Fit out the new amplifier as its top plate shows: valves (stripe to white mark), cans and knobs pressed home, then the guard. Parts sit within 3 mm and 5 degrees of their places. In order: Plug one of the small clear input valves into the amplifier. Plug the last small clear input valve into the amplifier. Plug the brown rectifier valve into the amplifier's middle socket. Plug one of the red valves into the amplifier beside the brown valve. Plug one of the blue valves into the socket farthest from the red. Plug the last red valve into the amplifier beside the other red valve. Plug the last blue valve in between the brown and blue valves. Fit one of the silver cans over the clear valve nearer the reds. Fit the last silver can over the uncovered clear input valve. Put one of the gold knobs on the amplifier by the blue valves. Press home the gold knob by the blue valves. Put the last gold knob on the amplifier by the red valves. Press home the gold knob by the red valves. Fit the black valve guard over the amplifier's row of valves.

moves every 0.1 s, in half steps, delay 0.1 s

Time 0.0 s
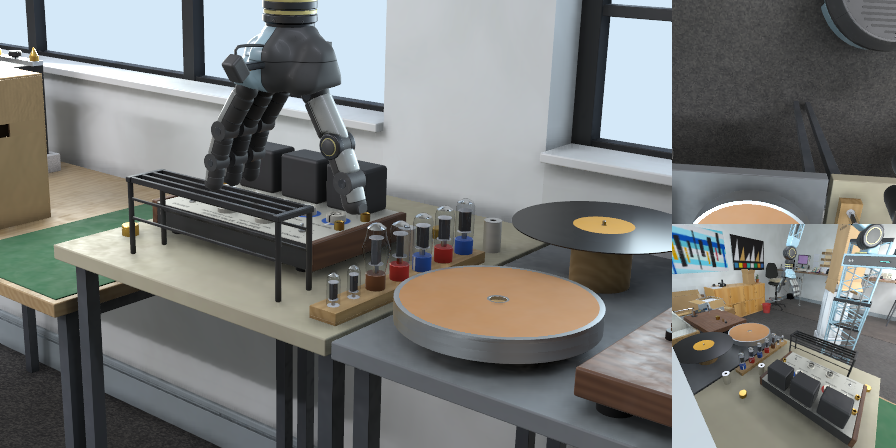C517 R486574540500600500423500563152t500408676i530590678m500590678r470590678e445397531

hold
B503500497
B512500491
B525500481
B538499472
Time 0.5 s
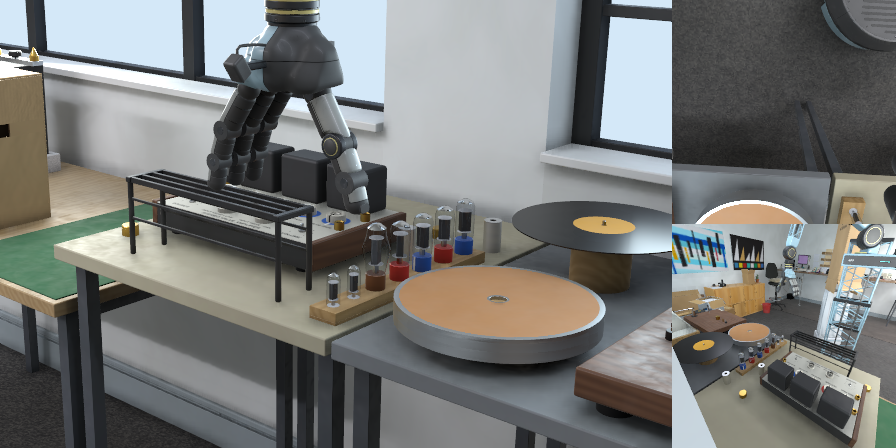C517 R488574540500600501424500565152t500408676i530590678m500590678r470590678e446397531

R504502503 B549498463
B557498458
R501500497 B563497454
B567497451
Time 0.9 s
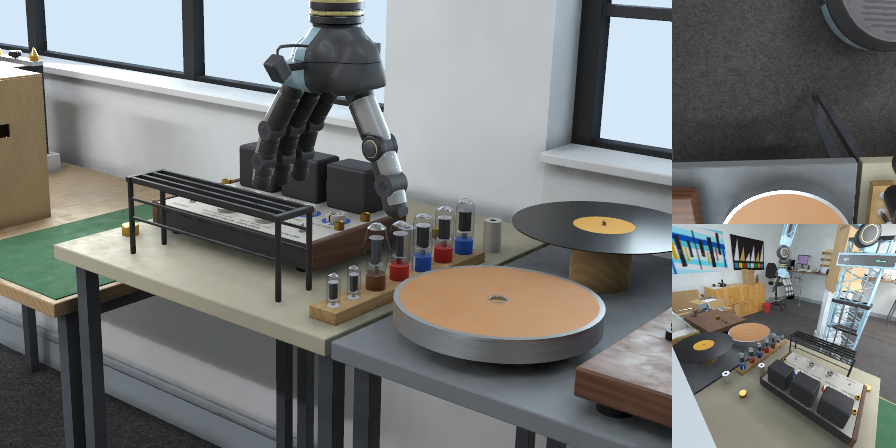C517 R501574540500600501431500572152t500408676i530590678m500590678r470590678e457397535

B569497450
B567497453
B562497455
B554498460
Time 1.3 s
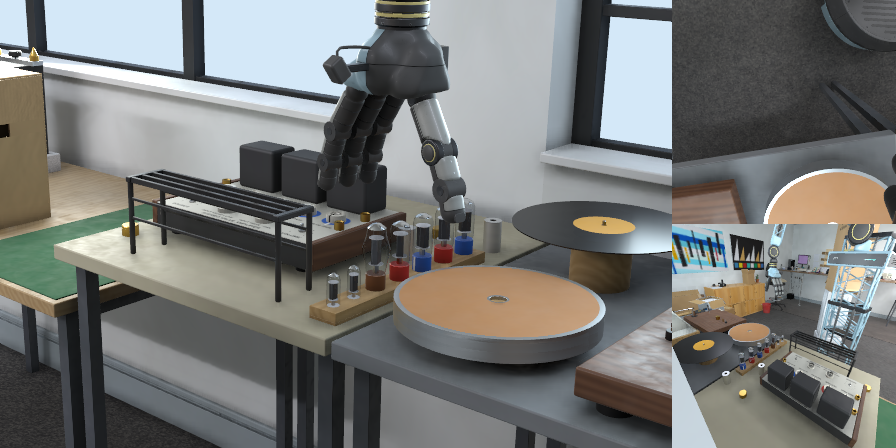C517 R518574537500600500442500582152t500408676i530590678m500590678r470590678e474397538

B545498468
B534499475
B521499485
R499498503 B509500494
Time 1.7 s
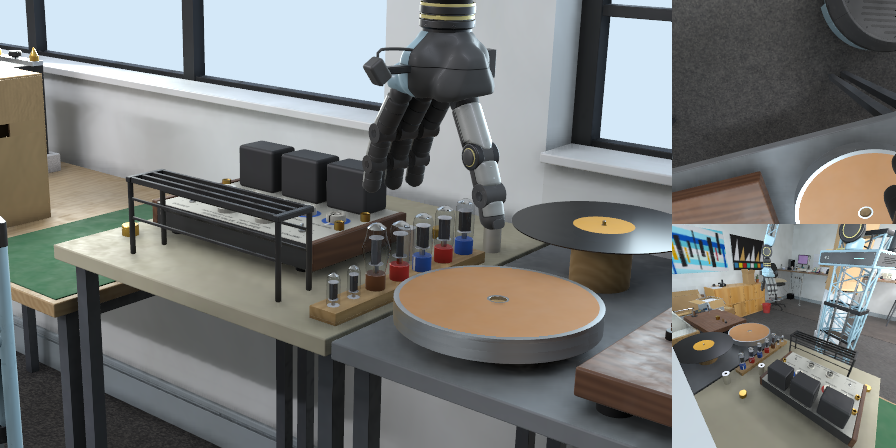C517 R529574534500600500449500586152t500408676i530590678m500590678r470590678e486397539

R496498502
hold
hold
B500500500
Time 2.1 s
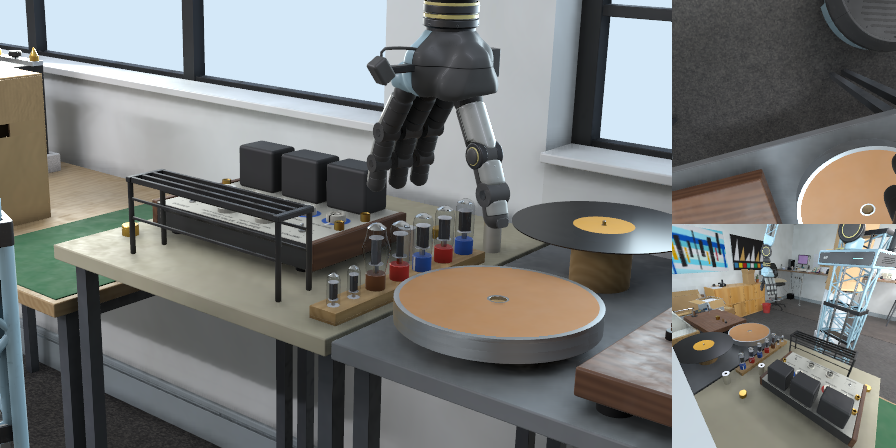C517 R529574534500600500450500586152t500408676i530590678m500590678r470590678e487397539

Ri500503499r500503499
Ri500513494r500513494
Ri500520490r500520490
Ri500527483r500527483
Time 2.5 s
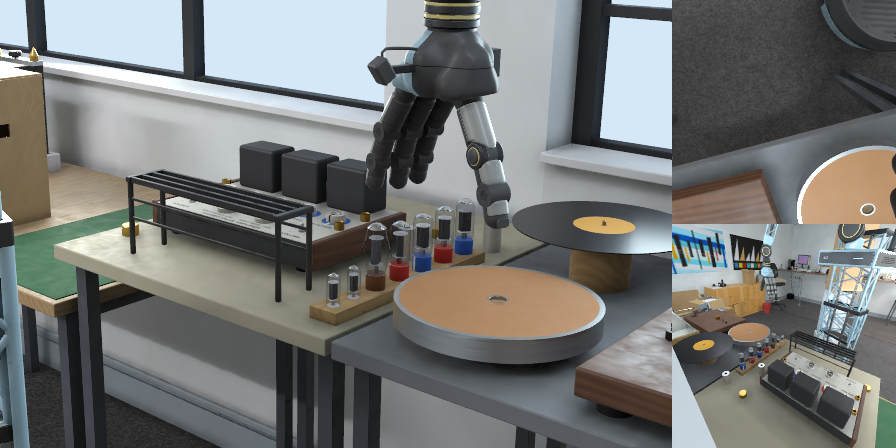C517 R530574534500600500450500586152t500408676i530598675m500590678r470598675e487397539

Ri500521485r500521485
Ri500514489r500514489
Ri500507494r500507494
hold
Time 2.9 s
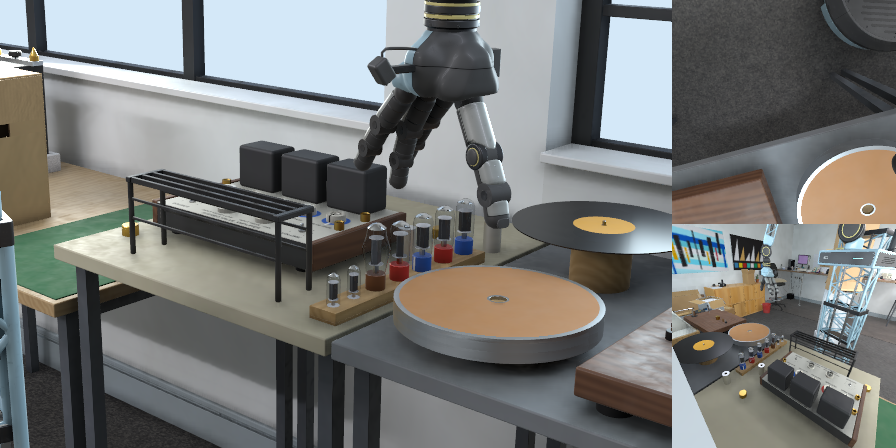C517 R530574534500600500450500586152t500407676i530623659m500590678r470623659e487397539

hold
R497494506t500504500m500496500
R495488516t500507500m500493500
R490490533t500510500m500491500
R483500548500498500500t500510499m500490499
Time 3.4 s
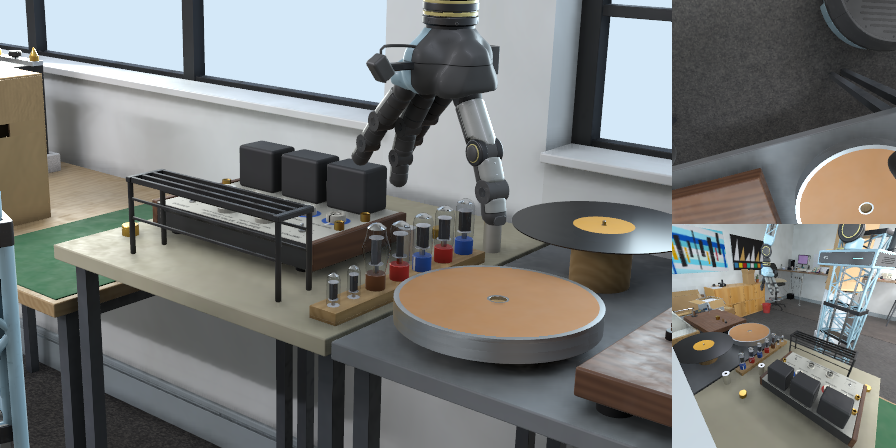C517 R529573535500600500450500586151t500411676i530624657m500586679r470625657e487396540

R481510558500494500500t500510499m500490499
R480516561500488500500t500508500m500490500
R479520559501484502500t500507500m500490500
R478522557501480502500t500506500m500489500
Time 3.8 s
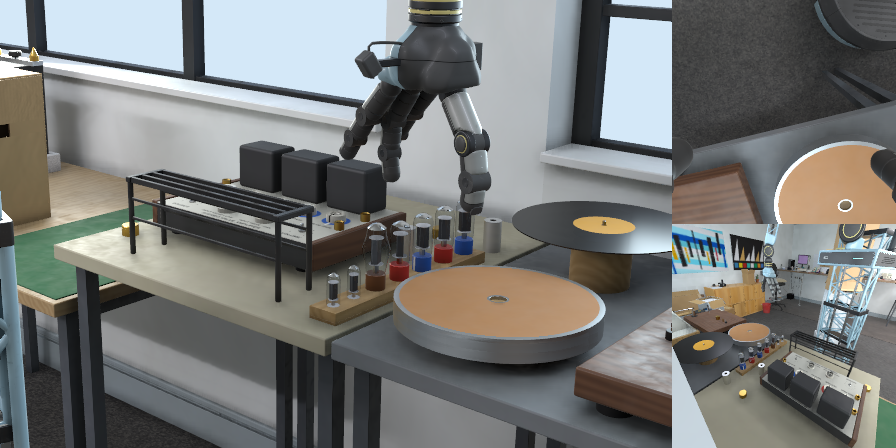C517 R526574546501600500446500584126t500423676i530625657m500573678r470625657e490395548

R482524555501478502500t500507500m500489500
R480524556501478502500t500507500m500489500
R483526557501478502500t500508499m500489500
R480526556503478501500t500508500m500489500
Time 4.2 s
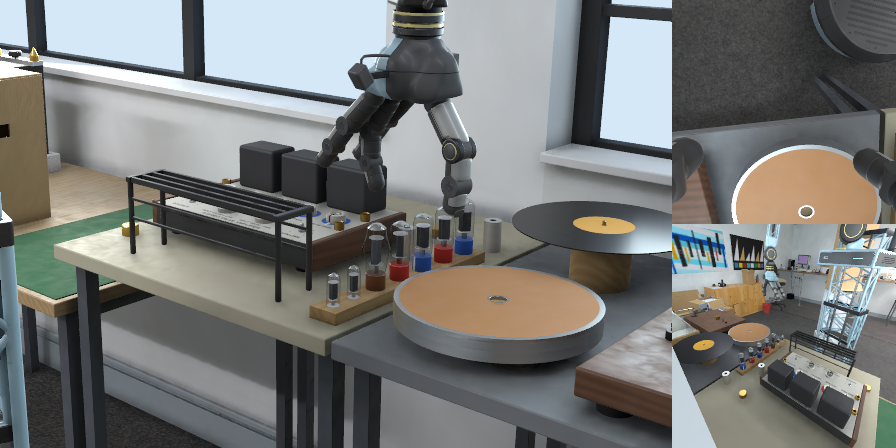C517 R522579558499600501435499576106t500431676i530625657m500559678r470625657e496397556

R480528556502478499500t500509500m500489500
R481526553500478500500t500509500m500488500
R483526557501478502500t500509500m500488500
R482528555501478502500t500509500m500489500
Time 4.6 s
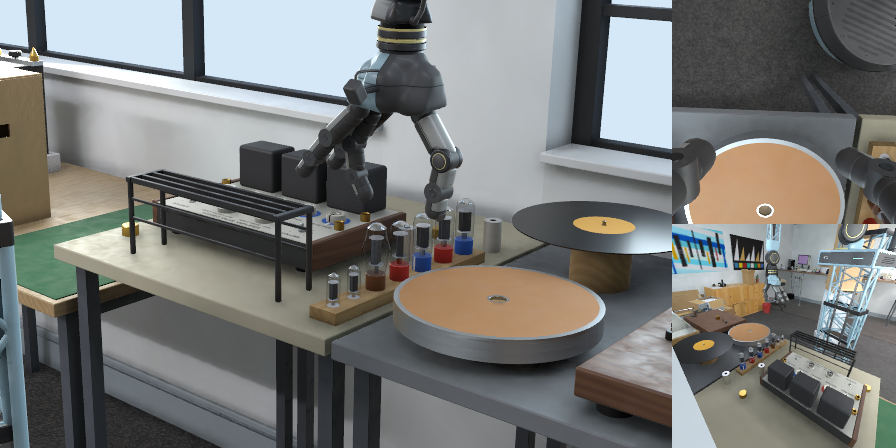C517 R518585569499600502423498564083t500440676i530625657m500546678r470625657e503401567

R481528553501478502500t500509500m500495500
R482528555501478502500t500510500m500496500
R481528558500478500500t500511500
R480528556500478500500t500511500
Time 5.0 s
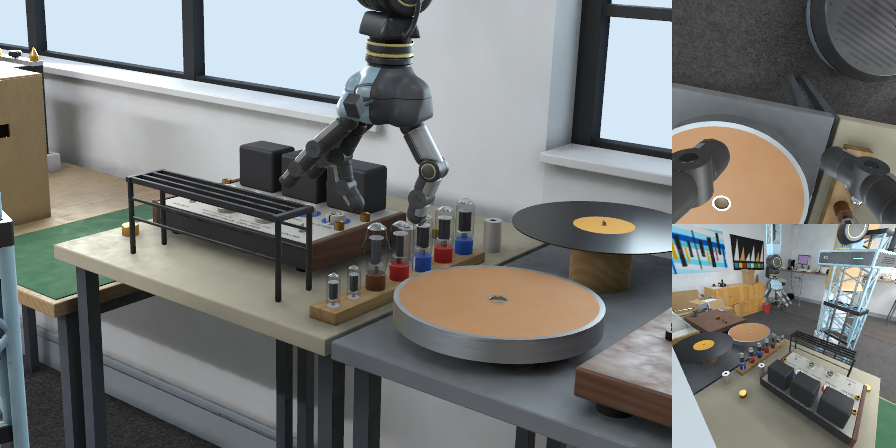C517 R514591580497600502414497551063t500450676i530625657m500537678r470625657e509406579

R481528553500478500500t500501500m500498500
R484528554501478502500t500512498i500496503m500480495r500496503
R481528553501478502500t500502500i500501500m500499500r500501500
R482528555501478502500t500505500i500501499m500504501r500501499
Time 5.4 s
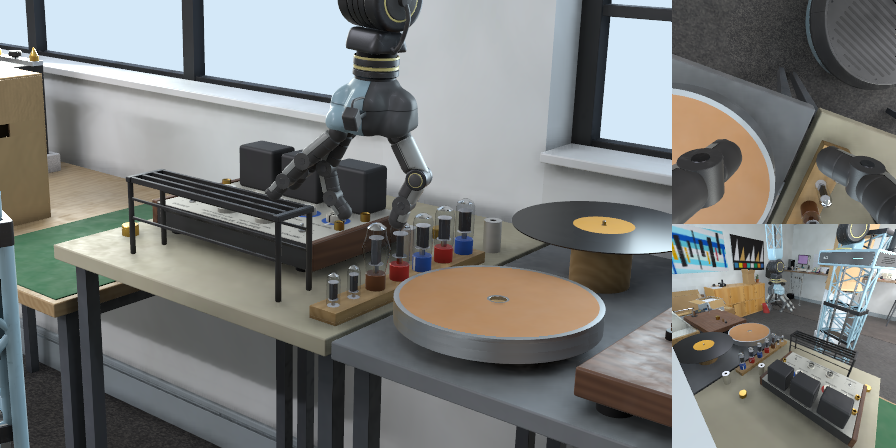C517 R510597592497600502407496537048t500459676i530623658m500530677r470623658e513412595

R482528555500478500500m500510502e509530577
R482528555500478500500
R481530553498478501500
R481530553499478503500
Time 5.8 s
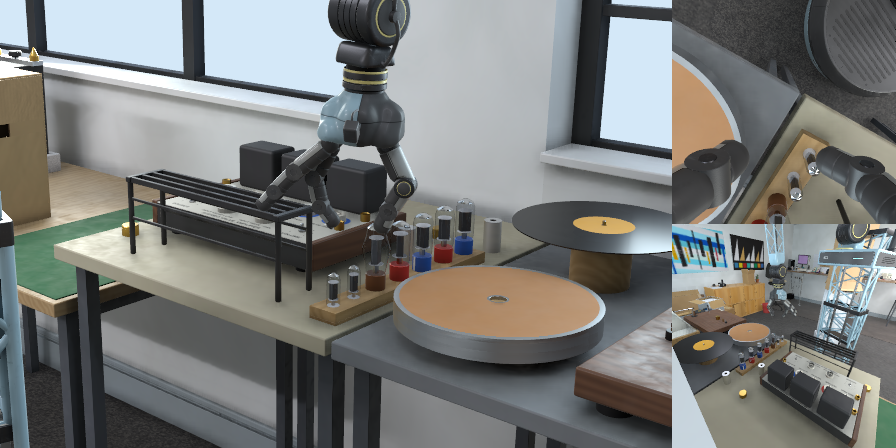C517 R506603603496600501402496522048t500463676i530624657m500534678r470624657e515418610

R484530554501478502500
R483532552500480500500
R482532551500482500500
R483534552500486500500
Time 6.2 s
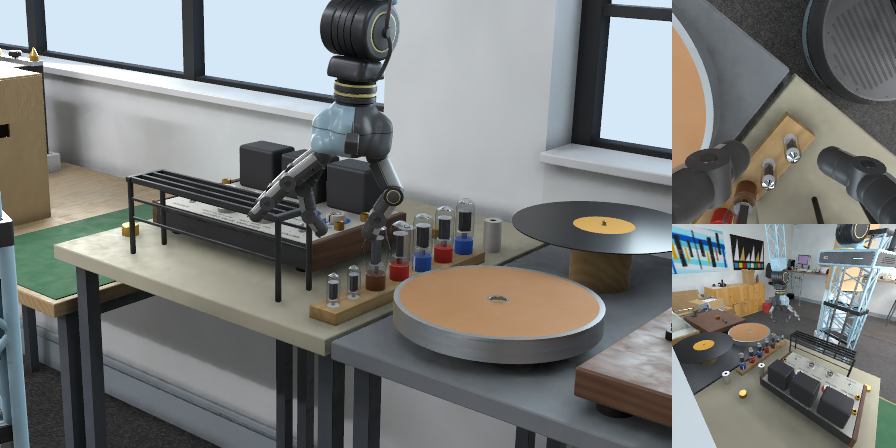C517 R503609614495600500400495506048t500463676i530624657m500534678r470624657e515425626

R487532543500490500500
R488528529
R493518517
hold
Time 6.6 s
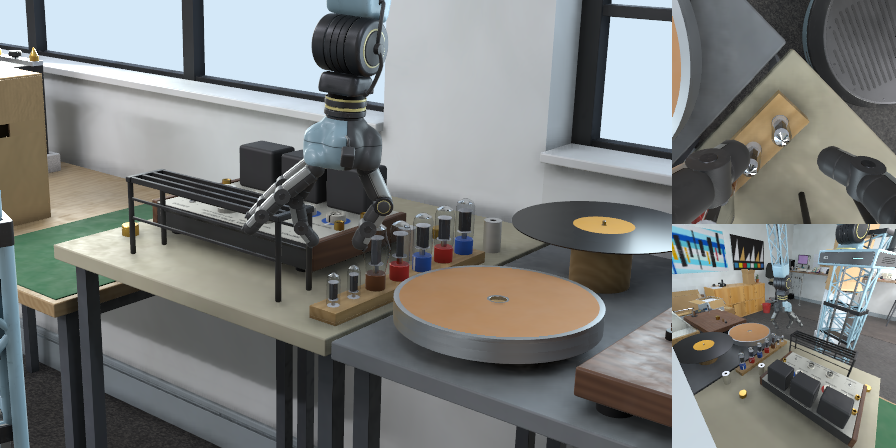C517 R499616623494600500400494499048t500463676i530624657m500534678r470624657e513432639

hold
hold
R500502500
R499514503t500504500m500496500
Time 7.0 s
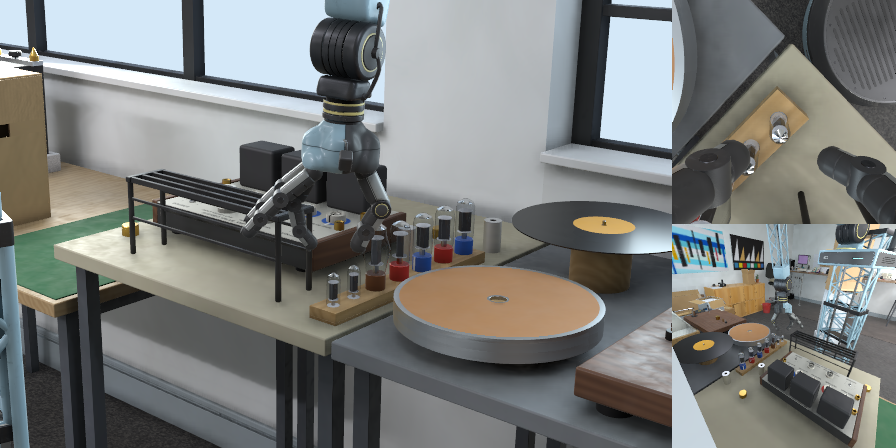C517 R499617623494600500400494499048t500463676i530624657m500534678r470624657e513433640

R500528504t500505500m500495500
R501540506t500505500
R500548504t500505500m500495500
R500550504t500505500m500495500
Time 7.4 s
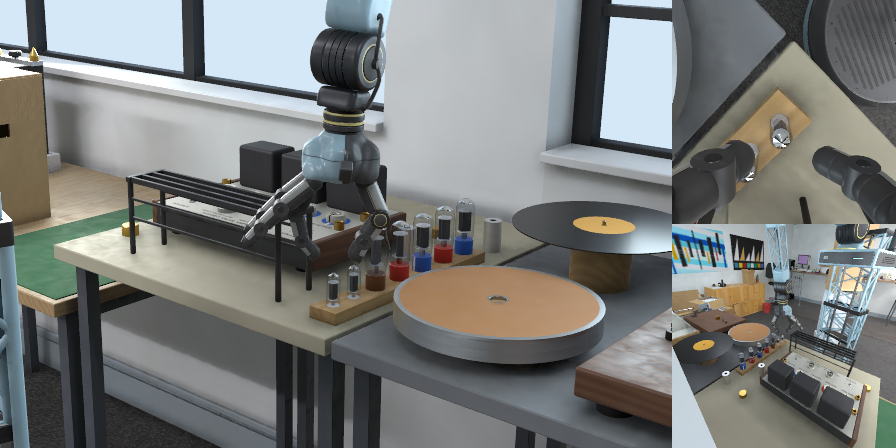C517 R499622624494600500400494499040t500467676i530624657m500530678r470624657e514439642

R498548501t500505500m500495500
R500538500t500505500m500495500
R499524498t500505500m500495500e506526499
R500512500t500505500m500495500e504512495
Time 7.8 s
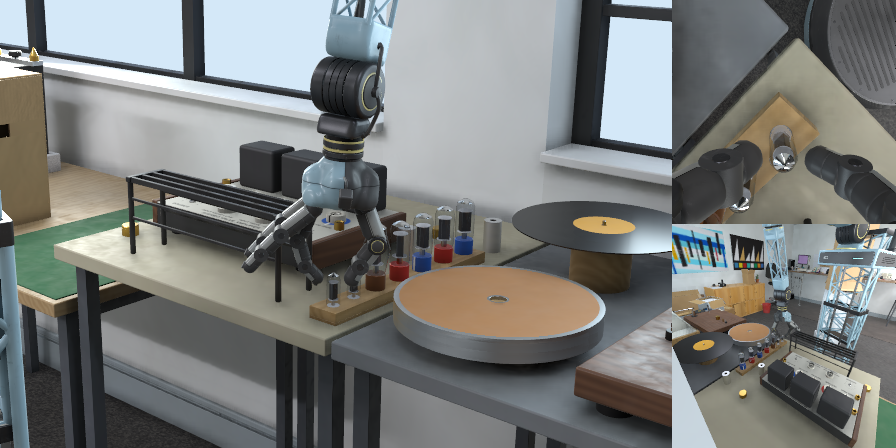C517 R499631625494600500400494499028t500473676i530624657m500525678r470624657e516449645

R500506500t500505500m500495500e503506496
Rt500505500m500495500e500504500
Rt500505500m500495500
Rt500502499i500500501m500496498r500500501
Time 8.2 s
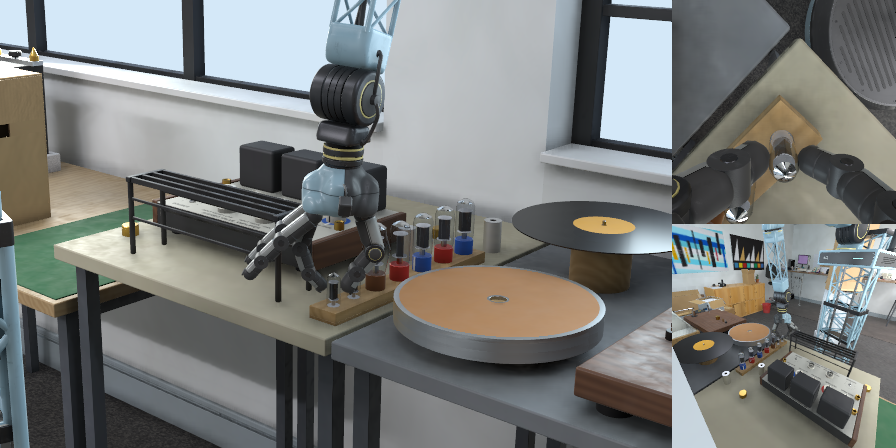C517 R499633625494600500400494499018t500478676i530624657m500519678r470624657e516451644

Rt500506497i500496504m500488495r500496504
R500498500t500511495i500493506m500481492r500493506
R500484500t500513495i500493506m500481492r500493506
R500466500i500492506m500481492r500492506
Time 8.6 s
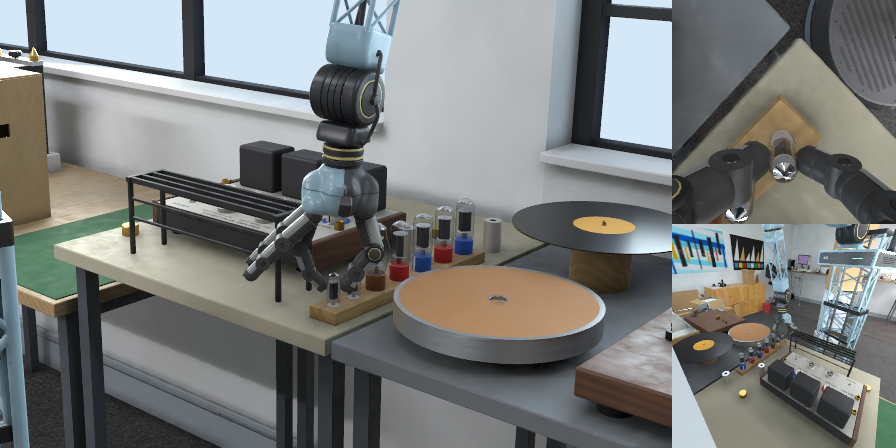C517 R499633625494600500400494499015t500479675i530621660m500518677r470621660e516450644

R500438500i500492506r500492506
R498414501i500492506r500492506
R497396506i500492505r500492505
R491394514i500492505r500492505
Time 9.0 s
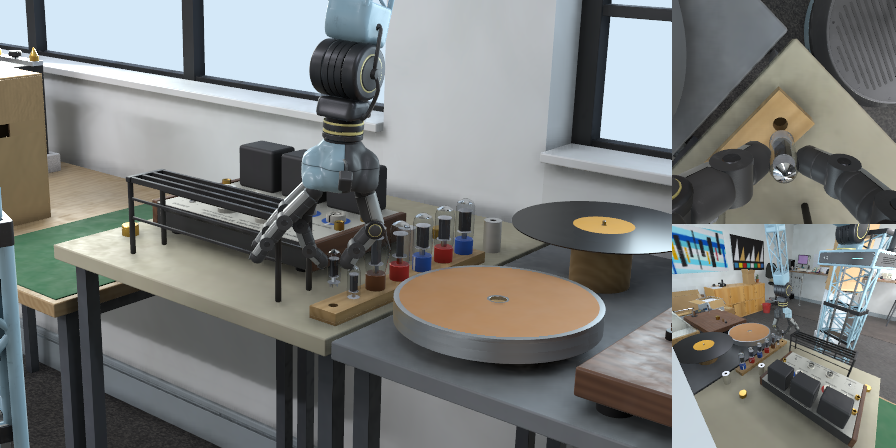C517 R499622625495600500400495499015t500480675i530612667m500518677r470612667e514438642

R480404535i500492505r500492505
R470420557501504502500i500492504r500492504
R459440579501520502500
R453458589498536501500
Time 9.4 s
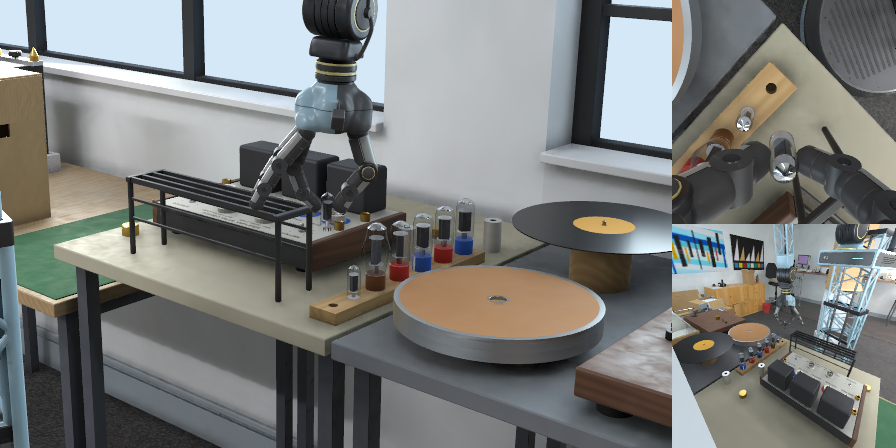C517 R496602632495600500400495500015t500480675i530602673m500518677r470602673e505417642

R450474597498548501500i500496502r500496502
R448484598500554500500
R448492598501556502500
R450496597501556502500
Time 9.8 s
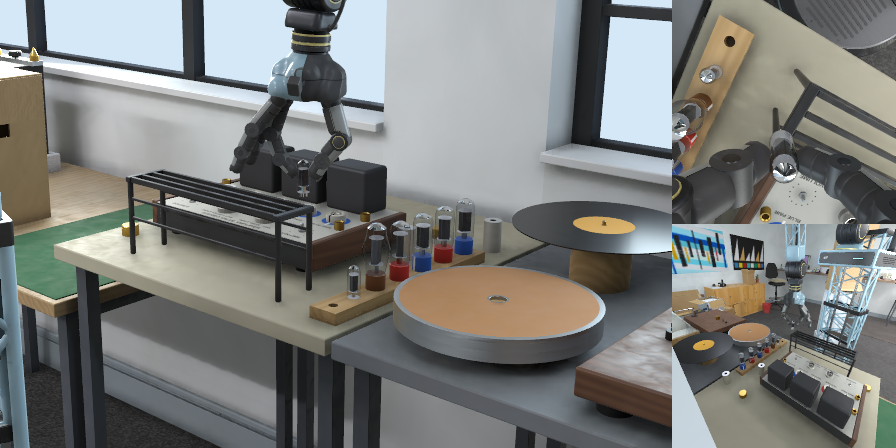C517 R485595651495600501405495531015t500480675i530596676m500518677r470596676e494410653

R449500600502556499500
R448502598502556499500
R447502599500554500500
R450502597500554500500
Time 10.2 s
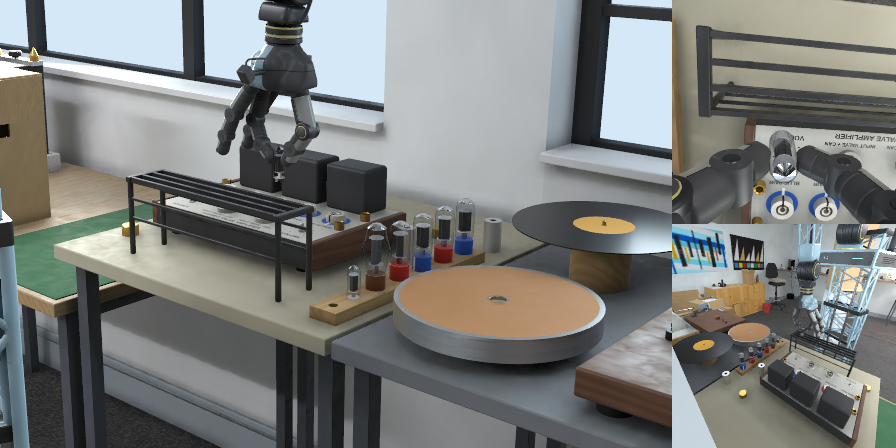C517 R475595671496600504425495566015t500480675i530595676m500518677r470595676e483410667

R448504598500556500500
R447508599503556501500
R448514598503556501500
R450520597502552499500
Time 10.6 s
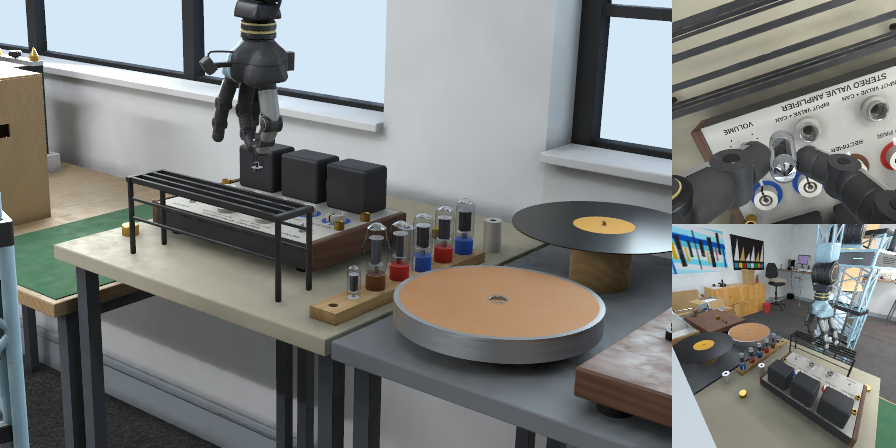C517 R464596692498600505457495590015t500480675i530595676m500518677r470595676e469411680

R451530595500542500500
R453540589500530500500
R464554572500518500500
R476562552502506499500
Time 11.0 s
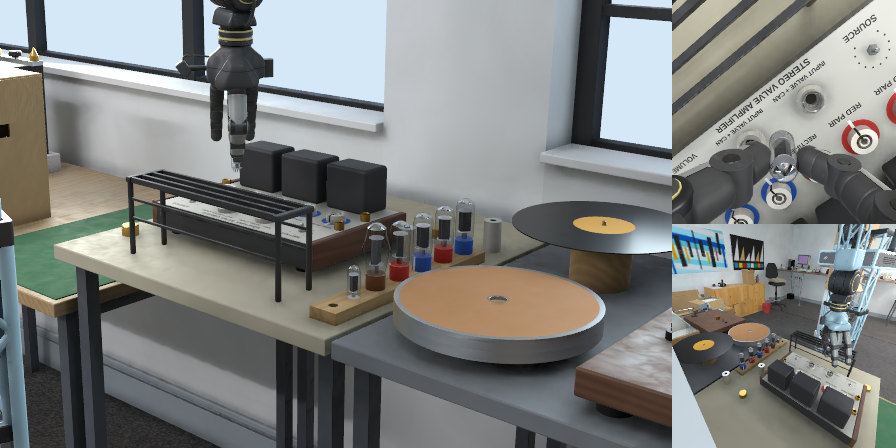C517 R454602711499600505487495599015t500480675i530595676m500518677r470595676e454418694

R486554528
R494536510
R500516500
R501506497
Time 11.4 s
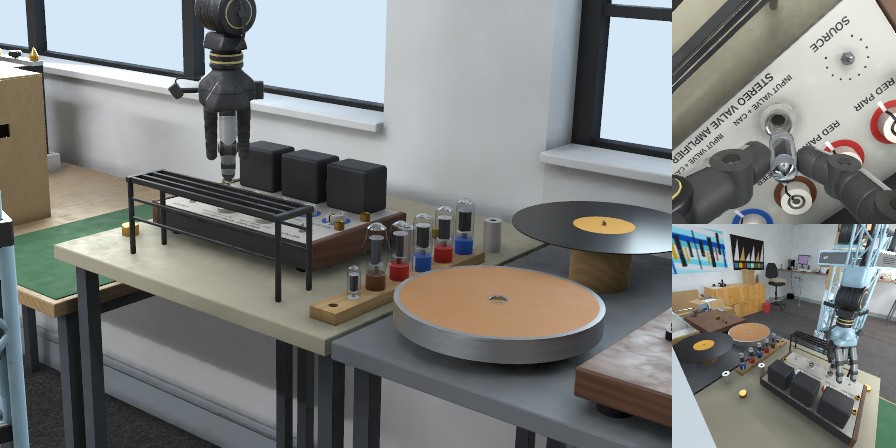C517 R450613718499600505490495599015t500480675i530595676m500518677r470595676e449428701

hold
hold
R499504498499500503500
R496510497
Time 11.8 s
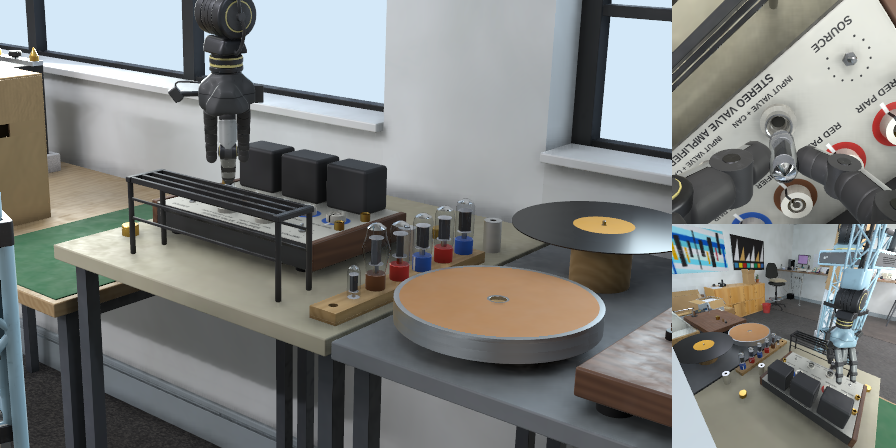C517 R450614718499600506490494599015t500480675i530595676m500518677r470595676e450429701

R496518497
R497520499
R500520500
R502520499
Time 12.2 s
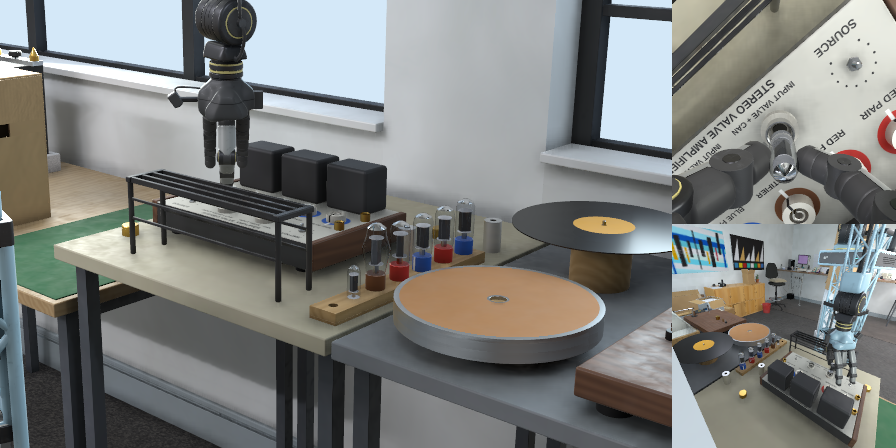C517 R449617718498600505490495599015t500480675i530595676m500518677r470595676e452432701

R501516497
R500510500
R500504500
hold
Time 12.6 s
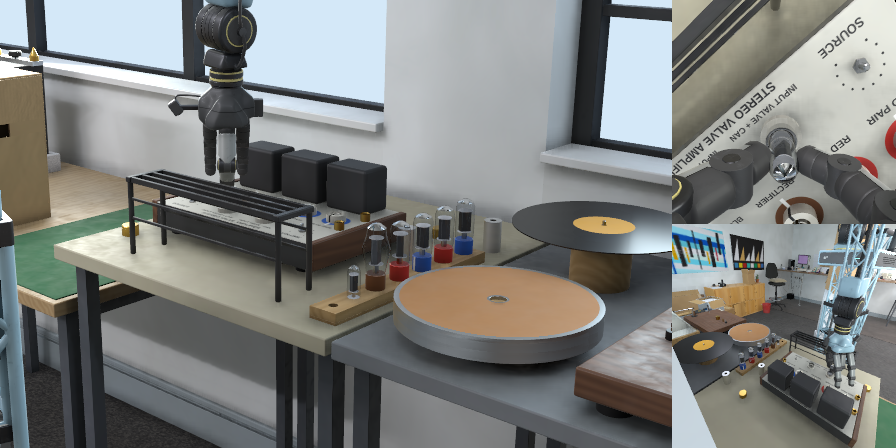C517 R449620718498600505490495599015t500480675i530595676m500518677r470595676e453435702

hold
R500510500
R500516500
R500520500
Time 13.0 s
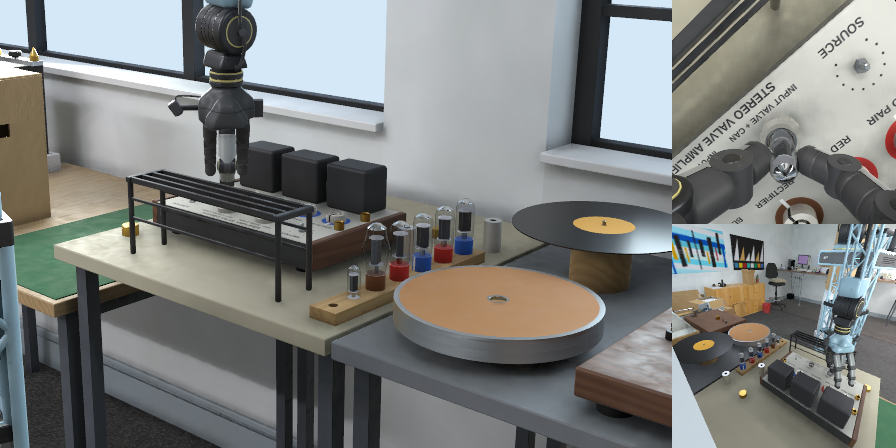C517 R449620718498600505490495599014t500480675i530595676m500518677r470595676e453436702

R502522499
R502518499
hold
R500500500
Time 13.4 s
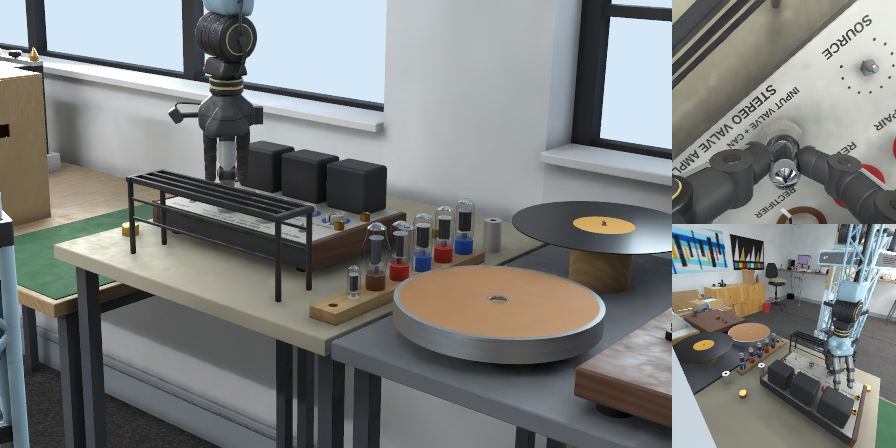C517 R450623718498600505490495599014t500480675i530595676m500517677r470595676e454439703

R501496502
R500494500
R500492500
R500492500
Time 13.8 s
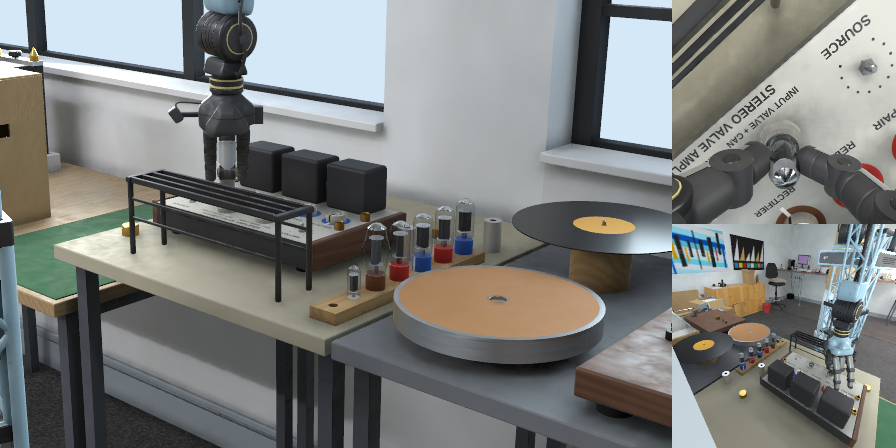C517 R450623718498600505490495599015t500480675i530595676m500518677r470595676e454438703

hold
hold
hold
R500496500t500506498m500490497
Rt500501500m500499500
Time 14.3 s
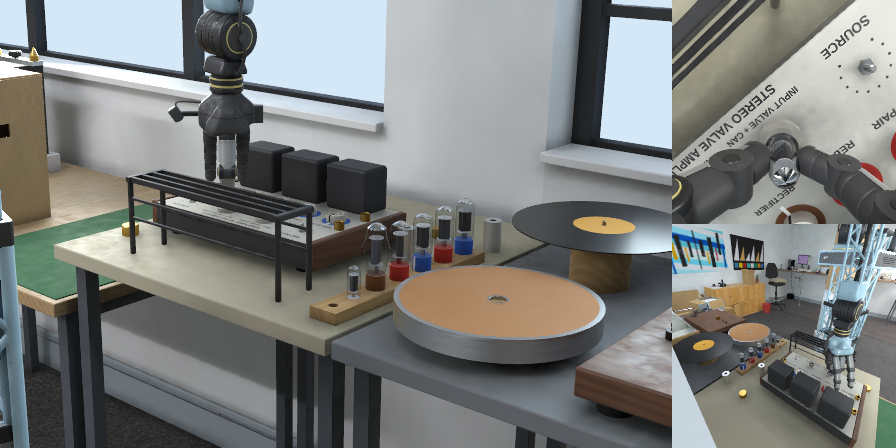C517 R449623718498600505490495599015t500479675i530595676m500517677r470595676e453438703

R500498500t500499500m500501500
R500500500
Rt500499499m500500499
Rm500501499
Rt500495500i500502499m500505500r500502499
Rt500494500i500515492m500506500r500515492
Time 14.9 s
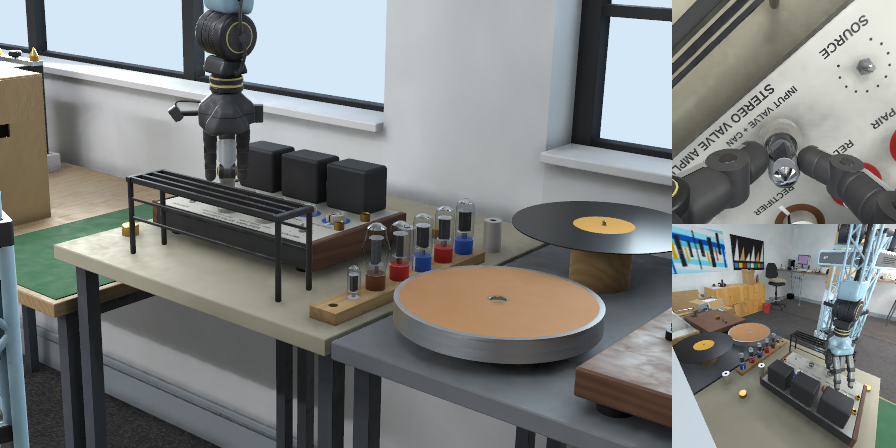C517 R449622718498600505490495599019t500477675i530595676m500520677r470595676e453438703

Ri500520488r500520488
R501498497t500498500i500520487r500520487
R501486497t500497500i500514490m500504500r500514490
R500468500t500494500i500510492m500507500r500510492
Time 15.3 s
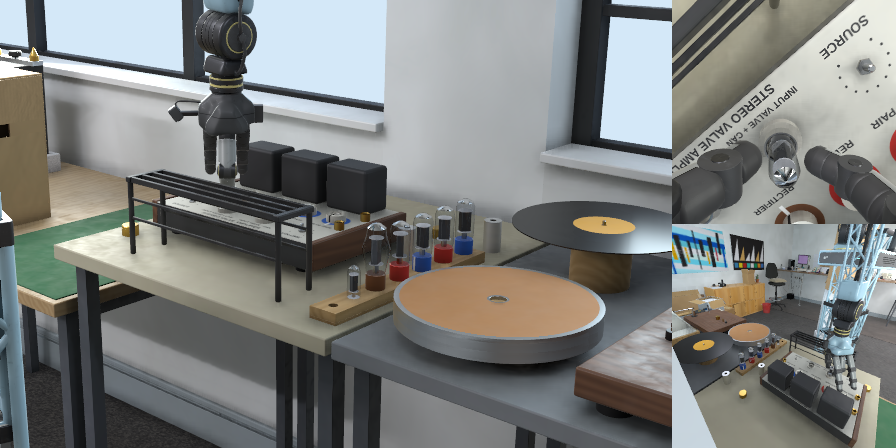C517 R449622718498600505490495599030t500472675i530614666m500525677r470614666e453438702

R500440500t500492500m500509500
R501422497r500503497
R508424489i500504496r500504496
R515442474
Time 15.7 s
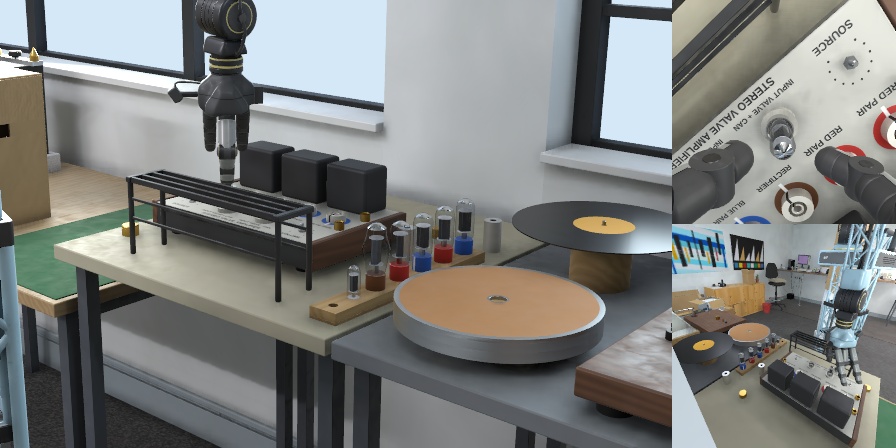C517 R450612718498600506490494599045t500465676i530621660m500533678r470621660e451427700

R533460448
R552470424i500505496r500505496
R563478410i500503497
R564486404i500503497r500502498
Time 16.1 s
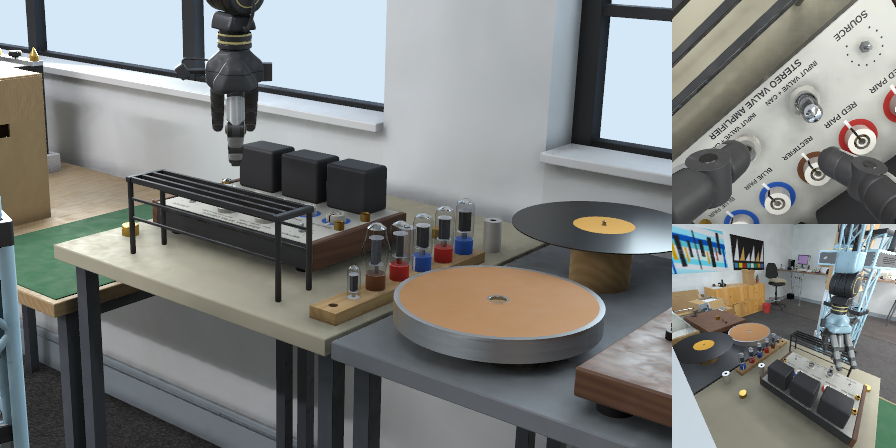C517 R456602708499600505490494599048t500464676i530622659m500535678r470622659e457417691

R562492405i500501499
R562494405
R564496404
R566498403
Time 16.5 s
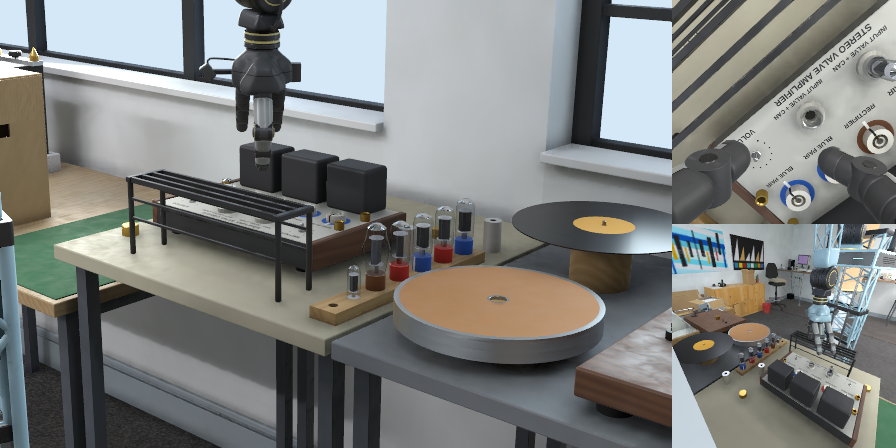C517 R469600689498600506490494599048t500464676i530625657m500535678r470625657e476415677

R564498404e579500414
R562498405
R563498402
R564500404
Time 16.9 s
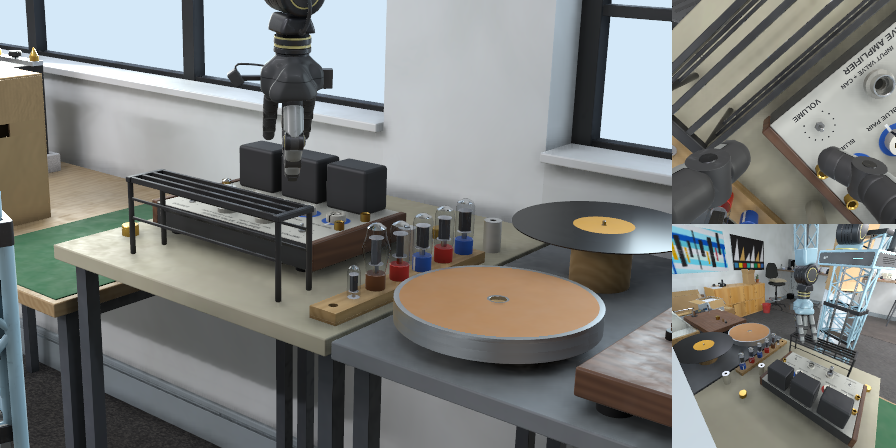C517 R482599669498600505490494599048t500464676i530625657m500535678r470625657e492414660

R565502406
R563502407
R561504406
R559508411
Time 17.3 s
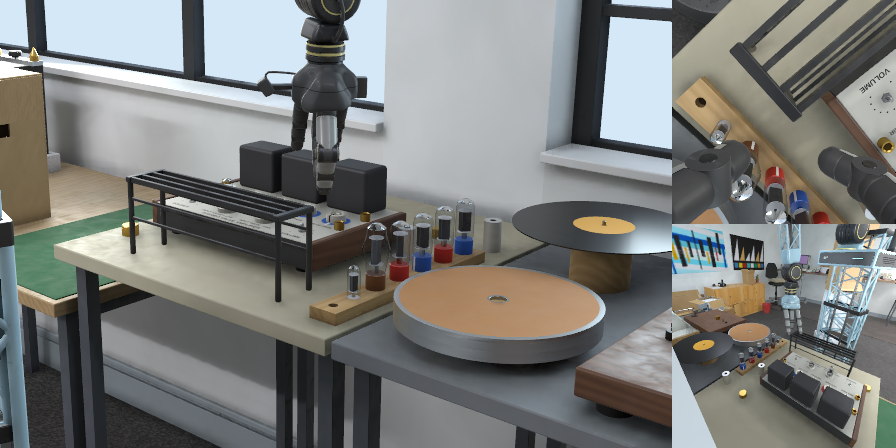C517 R496599650498600505490494599048t500464676i530625657m500535678r470625657e504415641

R546514430
R533520451
R518538474501500497500
R507560492
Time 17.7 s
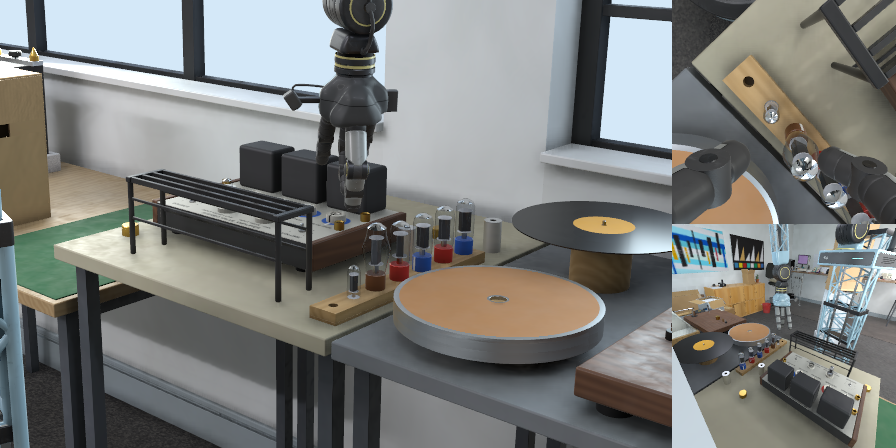C517 R505602635498600506490494599048t500464676i530625657m500535678r470625657e511417626

R499578498
R501584502
R498568501
R500542500
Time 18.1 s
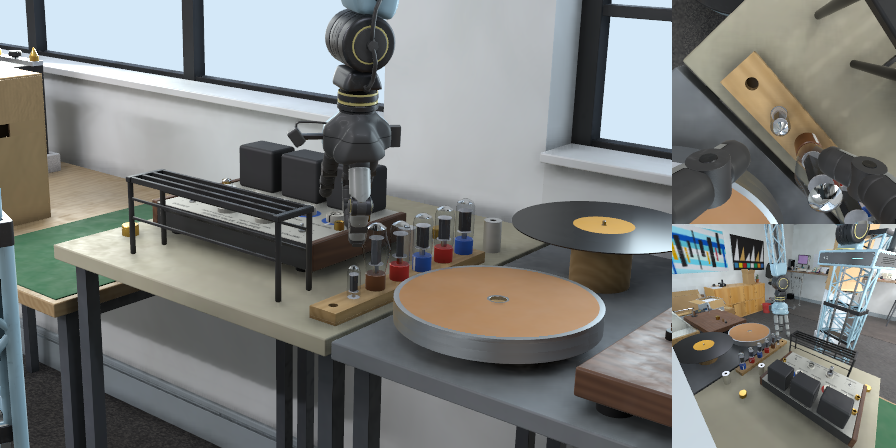C517 R506617634499600506490494599048t500464676i530625657m500535678r470625657e517432627

R500518500
hold
hold
hold
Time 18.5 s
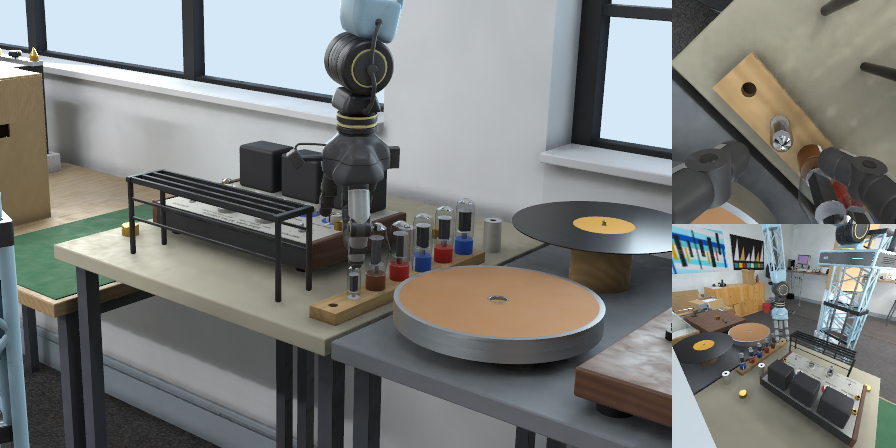C517 R506622634499600506490494599048t500464676i530625657m500535678r470625657e519438628

R500512500500490500500t500503500m500498500
R503528501500482500500t500504500m500496500
R503542501500486500500t500504500e510542506
R501544502t500504500m500496500e511546503
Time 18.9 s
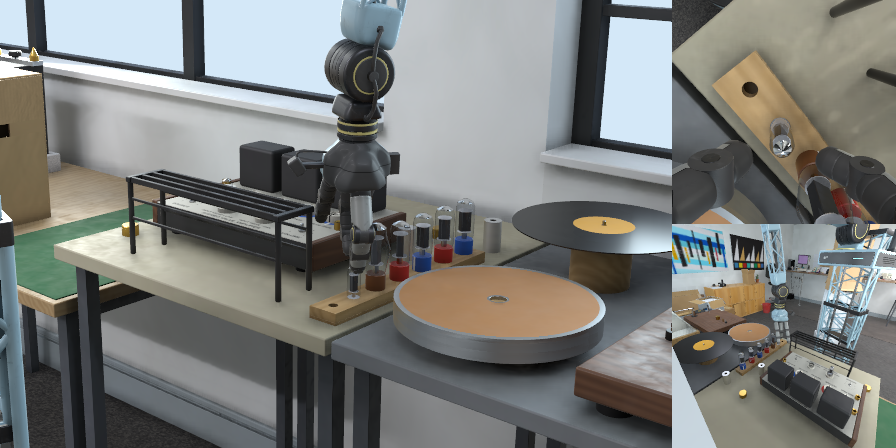C517 R507626634499600506482494598043t500466676i530625657m500532678r470625657e520440629

R500536500t500504500m500496500e508540502
R500524500t500504500e505526502
R500512500t500504500m500496500e503514501
R498506501t500504501m500496501e502506499
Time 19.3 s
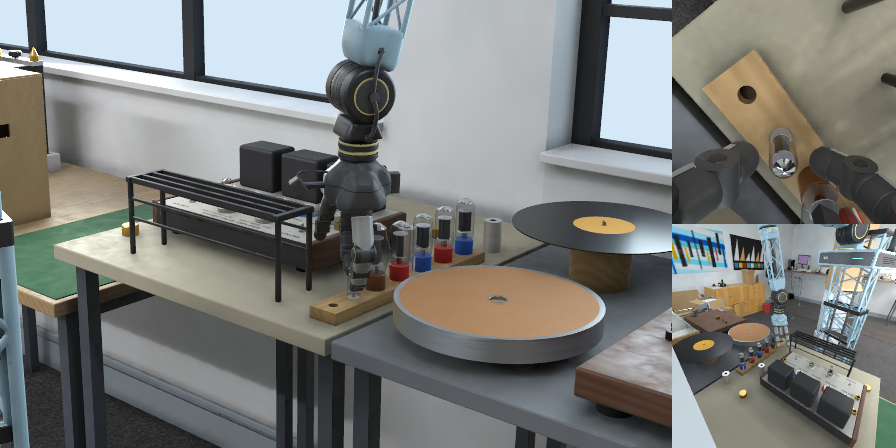C517 R507633634499600506481494598034t500471675i530625657m500528677r470625657e521448629

R500502500t500504501e500504500
Rt500504500m500496500
Rt500506500m500495500
Rt500506500m500495500
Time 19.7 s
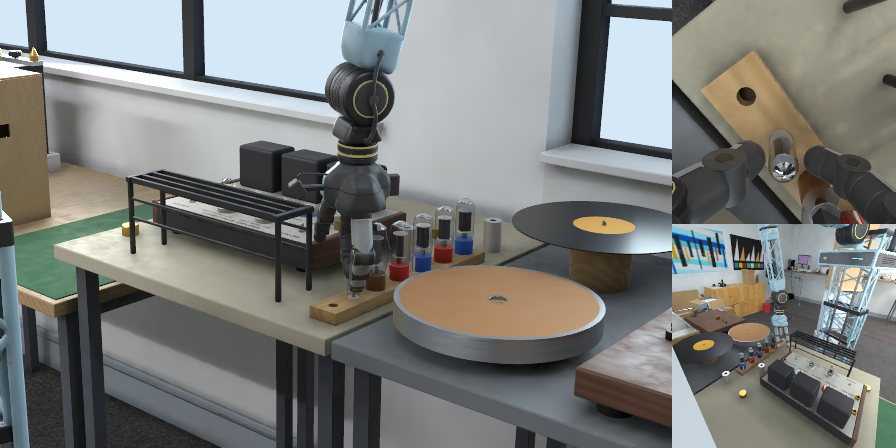C517 R507633634499600506481494598026t500475676i530625657m500524678r470625657e521449629

Rt500505500m500495500
Rt500505500m500495500
Rt500503499i500499501m500496499
R500498500t500507497i500495505m500488495r500495504
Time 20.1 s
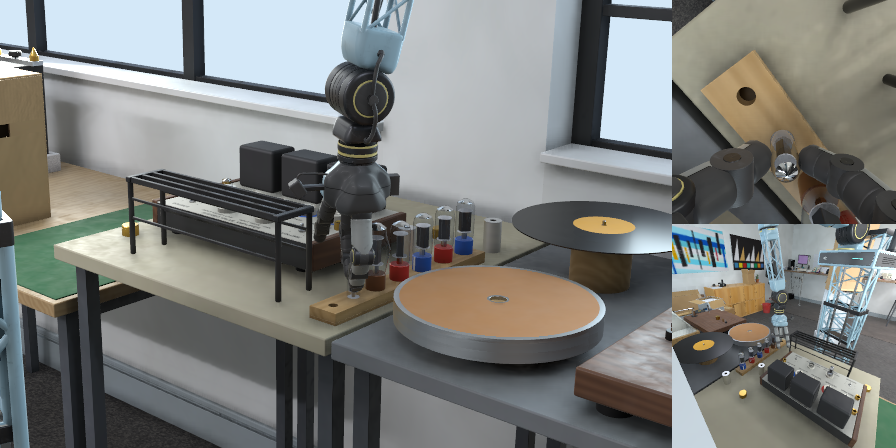C517 R507633634499600506481494598017t500480676i530625657m500520679r470625657e521449629

R500496500t500512495i500493506m500481492r500493506
R500484500t500513494i500493506m500480491r500493506
R500468500t500514495i500492506m500480492r500492506
R500440500t500513495i500492506r500492506
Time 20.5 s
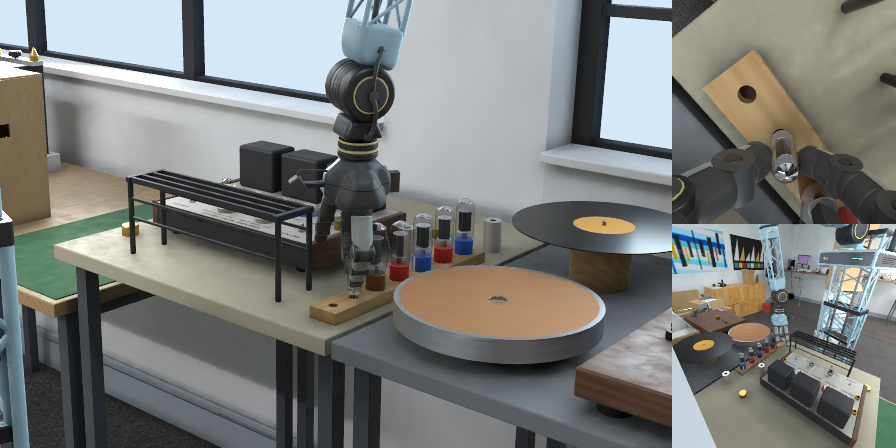C517 R507631634499600506481494598015t500481675i530618663m500519678r470618663e521448629

R500414500i500492506r500492506
R500394500500502500500i500492505r500492505
R496390502i500493505r500492505
R491394514498504501500i500495503r500493504
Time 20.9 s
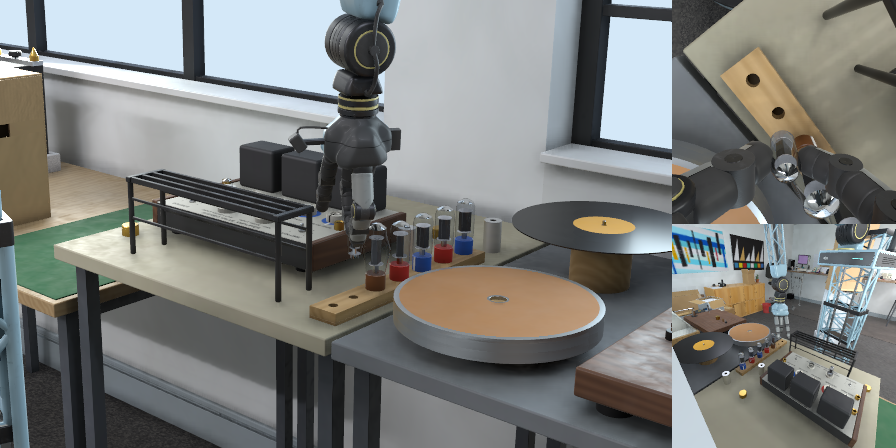C517 R507613634499600506482494598015t500481675i530608670m500519678r470607670e517431628

R484402529i500496502r500493504
R469424556i500499500r500494503
R456448578501502502500i500498501r500495502
R447476592501504502500i500496502r500496501
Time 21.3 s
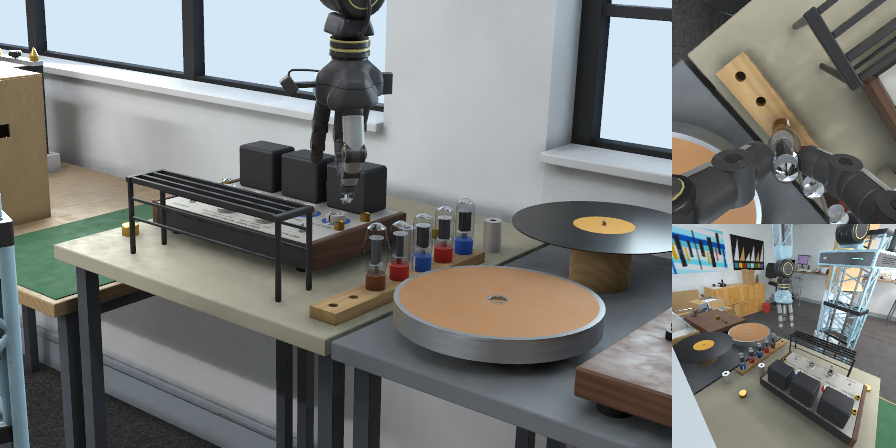C517 R502595642499600506483494598015t500481675i530604672m500519678r470600674e506411631

R447492596500504500500r500496501
R444508598
R444514598500502500500i500497501
R445522596
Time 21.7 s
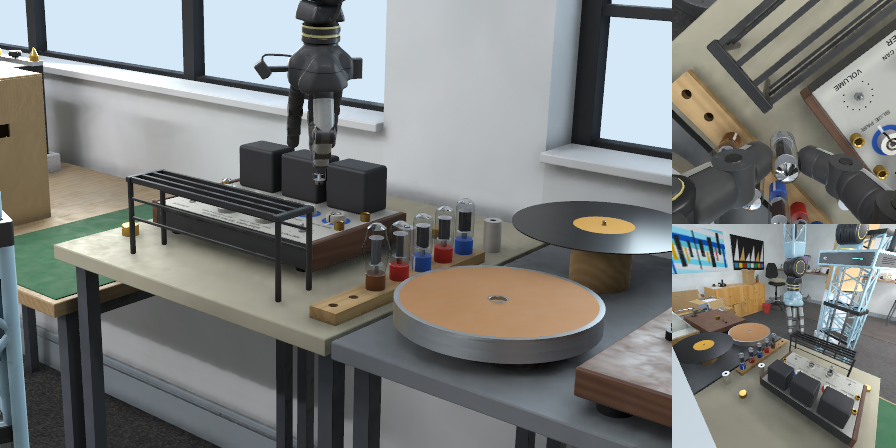C517 R491594662499600506486494599015t500481675i530600674m500519678r470595676e495408649

R448524594500502500500i500497501e454524584
R447528595500504500500i500497501
R447530595
R447534592
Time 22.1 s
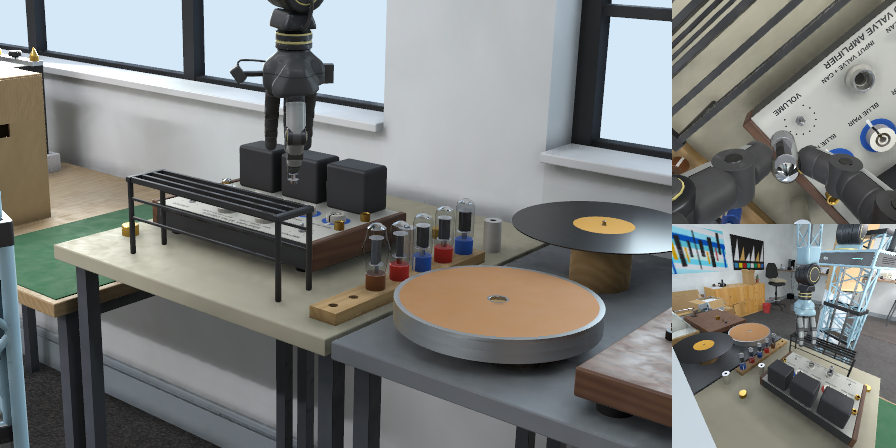C517 R480599681499600505488495599015t500481675i530596676m500519678r470595676e485414667

R450540588500502500500
R456548578
R463552563502502499500
R478544539
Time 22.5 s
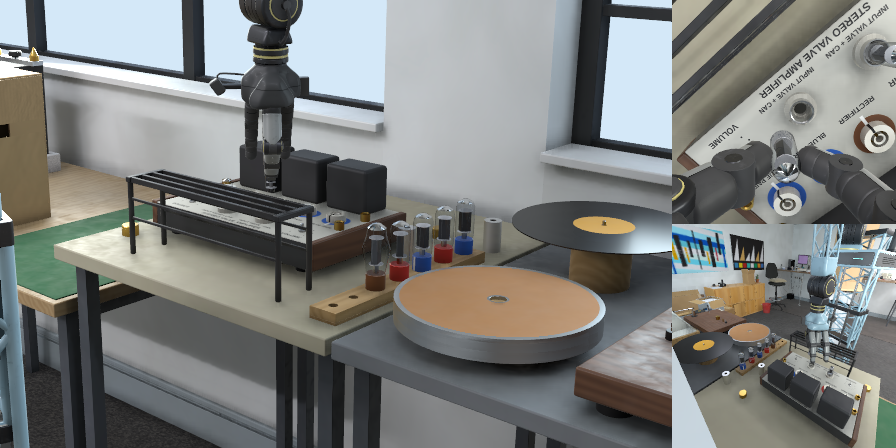C517 R470608698499600505489495599015t500481675i530595676m500519678r470595676e473422684

R491532516
R499516503
hold
hold
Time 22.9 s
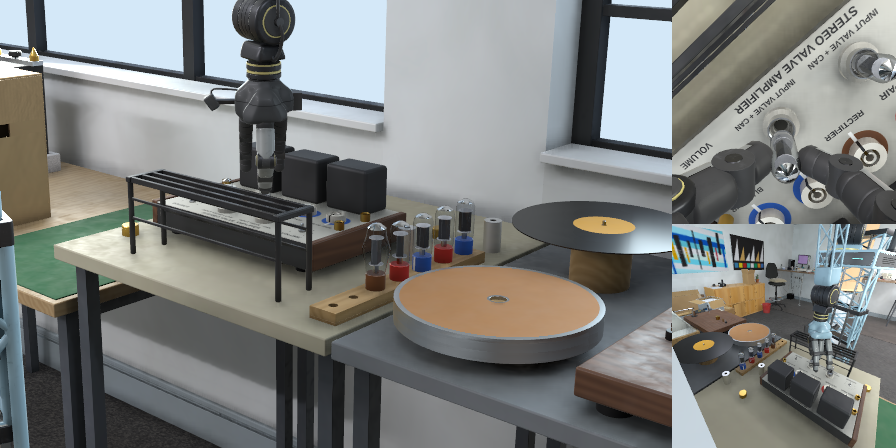C517 R468614702500600505490495599015t500481675i530595676m500519678r470595676e471429689

hold
R502504499501500502500
R502510499504500503500
R501518497
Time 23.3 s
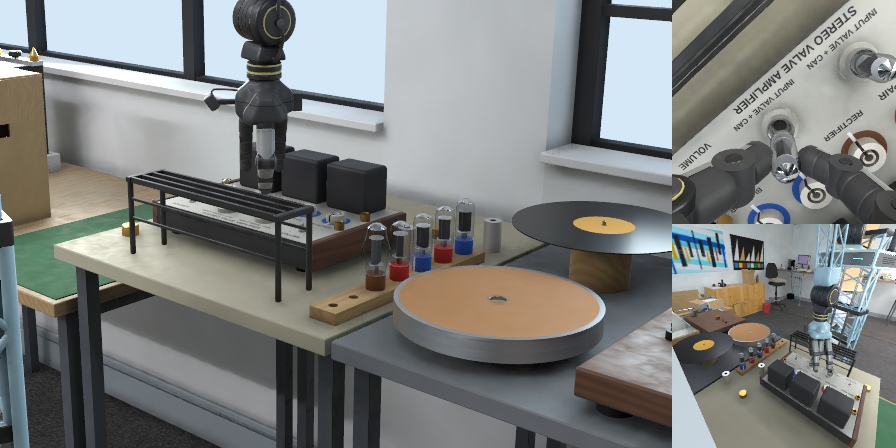C517 R468614702499600506490494599015t500481675i530595676m500519678r470595676e472429689

R501520497
R500520500
R498518501
R500514500
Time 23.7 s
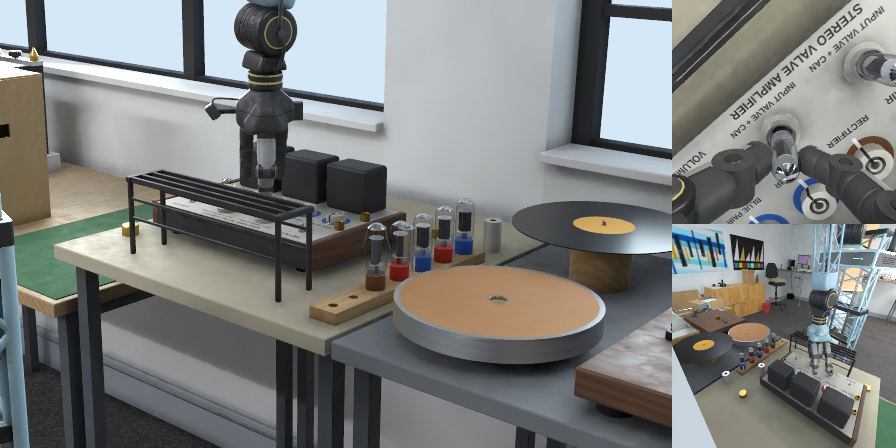C517 R468618702499600507490493599015t500481675i530595676m500519678r470595676e475433688

R502510499
hold
hold
hold
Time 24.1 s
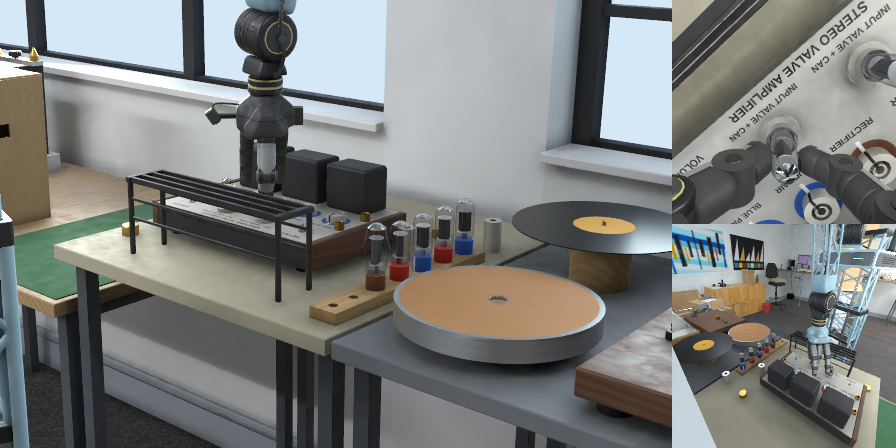C517 R468620702499600507490493599015t500481675i530595676m500519678r470595676e476436688

R500508500
R500516500
R500520500
R500522500
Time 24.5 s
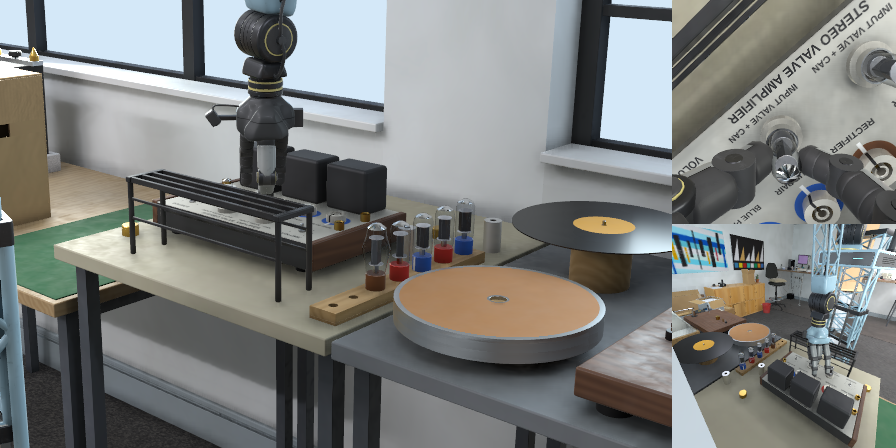C517 R468621702499600507490493599014t500481675i530595676m500519678r470595676e476436688

R500518500
hold
R498500501
R498496501
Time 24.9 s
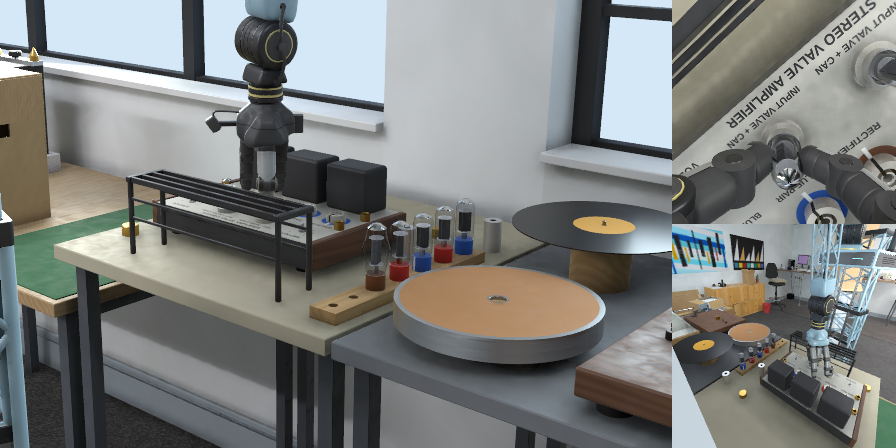C517 R468623702499600507490493599014t500481675i530595676m500519678r470595676e477439689

R500492500
R500492500
R500494500
hold
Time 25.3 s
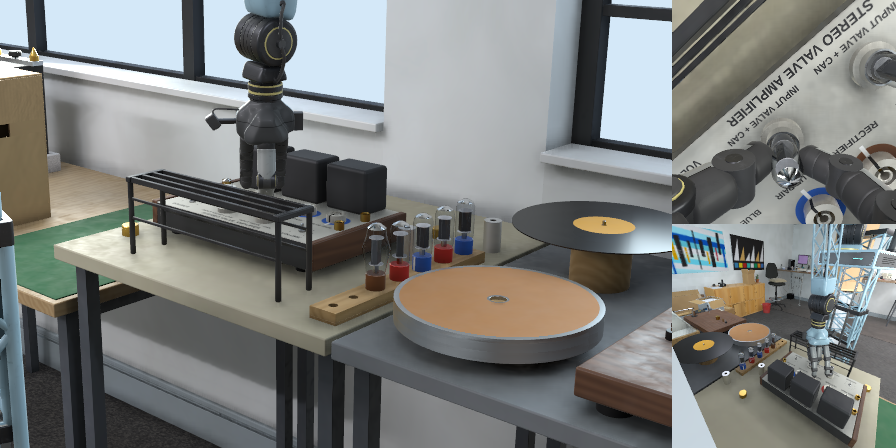C517 R468622702499600507490493599014t500481675i530595676m500519678r470595676e476438689

hold
hold
R500510500
R500520500
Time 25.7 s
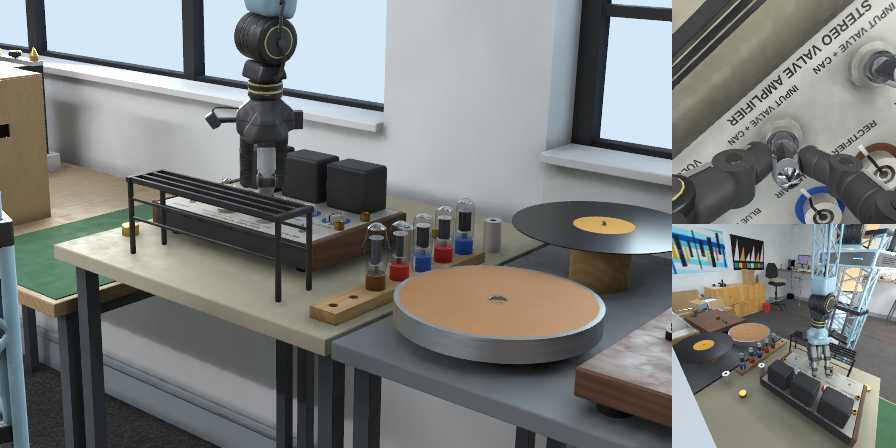C517 R468622702499600507490493599014t500481675i530595676m500519678r470595676e476437689

R502524499
R502522499
R499516498
hold
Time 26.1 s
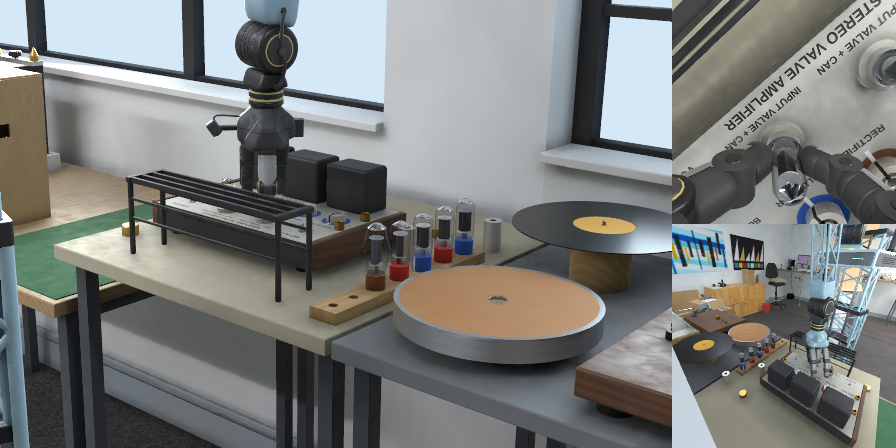C517 R468625702499600507490493599014t500481675i530595676m500519678r470595676e477441689

R498502501
R500496500
R500492500
R499492498
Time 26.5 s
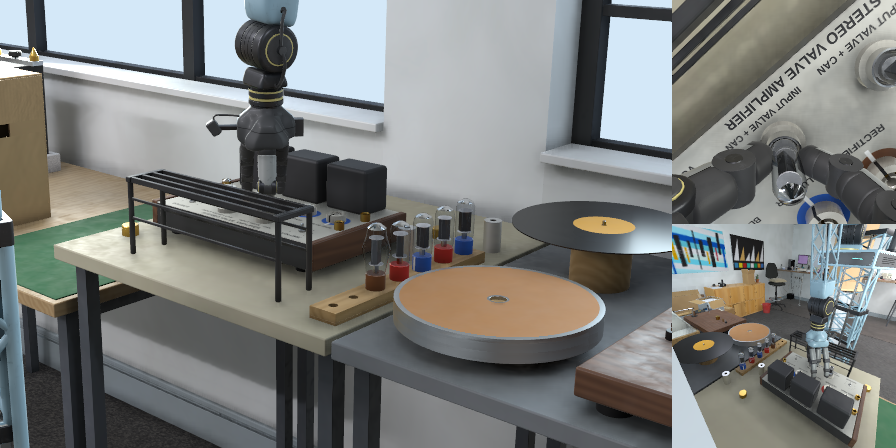C517 R468625702499600507490493599014t500481675i530595676m500519678r470595676e477440689

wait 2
R500500500
hold
Rt500509497m500484494
Rt500503499m500494498
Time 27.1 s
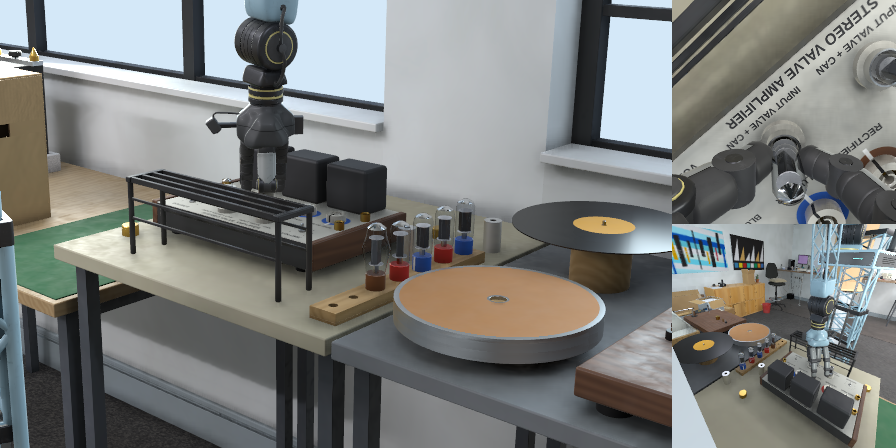C517 R468624702499600507490493599014t500481675i530595676m500519678r470595676e477439689

Rt500499500m500501500
hold
Rt500499500
Rm500500499
Rt500497500i500502499m500502500r500502499
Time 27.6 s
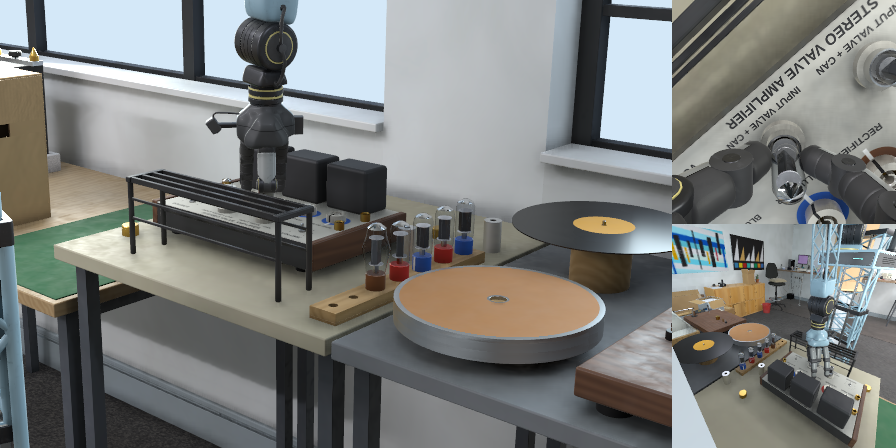C517 R468624702499600507490493599019t500479676i530595676m500521678r470595676e477440689

Rt500495500m500504500
hold
Ri500511494m500502500r500511494
Ri500519489r500519490
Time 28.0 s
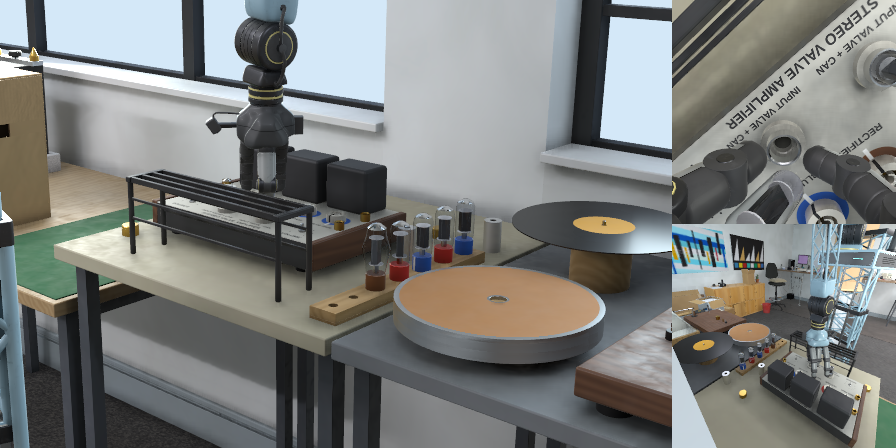C517 R468624702499600507490493599026t500475676i530597675m500524678r470596675e477440689

Rt500499500i500520488r500517490
Ri500516489r500513491
Rt500499500i500510492r500511492
Ri500506495r500509493
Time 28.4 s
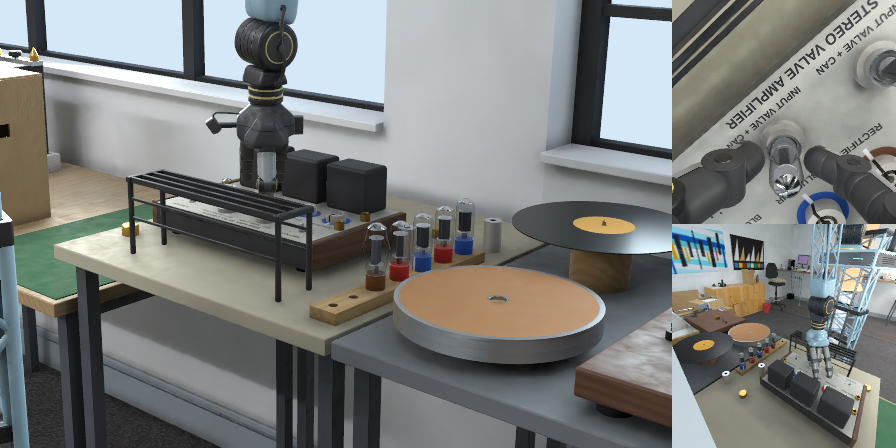C517 R468624702499600507490493599027t500474676i530619662m500525678r470617663e477439689

R500498500i500504497
R496494500497500499500
R494488501i500501499r500504496
R494482501
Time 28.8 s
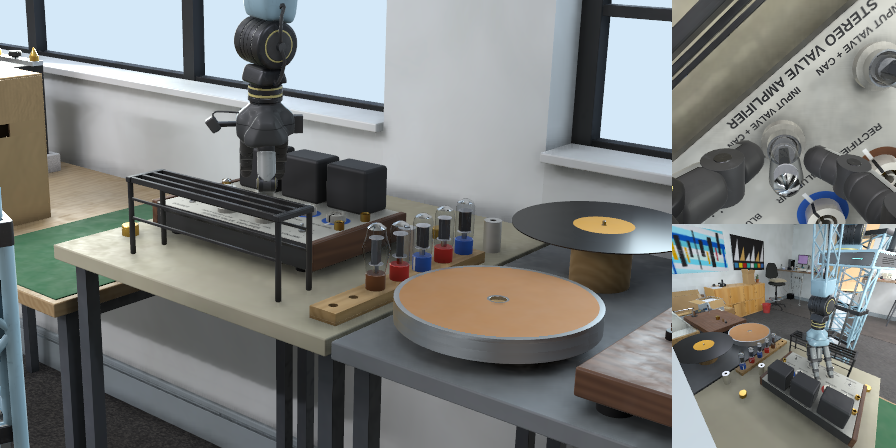C517 R468623702499600506490494599028t500473676i530625657m500525678r470621661e476439690

R500480500499500498500r500505496
R502482499
R500488500
Rr500501499
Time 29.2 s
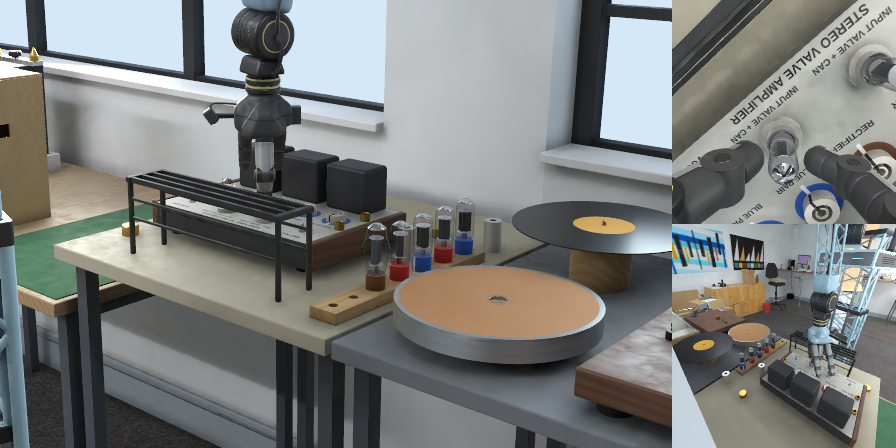C517 R467620702500600506490494599028t500473676i530625657m500525678r470624657e473435690

R502500499
hold
hold
hold
R500500500t500503500m500497500
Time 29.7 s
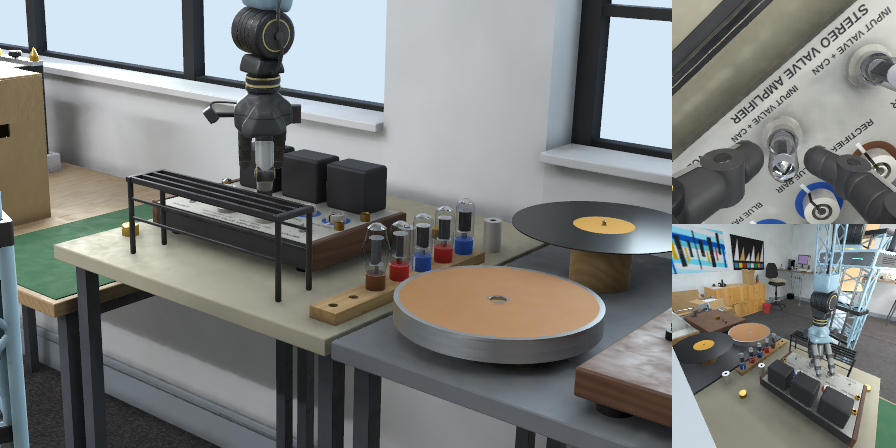C517 R467620702500600506490494599028t500473676i530625657m500525678r470625657e473435690

Rt500505500m500495500
Rm500495500
Rt500505500m500495500
Rt500505500m500495500
Rt500501500m500499500
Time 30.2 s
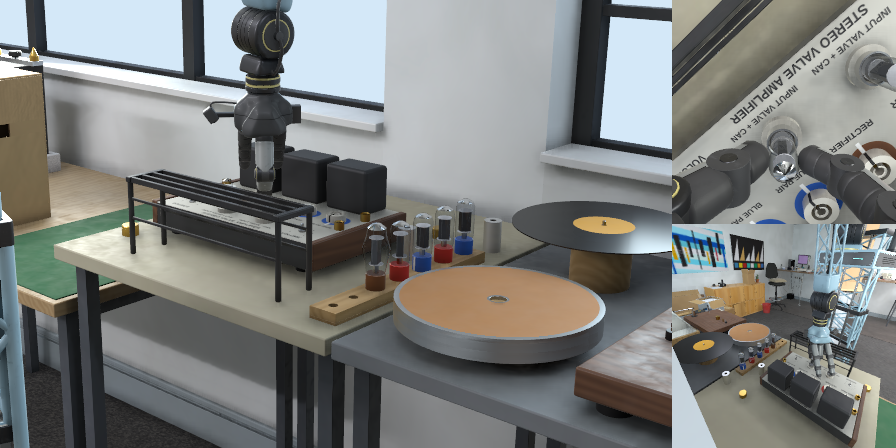C517 R467620702500600506490494599019t500478676i530625657m500520678r470625657e473435690

Rt500508497i500496503m500485494r500497503
Rt500517492i500493506m500472486r500493506
Rt500523489i500492506m500464481r500493506
R500500500i500492506m500466482r500492506
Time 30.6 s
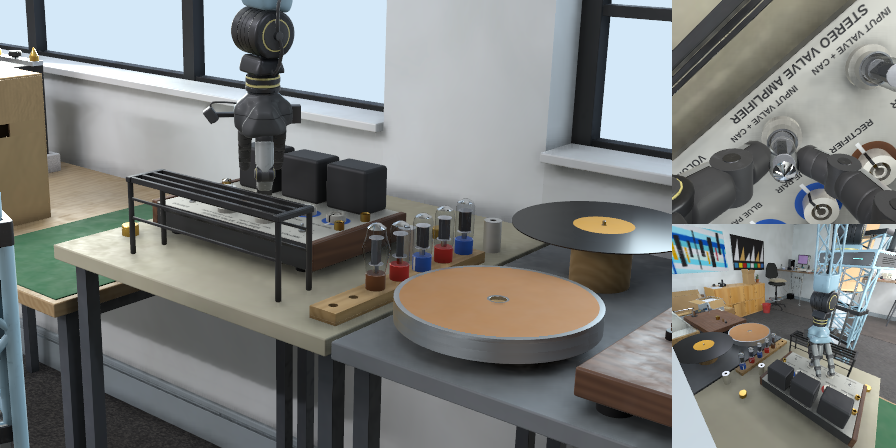C517 R467620702500600506490494599015t500480676i530621660m500518678r470622659e473435690

Rt500523490i500492506m500465482r500492506
Ri500492505r500492506
Ri500492505r500492505
Ri500492505r500492505
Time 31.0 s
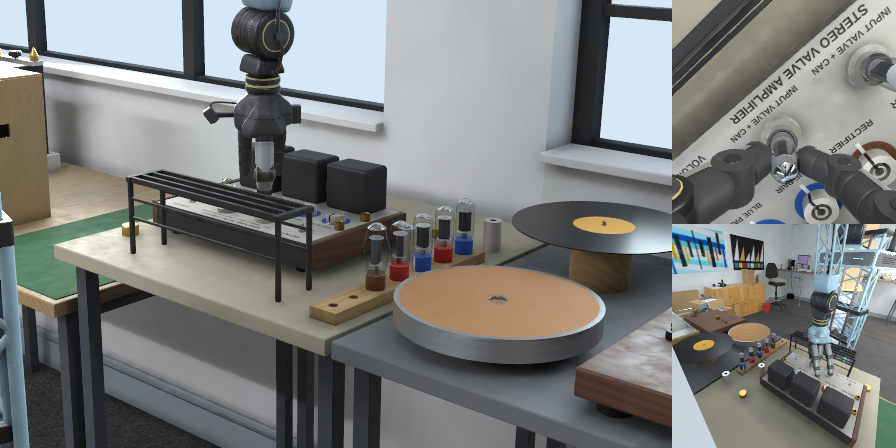C517 R467620702500600506490494599014t500481675i530611667m500518677r470612667e473435690

Ri500492505r500493504
R500500500499500503500i500492505r500492504
R502502499500500504500i500491504
R504504500499500507500r500494503
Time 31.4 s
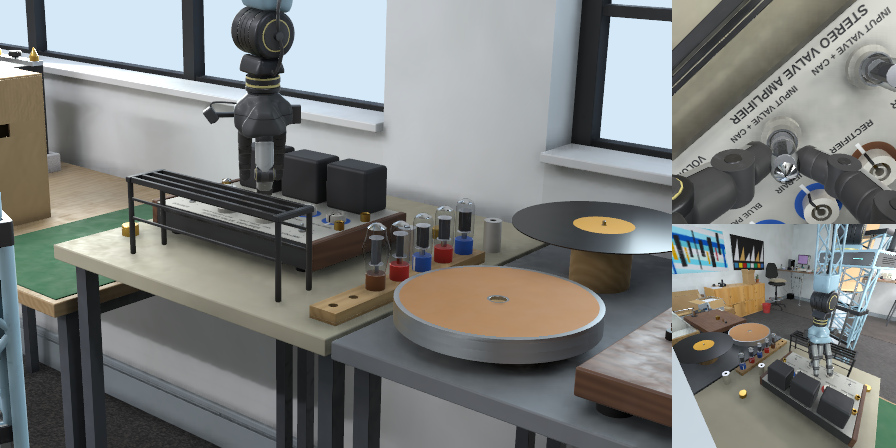C517 R467620702499600505490495599014t500481675i530602673m500518677r470603673e473435690

R504504500499500507500i500496502r500494503
hold
hold
R499508498
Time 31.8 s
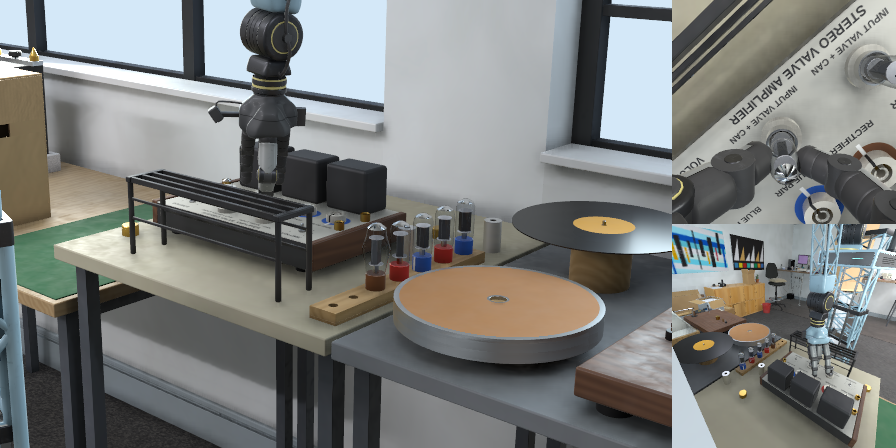C517 R468620702495600505490494599013t500481675i530595676m500518677r470596676e476436688

R500514500
R500518500
R499520498
R499516498
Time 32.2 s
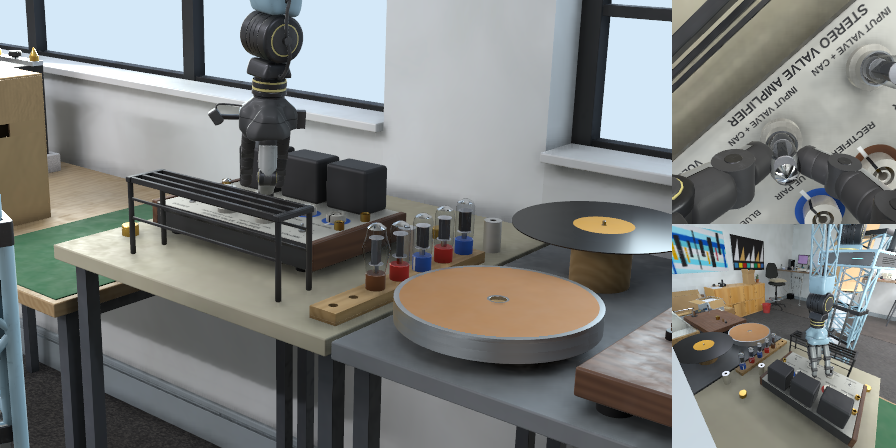C517 R468622702495600505490494599013t500481675i530595676m500518677r470595676e477437688

hold
R500502500
R500498500
R500496500
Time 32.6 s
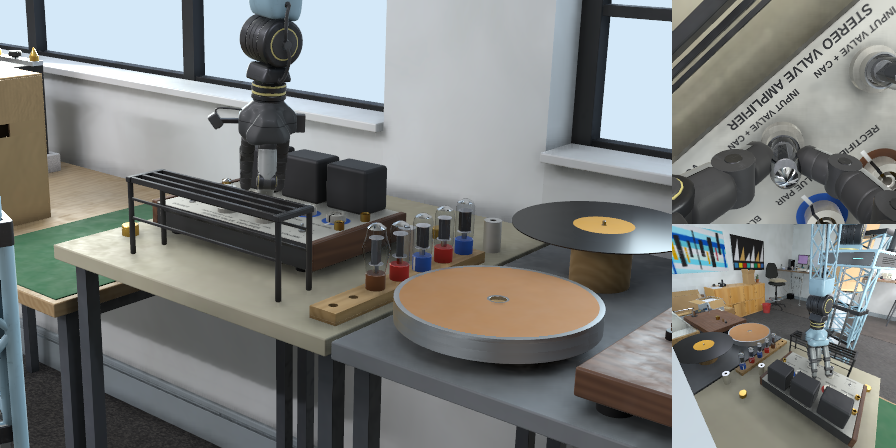C517 R468623702495600505490494599013t500481675i530595676m500518677r470595676e477438688

R500494500
hold
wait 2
R500494500
R502490499
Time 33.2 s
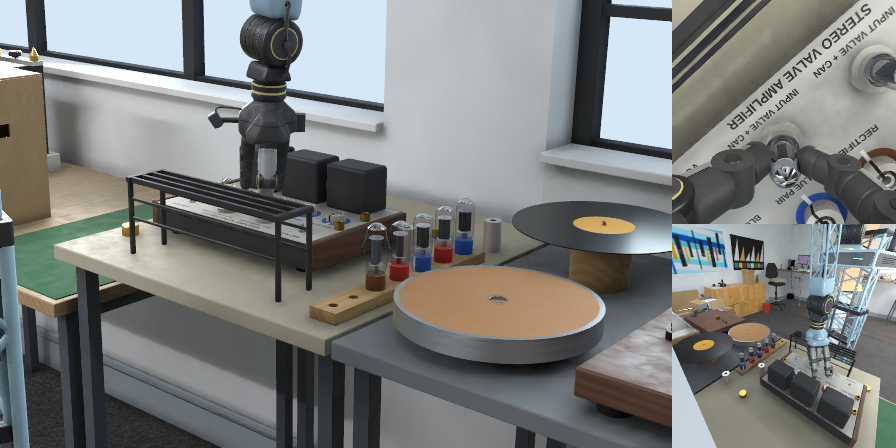C517 R468623702495600505490494599014t500481675i530595676m500518677r470595676e477438688

hold
hold
hold
R500500500
R500506500t500530484m500455472
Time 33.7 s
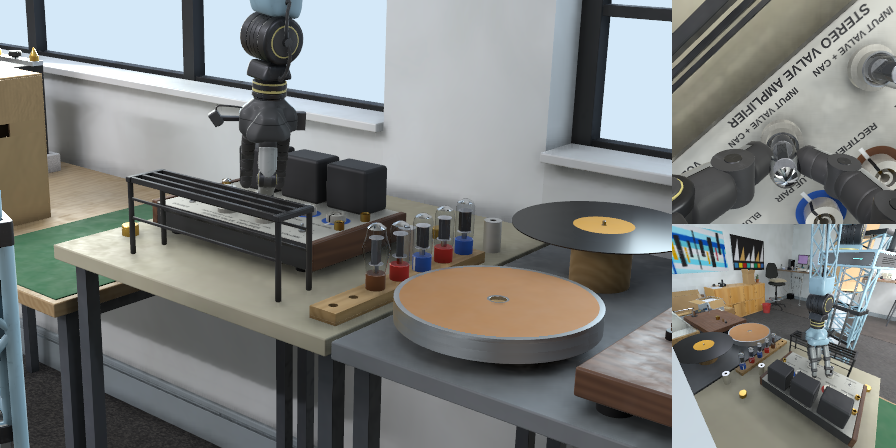C517 R468622702495600505490494599014t500481675i530595676m500517677r470595676e477437688

R500510500t500532483m500453470
R500516500m500452469
R500518500
R500516500
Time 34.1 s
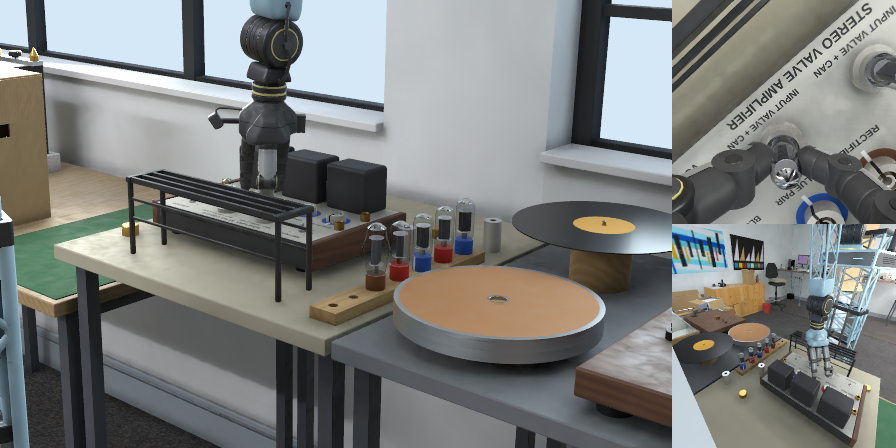C517 R468623702495600505490494599013t500482674i530595676m500518677r470595676e477439689

hold
hold
R501510502
R501502502
R501498502
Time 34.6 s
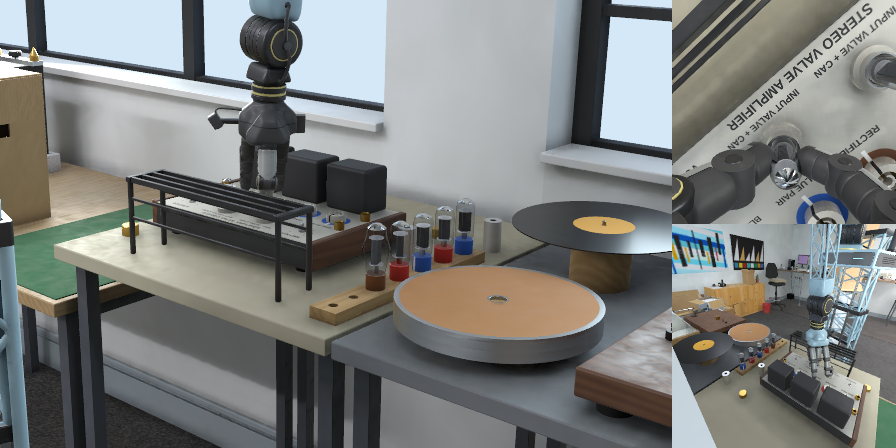C517 R468623702495600505490494599013t500482674i530595676m500517677r470595676e477439688

R500496500
hold
R500496500
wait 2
R500498500t500517493m500473488
Rt500501500m500499500
R500500500t500499500m500500501
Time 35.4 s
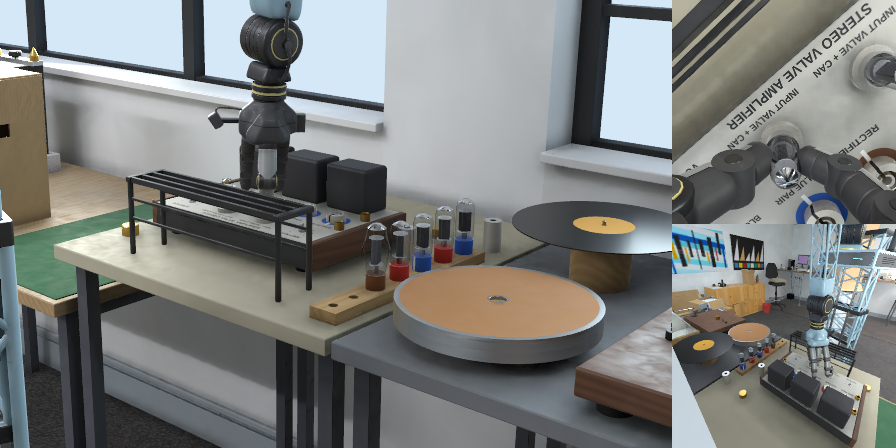C517 R468623702495600505490494599013t500481675i530595676m500518677r470595676e477438689

Rm500500499
Rt500500499m500500499
R500502500t500500499m500500499
Rt500496500i500502499m500504500r500502499
Rt500493500i500515492m500506500r500516492
Rt500492501i500519489r500520488
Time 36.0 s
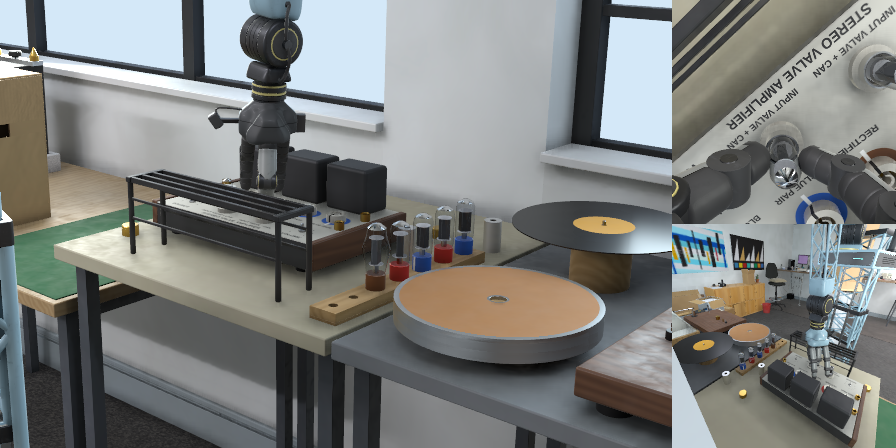C517 R468623702495600505490494599020t500478675i530595676m500521677r470595676e477438689

Rt500496501i500519488r500520487
R500502500i500515489r500511491
R500504500i500511491r500510492
Ri500507494r500509492
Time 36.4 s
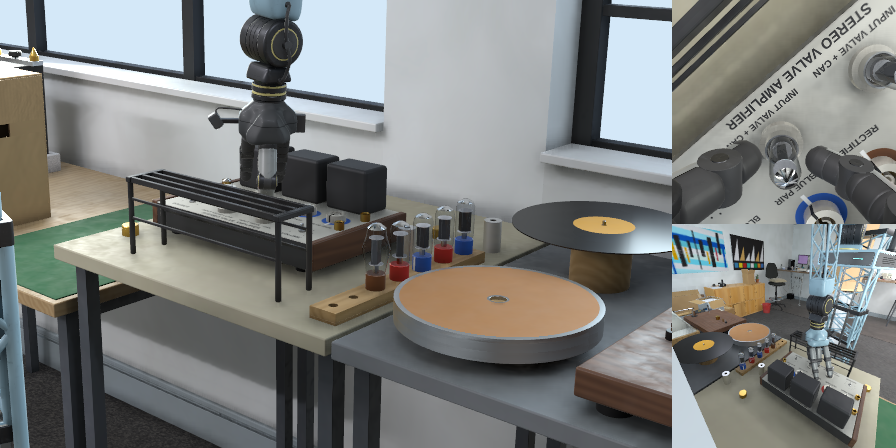C517 R468623702495600505490494599031t500472676i530617663m500526678r470616665e477439689

R501502497r500508493
Rr500505496
Ri500501499r500504496
R500494500t500499500m500502501r500502498
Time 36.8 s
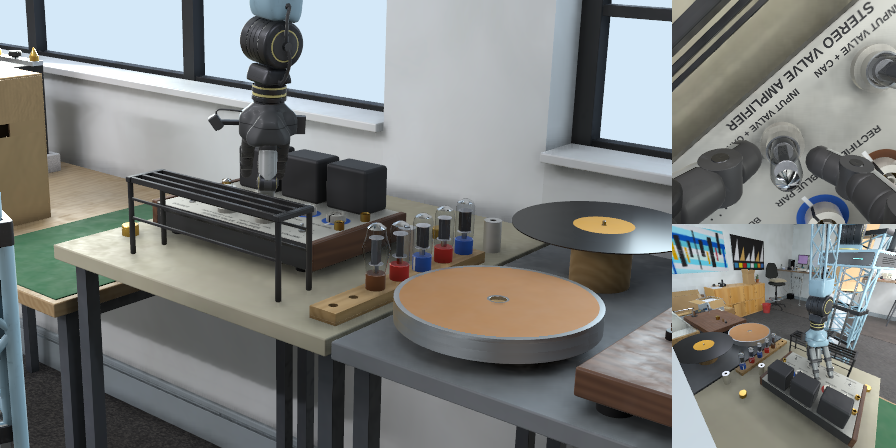C517 R468624702495600505490494599031t500472676i530624658m500526678r470623659e477439689

R498480501r500501499
R500460500
R500436500t500499500
R493422504
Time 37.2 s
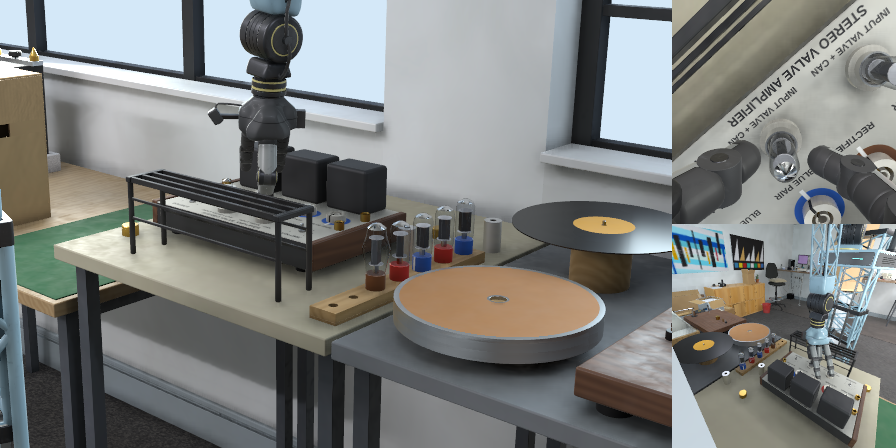C517 R468620702495600505490494599033t500471676i530624657m500527678r470625657e476435688

R480420518
R464430531
R449446544499500498500
R442466549500500496500
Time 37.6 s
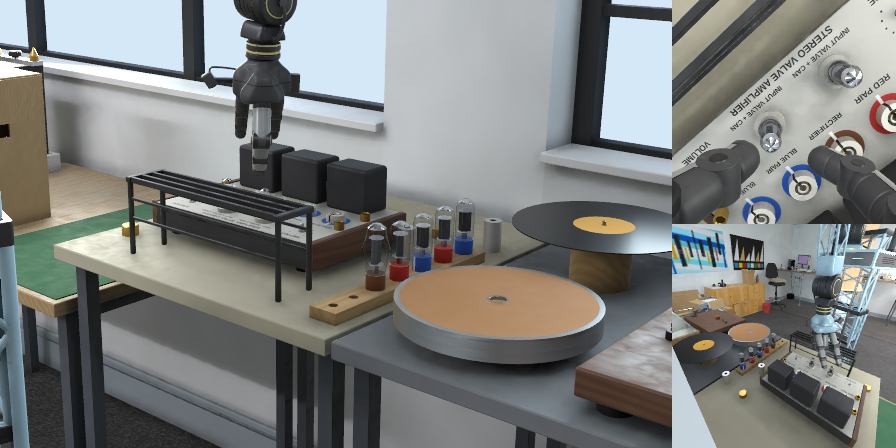C517 R464604705495600506490494599034t500470676i530624657m500528678r470625657e468420686

R439490551
R449518545500500496500
R465552532
R478576519501500497500
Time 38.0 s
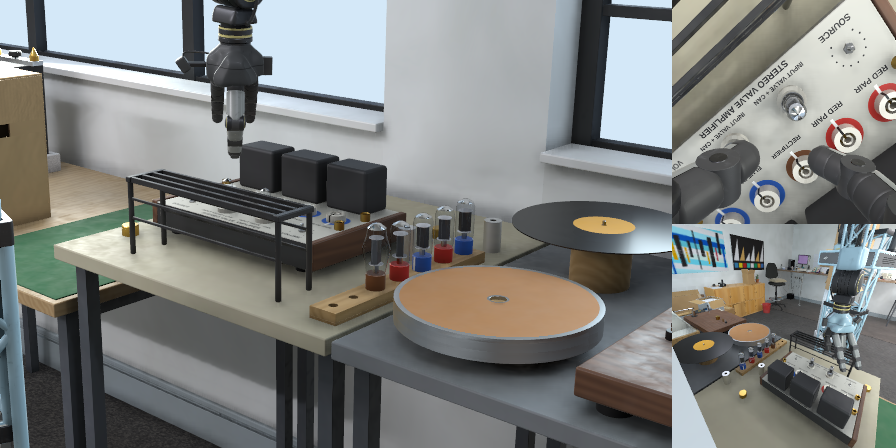C517 R453601715498600506490494599034t500470676i530624657m500528678r470625657e452417694

R490586507
R496576502
R499554498
R500532500
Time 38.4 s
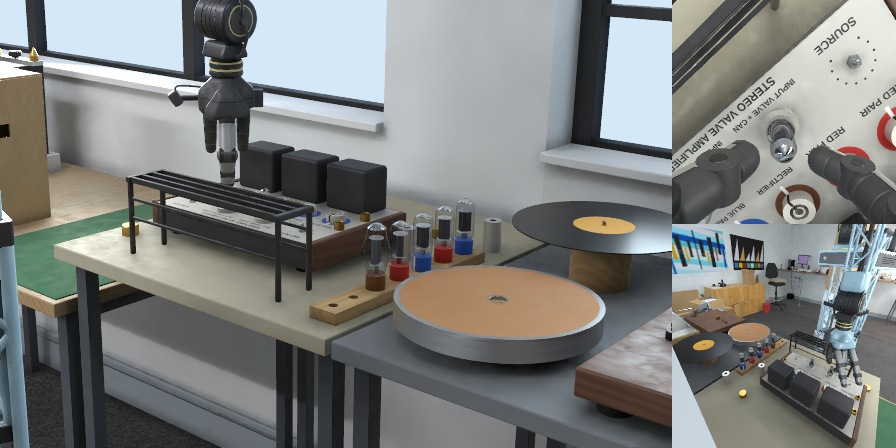C517 R450617718499600505490495599034t500470676i530624657m500528678r470625657e451433702

hold
R502504499
hold
hold
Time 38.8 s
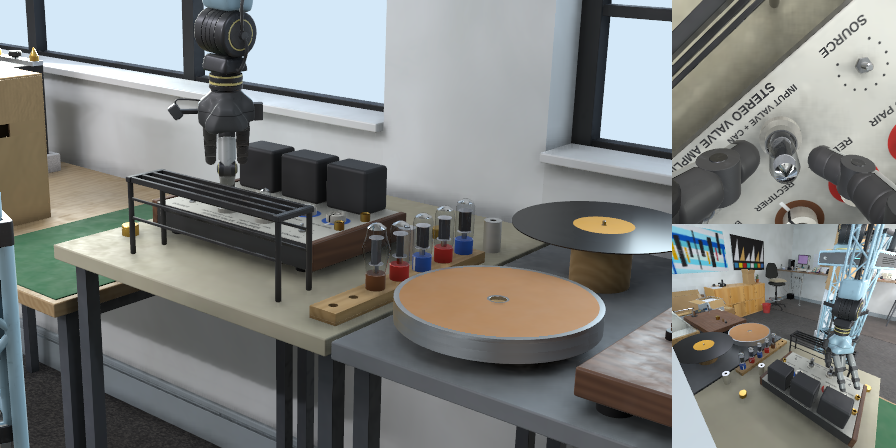C517 R450621718499600506490494599034t500470676i530624657m500528678r470625657e452437703

R499498498t500503500m500496500
Rt500505500m500494500
Rt500505500m500494500
Rt500505500m500494500
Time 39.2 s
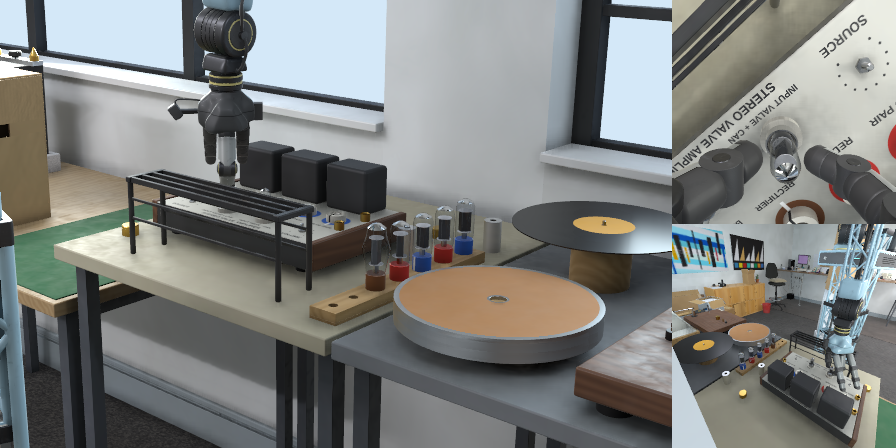C517 R450621718499600506490494599027t500473676i530624657m500524679r470625657e453437702

Rt500505500m500494500
Rt500505500m500494500
Rt500505500m500499499
Rt500501500m500497499
R499506498t500511495i500497503m500480491r500496503
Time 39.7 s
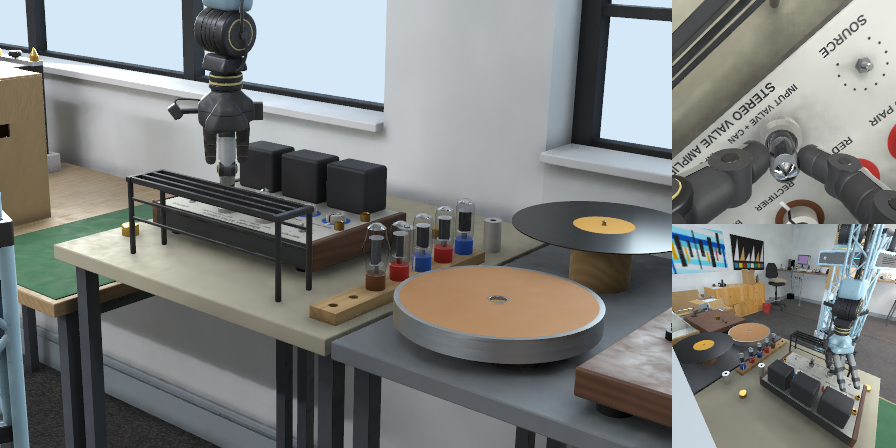C517 R450621718499600506490494599017t500479676i530624657m500519679r470625657e453437702

R499510498t500522489i500494505m500463481r500493506
R499514498t500530484i500493506m500453471r500493506
R500516500t500529485i500492506m500454473r500492506
R500516500t500528486i500492506r500492506
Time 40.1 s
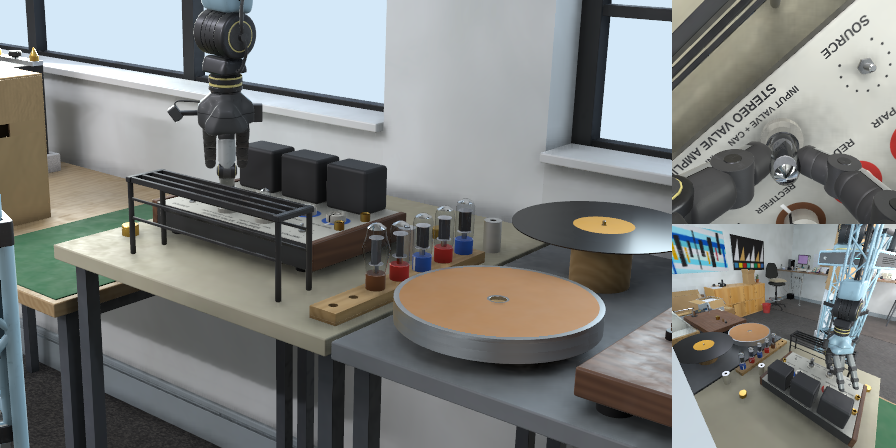C517 R449622718499600506490494599013t500481675i530619661m500517677r470619662e453438703

Ri500492506r500492506
R500508500i500492505r500492505
R500502500i500492505r500492505
R500500500i500492505r500492505
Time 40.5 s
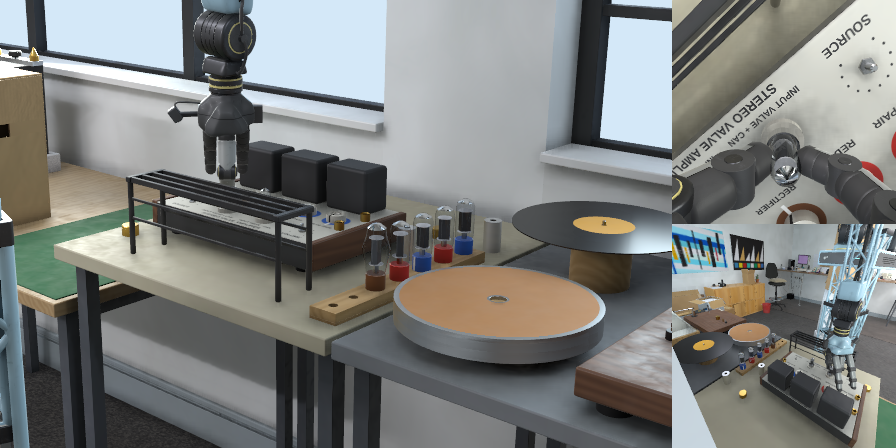C517 R450622717499600506490494599013t500481674i530610668m500517677r470610669e453438703

R500496500i500492505r500492505
Ri500492504
hold
Ri500496502m500455473r500499500
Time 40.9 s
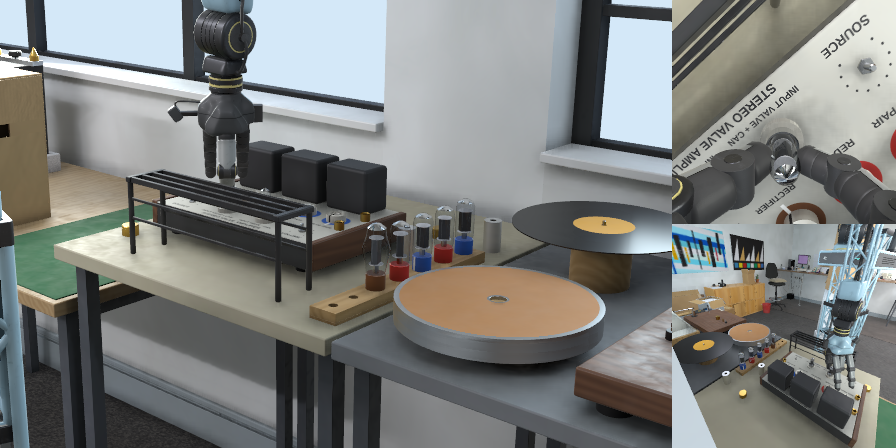C517 R450622718499600506490494599013t500481675i530600674m500517677r470600674e453438702

R499498498i500497501
Rr500499500
Rr500497501
Rt500515494m500475489r500499501
Rt500500499i500501500m500499500r500501500
R499500498t500499500m500500501
R500502500i500501500m500500499
R500504500t500500499m500500499
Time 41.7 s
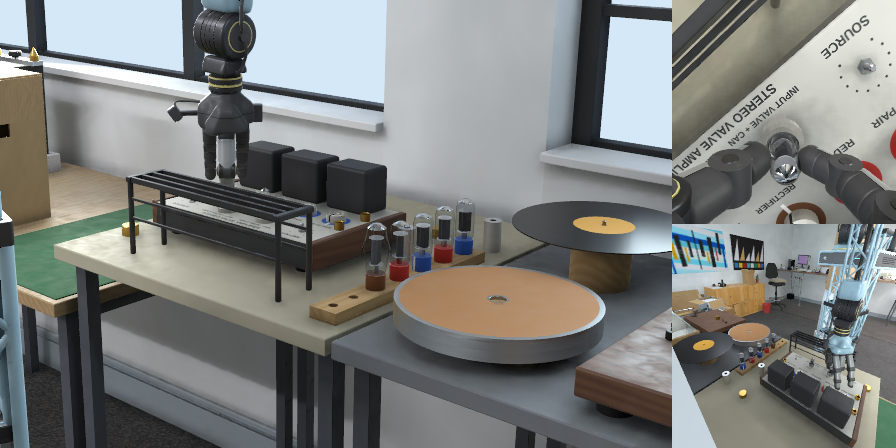C517 R449622717499600506490494599017t500479675i530596676m500520678r470598675e453438702

Rt500499500m500500499
Rt500495500i500502499m500504500r500502499
Rt500492501i500515492m500507500r500514492
Ri500518489r500515491
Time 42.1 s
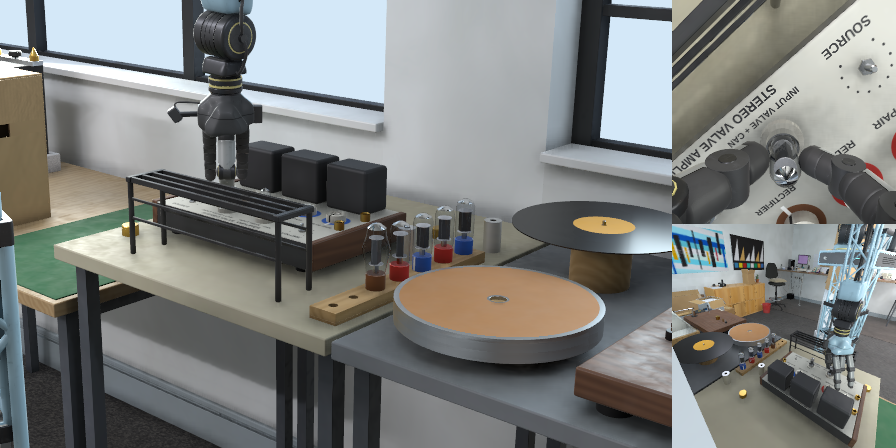C517 R449623718499600506490494599022t500476675i530597675m500522678r470600675e453438703

Rt500497500i500516490m500503500r500513491
R500490500t500497500i500514490m500503500r500509493
R500476500t500494500i500511491m500505500r500510492
R500452500t500491500i500507494m500508500r500509492
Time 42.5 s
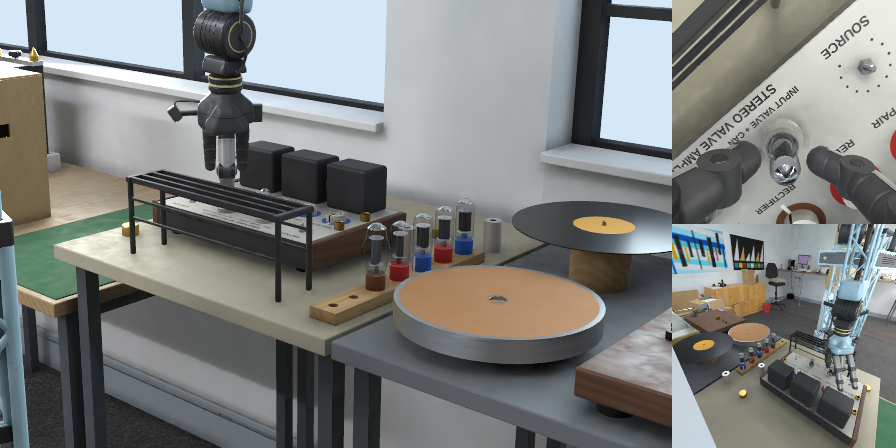C517 R449621718499600506490494599033t500471675i530619662m500527678r470616664e453438703

R501430497t500489500i500503497m500510500
R505422493t500490500i500503497m500510500r500504497
R514434483i500505496
R531454465
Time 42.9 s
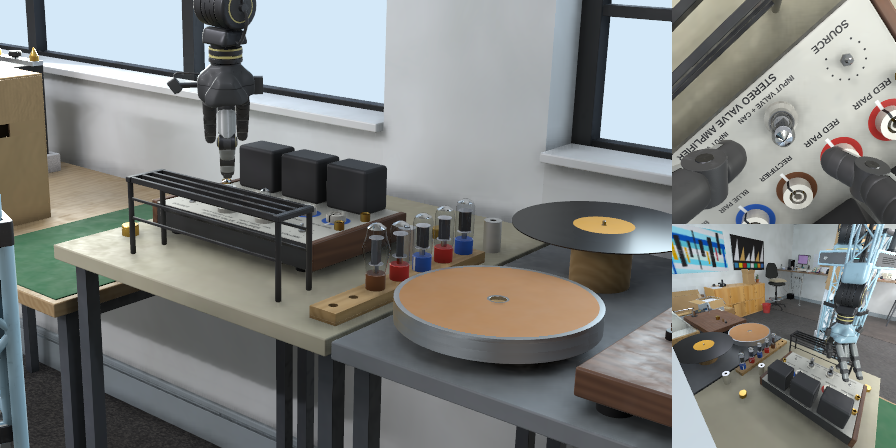C517 R450608717499600506490494599055t500460675i530620661m500538678r470625657e450425699

R552470440
R568482420498502501500
R576490414500504500500e590488440
R578496413499504498500e593494436
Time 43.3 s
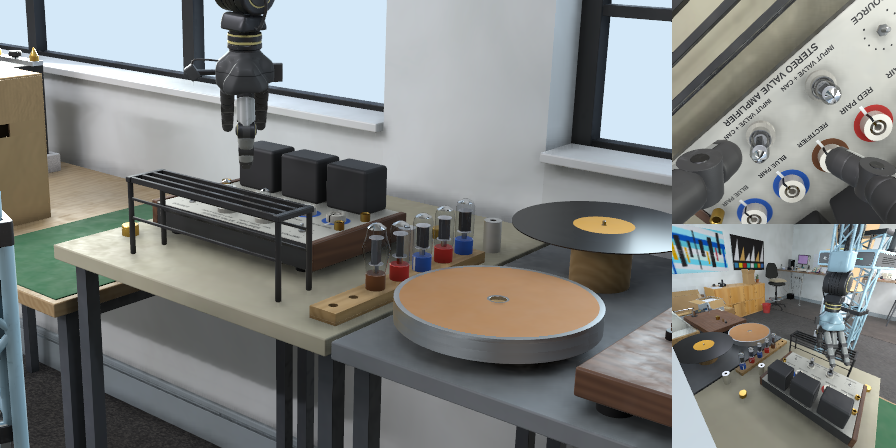C517 R461602704499600506491494599059t500458675i530623659m500540678r470625657e460418690

R578500413497504499500e591498433
R578502413498504501500e587502430
R575504412
R576506414500504500500
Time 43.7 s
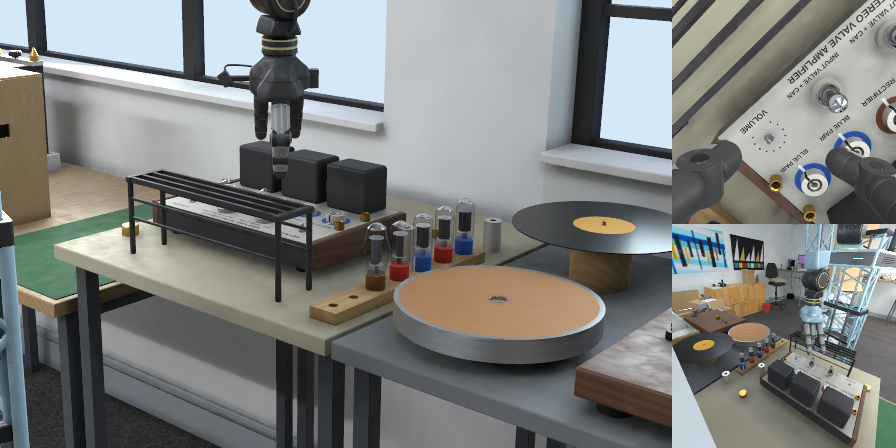C517 R477602686499600505493495600060t500458675i530623659m500540678r470625657e479417676

R576506414
R576506414500504500500
R578506413500504500500
R578508413498504501500
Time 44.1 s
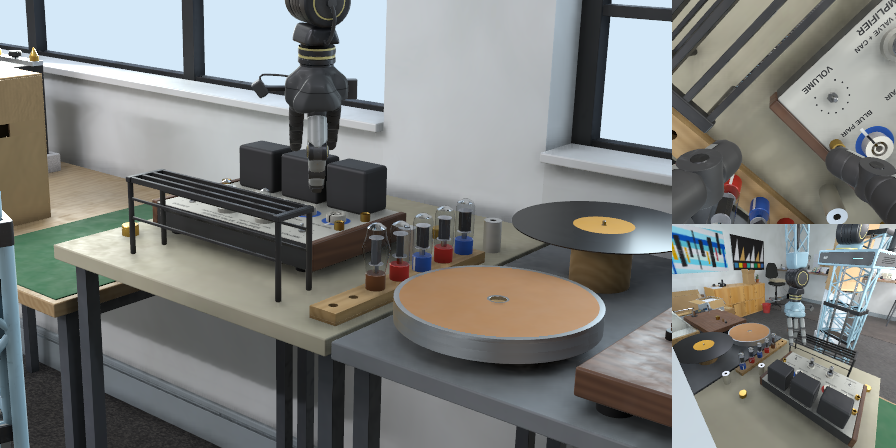C517 R493603669499600506496494600060t500458675i530623659m500540678r470625657e495418660

R576510414497504499500
R572512418499504498500
R567514423
R555516438500502500500
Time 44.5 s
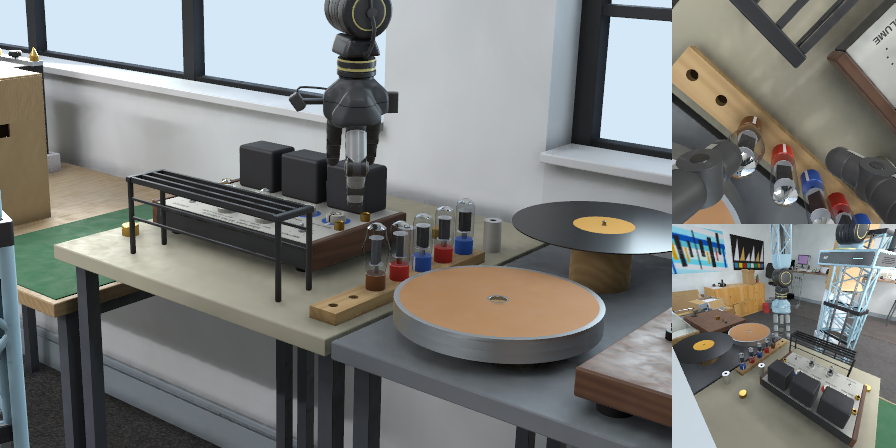C517 R508605651500600505498495600060t500458675i530623659m500540678r470625657e506420643

R535518460
R516514483
hold
R501500497
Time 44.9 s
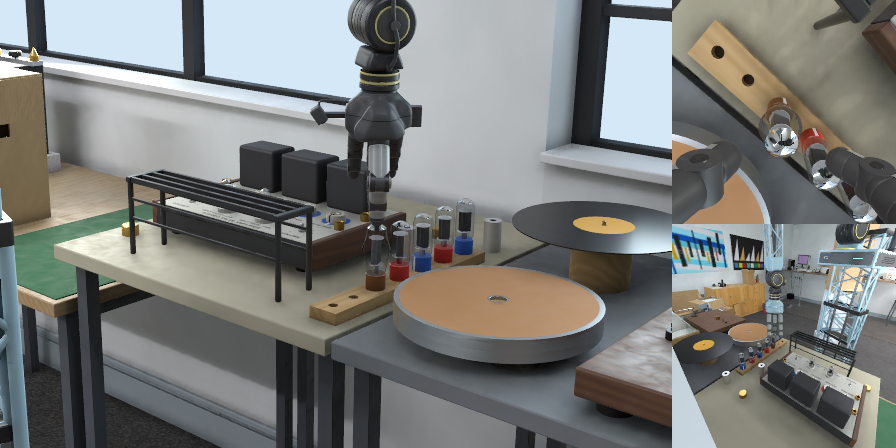C517 R515609644499600505498495600060t500458675i530623659m500540678r470625657e512424633

hold
hold
R502514504500490500500t500503500m500497500
R504530503500482500500t500504500m500495500
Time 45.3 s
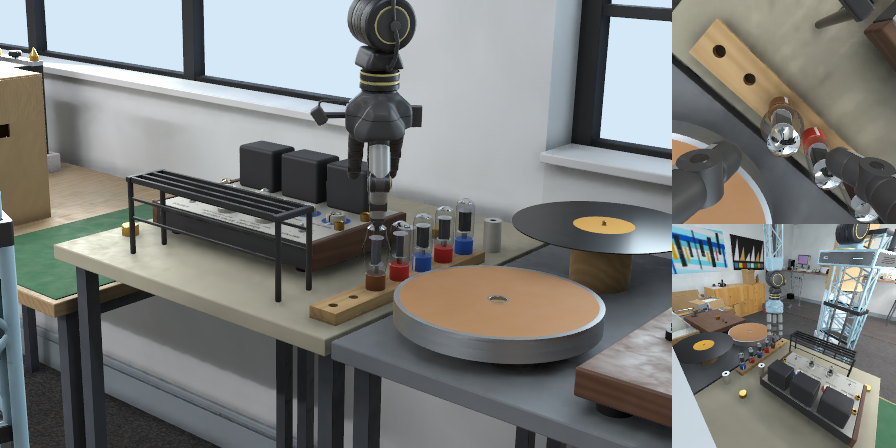C517 R515609644500600505498495600060t500458675i530623659m500540678r470625657e512424634

R503546501500486500500t500504500
R503550501t500504500m500495500
R500542500t500504500m500495500
R500528500t500504500
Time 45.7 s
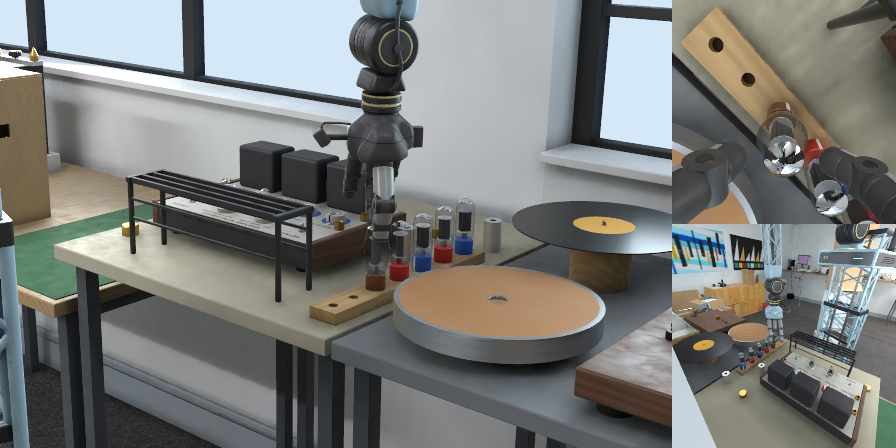C517 R516618644499600505490495599050t500462675i530623659m500535678r470625657e515432635

R500514500t500504500m500496500
R500506500t500504500m500496500
Rt500504500m500496500
Rt500504500m500496500
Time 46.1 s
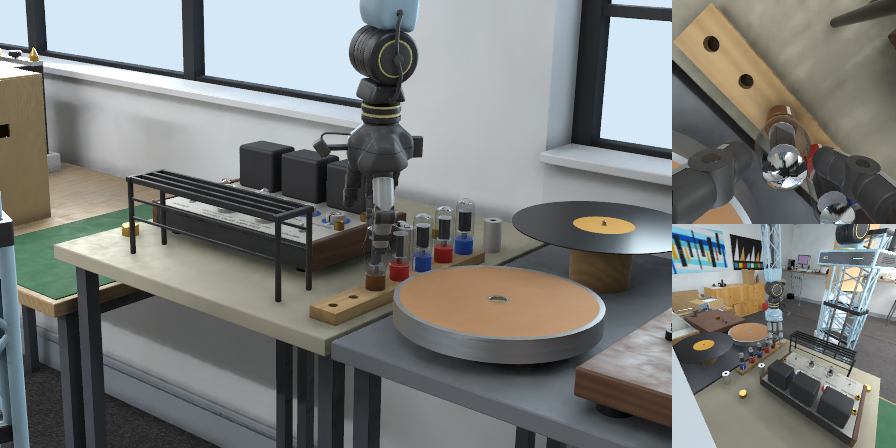C517 R516621644499600505490495599040t500466675i530623659m500530678r470625657e516436636

Rt500504500m500496500
Rt500504500m500496500
Rt500506498i500501499m500490497r500499501
Rt500522492i500498501m500466485r500496503
R500496500t500537483i500495504m500447468r500493506
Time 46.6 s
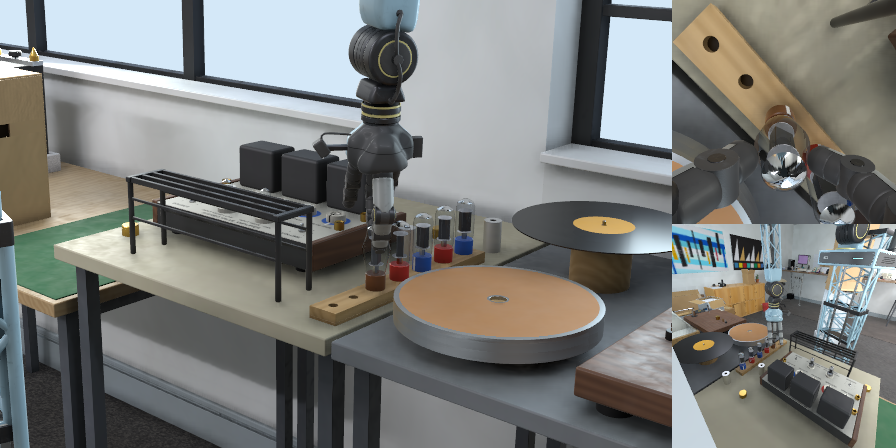C517 R516621644499600505490495599034t500470676i530623659m500527678r470625657e516436636

R500482500t500541479i500492506m500443462r500493506
R498466501t500542478i500494505m500443461r500492506
R498444501i500496503r500492506
R497430504500498500500t500541479i500498501m500442461r500492506
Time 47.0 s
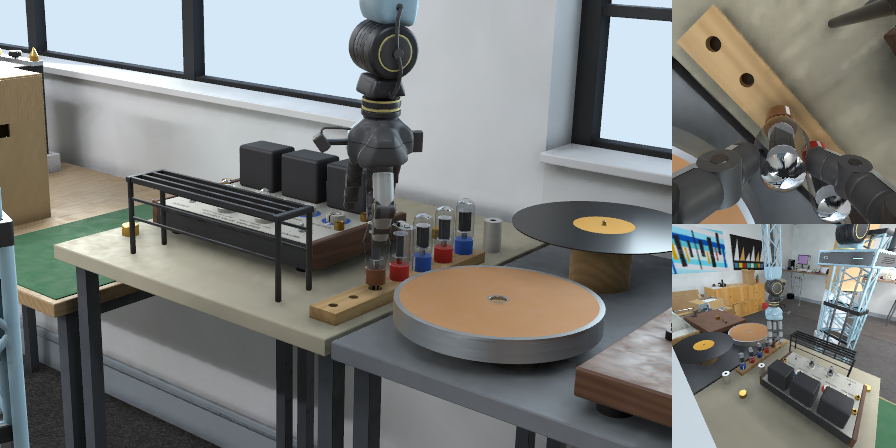C517 R516617644499600505490495599029t500472675i530611668m500524677r470617664e515432635

R488434525500494500500r500492505
R473448551500488500500i500498501r500492505
R459462579498472501500i500496503
R452472596498458501500i500495503r500494503
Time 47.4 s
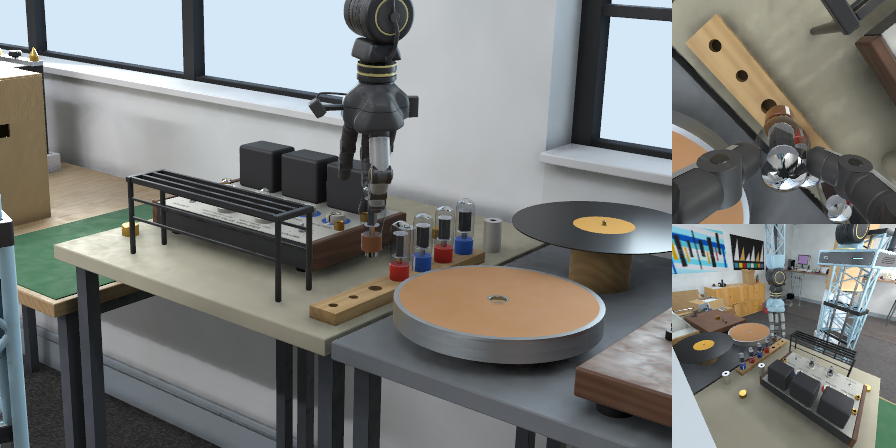C517 R513605649500600505486495599029t500472674i530608670m500524677r470606671e508420638

R447480604500450500500i500497502
R447484604500450500500i500500499r500495502
R447488604500450500500i500499500r500495502
R448490605500450500500
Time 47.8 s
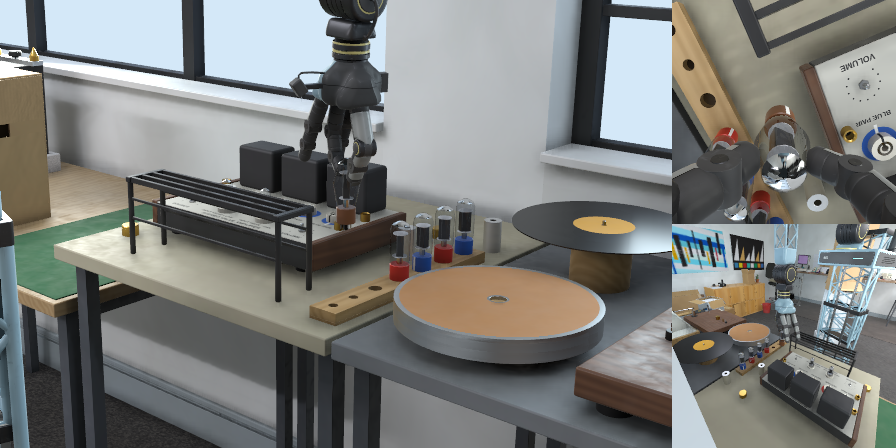C517 R502600669498600504455495589029t500472674i530604672m500524677r470600674e496416655

R447492604500450500500i500495503r500496502
R447492604501448502500
R445494605501448502500e442502561
R445494605500450500500e441504559
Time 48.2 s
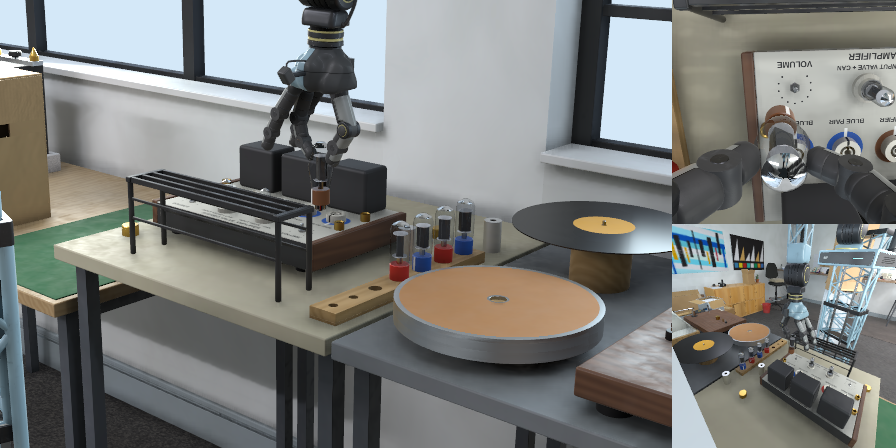C517 R491598691496600503426495567029t500472674i530600674m500524677r470595676e485415669

R445496605500450500500e444508555
R447496604502452499500e453512548
R452500596502462499500
R456504587502474499500
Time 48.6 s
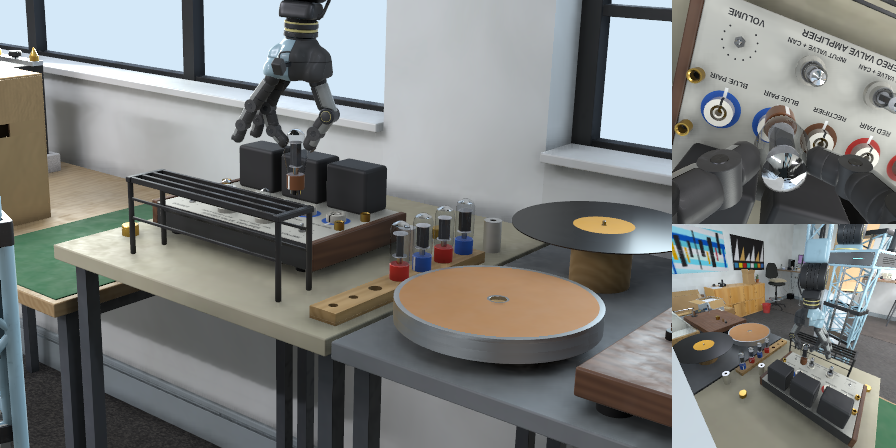C517 R480597712495600502407495537029t500472674i530599675m500524677r470594677e473417681

R466510564500486500500
R481512537
R493508513
hold
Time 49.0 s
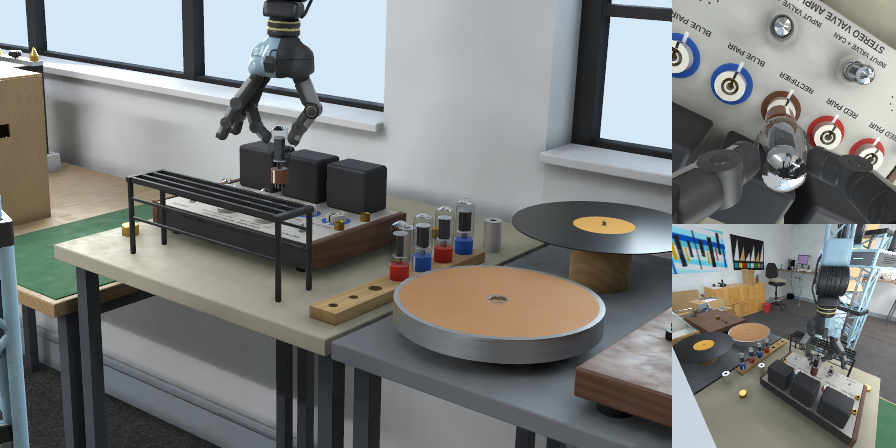C517 R473599726496600501403496525029t500472674i530599675m500524677r470594677e467421687

hold
R502504499503504501500
R503510501501508502500
R502516499
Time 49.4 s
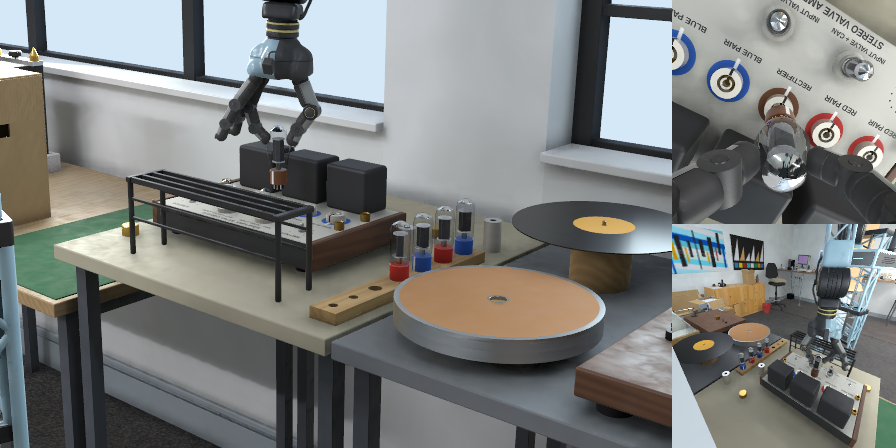C517 R473600727495600502404495526029t500472674i530599675m500524677r470594677e467421688

R500520500
R500520500
R500518500
R500514500
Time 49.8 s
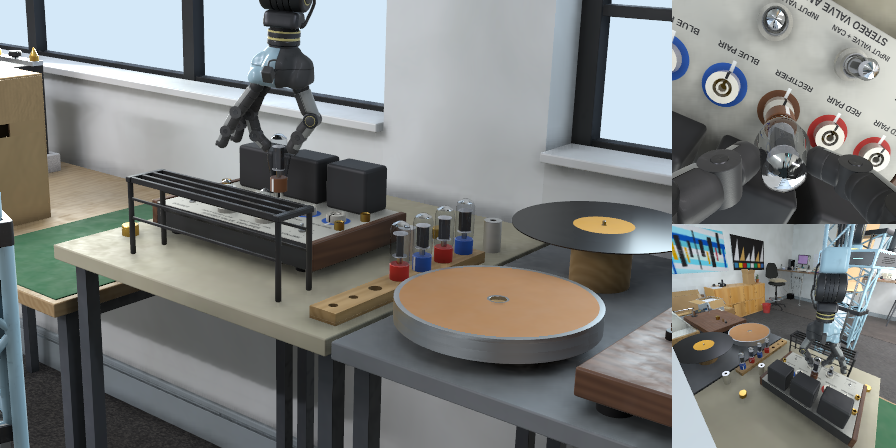C517 R473604727495600502404495528029t500472674i530599675m500524677r470594677e469425689

R500510500
hold
hold
hold
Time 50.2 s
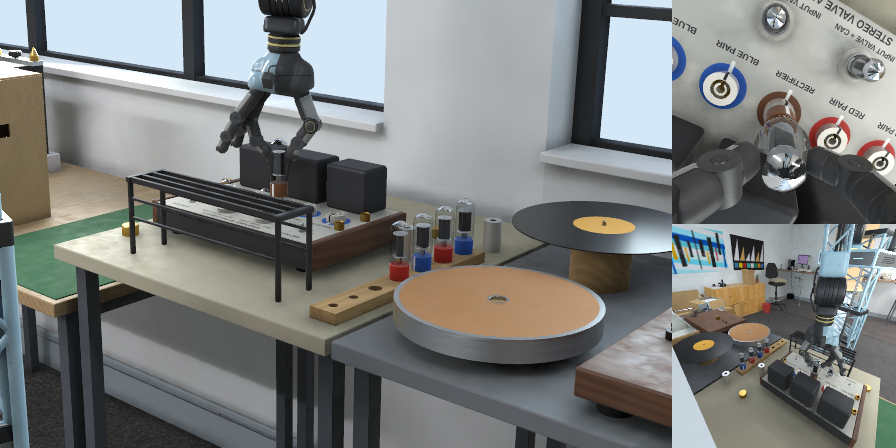C517 R473606727495600502404495528029t500472674i530599675m500524677r470594677e469427690

R500510500
R500518500
R499522498
R499526498
R499524498
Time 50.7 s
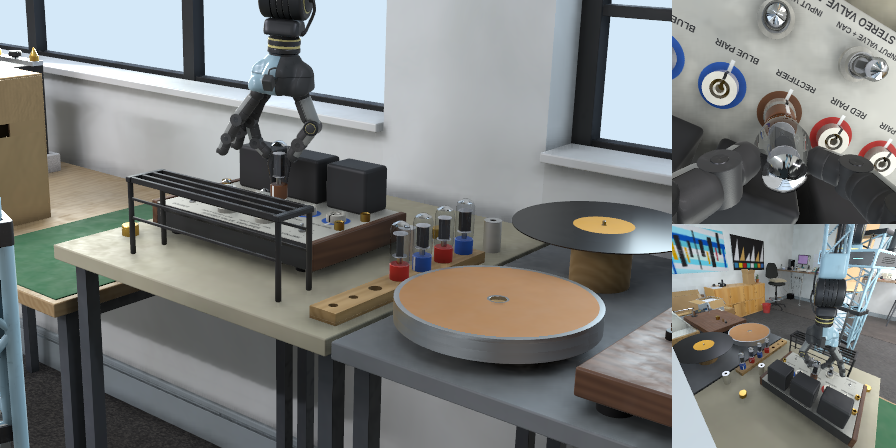C517 R473607727495600502404495528029t500472674i530599675m500525677r470594677e469428690

hold
R500512500
R500504500
R499500498
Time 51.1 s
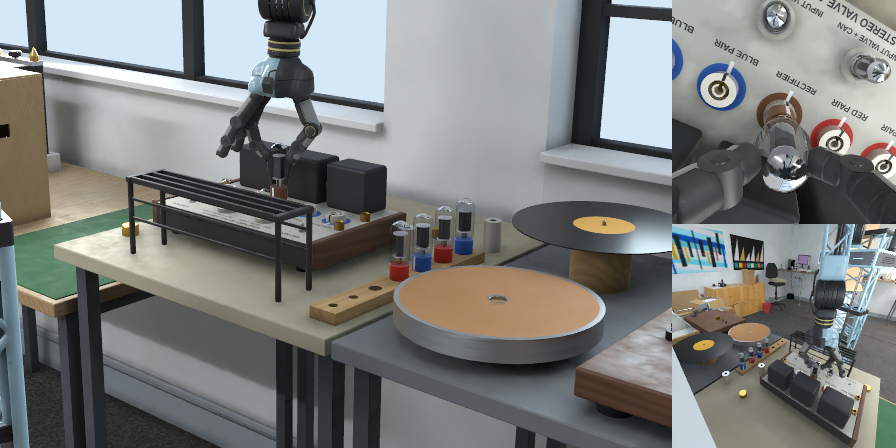C517 R473608727495600502404495528029t500473674i530599675m500525677r470594677e469429690

R499498498
R500498500
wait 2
Rt500531486m500453474
R500500500t500511496m500482494
Rt500499500m500499500
R500502500m500500501
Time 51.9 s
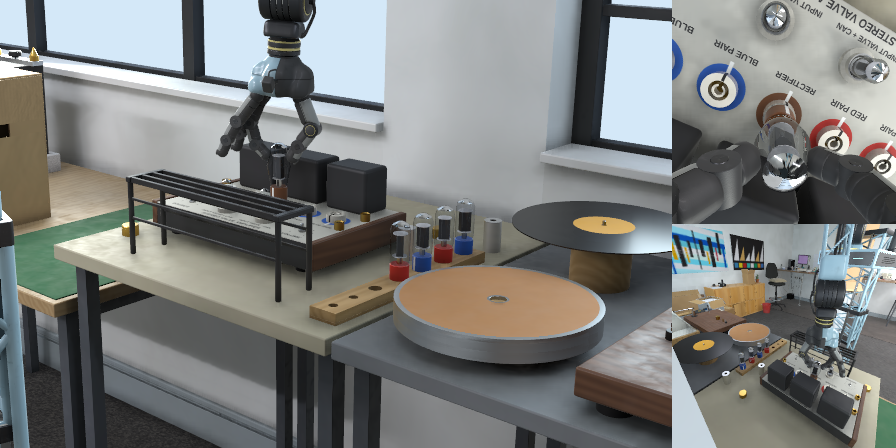C517 R473607727495600502404494528031t500471674i530599675m500525677r470594677e469428690

Rm500500499
Rt500500499m500500499
Rt500498500m500502500
R499502498t500497500m500502500
hold
Rt500498500
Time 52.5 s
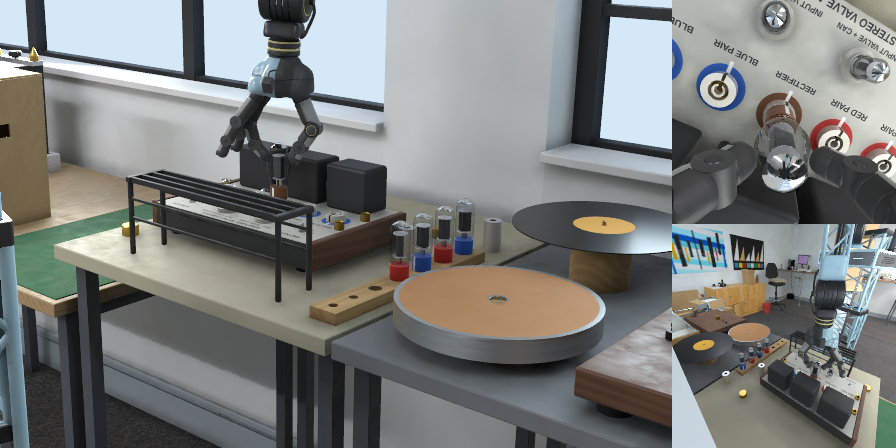C517 R473608727495600502404495528037t500468674i530599675m500529677r470594677e469428690

R500492500t500496500i500507496m500504500r500509496
R500478500t500492501i500514491m500508500r500517491
R502456499t500490502i500515491m500510501r500522486
R502434499t500493501i500514490r500519487
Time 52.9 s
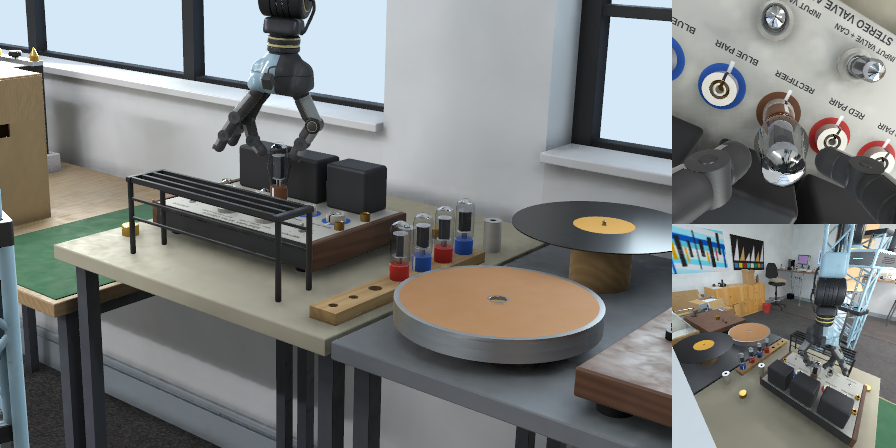C517 R473605727495600502404495528048t500463675i530608670m500534677r470606671e469427690

R503426496i500512490r500513490
R504436491i500509492m500502500r500508494
R520458473500502500500t500499500i500506495r500503497
R540480449500504500500
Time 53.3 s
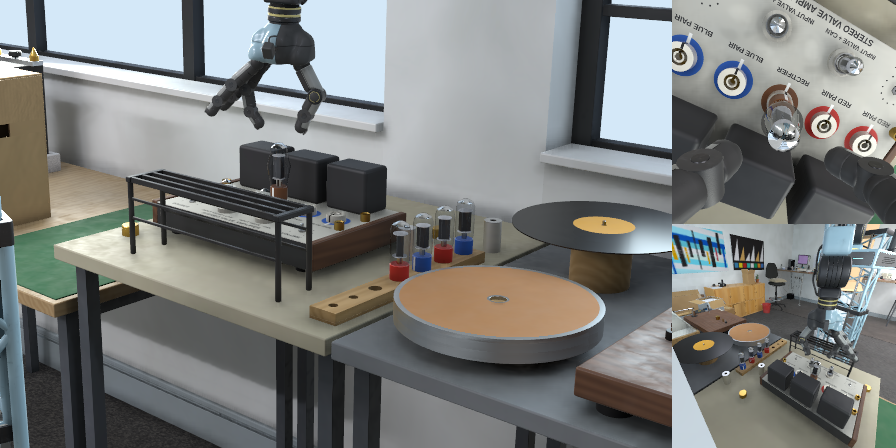C517 R473592726495600502404495528059t500458676i530622659m500540678r470622659e468415684

R555496425500510500500i500502499
R563506414500520500500
R564514411498526501500
R563520414498528501500
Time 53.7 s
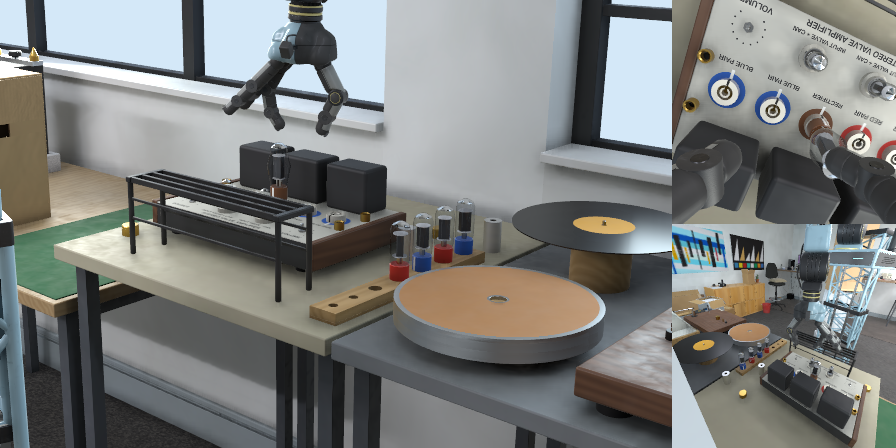C517 R485591710496600503408495538060t500458676i530625657m500540678r470624657e475412676

R563524414500528500500
R564524413500528500500
R564526411500528500500
R562528412500528500500
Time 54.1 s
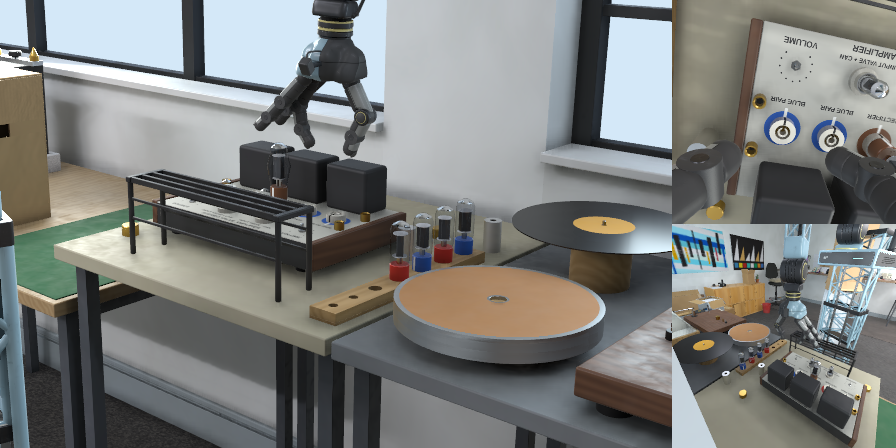C517 R498596693496600503417495555060t500458676i530624658m500540678r470624657e487414666

R562528412500528500500
R563526414500526500500
R563528414499526498500
R561532415499528498500
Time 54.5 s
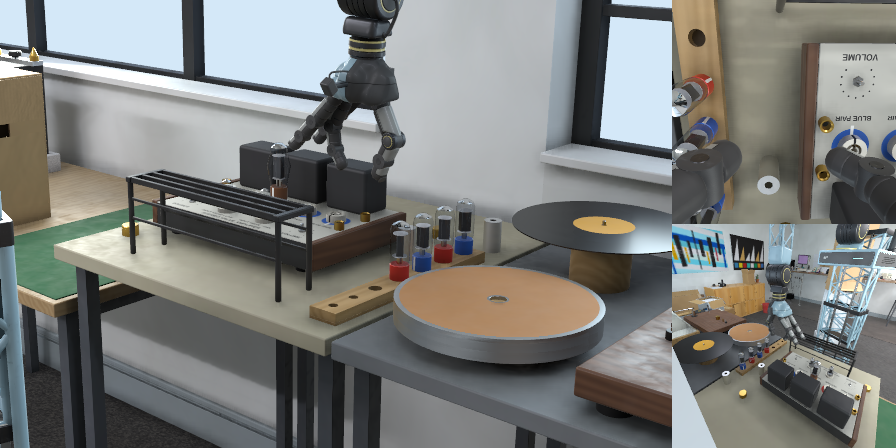C517 R511601675496600504429494570060t500458676i530624658m500540678r470624657e499418654

R558532421500524500500
R554532428500518500500
R542528443
R526524463
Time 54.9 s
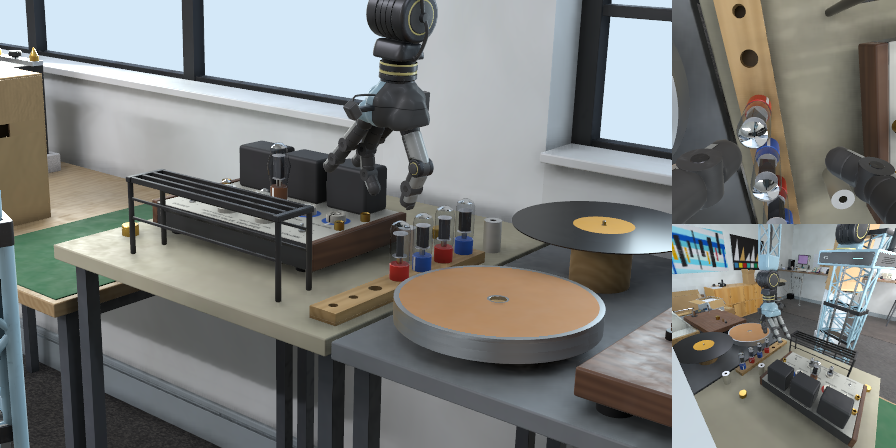C517 R523608659497600504441495581060t500458676i530624658m500540678r470624657e509424641

R512516484
R504508495
R499502498500502500500
hold
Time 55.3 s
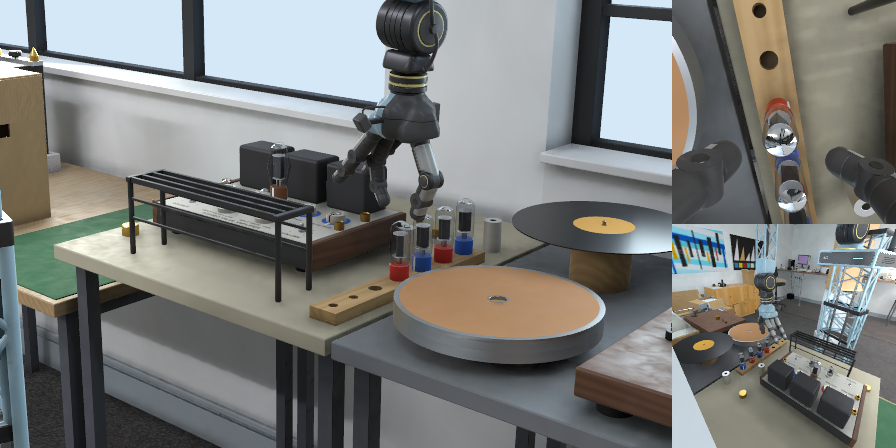C517 R525611656497600504441495581060t500458676i530624658m500540678r470624657e512428637

hold
R503514501t500503500m500496500
R505532502t500505500m500495500
R503548501m500495500
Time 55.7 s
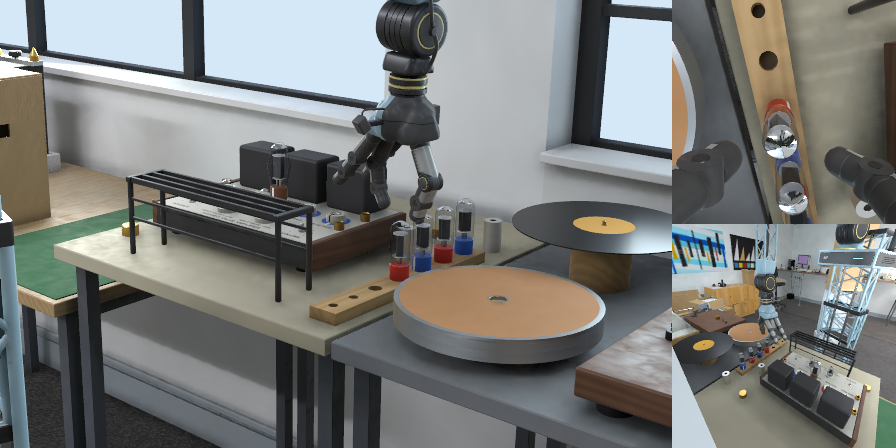C517 R525613656497600504442495581057t500459676i530624658m500539678r470624657e512429637

R503550501t500505500m500495500
R497542499t500505500m500495500
R500528500m500495500
R500514500t500505500m500495500
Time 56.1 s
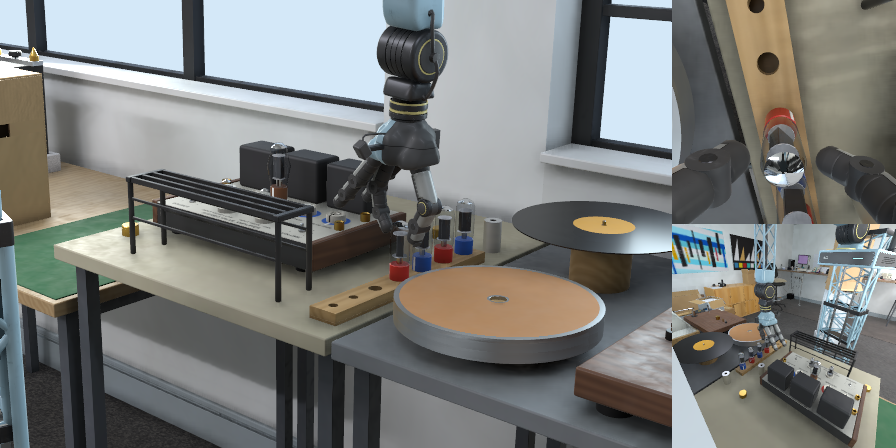C517 R525622656497600504442495581045t500464676i530624658m500533678r470624657e515438639

R500506500t500504500m500495500
Rt500504500m500495500
Rt500504500m500495500
Rt500504500m500495500
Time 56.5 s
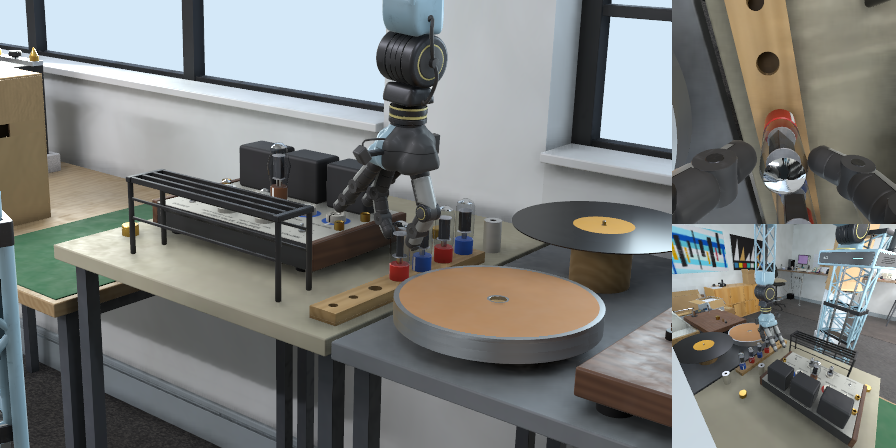C517 R525623656497600504442495581035t500469676i530624658m500527678r470624657e516440639

Rt500504500m500495500
Rt500504500m500495500
R500498500t500508498i500500499m500486495r500499501
R500486500t500524490i500497502m500462481r500494505
R500470500t500538480i500494505m500445463r500493506
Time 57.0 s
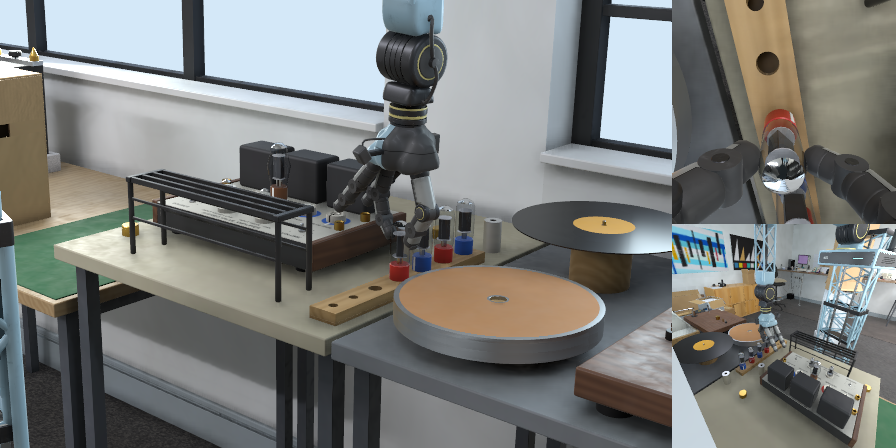C517 R525623656497600504442495581028t500472676i530623659m500523678r470624657e515440640

R500446500500498500500t500541477i500494505m500443459r500492506
R497428504500496500500t500541478i500495504m500442459r500492506e473430501
R486426517500492500500i500495503r500492506e465430512
R470430537498488501500i500496503r500492505e459434525
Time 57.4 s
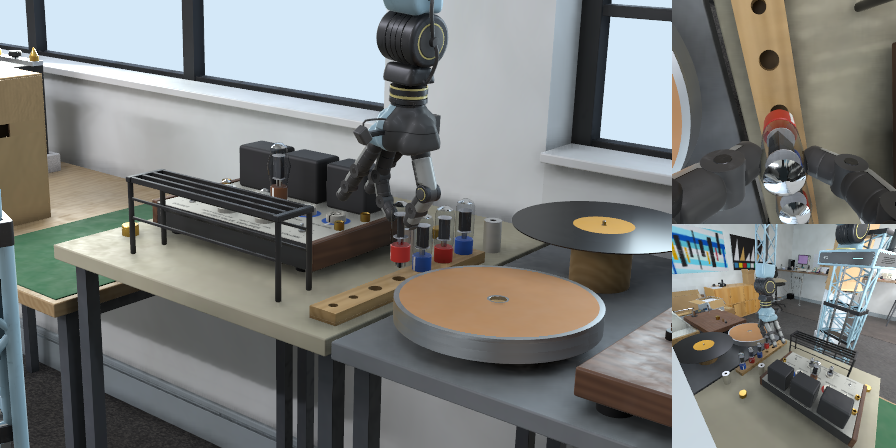C517 R525614656497600504441495580024t500474674i530613666m500522677r470615665e513431639

R453436557498482501500i500497502r500492505
R445444571500478500500i500495503r500492505
R438448579500476500500i500498501r500492505
R436452580498476501500i500498501r500492504
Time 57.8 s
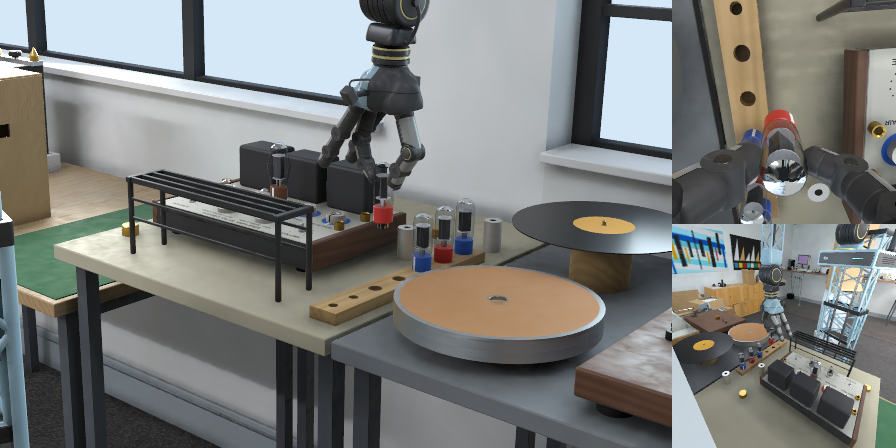C517 R517601666497600504432495573024t500474674i530608670m500522677r470605671e503418645

R436454580498476501500i500497502m500441458
R436458580500476500500
R434458581500476500500i500497502r500497501
R434458581500476500500
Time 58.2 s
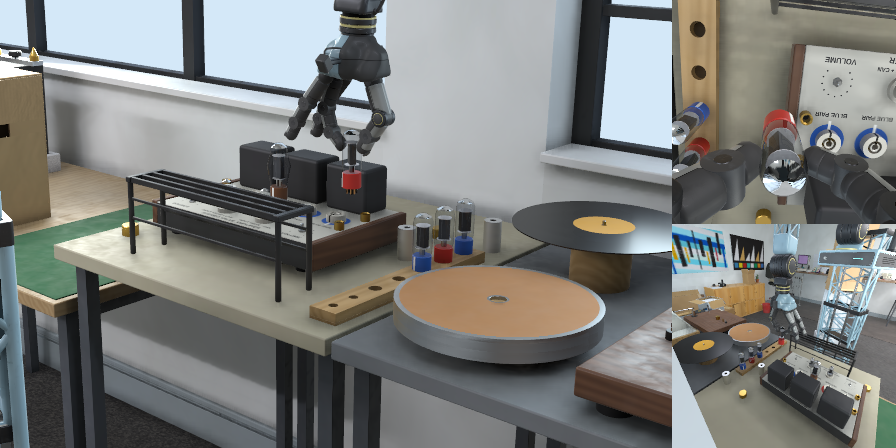C517 R504591683496600503420496560024t500474674i530604672m500522677r470597675e491410657

R435458583501476502500i500500499r500498501
R434460581501476502500e441474538
R435462583500474500500i500499500e439476539
R434462583500474500500i500495502e442478536
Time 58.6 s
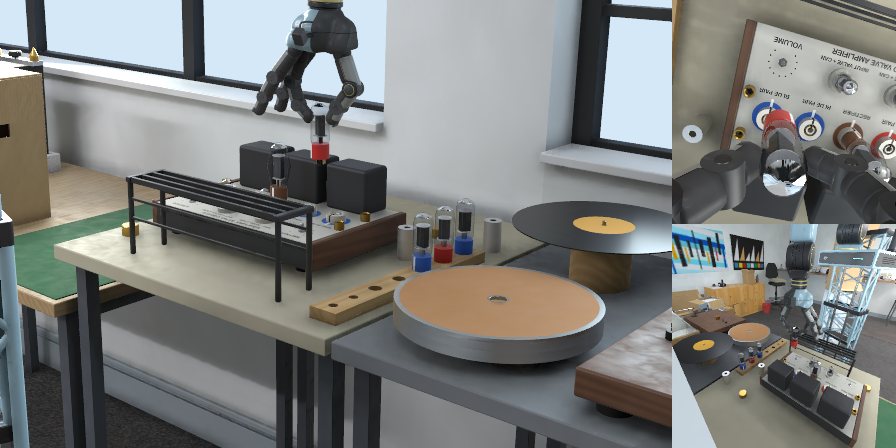C517 R490583699496600502411495545024t500474674i530603673m500522677r470595676e478403665

R434466583500476500500
R434470583500476500500i500494503
R432480584500476500500
R430492585501476502500
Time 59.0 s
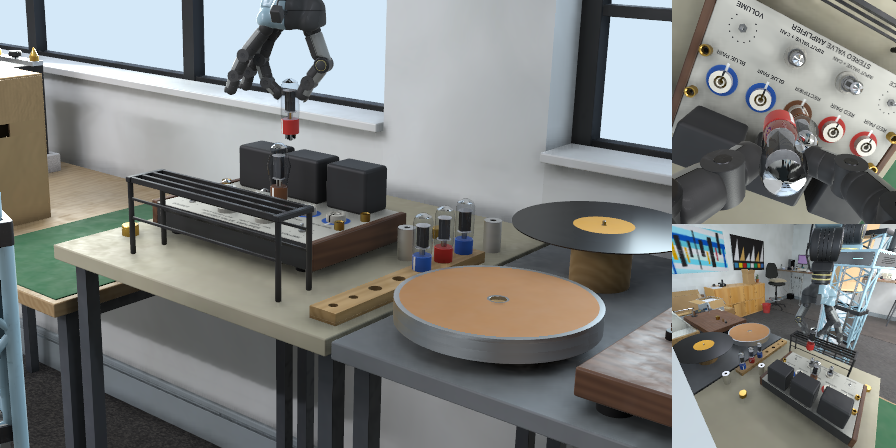C517 R477576717496600501404496529024t500474674i530598675m500522677r470595676e467400673

R433516582501476502500
R442542574500476500500
R457572555500476500500
R473592535500478500500
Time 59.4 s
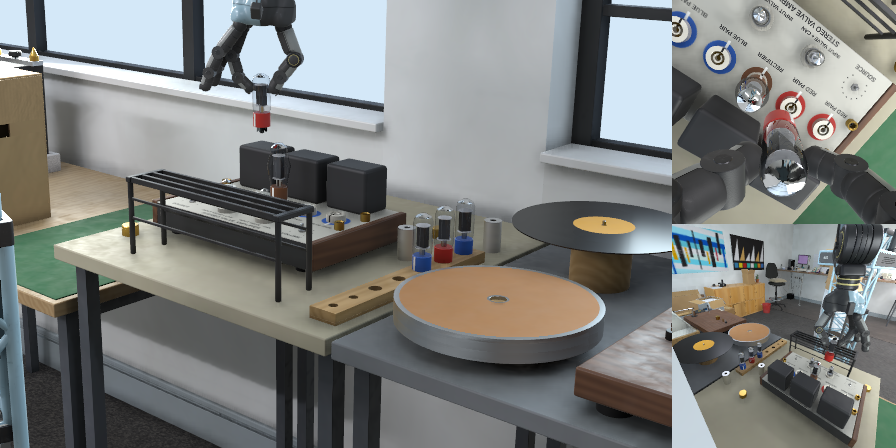C517 R463578733495600500401495512024t500474674i530595676m500522677r470595676e459405682

R489598513503484501500
R496588502503490501500
R499564498502494499500
R500540500
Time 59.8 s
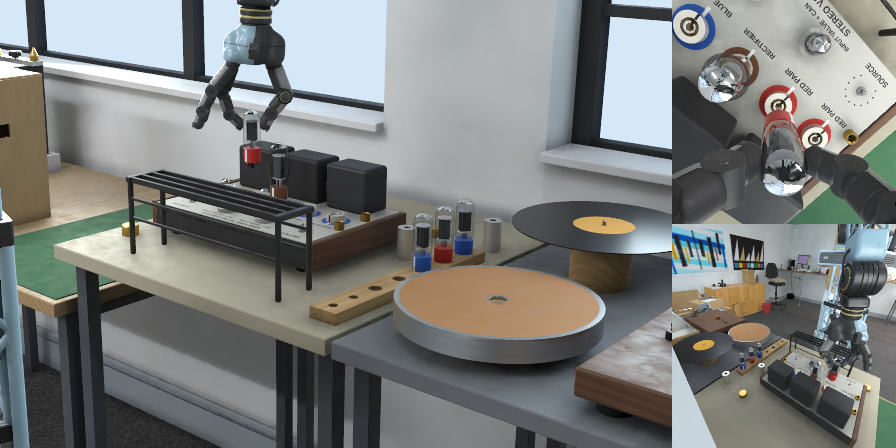C517 R459597738495600499400495499024t500474674i530595676m500522677r470595676e461422692

R502518499
hold
hold
hold
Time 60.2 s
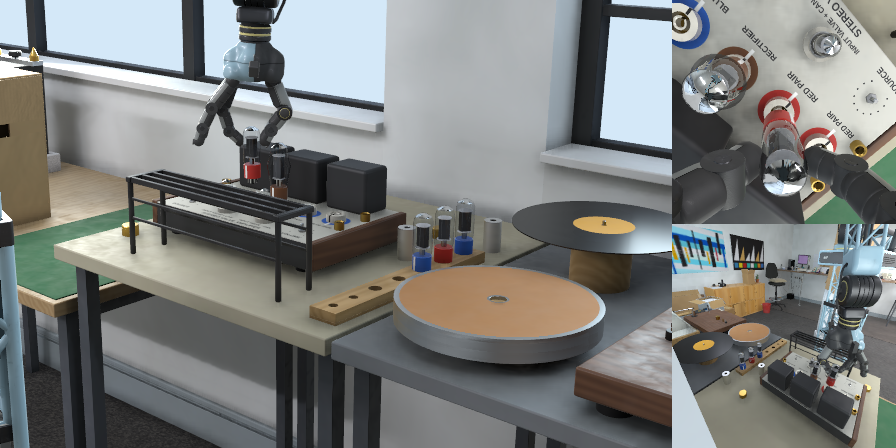C517 R459603738495600500400495498024t500474674i530595676m500522677r470595676e460426694

R500504500501498502500
R502510499502498504500
R501516497
R500518500
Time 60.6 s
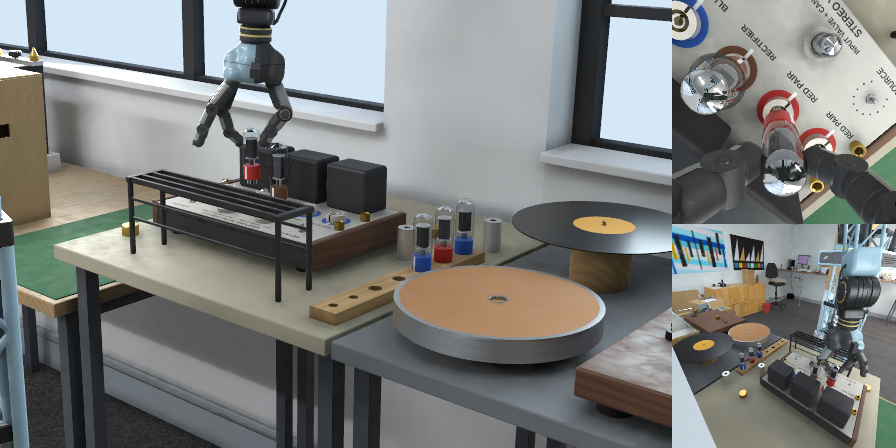C517 R459604738494600500400494497024t500474674i530595676m500522677r470595676e462427694

R498520501
R500518500
R502514499
R500508500
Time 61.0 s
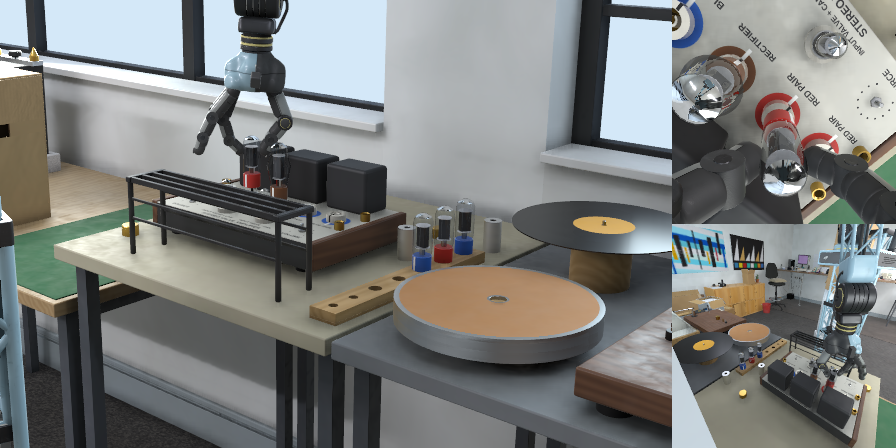C517 R459608738494600500400494497024t500474674i530595676m500522677r470595676e463431695

R499506498
hold
hold
hold
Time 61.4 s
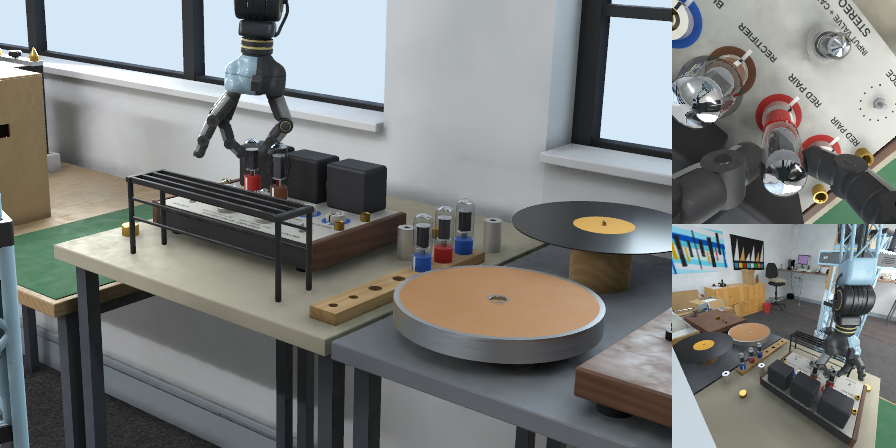C517 R459609738494600501400494497024t500474674i530595676m500522677r470595676e463431695

R500510500
R500518500
R500524500
R499526498t500539480i500499500
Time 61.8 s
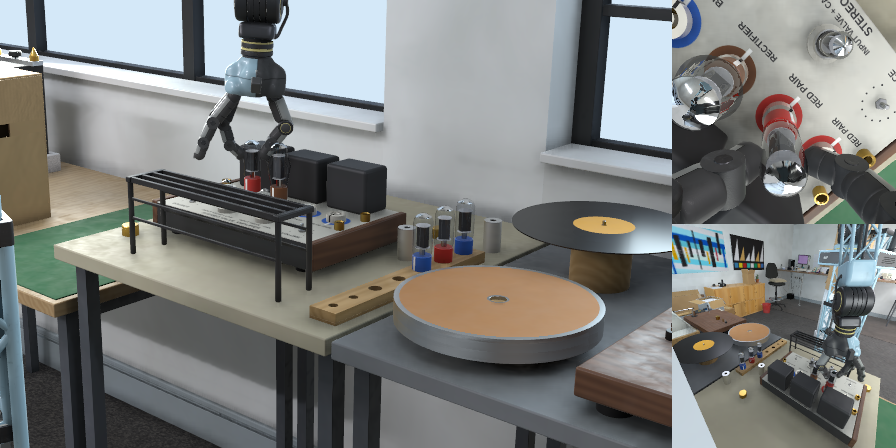C517 R459610738494600501400494497024t500475674i530595676m500522677r470595676e463432696

R499524498
hold
R500512500
R500506500
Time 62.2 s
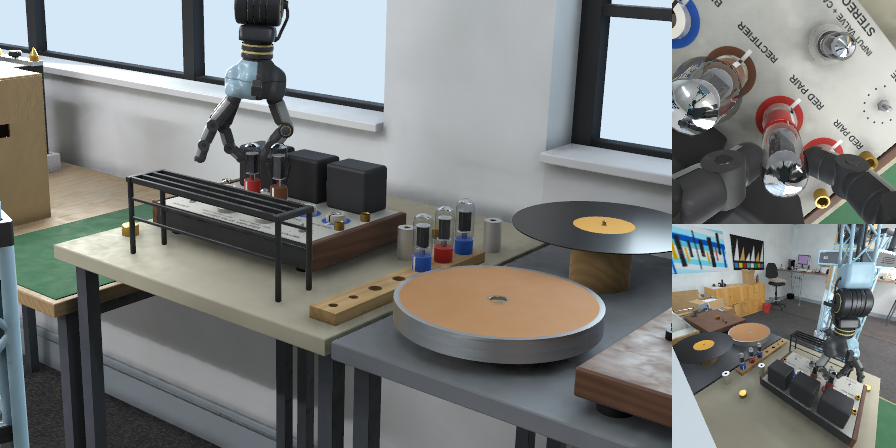C517 R460611738494600501400494497024t500475674i530594676m500522677r470595676e463434696

R500502500
R499498498e493500504
Re493500504
R500498500
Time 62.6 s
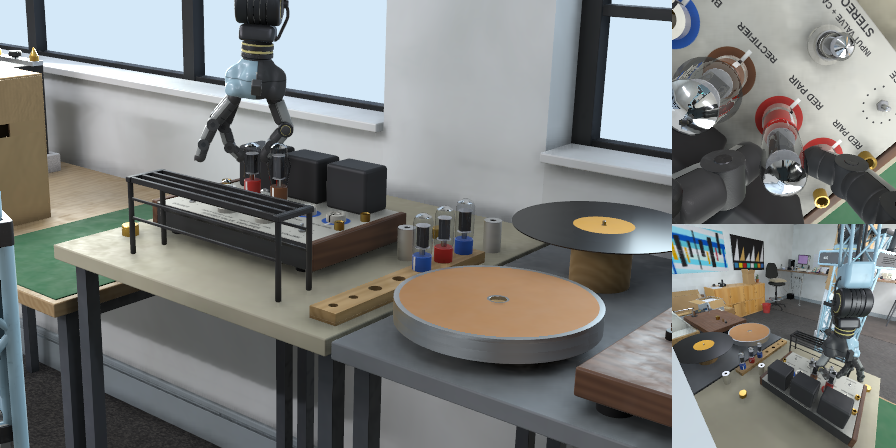C517 R459610738494600501400494497024t500475674i530594676m500522677r470595676e463433696

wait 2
R500500500t500521491m500466484
Rt500499500m500499500
R500502500m500500501
R500504500
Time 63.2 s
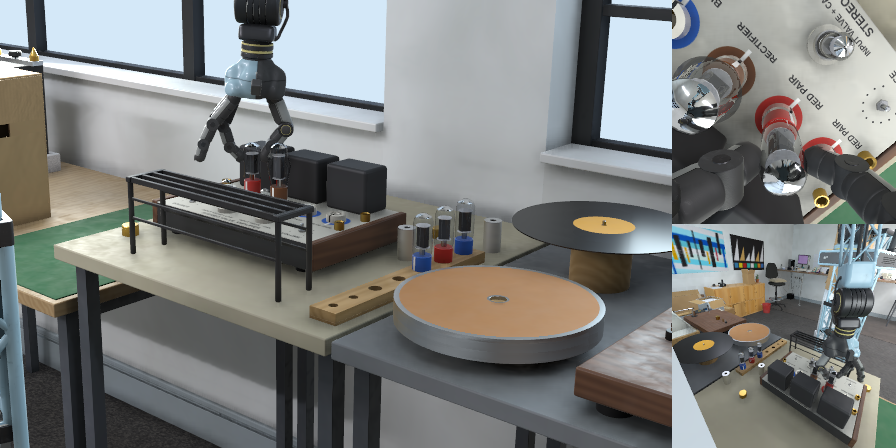C517 R459610738494600501400494497027t500473674i530594676m500523678r470595676e463433696

Rt500500499m500499500
Rt500499500m500500499
Rt500495500i500502499m500504499r500502499
Rt500492501i500515492m500508499r500515492
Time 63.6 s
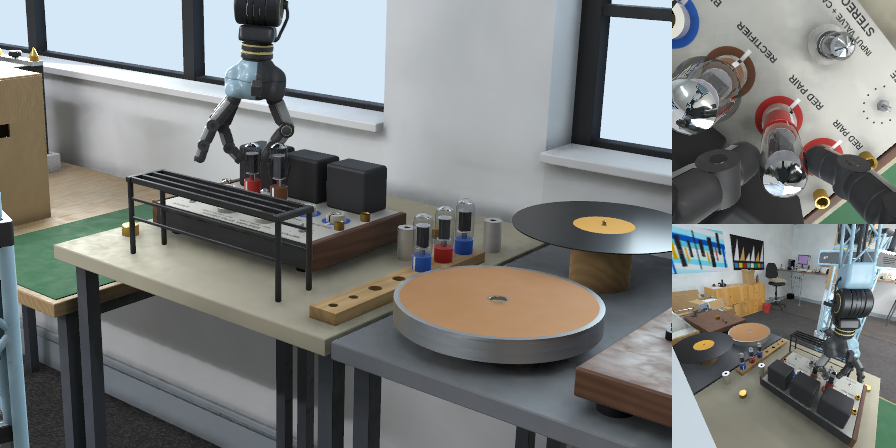C517 R459611738494600501400494497030t500471674i530594676m500525678r470595676e462433696

Rt500492502i500517491m500508500r500520489
R500496500t500496501i500516490m500504500r500520488
R500484500t500496501i500515489m500504501r500515489
R500466500t500493500i500513491m500506500r500510492
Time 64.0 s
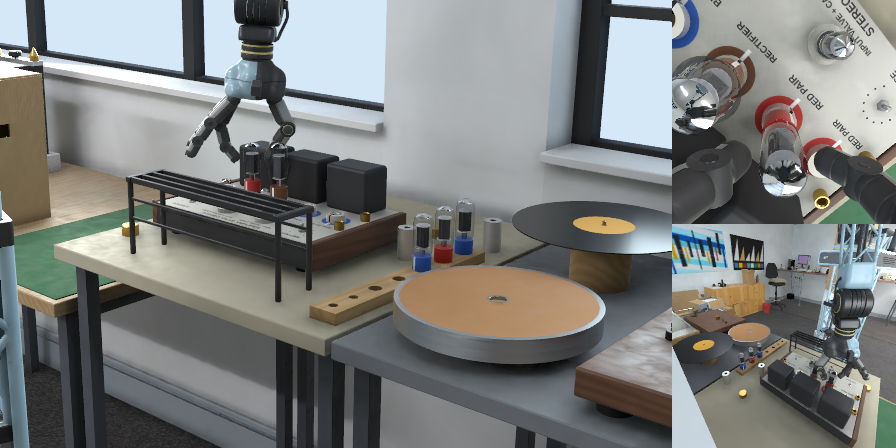C517 R459610738494600501400494497044t500464676i530612666m500532678r470616664e462433696

R499442498t500492500m500508500
R503424496t500494500i500505496r500505496
R511428494t500498500
R525446487
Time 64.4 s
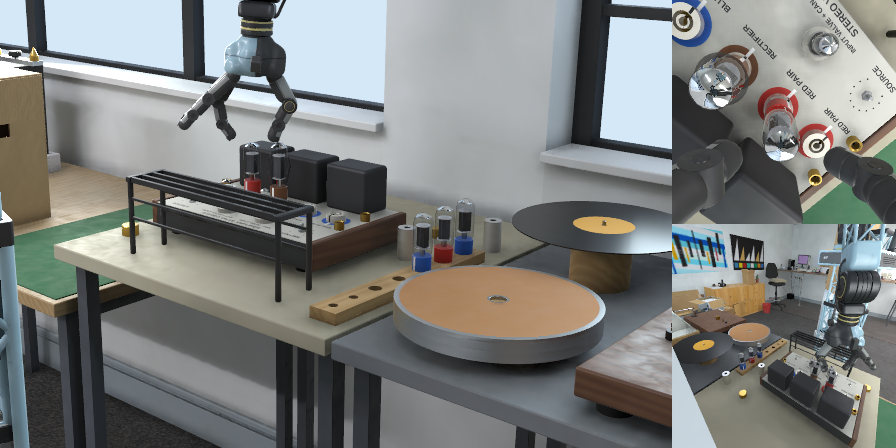C517 R460598738494600501400494497059t500458676i530623658m500540678r470623658e462424692

R552470474i500501499r500502498
R581486461
R599500451498502501500
R604508449500504500500e567510455
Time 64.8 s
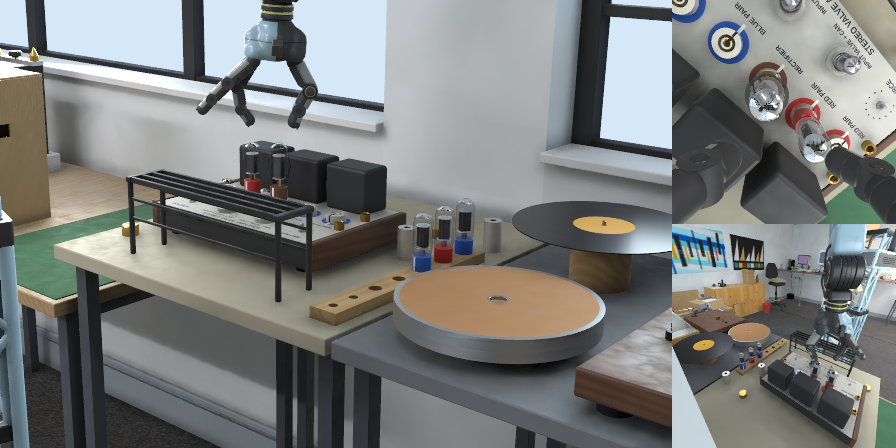C517 R472592732494600501400494497060t500457676i530625657m500540678r470623659e469418685

R602514449500504500500e563514457
R601516450500504500500
R602518449500504500500
R602518449499504498500
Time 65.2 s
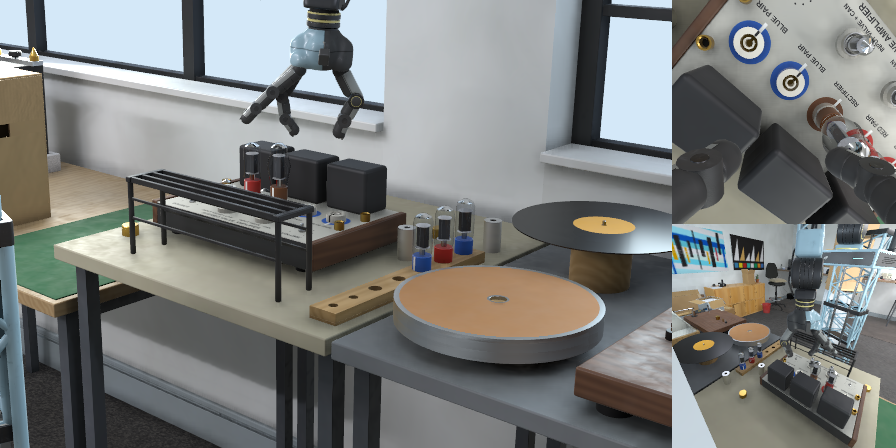C517 R493595722494600501400494500060t500457676i530625657m500540678r470623659e483420675

R600520449499504498500
R599518451
R601520450500504500500
R602520449500504500500
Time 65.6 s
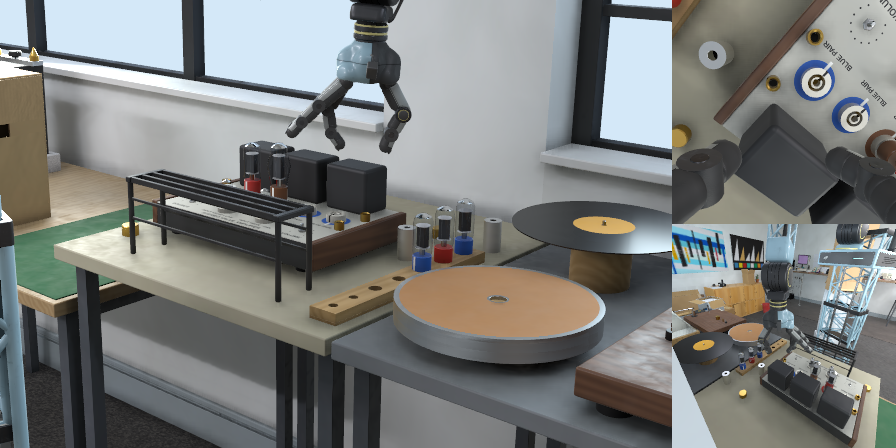C517 R513599711494600500400494502060t500457676i530625657m500540678r470623659e495426664

R602522449501504497500
R601522450501504497500
R599522451499504498500
R599524451499504498500e540544456
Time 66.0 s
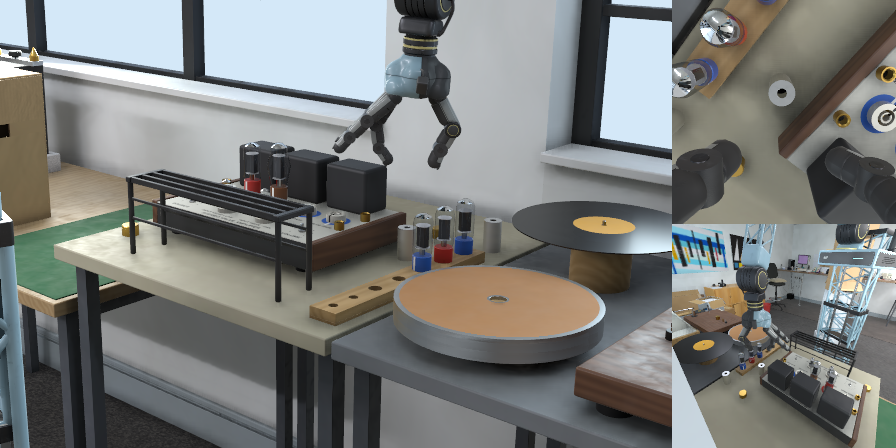C517 R534603701495600501400495505060t500457676i530625657m500540678r470623659e507433653

R592528455e535546460
R579528462e531546465
R556524472e522536474
R532518483e513524486
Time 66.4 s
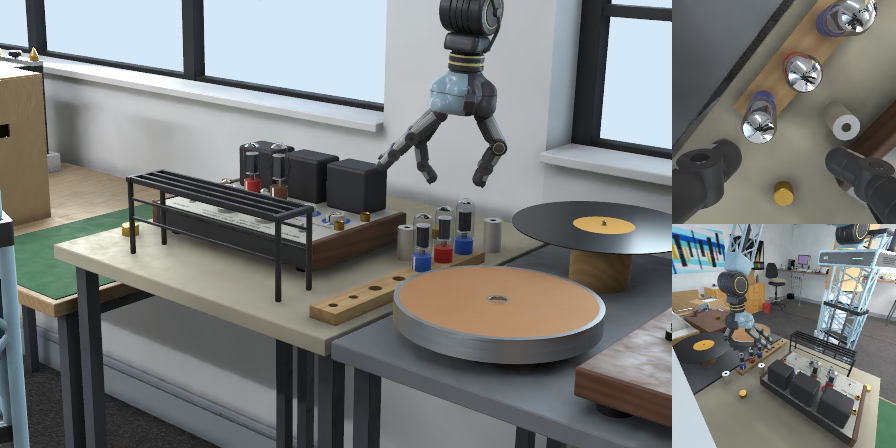C517 R553609692495600500400495507060t500457676i530625657m500540678r470623659e515442643

R512512493e504514500
hold
R500500500500502500500
R500498500
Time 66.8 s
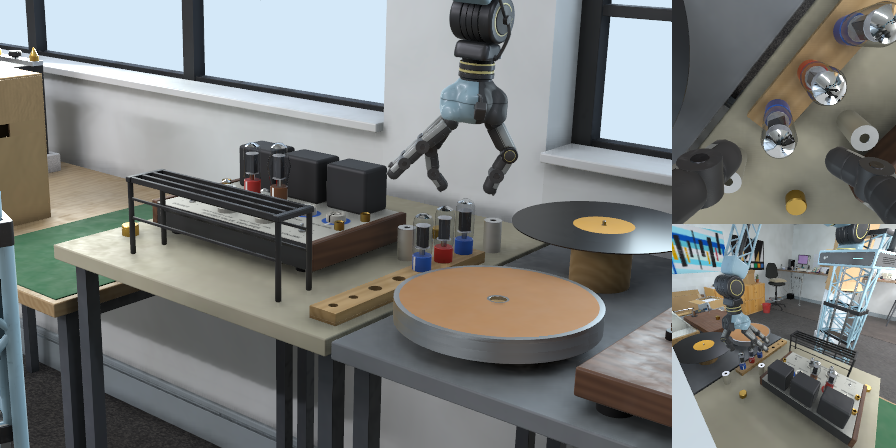C517 R555611691495600500400495507060t500457676i530625657m500540678r470623659e516446642

hold
hold
hold
R501514502t500503500m500497500r500502498
R503532505t500505500m500495500
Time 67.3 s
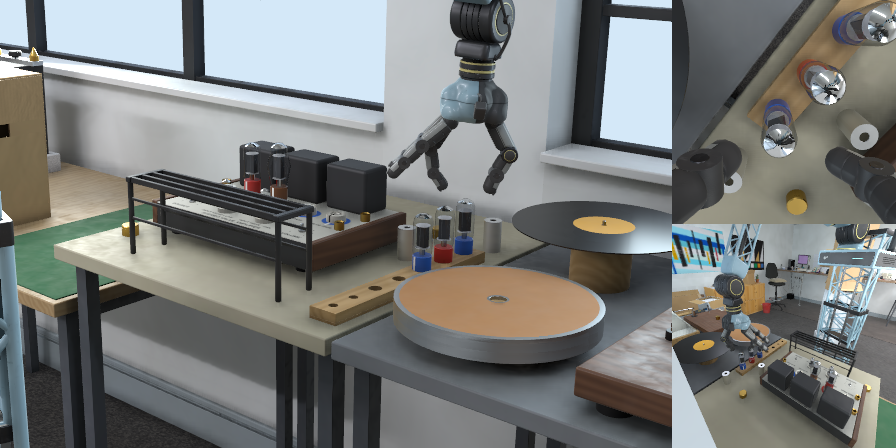C517 R555611691495600500400495507059t500458676i530625657m500540678r470623659e516446642

R502548504
R501552502t500505500m500495500
R500542500t500505500m500495500
R500528500t500505500m500495500
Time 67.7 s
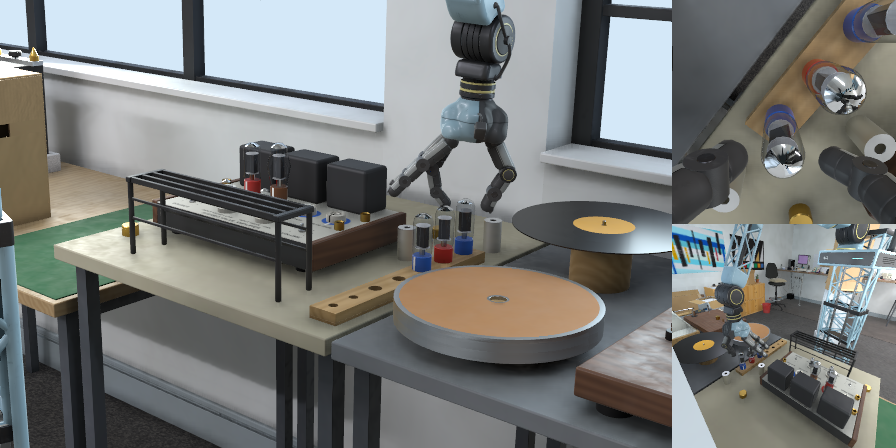C517 R556621692495600500400495507049t500463676i530625657m500535678r470622660e517454643

R500514500t500505500m500495500
R500506500t500505500m500495500
R500502500t500505500m500495500
Rt500505500m500495500
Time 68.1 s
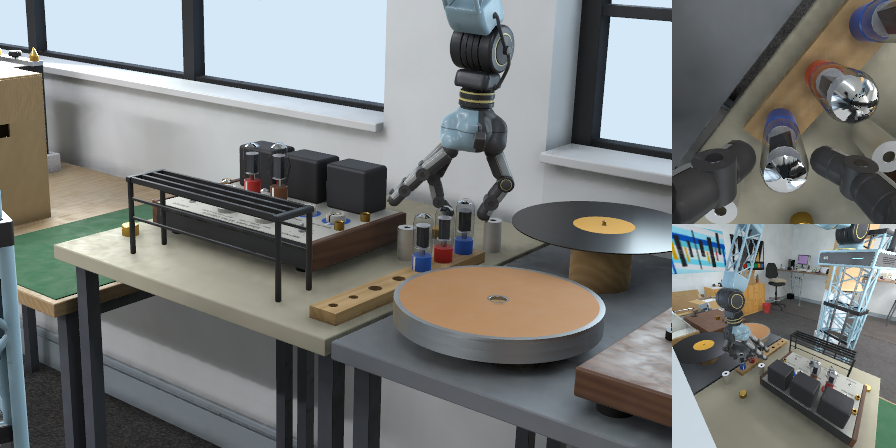C517 R556623692495600500400495508037t500468676i530625657m500529678r470622660e518457644

Rt500505500m500495500
Rt500505500m500495500
R499496498t500501500m500499500
R499484498t500515494i500496503m500475490r500501499
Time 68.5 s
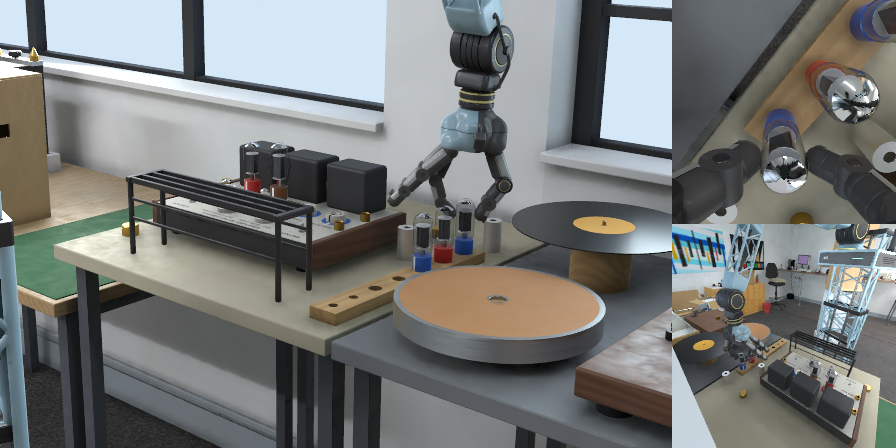C517 R556624692495600500400495507029t500472676i530625657m500525678r470622660e518457644

R500466500t500531486i500493506m500453474r500497502
R500442500t500541477i500492506m500442459r500494505
R496428500500502500500i500492506m500443460r500493506
R484432504500518500500t500541478i500492506m500442460r500495504
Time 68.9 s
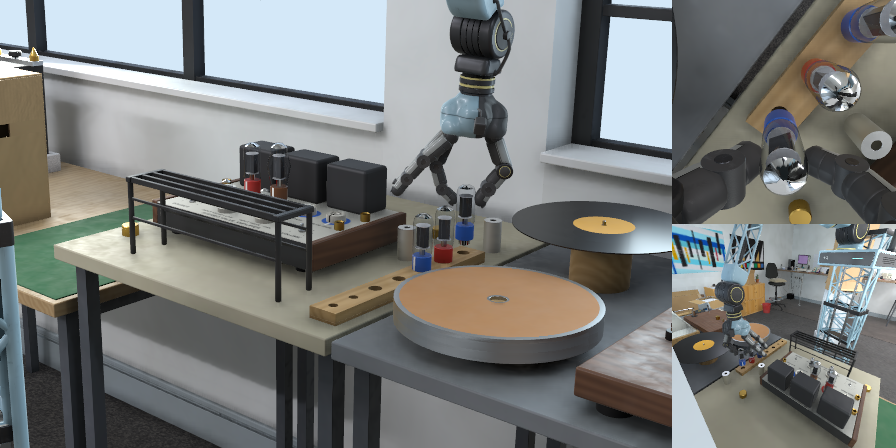C517 R556615692495600500400495508024t500475675i530617663m500523677r470615665e517452643

R472450506500536500500i500492505r500495503
R467472506500550500500t500540479i500492505m500442459r500496503
R469484505500558500500i500492505
R472488504498560501500i500492505r500501499
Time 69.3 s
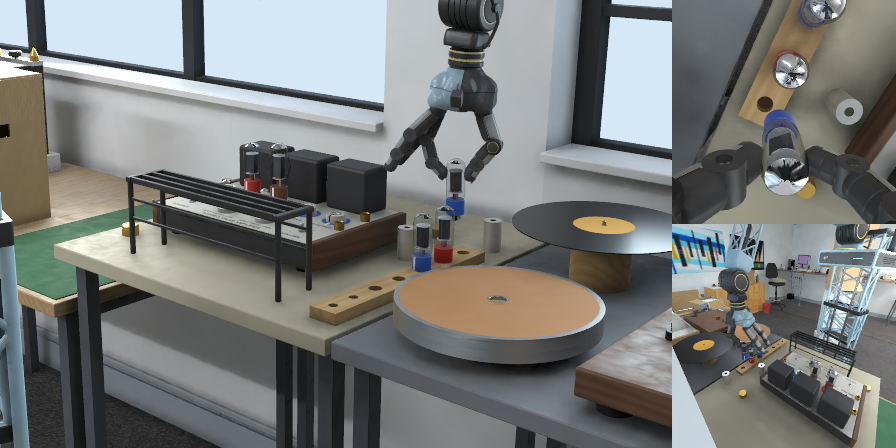C517 R550606693496600502406496534024t500475674i530608669m500523677r470607671e513439645

R475490504498560501500i500492505
R475492504500562500500i500491504
R473494505500562500500e472480536
R473492505500560500500e470478537
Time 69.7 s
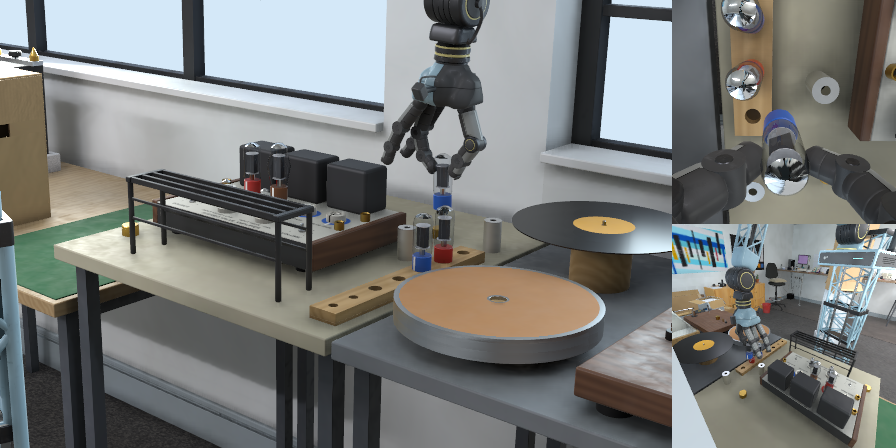C517 R545605694497600503430495571024t500475674i530597675m500523677r470604673e508434651

R474492507500560500500e471480534
R473494505500562500500e471482534
R474494503500562500500e471484534
R473494505500562500500e469484535
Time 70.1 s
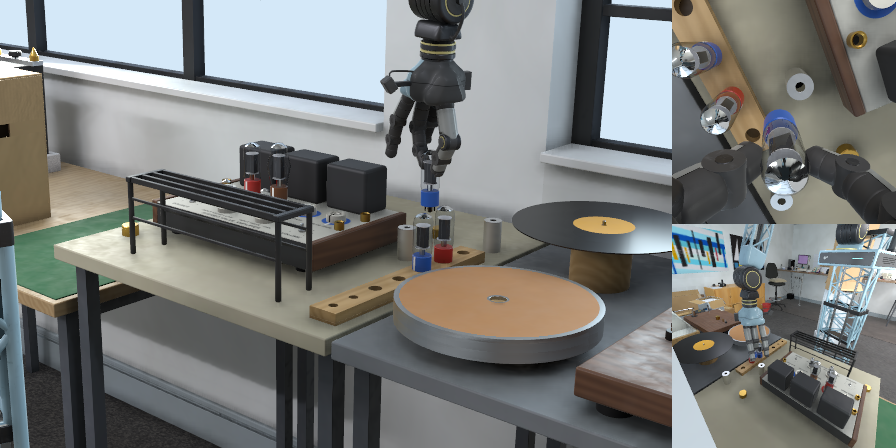C517 R540603695498600504467495594024t500475674i530595676m500523677r470603673e502431658

R472494506500560500500e469488535
R472496506500560500500e467490536
R473496505500560500500
R473496505500562500500
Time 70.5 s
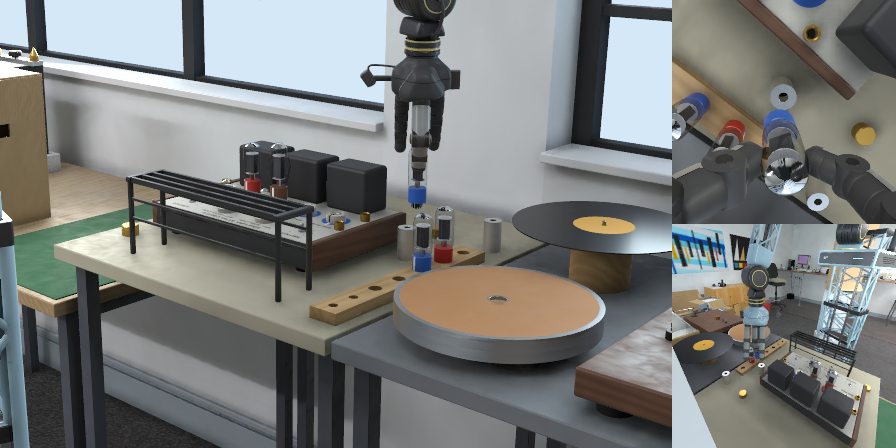C517 R534602696500600505511495599024t500475674i530595676m500523677r470603673e496428665

R473496505500562500500
R472496506500562500500
R473496505500560500500
R473496505500560500500
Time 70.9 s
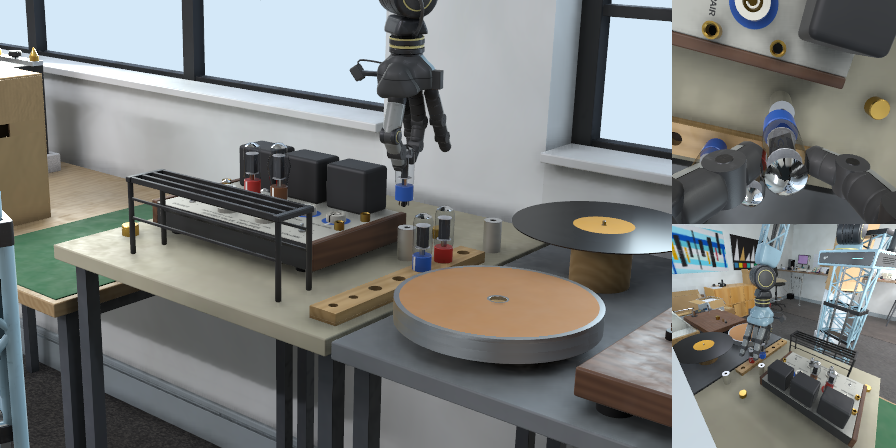C517 R528602697502600504553495585024t500475674i530595676m500523677r470603673e489426672

R473498505498562501500
R473498505498562501500
R472498506500560500500
R473498505499560498500
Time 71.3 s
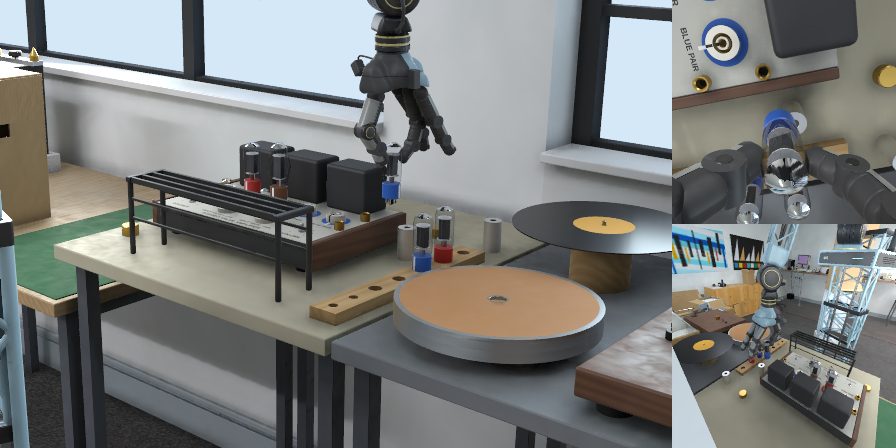C517 R523601698503600502584496554024t500475674i530595676m500523677r470603673e481425679

R473496505499562498500
R472498506500562500500e448504542
R472498506500562500500
R473498505500560500500
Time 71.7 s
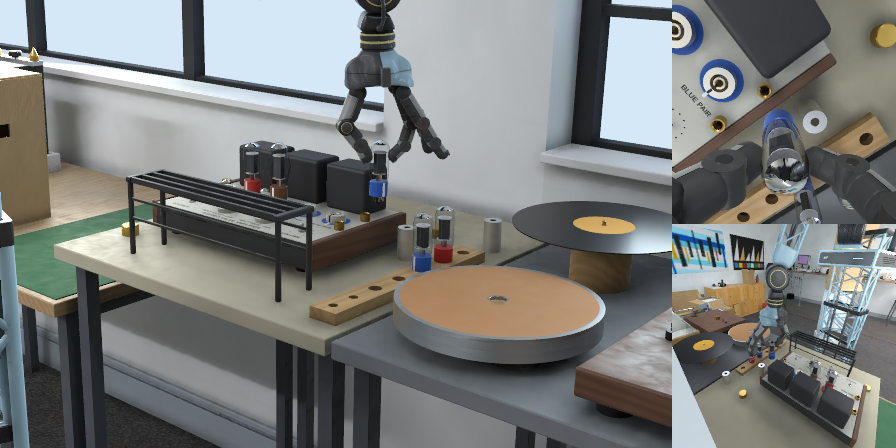C517 R517601700504600501599496512024t500475674i530595676m500523677r470603673e471425687

R474498507500560500500
R473498505500560500500
R473498505499562498500
R473498505499562498500
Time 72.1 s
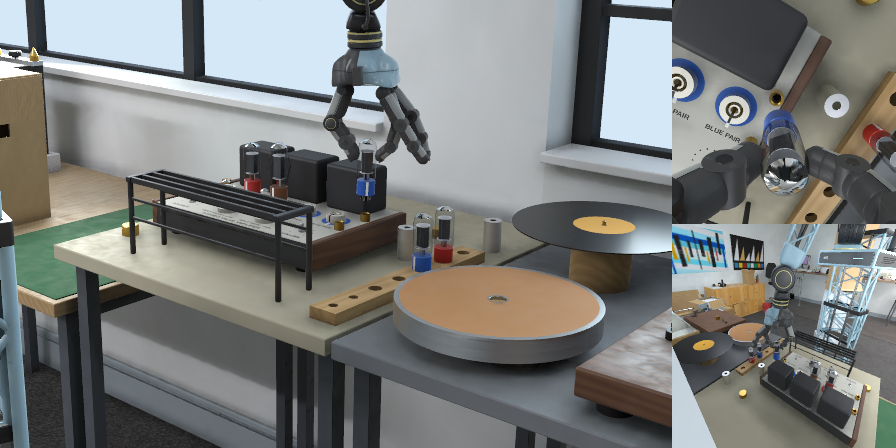C517 R512601701504600499595496469024t500475674i530595676m500523677r470603673e461426694

R472500506500562500500
R473500505500562500500
R473500505500560500500
R470502507500556500500e447518528
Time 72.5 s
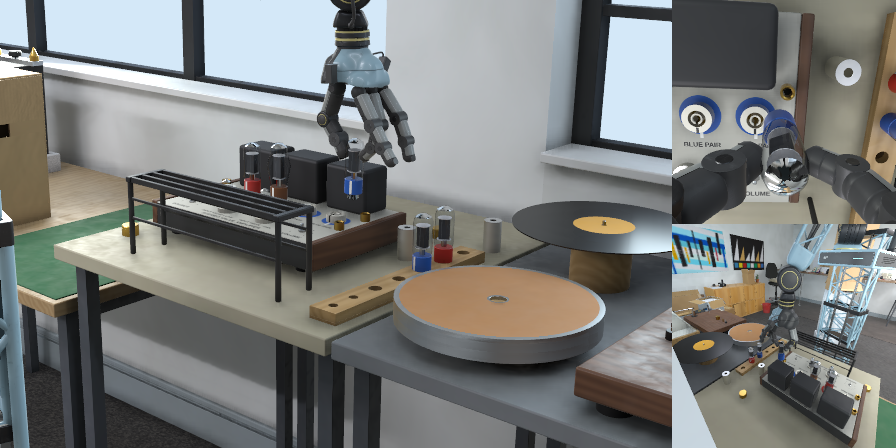C517 R506601702503600497572495431024t500475674i530595676m500523677r470603673e451429700

R468504508500550500500
R472508506500536500500
R479512502500520500500
R488510499500508500500
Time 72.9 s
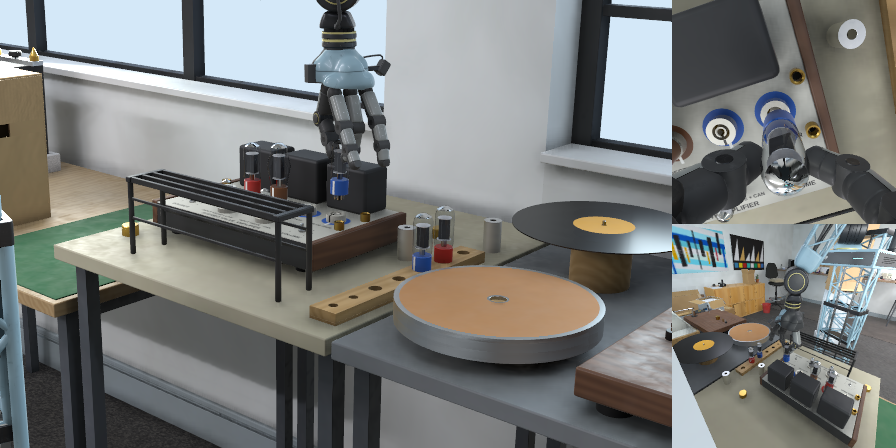C517 R500602703502600496547496412024t500475674i530595676m500523677r470603673e442432705

hold
hold
R499504503499498498500
R497510504497496495500
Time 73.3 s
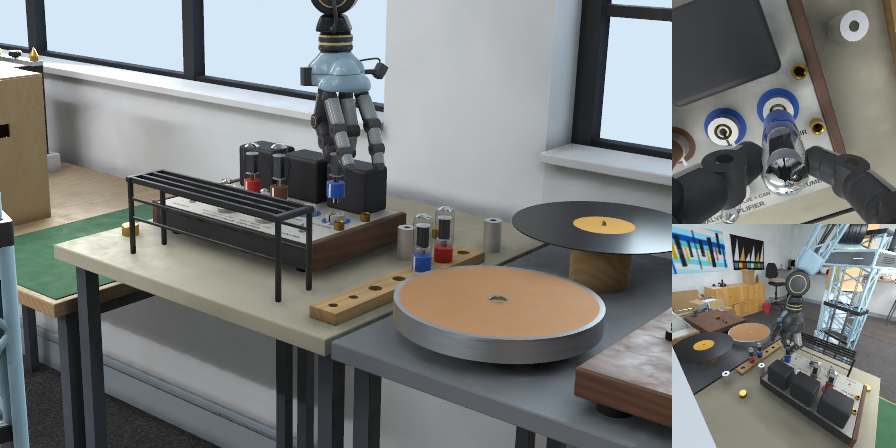C517 R499603703502600496545495411024t500475674i530595676m500523677r470603673e441433705

R497516504
R499518503
R502520499
R502518499
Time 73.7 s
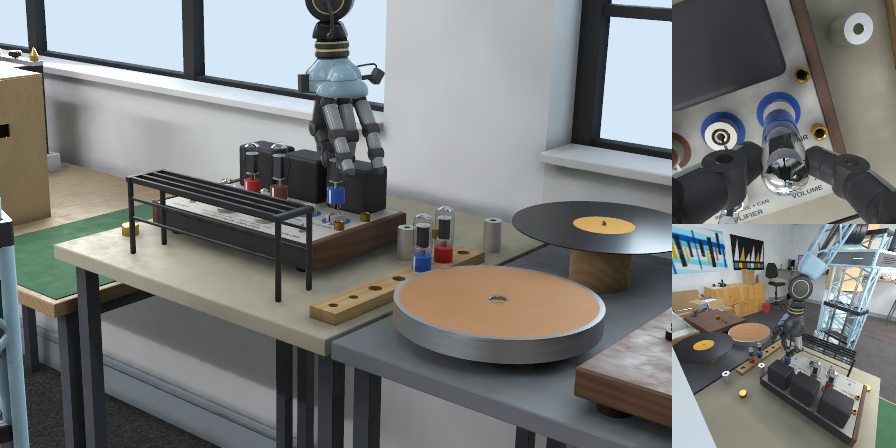C517 R499606704504600495546493412024t500475674i530595676m500523677r470603673e439435707

R500514500
R498510501
hold
hold
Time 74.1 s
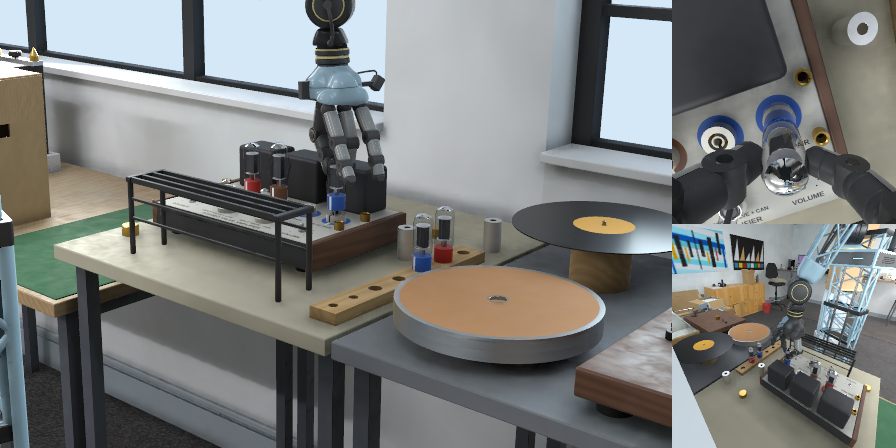C517 R499609704504600495546493412024t500475674i530595676m500523677r470603673e441438707

hold
R499510498
R500518500
R500522500
R499526498
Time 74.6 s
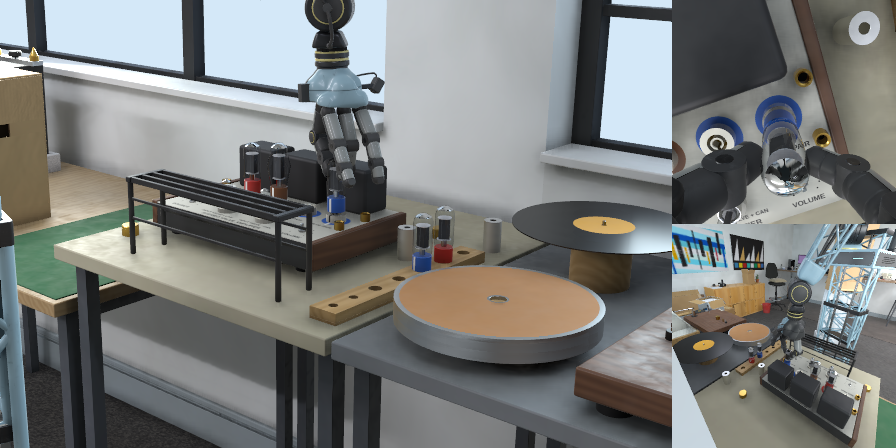C517 R499610704505600495546493412024t500475674i530595676m500523677r470603673e441439707

R499524498
hold
R499510498
R499504498
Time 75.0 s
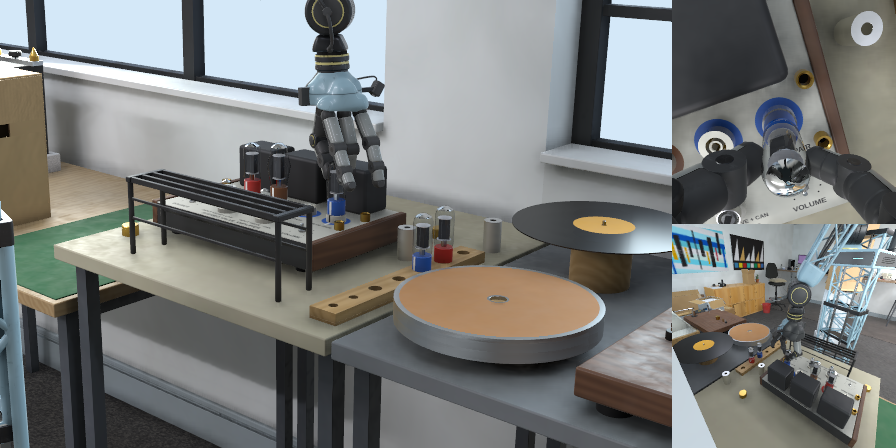C517 R499611704505600495546493412024t500476674i530595676m500523677r470603673e442440707

R500500500
R500496500
hold
hold
Rt500522492m500466485r500502499
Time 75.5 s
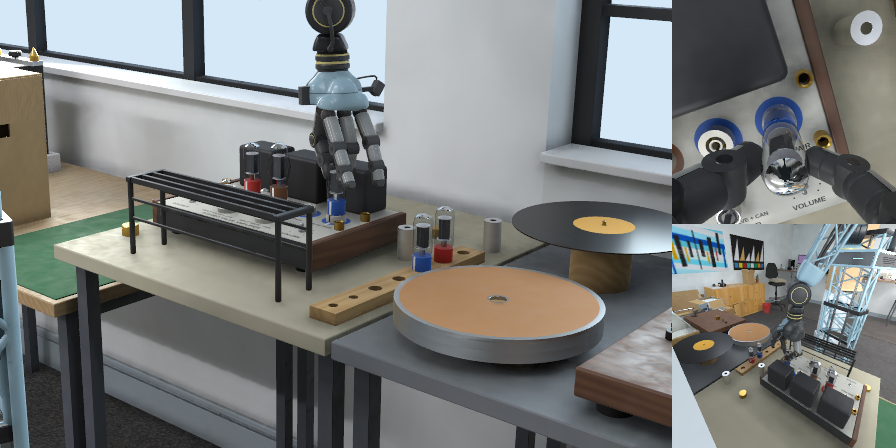C517 R499611704504600495546493412024t500475674i530595676m500523677r470603673e442439707

R500498500t500501500m500499500r500501500
R500500500t500499500m500500501
R500502500m500500499
Rt500500499m500499499r500499501
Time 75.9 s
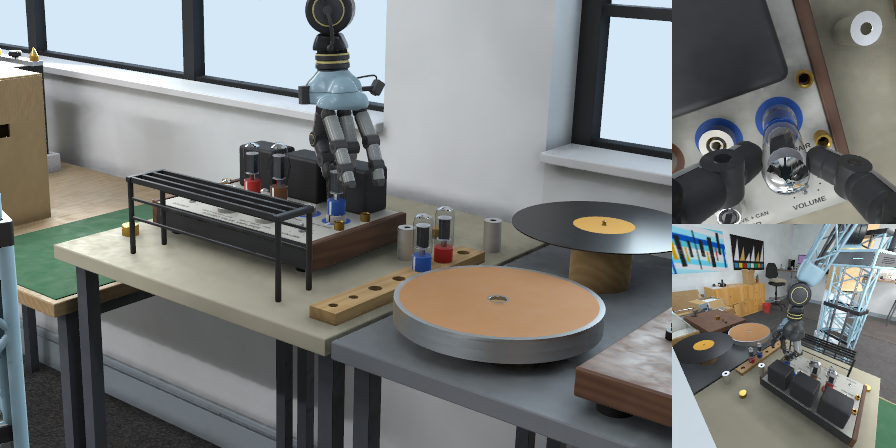C517 R499611704504600495546493412029t500473675i530595676m500526678r470604673e442439707

R499502498t500499499i500502499m500500499r500501499
Rt500495500i500505498m500504500r500503498
Rt500492501i500514492m500507500r500512492
Rt500492501i500517490r500514490
R500498500t500496501i500516490m500503500r500511492
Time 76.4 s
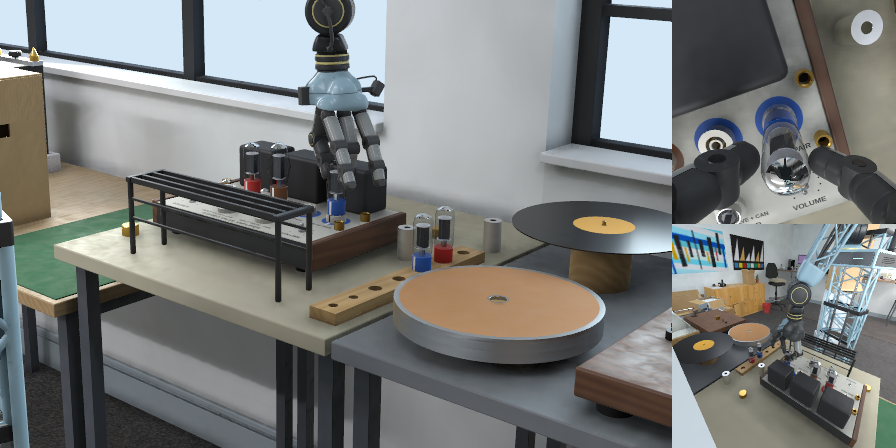C517 R499611704504600495546493412037t500469675i530601673m500529678r470608670e442439707

R500486500t500495501i500515490m500504500r500506495e489492501
R500468500t500493501i500512492m500506501e483478498
R500442500t500492500m500508500r500505496e474458494
R502424499r500505496e469444489
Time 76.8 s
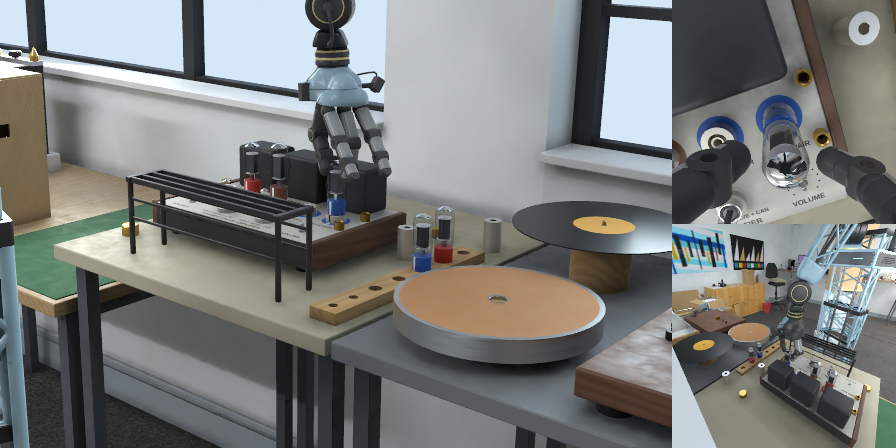C517 R499608704504600495546493412049t500463676i530621660m500535678r470617664e441437707

R509426495t500497500i500501499m500503500r500505496e475446488
R520444487r500505495e489460488
R549468473500498500500e524482485
R574488460r500504496
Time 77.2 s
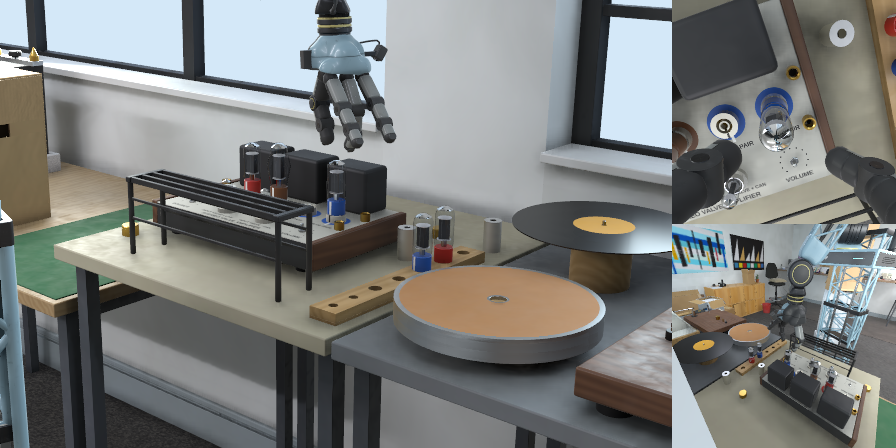C517 R501594703505600495546493412060t500458676i530624658m500540678r470621660e437427705

R592504451499498503500r500503497
R597514448499498503500r500503497
R597522448501496502500
R595526449r500503497e585534472
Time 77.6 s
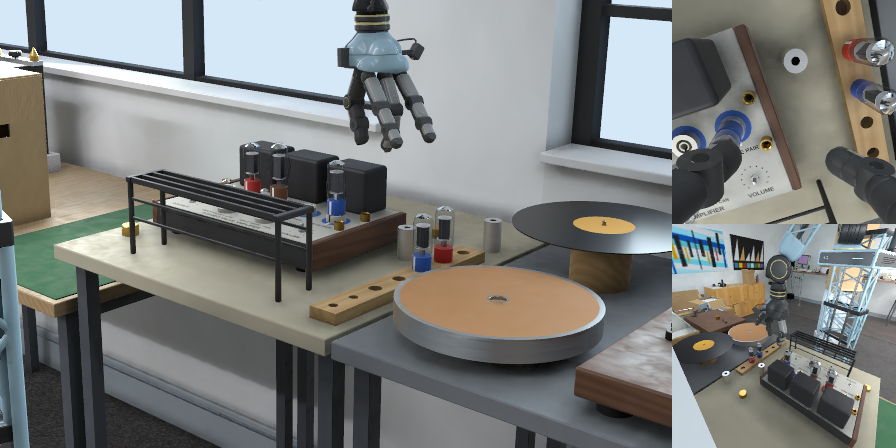C517 R518594694504600495548494412060t500457676i530624657m500541678r470620661e450429701

R592534448501496502500r500503497e582546474
R587542451r500503497e579552473
R574550460r500503497e573556475
R558554469502498499500r500503497e560552477
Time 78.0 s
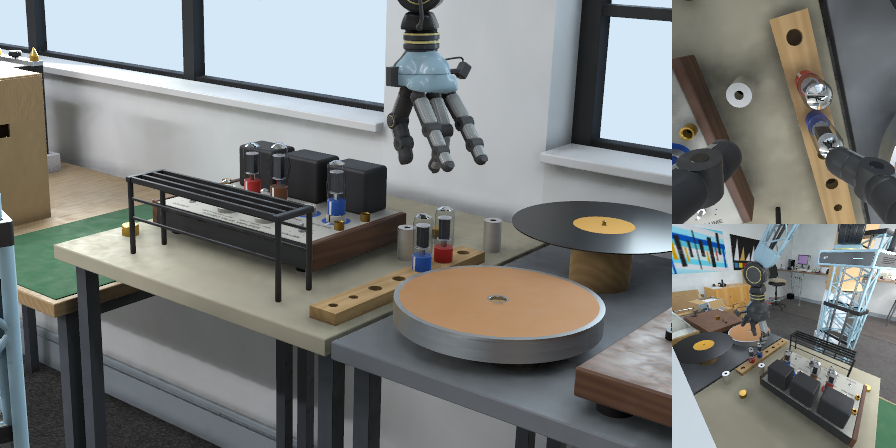C517 R537601684502600495550495414060t500457676i530624657m500541678r470618663e467438695

R535546481e540544485
R516534491r500505496
R502516499r500506495
hold
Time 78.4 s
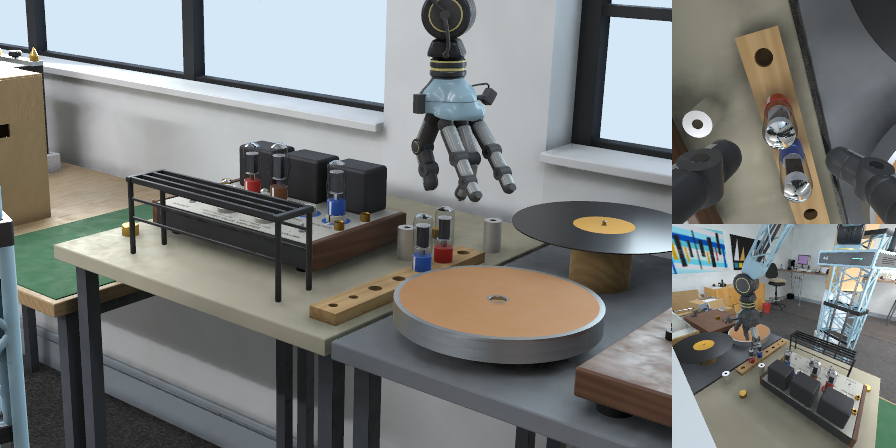C517 R545610679502600496551495414060t500457676i530624657m500541678r470616665e476447692

Rr500505496
R500500500r500505496
R500504500t500502500m500498500r500506495
R502516504t500505500m500495500
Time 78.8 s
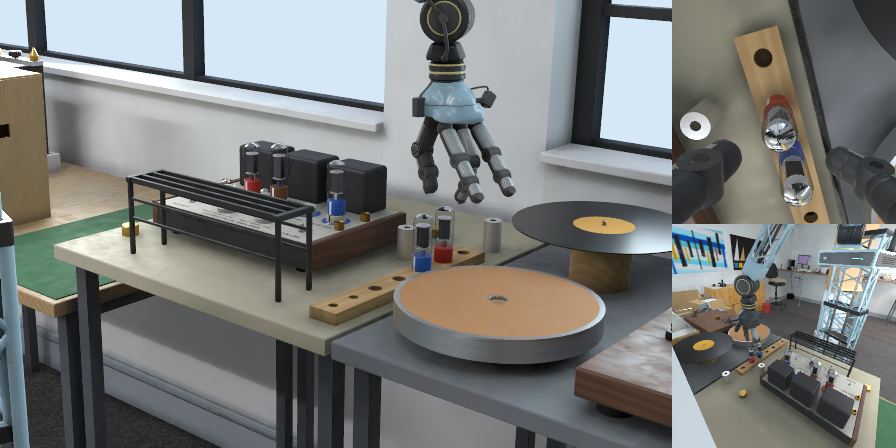C517 R545611679503600496551495414060t500457676i530624657m500541678r470621660e476448692

R505530504m500495500
R502546504t500505500m500495500
R500554500t500505500m500495500
R500544500t500505500m500495500
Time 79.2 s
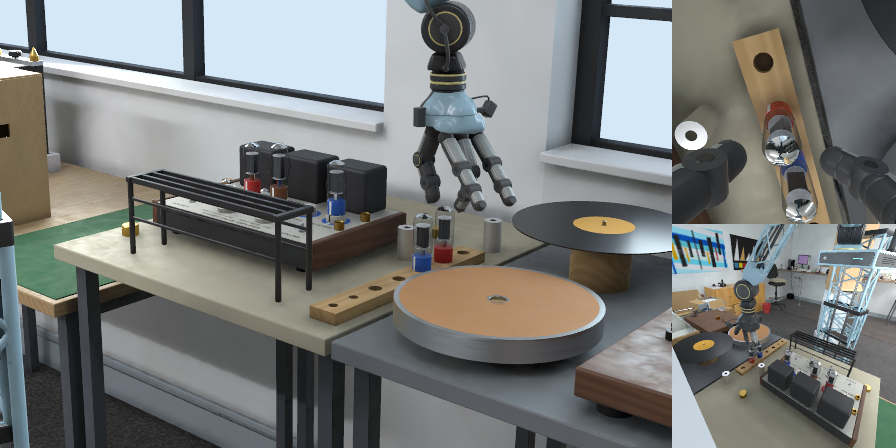C517 R546617680502600496551495414051t500462676i530624657m500536678r470625657e478452692

R499530498t500505500m500495500
R500514500t500505500m500495500
R500506500t500505500m500495500
R500502500t500505500m500495500
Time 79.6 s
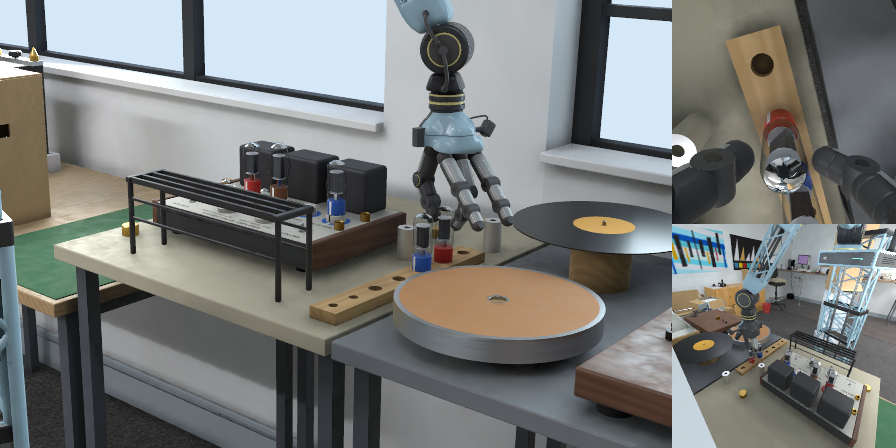C517 R546624680502600496551495414039t500467676i530624657m500530678r470625657e480458692

Rt500505500m500495500
Rt500505500m500495500
Rt500501500m500495500
R500496500t500515495i500497502m500476491r500498502
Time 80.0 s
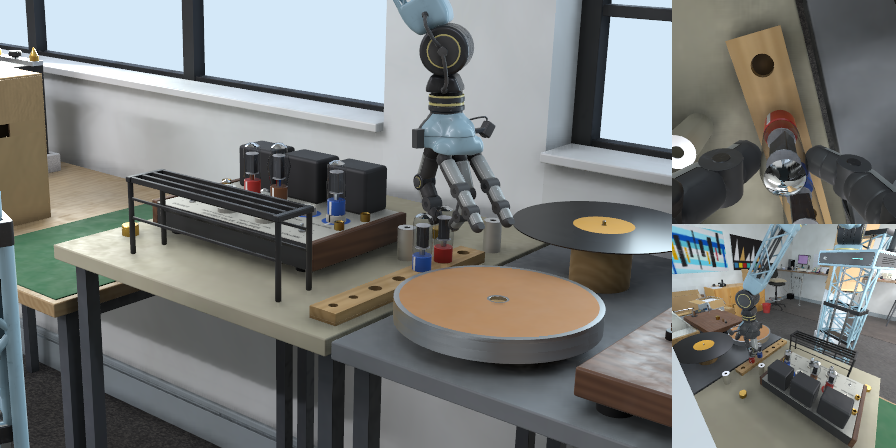C517 R546624680503600496551495414029t500472676i530624657m500525679r470625657e480458691

R500484500t500531486i500493506m500455475r500495505
R500466500t500543476i500492506m500442458r500492507
R498434501500496500500i500492506m500443459r500492507e479452507
R492406507500492500500t500542477i500492506m500442459r500492506
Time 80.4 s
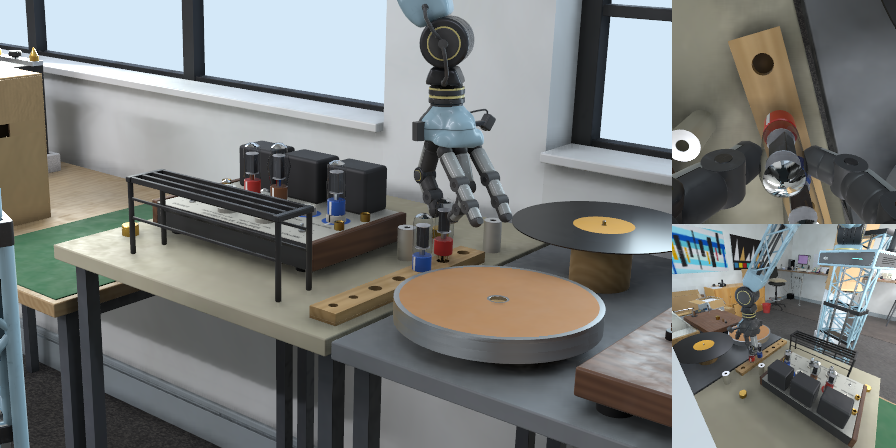C517 R546619680503600496551495414024t500475675i530617663m500522677r470619662e480455691

R479394516498480501500i500492505r500492506
R467394522499468503500t500541478i500492505r500493505
R452404533499454503500i500492505r500493505
R440414541500444500500i500492505r500496502
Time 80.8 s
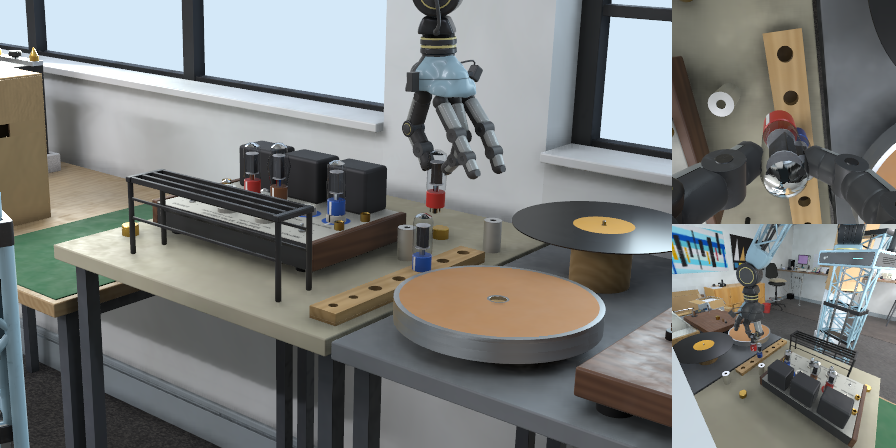C517 R541598683503600497565496424024t500475675i530607669m500522677r470610669e472438692

R426428551498440501500i500492505e436416500
R419438557498440501500i500491504r500500499e436430503
R412452561499438503500e437440502
R412462561499438503500
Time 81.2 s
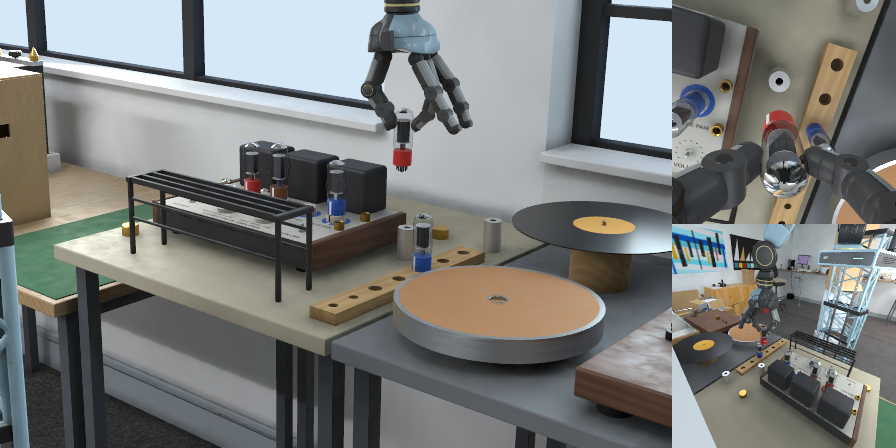C517 R526584694505600498591495458024t500475675i530597675m500522677r470602674e460420691

R411468562499440503500
R408472565500440500500
R406476566500440500500
R407478564500440500500
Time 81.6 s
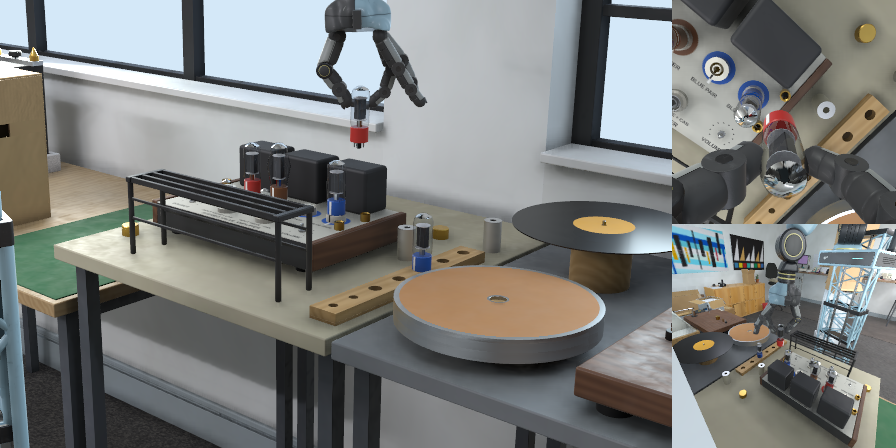C517 R507578707505600500600495501024t500475675i530595676m500522677r470602674e449409690

R408478565499440503500
R408478565499438503500e446476502
R408478565501438502500e446478502
R407478564501440502500e448478501
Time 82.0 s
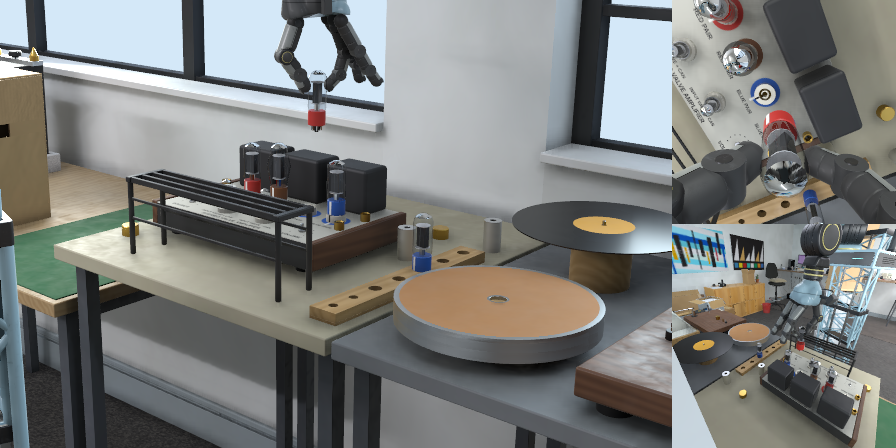C517 R488573721504600502590495544024t500475675i530595676m500522677r470602674e438403691

R408482565500440500500e454484502
R408490565500440500500e457492505
R408504565500440500500
R410516564501440502500
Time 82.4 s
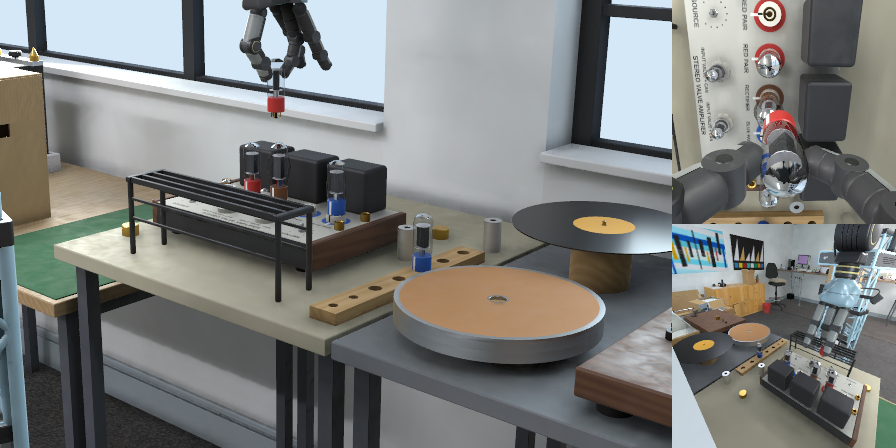C517 R469570734503600504563495577024t500475675i530595676m500522677r470602674e427400691

R415538562501438502500
R426560553500440500500
R440582544500442500500
R454596532501448502500
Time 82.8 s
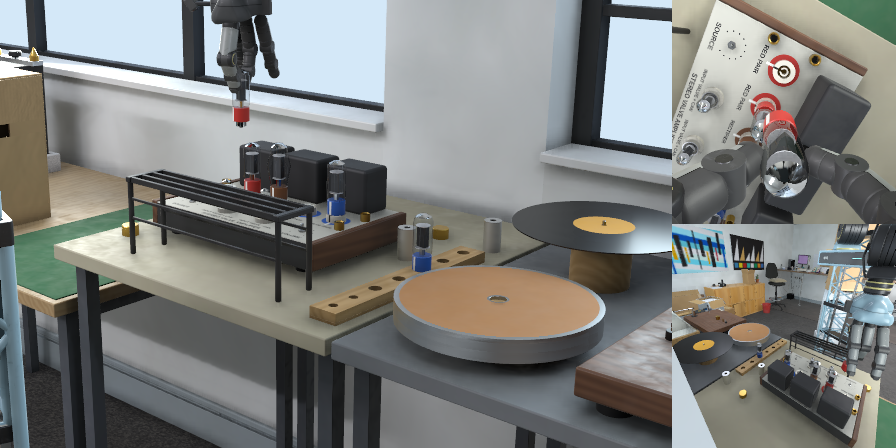C517 R452579746501600504525496597024t500475675i530595676m500522677r470602674e423406696

R473600517501460502500
R487592509503474501500
R495568503503486501500
R498542501
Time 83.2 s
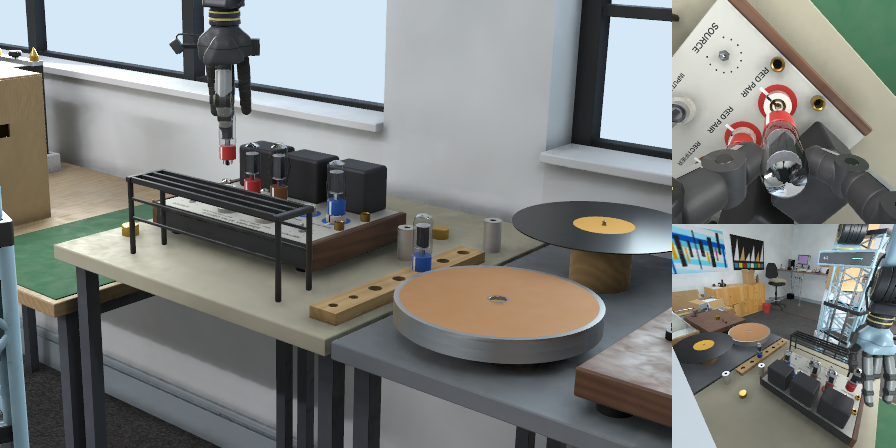C517 R446599750500600504498496600024t500475675i530595676m500522677r470602674e427422704

R502518499
hold
R502500499
hold
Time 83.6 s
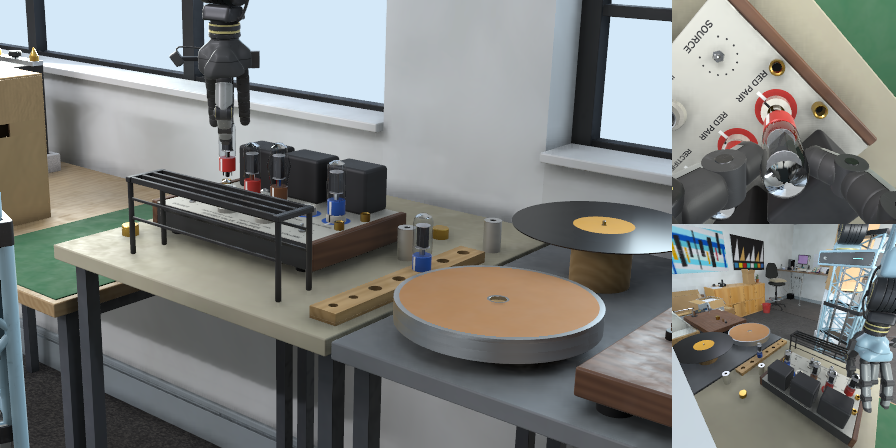C517 R446603750499600505498495600024t500475675i530595676m500522677r470602674e429426706

hold
R499504494502498499500
R497508490504498498500
R498516492
R499518498
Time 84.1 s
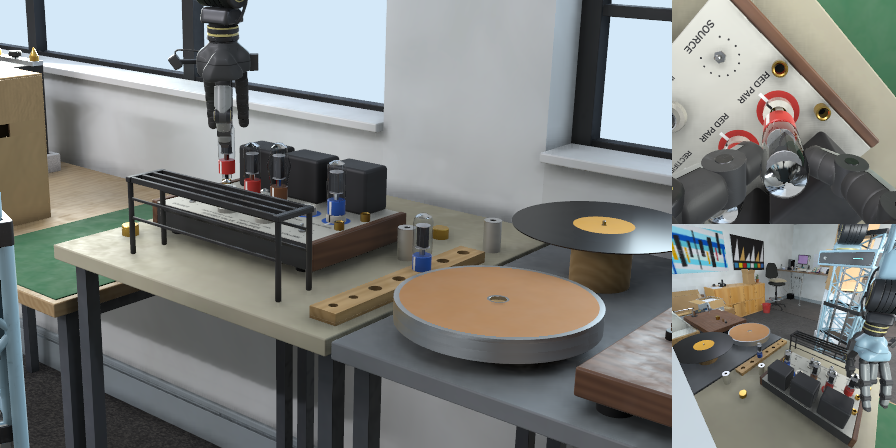C517 R446604749500600506497494600024t500475675i530595676m500522677r470602674e430427706

R500520500
R500518500
R499514498
R499510498
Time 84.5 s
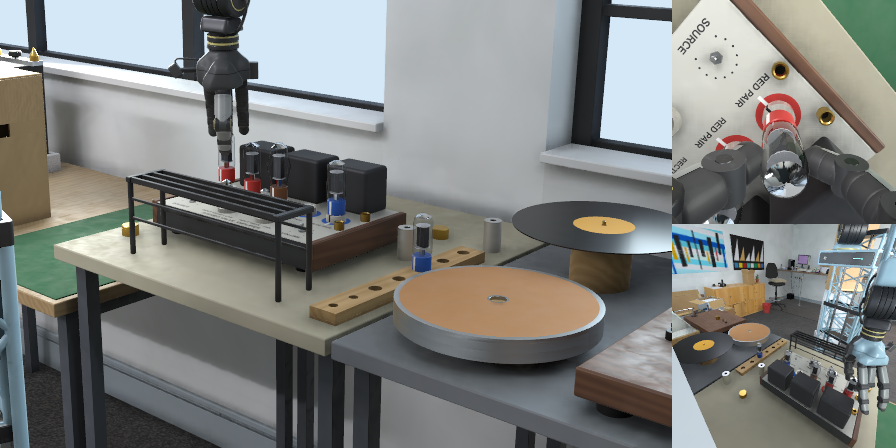C517 R446608749500600506497494600024t500475675i530595676m500522677r470602674e431430707

hold
hold
hold
R500510500
R500518500
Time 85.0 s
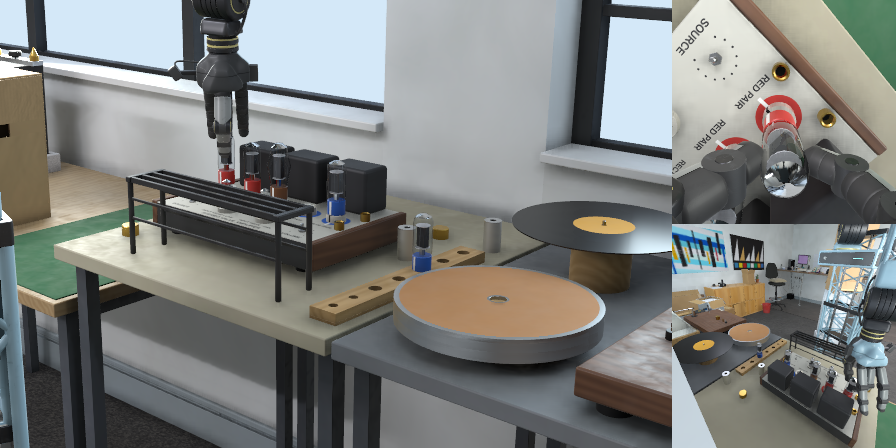C517 R446609749500600507497493600024t500475675i530595676m500522677r470602674e431431708

R500524500
R499526498
R499524498
hold
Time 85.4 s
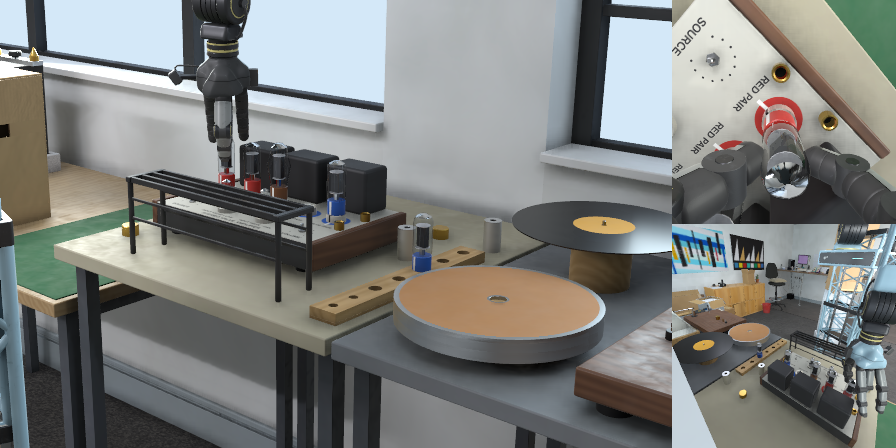C517 R446611749500600507497493600024t500476674i530595676m500523677r470602674e431433708

R500512500
R500504500
R500500500
R500498500
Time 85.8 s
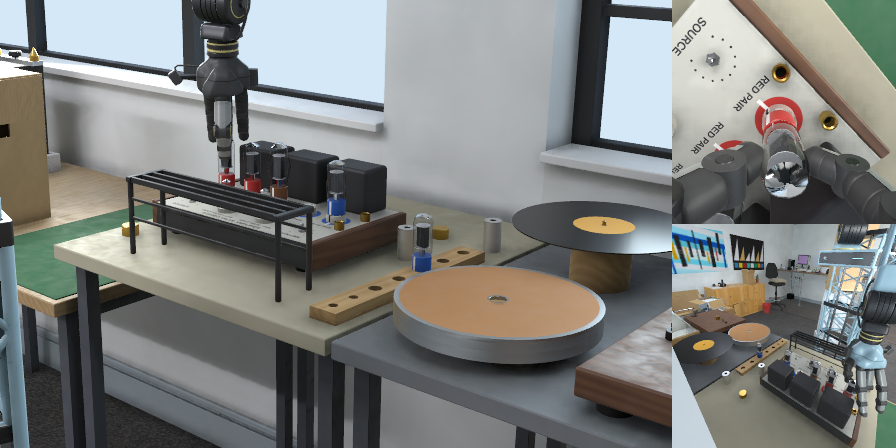C517 R446611749500600507497493600024t500475674i530595676m500523677r470602674e432433708

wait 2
Rt500522491m500466484r500503498
R500500500t500501500m500499500r500501500
R500502500t500499500m500500501
Rr500501499
Rt500500499m500499500
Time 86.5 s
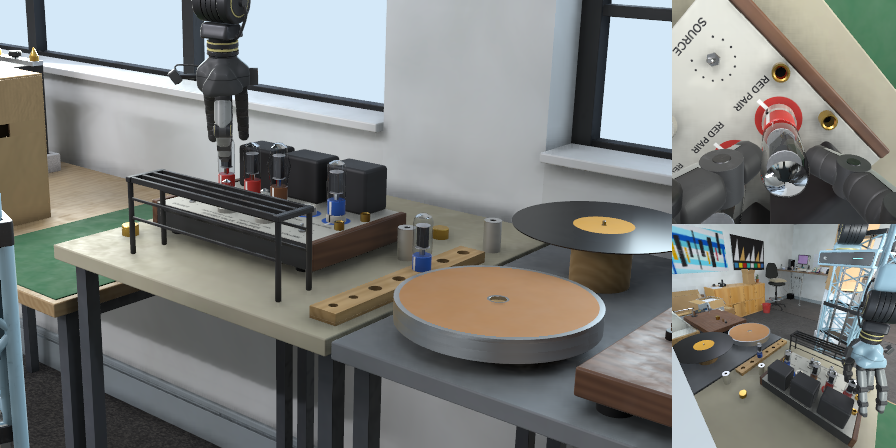C517 R446611749500600507497493600029t500473675i530595676m500525679r470602674e431432708

Rt500499500i500502499m500500499
Rt500495500i500507497m500505499r500506497
Rt500492501i500518490m500508499r500514491
Rt500491501i500520488r500517488
R501498497t500496501i500519488m500502500r500514490
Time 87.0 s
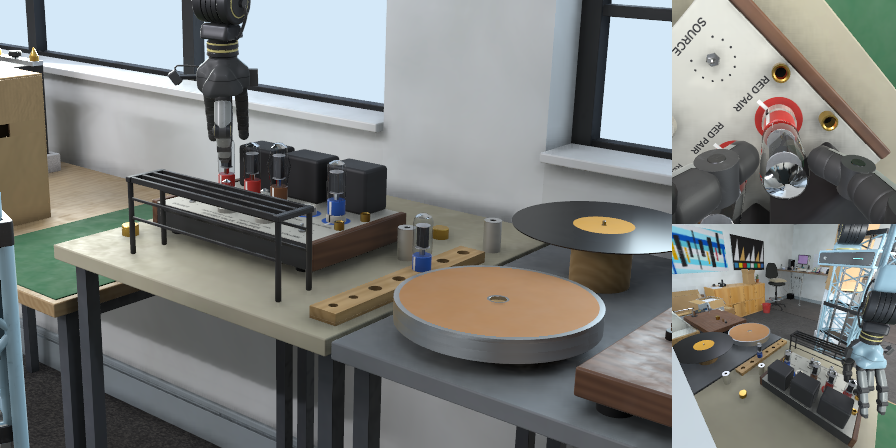C517 R446611749500600506497494600037t500469675i530603672m500529678r470608671e431433708

R501484497t500496500i500513491m500503500r500510492
R500466500t500494500i500507494m500506500r500506495
R500438500t500492500i500503497m500508500r500504496
R501422497t500494500i500503497r500502498e482432475
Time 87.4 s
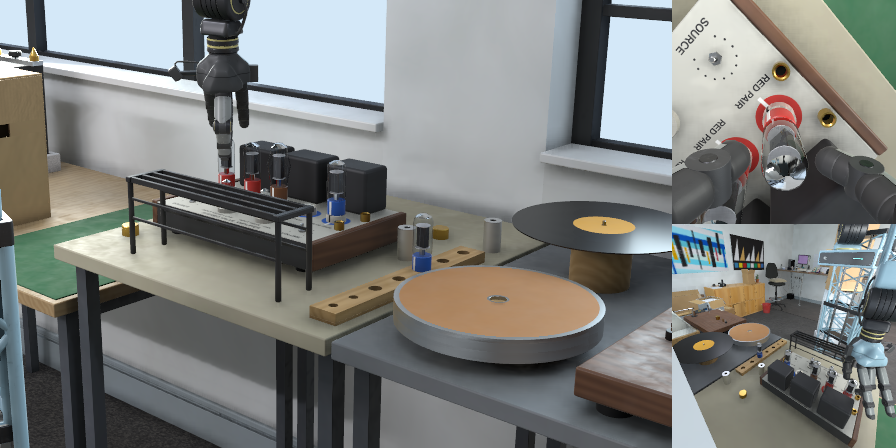C517 R446608749500600507497493600048t500463676i530623659m500534678r470622659e431430707

R510426490t500497500r500502498e495436473
R523446476500498500500r500505496e513450473
R552466454500492500500i500505496e548464467
R573482433498484501500r500502498e577472461
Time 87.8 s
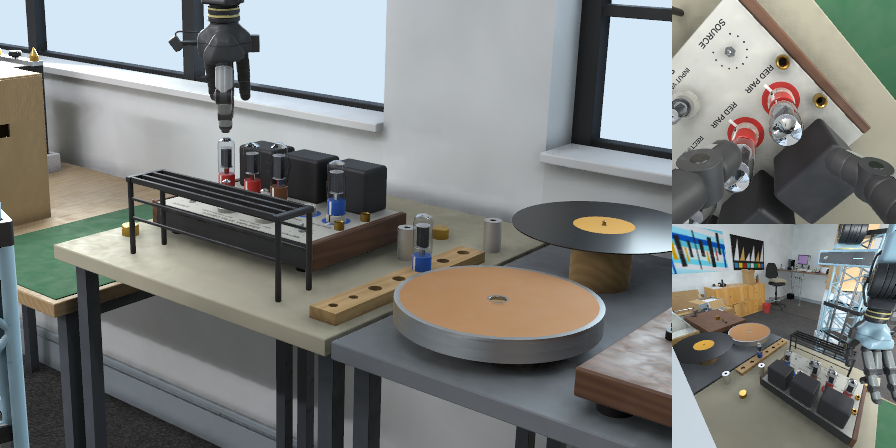C517 R448594747500600507496493600059t500458676i530622659m500540678r470623659e431417702

R585492422498474501500i500502498e599482456
R586500420498462501500e608490451
R586506420498456501500e608496448
R586508420498454501500e607500445
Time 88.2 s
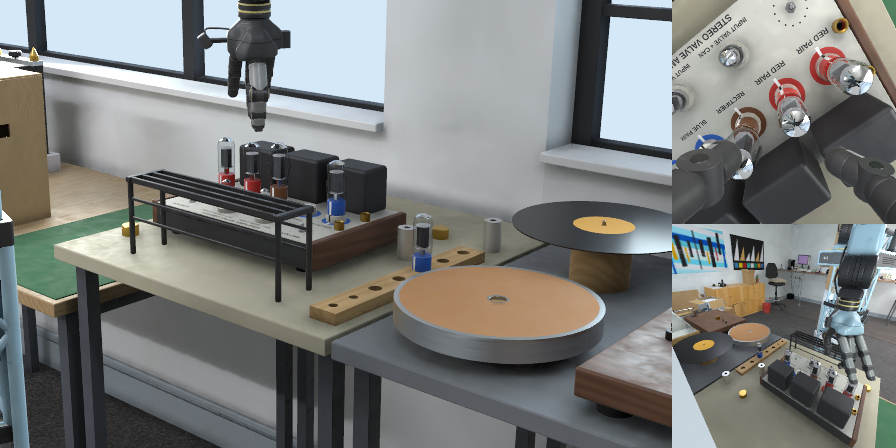C517 R464592733499600507478493597059t500458676i530625657m500540678r470625657e449413693

R586510420498454501500e603504442
R588512419498454501500e597508439
R586512420500456500500
R587512421500456500500
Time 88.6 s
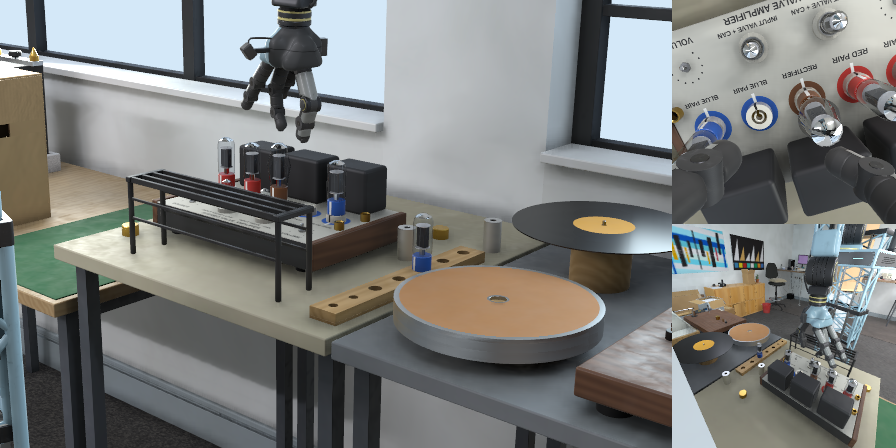C517 R481594716497600505447494585059t500458676i530625657m500540678r470625657e470414681

R587512421500454500500
R586514420498454501500
R584512420498456501500
R585512422499456498500
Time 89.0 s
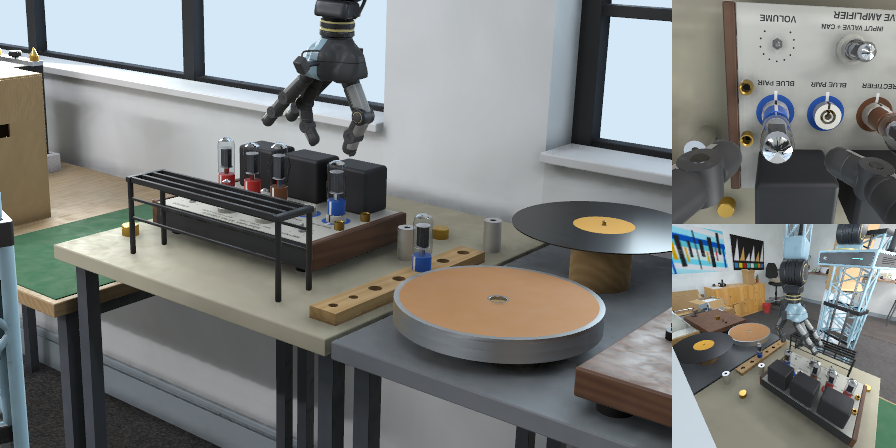C517 R499596700495600504423494563059t500458676i530625657m500540678r470625657e488416666

R584514420499454498500
R584520420500454500500
R585524422500456500500e563530418
R584528423500458500500
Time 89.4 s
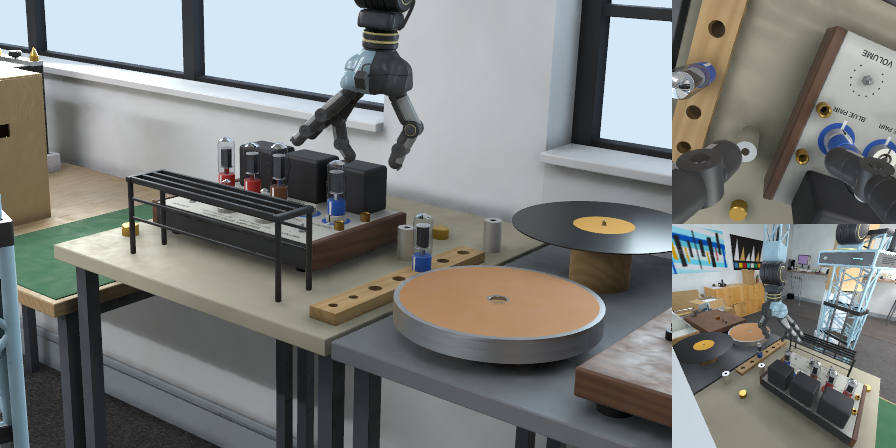C517 R517599684495600502406495534059t500458676i530625657m500540678r470625657e503420649

R572536432499464498500
R561544444501474497500
R539542463
R520534482500496500500
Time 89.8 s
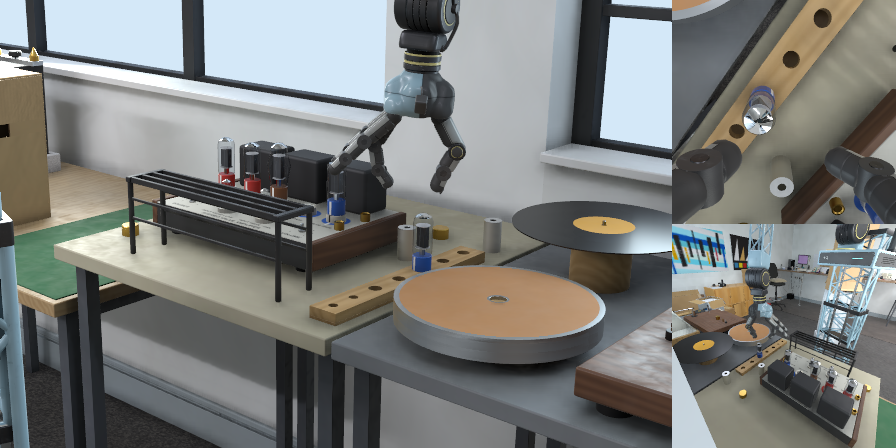C517 R532607670495600501401495509059t500458676i530625657m500540678r470625657e513429635

R505518497
hold
hold
hold
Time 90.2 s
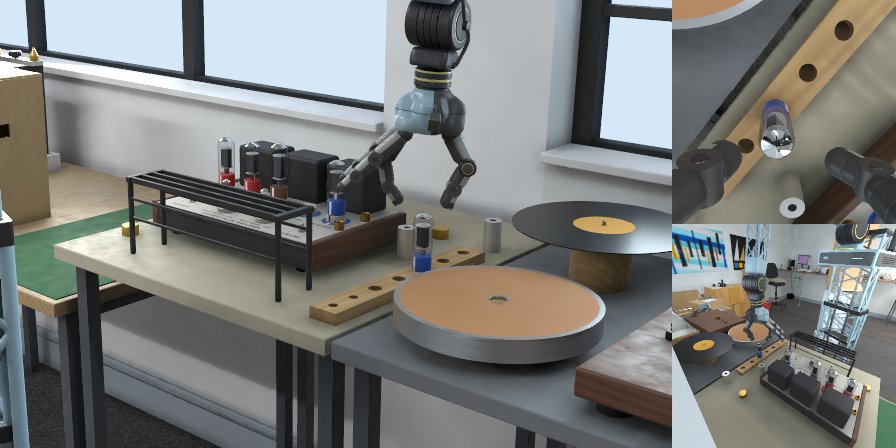C517 R535611667495600501400495507059t500458676i530625657m500540678r470625657e516434633

R504514500t500501500m500499500
R508530502t500505500m500496500
R506546503
R504550503m500496500
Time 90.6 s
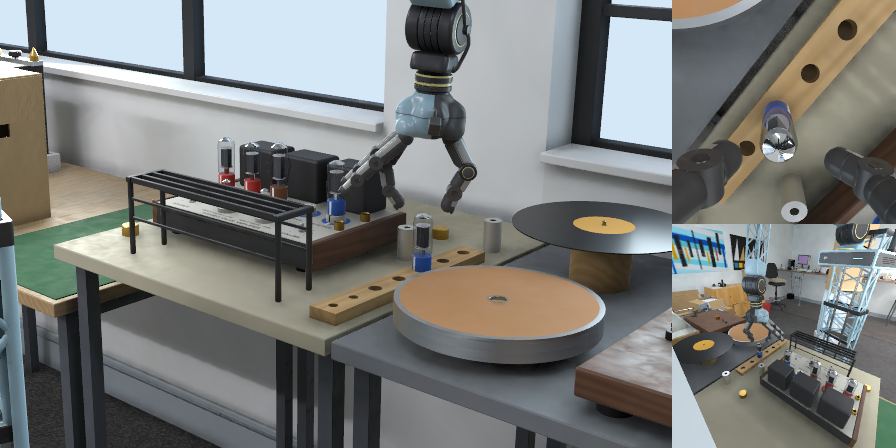C517 R535614667495600500400495507057t500459676i530625657m500539678r470625657e517436633

R500544500t500505500m500496500
R499530498m500496500
R498514501t500505500m500496500
R498506501t500505500m500496500
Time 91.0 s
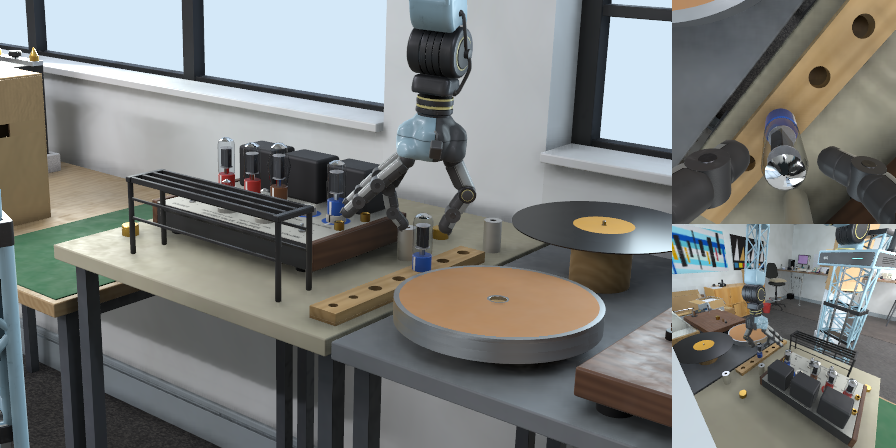C517 R536623668495600500400495507047t500464676i530625657m500534678r470625657e518444635

Rm500496500
Rt500504500m500496500
Rt500504500m500496500
Rt500504500m500496500
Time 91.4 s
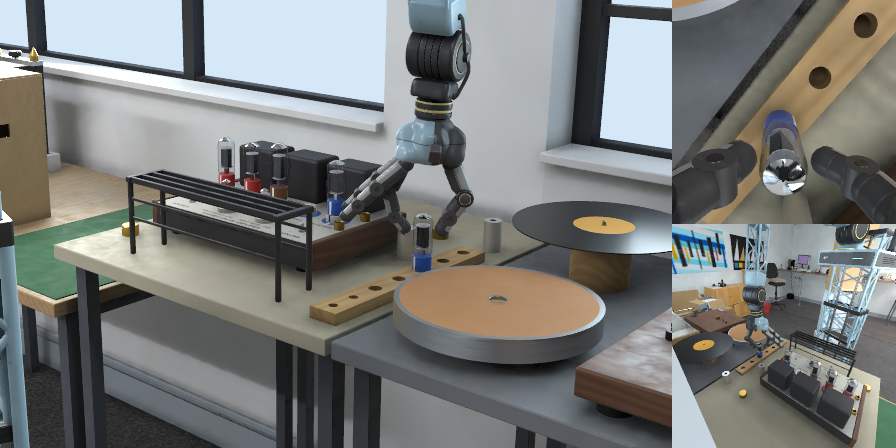C517 R536624668495600501400495507037t500469676i530625657m500529678r470625657e518445636

Rt500504500m500496500
Rt500504500m500496500
Rt500499500m500501500
R500498500t500515495i500496503m500477491r500496503
R500496500t500530486i500493506m500455476r500493506
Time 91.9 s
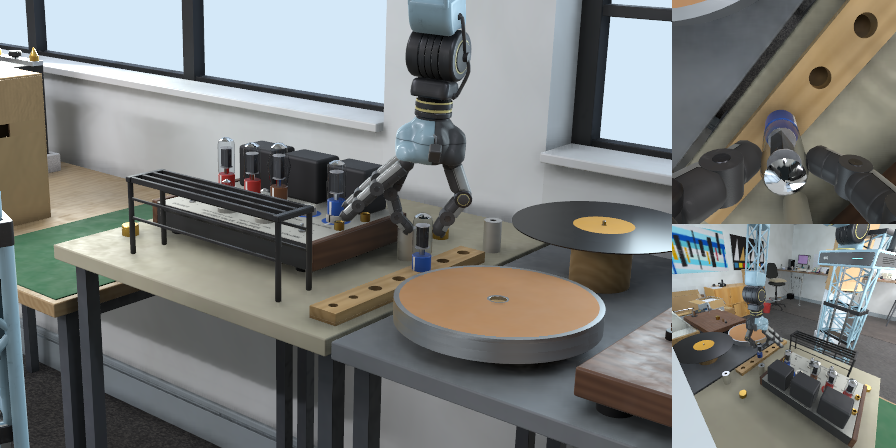C517 R536623668495600501400495507030t500472676i530625657m500526678r470625657e518445636

R500484500t500542477i500493506m500443461r500493506
R500470500t500540478i500492506m500444462r500492506
R500448500t500540478i500492506r500492506
R496430502500498500500i500492506m500443462r500492506
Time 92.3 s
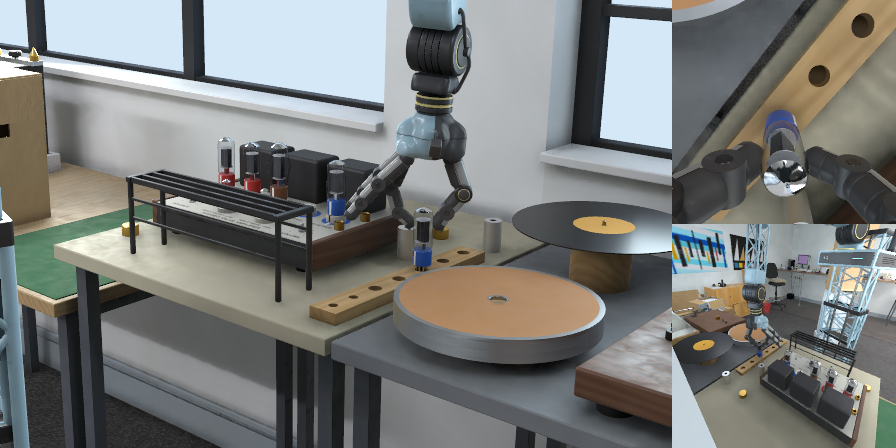C517 R536620668495600501400495507024t500475674i530617663m500523677r470617663e518442635

R487420514500496500500t500539479i500492505r500492505
R470424528500494500500i500492505r500492505
R453428543500492500500i500492505r500492505
R444430555498492501500i500492505r500492505
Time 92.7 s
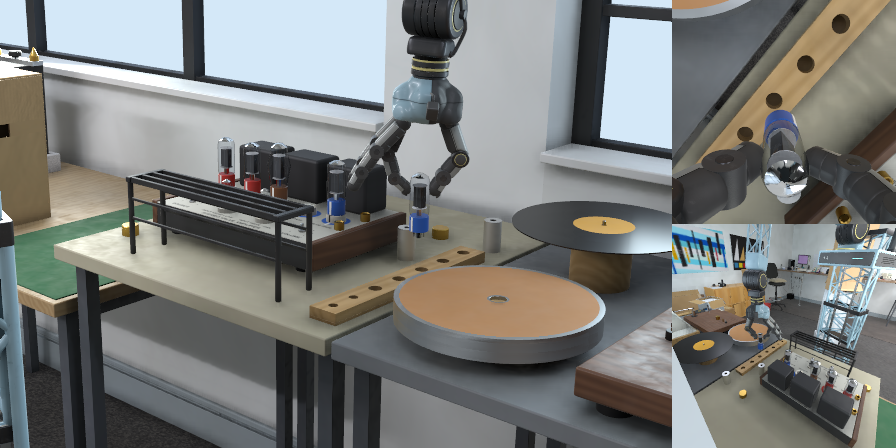C517 R533606670495600501400495505024t500475674i530607670m500523677r470607670e514429634

R437434561498492501500e452440542
R436436562500492500500e450444543
R433440561500492500500e452448537
R432442564499492503500e452452533
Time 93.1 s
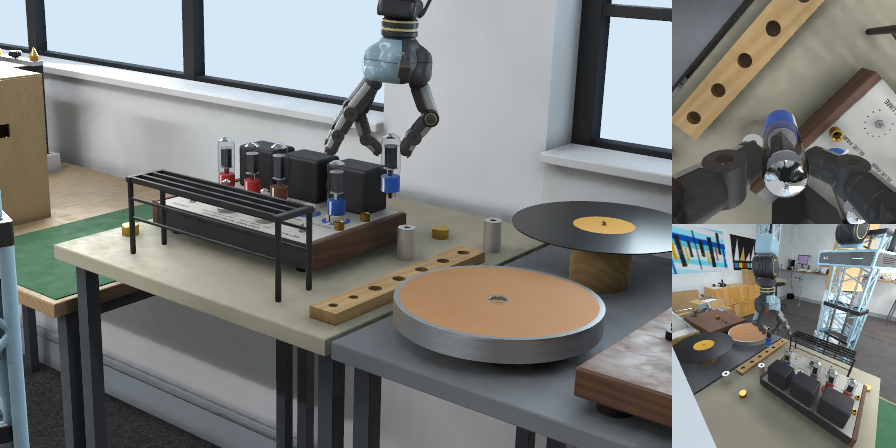C517 R520592682496600500400496499024t500475674i530599675m500523677r470599675e504416642

R430446565499490503500e452458533
R430448567500490500500e452460533
R428458568500490500500e455470538
R424474570501492502500e456482544
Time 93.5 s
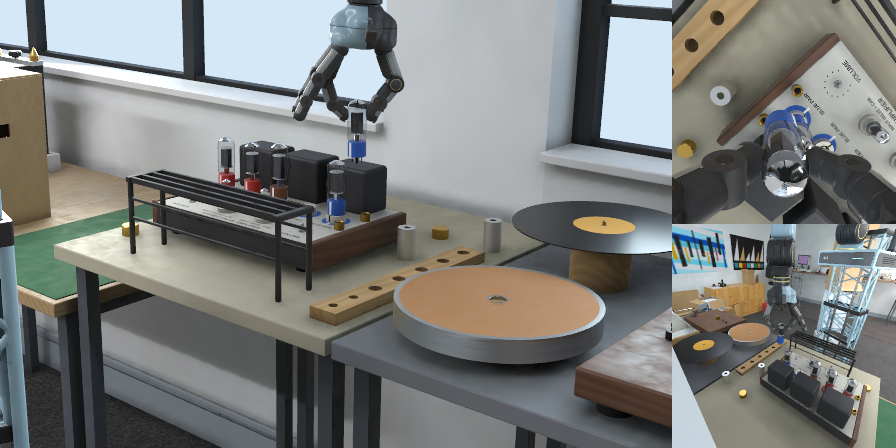C517 R506580696496600500400496492024t500475674i530599675m500523677r470599675e493406649

R429502570501492502500e462504557
R434532563500492500500e470528566
R450564550500492500500e483552570
R464584535500492500500
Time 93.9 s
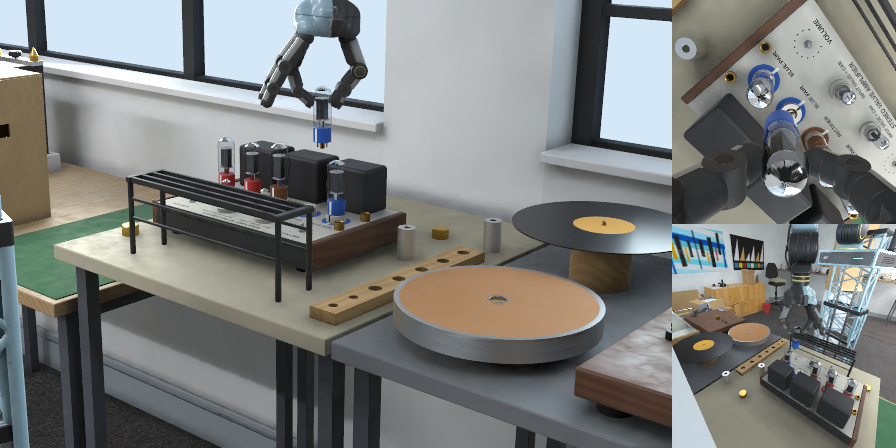C517 R491580709495600499401495487024t500475674i530599675m500523677r470599675e485406661

R478592519500492500500
R489584508
R495562503
R500538500
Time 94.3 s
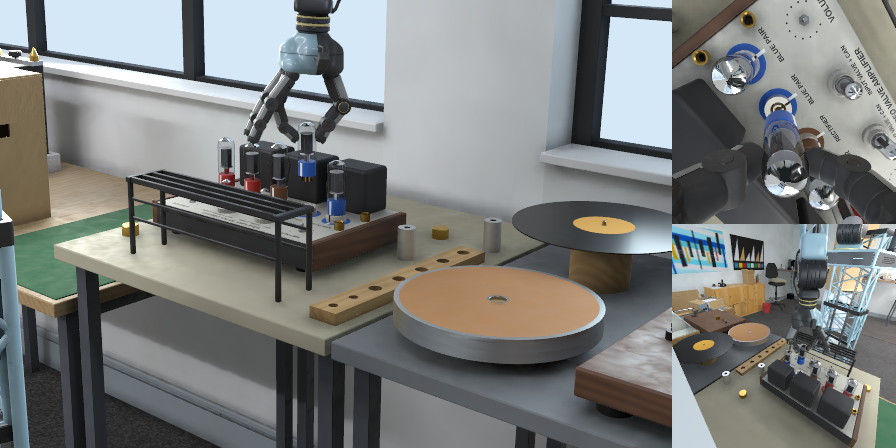C517 R486598715495600499402495482024t500475674i530599675m500523677r470599675e484421673

R500518500
hold
hold
hold
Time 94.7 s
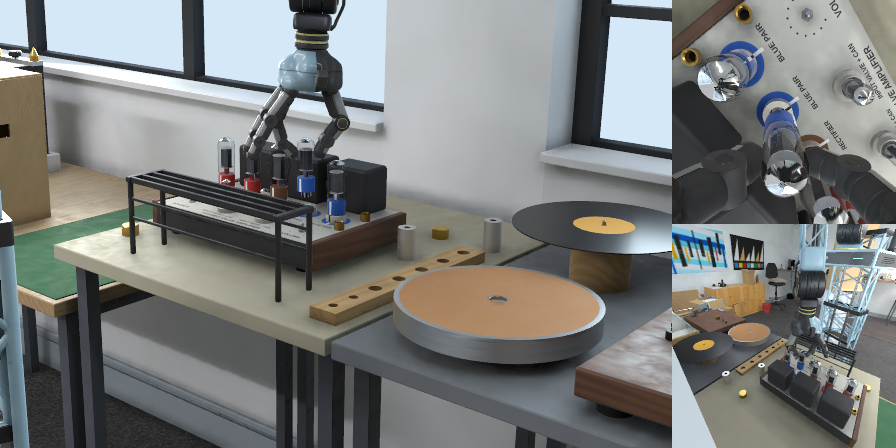C517 R486603715495600499402495482024t500475674i530599675m500523677r470599675e485425676

R504504498501502502500
R506508499502504504500
R504514500
R503516501
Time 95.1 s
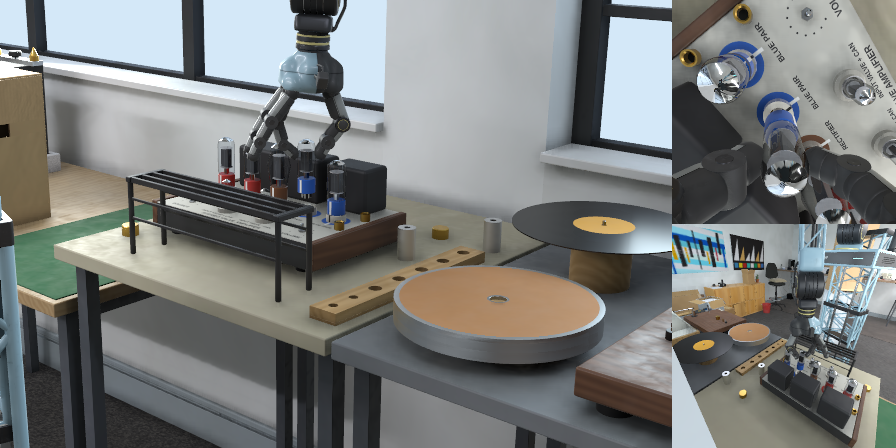C517 R486604715494600500402494483024t500475674i530599675m500523677r470599675e486426675

R498518501
R500518500
R502514499
R502508499
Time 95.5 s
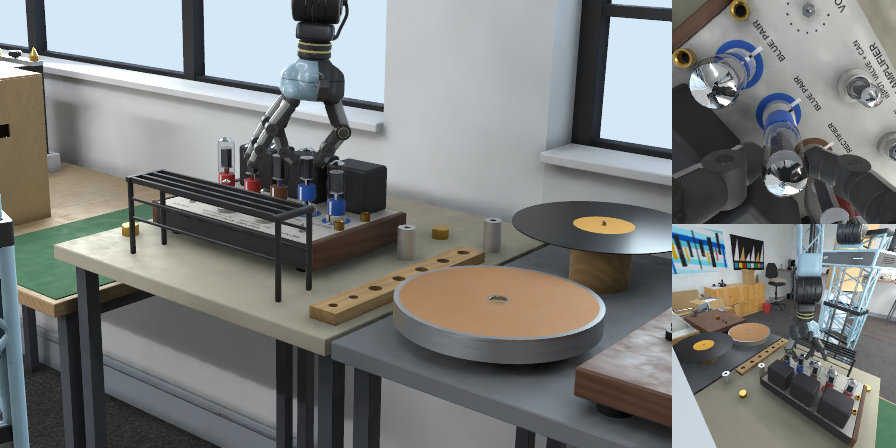C517 R486608715494600500402494484024t500475674i530599675m500523677r470599675e487429676

R500504500
hold
hold
R500510500
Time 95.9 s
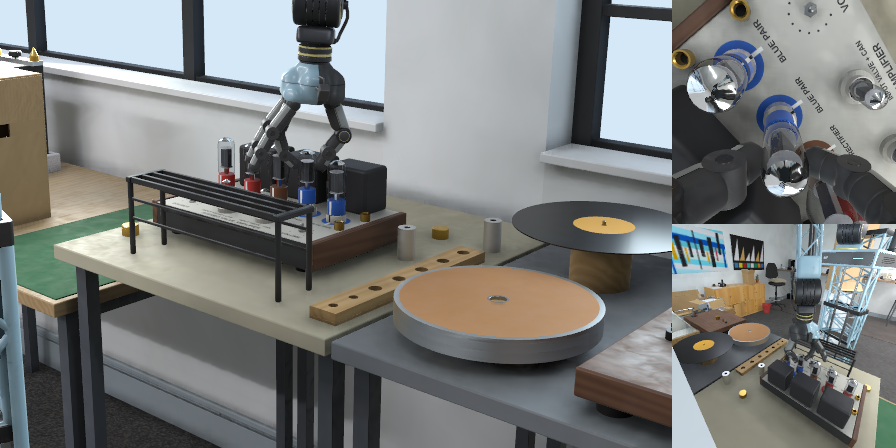C517 R486609715494600500402494484024t500475674i530599675m500523677r470599675e487430676

R500518500
R500524500
R499526498
R499524498
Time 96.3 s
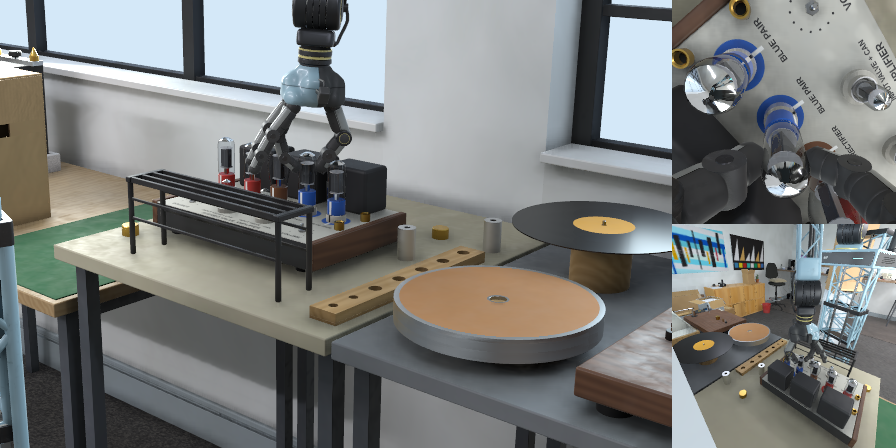C517 R487610715494600500402494484024t500476674i530599675m500523676r470599675e488432677

hold
R499510498
R499504498
R499500498
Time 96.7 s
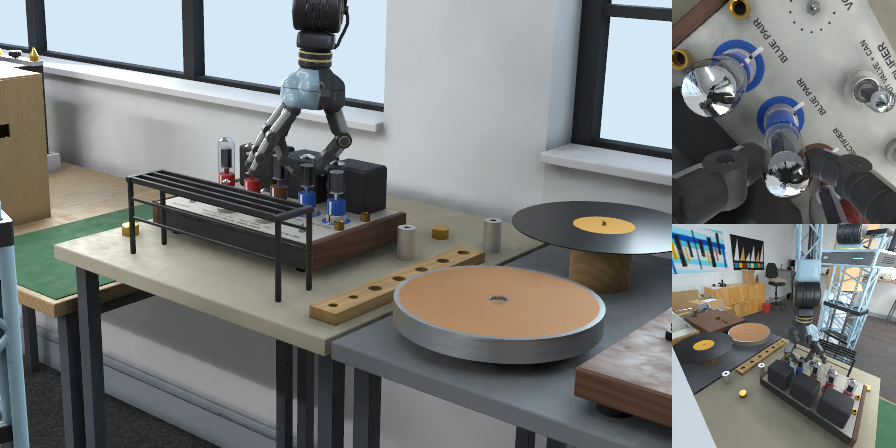C517 R487611715494600500402494484024t500476674i530599675m500524676r470599675e488432677

R499496498
hold
hold
R500498500t500531486m500454474r500500499
R500500500t500511496m500482494r500500499
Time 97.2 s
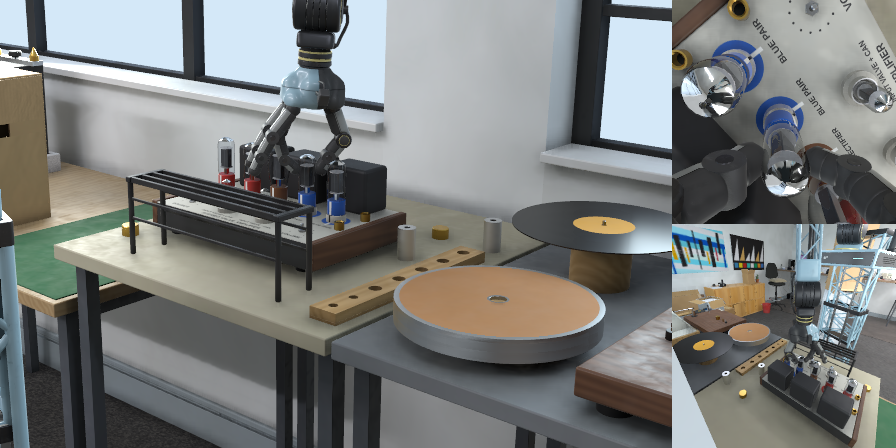C517 R486611715494600500402494484024t500476674i530599675m500523677r470599675e488432677

Rt500499500m500499500r500501500
R499502498m500500501r500501500
Rm500499500
Rt500500499m500500499
Rt500498500m500501499
R500502500t500494501i500509495m500505500r500508495
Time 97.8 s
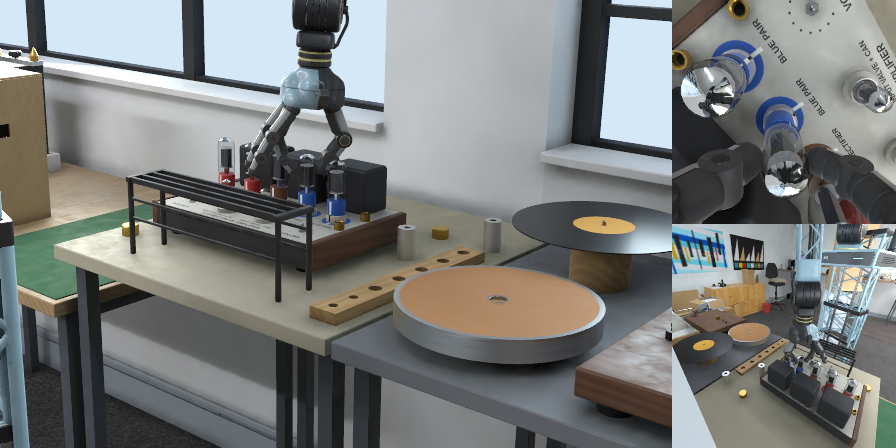C517 R486611715494600500402494484030t500473674i530599675m500526677r470599675e488432677

Rt500492501i500514491m500507500r500515491
R500498500t500495501i500518488m500504501r500516490
R500484500t500494501i500516488m500505501r500514490
R500466500t500492501i500511491m500506501r500510492
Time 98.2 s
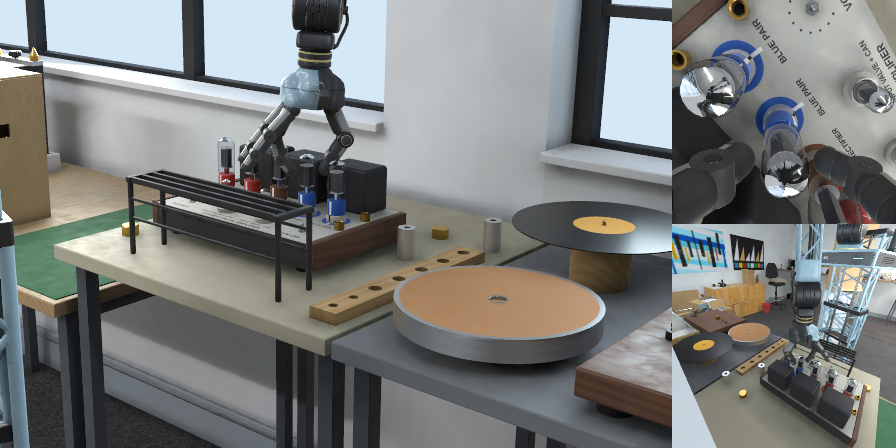C517 R486611715494600500402494484042t500467675i530615665m500532678r470614666e488432677

R500442500t500491500i500507494m500508500r500508493
R502424499t500494500
R511428499r500503497
R526448497500502500500i500501499r500502498
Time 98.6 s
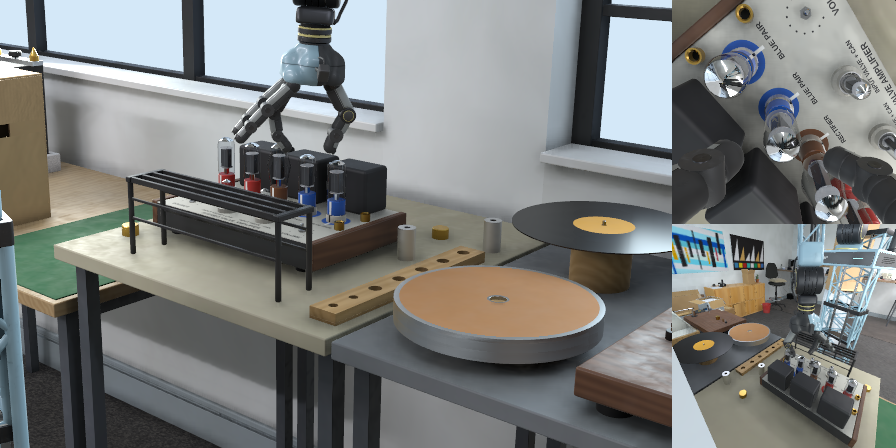C517 R487598715494600500402494483058t500459676i530624658m500539678r470623658e487423673

R556474495498504501500i500501499
R588490494498508501500e543514458
R607506492500512500500
R612514492500514500500
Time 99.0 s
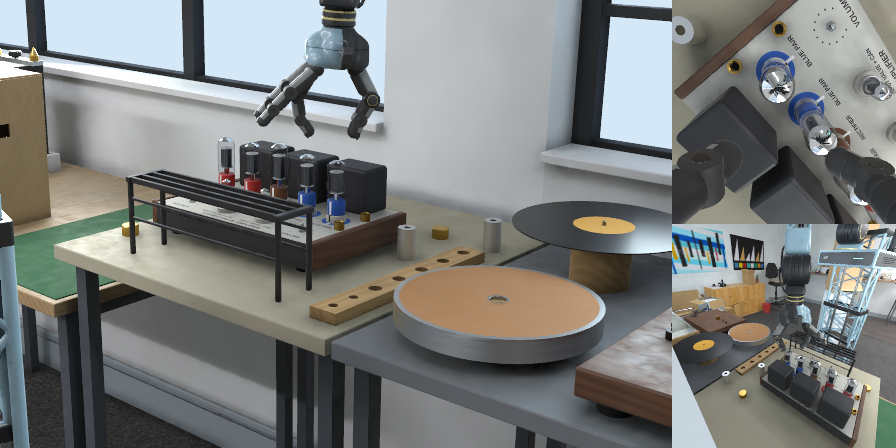C517 R500593714494600500401494487059t500458676i530625657m500540678r470624657e492420665

R612520492500514500500
R612522492500514500500
R612524492501514497500
R610526493501514497500
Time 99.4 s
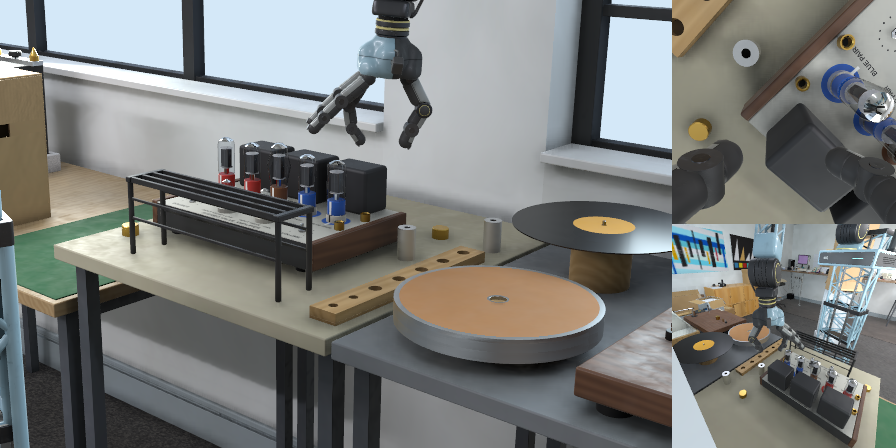C517 R523597713493600500400493497059t500458676i530625657m500540678r470624657e503429656

R608530494501514497500
R607534492499516498500
R607538492499514498500
R604544494501514497500
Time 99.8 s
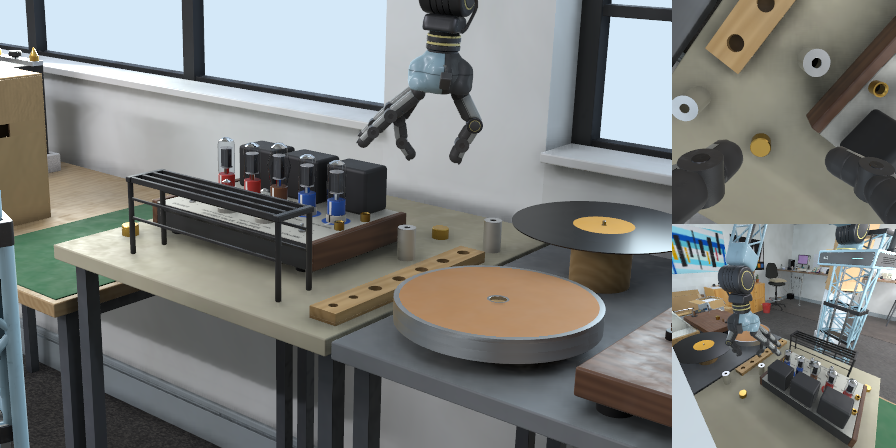C517 R545603711494600500400494508059t500458676i530625657m500540678r470624657e511441650

R598554493501512497500
R592562494501510497500
R573570497
R551572498
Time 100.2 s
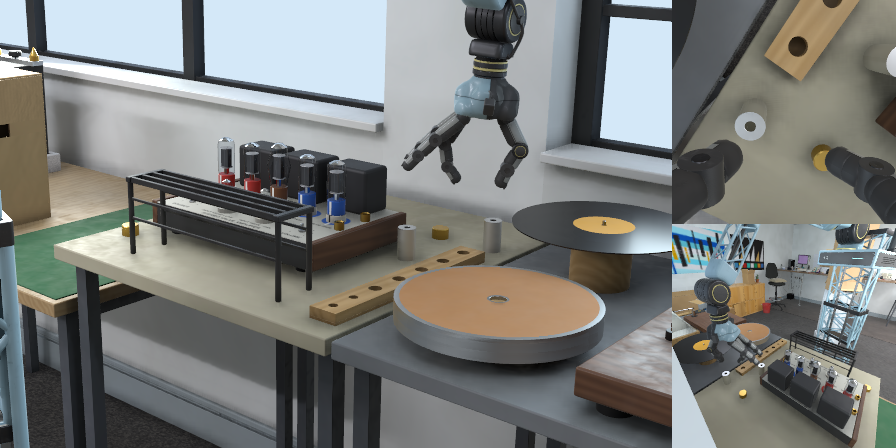C517 R565615710494600500401494516059t500458676i530625657m500540678r470624657e516460647

R527560499
R512540501
R504518503
R500506500
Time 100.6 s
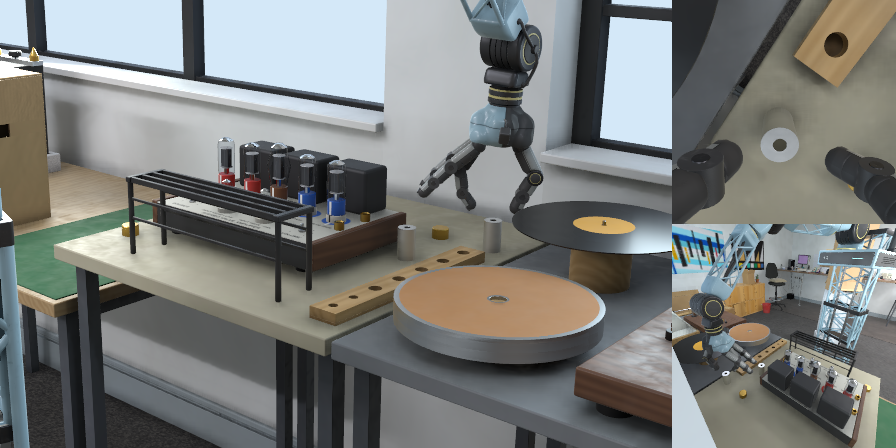C517 R570626709495600501401495516059t500458676i530625657m500540678r470624657e517476648

hold
hold
R501512502t500501500m500499500
R502524504t500505500m500495500
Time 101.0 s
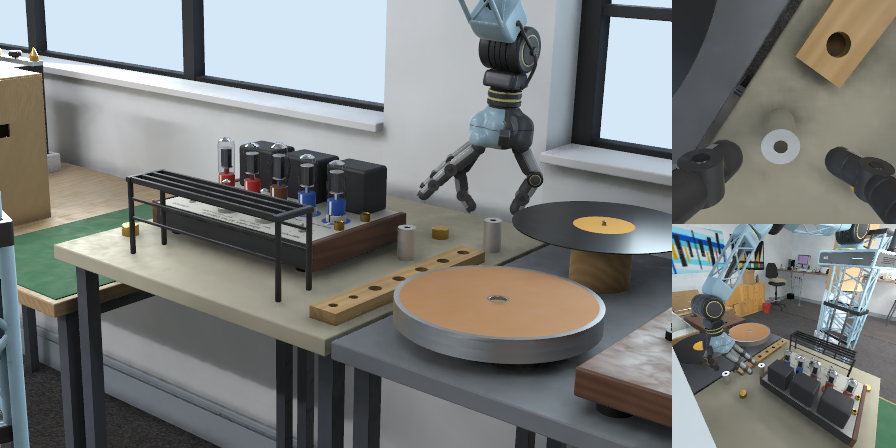C517 R571626709495600501401495516059t500458676i530625657m500540678r470624657e517476648

R501536502
R501540502t500505500m500495500
R500532500t500505500m500495500
R498522501m500495500
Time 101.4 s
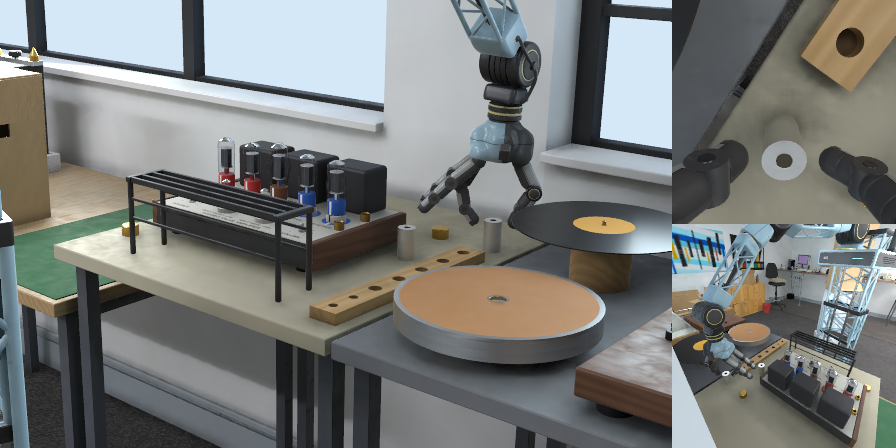C517 R571633710495600501401495516049t500463676i530625657m500535678r470624657e516483649

R500510500t500505500m500495500
R497508499t500504500m500495500
R500502500t500504500m500495500
Rt500504500m500495500
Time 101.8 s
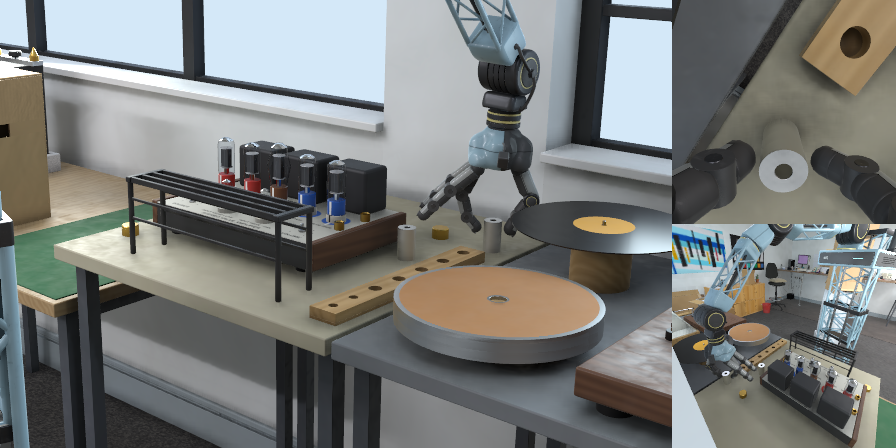C517 R571636710495600501401495516038t500468676i530625657m500529678r470624657e516486649

Rt500504500m500495500
Rt500504500m500495500
Rt500504500m500495500
Rt500508498i500499501m500487496r500499501
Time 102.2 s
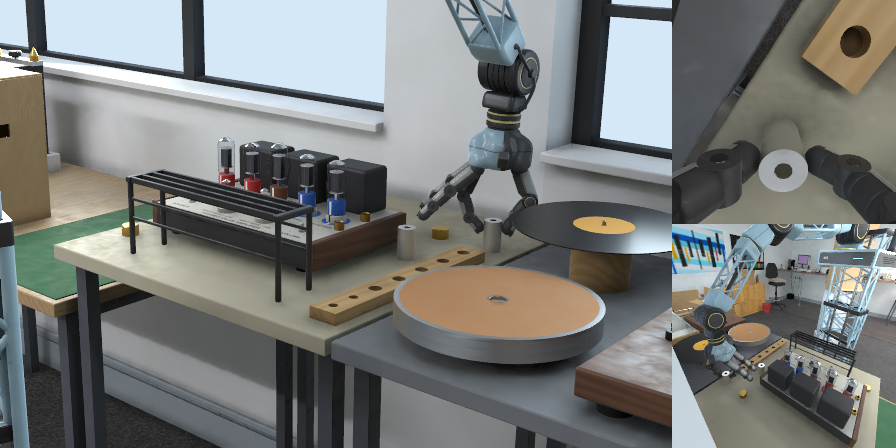C517 R571636710495600501401495516029t500472676i530625657m500524678r470624657e516486649

Rt500524490i500493506m500463482r500495505
R500496500t500538480m500446464r500493506
R500484500t500541478i500492506m500443460r500493506
R499466498t500541478i500492506m500442459r500492506
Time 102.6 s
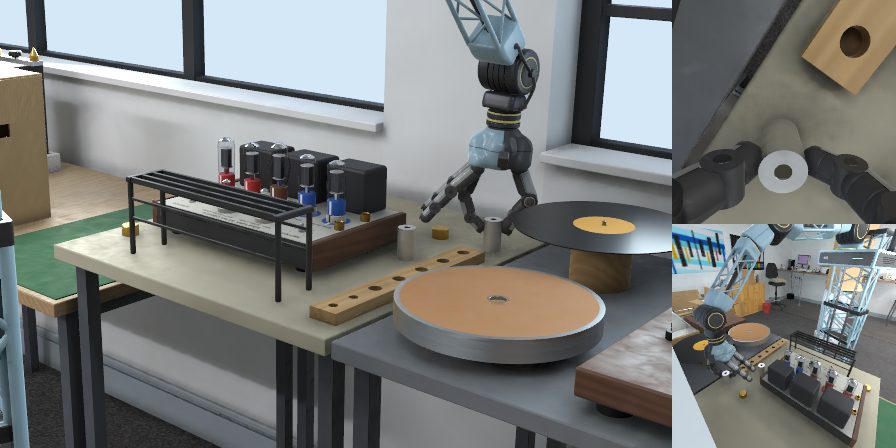C517 R571635710495600501401495516024t500474675i530619662m500522677r470619662e516486649

R493436499500502500500i500492506r500492506
R485410501500504500500i500492505r500492506
R467398502500508500500i500492505r500492505
R447400503499510503500i500492505r500492505
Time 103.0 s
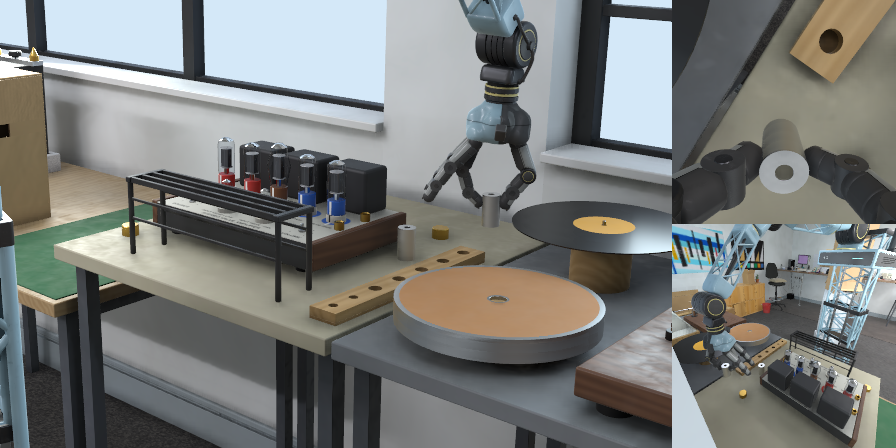C517 R569621710496600501402496518024t500475674i530609669m500522677r470610668e517473648

R429410504499512503500i500492505
R417422506499514503500i500492504r500494503
R404438507499516503500
R397448508498516501500i500496502r500496502
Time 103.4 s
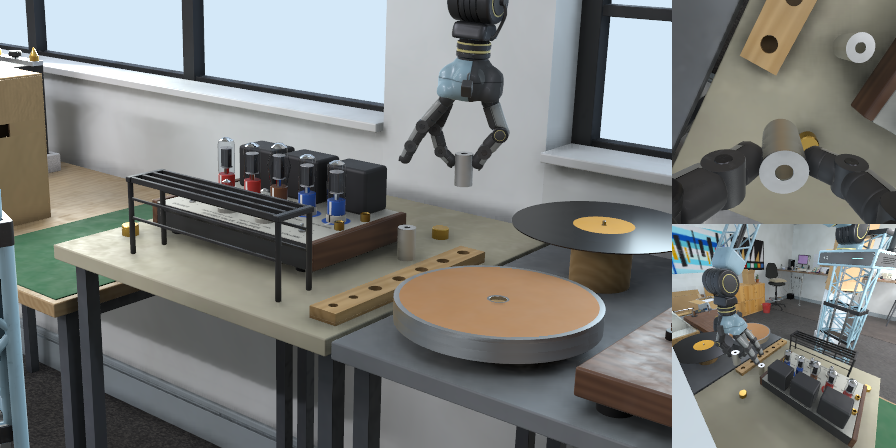C517 R554604711496600502404496527024t500475674i530599674m500522677r470602673e514449649

R392458506498516501500i500496501r500496502
R390464507499514503500
R388472508499514503500e447436540
R388476508499516503500t500540479r500497501
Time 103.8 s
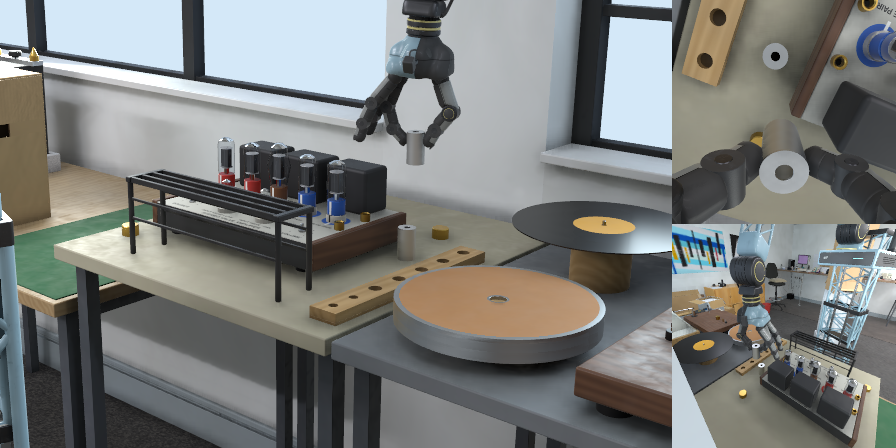C517 R532595712496600502407495537024t500475674i530594676m500522677r470598675e505431655

R387480509500516500500
R386480507500514500500
R386478507499514503500
R388478508499514503500
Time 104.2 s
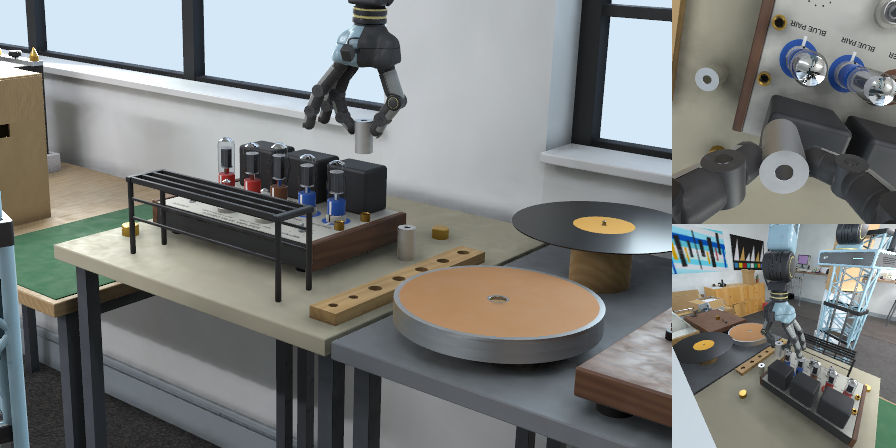C517 R508591714496600503412495547024t500475674i530594676m500522677r470595676e492419664

R388480508498514501500
R387480509498514501500
R386482507498516501500
R386486507500514500500
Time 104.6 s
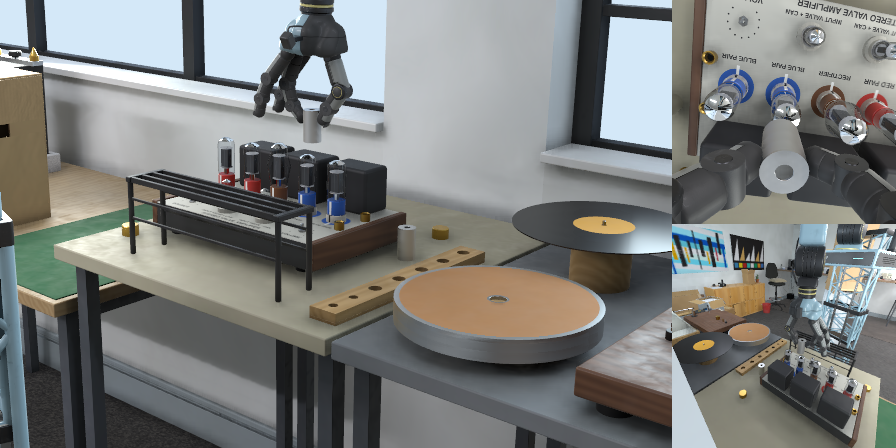C517 R485587716496600503417495556024t500475674i530594676m500522677r470595676e477411673

R386494507500514500500
R387504509499514503500
R393520508498514501500
R405538506500512500500
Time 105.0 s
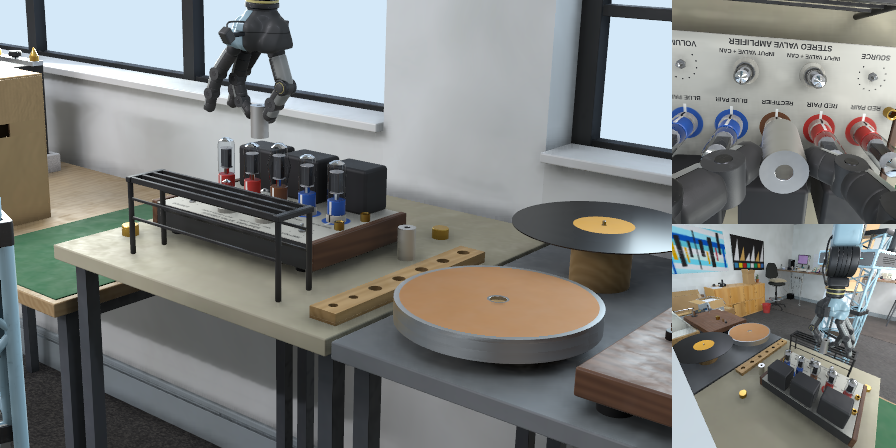C517 R462586717496600503424495565024t500475674i530594676m500522677r470595676e461406682

R430560506500510500500
R462572502
R487562500500504500500
R497540499
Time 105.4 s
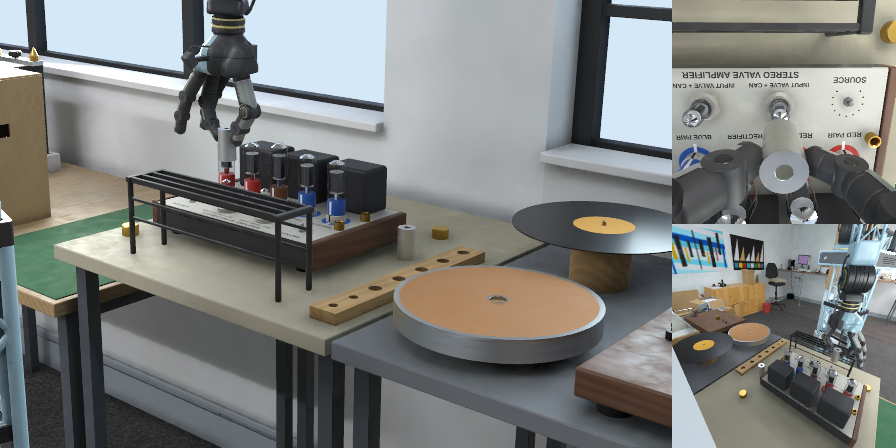C517 R450599718497600503428496569024t500475674i530594676m500522677r470595676e450414693

R500518500
hold
hold
hold
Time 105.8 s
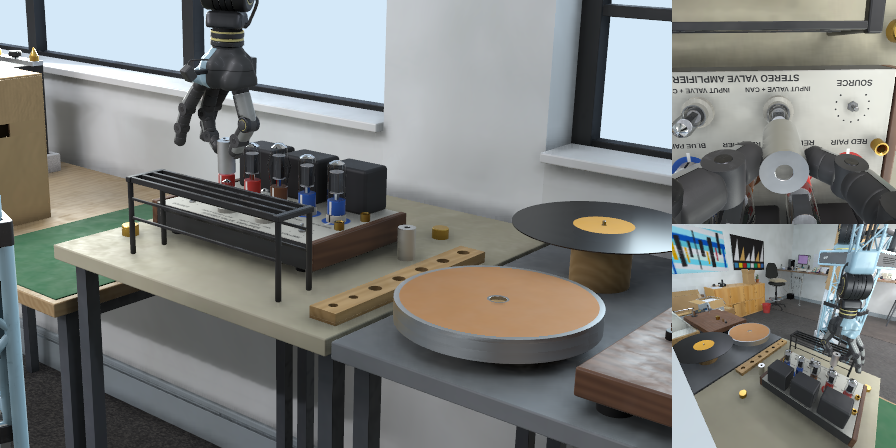C517 R449603718497600503429496570024t500475674i530594676m500522677r470595676e450419696

R500512496503500501500
R500528496504500503500
R502542495
R502548499
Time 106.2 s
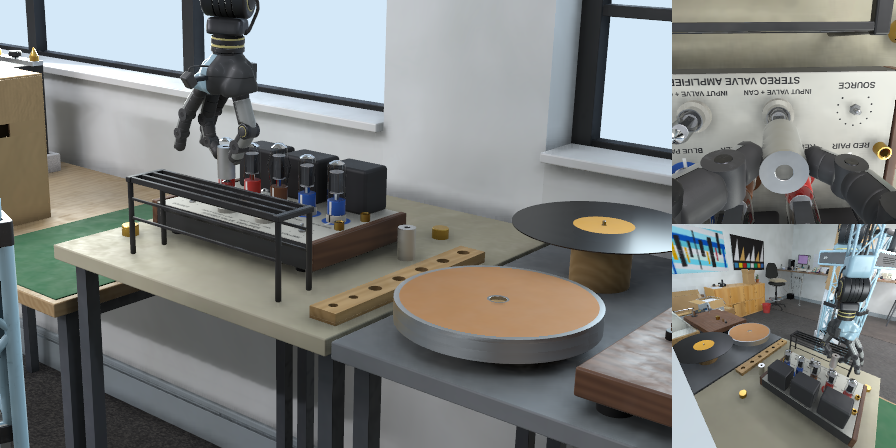C517 R449606718496600504429494570024t500475674i530594676m500522677r470595676e452422697

R500552500
R497550499
R500538500
R502524499
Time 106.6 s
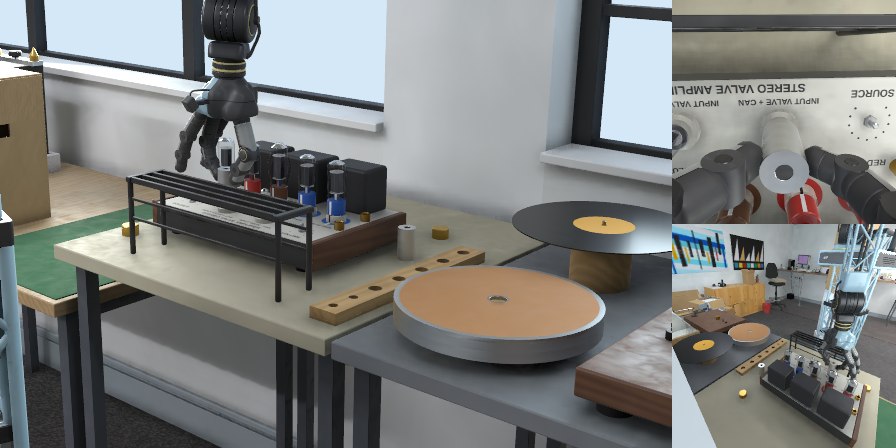C517 R449617718495600504429494570024t500475674i530594676m500522677r470595676e453431700

R501512497
hold
hold
R500506500
R500512500
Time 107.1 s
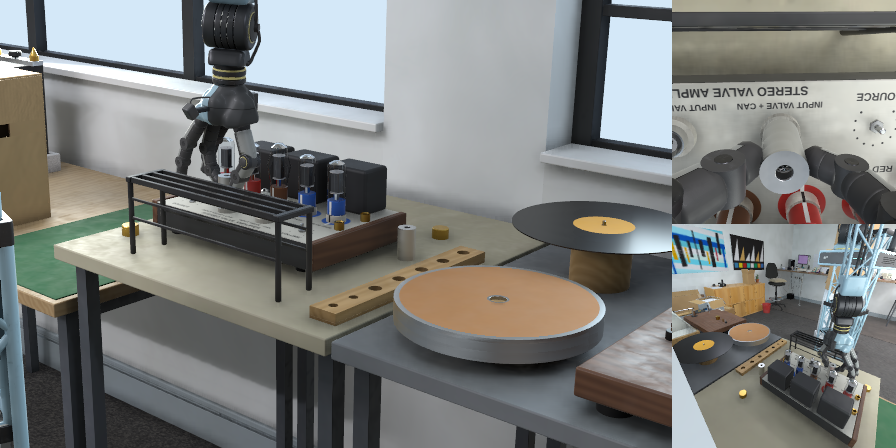C517 R449619718496600505429494570024t500475674i530594676m500522677r470595676e454434701

R500514500
R500518500
R500518500
hold
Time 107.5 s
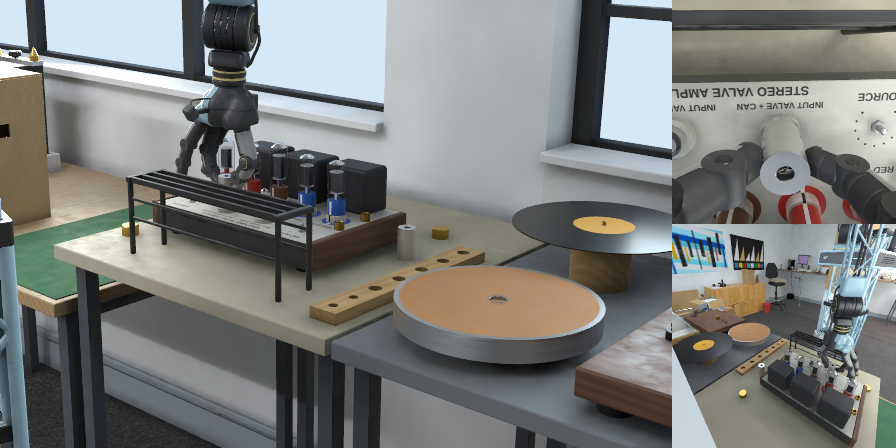C517 R450619718496600505429494570024t500475674i530594676m500522677r470595676e454435702

R500510500
R500502500
R500498500
R500494500
R500492500
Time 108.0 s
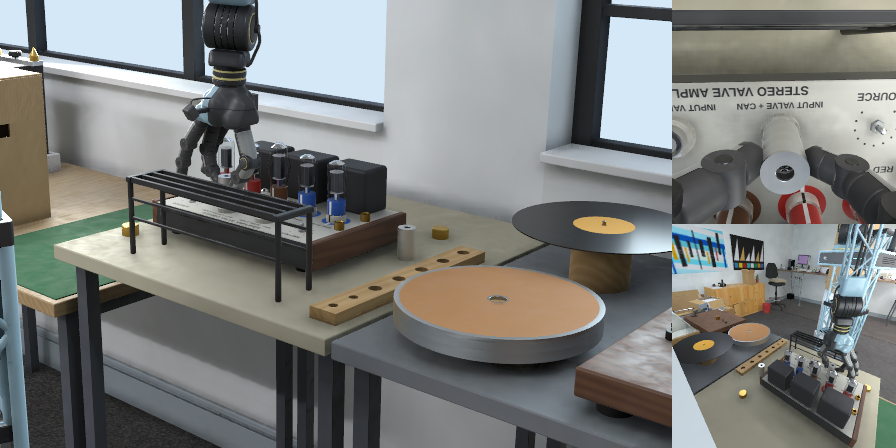C517 R450619718495600505429494570024t500475674i530594676m500522677r470595676e454435701

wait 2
R500494500t500522491m500466484
R500496500t500501500m500499500
R500498500t500499500m500500501
Rm500500499
Rt500500499m500499499
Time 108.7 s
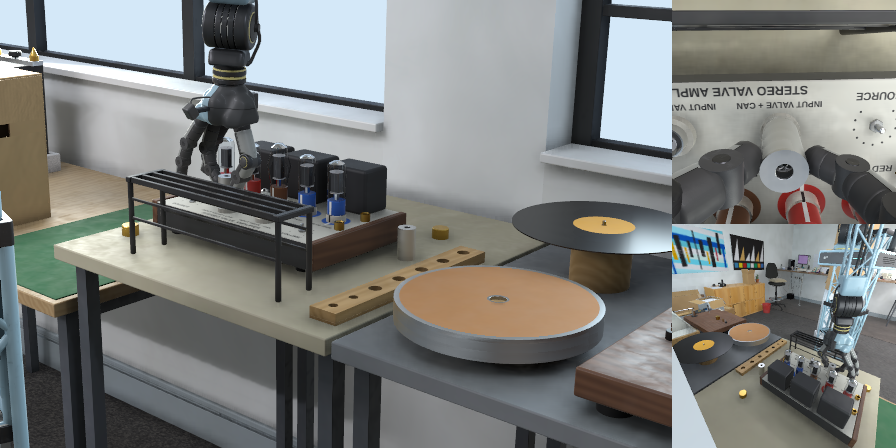C517 R450619718495600505429494570029t500472675i530594676m500524678r470595676e454434701

Rt500500499i500502499m500500499r500502499
Rt500496500i500506498m500505500r500505497
Rt500493501i500517491m500508500r500516491
Rt500493501i500520489r500517490
R500498500t500496501i500519488m500503500r500516490
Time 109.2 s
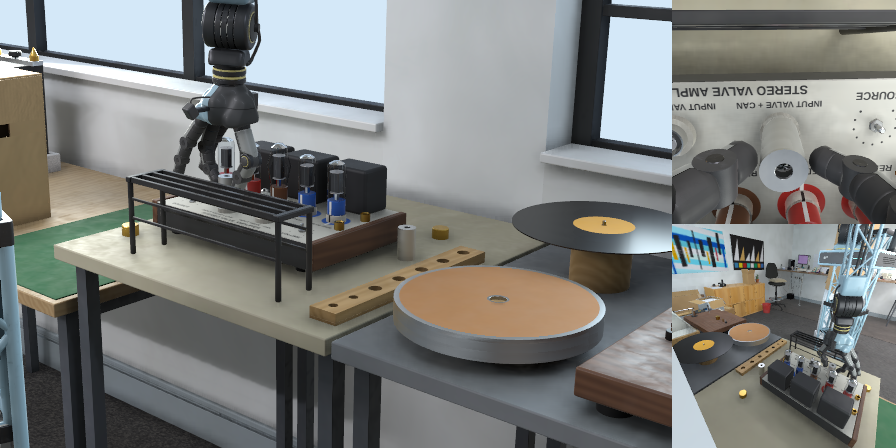C517 R449619718496600505429494570039t500468675i530605671m500530678r470605671e454434701

R500486500t500495500i500513490m500503500r500513491
R499468498t500493500i500508493m500506500r500510492
R501440497t500492500i500505495m500508500r500508494
R504416495500504500500t500495500
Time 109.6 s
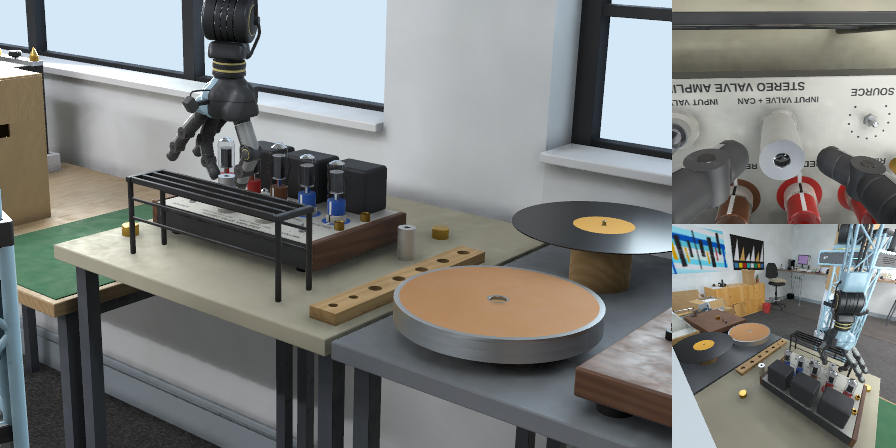C517 R449614718496600505429494570051t500461675i530622659m500535678r470621660e453431700

R518402495500518500500i500502498
R534402491498532501500
R557416483498546501500
R578434481498554501500
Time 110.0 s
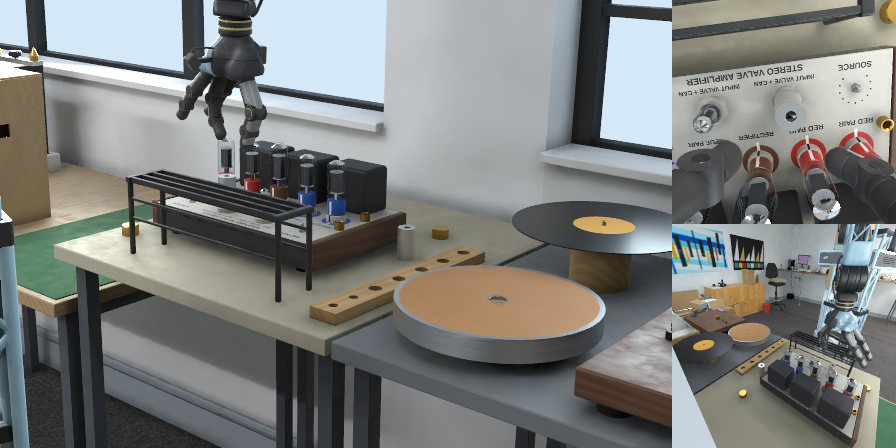C517 R454595717497600505440494580059t500458675i530624657m500540678r470624657e453414692

R591460476498558501500
R600478475500558500500
R603496472500558500500
R603504472500558500500
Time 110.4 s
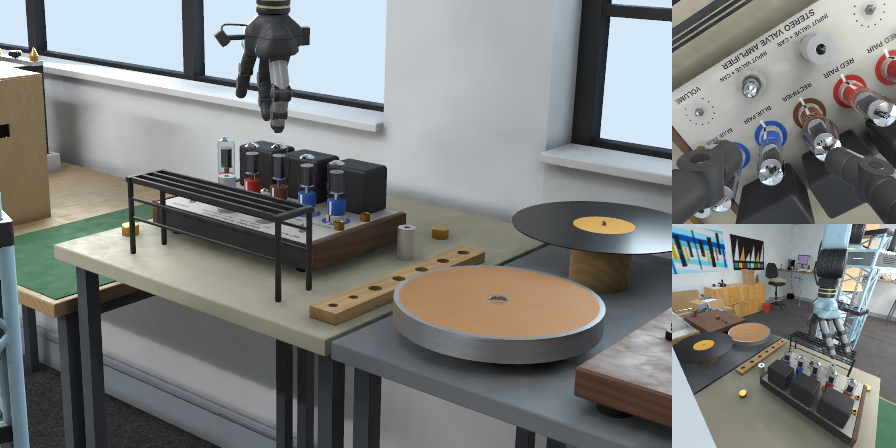C517 R473587712499600506477494597059t500458675i530624657m500540678r470624657e462406681

R603514472500558500500e542518484
R602520475500558500500e538526491
R599526474499558498500e541532492
R598530475499558498500e543536491
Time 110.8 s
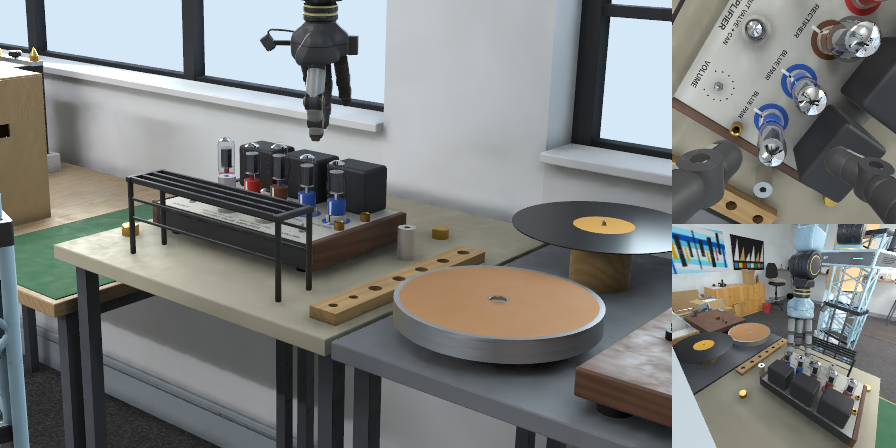C517 R494590706500600506519494598059t500458675i530624657m500540678r470624657e471409677

R597536473499558498500e543544495
R594542477500558500500e540552499
R590554477500558500500
R582564479500558500500
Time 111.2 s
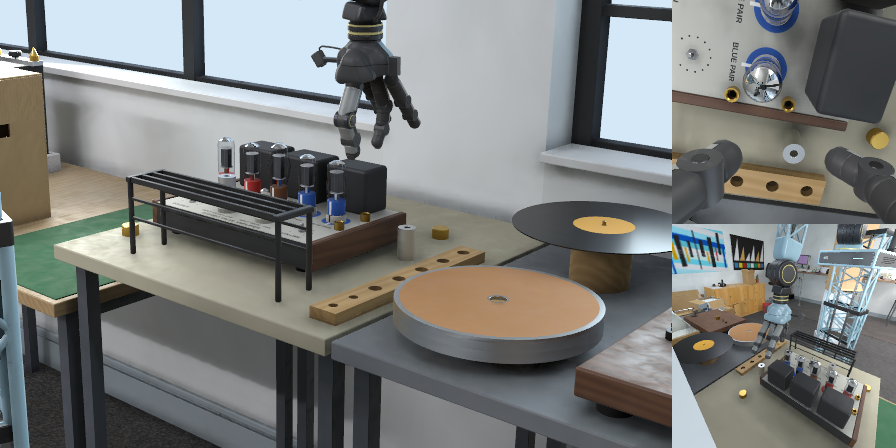C517 R514598701502600504558495582059t500458675i530624657m500540678r470624657e480418676

R573574479499556498500
R560582486499554498500
R541586492501542497500
R526580493501530497500
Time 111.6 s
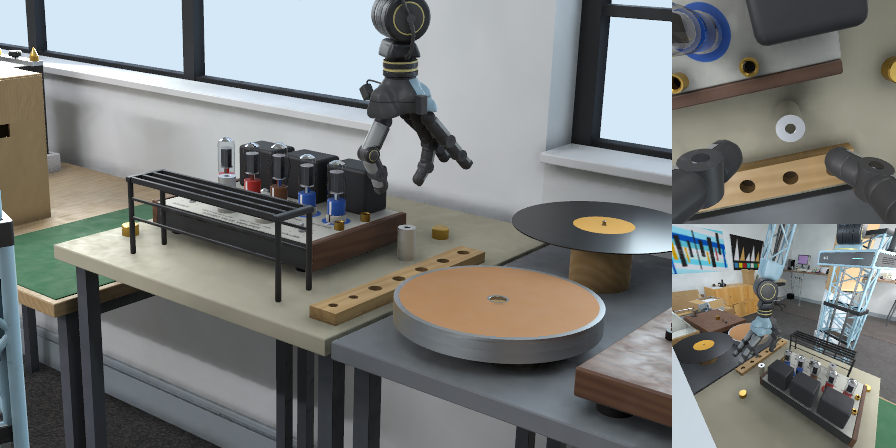C517 R528614697503600502585496553059t500458675i530624657m500540678r470624657e487435678

R512562496501516497500
R504540498502506499500
R498518501
hold
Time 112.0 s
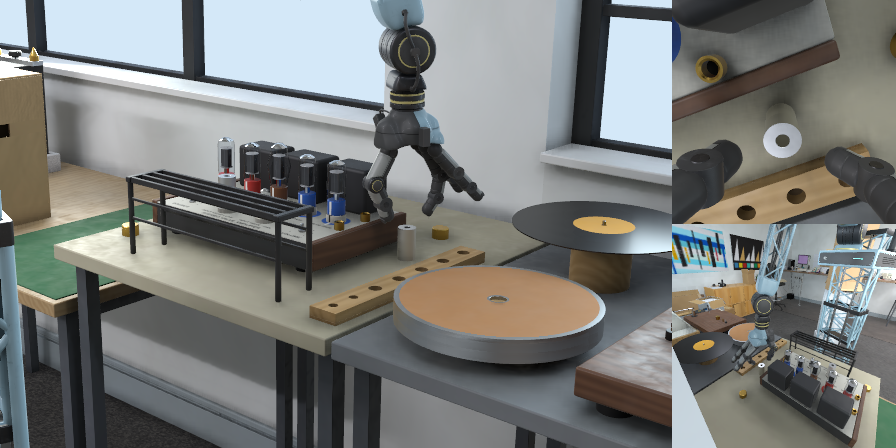C517 R531626697504600502590496543059t500458675i530624657m500540678r470624657e490447680

hold
hold
R501512502t500501500m500499500
R501524502t500504500m500495500
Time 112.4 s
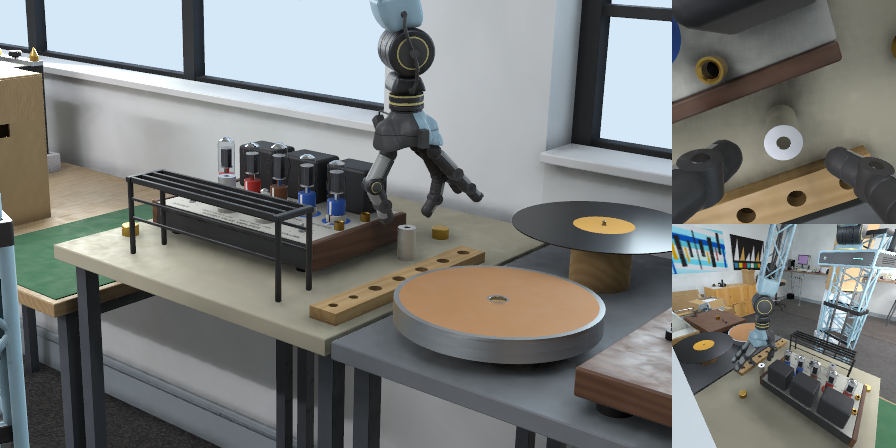C517 R531626697504600502590495544059t500458675i530624657m500540678r470624657e491448680

R501536502
R502538504t500504500m500495500
R499534498t500504500m500495500
R500522500t500504500m500495500
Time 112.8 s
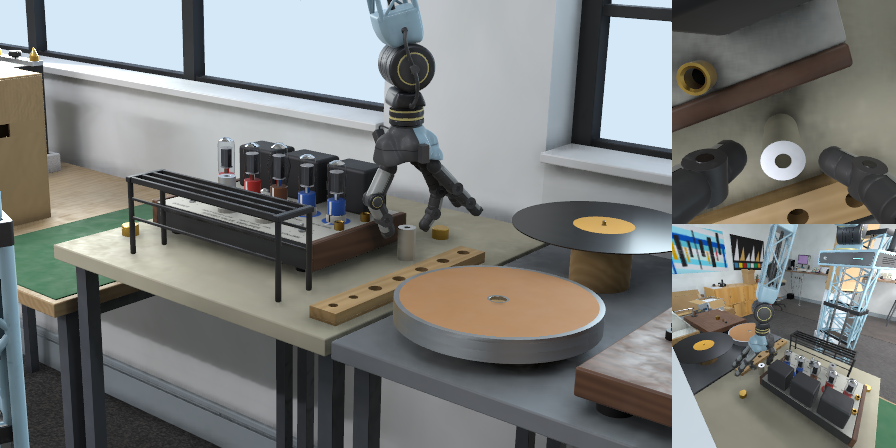C517 R531633697504600502590496544050t500462675i530624657m500535678r470624657e492454680

R499512498t500504500m500495500
Rt500504500m500495500
Rt500504500m500495500
Rt500504500m500495500
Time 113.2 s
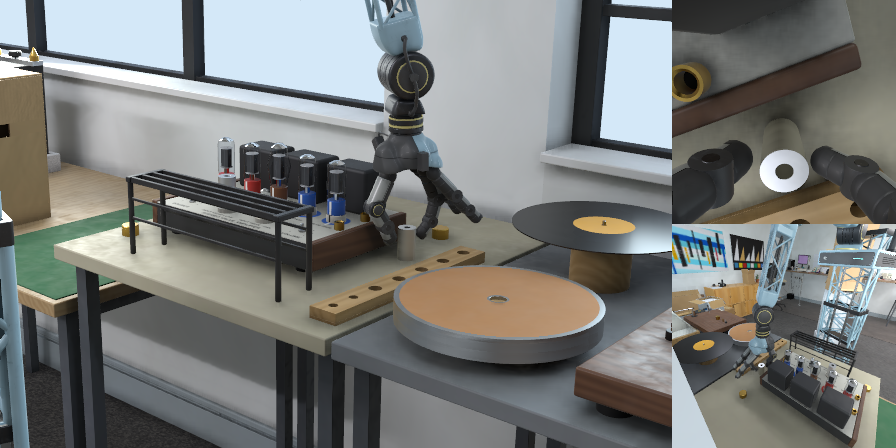C517 R531636697504600502590495544039t500466675i530624657m500529678r470624657e493457680

R500500500t500504500m500496500
Rt500504500m500496500
Rt500504500m500496500
Rt500504500m500495500
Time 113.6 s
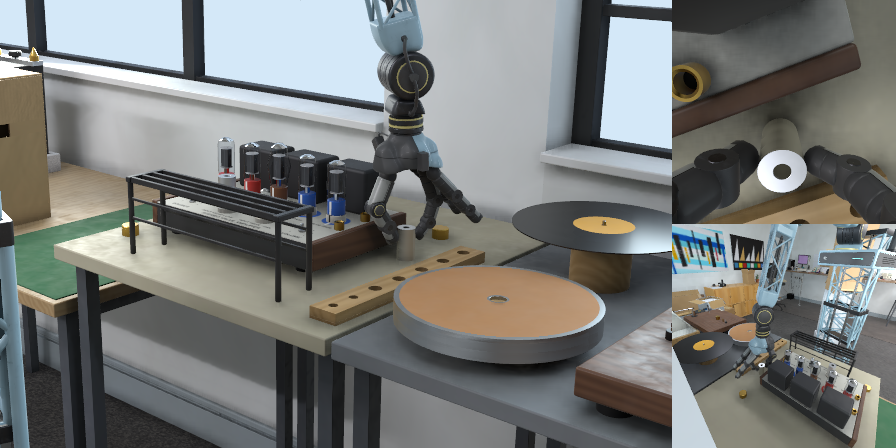C517 R531636697504600502590495544030t500470675i530624657m500524678r470624657e493457680

Rt500508498i500499501m500487496
R500498500t500524491i500497503m500463482r500497503
R500496500t500538481i500495505m500446464r500493506
R500482500t500541478i500492506m500444459r500491508
R500466500500502500500t500542478i500492506m500443459r500492506
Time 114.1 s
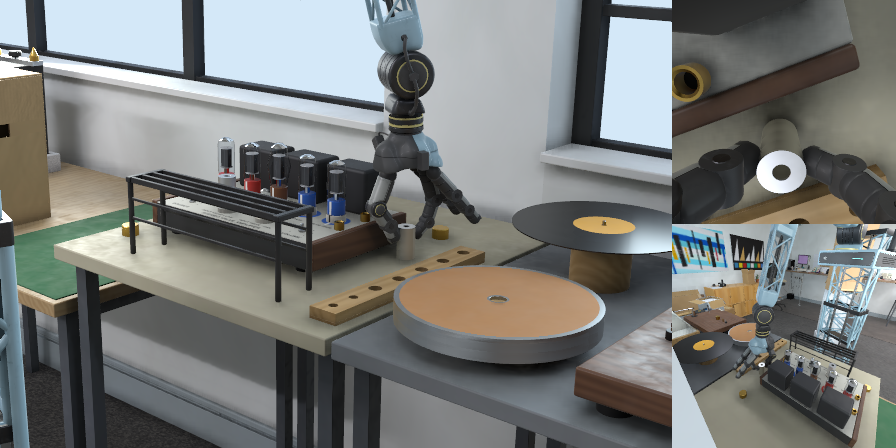C517 R531635697504600502590495544024t500473675i530621660m500521677r470620661e493457680

R497436499500508500500i500492506r500491506
R493410499500516500500i500492505m500442459r500494504
R487392500500528500500i500492505
R476390502498540501500i500492505
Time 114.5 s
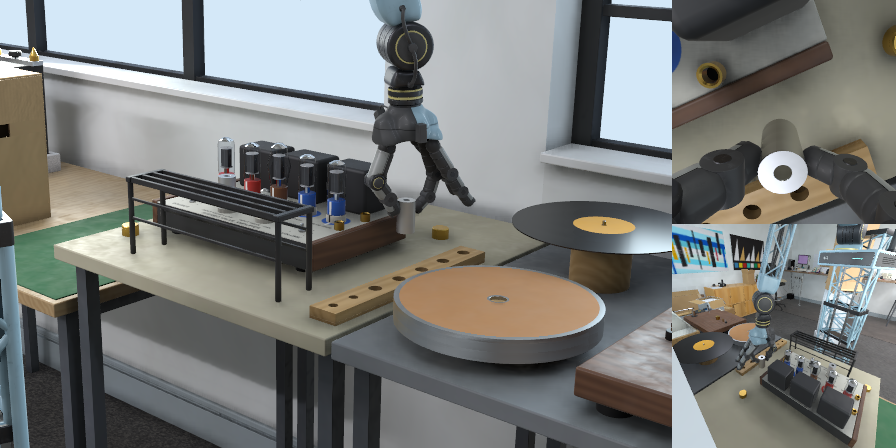C517 R530621697505600503593495537024t500474675i530610668m500521677r470605672e490445680

R465392503498544501500i500492505r500503498e419406530
R453396505498546501500i500492504
R438404506498546501500i500492504
R422416508498544501500i500493504
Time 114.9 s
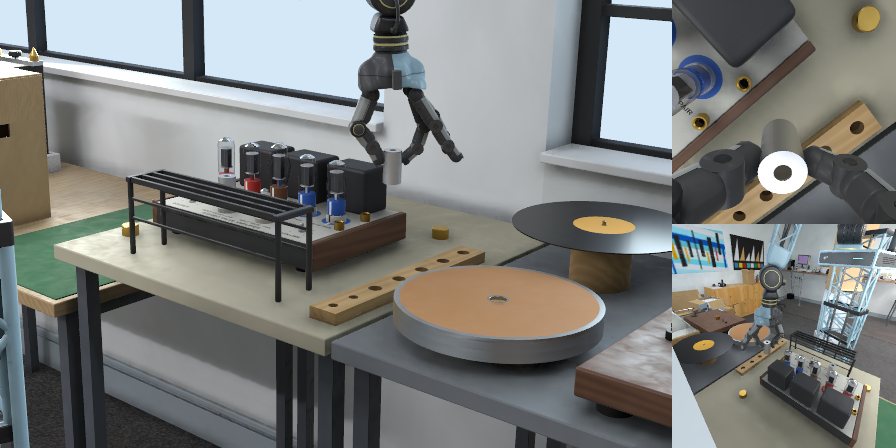C517 R522599698505600501600495506024t500474675i530601673m500521677r470604673e476426684

R409434508498544501500
R397450508498544501500
R388466508498546501500
R387480509498544501500
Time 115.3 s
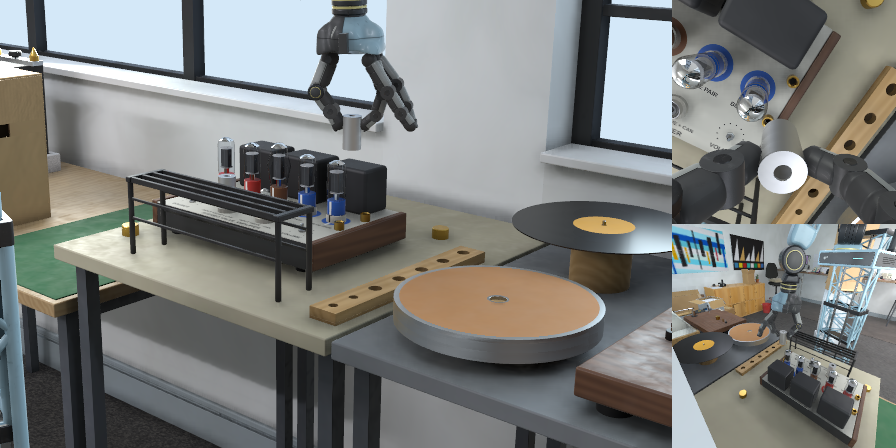C517 R503586699505600499597495475024t500474675i530595676m500521677r470604673e457412688

R385494510500544500500
R388504511500540500500
R395524507498528501500
R407546505498514501500
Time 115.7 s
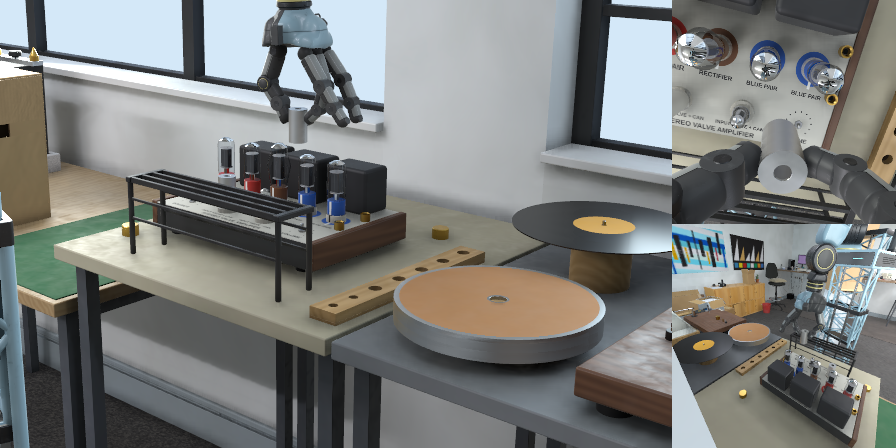C517 R480585701504600498585495447024t500474675i530595676m500521677r470604673e440407693

R434568504
R468576504
R489564501501500502500
R497542499
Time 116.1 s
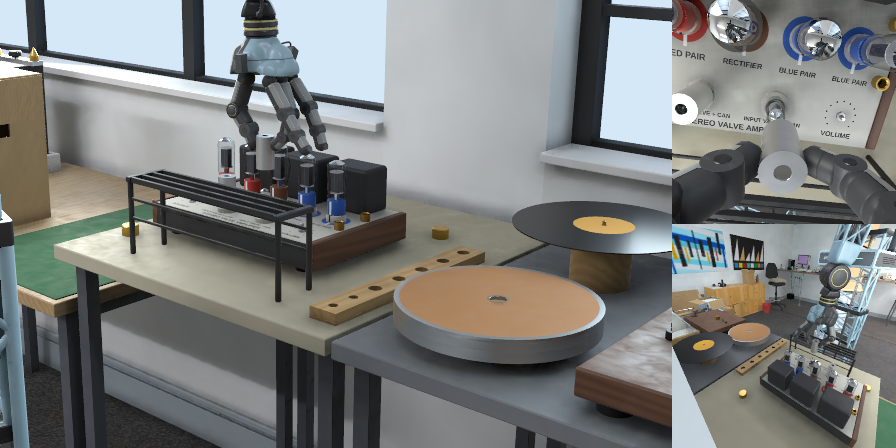C517 R468599702504600497583495444024t500474675i530595676m500521677r470604673e440415697

R500520500
hold
hold
R500498500
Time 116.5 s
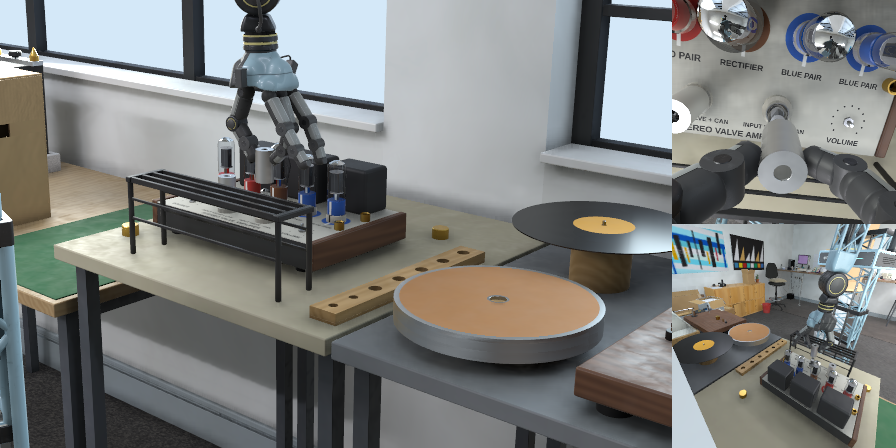C517 R468603702504600497583495444024t500474675i530595676m500521677r470604673e447419697

R500500500
R499512503
R499528503502500499500
R499542503
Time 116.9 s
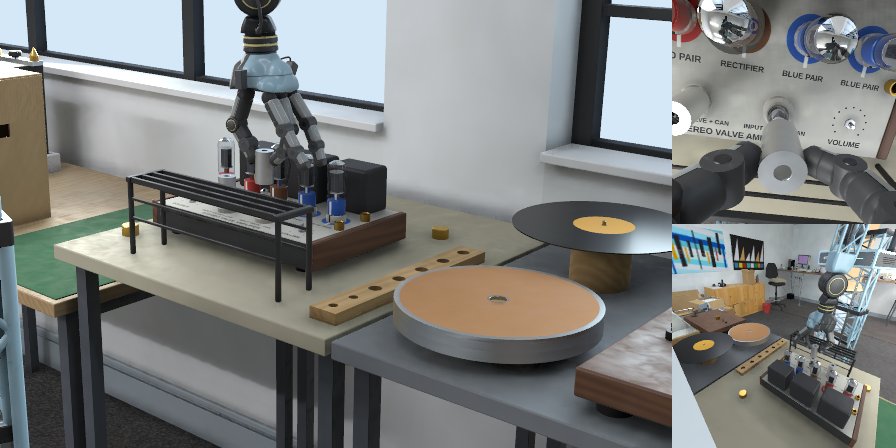C517 R468604702504600497583495444024t500474675i530595676m500521677r470604673e448420697

R500550500
R500552500
R500550500
R500538500
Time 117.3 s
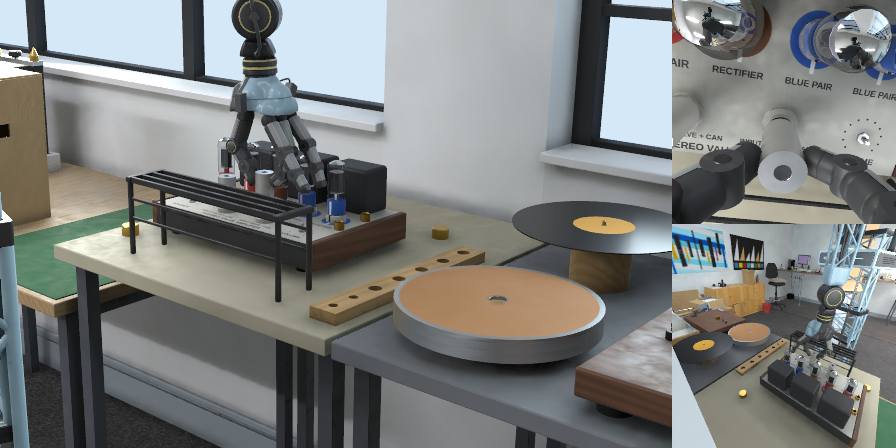C517 R468614702504600498583495444024t500474675i530595676m500521677r470604673e457428697

R500526500
hold
hold
hold
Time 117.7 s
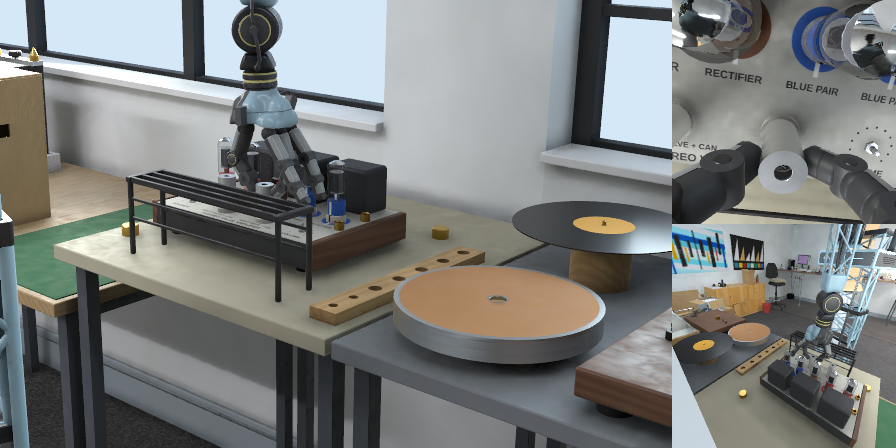C517 R468619702504600498583495444024t500474674i530595676m500521677r470604673e462434697

R500502500500500500500
hold
hold
R500508500
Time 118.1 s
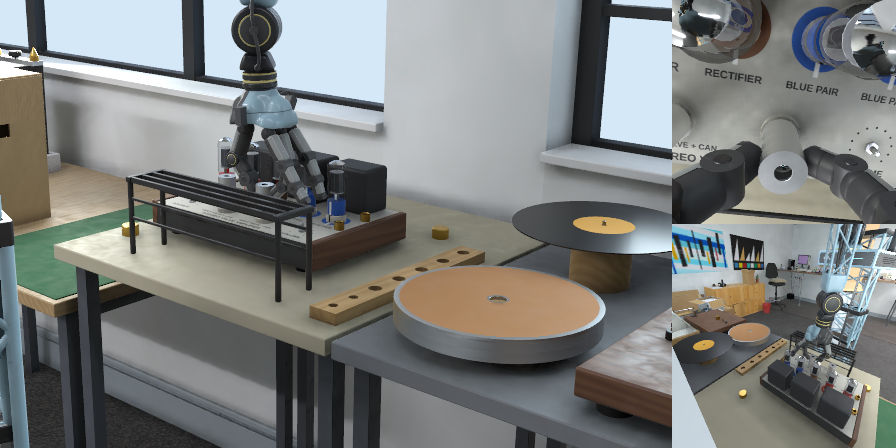C517 R468619702504600498583495444024t500474674i530595676m500521677r470604673e462434697

R500512500
R500516500
R500520500
hold
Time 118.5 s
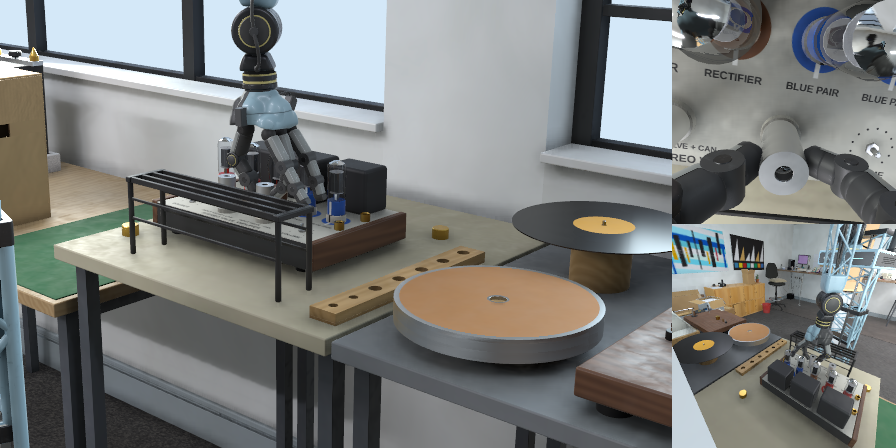C517 R468619702504600498583495444024t500475674i530595676m500522677r470604673e462434697

hold
R500510500
R500502500
R500498500
R500494500
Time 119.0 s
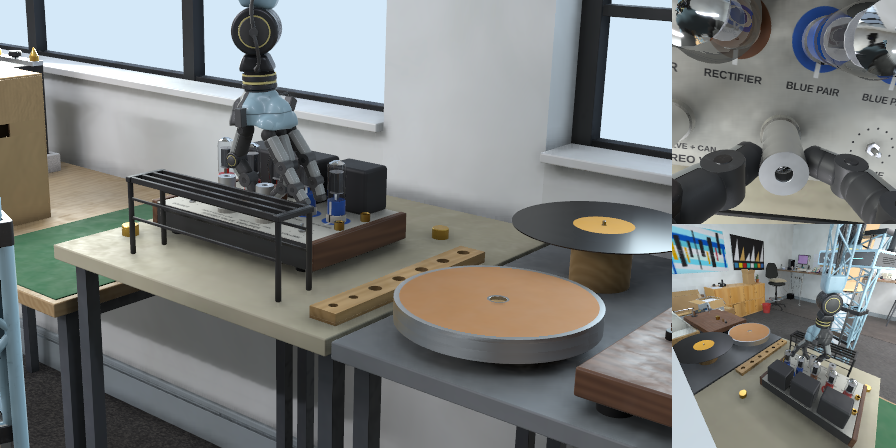C517 R468619702504600498583495444024t500475674i530595676m500522677r470604673e462434697

R500492500
hold
hold
R498496501t500522492m500466484r500502499
Rt500501500m500499500r500501500
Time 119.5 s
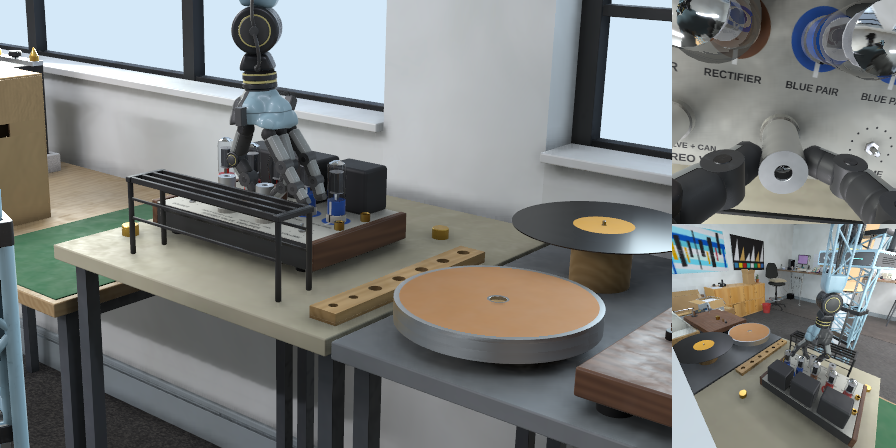C517 R468619702504600498583495444024t500474674i530595676m500521677r470604673e462434697

R500498500t500499500m500500501
R500500500m500499500r500499500
Rt500500499m500499499
Rt500499500i500502499m500500499r500502499
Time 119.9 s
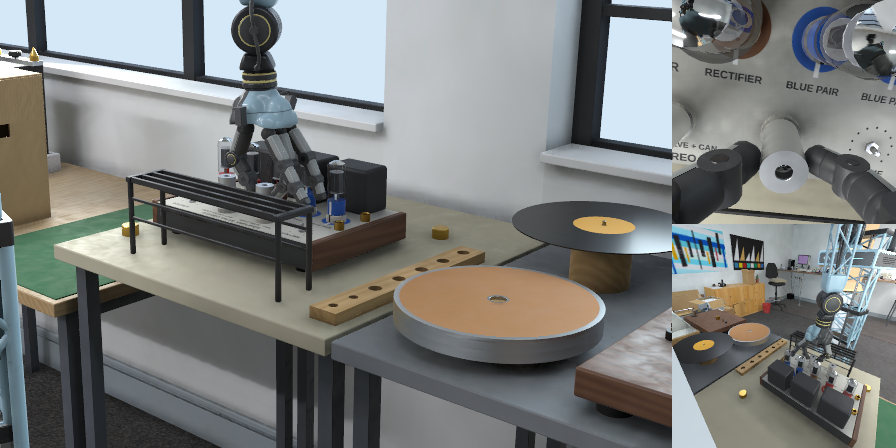C517 R468619702504600498583495444029t500472675i530595676m500524679r470602674e462434697

Rt500495500i500504498m500504499r500507496
Rt500492500i500516491m500508499r500516490
R500500500t500493501i500519489m500508500r500511493
R500498500t500497501i500518488m500503500r500513490
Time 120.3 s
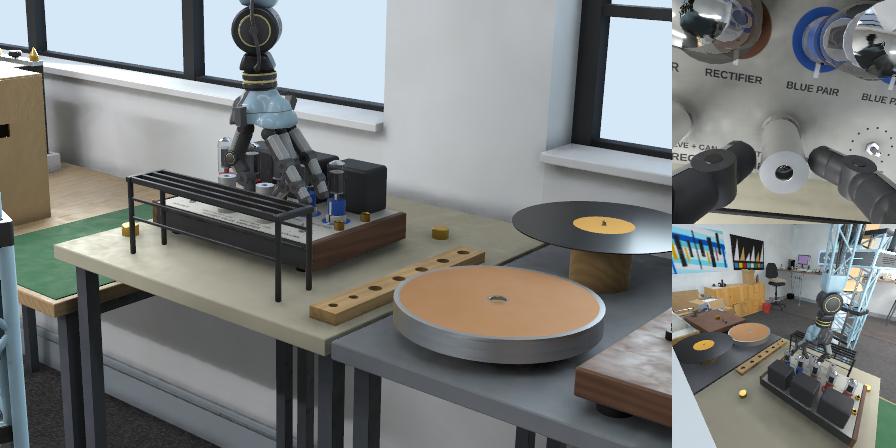C517 R468619702504600498583495444040t500467675i530605671m500529678r470610669e462434697

R500484500t500496501i500514489m500503501r500507494
R500466500t500493500i500510492m500506500r500508493
R500440500t500493500m500507500r500507494
R502424499t500496500i500503497r500506495
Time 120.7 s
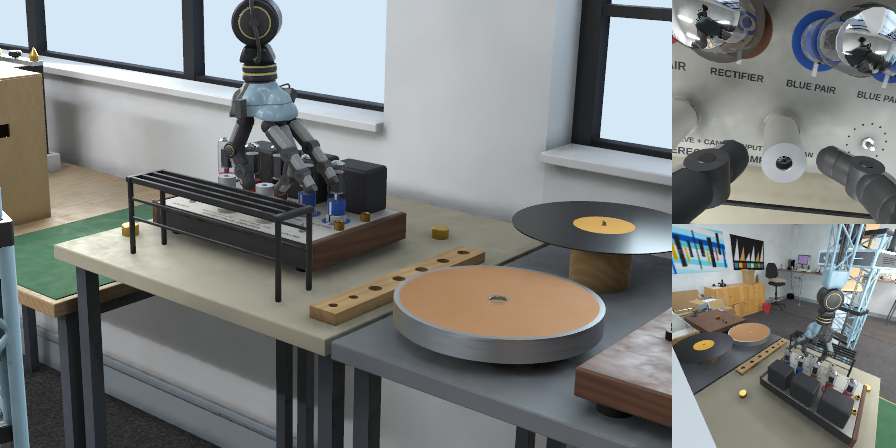C517 R468614702504600498583495444051t500461676i530622659m500535678r470620661e460431697

R511426503t500499500i500501499
R527442508i500501499e414460517
R560458518497498499500e420488525
R586468529499496498500e443508524
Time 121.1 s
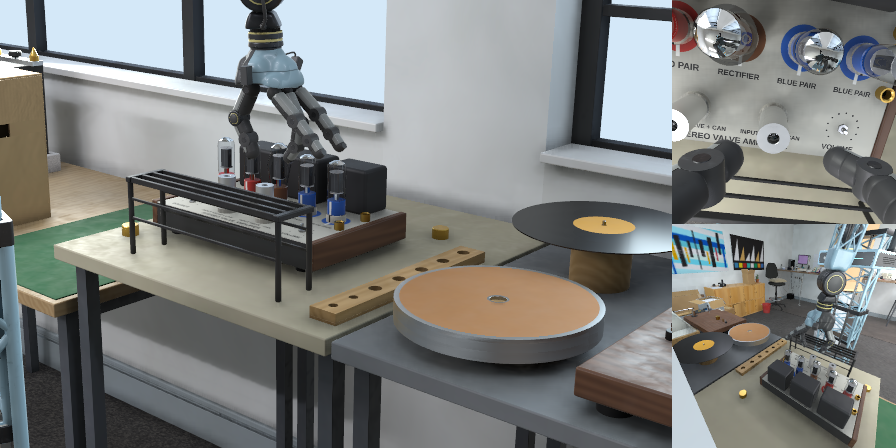C517 R472600704504600498583496444057t500459676i530624657m500539678r470624657e447419697

R604480533499494498500e473524521
R609488534500492500500
R611492533498490501500
R611494533499492498500
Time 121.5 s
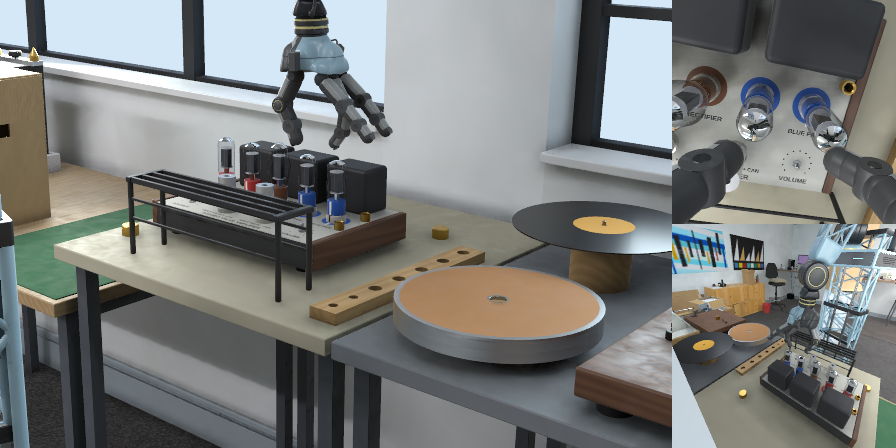C517 R493596711504600498585495448057t500459676i530624657m500539678r470624657e440422701

R609496534499492498500
R609500534501490497500
R609510534501490497500
R608518535501490497500e548564504
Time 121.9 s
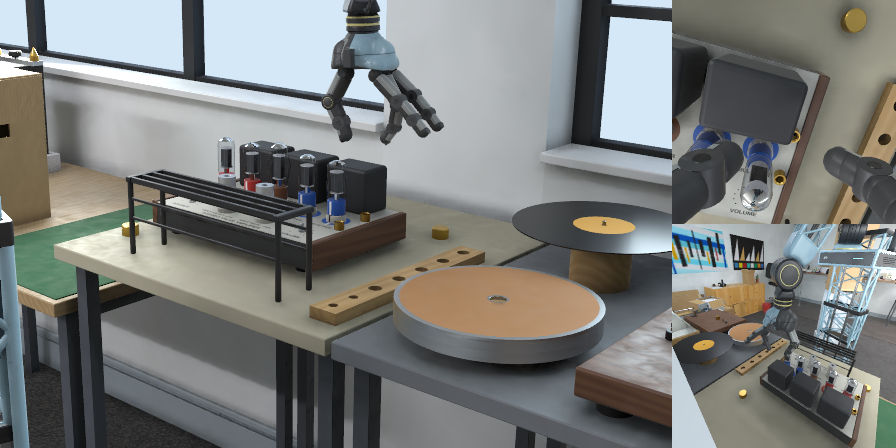C517 R515596718505600497589494454057t500459676i530624657m500539678r470624657e447430703

R604532533499492498500e549576503
R598544531502492499500e554582498
R589562527502492499500e556592495
R579578524501490497500
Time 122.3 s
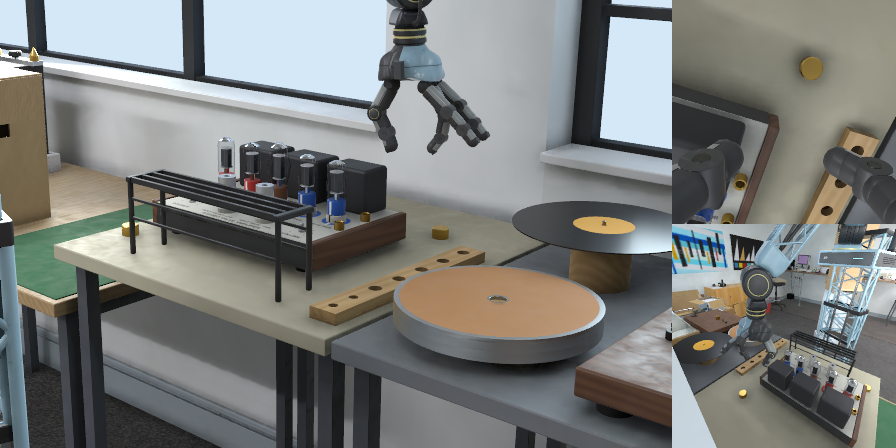C517 R536603724505600497591494459057t500459676i530624657m500539678r470624657e457446703

R559594521501490497500
R544602515503492496500
R528602510504494498500
R516594505504494498500
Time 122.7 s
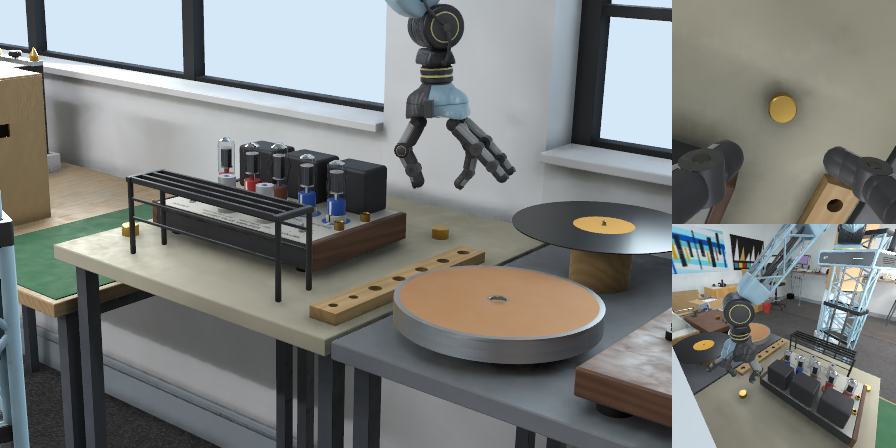C517 R548622728506600497594493465057t500459676i530624657m500539678r470624657e467468701

R506570503
R501544502
R498518501
hold
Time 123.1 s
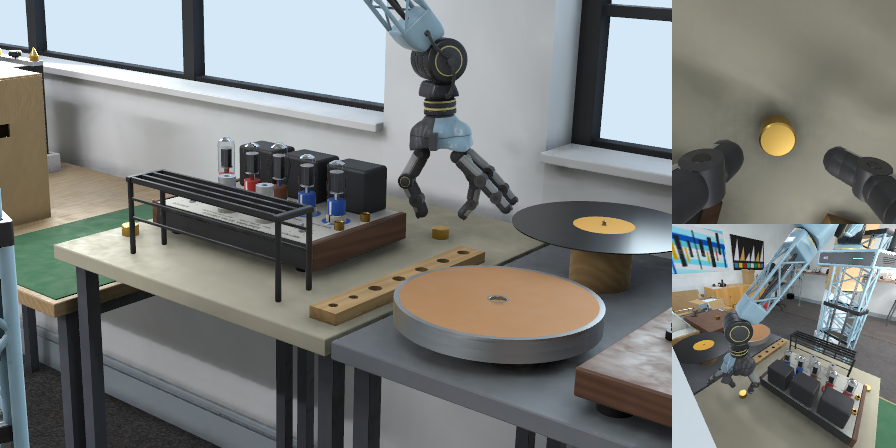C517 R549635729506600498594493467057t500459676i530624657m500539678r470624657e471482699

R500500500
R500500500500500500500
hold
R500502500t500501500m500498500
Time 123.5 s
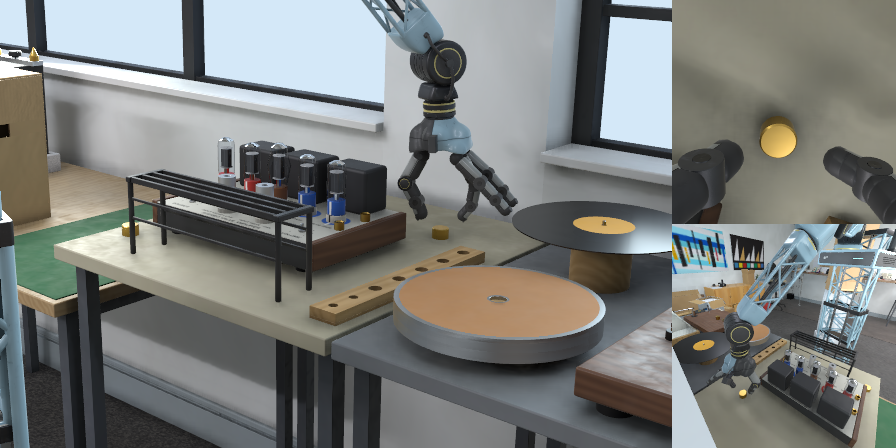C517 R549635729506600498594493467057t500459676i530624657m500539678r470624657e471482699

R499510503t500505500m500495500
R497520504
R496528502t500505500m500495500
R498530501t500505500m500495500
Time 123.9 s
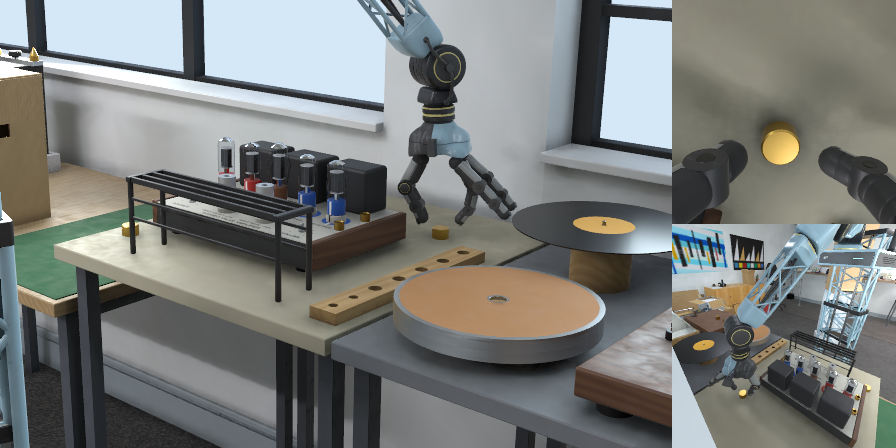C517 R549638729506600498594493467049t500462676i530624657m500535678r470624657e471485698

R500526500t500505500m500495500
R500518500t500505500m500495500
R500510500t500505500m500495500
R499506498t500505500m500495500
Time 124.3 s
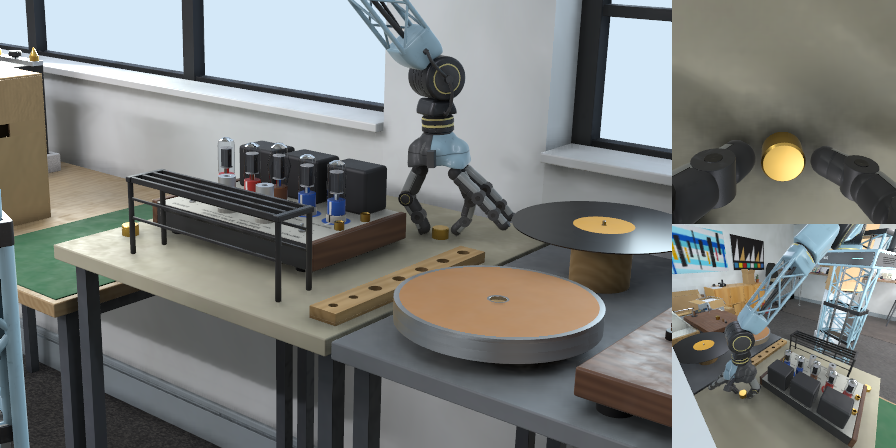C517 R549643730506600498594493467038t500468676i530624657m500529678r470624657e472490698

Rt500505500m500495500e495506503
Rt500505500m500495500
Rt500504500m500495500
Rt500501500m500497499
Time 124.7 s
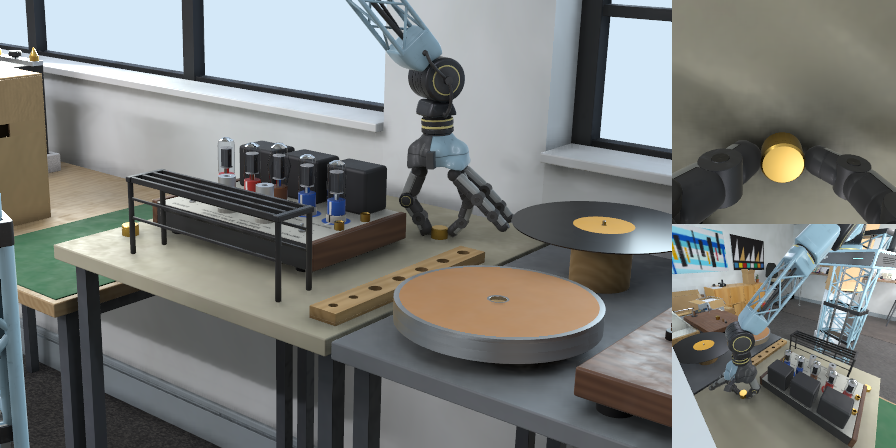C517 R549643729506600498594494467029t500472676i530624657m500524678r470624657e471491698

R502500499t500506498i500496504m500490496r500496504
R502486499t500511496i500493506m500482493r500493506
R502466499t500513496i500493506m500481493r500493506
R499432498t500514495i500492506m500481493r500492506
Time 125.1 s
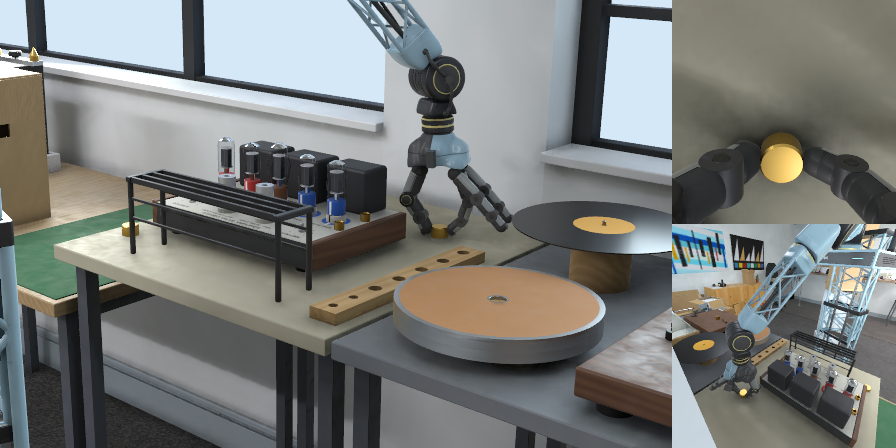C517 R549642729506600498594493467026t500473675i530620661m500522677r470620661e471490698

R493408495t500513496i500492506r500492506
R481392490500498500500i500492506r500492506
R467392481i500492505r500492505
R453400468498498501500i500492505r500493505e463382511
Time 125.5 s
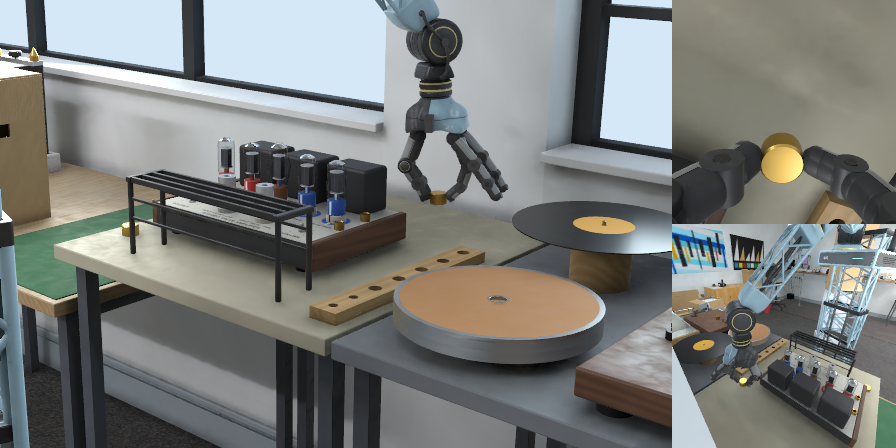C517 R546623728507600499595493468026t500473675i530611668m500522677r470611668e469472700

R441410459498498501500i500492505r500495503e460386506
R429422452i500492504r500496502e459388499
R421434447498498501500r500499500e464394492
R414446442499496503500i500496502r500498501e467404488
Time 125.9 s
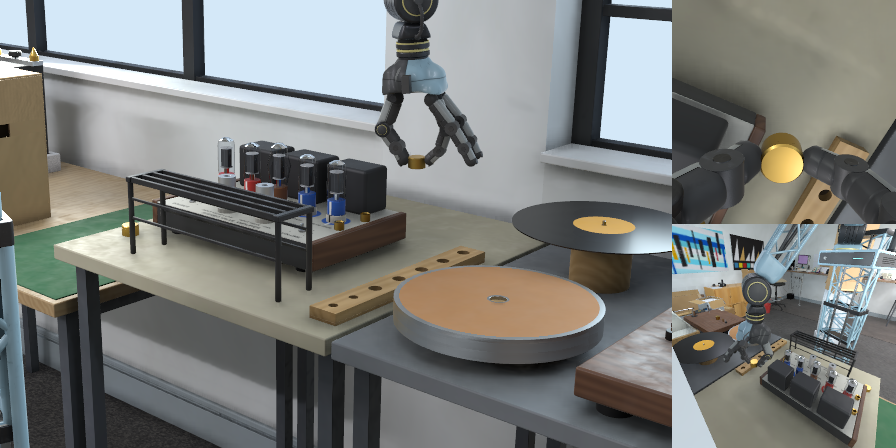C517 R534605719508600499595492469026t500473675i530600674m500522677r470603673e462447701

R410456439i500495502r500496502e471414484
R408466438498498501500e477418478
R405474438496498502500
R404482436496496502500r500497501
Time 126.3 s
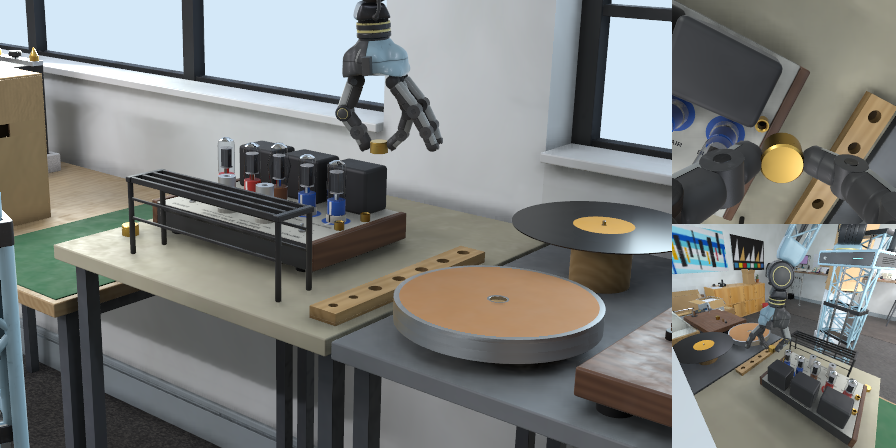C517 R516597707508600499596492472026t500473675i530595676m500522677r470600674e456428697

R404490436
R404506436499498503500t500513496r500497501
R410526437499498503500r500497501
R426554447499496503500
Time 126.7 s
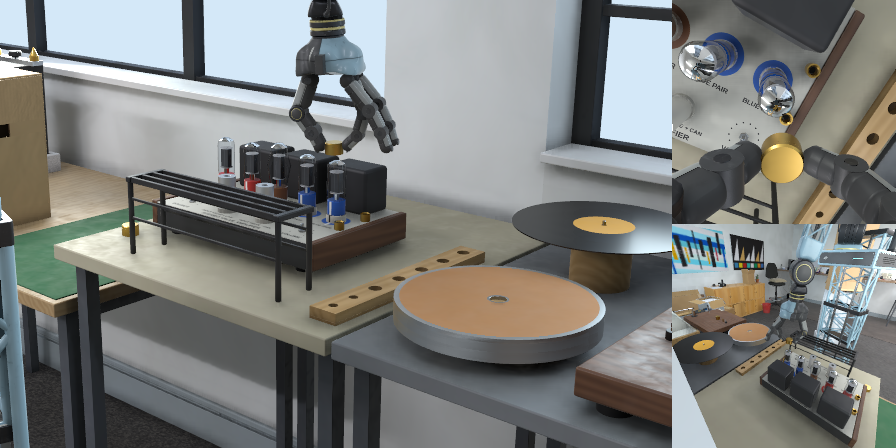C517 R496596694507600498596493474026t500473675i530595676m500522677r470597675e458416690

R441576459
R462588475501498502500
R480590488
R494570497
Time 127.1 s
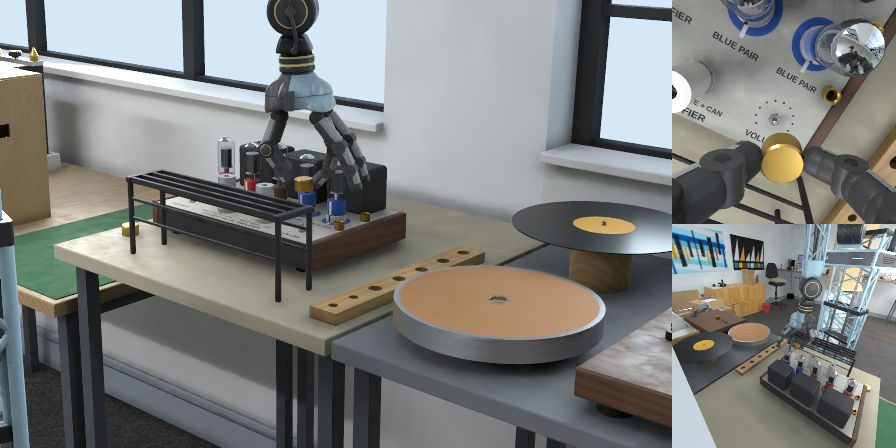C517 R485612687507600498597493475026t500473675i530595676m500522677r470595676e477424682

R497546499
R500520500
hold
R500500500
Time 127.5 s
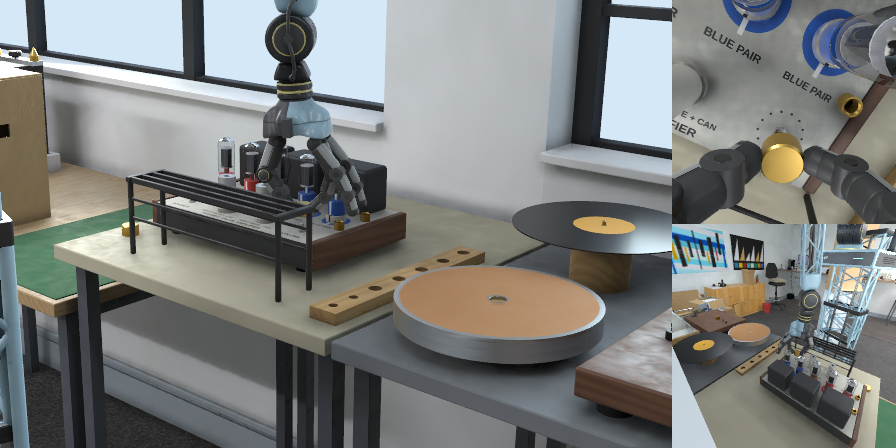C517 R485620687507600498597493475026t500473675i530595676m500522677r470595676e485435681

hold
hold
hold
R502504499
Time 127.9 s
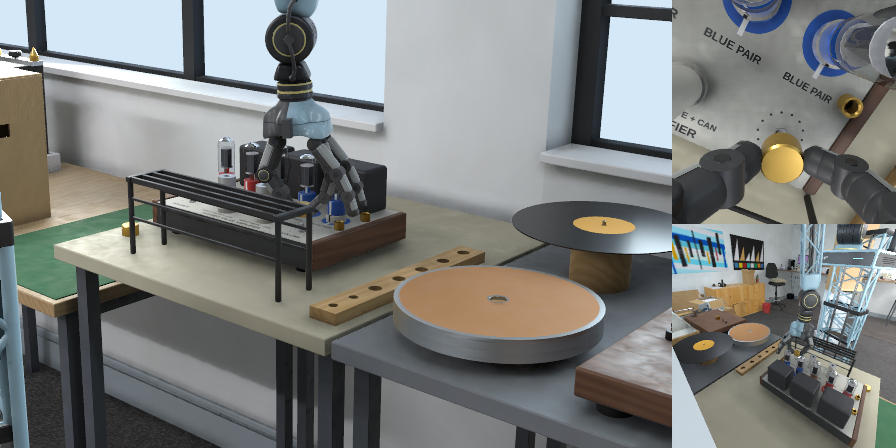C517 R485620687507600499597493475026t500473675i530595676m500522677r470595676e485436680

R503512501499500503500
R500520500
R500522500
R500522500
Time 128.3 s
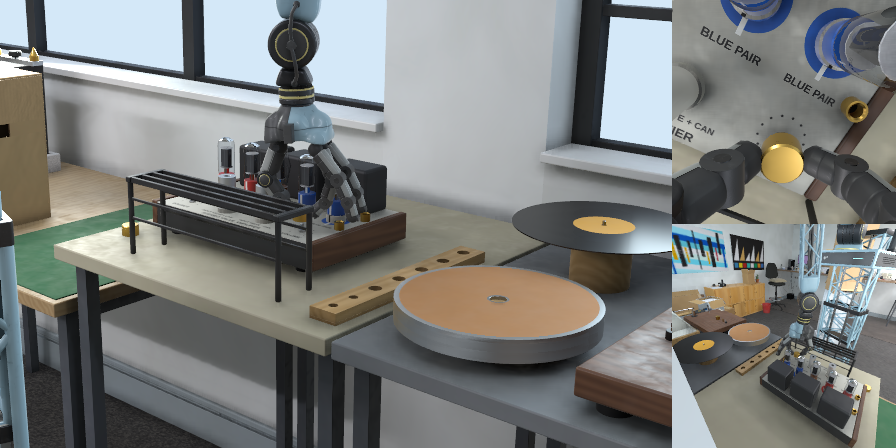C517 R485623687505600498597494475026t500473675i530595676m500522677r470595676e485438681

R500520500
R500518500
R500512500
hold
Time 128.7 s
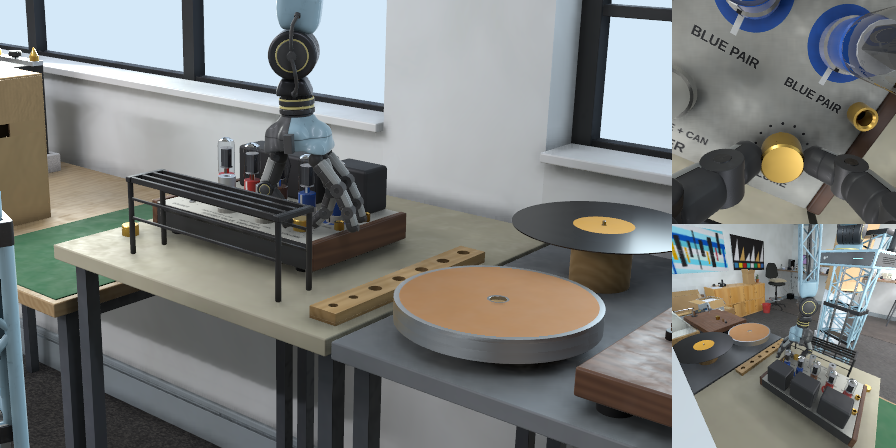C517 R485627687505600498597494475026t500473675i530595676m500522677r470595676e487442681

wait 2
R500504500t500507498m500490497
Rt500499500m500499500
R500506500m500501500
Rt500499500
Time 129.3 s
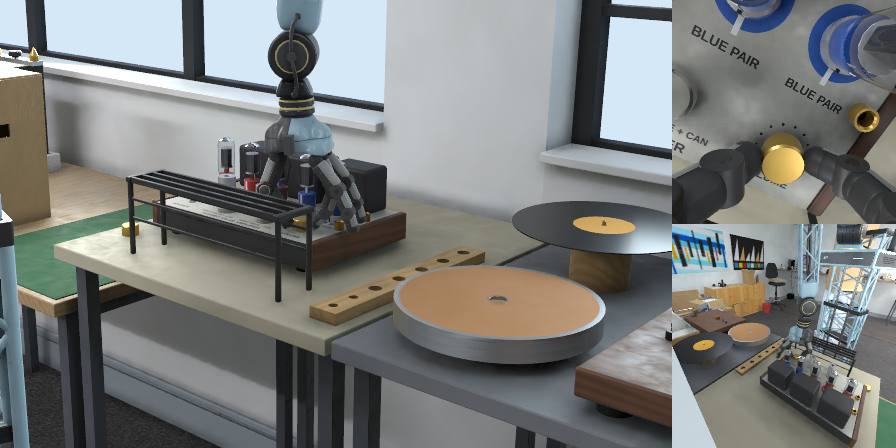C517 R485627687505600498597494475027t500473675i530595676m500523677r470595676e487442681

Rt500499500
Rm500501500
R502498499t500495500m500504500
R502494499t500495500
R499486498i500507497m500504500r500507497
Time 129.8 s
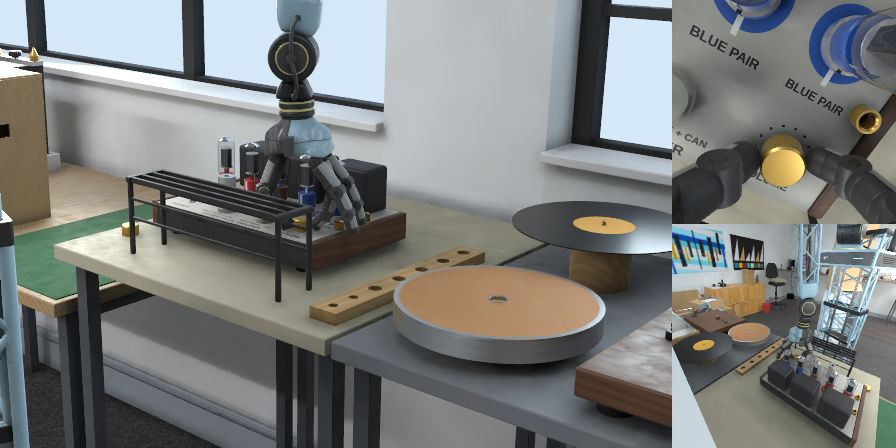C517 R485628687505600498597494475032t500471675i530595676m500525678r470595676e488443681

R499478498499500498500t500499500i500518490r500518490
R500472500501500497500i500520488m500502500r500520488
R500472500i500518488r500518488
R499482498i500513491r500513490
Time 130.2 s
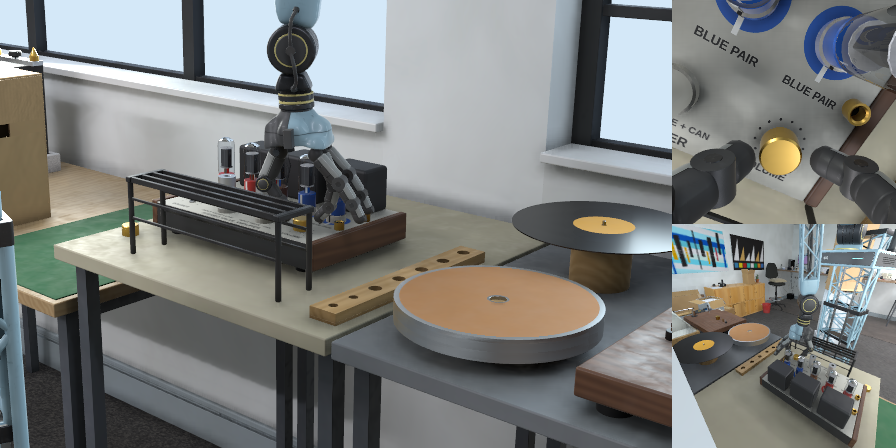C517 R485624687506600498597493475039t500467675i530609668m500529678r470610668e486439681

Ri500509493r500509493
Ri500505496
hold
R502498499i500501499r500501499
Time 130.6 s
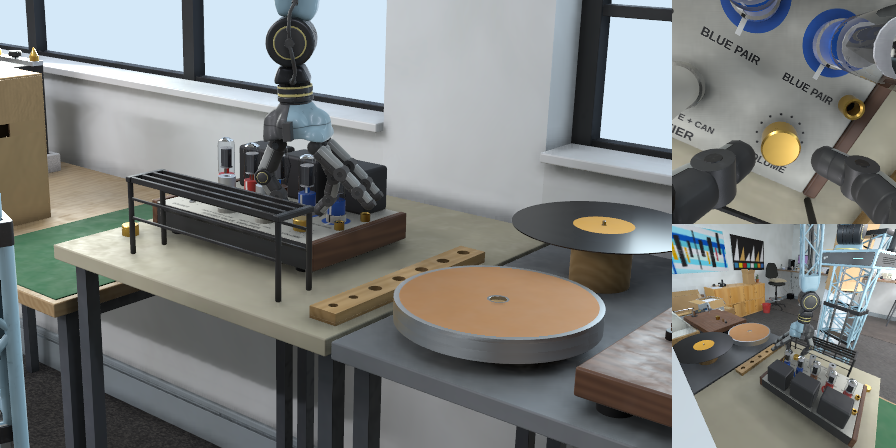C517 R485622687507600498597493475039t500467675i530623658m500530678r470624658e486437681

R506494499
R512490498i500501499
R522492495
R529494491
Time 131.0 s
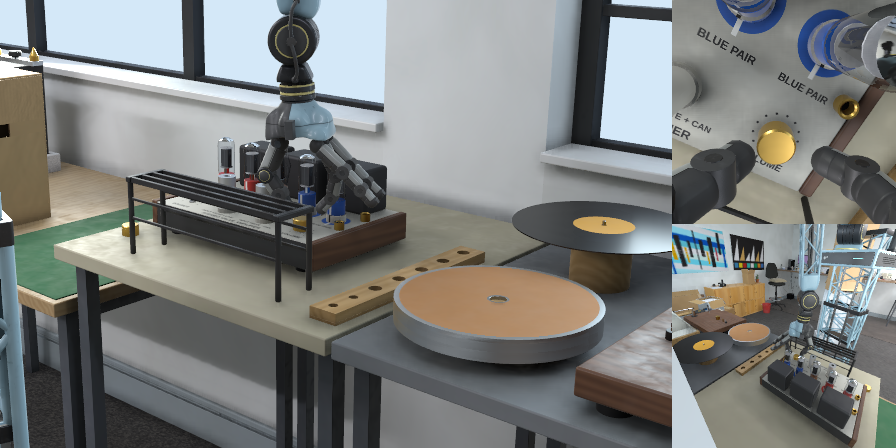C517 R486621687507600498597493475039t500467675i530622659m500530678r470625657e486436680

R531498490
R526502493
R514508497
R504512500
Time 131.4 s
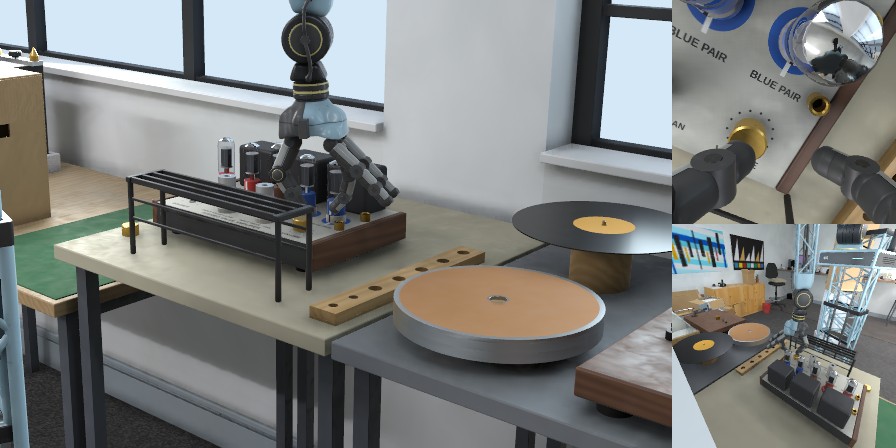C517 R492620685506600499597493475039t500467675i530623658m500530678r470625657e487435679

R500518500
R500522500
R502526499t500499501
R504532498
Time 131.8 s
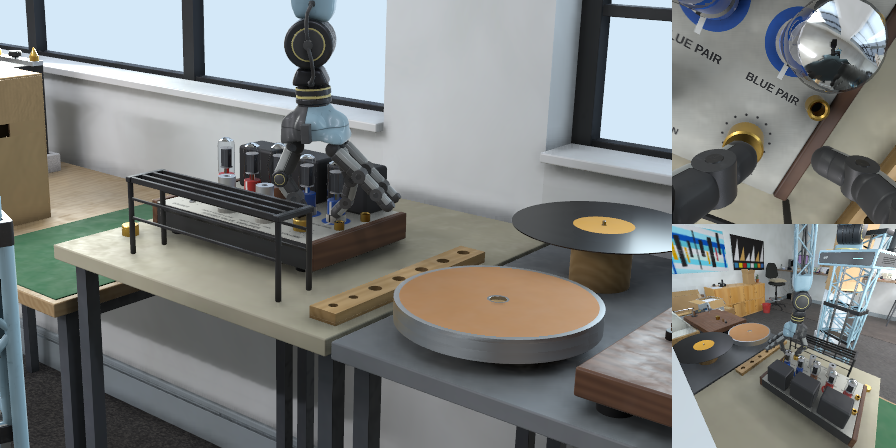C517 R492622685506600499597494475038t500469674i530623658m500530678r470625657e488437679

R505532497t500496503
hold
R505516497t500494504
R505500497t500493505
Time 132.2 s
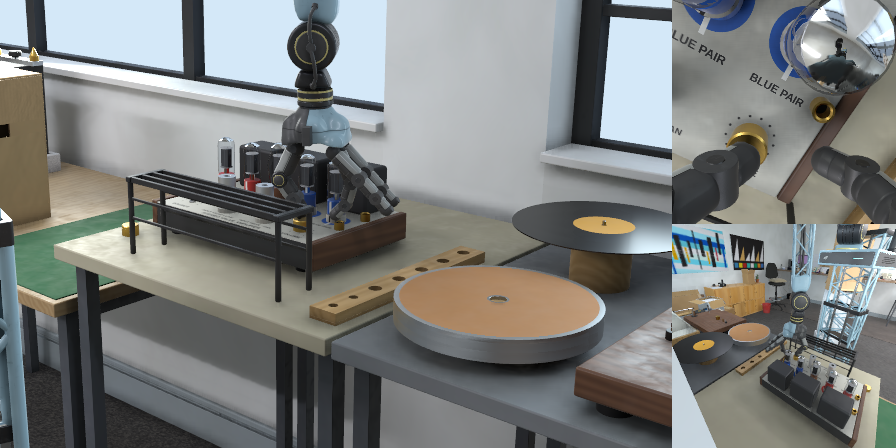C517 R492623685503600500597497475036t500471673i530623658m500530678r470625657e489438678

R504488498
R499478498t500495503
R498480501t500498501
R500490500t500502499
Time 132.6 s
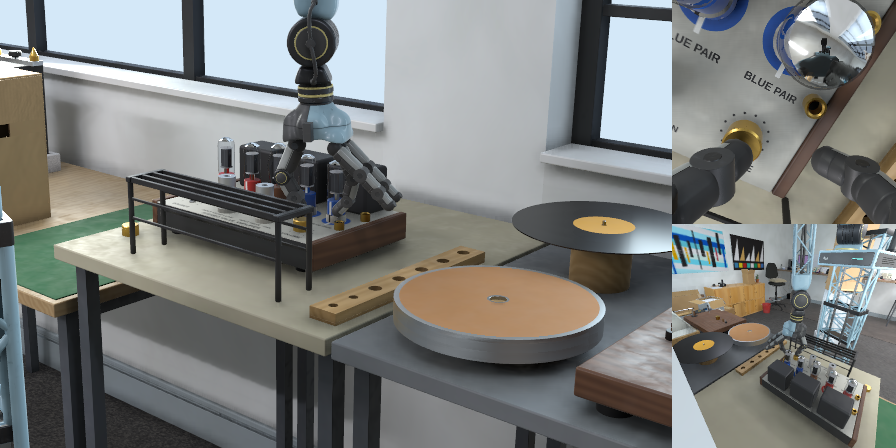C517 R493621685505600499597495475042t500464678i530623658m500530678r470625657e487436678

Rt500503498
hold
R499498498t500500499m500502500
R496486500t500496499m500505500
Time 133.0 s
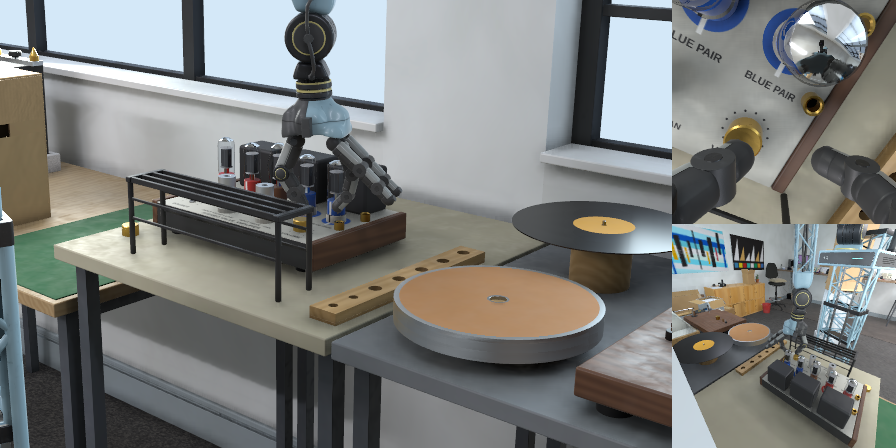C517 R493619685506600499597493475040t500467676i530623658m500530678r470625657e486434679

R491470505500498500500t500492500m500508501
R470452516500490500500m500507500
R445444525500482500500
R422446537500470500500m500502500
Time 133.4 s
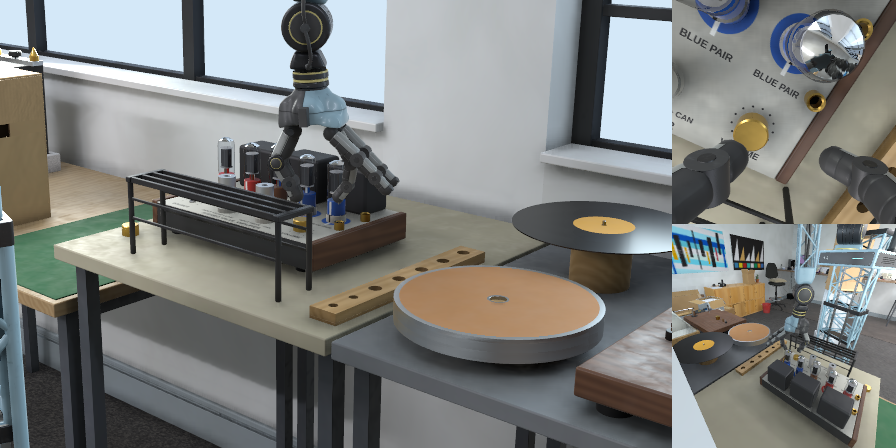C517 R490614686507600499597493478052t500461676i530623658m500537678r470625657e483429680

R411458541500460500500
R404468545498454501500
R402476546498452501500
R399480550500452500500
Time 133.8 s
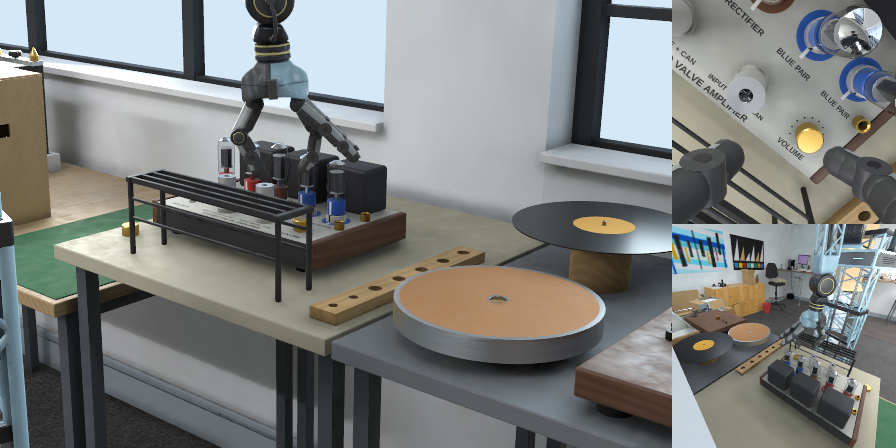C517 R473605694507600501600493503056t500459676i530623658m500539678r470625657e468420686

R401486549500454500500
R402488546500454500500
R400488547500452500500
R400488547500452500500
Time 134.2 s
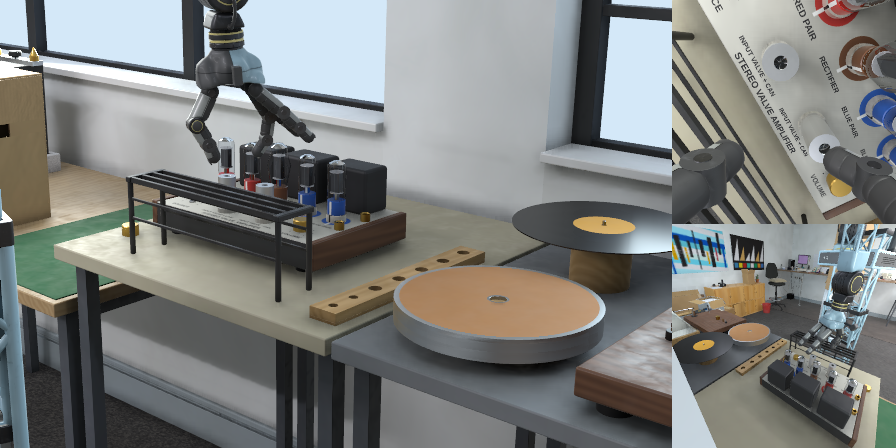C517 R453601704506600503593493537056t500459676i530623658m500539678r470625657e449416695

R400492547500454500500
R400500547500454500500
R400508547500454500500
R405522547500452500500
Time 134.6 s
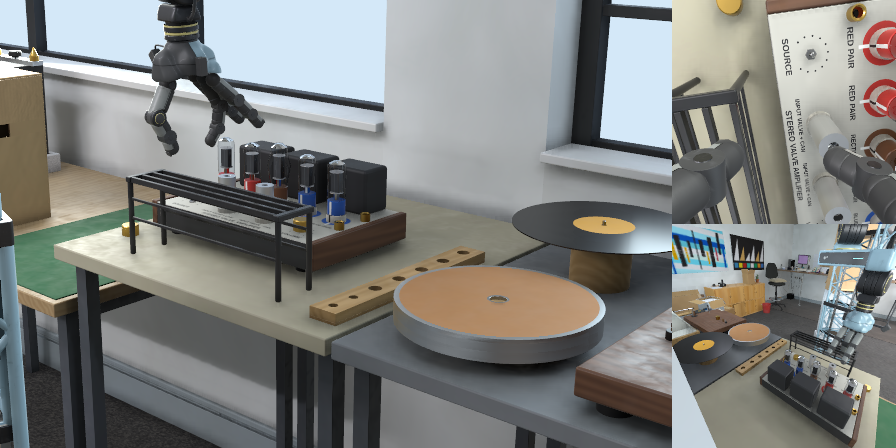C517 R432600714506600505575493565056t500459676i530623658m500539678r470625657e428415701

R408536545500452500500
R419556539500454500500
R429572533501454502500
R446588527501454502500
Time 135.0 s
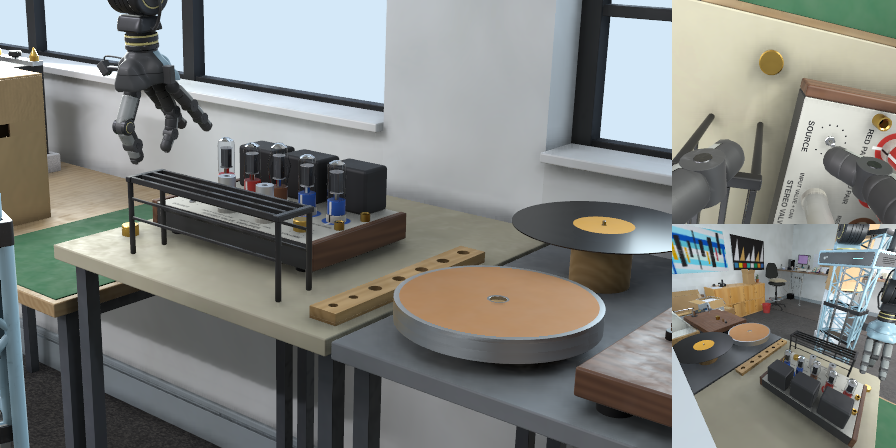C517 R413607723504600506549493587056t500459676i530623658m500539678r470625657e409422707

R460596519501456502500
R474596512501466502500
R485586506503478501500
R495564503502490499500
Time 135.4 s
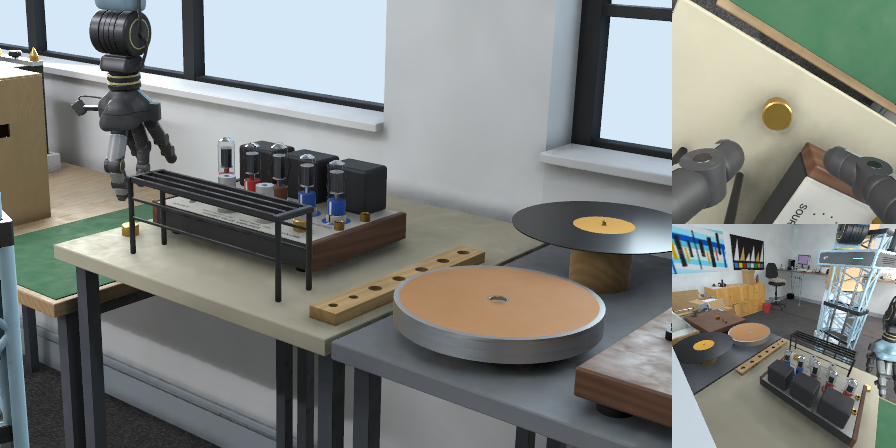C517 R403626728501600506521494598056t500459676i530623658m500539678r470625657e405441714

R500540500
R500518500
R502504499501500502500
hold
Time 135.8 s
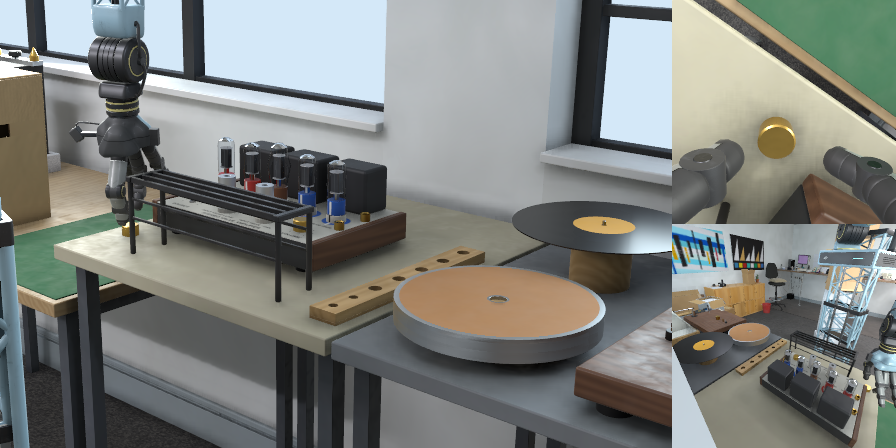C517 R403635728502600507516493598056t500459676i530623658m500539678r470625657e405451716

hold
R497510495t500502500m500498500
R496520493t500505500m500495500
R499528494t500505500m500495500
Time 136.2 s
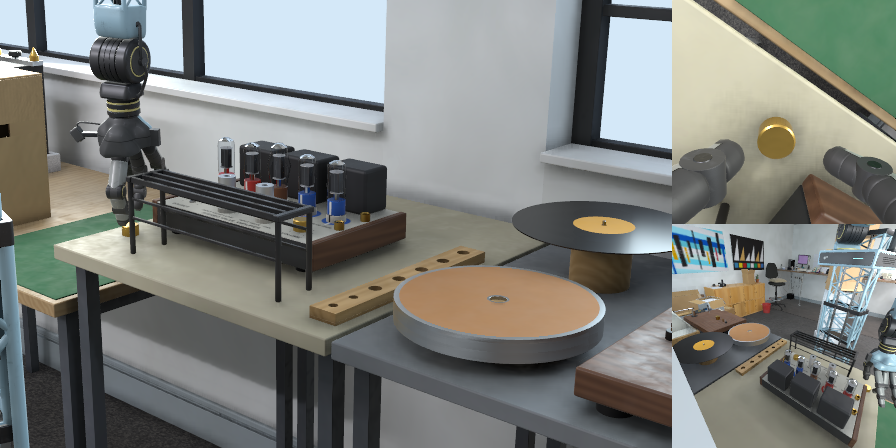C517 R403636728501600507516493598056t500459676i530623658m500539678r470625657e407451716

R499530498t500505500m500495500
R499524498t500506500m500495500
R499518498t500506500m500495500
R501508502t500506500m500495500
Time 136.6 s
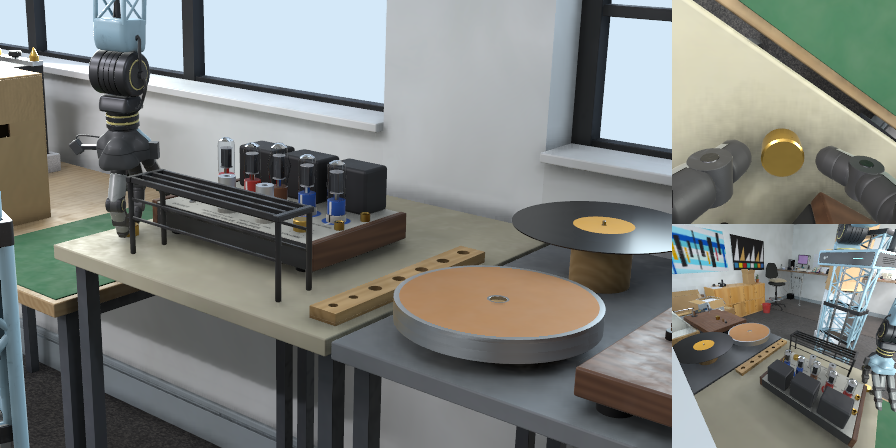C517 R402642727501600507516493598044t500465676i530623658m500532678r470625657e407457717

R500504500t500506500m500495500
Rt500505500m500495500
Rt500505500m500495500
Rt500505500m500495500
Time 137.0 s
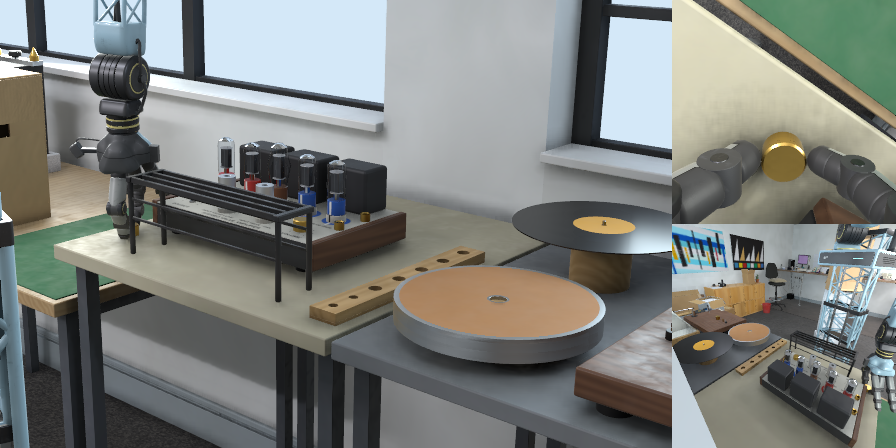C517 R402643727501600507516493598032t500472676i530623658m500526678r470625657e407458717

Rt500501500i500501499m500499500
R501500502t500505498i500499500m500491497r500497502
R501486502t500510496i500496503m500484494r500493506
R502466499t500514495i500493506m500479492r500493506
R502434499i500494505r500492506
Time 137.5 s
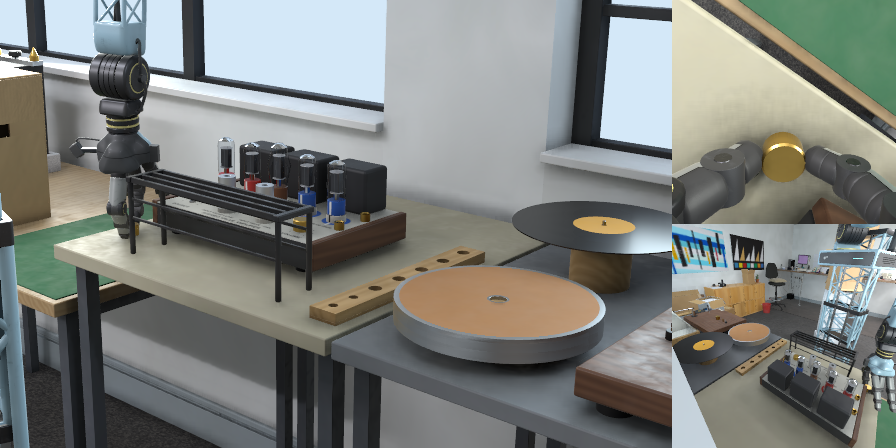C517 R402642727501600507516493598027t500474676i530619662m500524678r470622659e407457717

R508412498500498500500i500495504r500492506
R531402506500490500500i500495503r500492506
R555406509500482500500i500496503r500492505
R578416515500472500500r500492505
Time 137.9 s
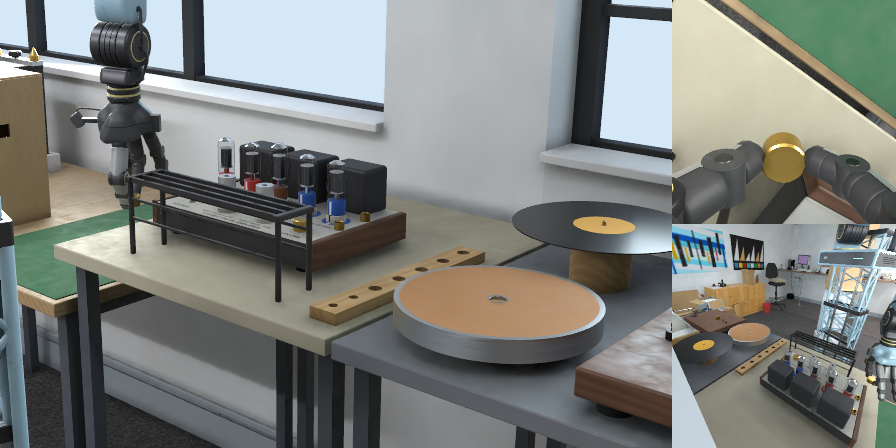C517 R405626727501600507513493599026t500474675i530610669m500523678r470612667e408441714

R590428515499466498500i500501499r500492505
R590448515497464499500r500492505
R583474514498468501500r500493504
R566516512498472501500
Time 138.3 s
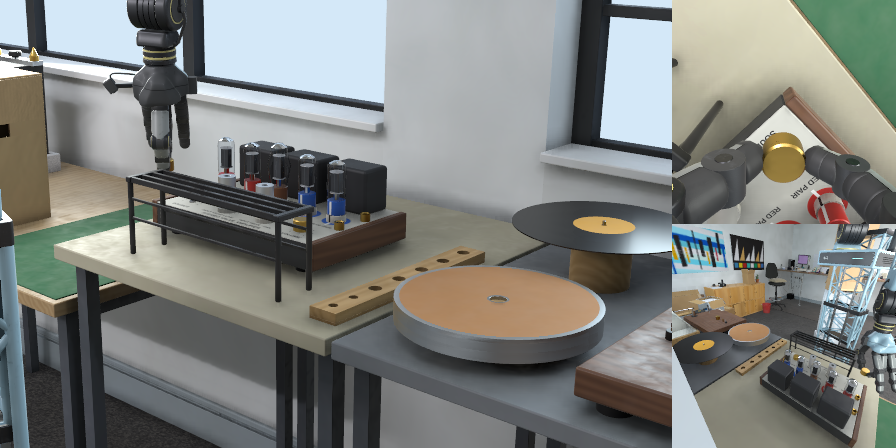C517 R421611731500600507491493599026t500474675i530605672m500523678r470602673e421427708

R546546509500476500500
R520552503500484500500
R505540502502492499500
R502520499
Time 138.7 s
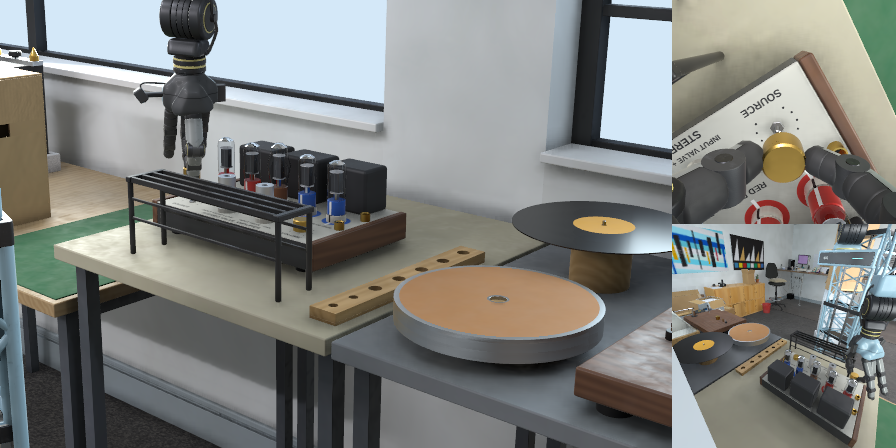C517 R431617733498600506474493596026t500474675i530603673m500523678r470598675e432434708

R502506499
R500500500500500500500
hold
hold
R500506496
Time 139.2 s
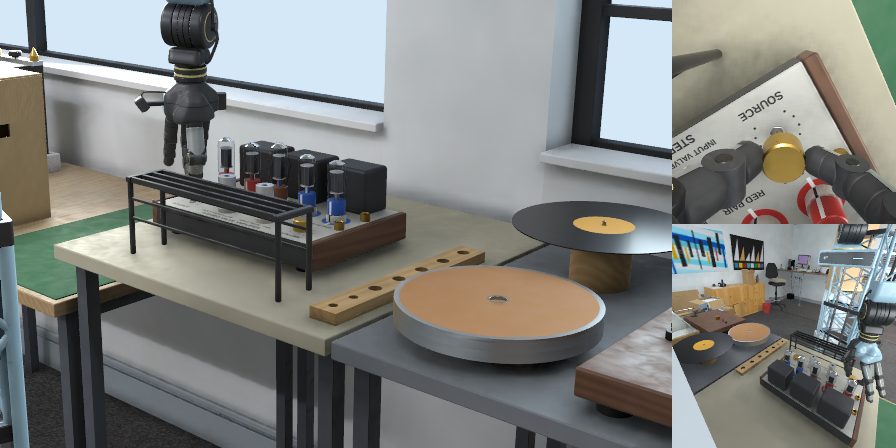C517 R432620733498600507473493596026t500474675i530603673m500523678r470598675e433437709

R498512492499500498500
R497518495
R497520499
R500522500
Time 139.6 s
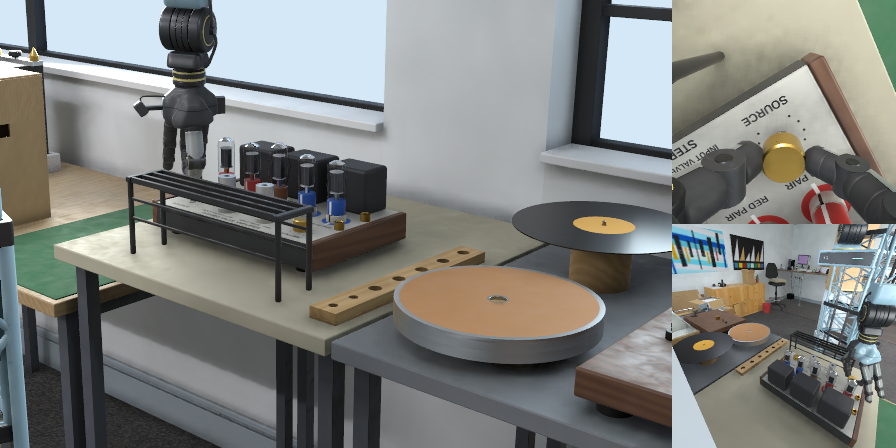C517 R431622732499600506473494596026t500474675i530603673m500523678r470598675e431439710

R501522497
R502516499
R500510500
hold
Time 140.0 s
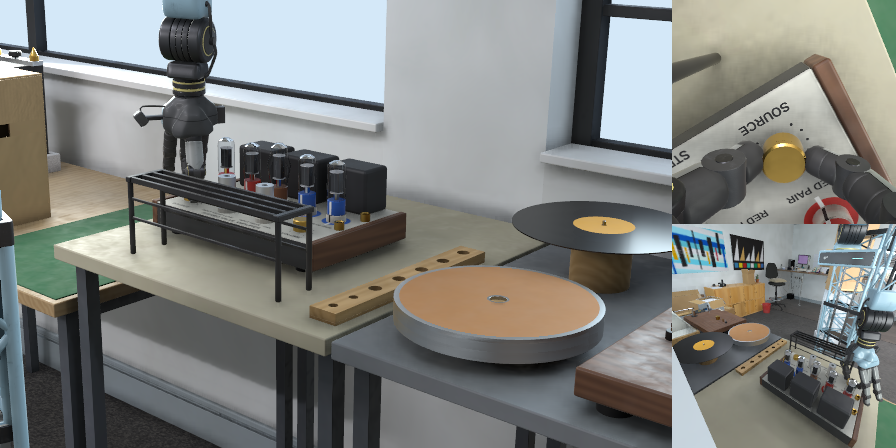C517 R431627732499600506473494596026t500474675i530603673m500523678r470598675e432443711

hold
R499504498t500510497i500504498m500485495r500499500
Rt500503499i500501499m500495499
R500506500t500499500i500499500m500501500r500501500
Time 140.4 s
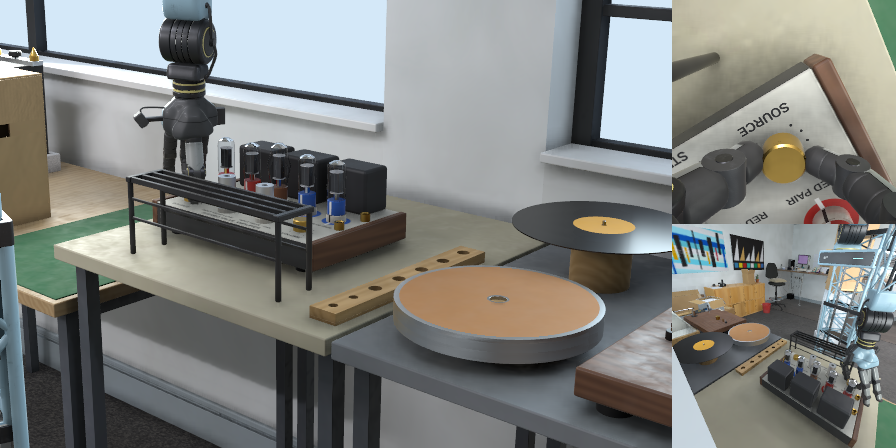C517 R431627732499600506473494596026t500474675i530603673m500523678r470598675e432443711

Ri500499501r500501500
Rt500499500i500496502
R499500498t500499500m500501500
R499496498t500496500i500501499m500503500r500503498
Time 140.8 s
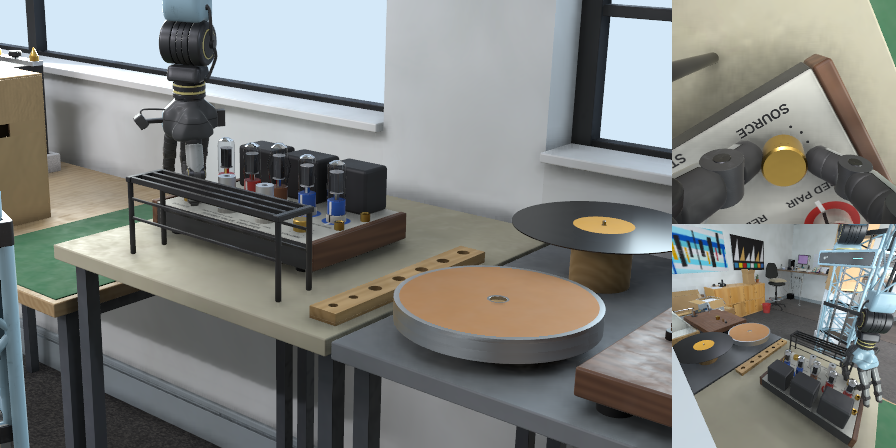C517 R431628732499600506473494596029t500473675i530603673m500525678r470598675e432444712

R499494498t500494500i500509495m500505500r500511494
R500486500t500495500i500516490r500515491
R502478499i500514490r500518487
R502470499501500502500t500499500i500508494r500514489
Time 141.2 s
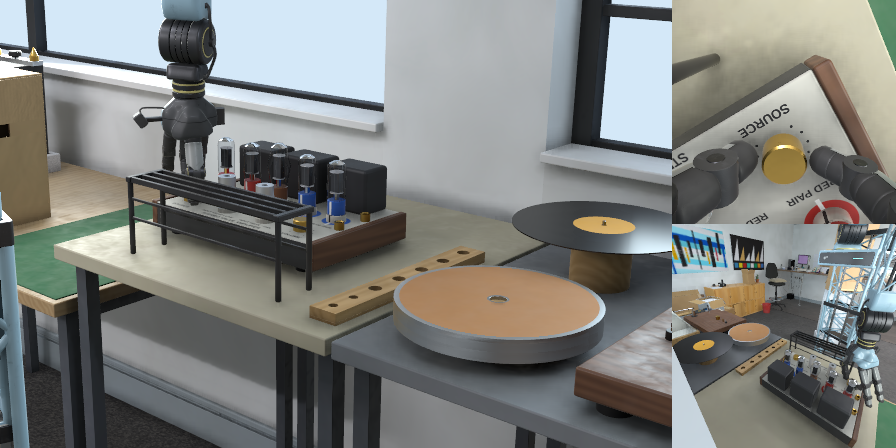C517 R431627732499600506473494596038t500468676i530609669m500529678r470608670e431443711

R502470499i500505496r500511491
R500480500i500505496
Ri500505496
Ri500505496r500502499
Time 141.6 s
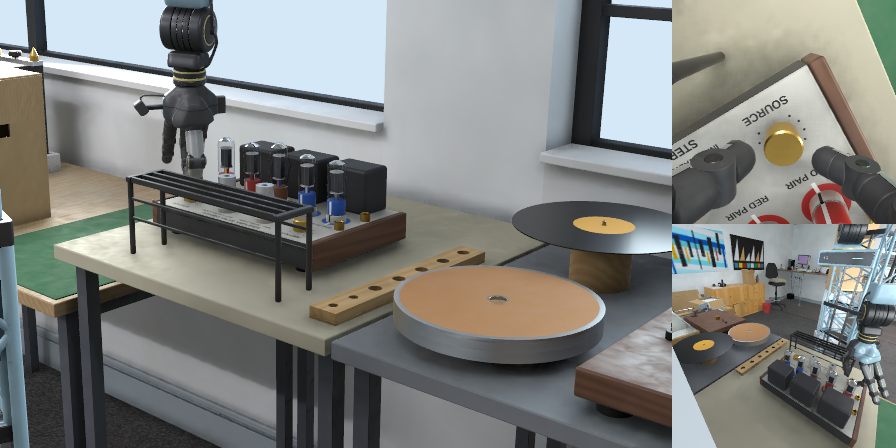C517 R431621732498600507473493596040t500467676i530616664m500530678r470623658e432438710

Ri500505496
Ri500505495
R500496504i500505496
R498492513i500505496r500501499
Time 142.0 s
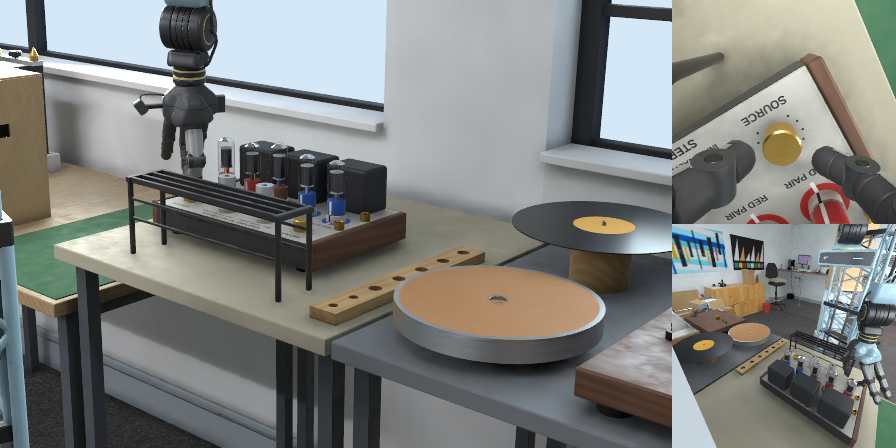C517 R431621732498600507473493596040t500467676i530621660m500530678r470624658e432437710

R493490524
R492494532i500503497
R491500530i500501499r500502498
R493504524
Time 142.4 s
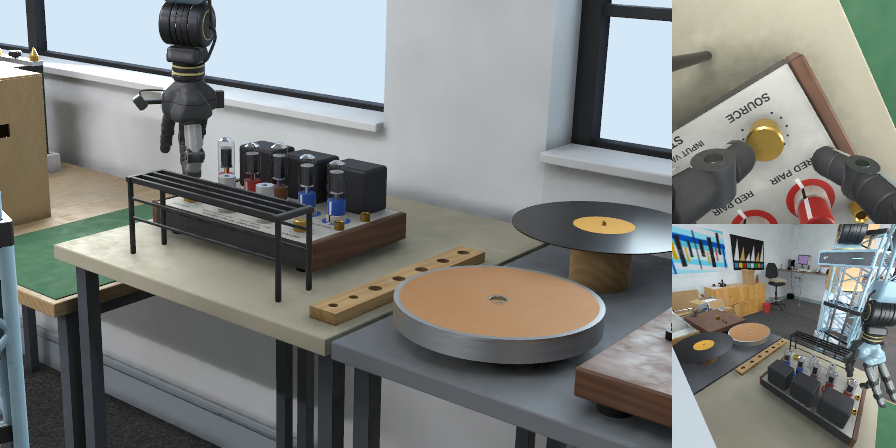C517 R430620736498600507473493596040t500467676i530625657m500530678r470623658e430437710

R496506514
R501510506
R502518499
R500524500
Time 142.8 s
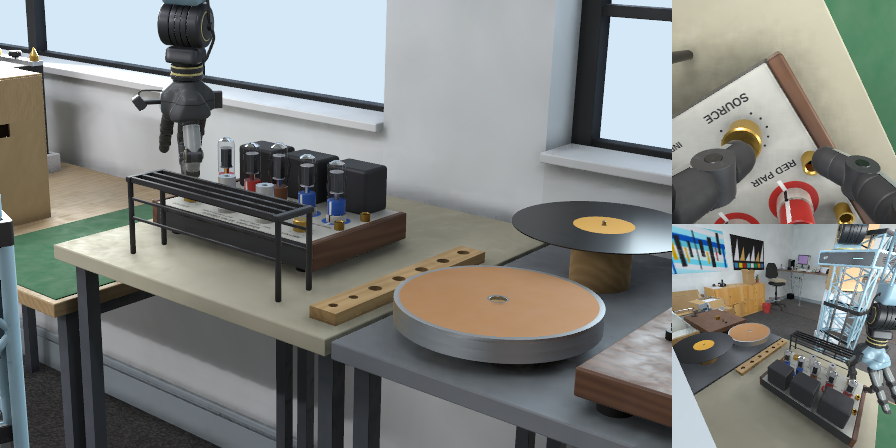C517 R429621740498600506473493596040t500467676i530625657m500530678r470623659e429439711

R500526500
R498532501
R499532503t500498502
R497528504t500497503
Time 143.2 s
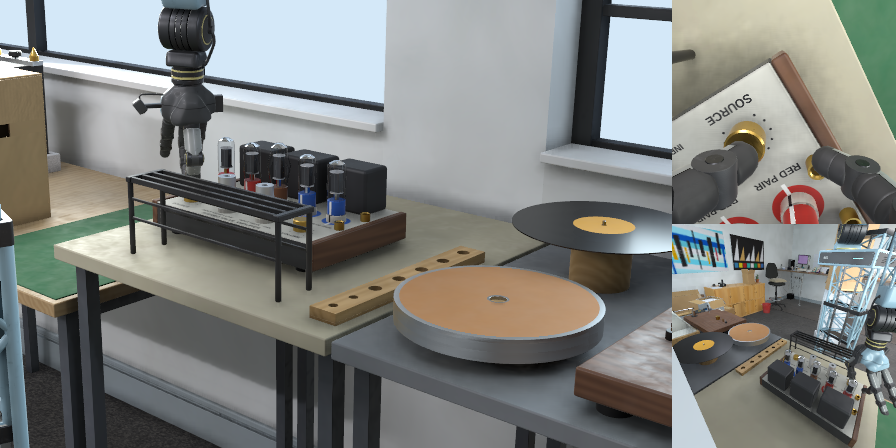C517 R430623739499600505473495596037t500470673i530625657m500530678r470623659e427441712

R497514504t500496504
R496500502
R498488501t500496504
R499478498
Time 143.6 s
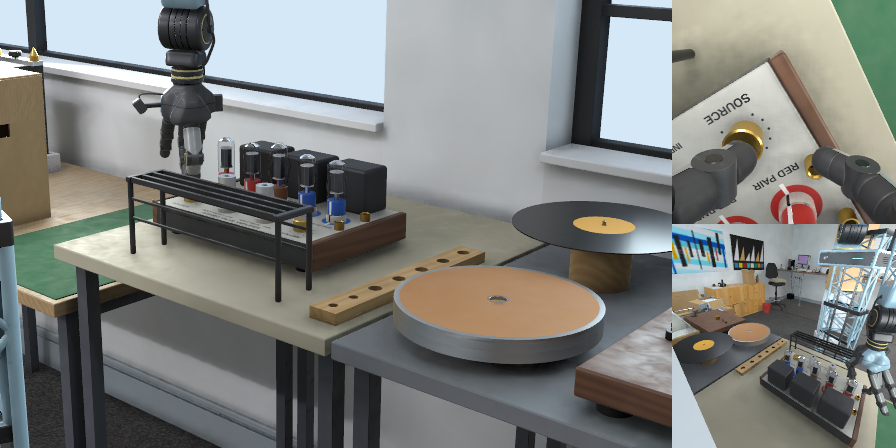C517 R429622740499600504473496596039t500468676i530625657m500530678r470623659e427440711

R499480498t500499500
Rt500501499
Rt500502498
hold
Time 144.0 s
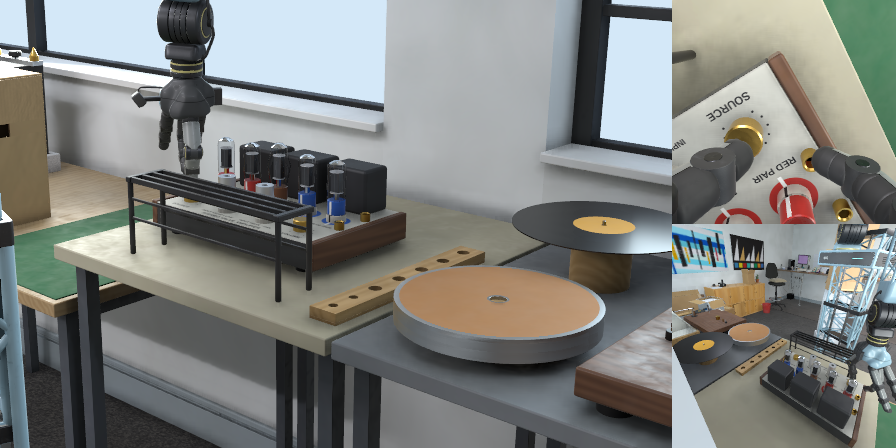C517 R429619739498600506473493596041t500466677i530625657m500530678r470623659e428437710

R502498499
Rt500491503i500495505m500509503r500498502
Rt500472506i500484512m500528505r500488509
Rt500453503i500473517m500541503r500480513
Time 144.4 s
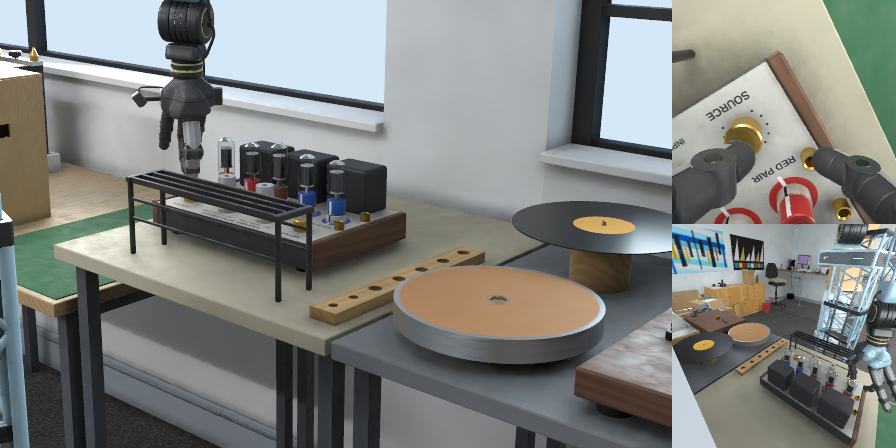C517 R429619740498600507473493596043t500466676i530624657m500532679r470622659e429437710

Rt500451497i500472516m500548497r500475514
Ri500481510m500534495r500486507
Rt500480495m500519496
Rr500496501
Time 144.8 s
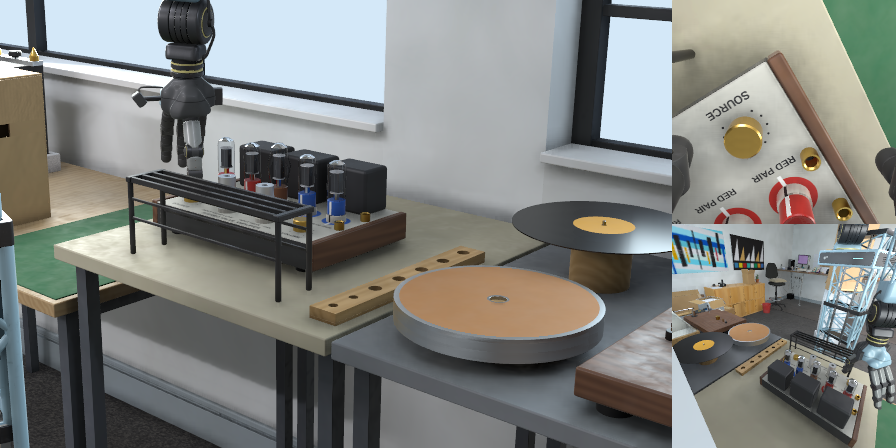C517 R429619740498600507473493596144t500416679i530594676m500584680r470595677e429437710

Rr500496501
R500498500t500500499i500498500m500499500r500495501
R500486500t500504499i500494500m500495500r500494500
R501470497t500508500i500492500m500492500r500492500
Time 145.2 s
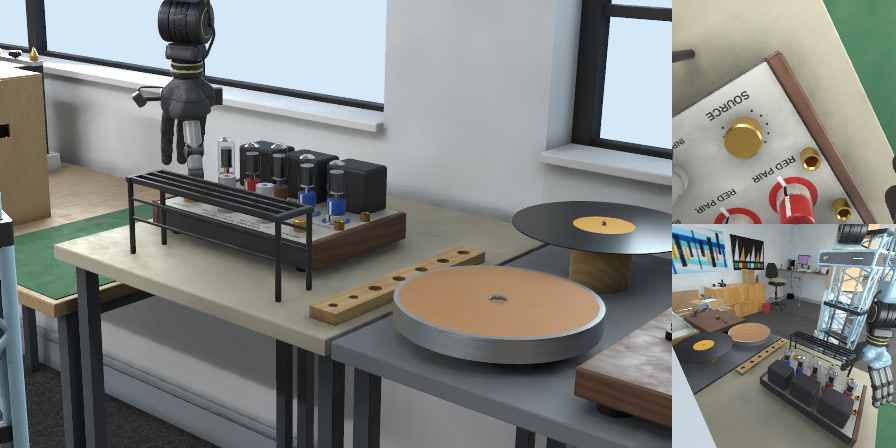C517 R429619740498600507473493596152t500408676i530590678m500590678r470590678e429437710

R503442489500506500500t500509500i500490500m500490500r500490500
R506420478500514500500t500510500i500490500m500490500r500490500
R515416456497528499500t500509500i500490500m500490500r500490500
R520430432496540500500t500507499i500490499m500490499r500490499
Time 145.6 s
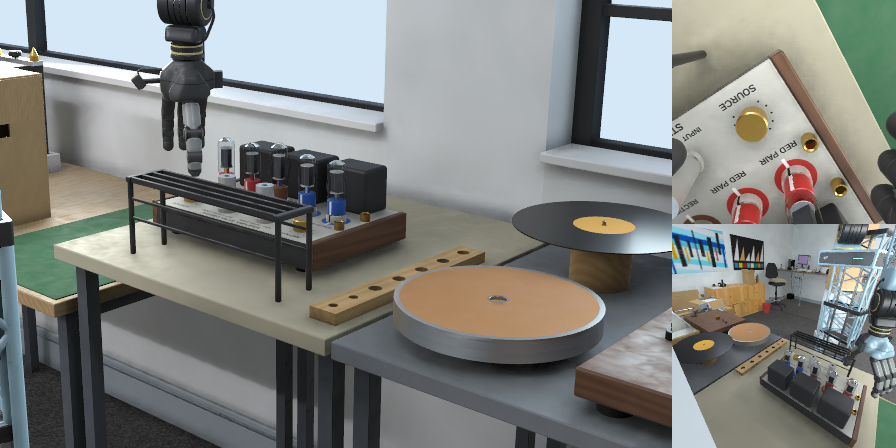C517 R430608738498600507477493597136t500419677i530578678m500578679r470578678e428426706

R526454413496546500500t500506499i500490499m500490499r500490499
R531474402496546500500t500506500i500490500m500490500r500495500
R533490396496546500500t500507500i500495500m500496500r500495500
R532500394496546500500t500508500i500497501m500496500r500495501
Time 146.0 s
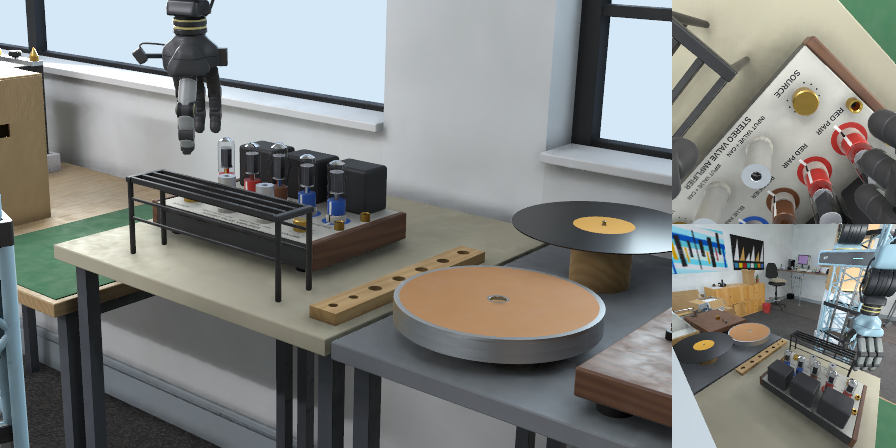C517 R435598721500600505507495600115t500427676i530565678m500565678r470566678e431414700

R530508395496546502500t500499500i500498500m500499500r500498500
R531512397496546502500t500503500i500495500m500495500r500495500e588510473
R533514396496546502500t500501500i500499500m500499500r500499500
R534516398496544502500t500505500
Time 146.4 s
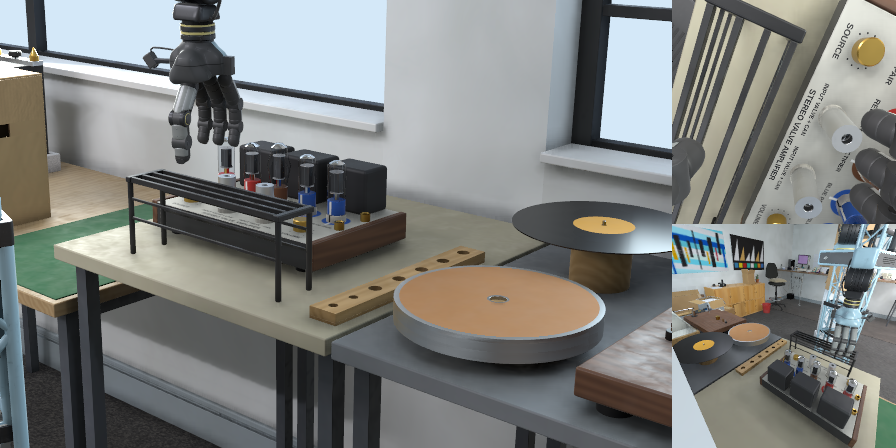C517 R441599700501600503539497592108t500430676i530561678m500562678r470562678e445414695

R528520405496538502500t500505500i500499500m500499500r500498500
R524522419496530502500t500510500i500496500m500496500r500495500
R516520446498516501500t500501500i500501500m500501500r500501500
R510518467498506501500t500499500r500502500
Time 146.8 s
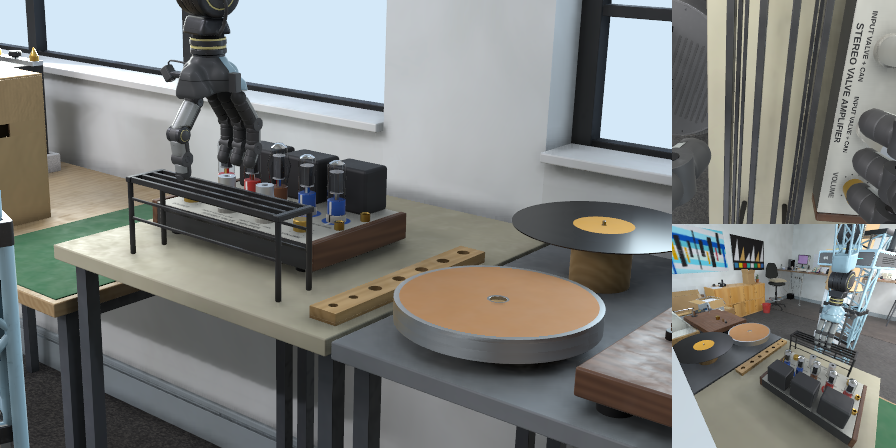C517 R447602681500600500563499578100t500436676i530559678m500560678r470560678e465419688

hold
R500504496500500500500
R500500500
hold
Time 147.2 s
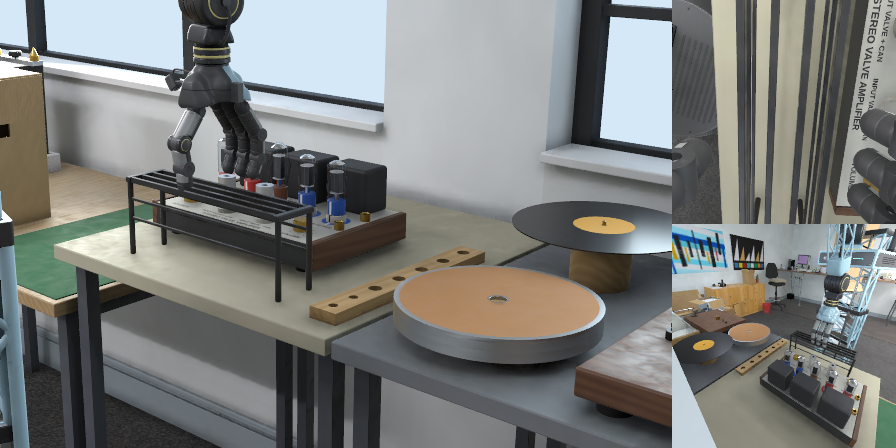C517 R449605677500600500565500576102t500436676i530561678m500561678r470561678e470422686

R500502500t500503500i500499500m500499500r500498500
R503510501t500506500i500495500m500495500r500495500
R504520500500502500500
R504528500i500495500m500495500r500495500
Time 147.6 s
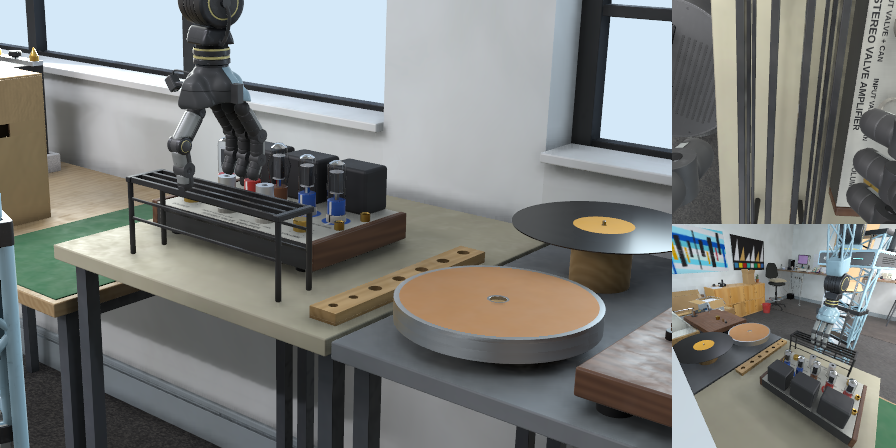C517 R449606677500600500565500576099t500438676i530560678m500560678r470559678e470423686

R502532499i500495500m500495500r500495500
R499526498i500495500m500495500r500495500
R500518500t500502500i500495500m500495500r500495500
R500510500t500503500i500495500m500495500r500495500
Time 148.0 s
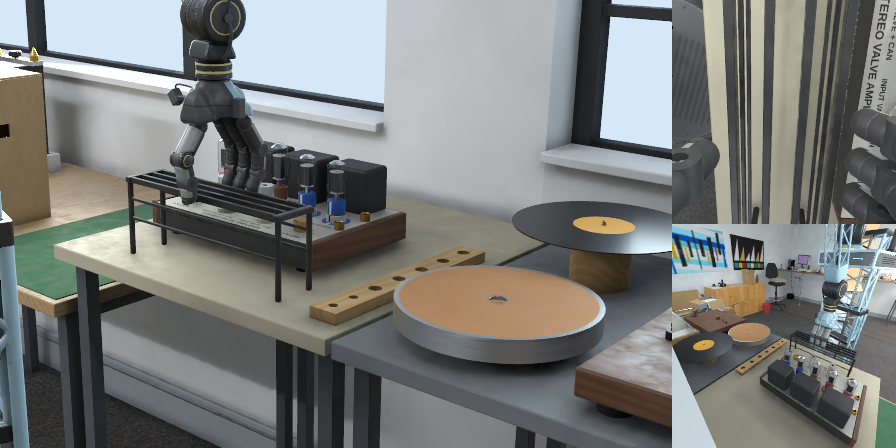C517 R449612677500600500566500575089t500441676i530554678m500554678r470553678e473429688

Rt500504500i500495500m500495500r500495500
Ri500495500m500495500r500495500
R500500500t500504500i500495500m500495500r500495500
Rt500504500i500495500m500495500r500499500
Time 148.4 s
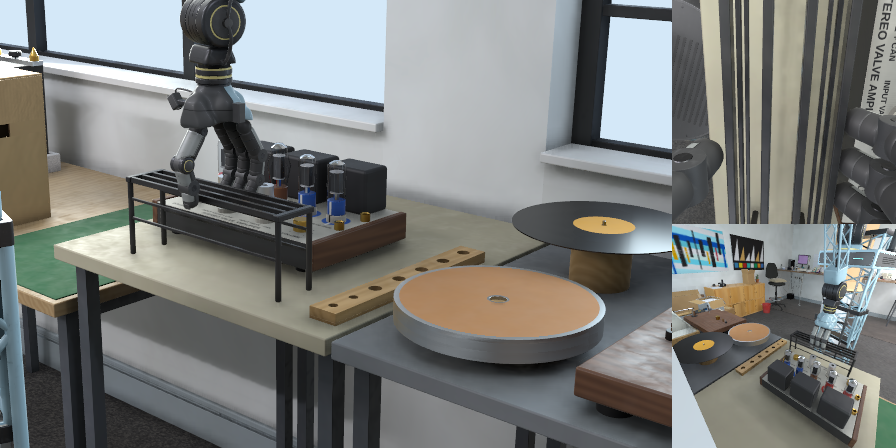C517 R449613677500600500566500575081t500444676i530548678m500548678r470548678e473431688

Rt500504500i500495500m500495500r500501500
R499498498t500505500i500501500m500501500
R499486498t500516498i500492499m500492499r500491499
R500470500t500534493i500482497m500482497r500481498
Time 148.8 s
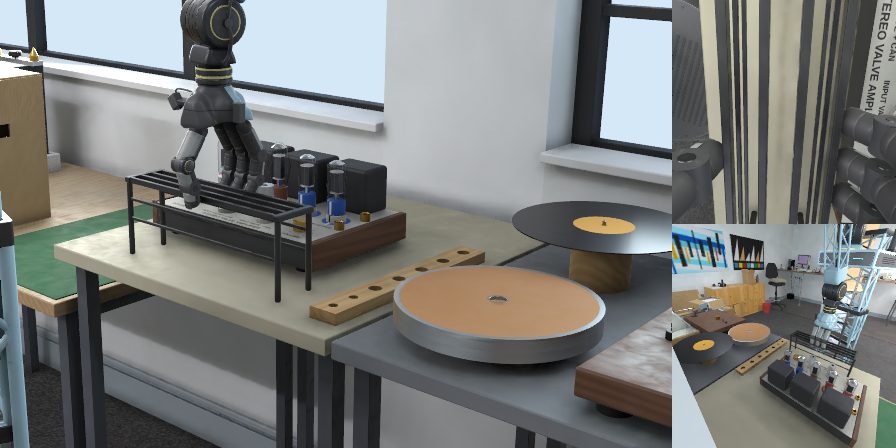C517 R449613677500600500566500575075t500447676i530546678m500546678r470547678e473431688

R503448505t500546485i500473494m500473494r500474495
R506428515
R515414533t500547485i500472494m500472494r500473495
R525412550m500471494r500473494
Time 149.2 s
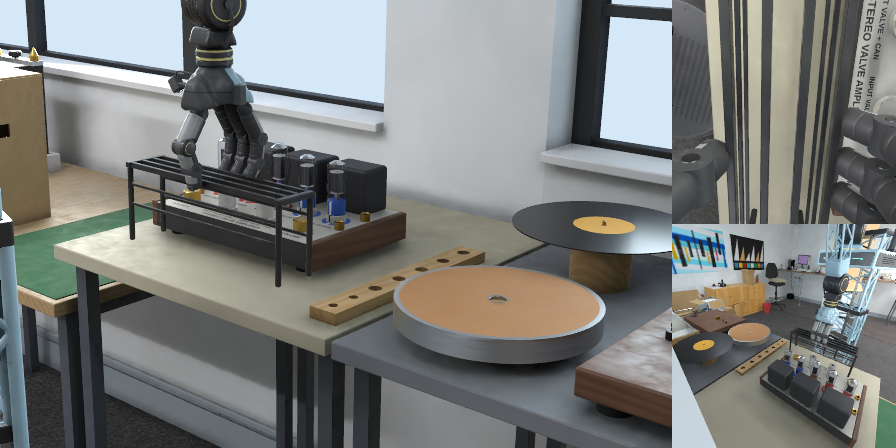C517 R450604678500600500566500575071t500451676i530545678m500545678r470545678e469420686

R531414563
R534418568
R533422571
R534424572
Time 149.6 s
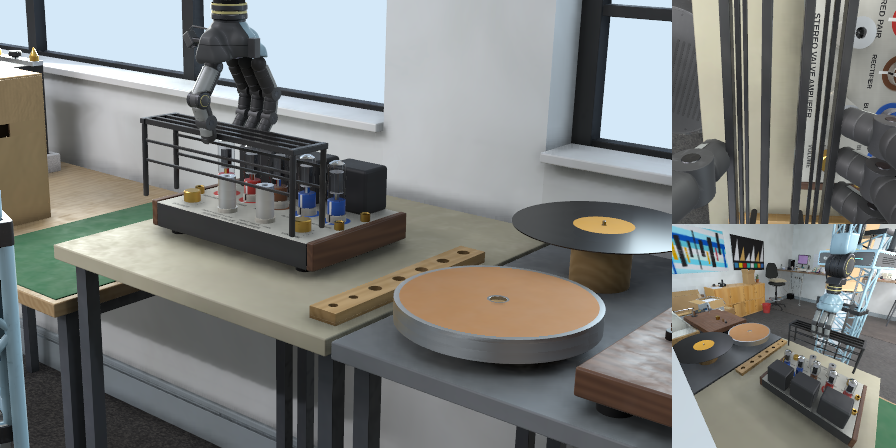C517 R456586689500600500566500575071t500451676i530545678m500545678r470545678e454401682

R535426574
R538428575
R540438578
R540452583
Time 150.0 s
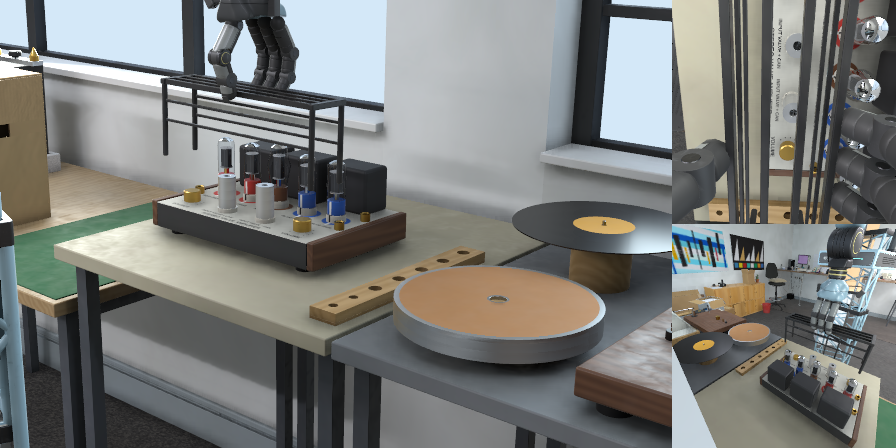C517 R463571705499600500566500575071t500451676i530545678m500545678r470545678e440391680

R538482579
R534514572
R527554554
R521580539e524576553
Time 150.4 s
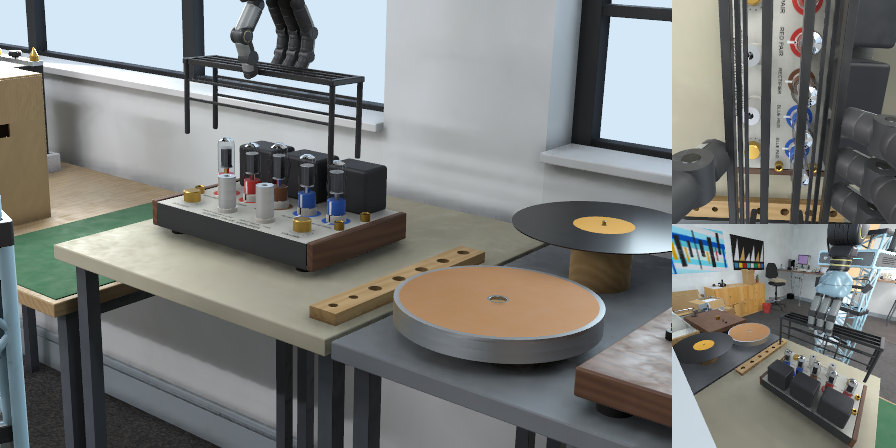C517 R470567721500600500566500575071t500451676i530545678m500545678r470545678e435394684

R511590521
R506582511
R501562502
R501538497
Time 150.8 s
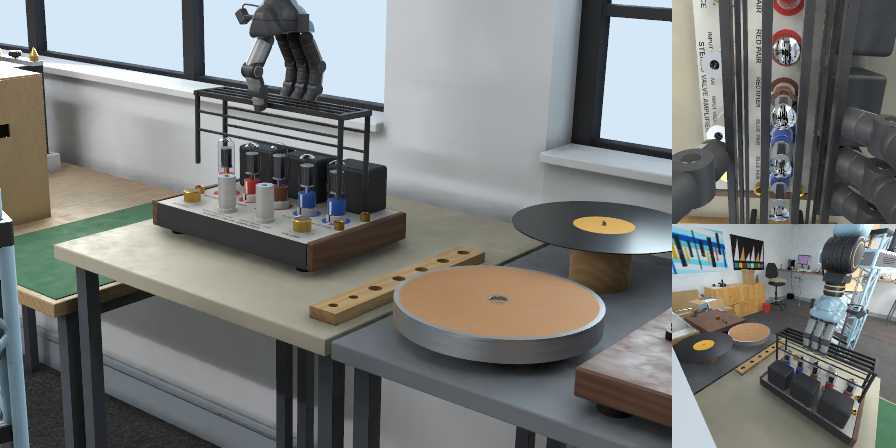C517 R473584727500600500566501575071t500451676i530545678m500545678r470545678e440409694

R499516498
R499502498
hold
hold
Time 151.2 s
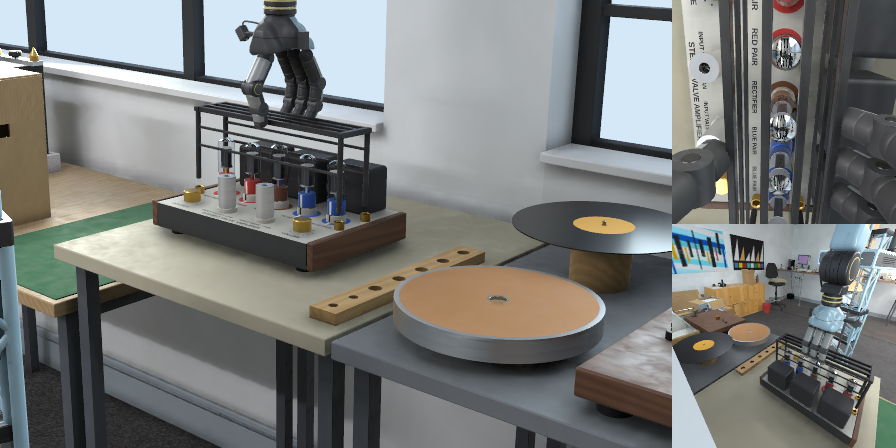C517 R473590727500600500566500575071t500451676i530545678m500545678r470545678e443413696

hold
R499502498502500499500
R499508498
R499514498502500499500
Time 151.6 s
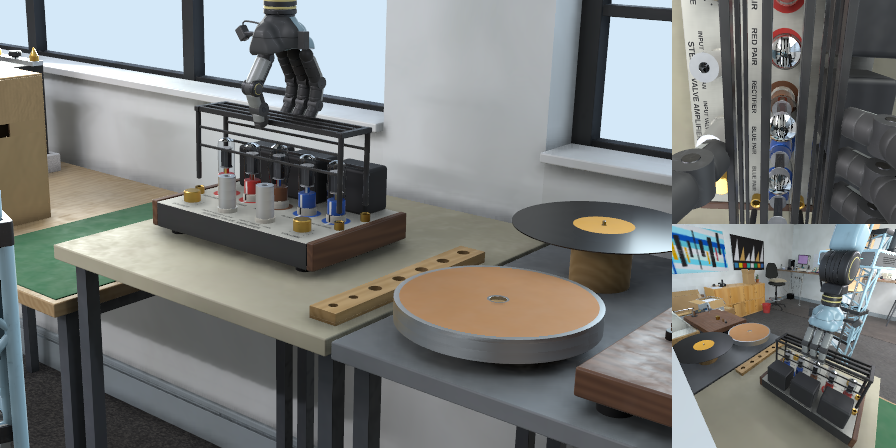C517 R473590727500600501566499575071t500451676i530545678m500545678r470545678e443413695

R499518498
R499518498
R500516500
R500512500
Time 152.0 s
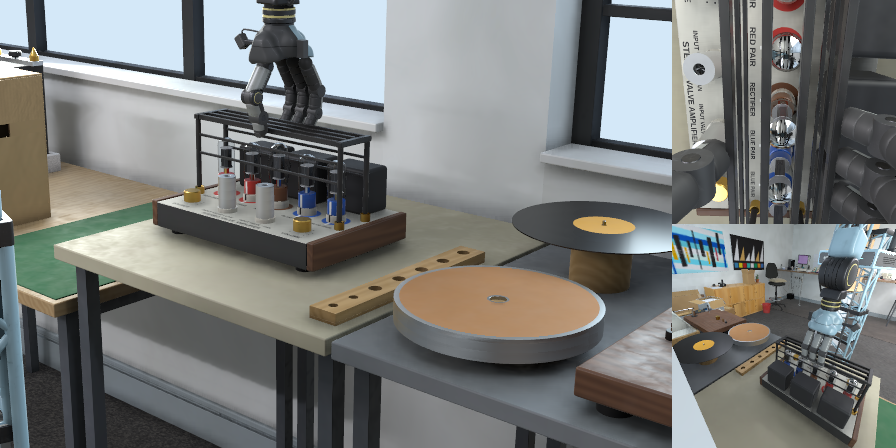C517 R473594726500600501566499575071t500451676i530545678m500545678r470545678e445416696

R499508498
hold
hold
hold
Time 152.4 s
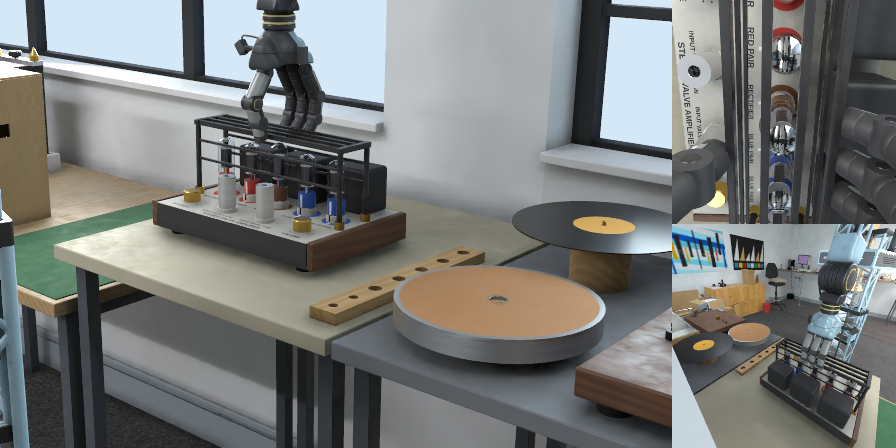C517 R473596727501600501566499575071t500451676i530545678m500545678r470545678e446418697

hold
R500502500t500536491i500478496m500478496r500479496
Rt500513498i500492499m500492499r500493499
R502502499t500499500i500501500m500501500r500501500
hold
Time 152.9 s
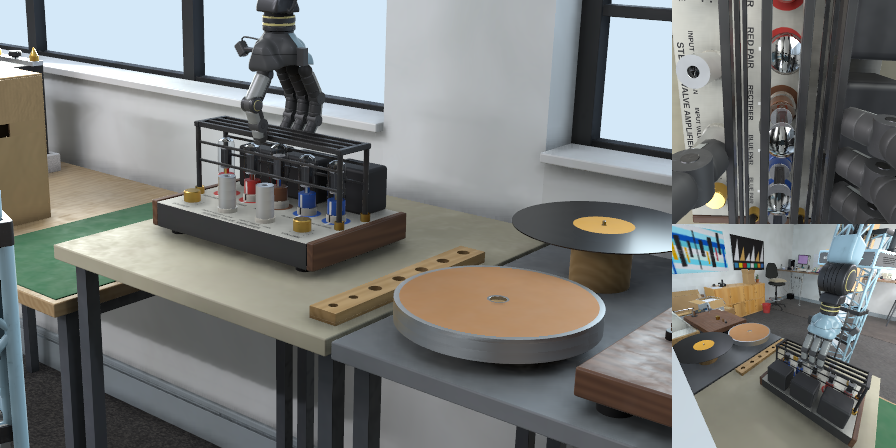C517 R473597727501600501566499575073t500449676i530545678m500545678r470546678e446418697

R499500498i500501500m500501500r500501500
Rt500501500i500501500m500501500r500501500
Rt500498500i500503500m500503500r500503500
Rt500494500i500508500m500508500r500508500
Rt500490500i500511500m500510500r500510500
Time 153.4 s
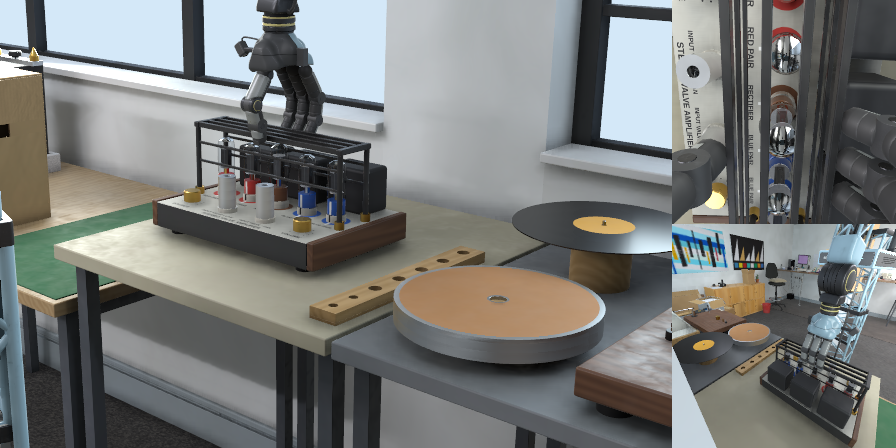C517 R473597727501600501566499575077t500447676i530547678m500548678r470548678e446418697

Rt500493500i500508500
Rt500497500
R502498499r500501500
R502486499
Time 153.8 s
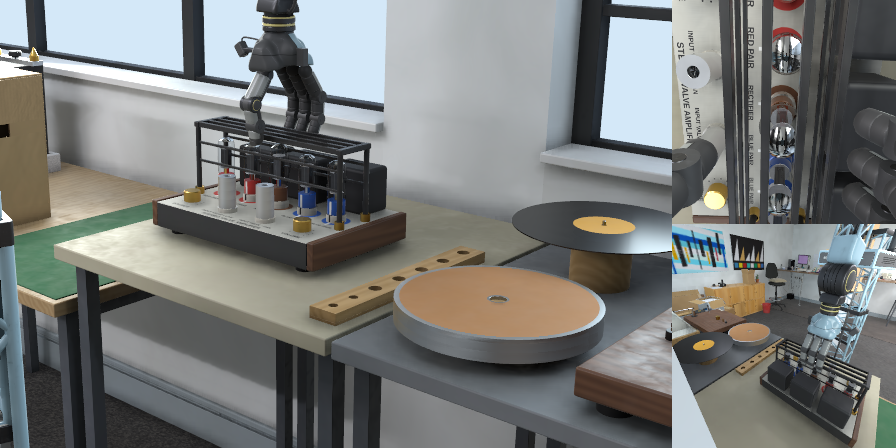C517 R473597727500600501566499575094t500440676i530557678m500557678r470557678e446419697

R499468498
R497442495
R494420489
R486410474
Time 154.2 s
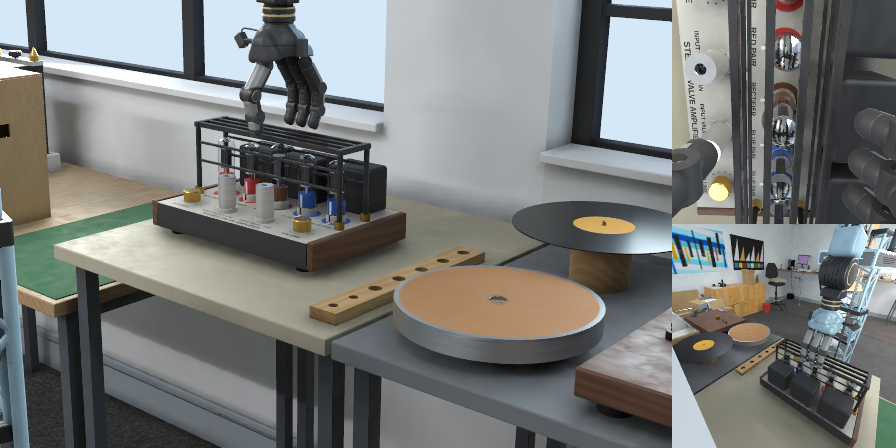C517 R473591726500600501566499575094t500440676i530557678m500557678r470557678e444413695

R474412452
R467420434
R464428429
R465442430
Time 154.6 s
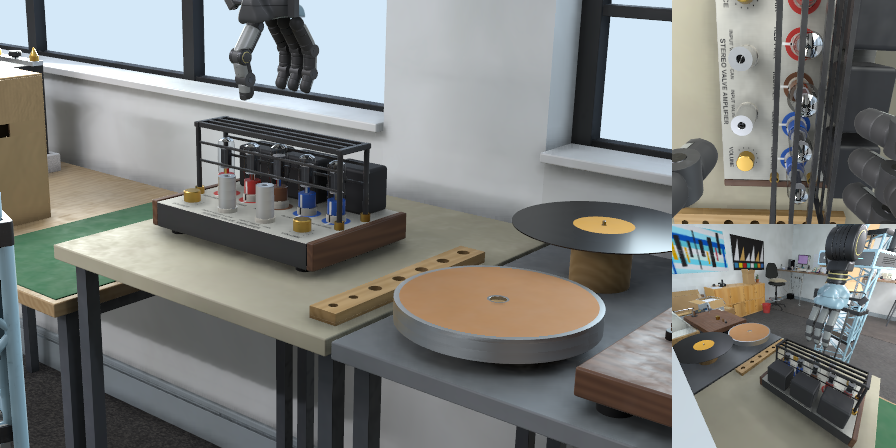C517 R469573718501600502566498575094t500440676i530557678m500557678r470557678e439396685

R470458439
R479480457
R489498476
R495506491
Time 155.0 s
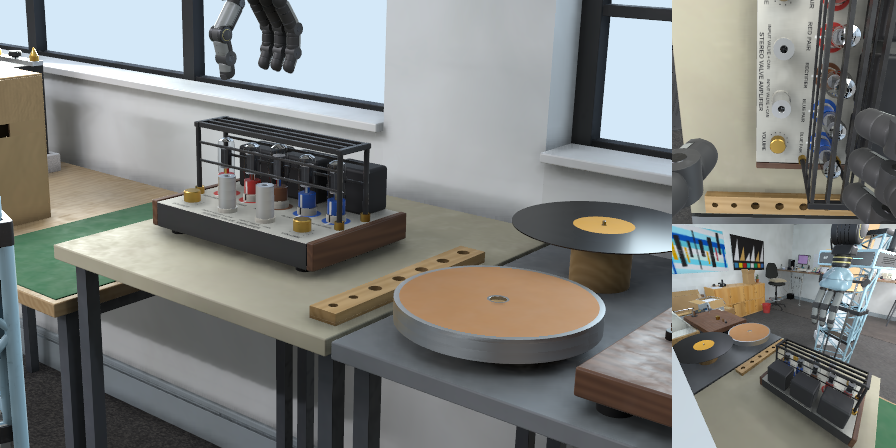C517 R462564705501600502566498575094t500440676i530557678m500557678r470557678e436385676

hold
hold
hold
hold
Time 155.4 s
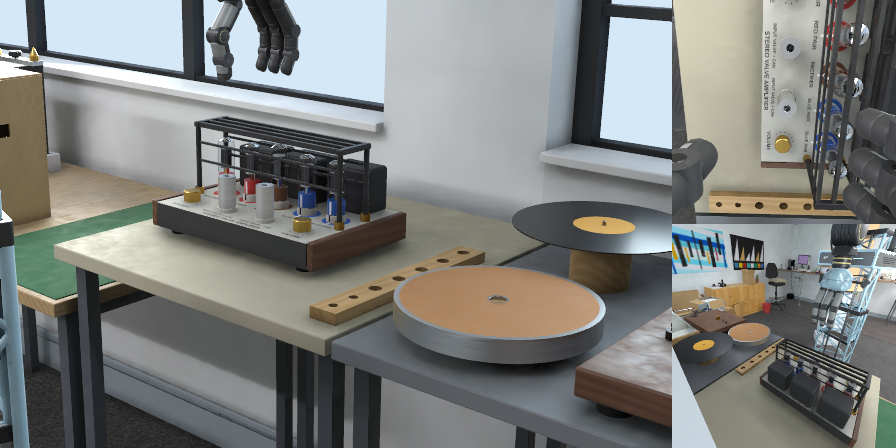C517 R462565704501600501566499575094t500440676i530557678m500557678r470557678e436386676

hold
hold
hold
hold
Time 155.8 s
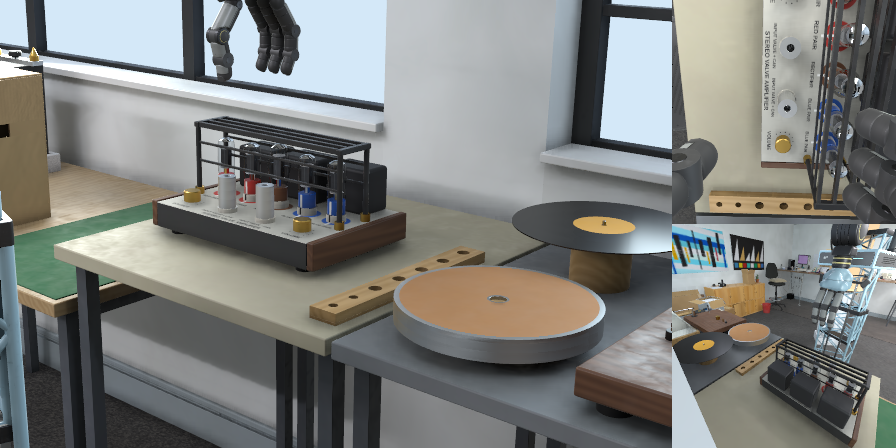C517 R462565704501600501566499575094t500440676i530557678m500557678r470557678e436386676

hold
hold
hold
hold
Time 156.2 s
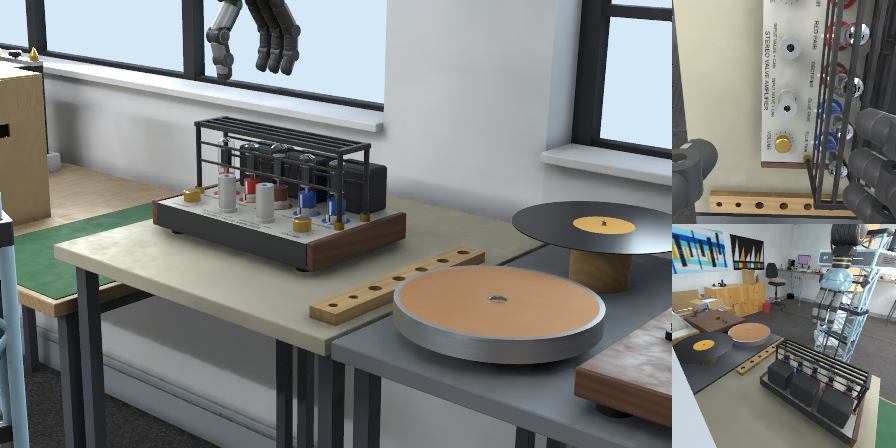C517 R462565704501600501566499575094t500440676i530557678m500557678r470557678e436386676

hold
hold
hold
hold
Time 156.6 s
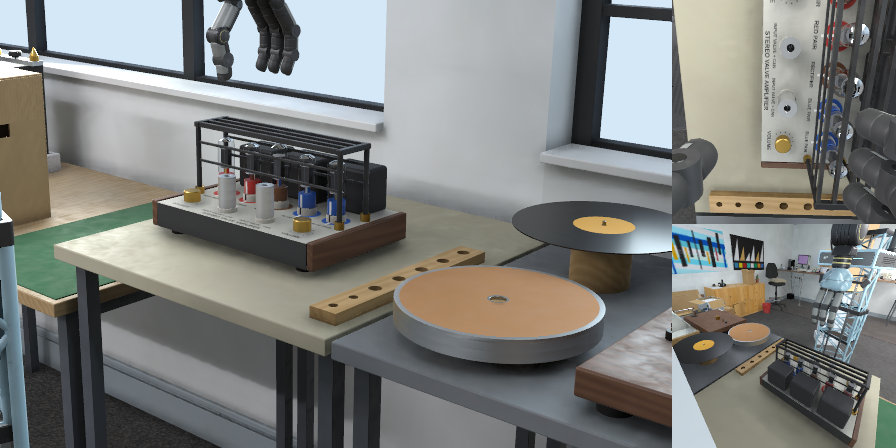C517 R462565704501600501566499575094t500440676i530557678m500557678r470557678e436386676

done
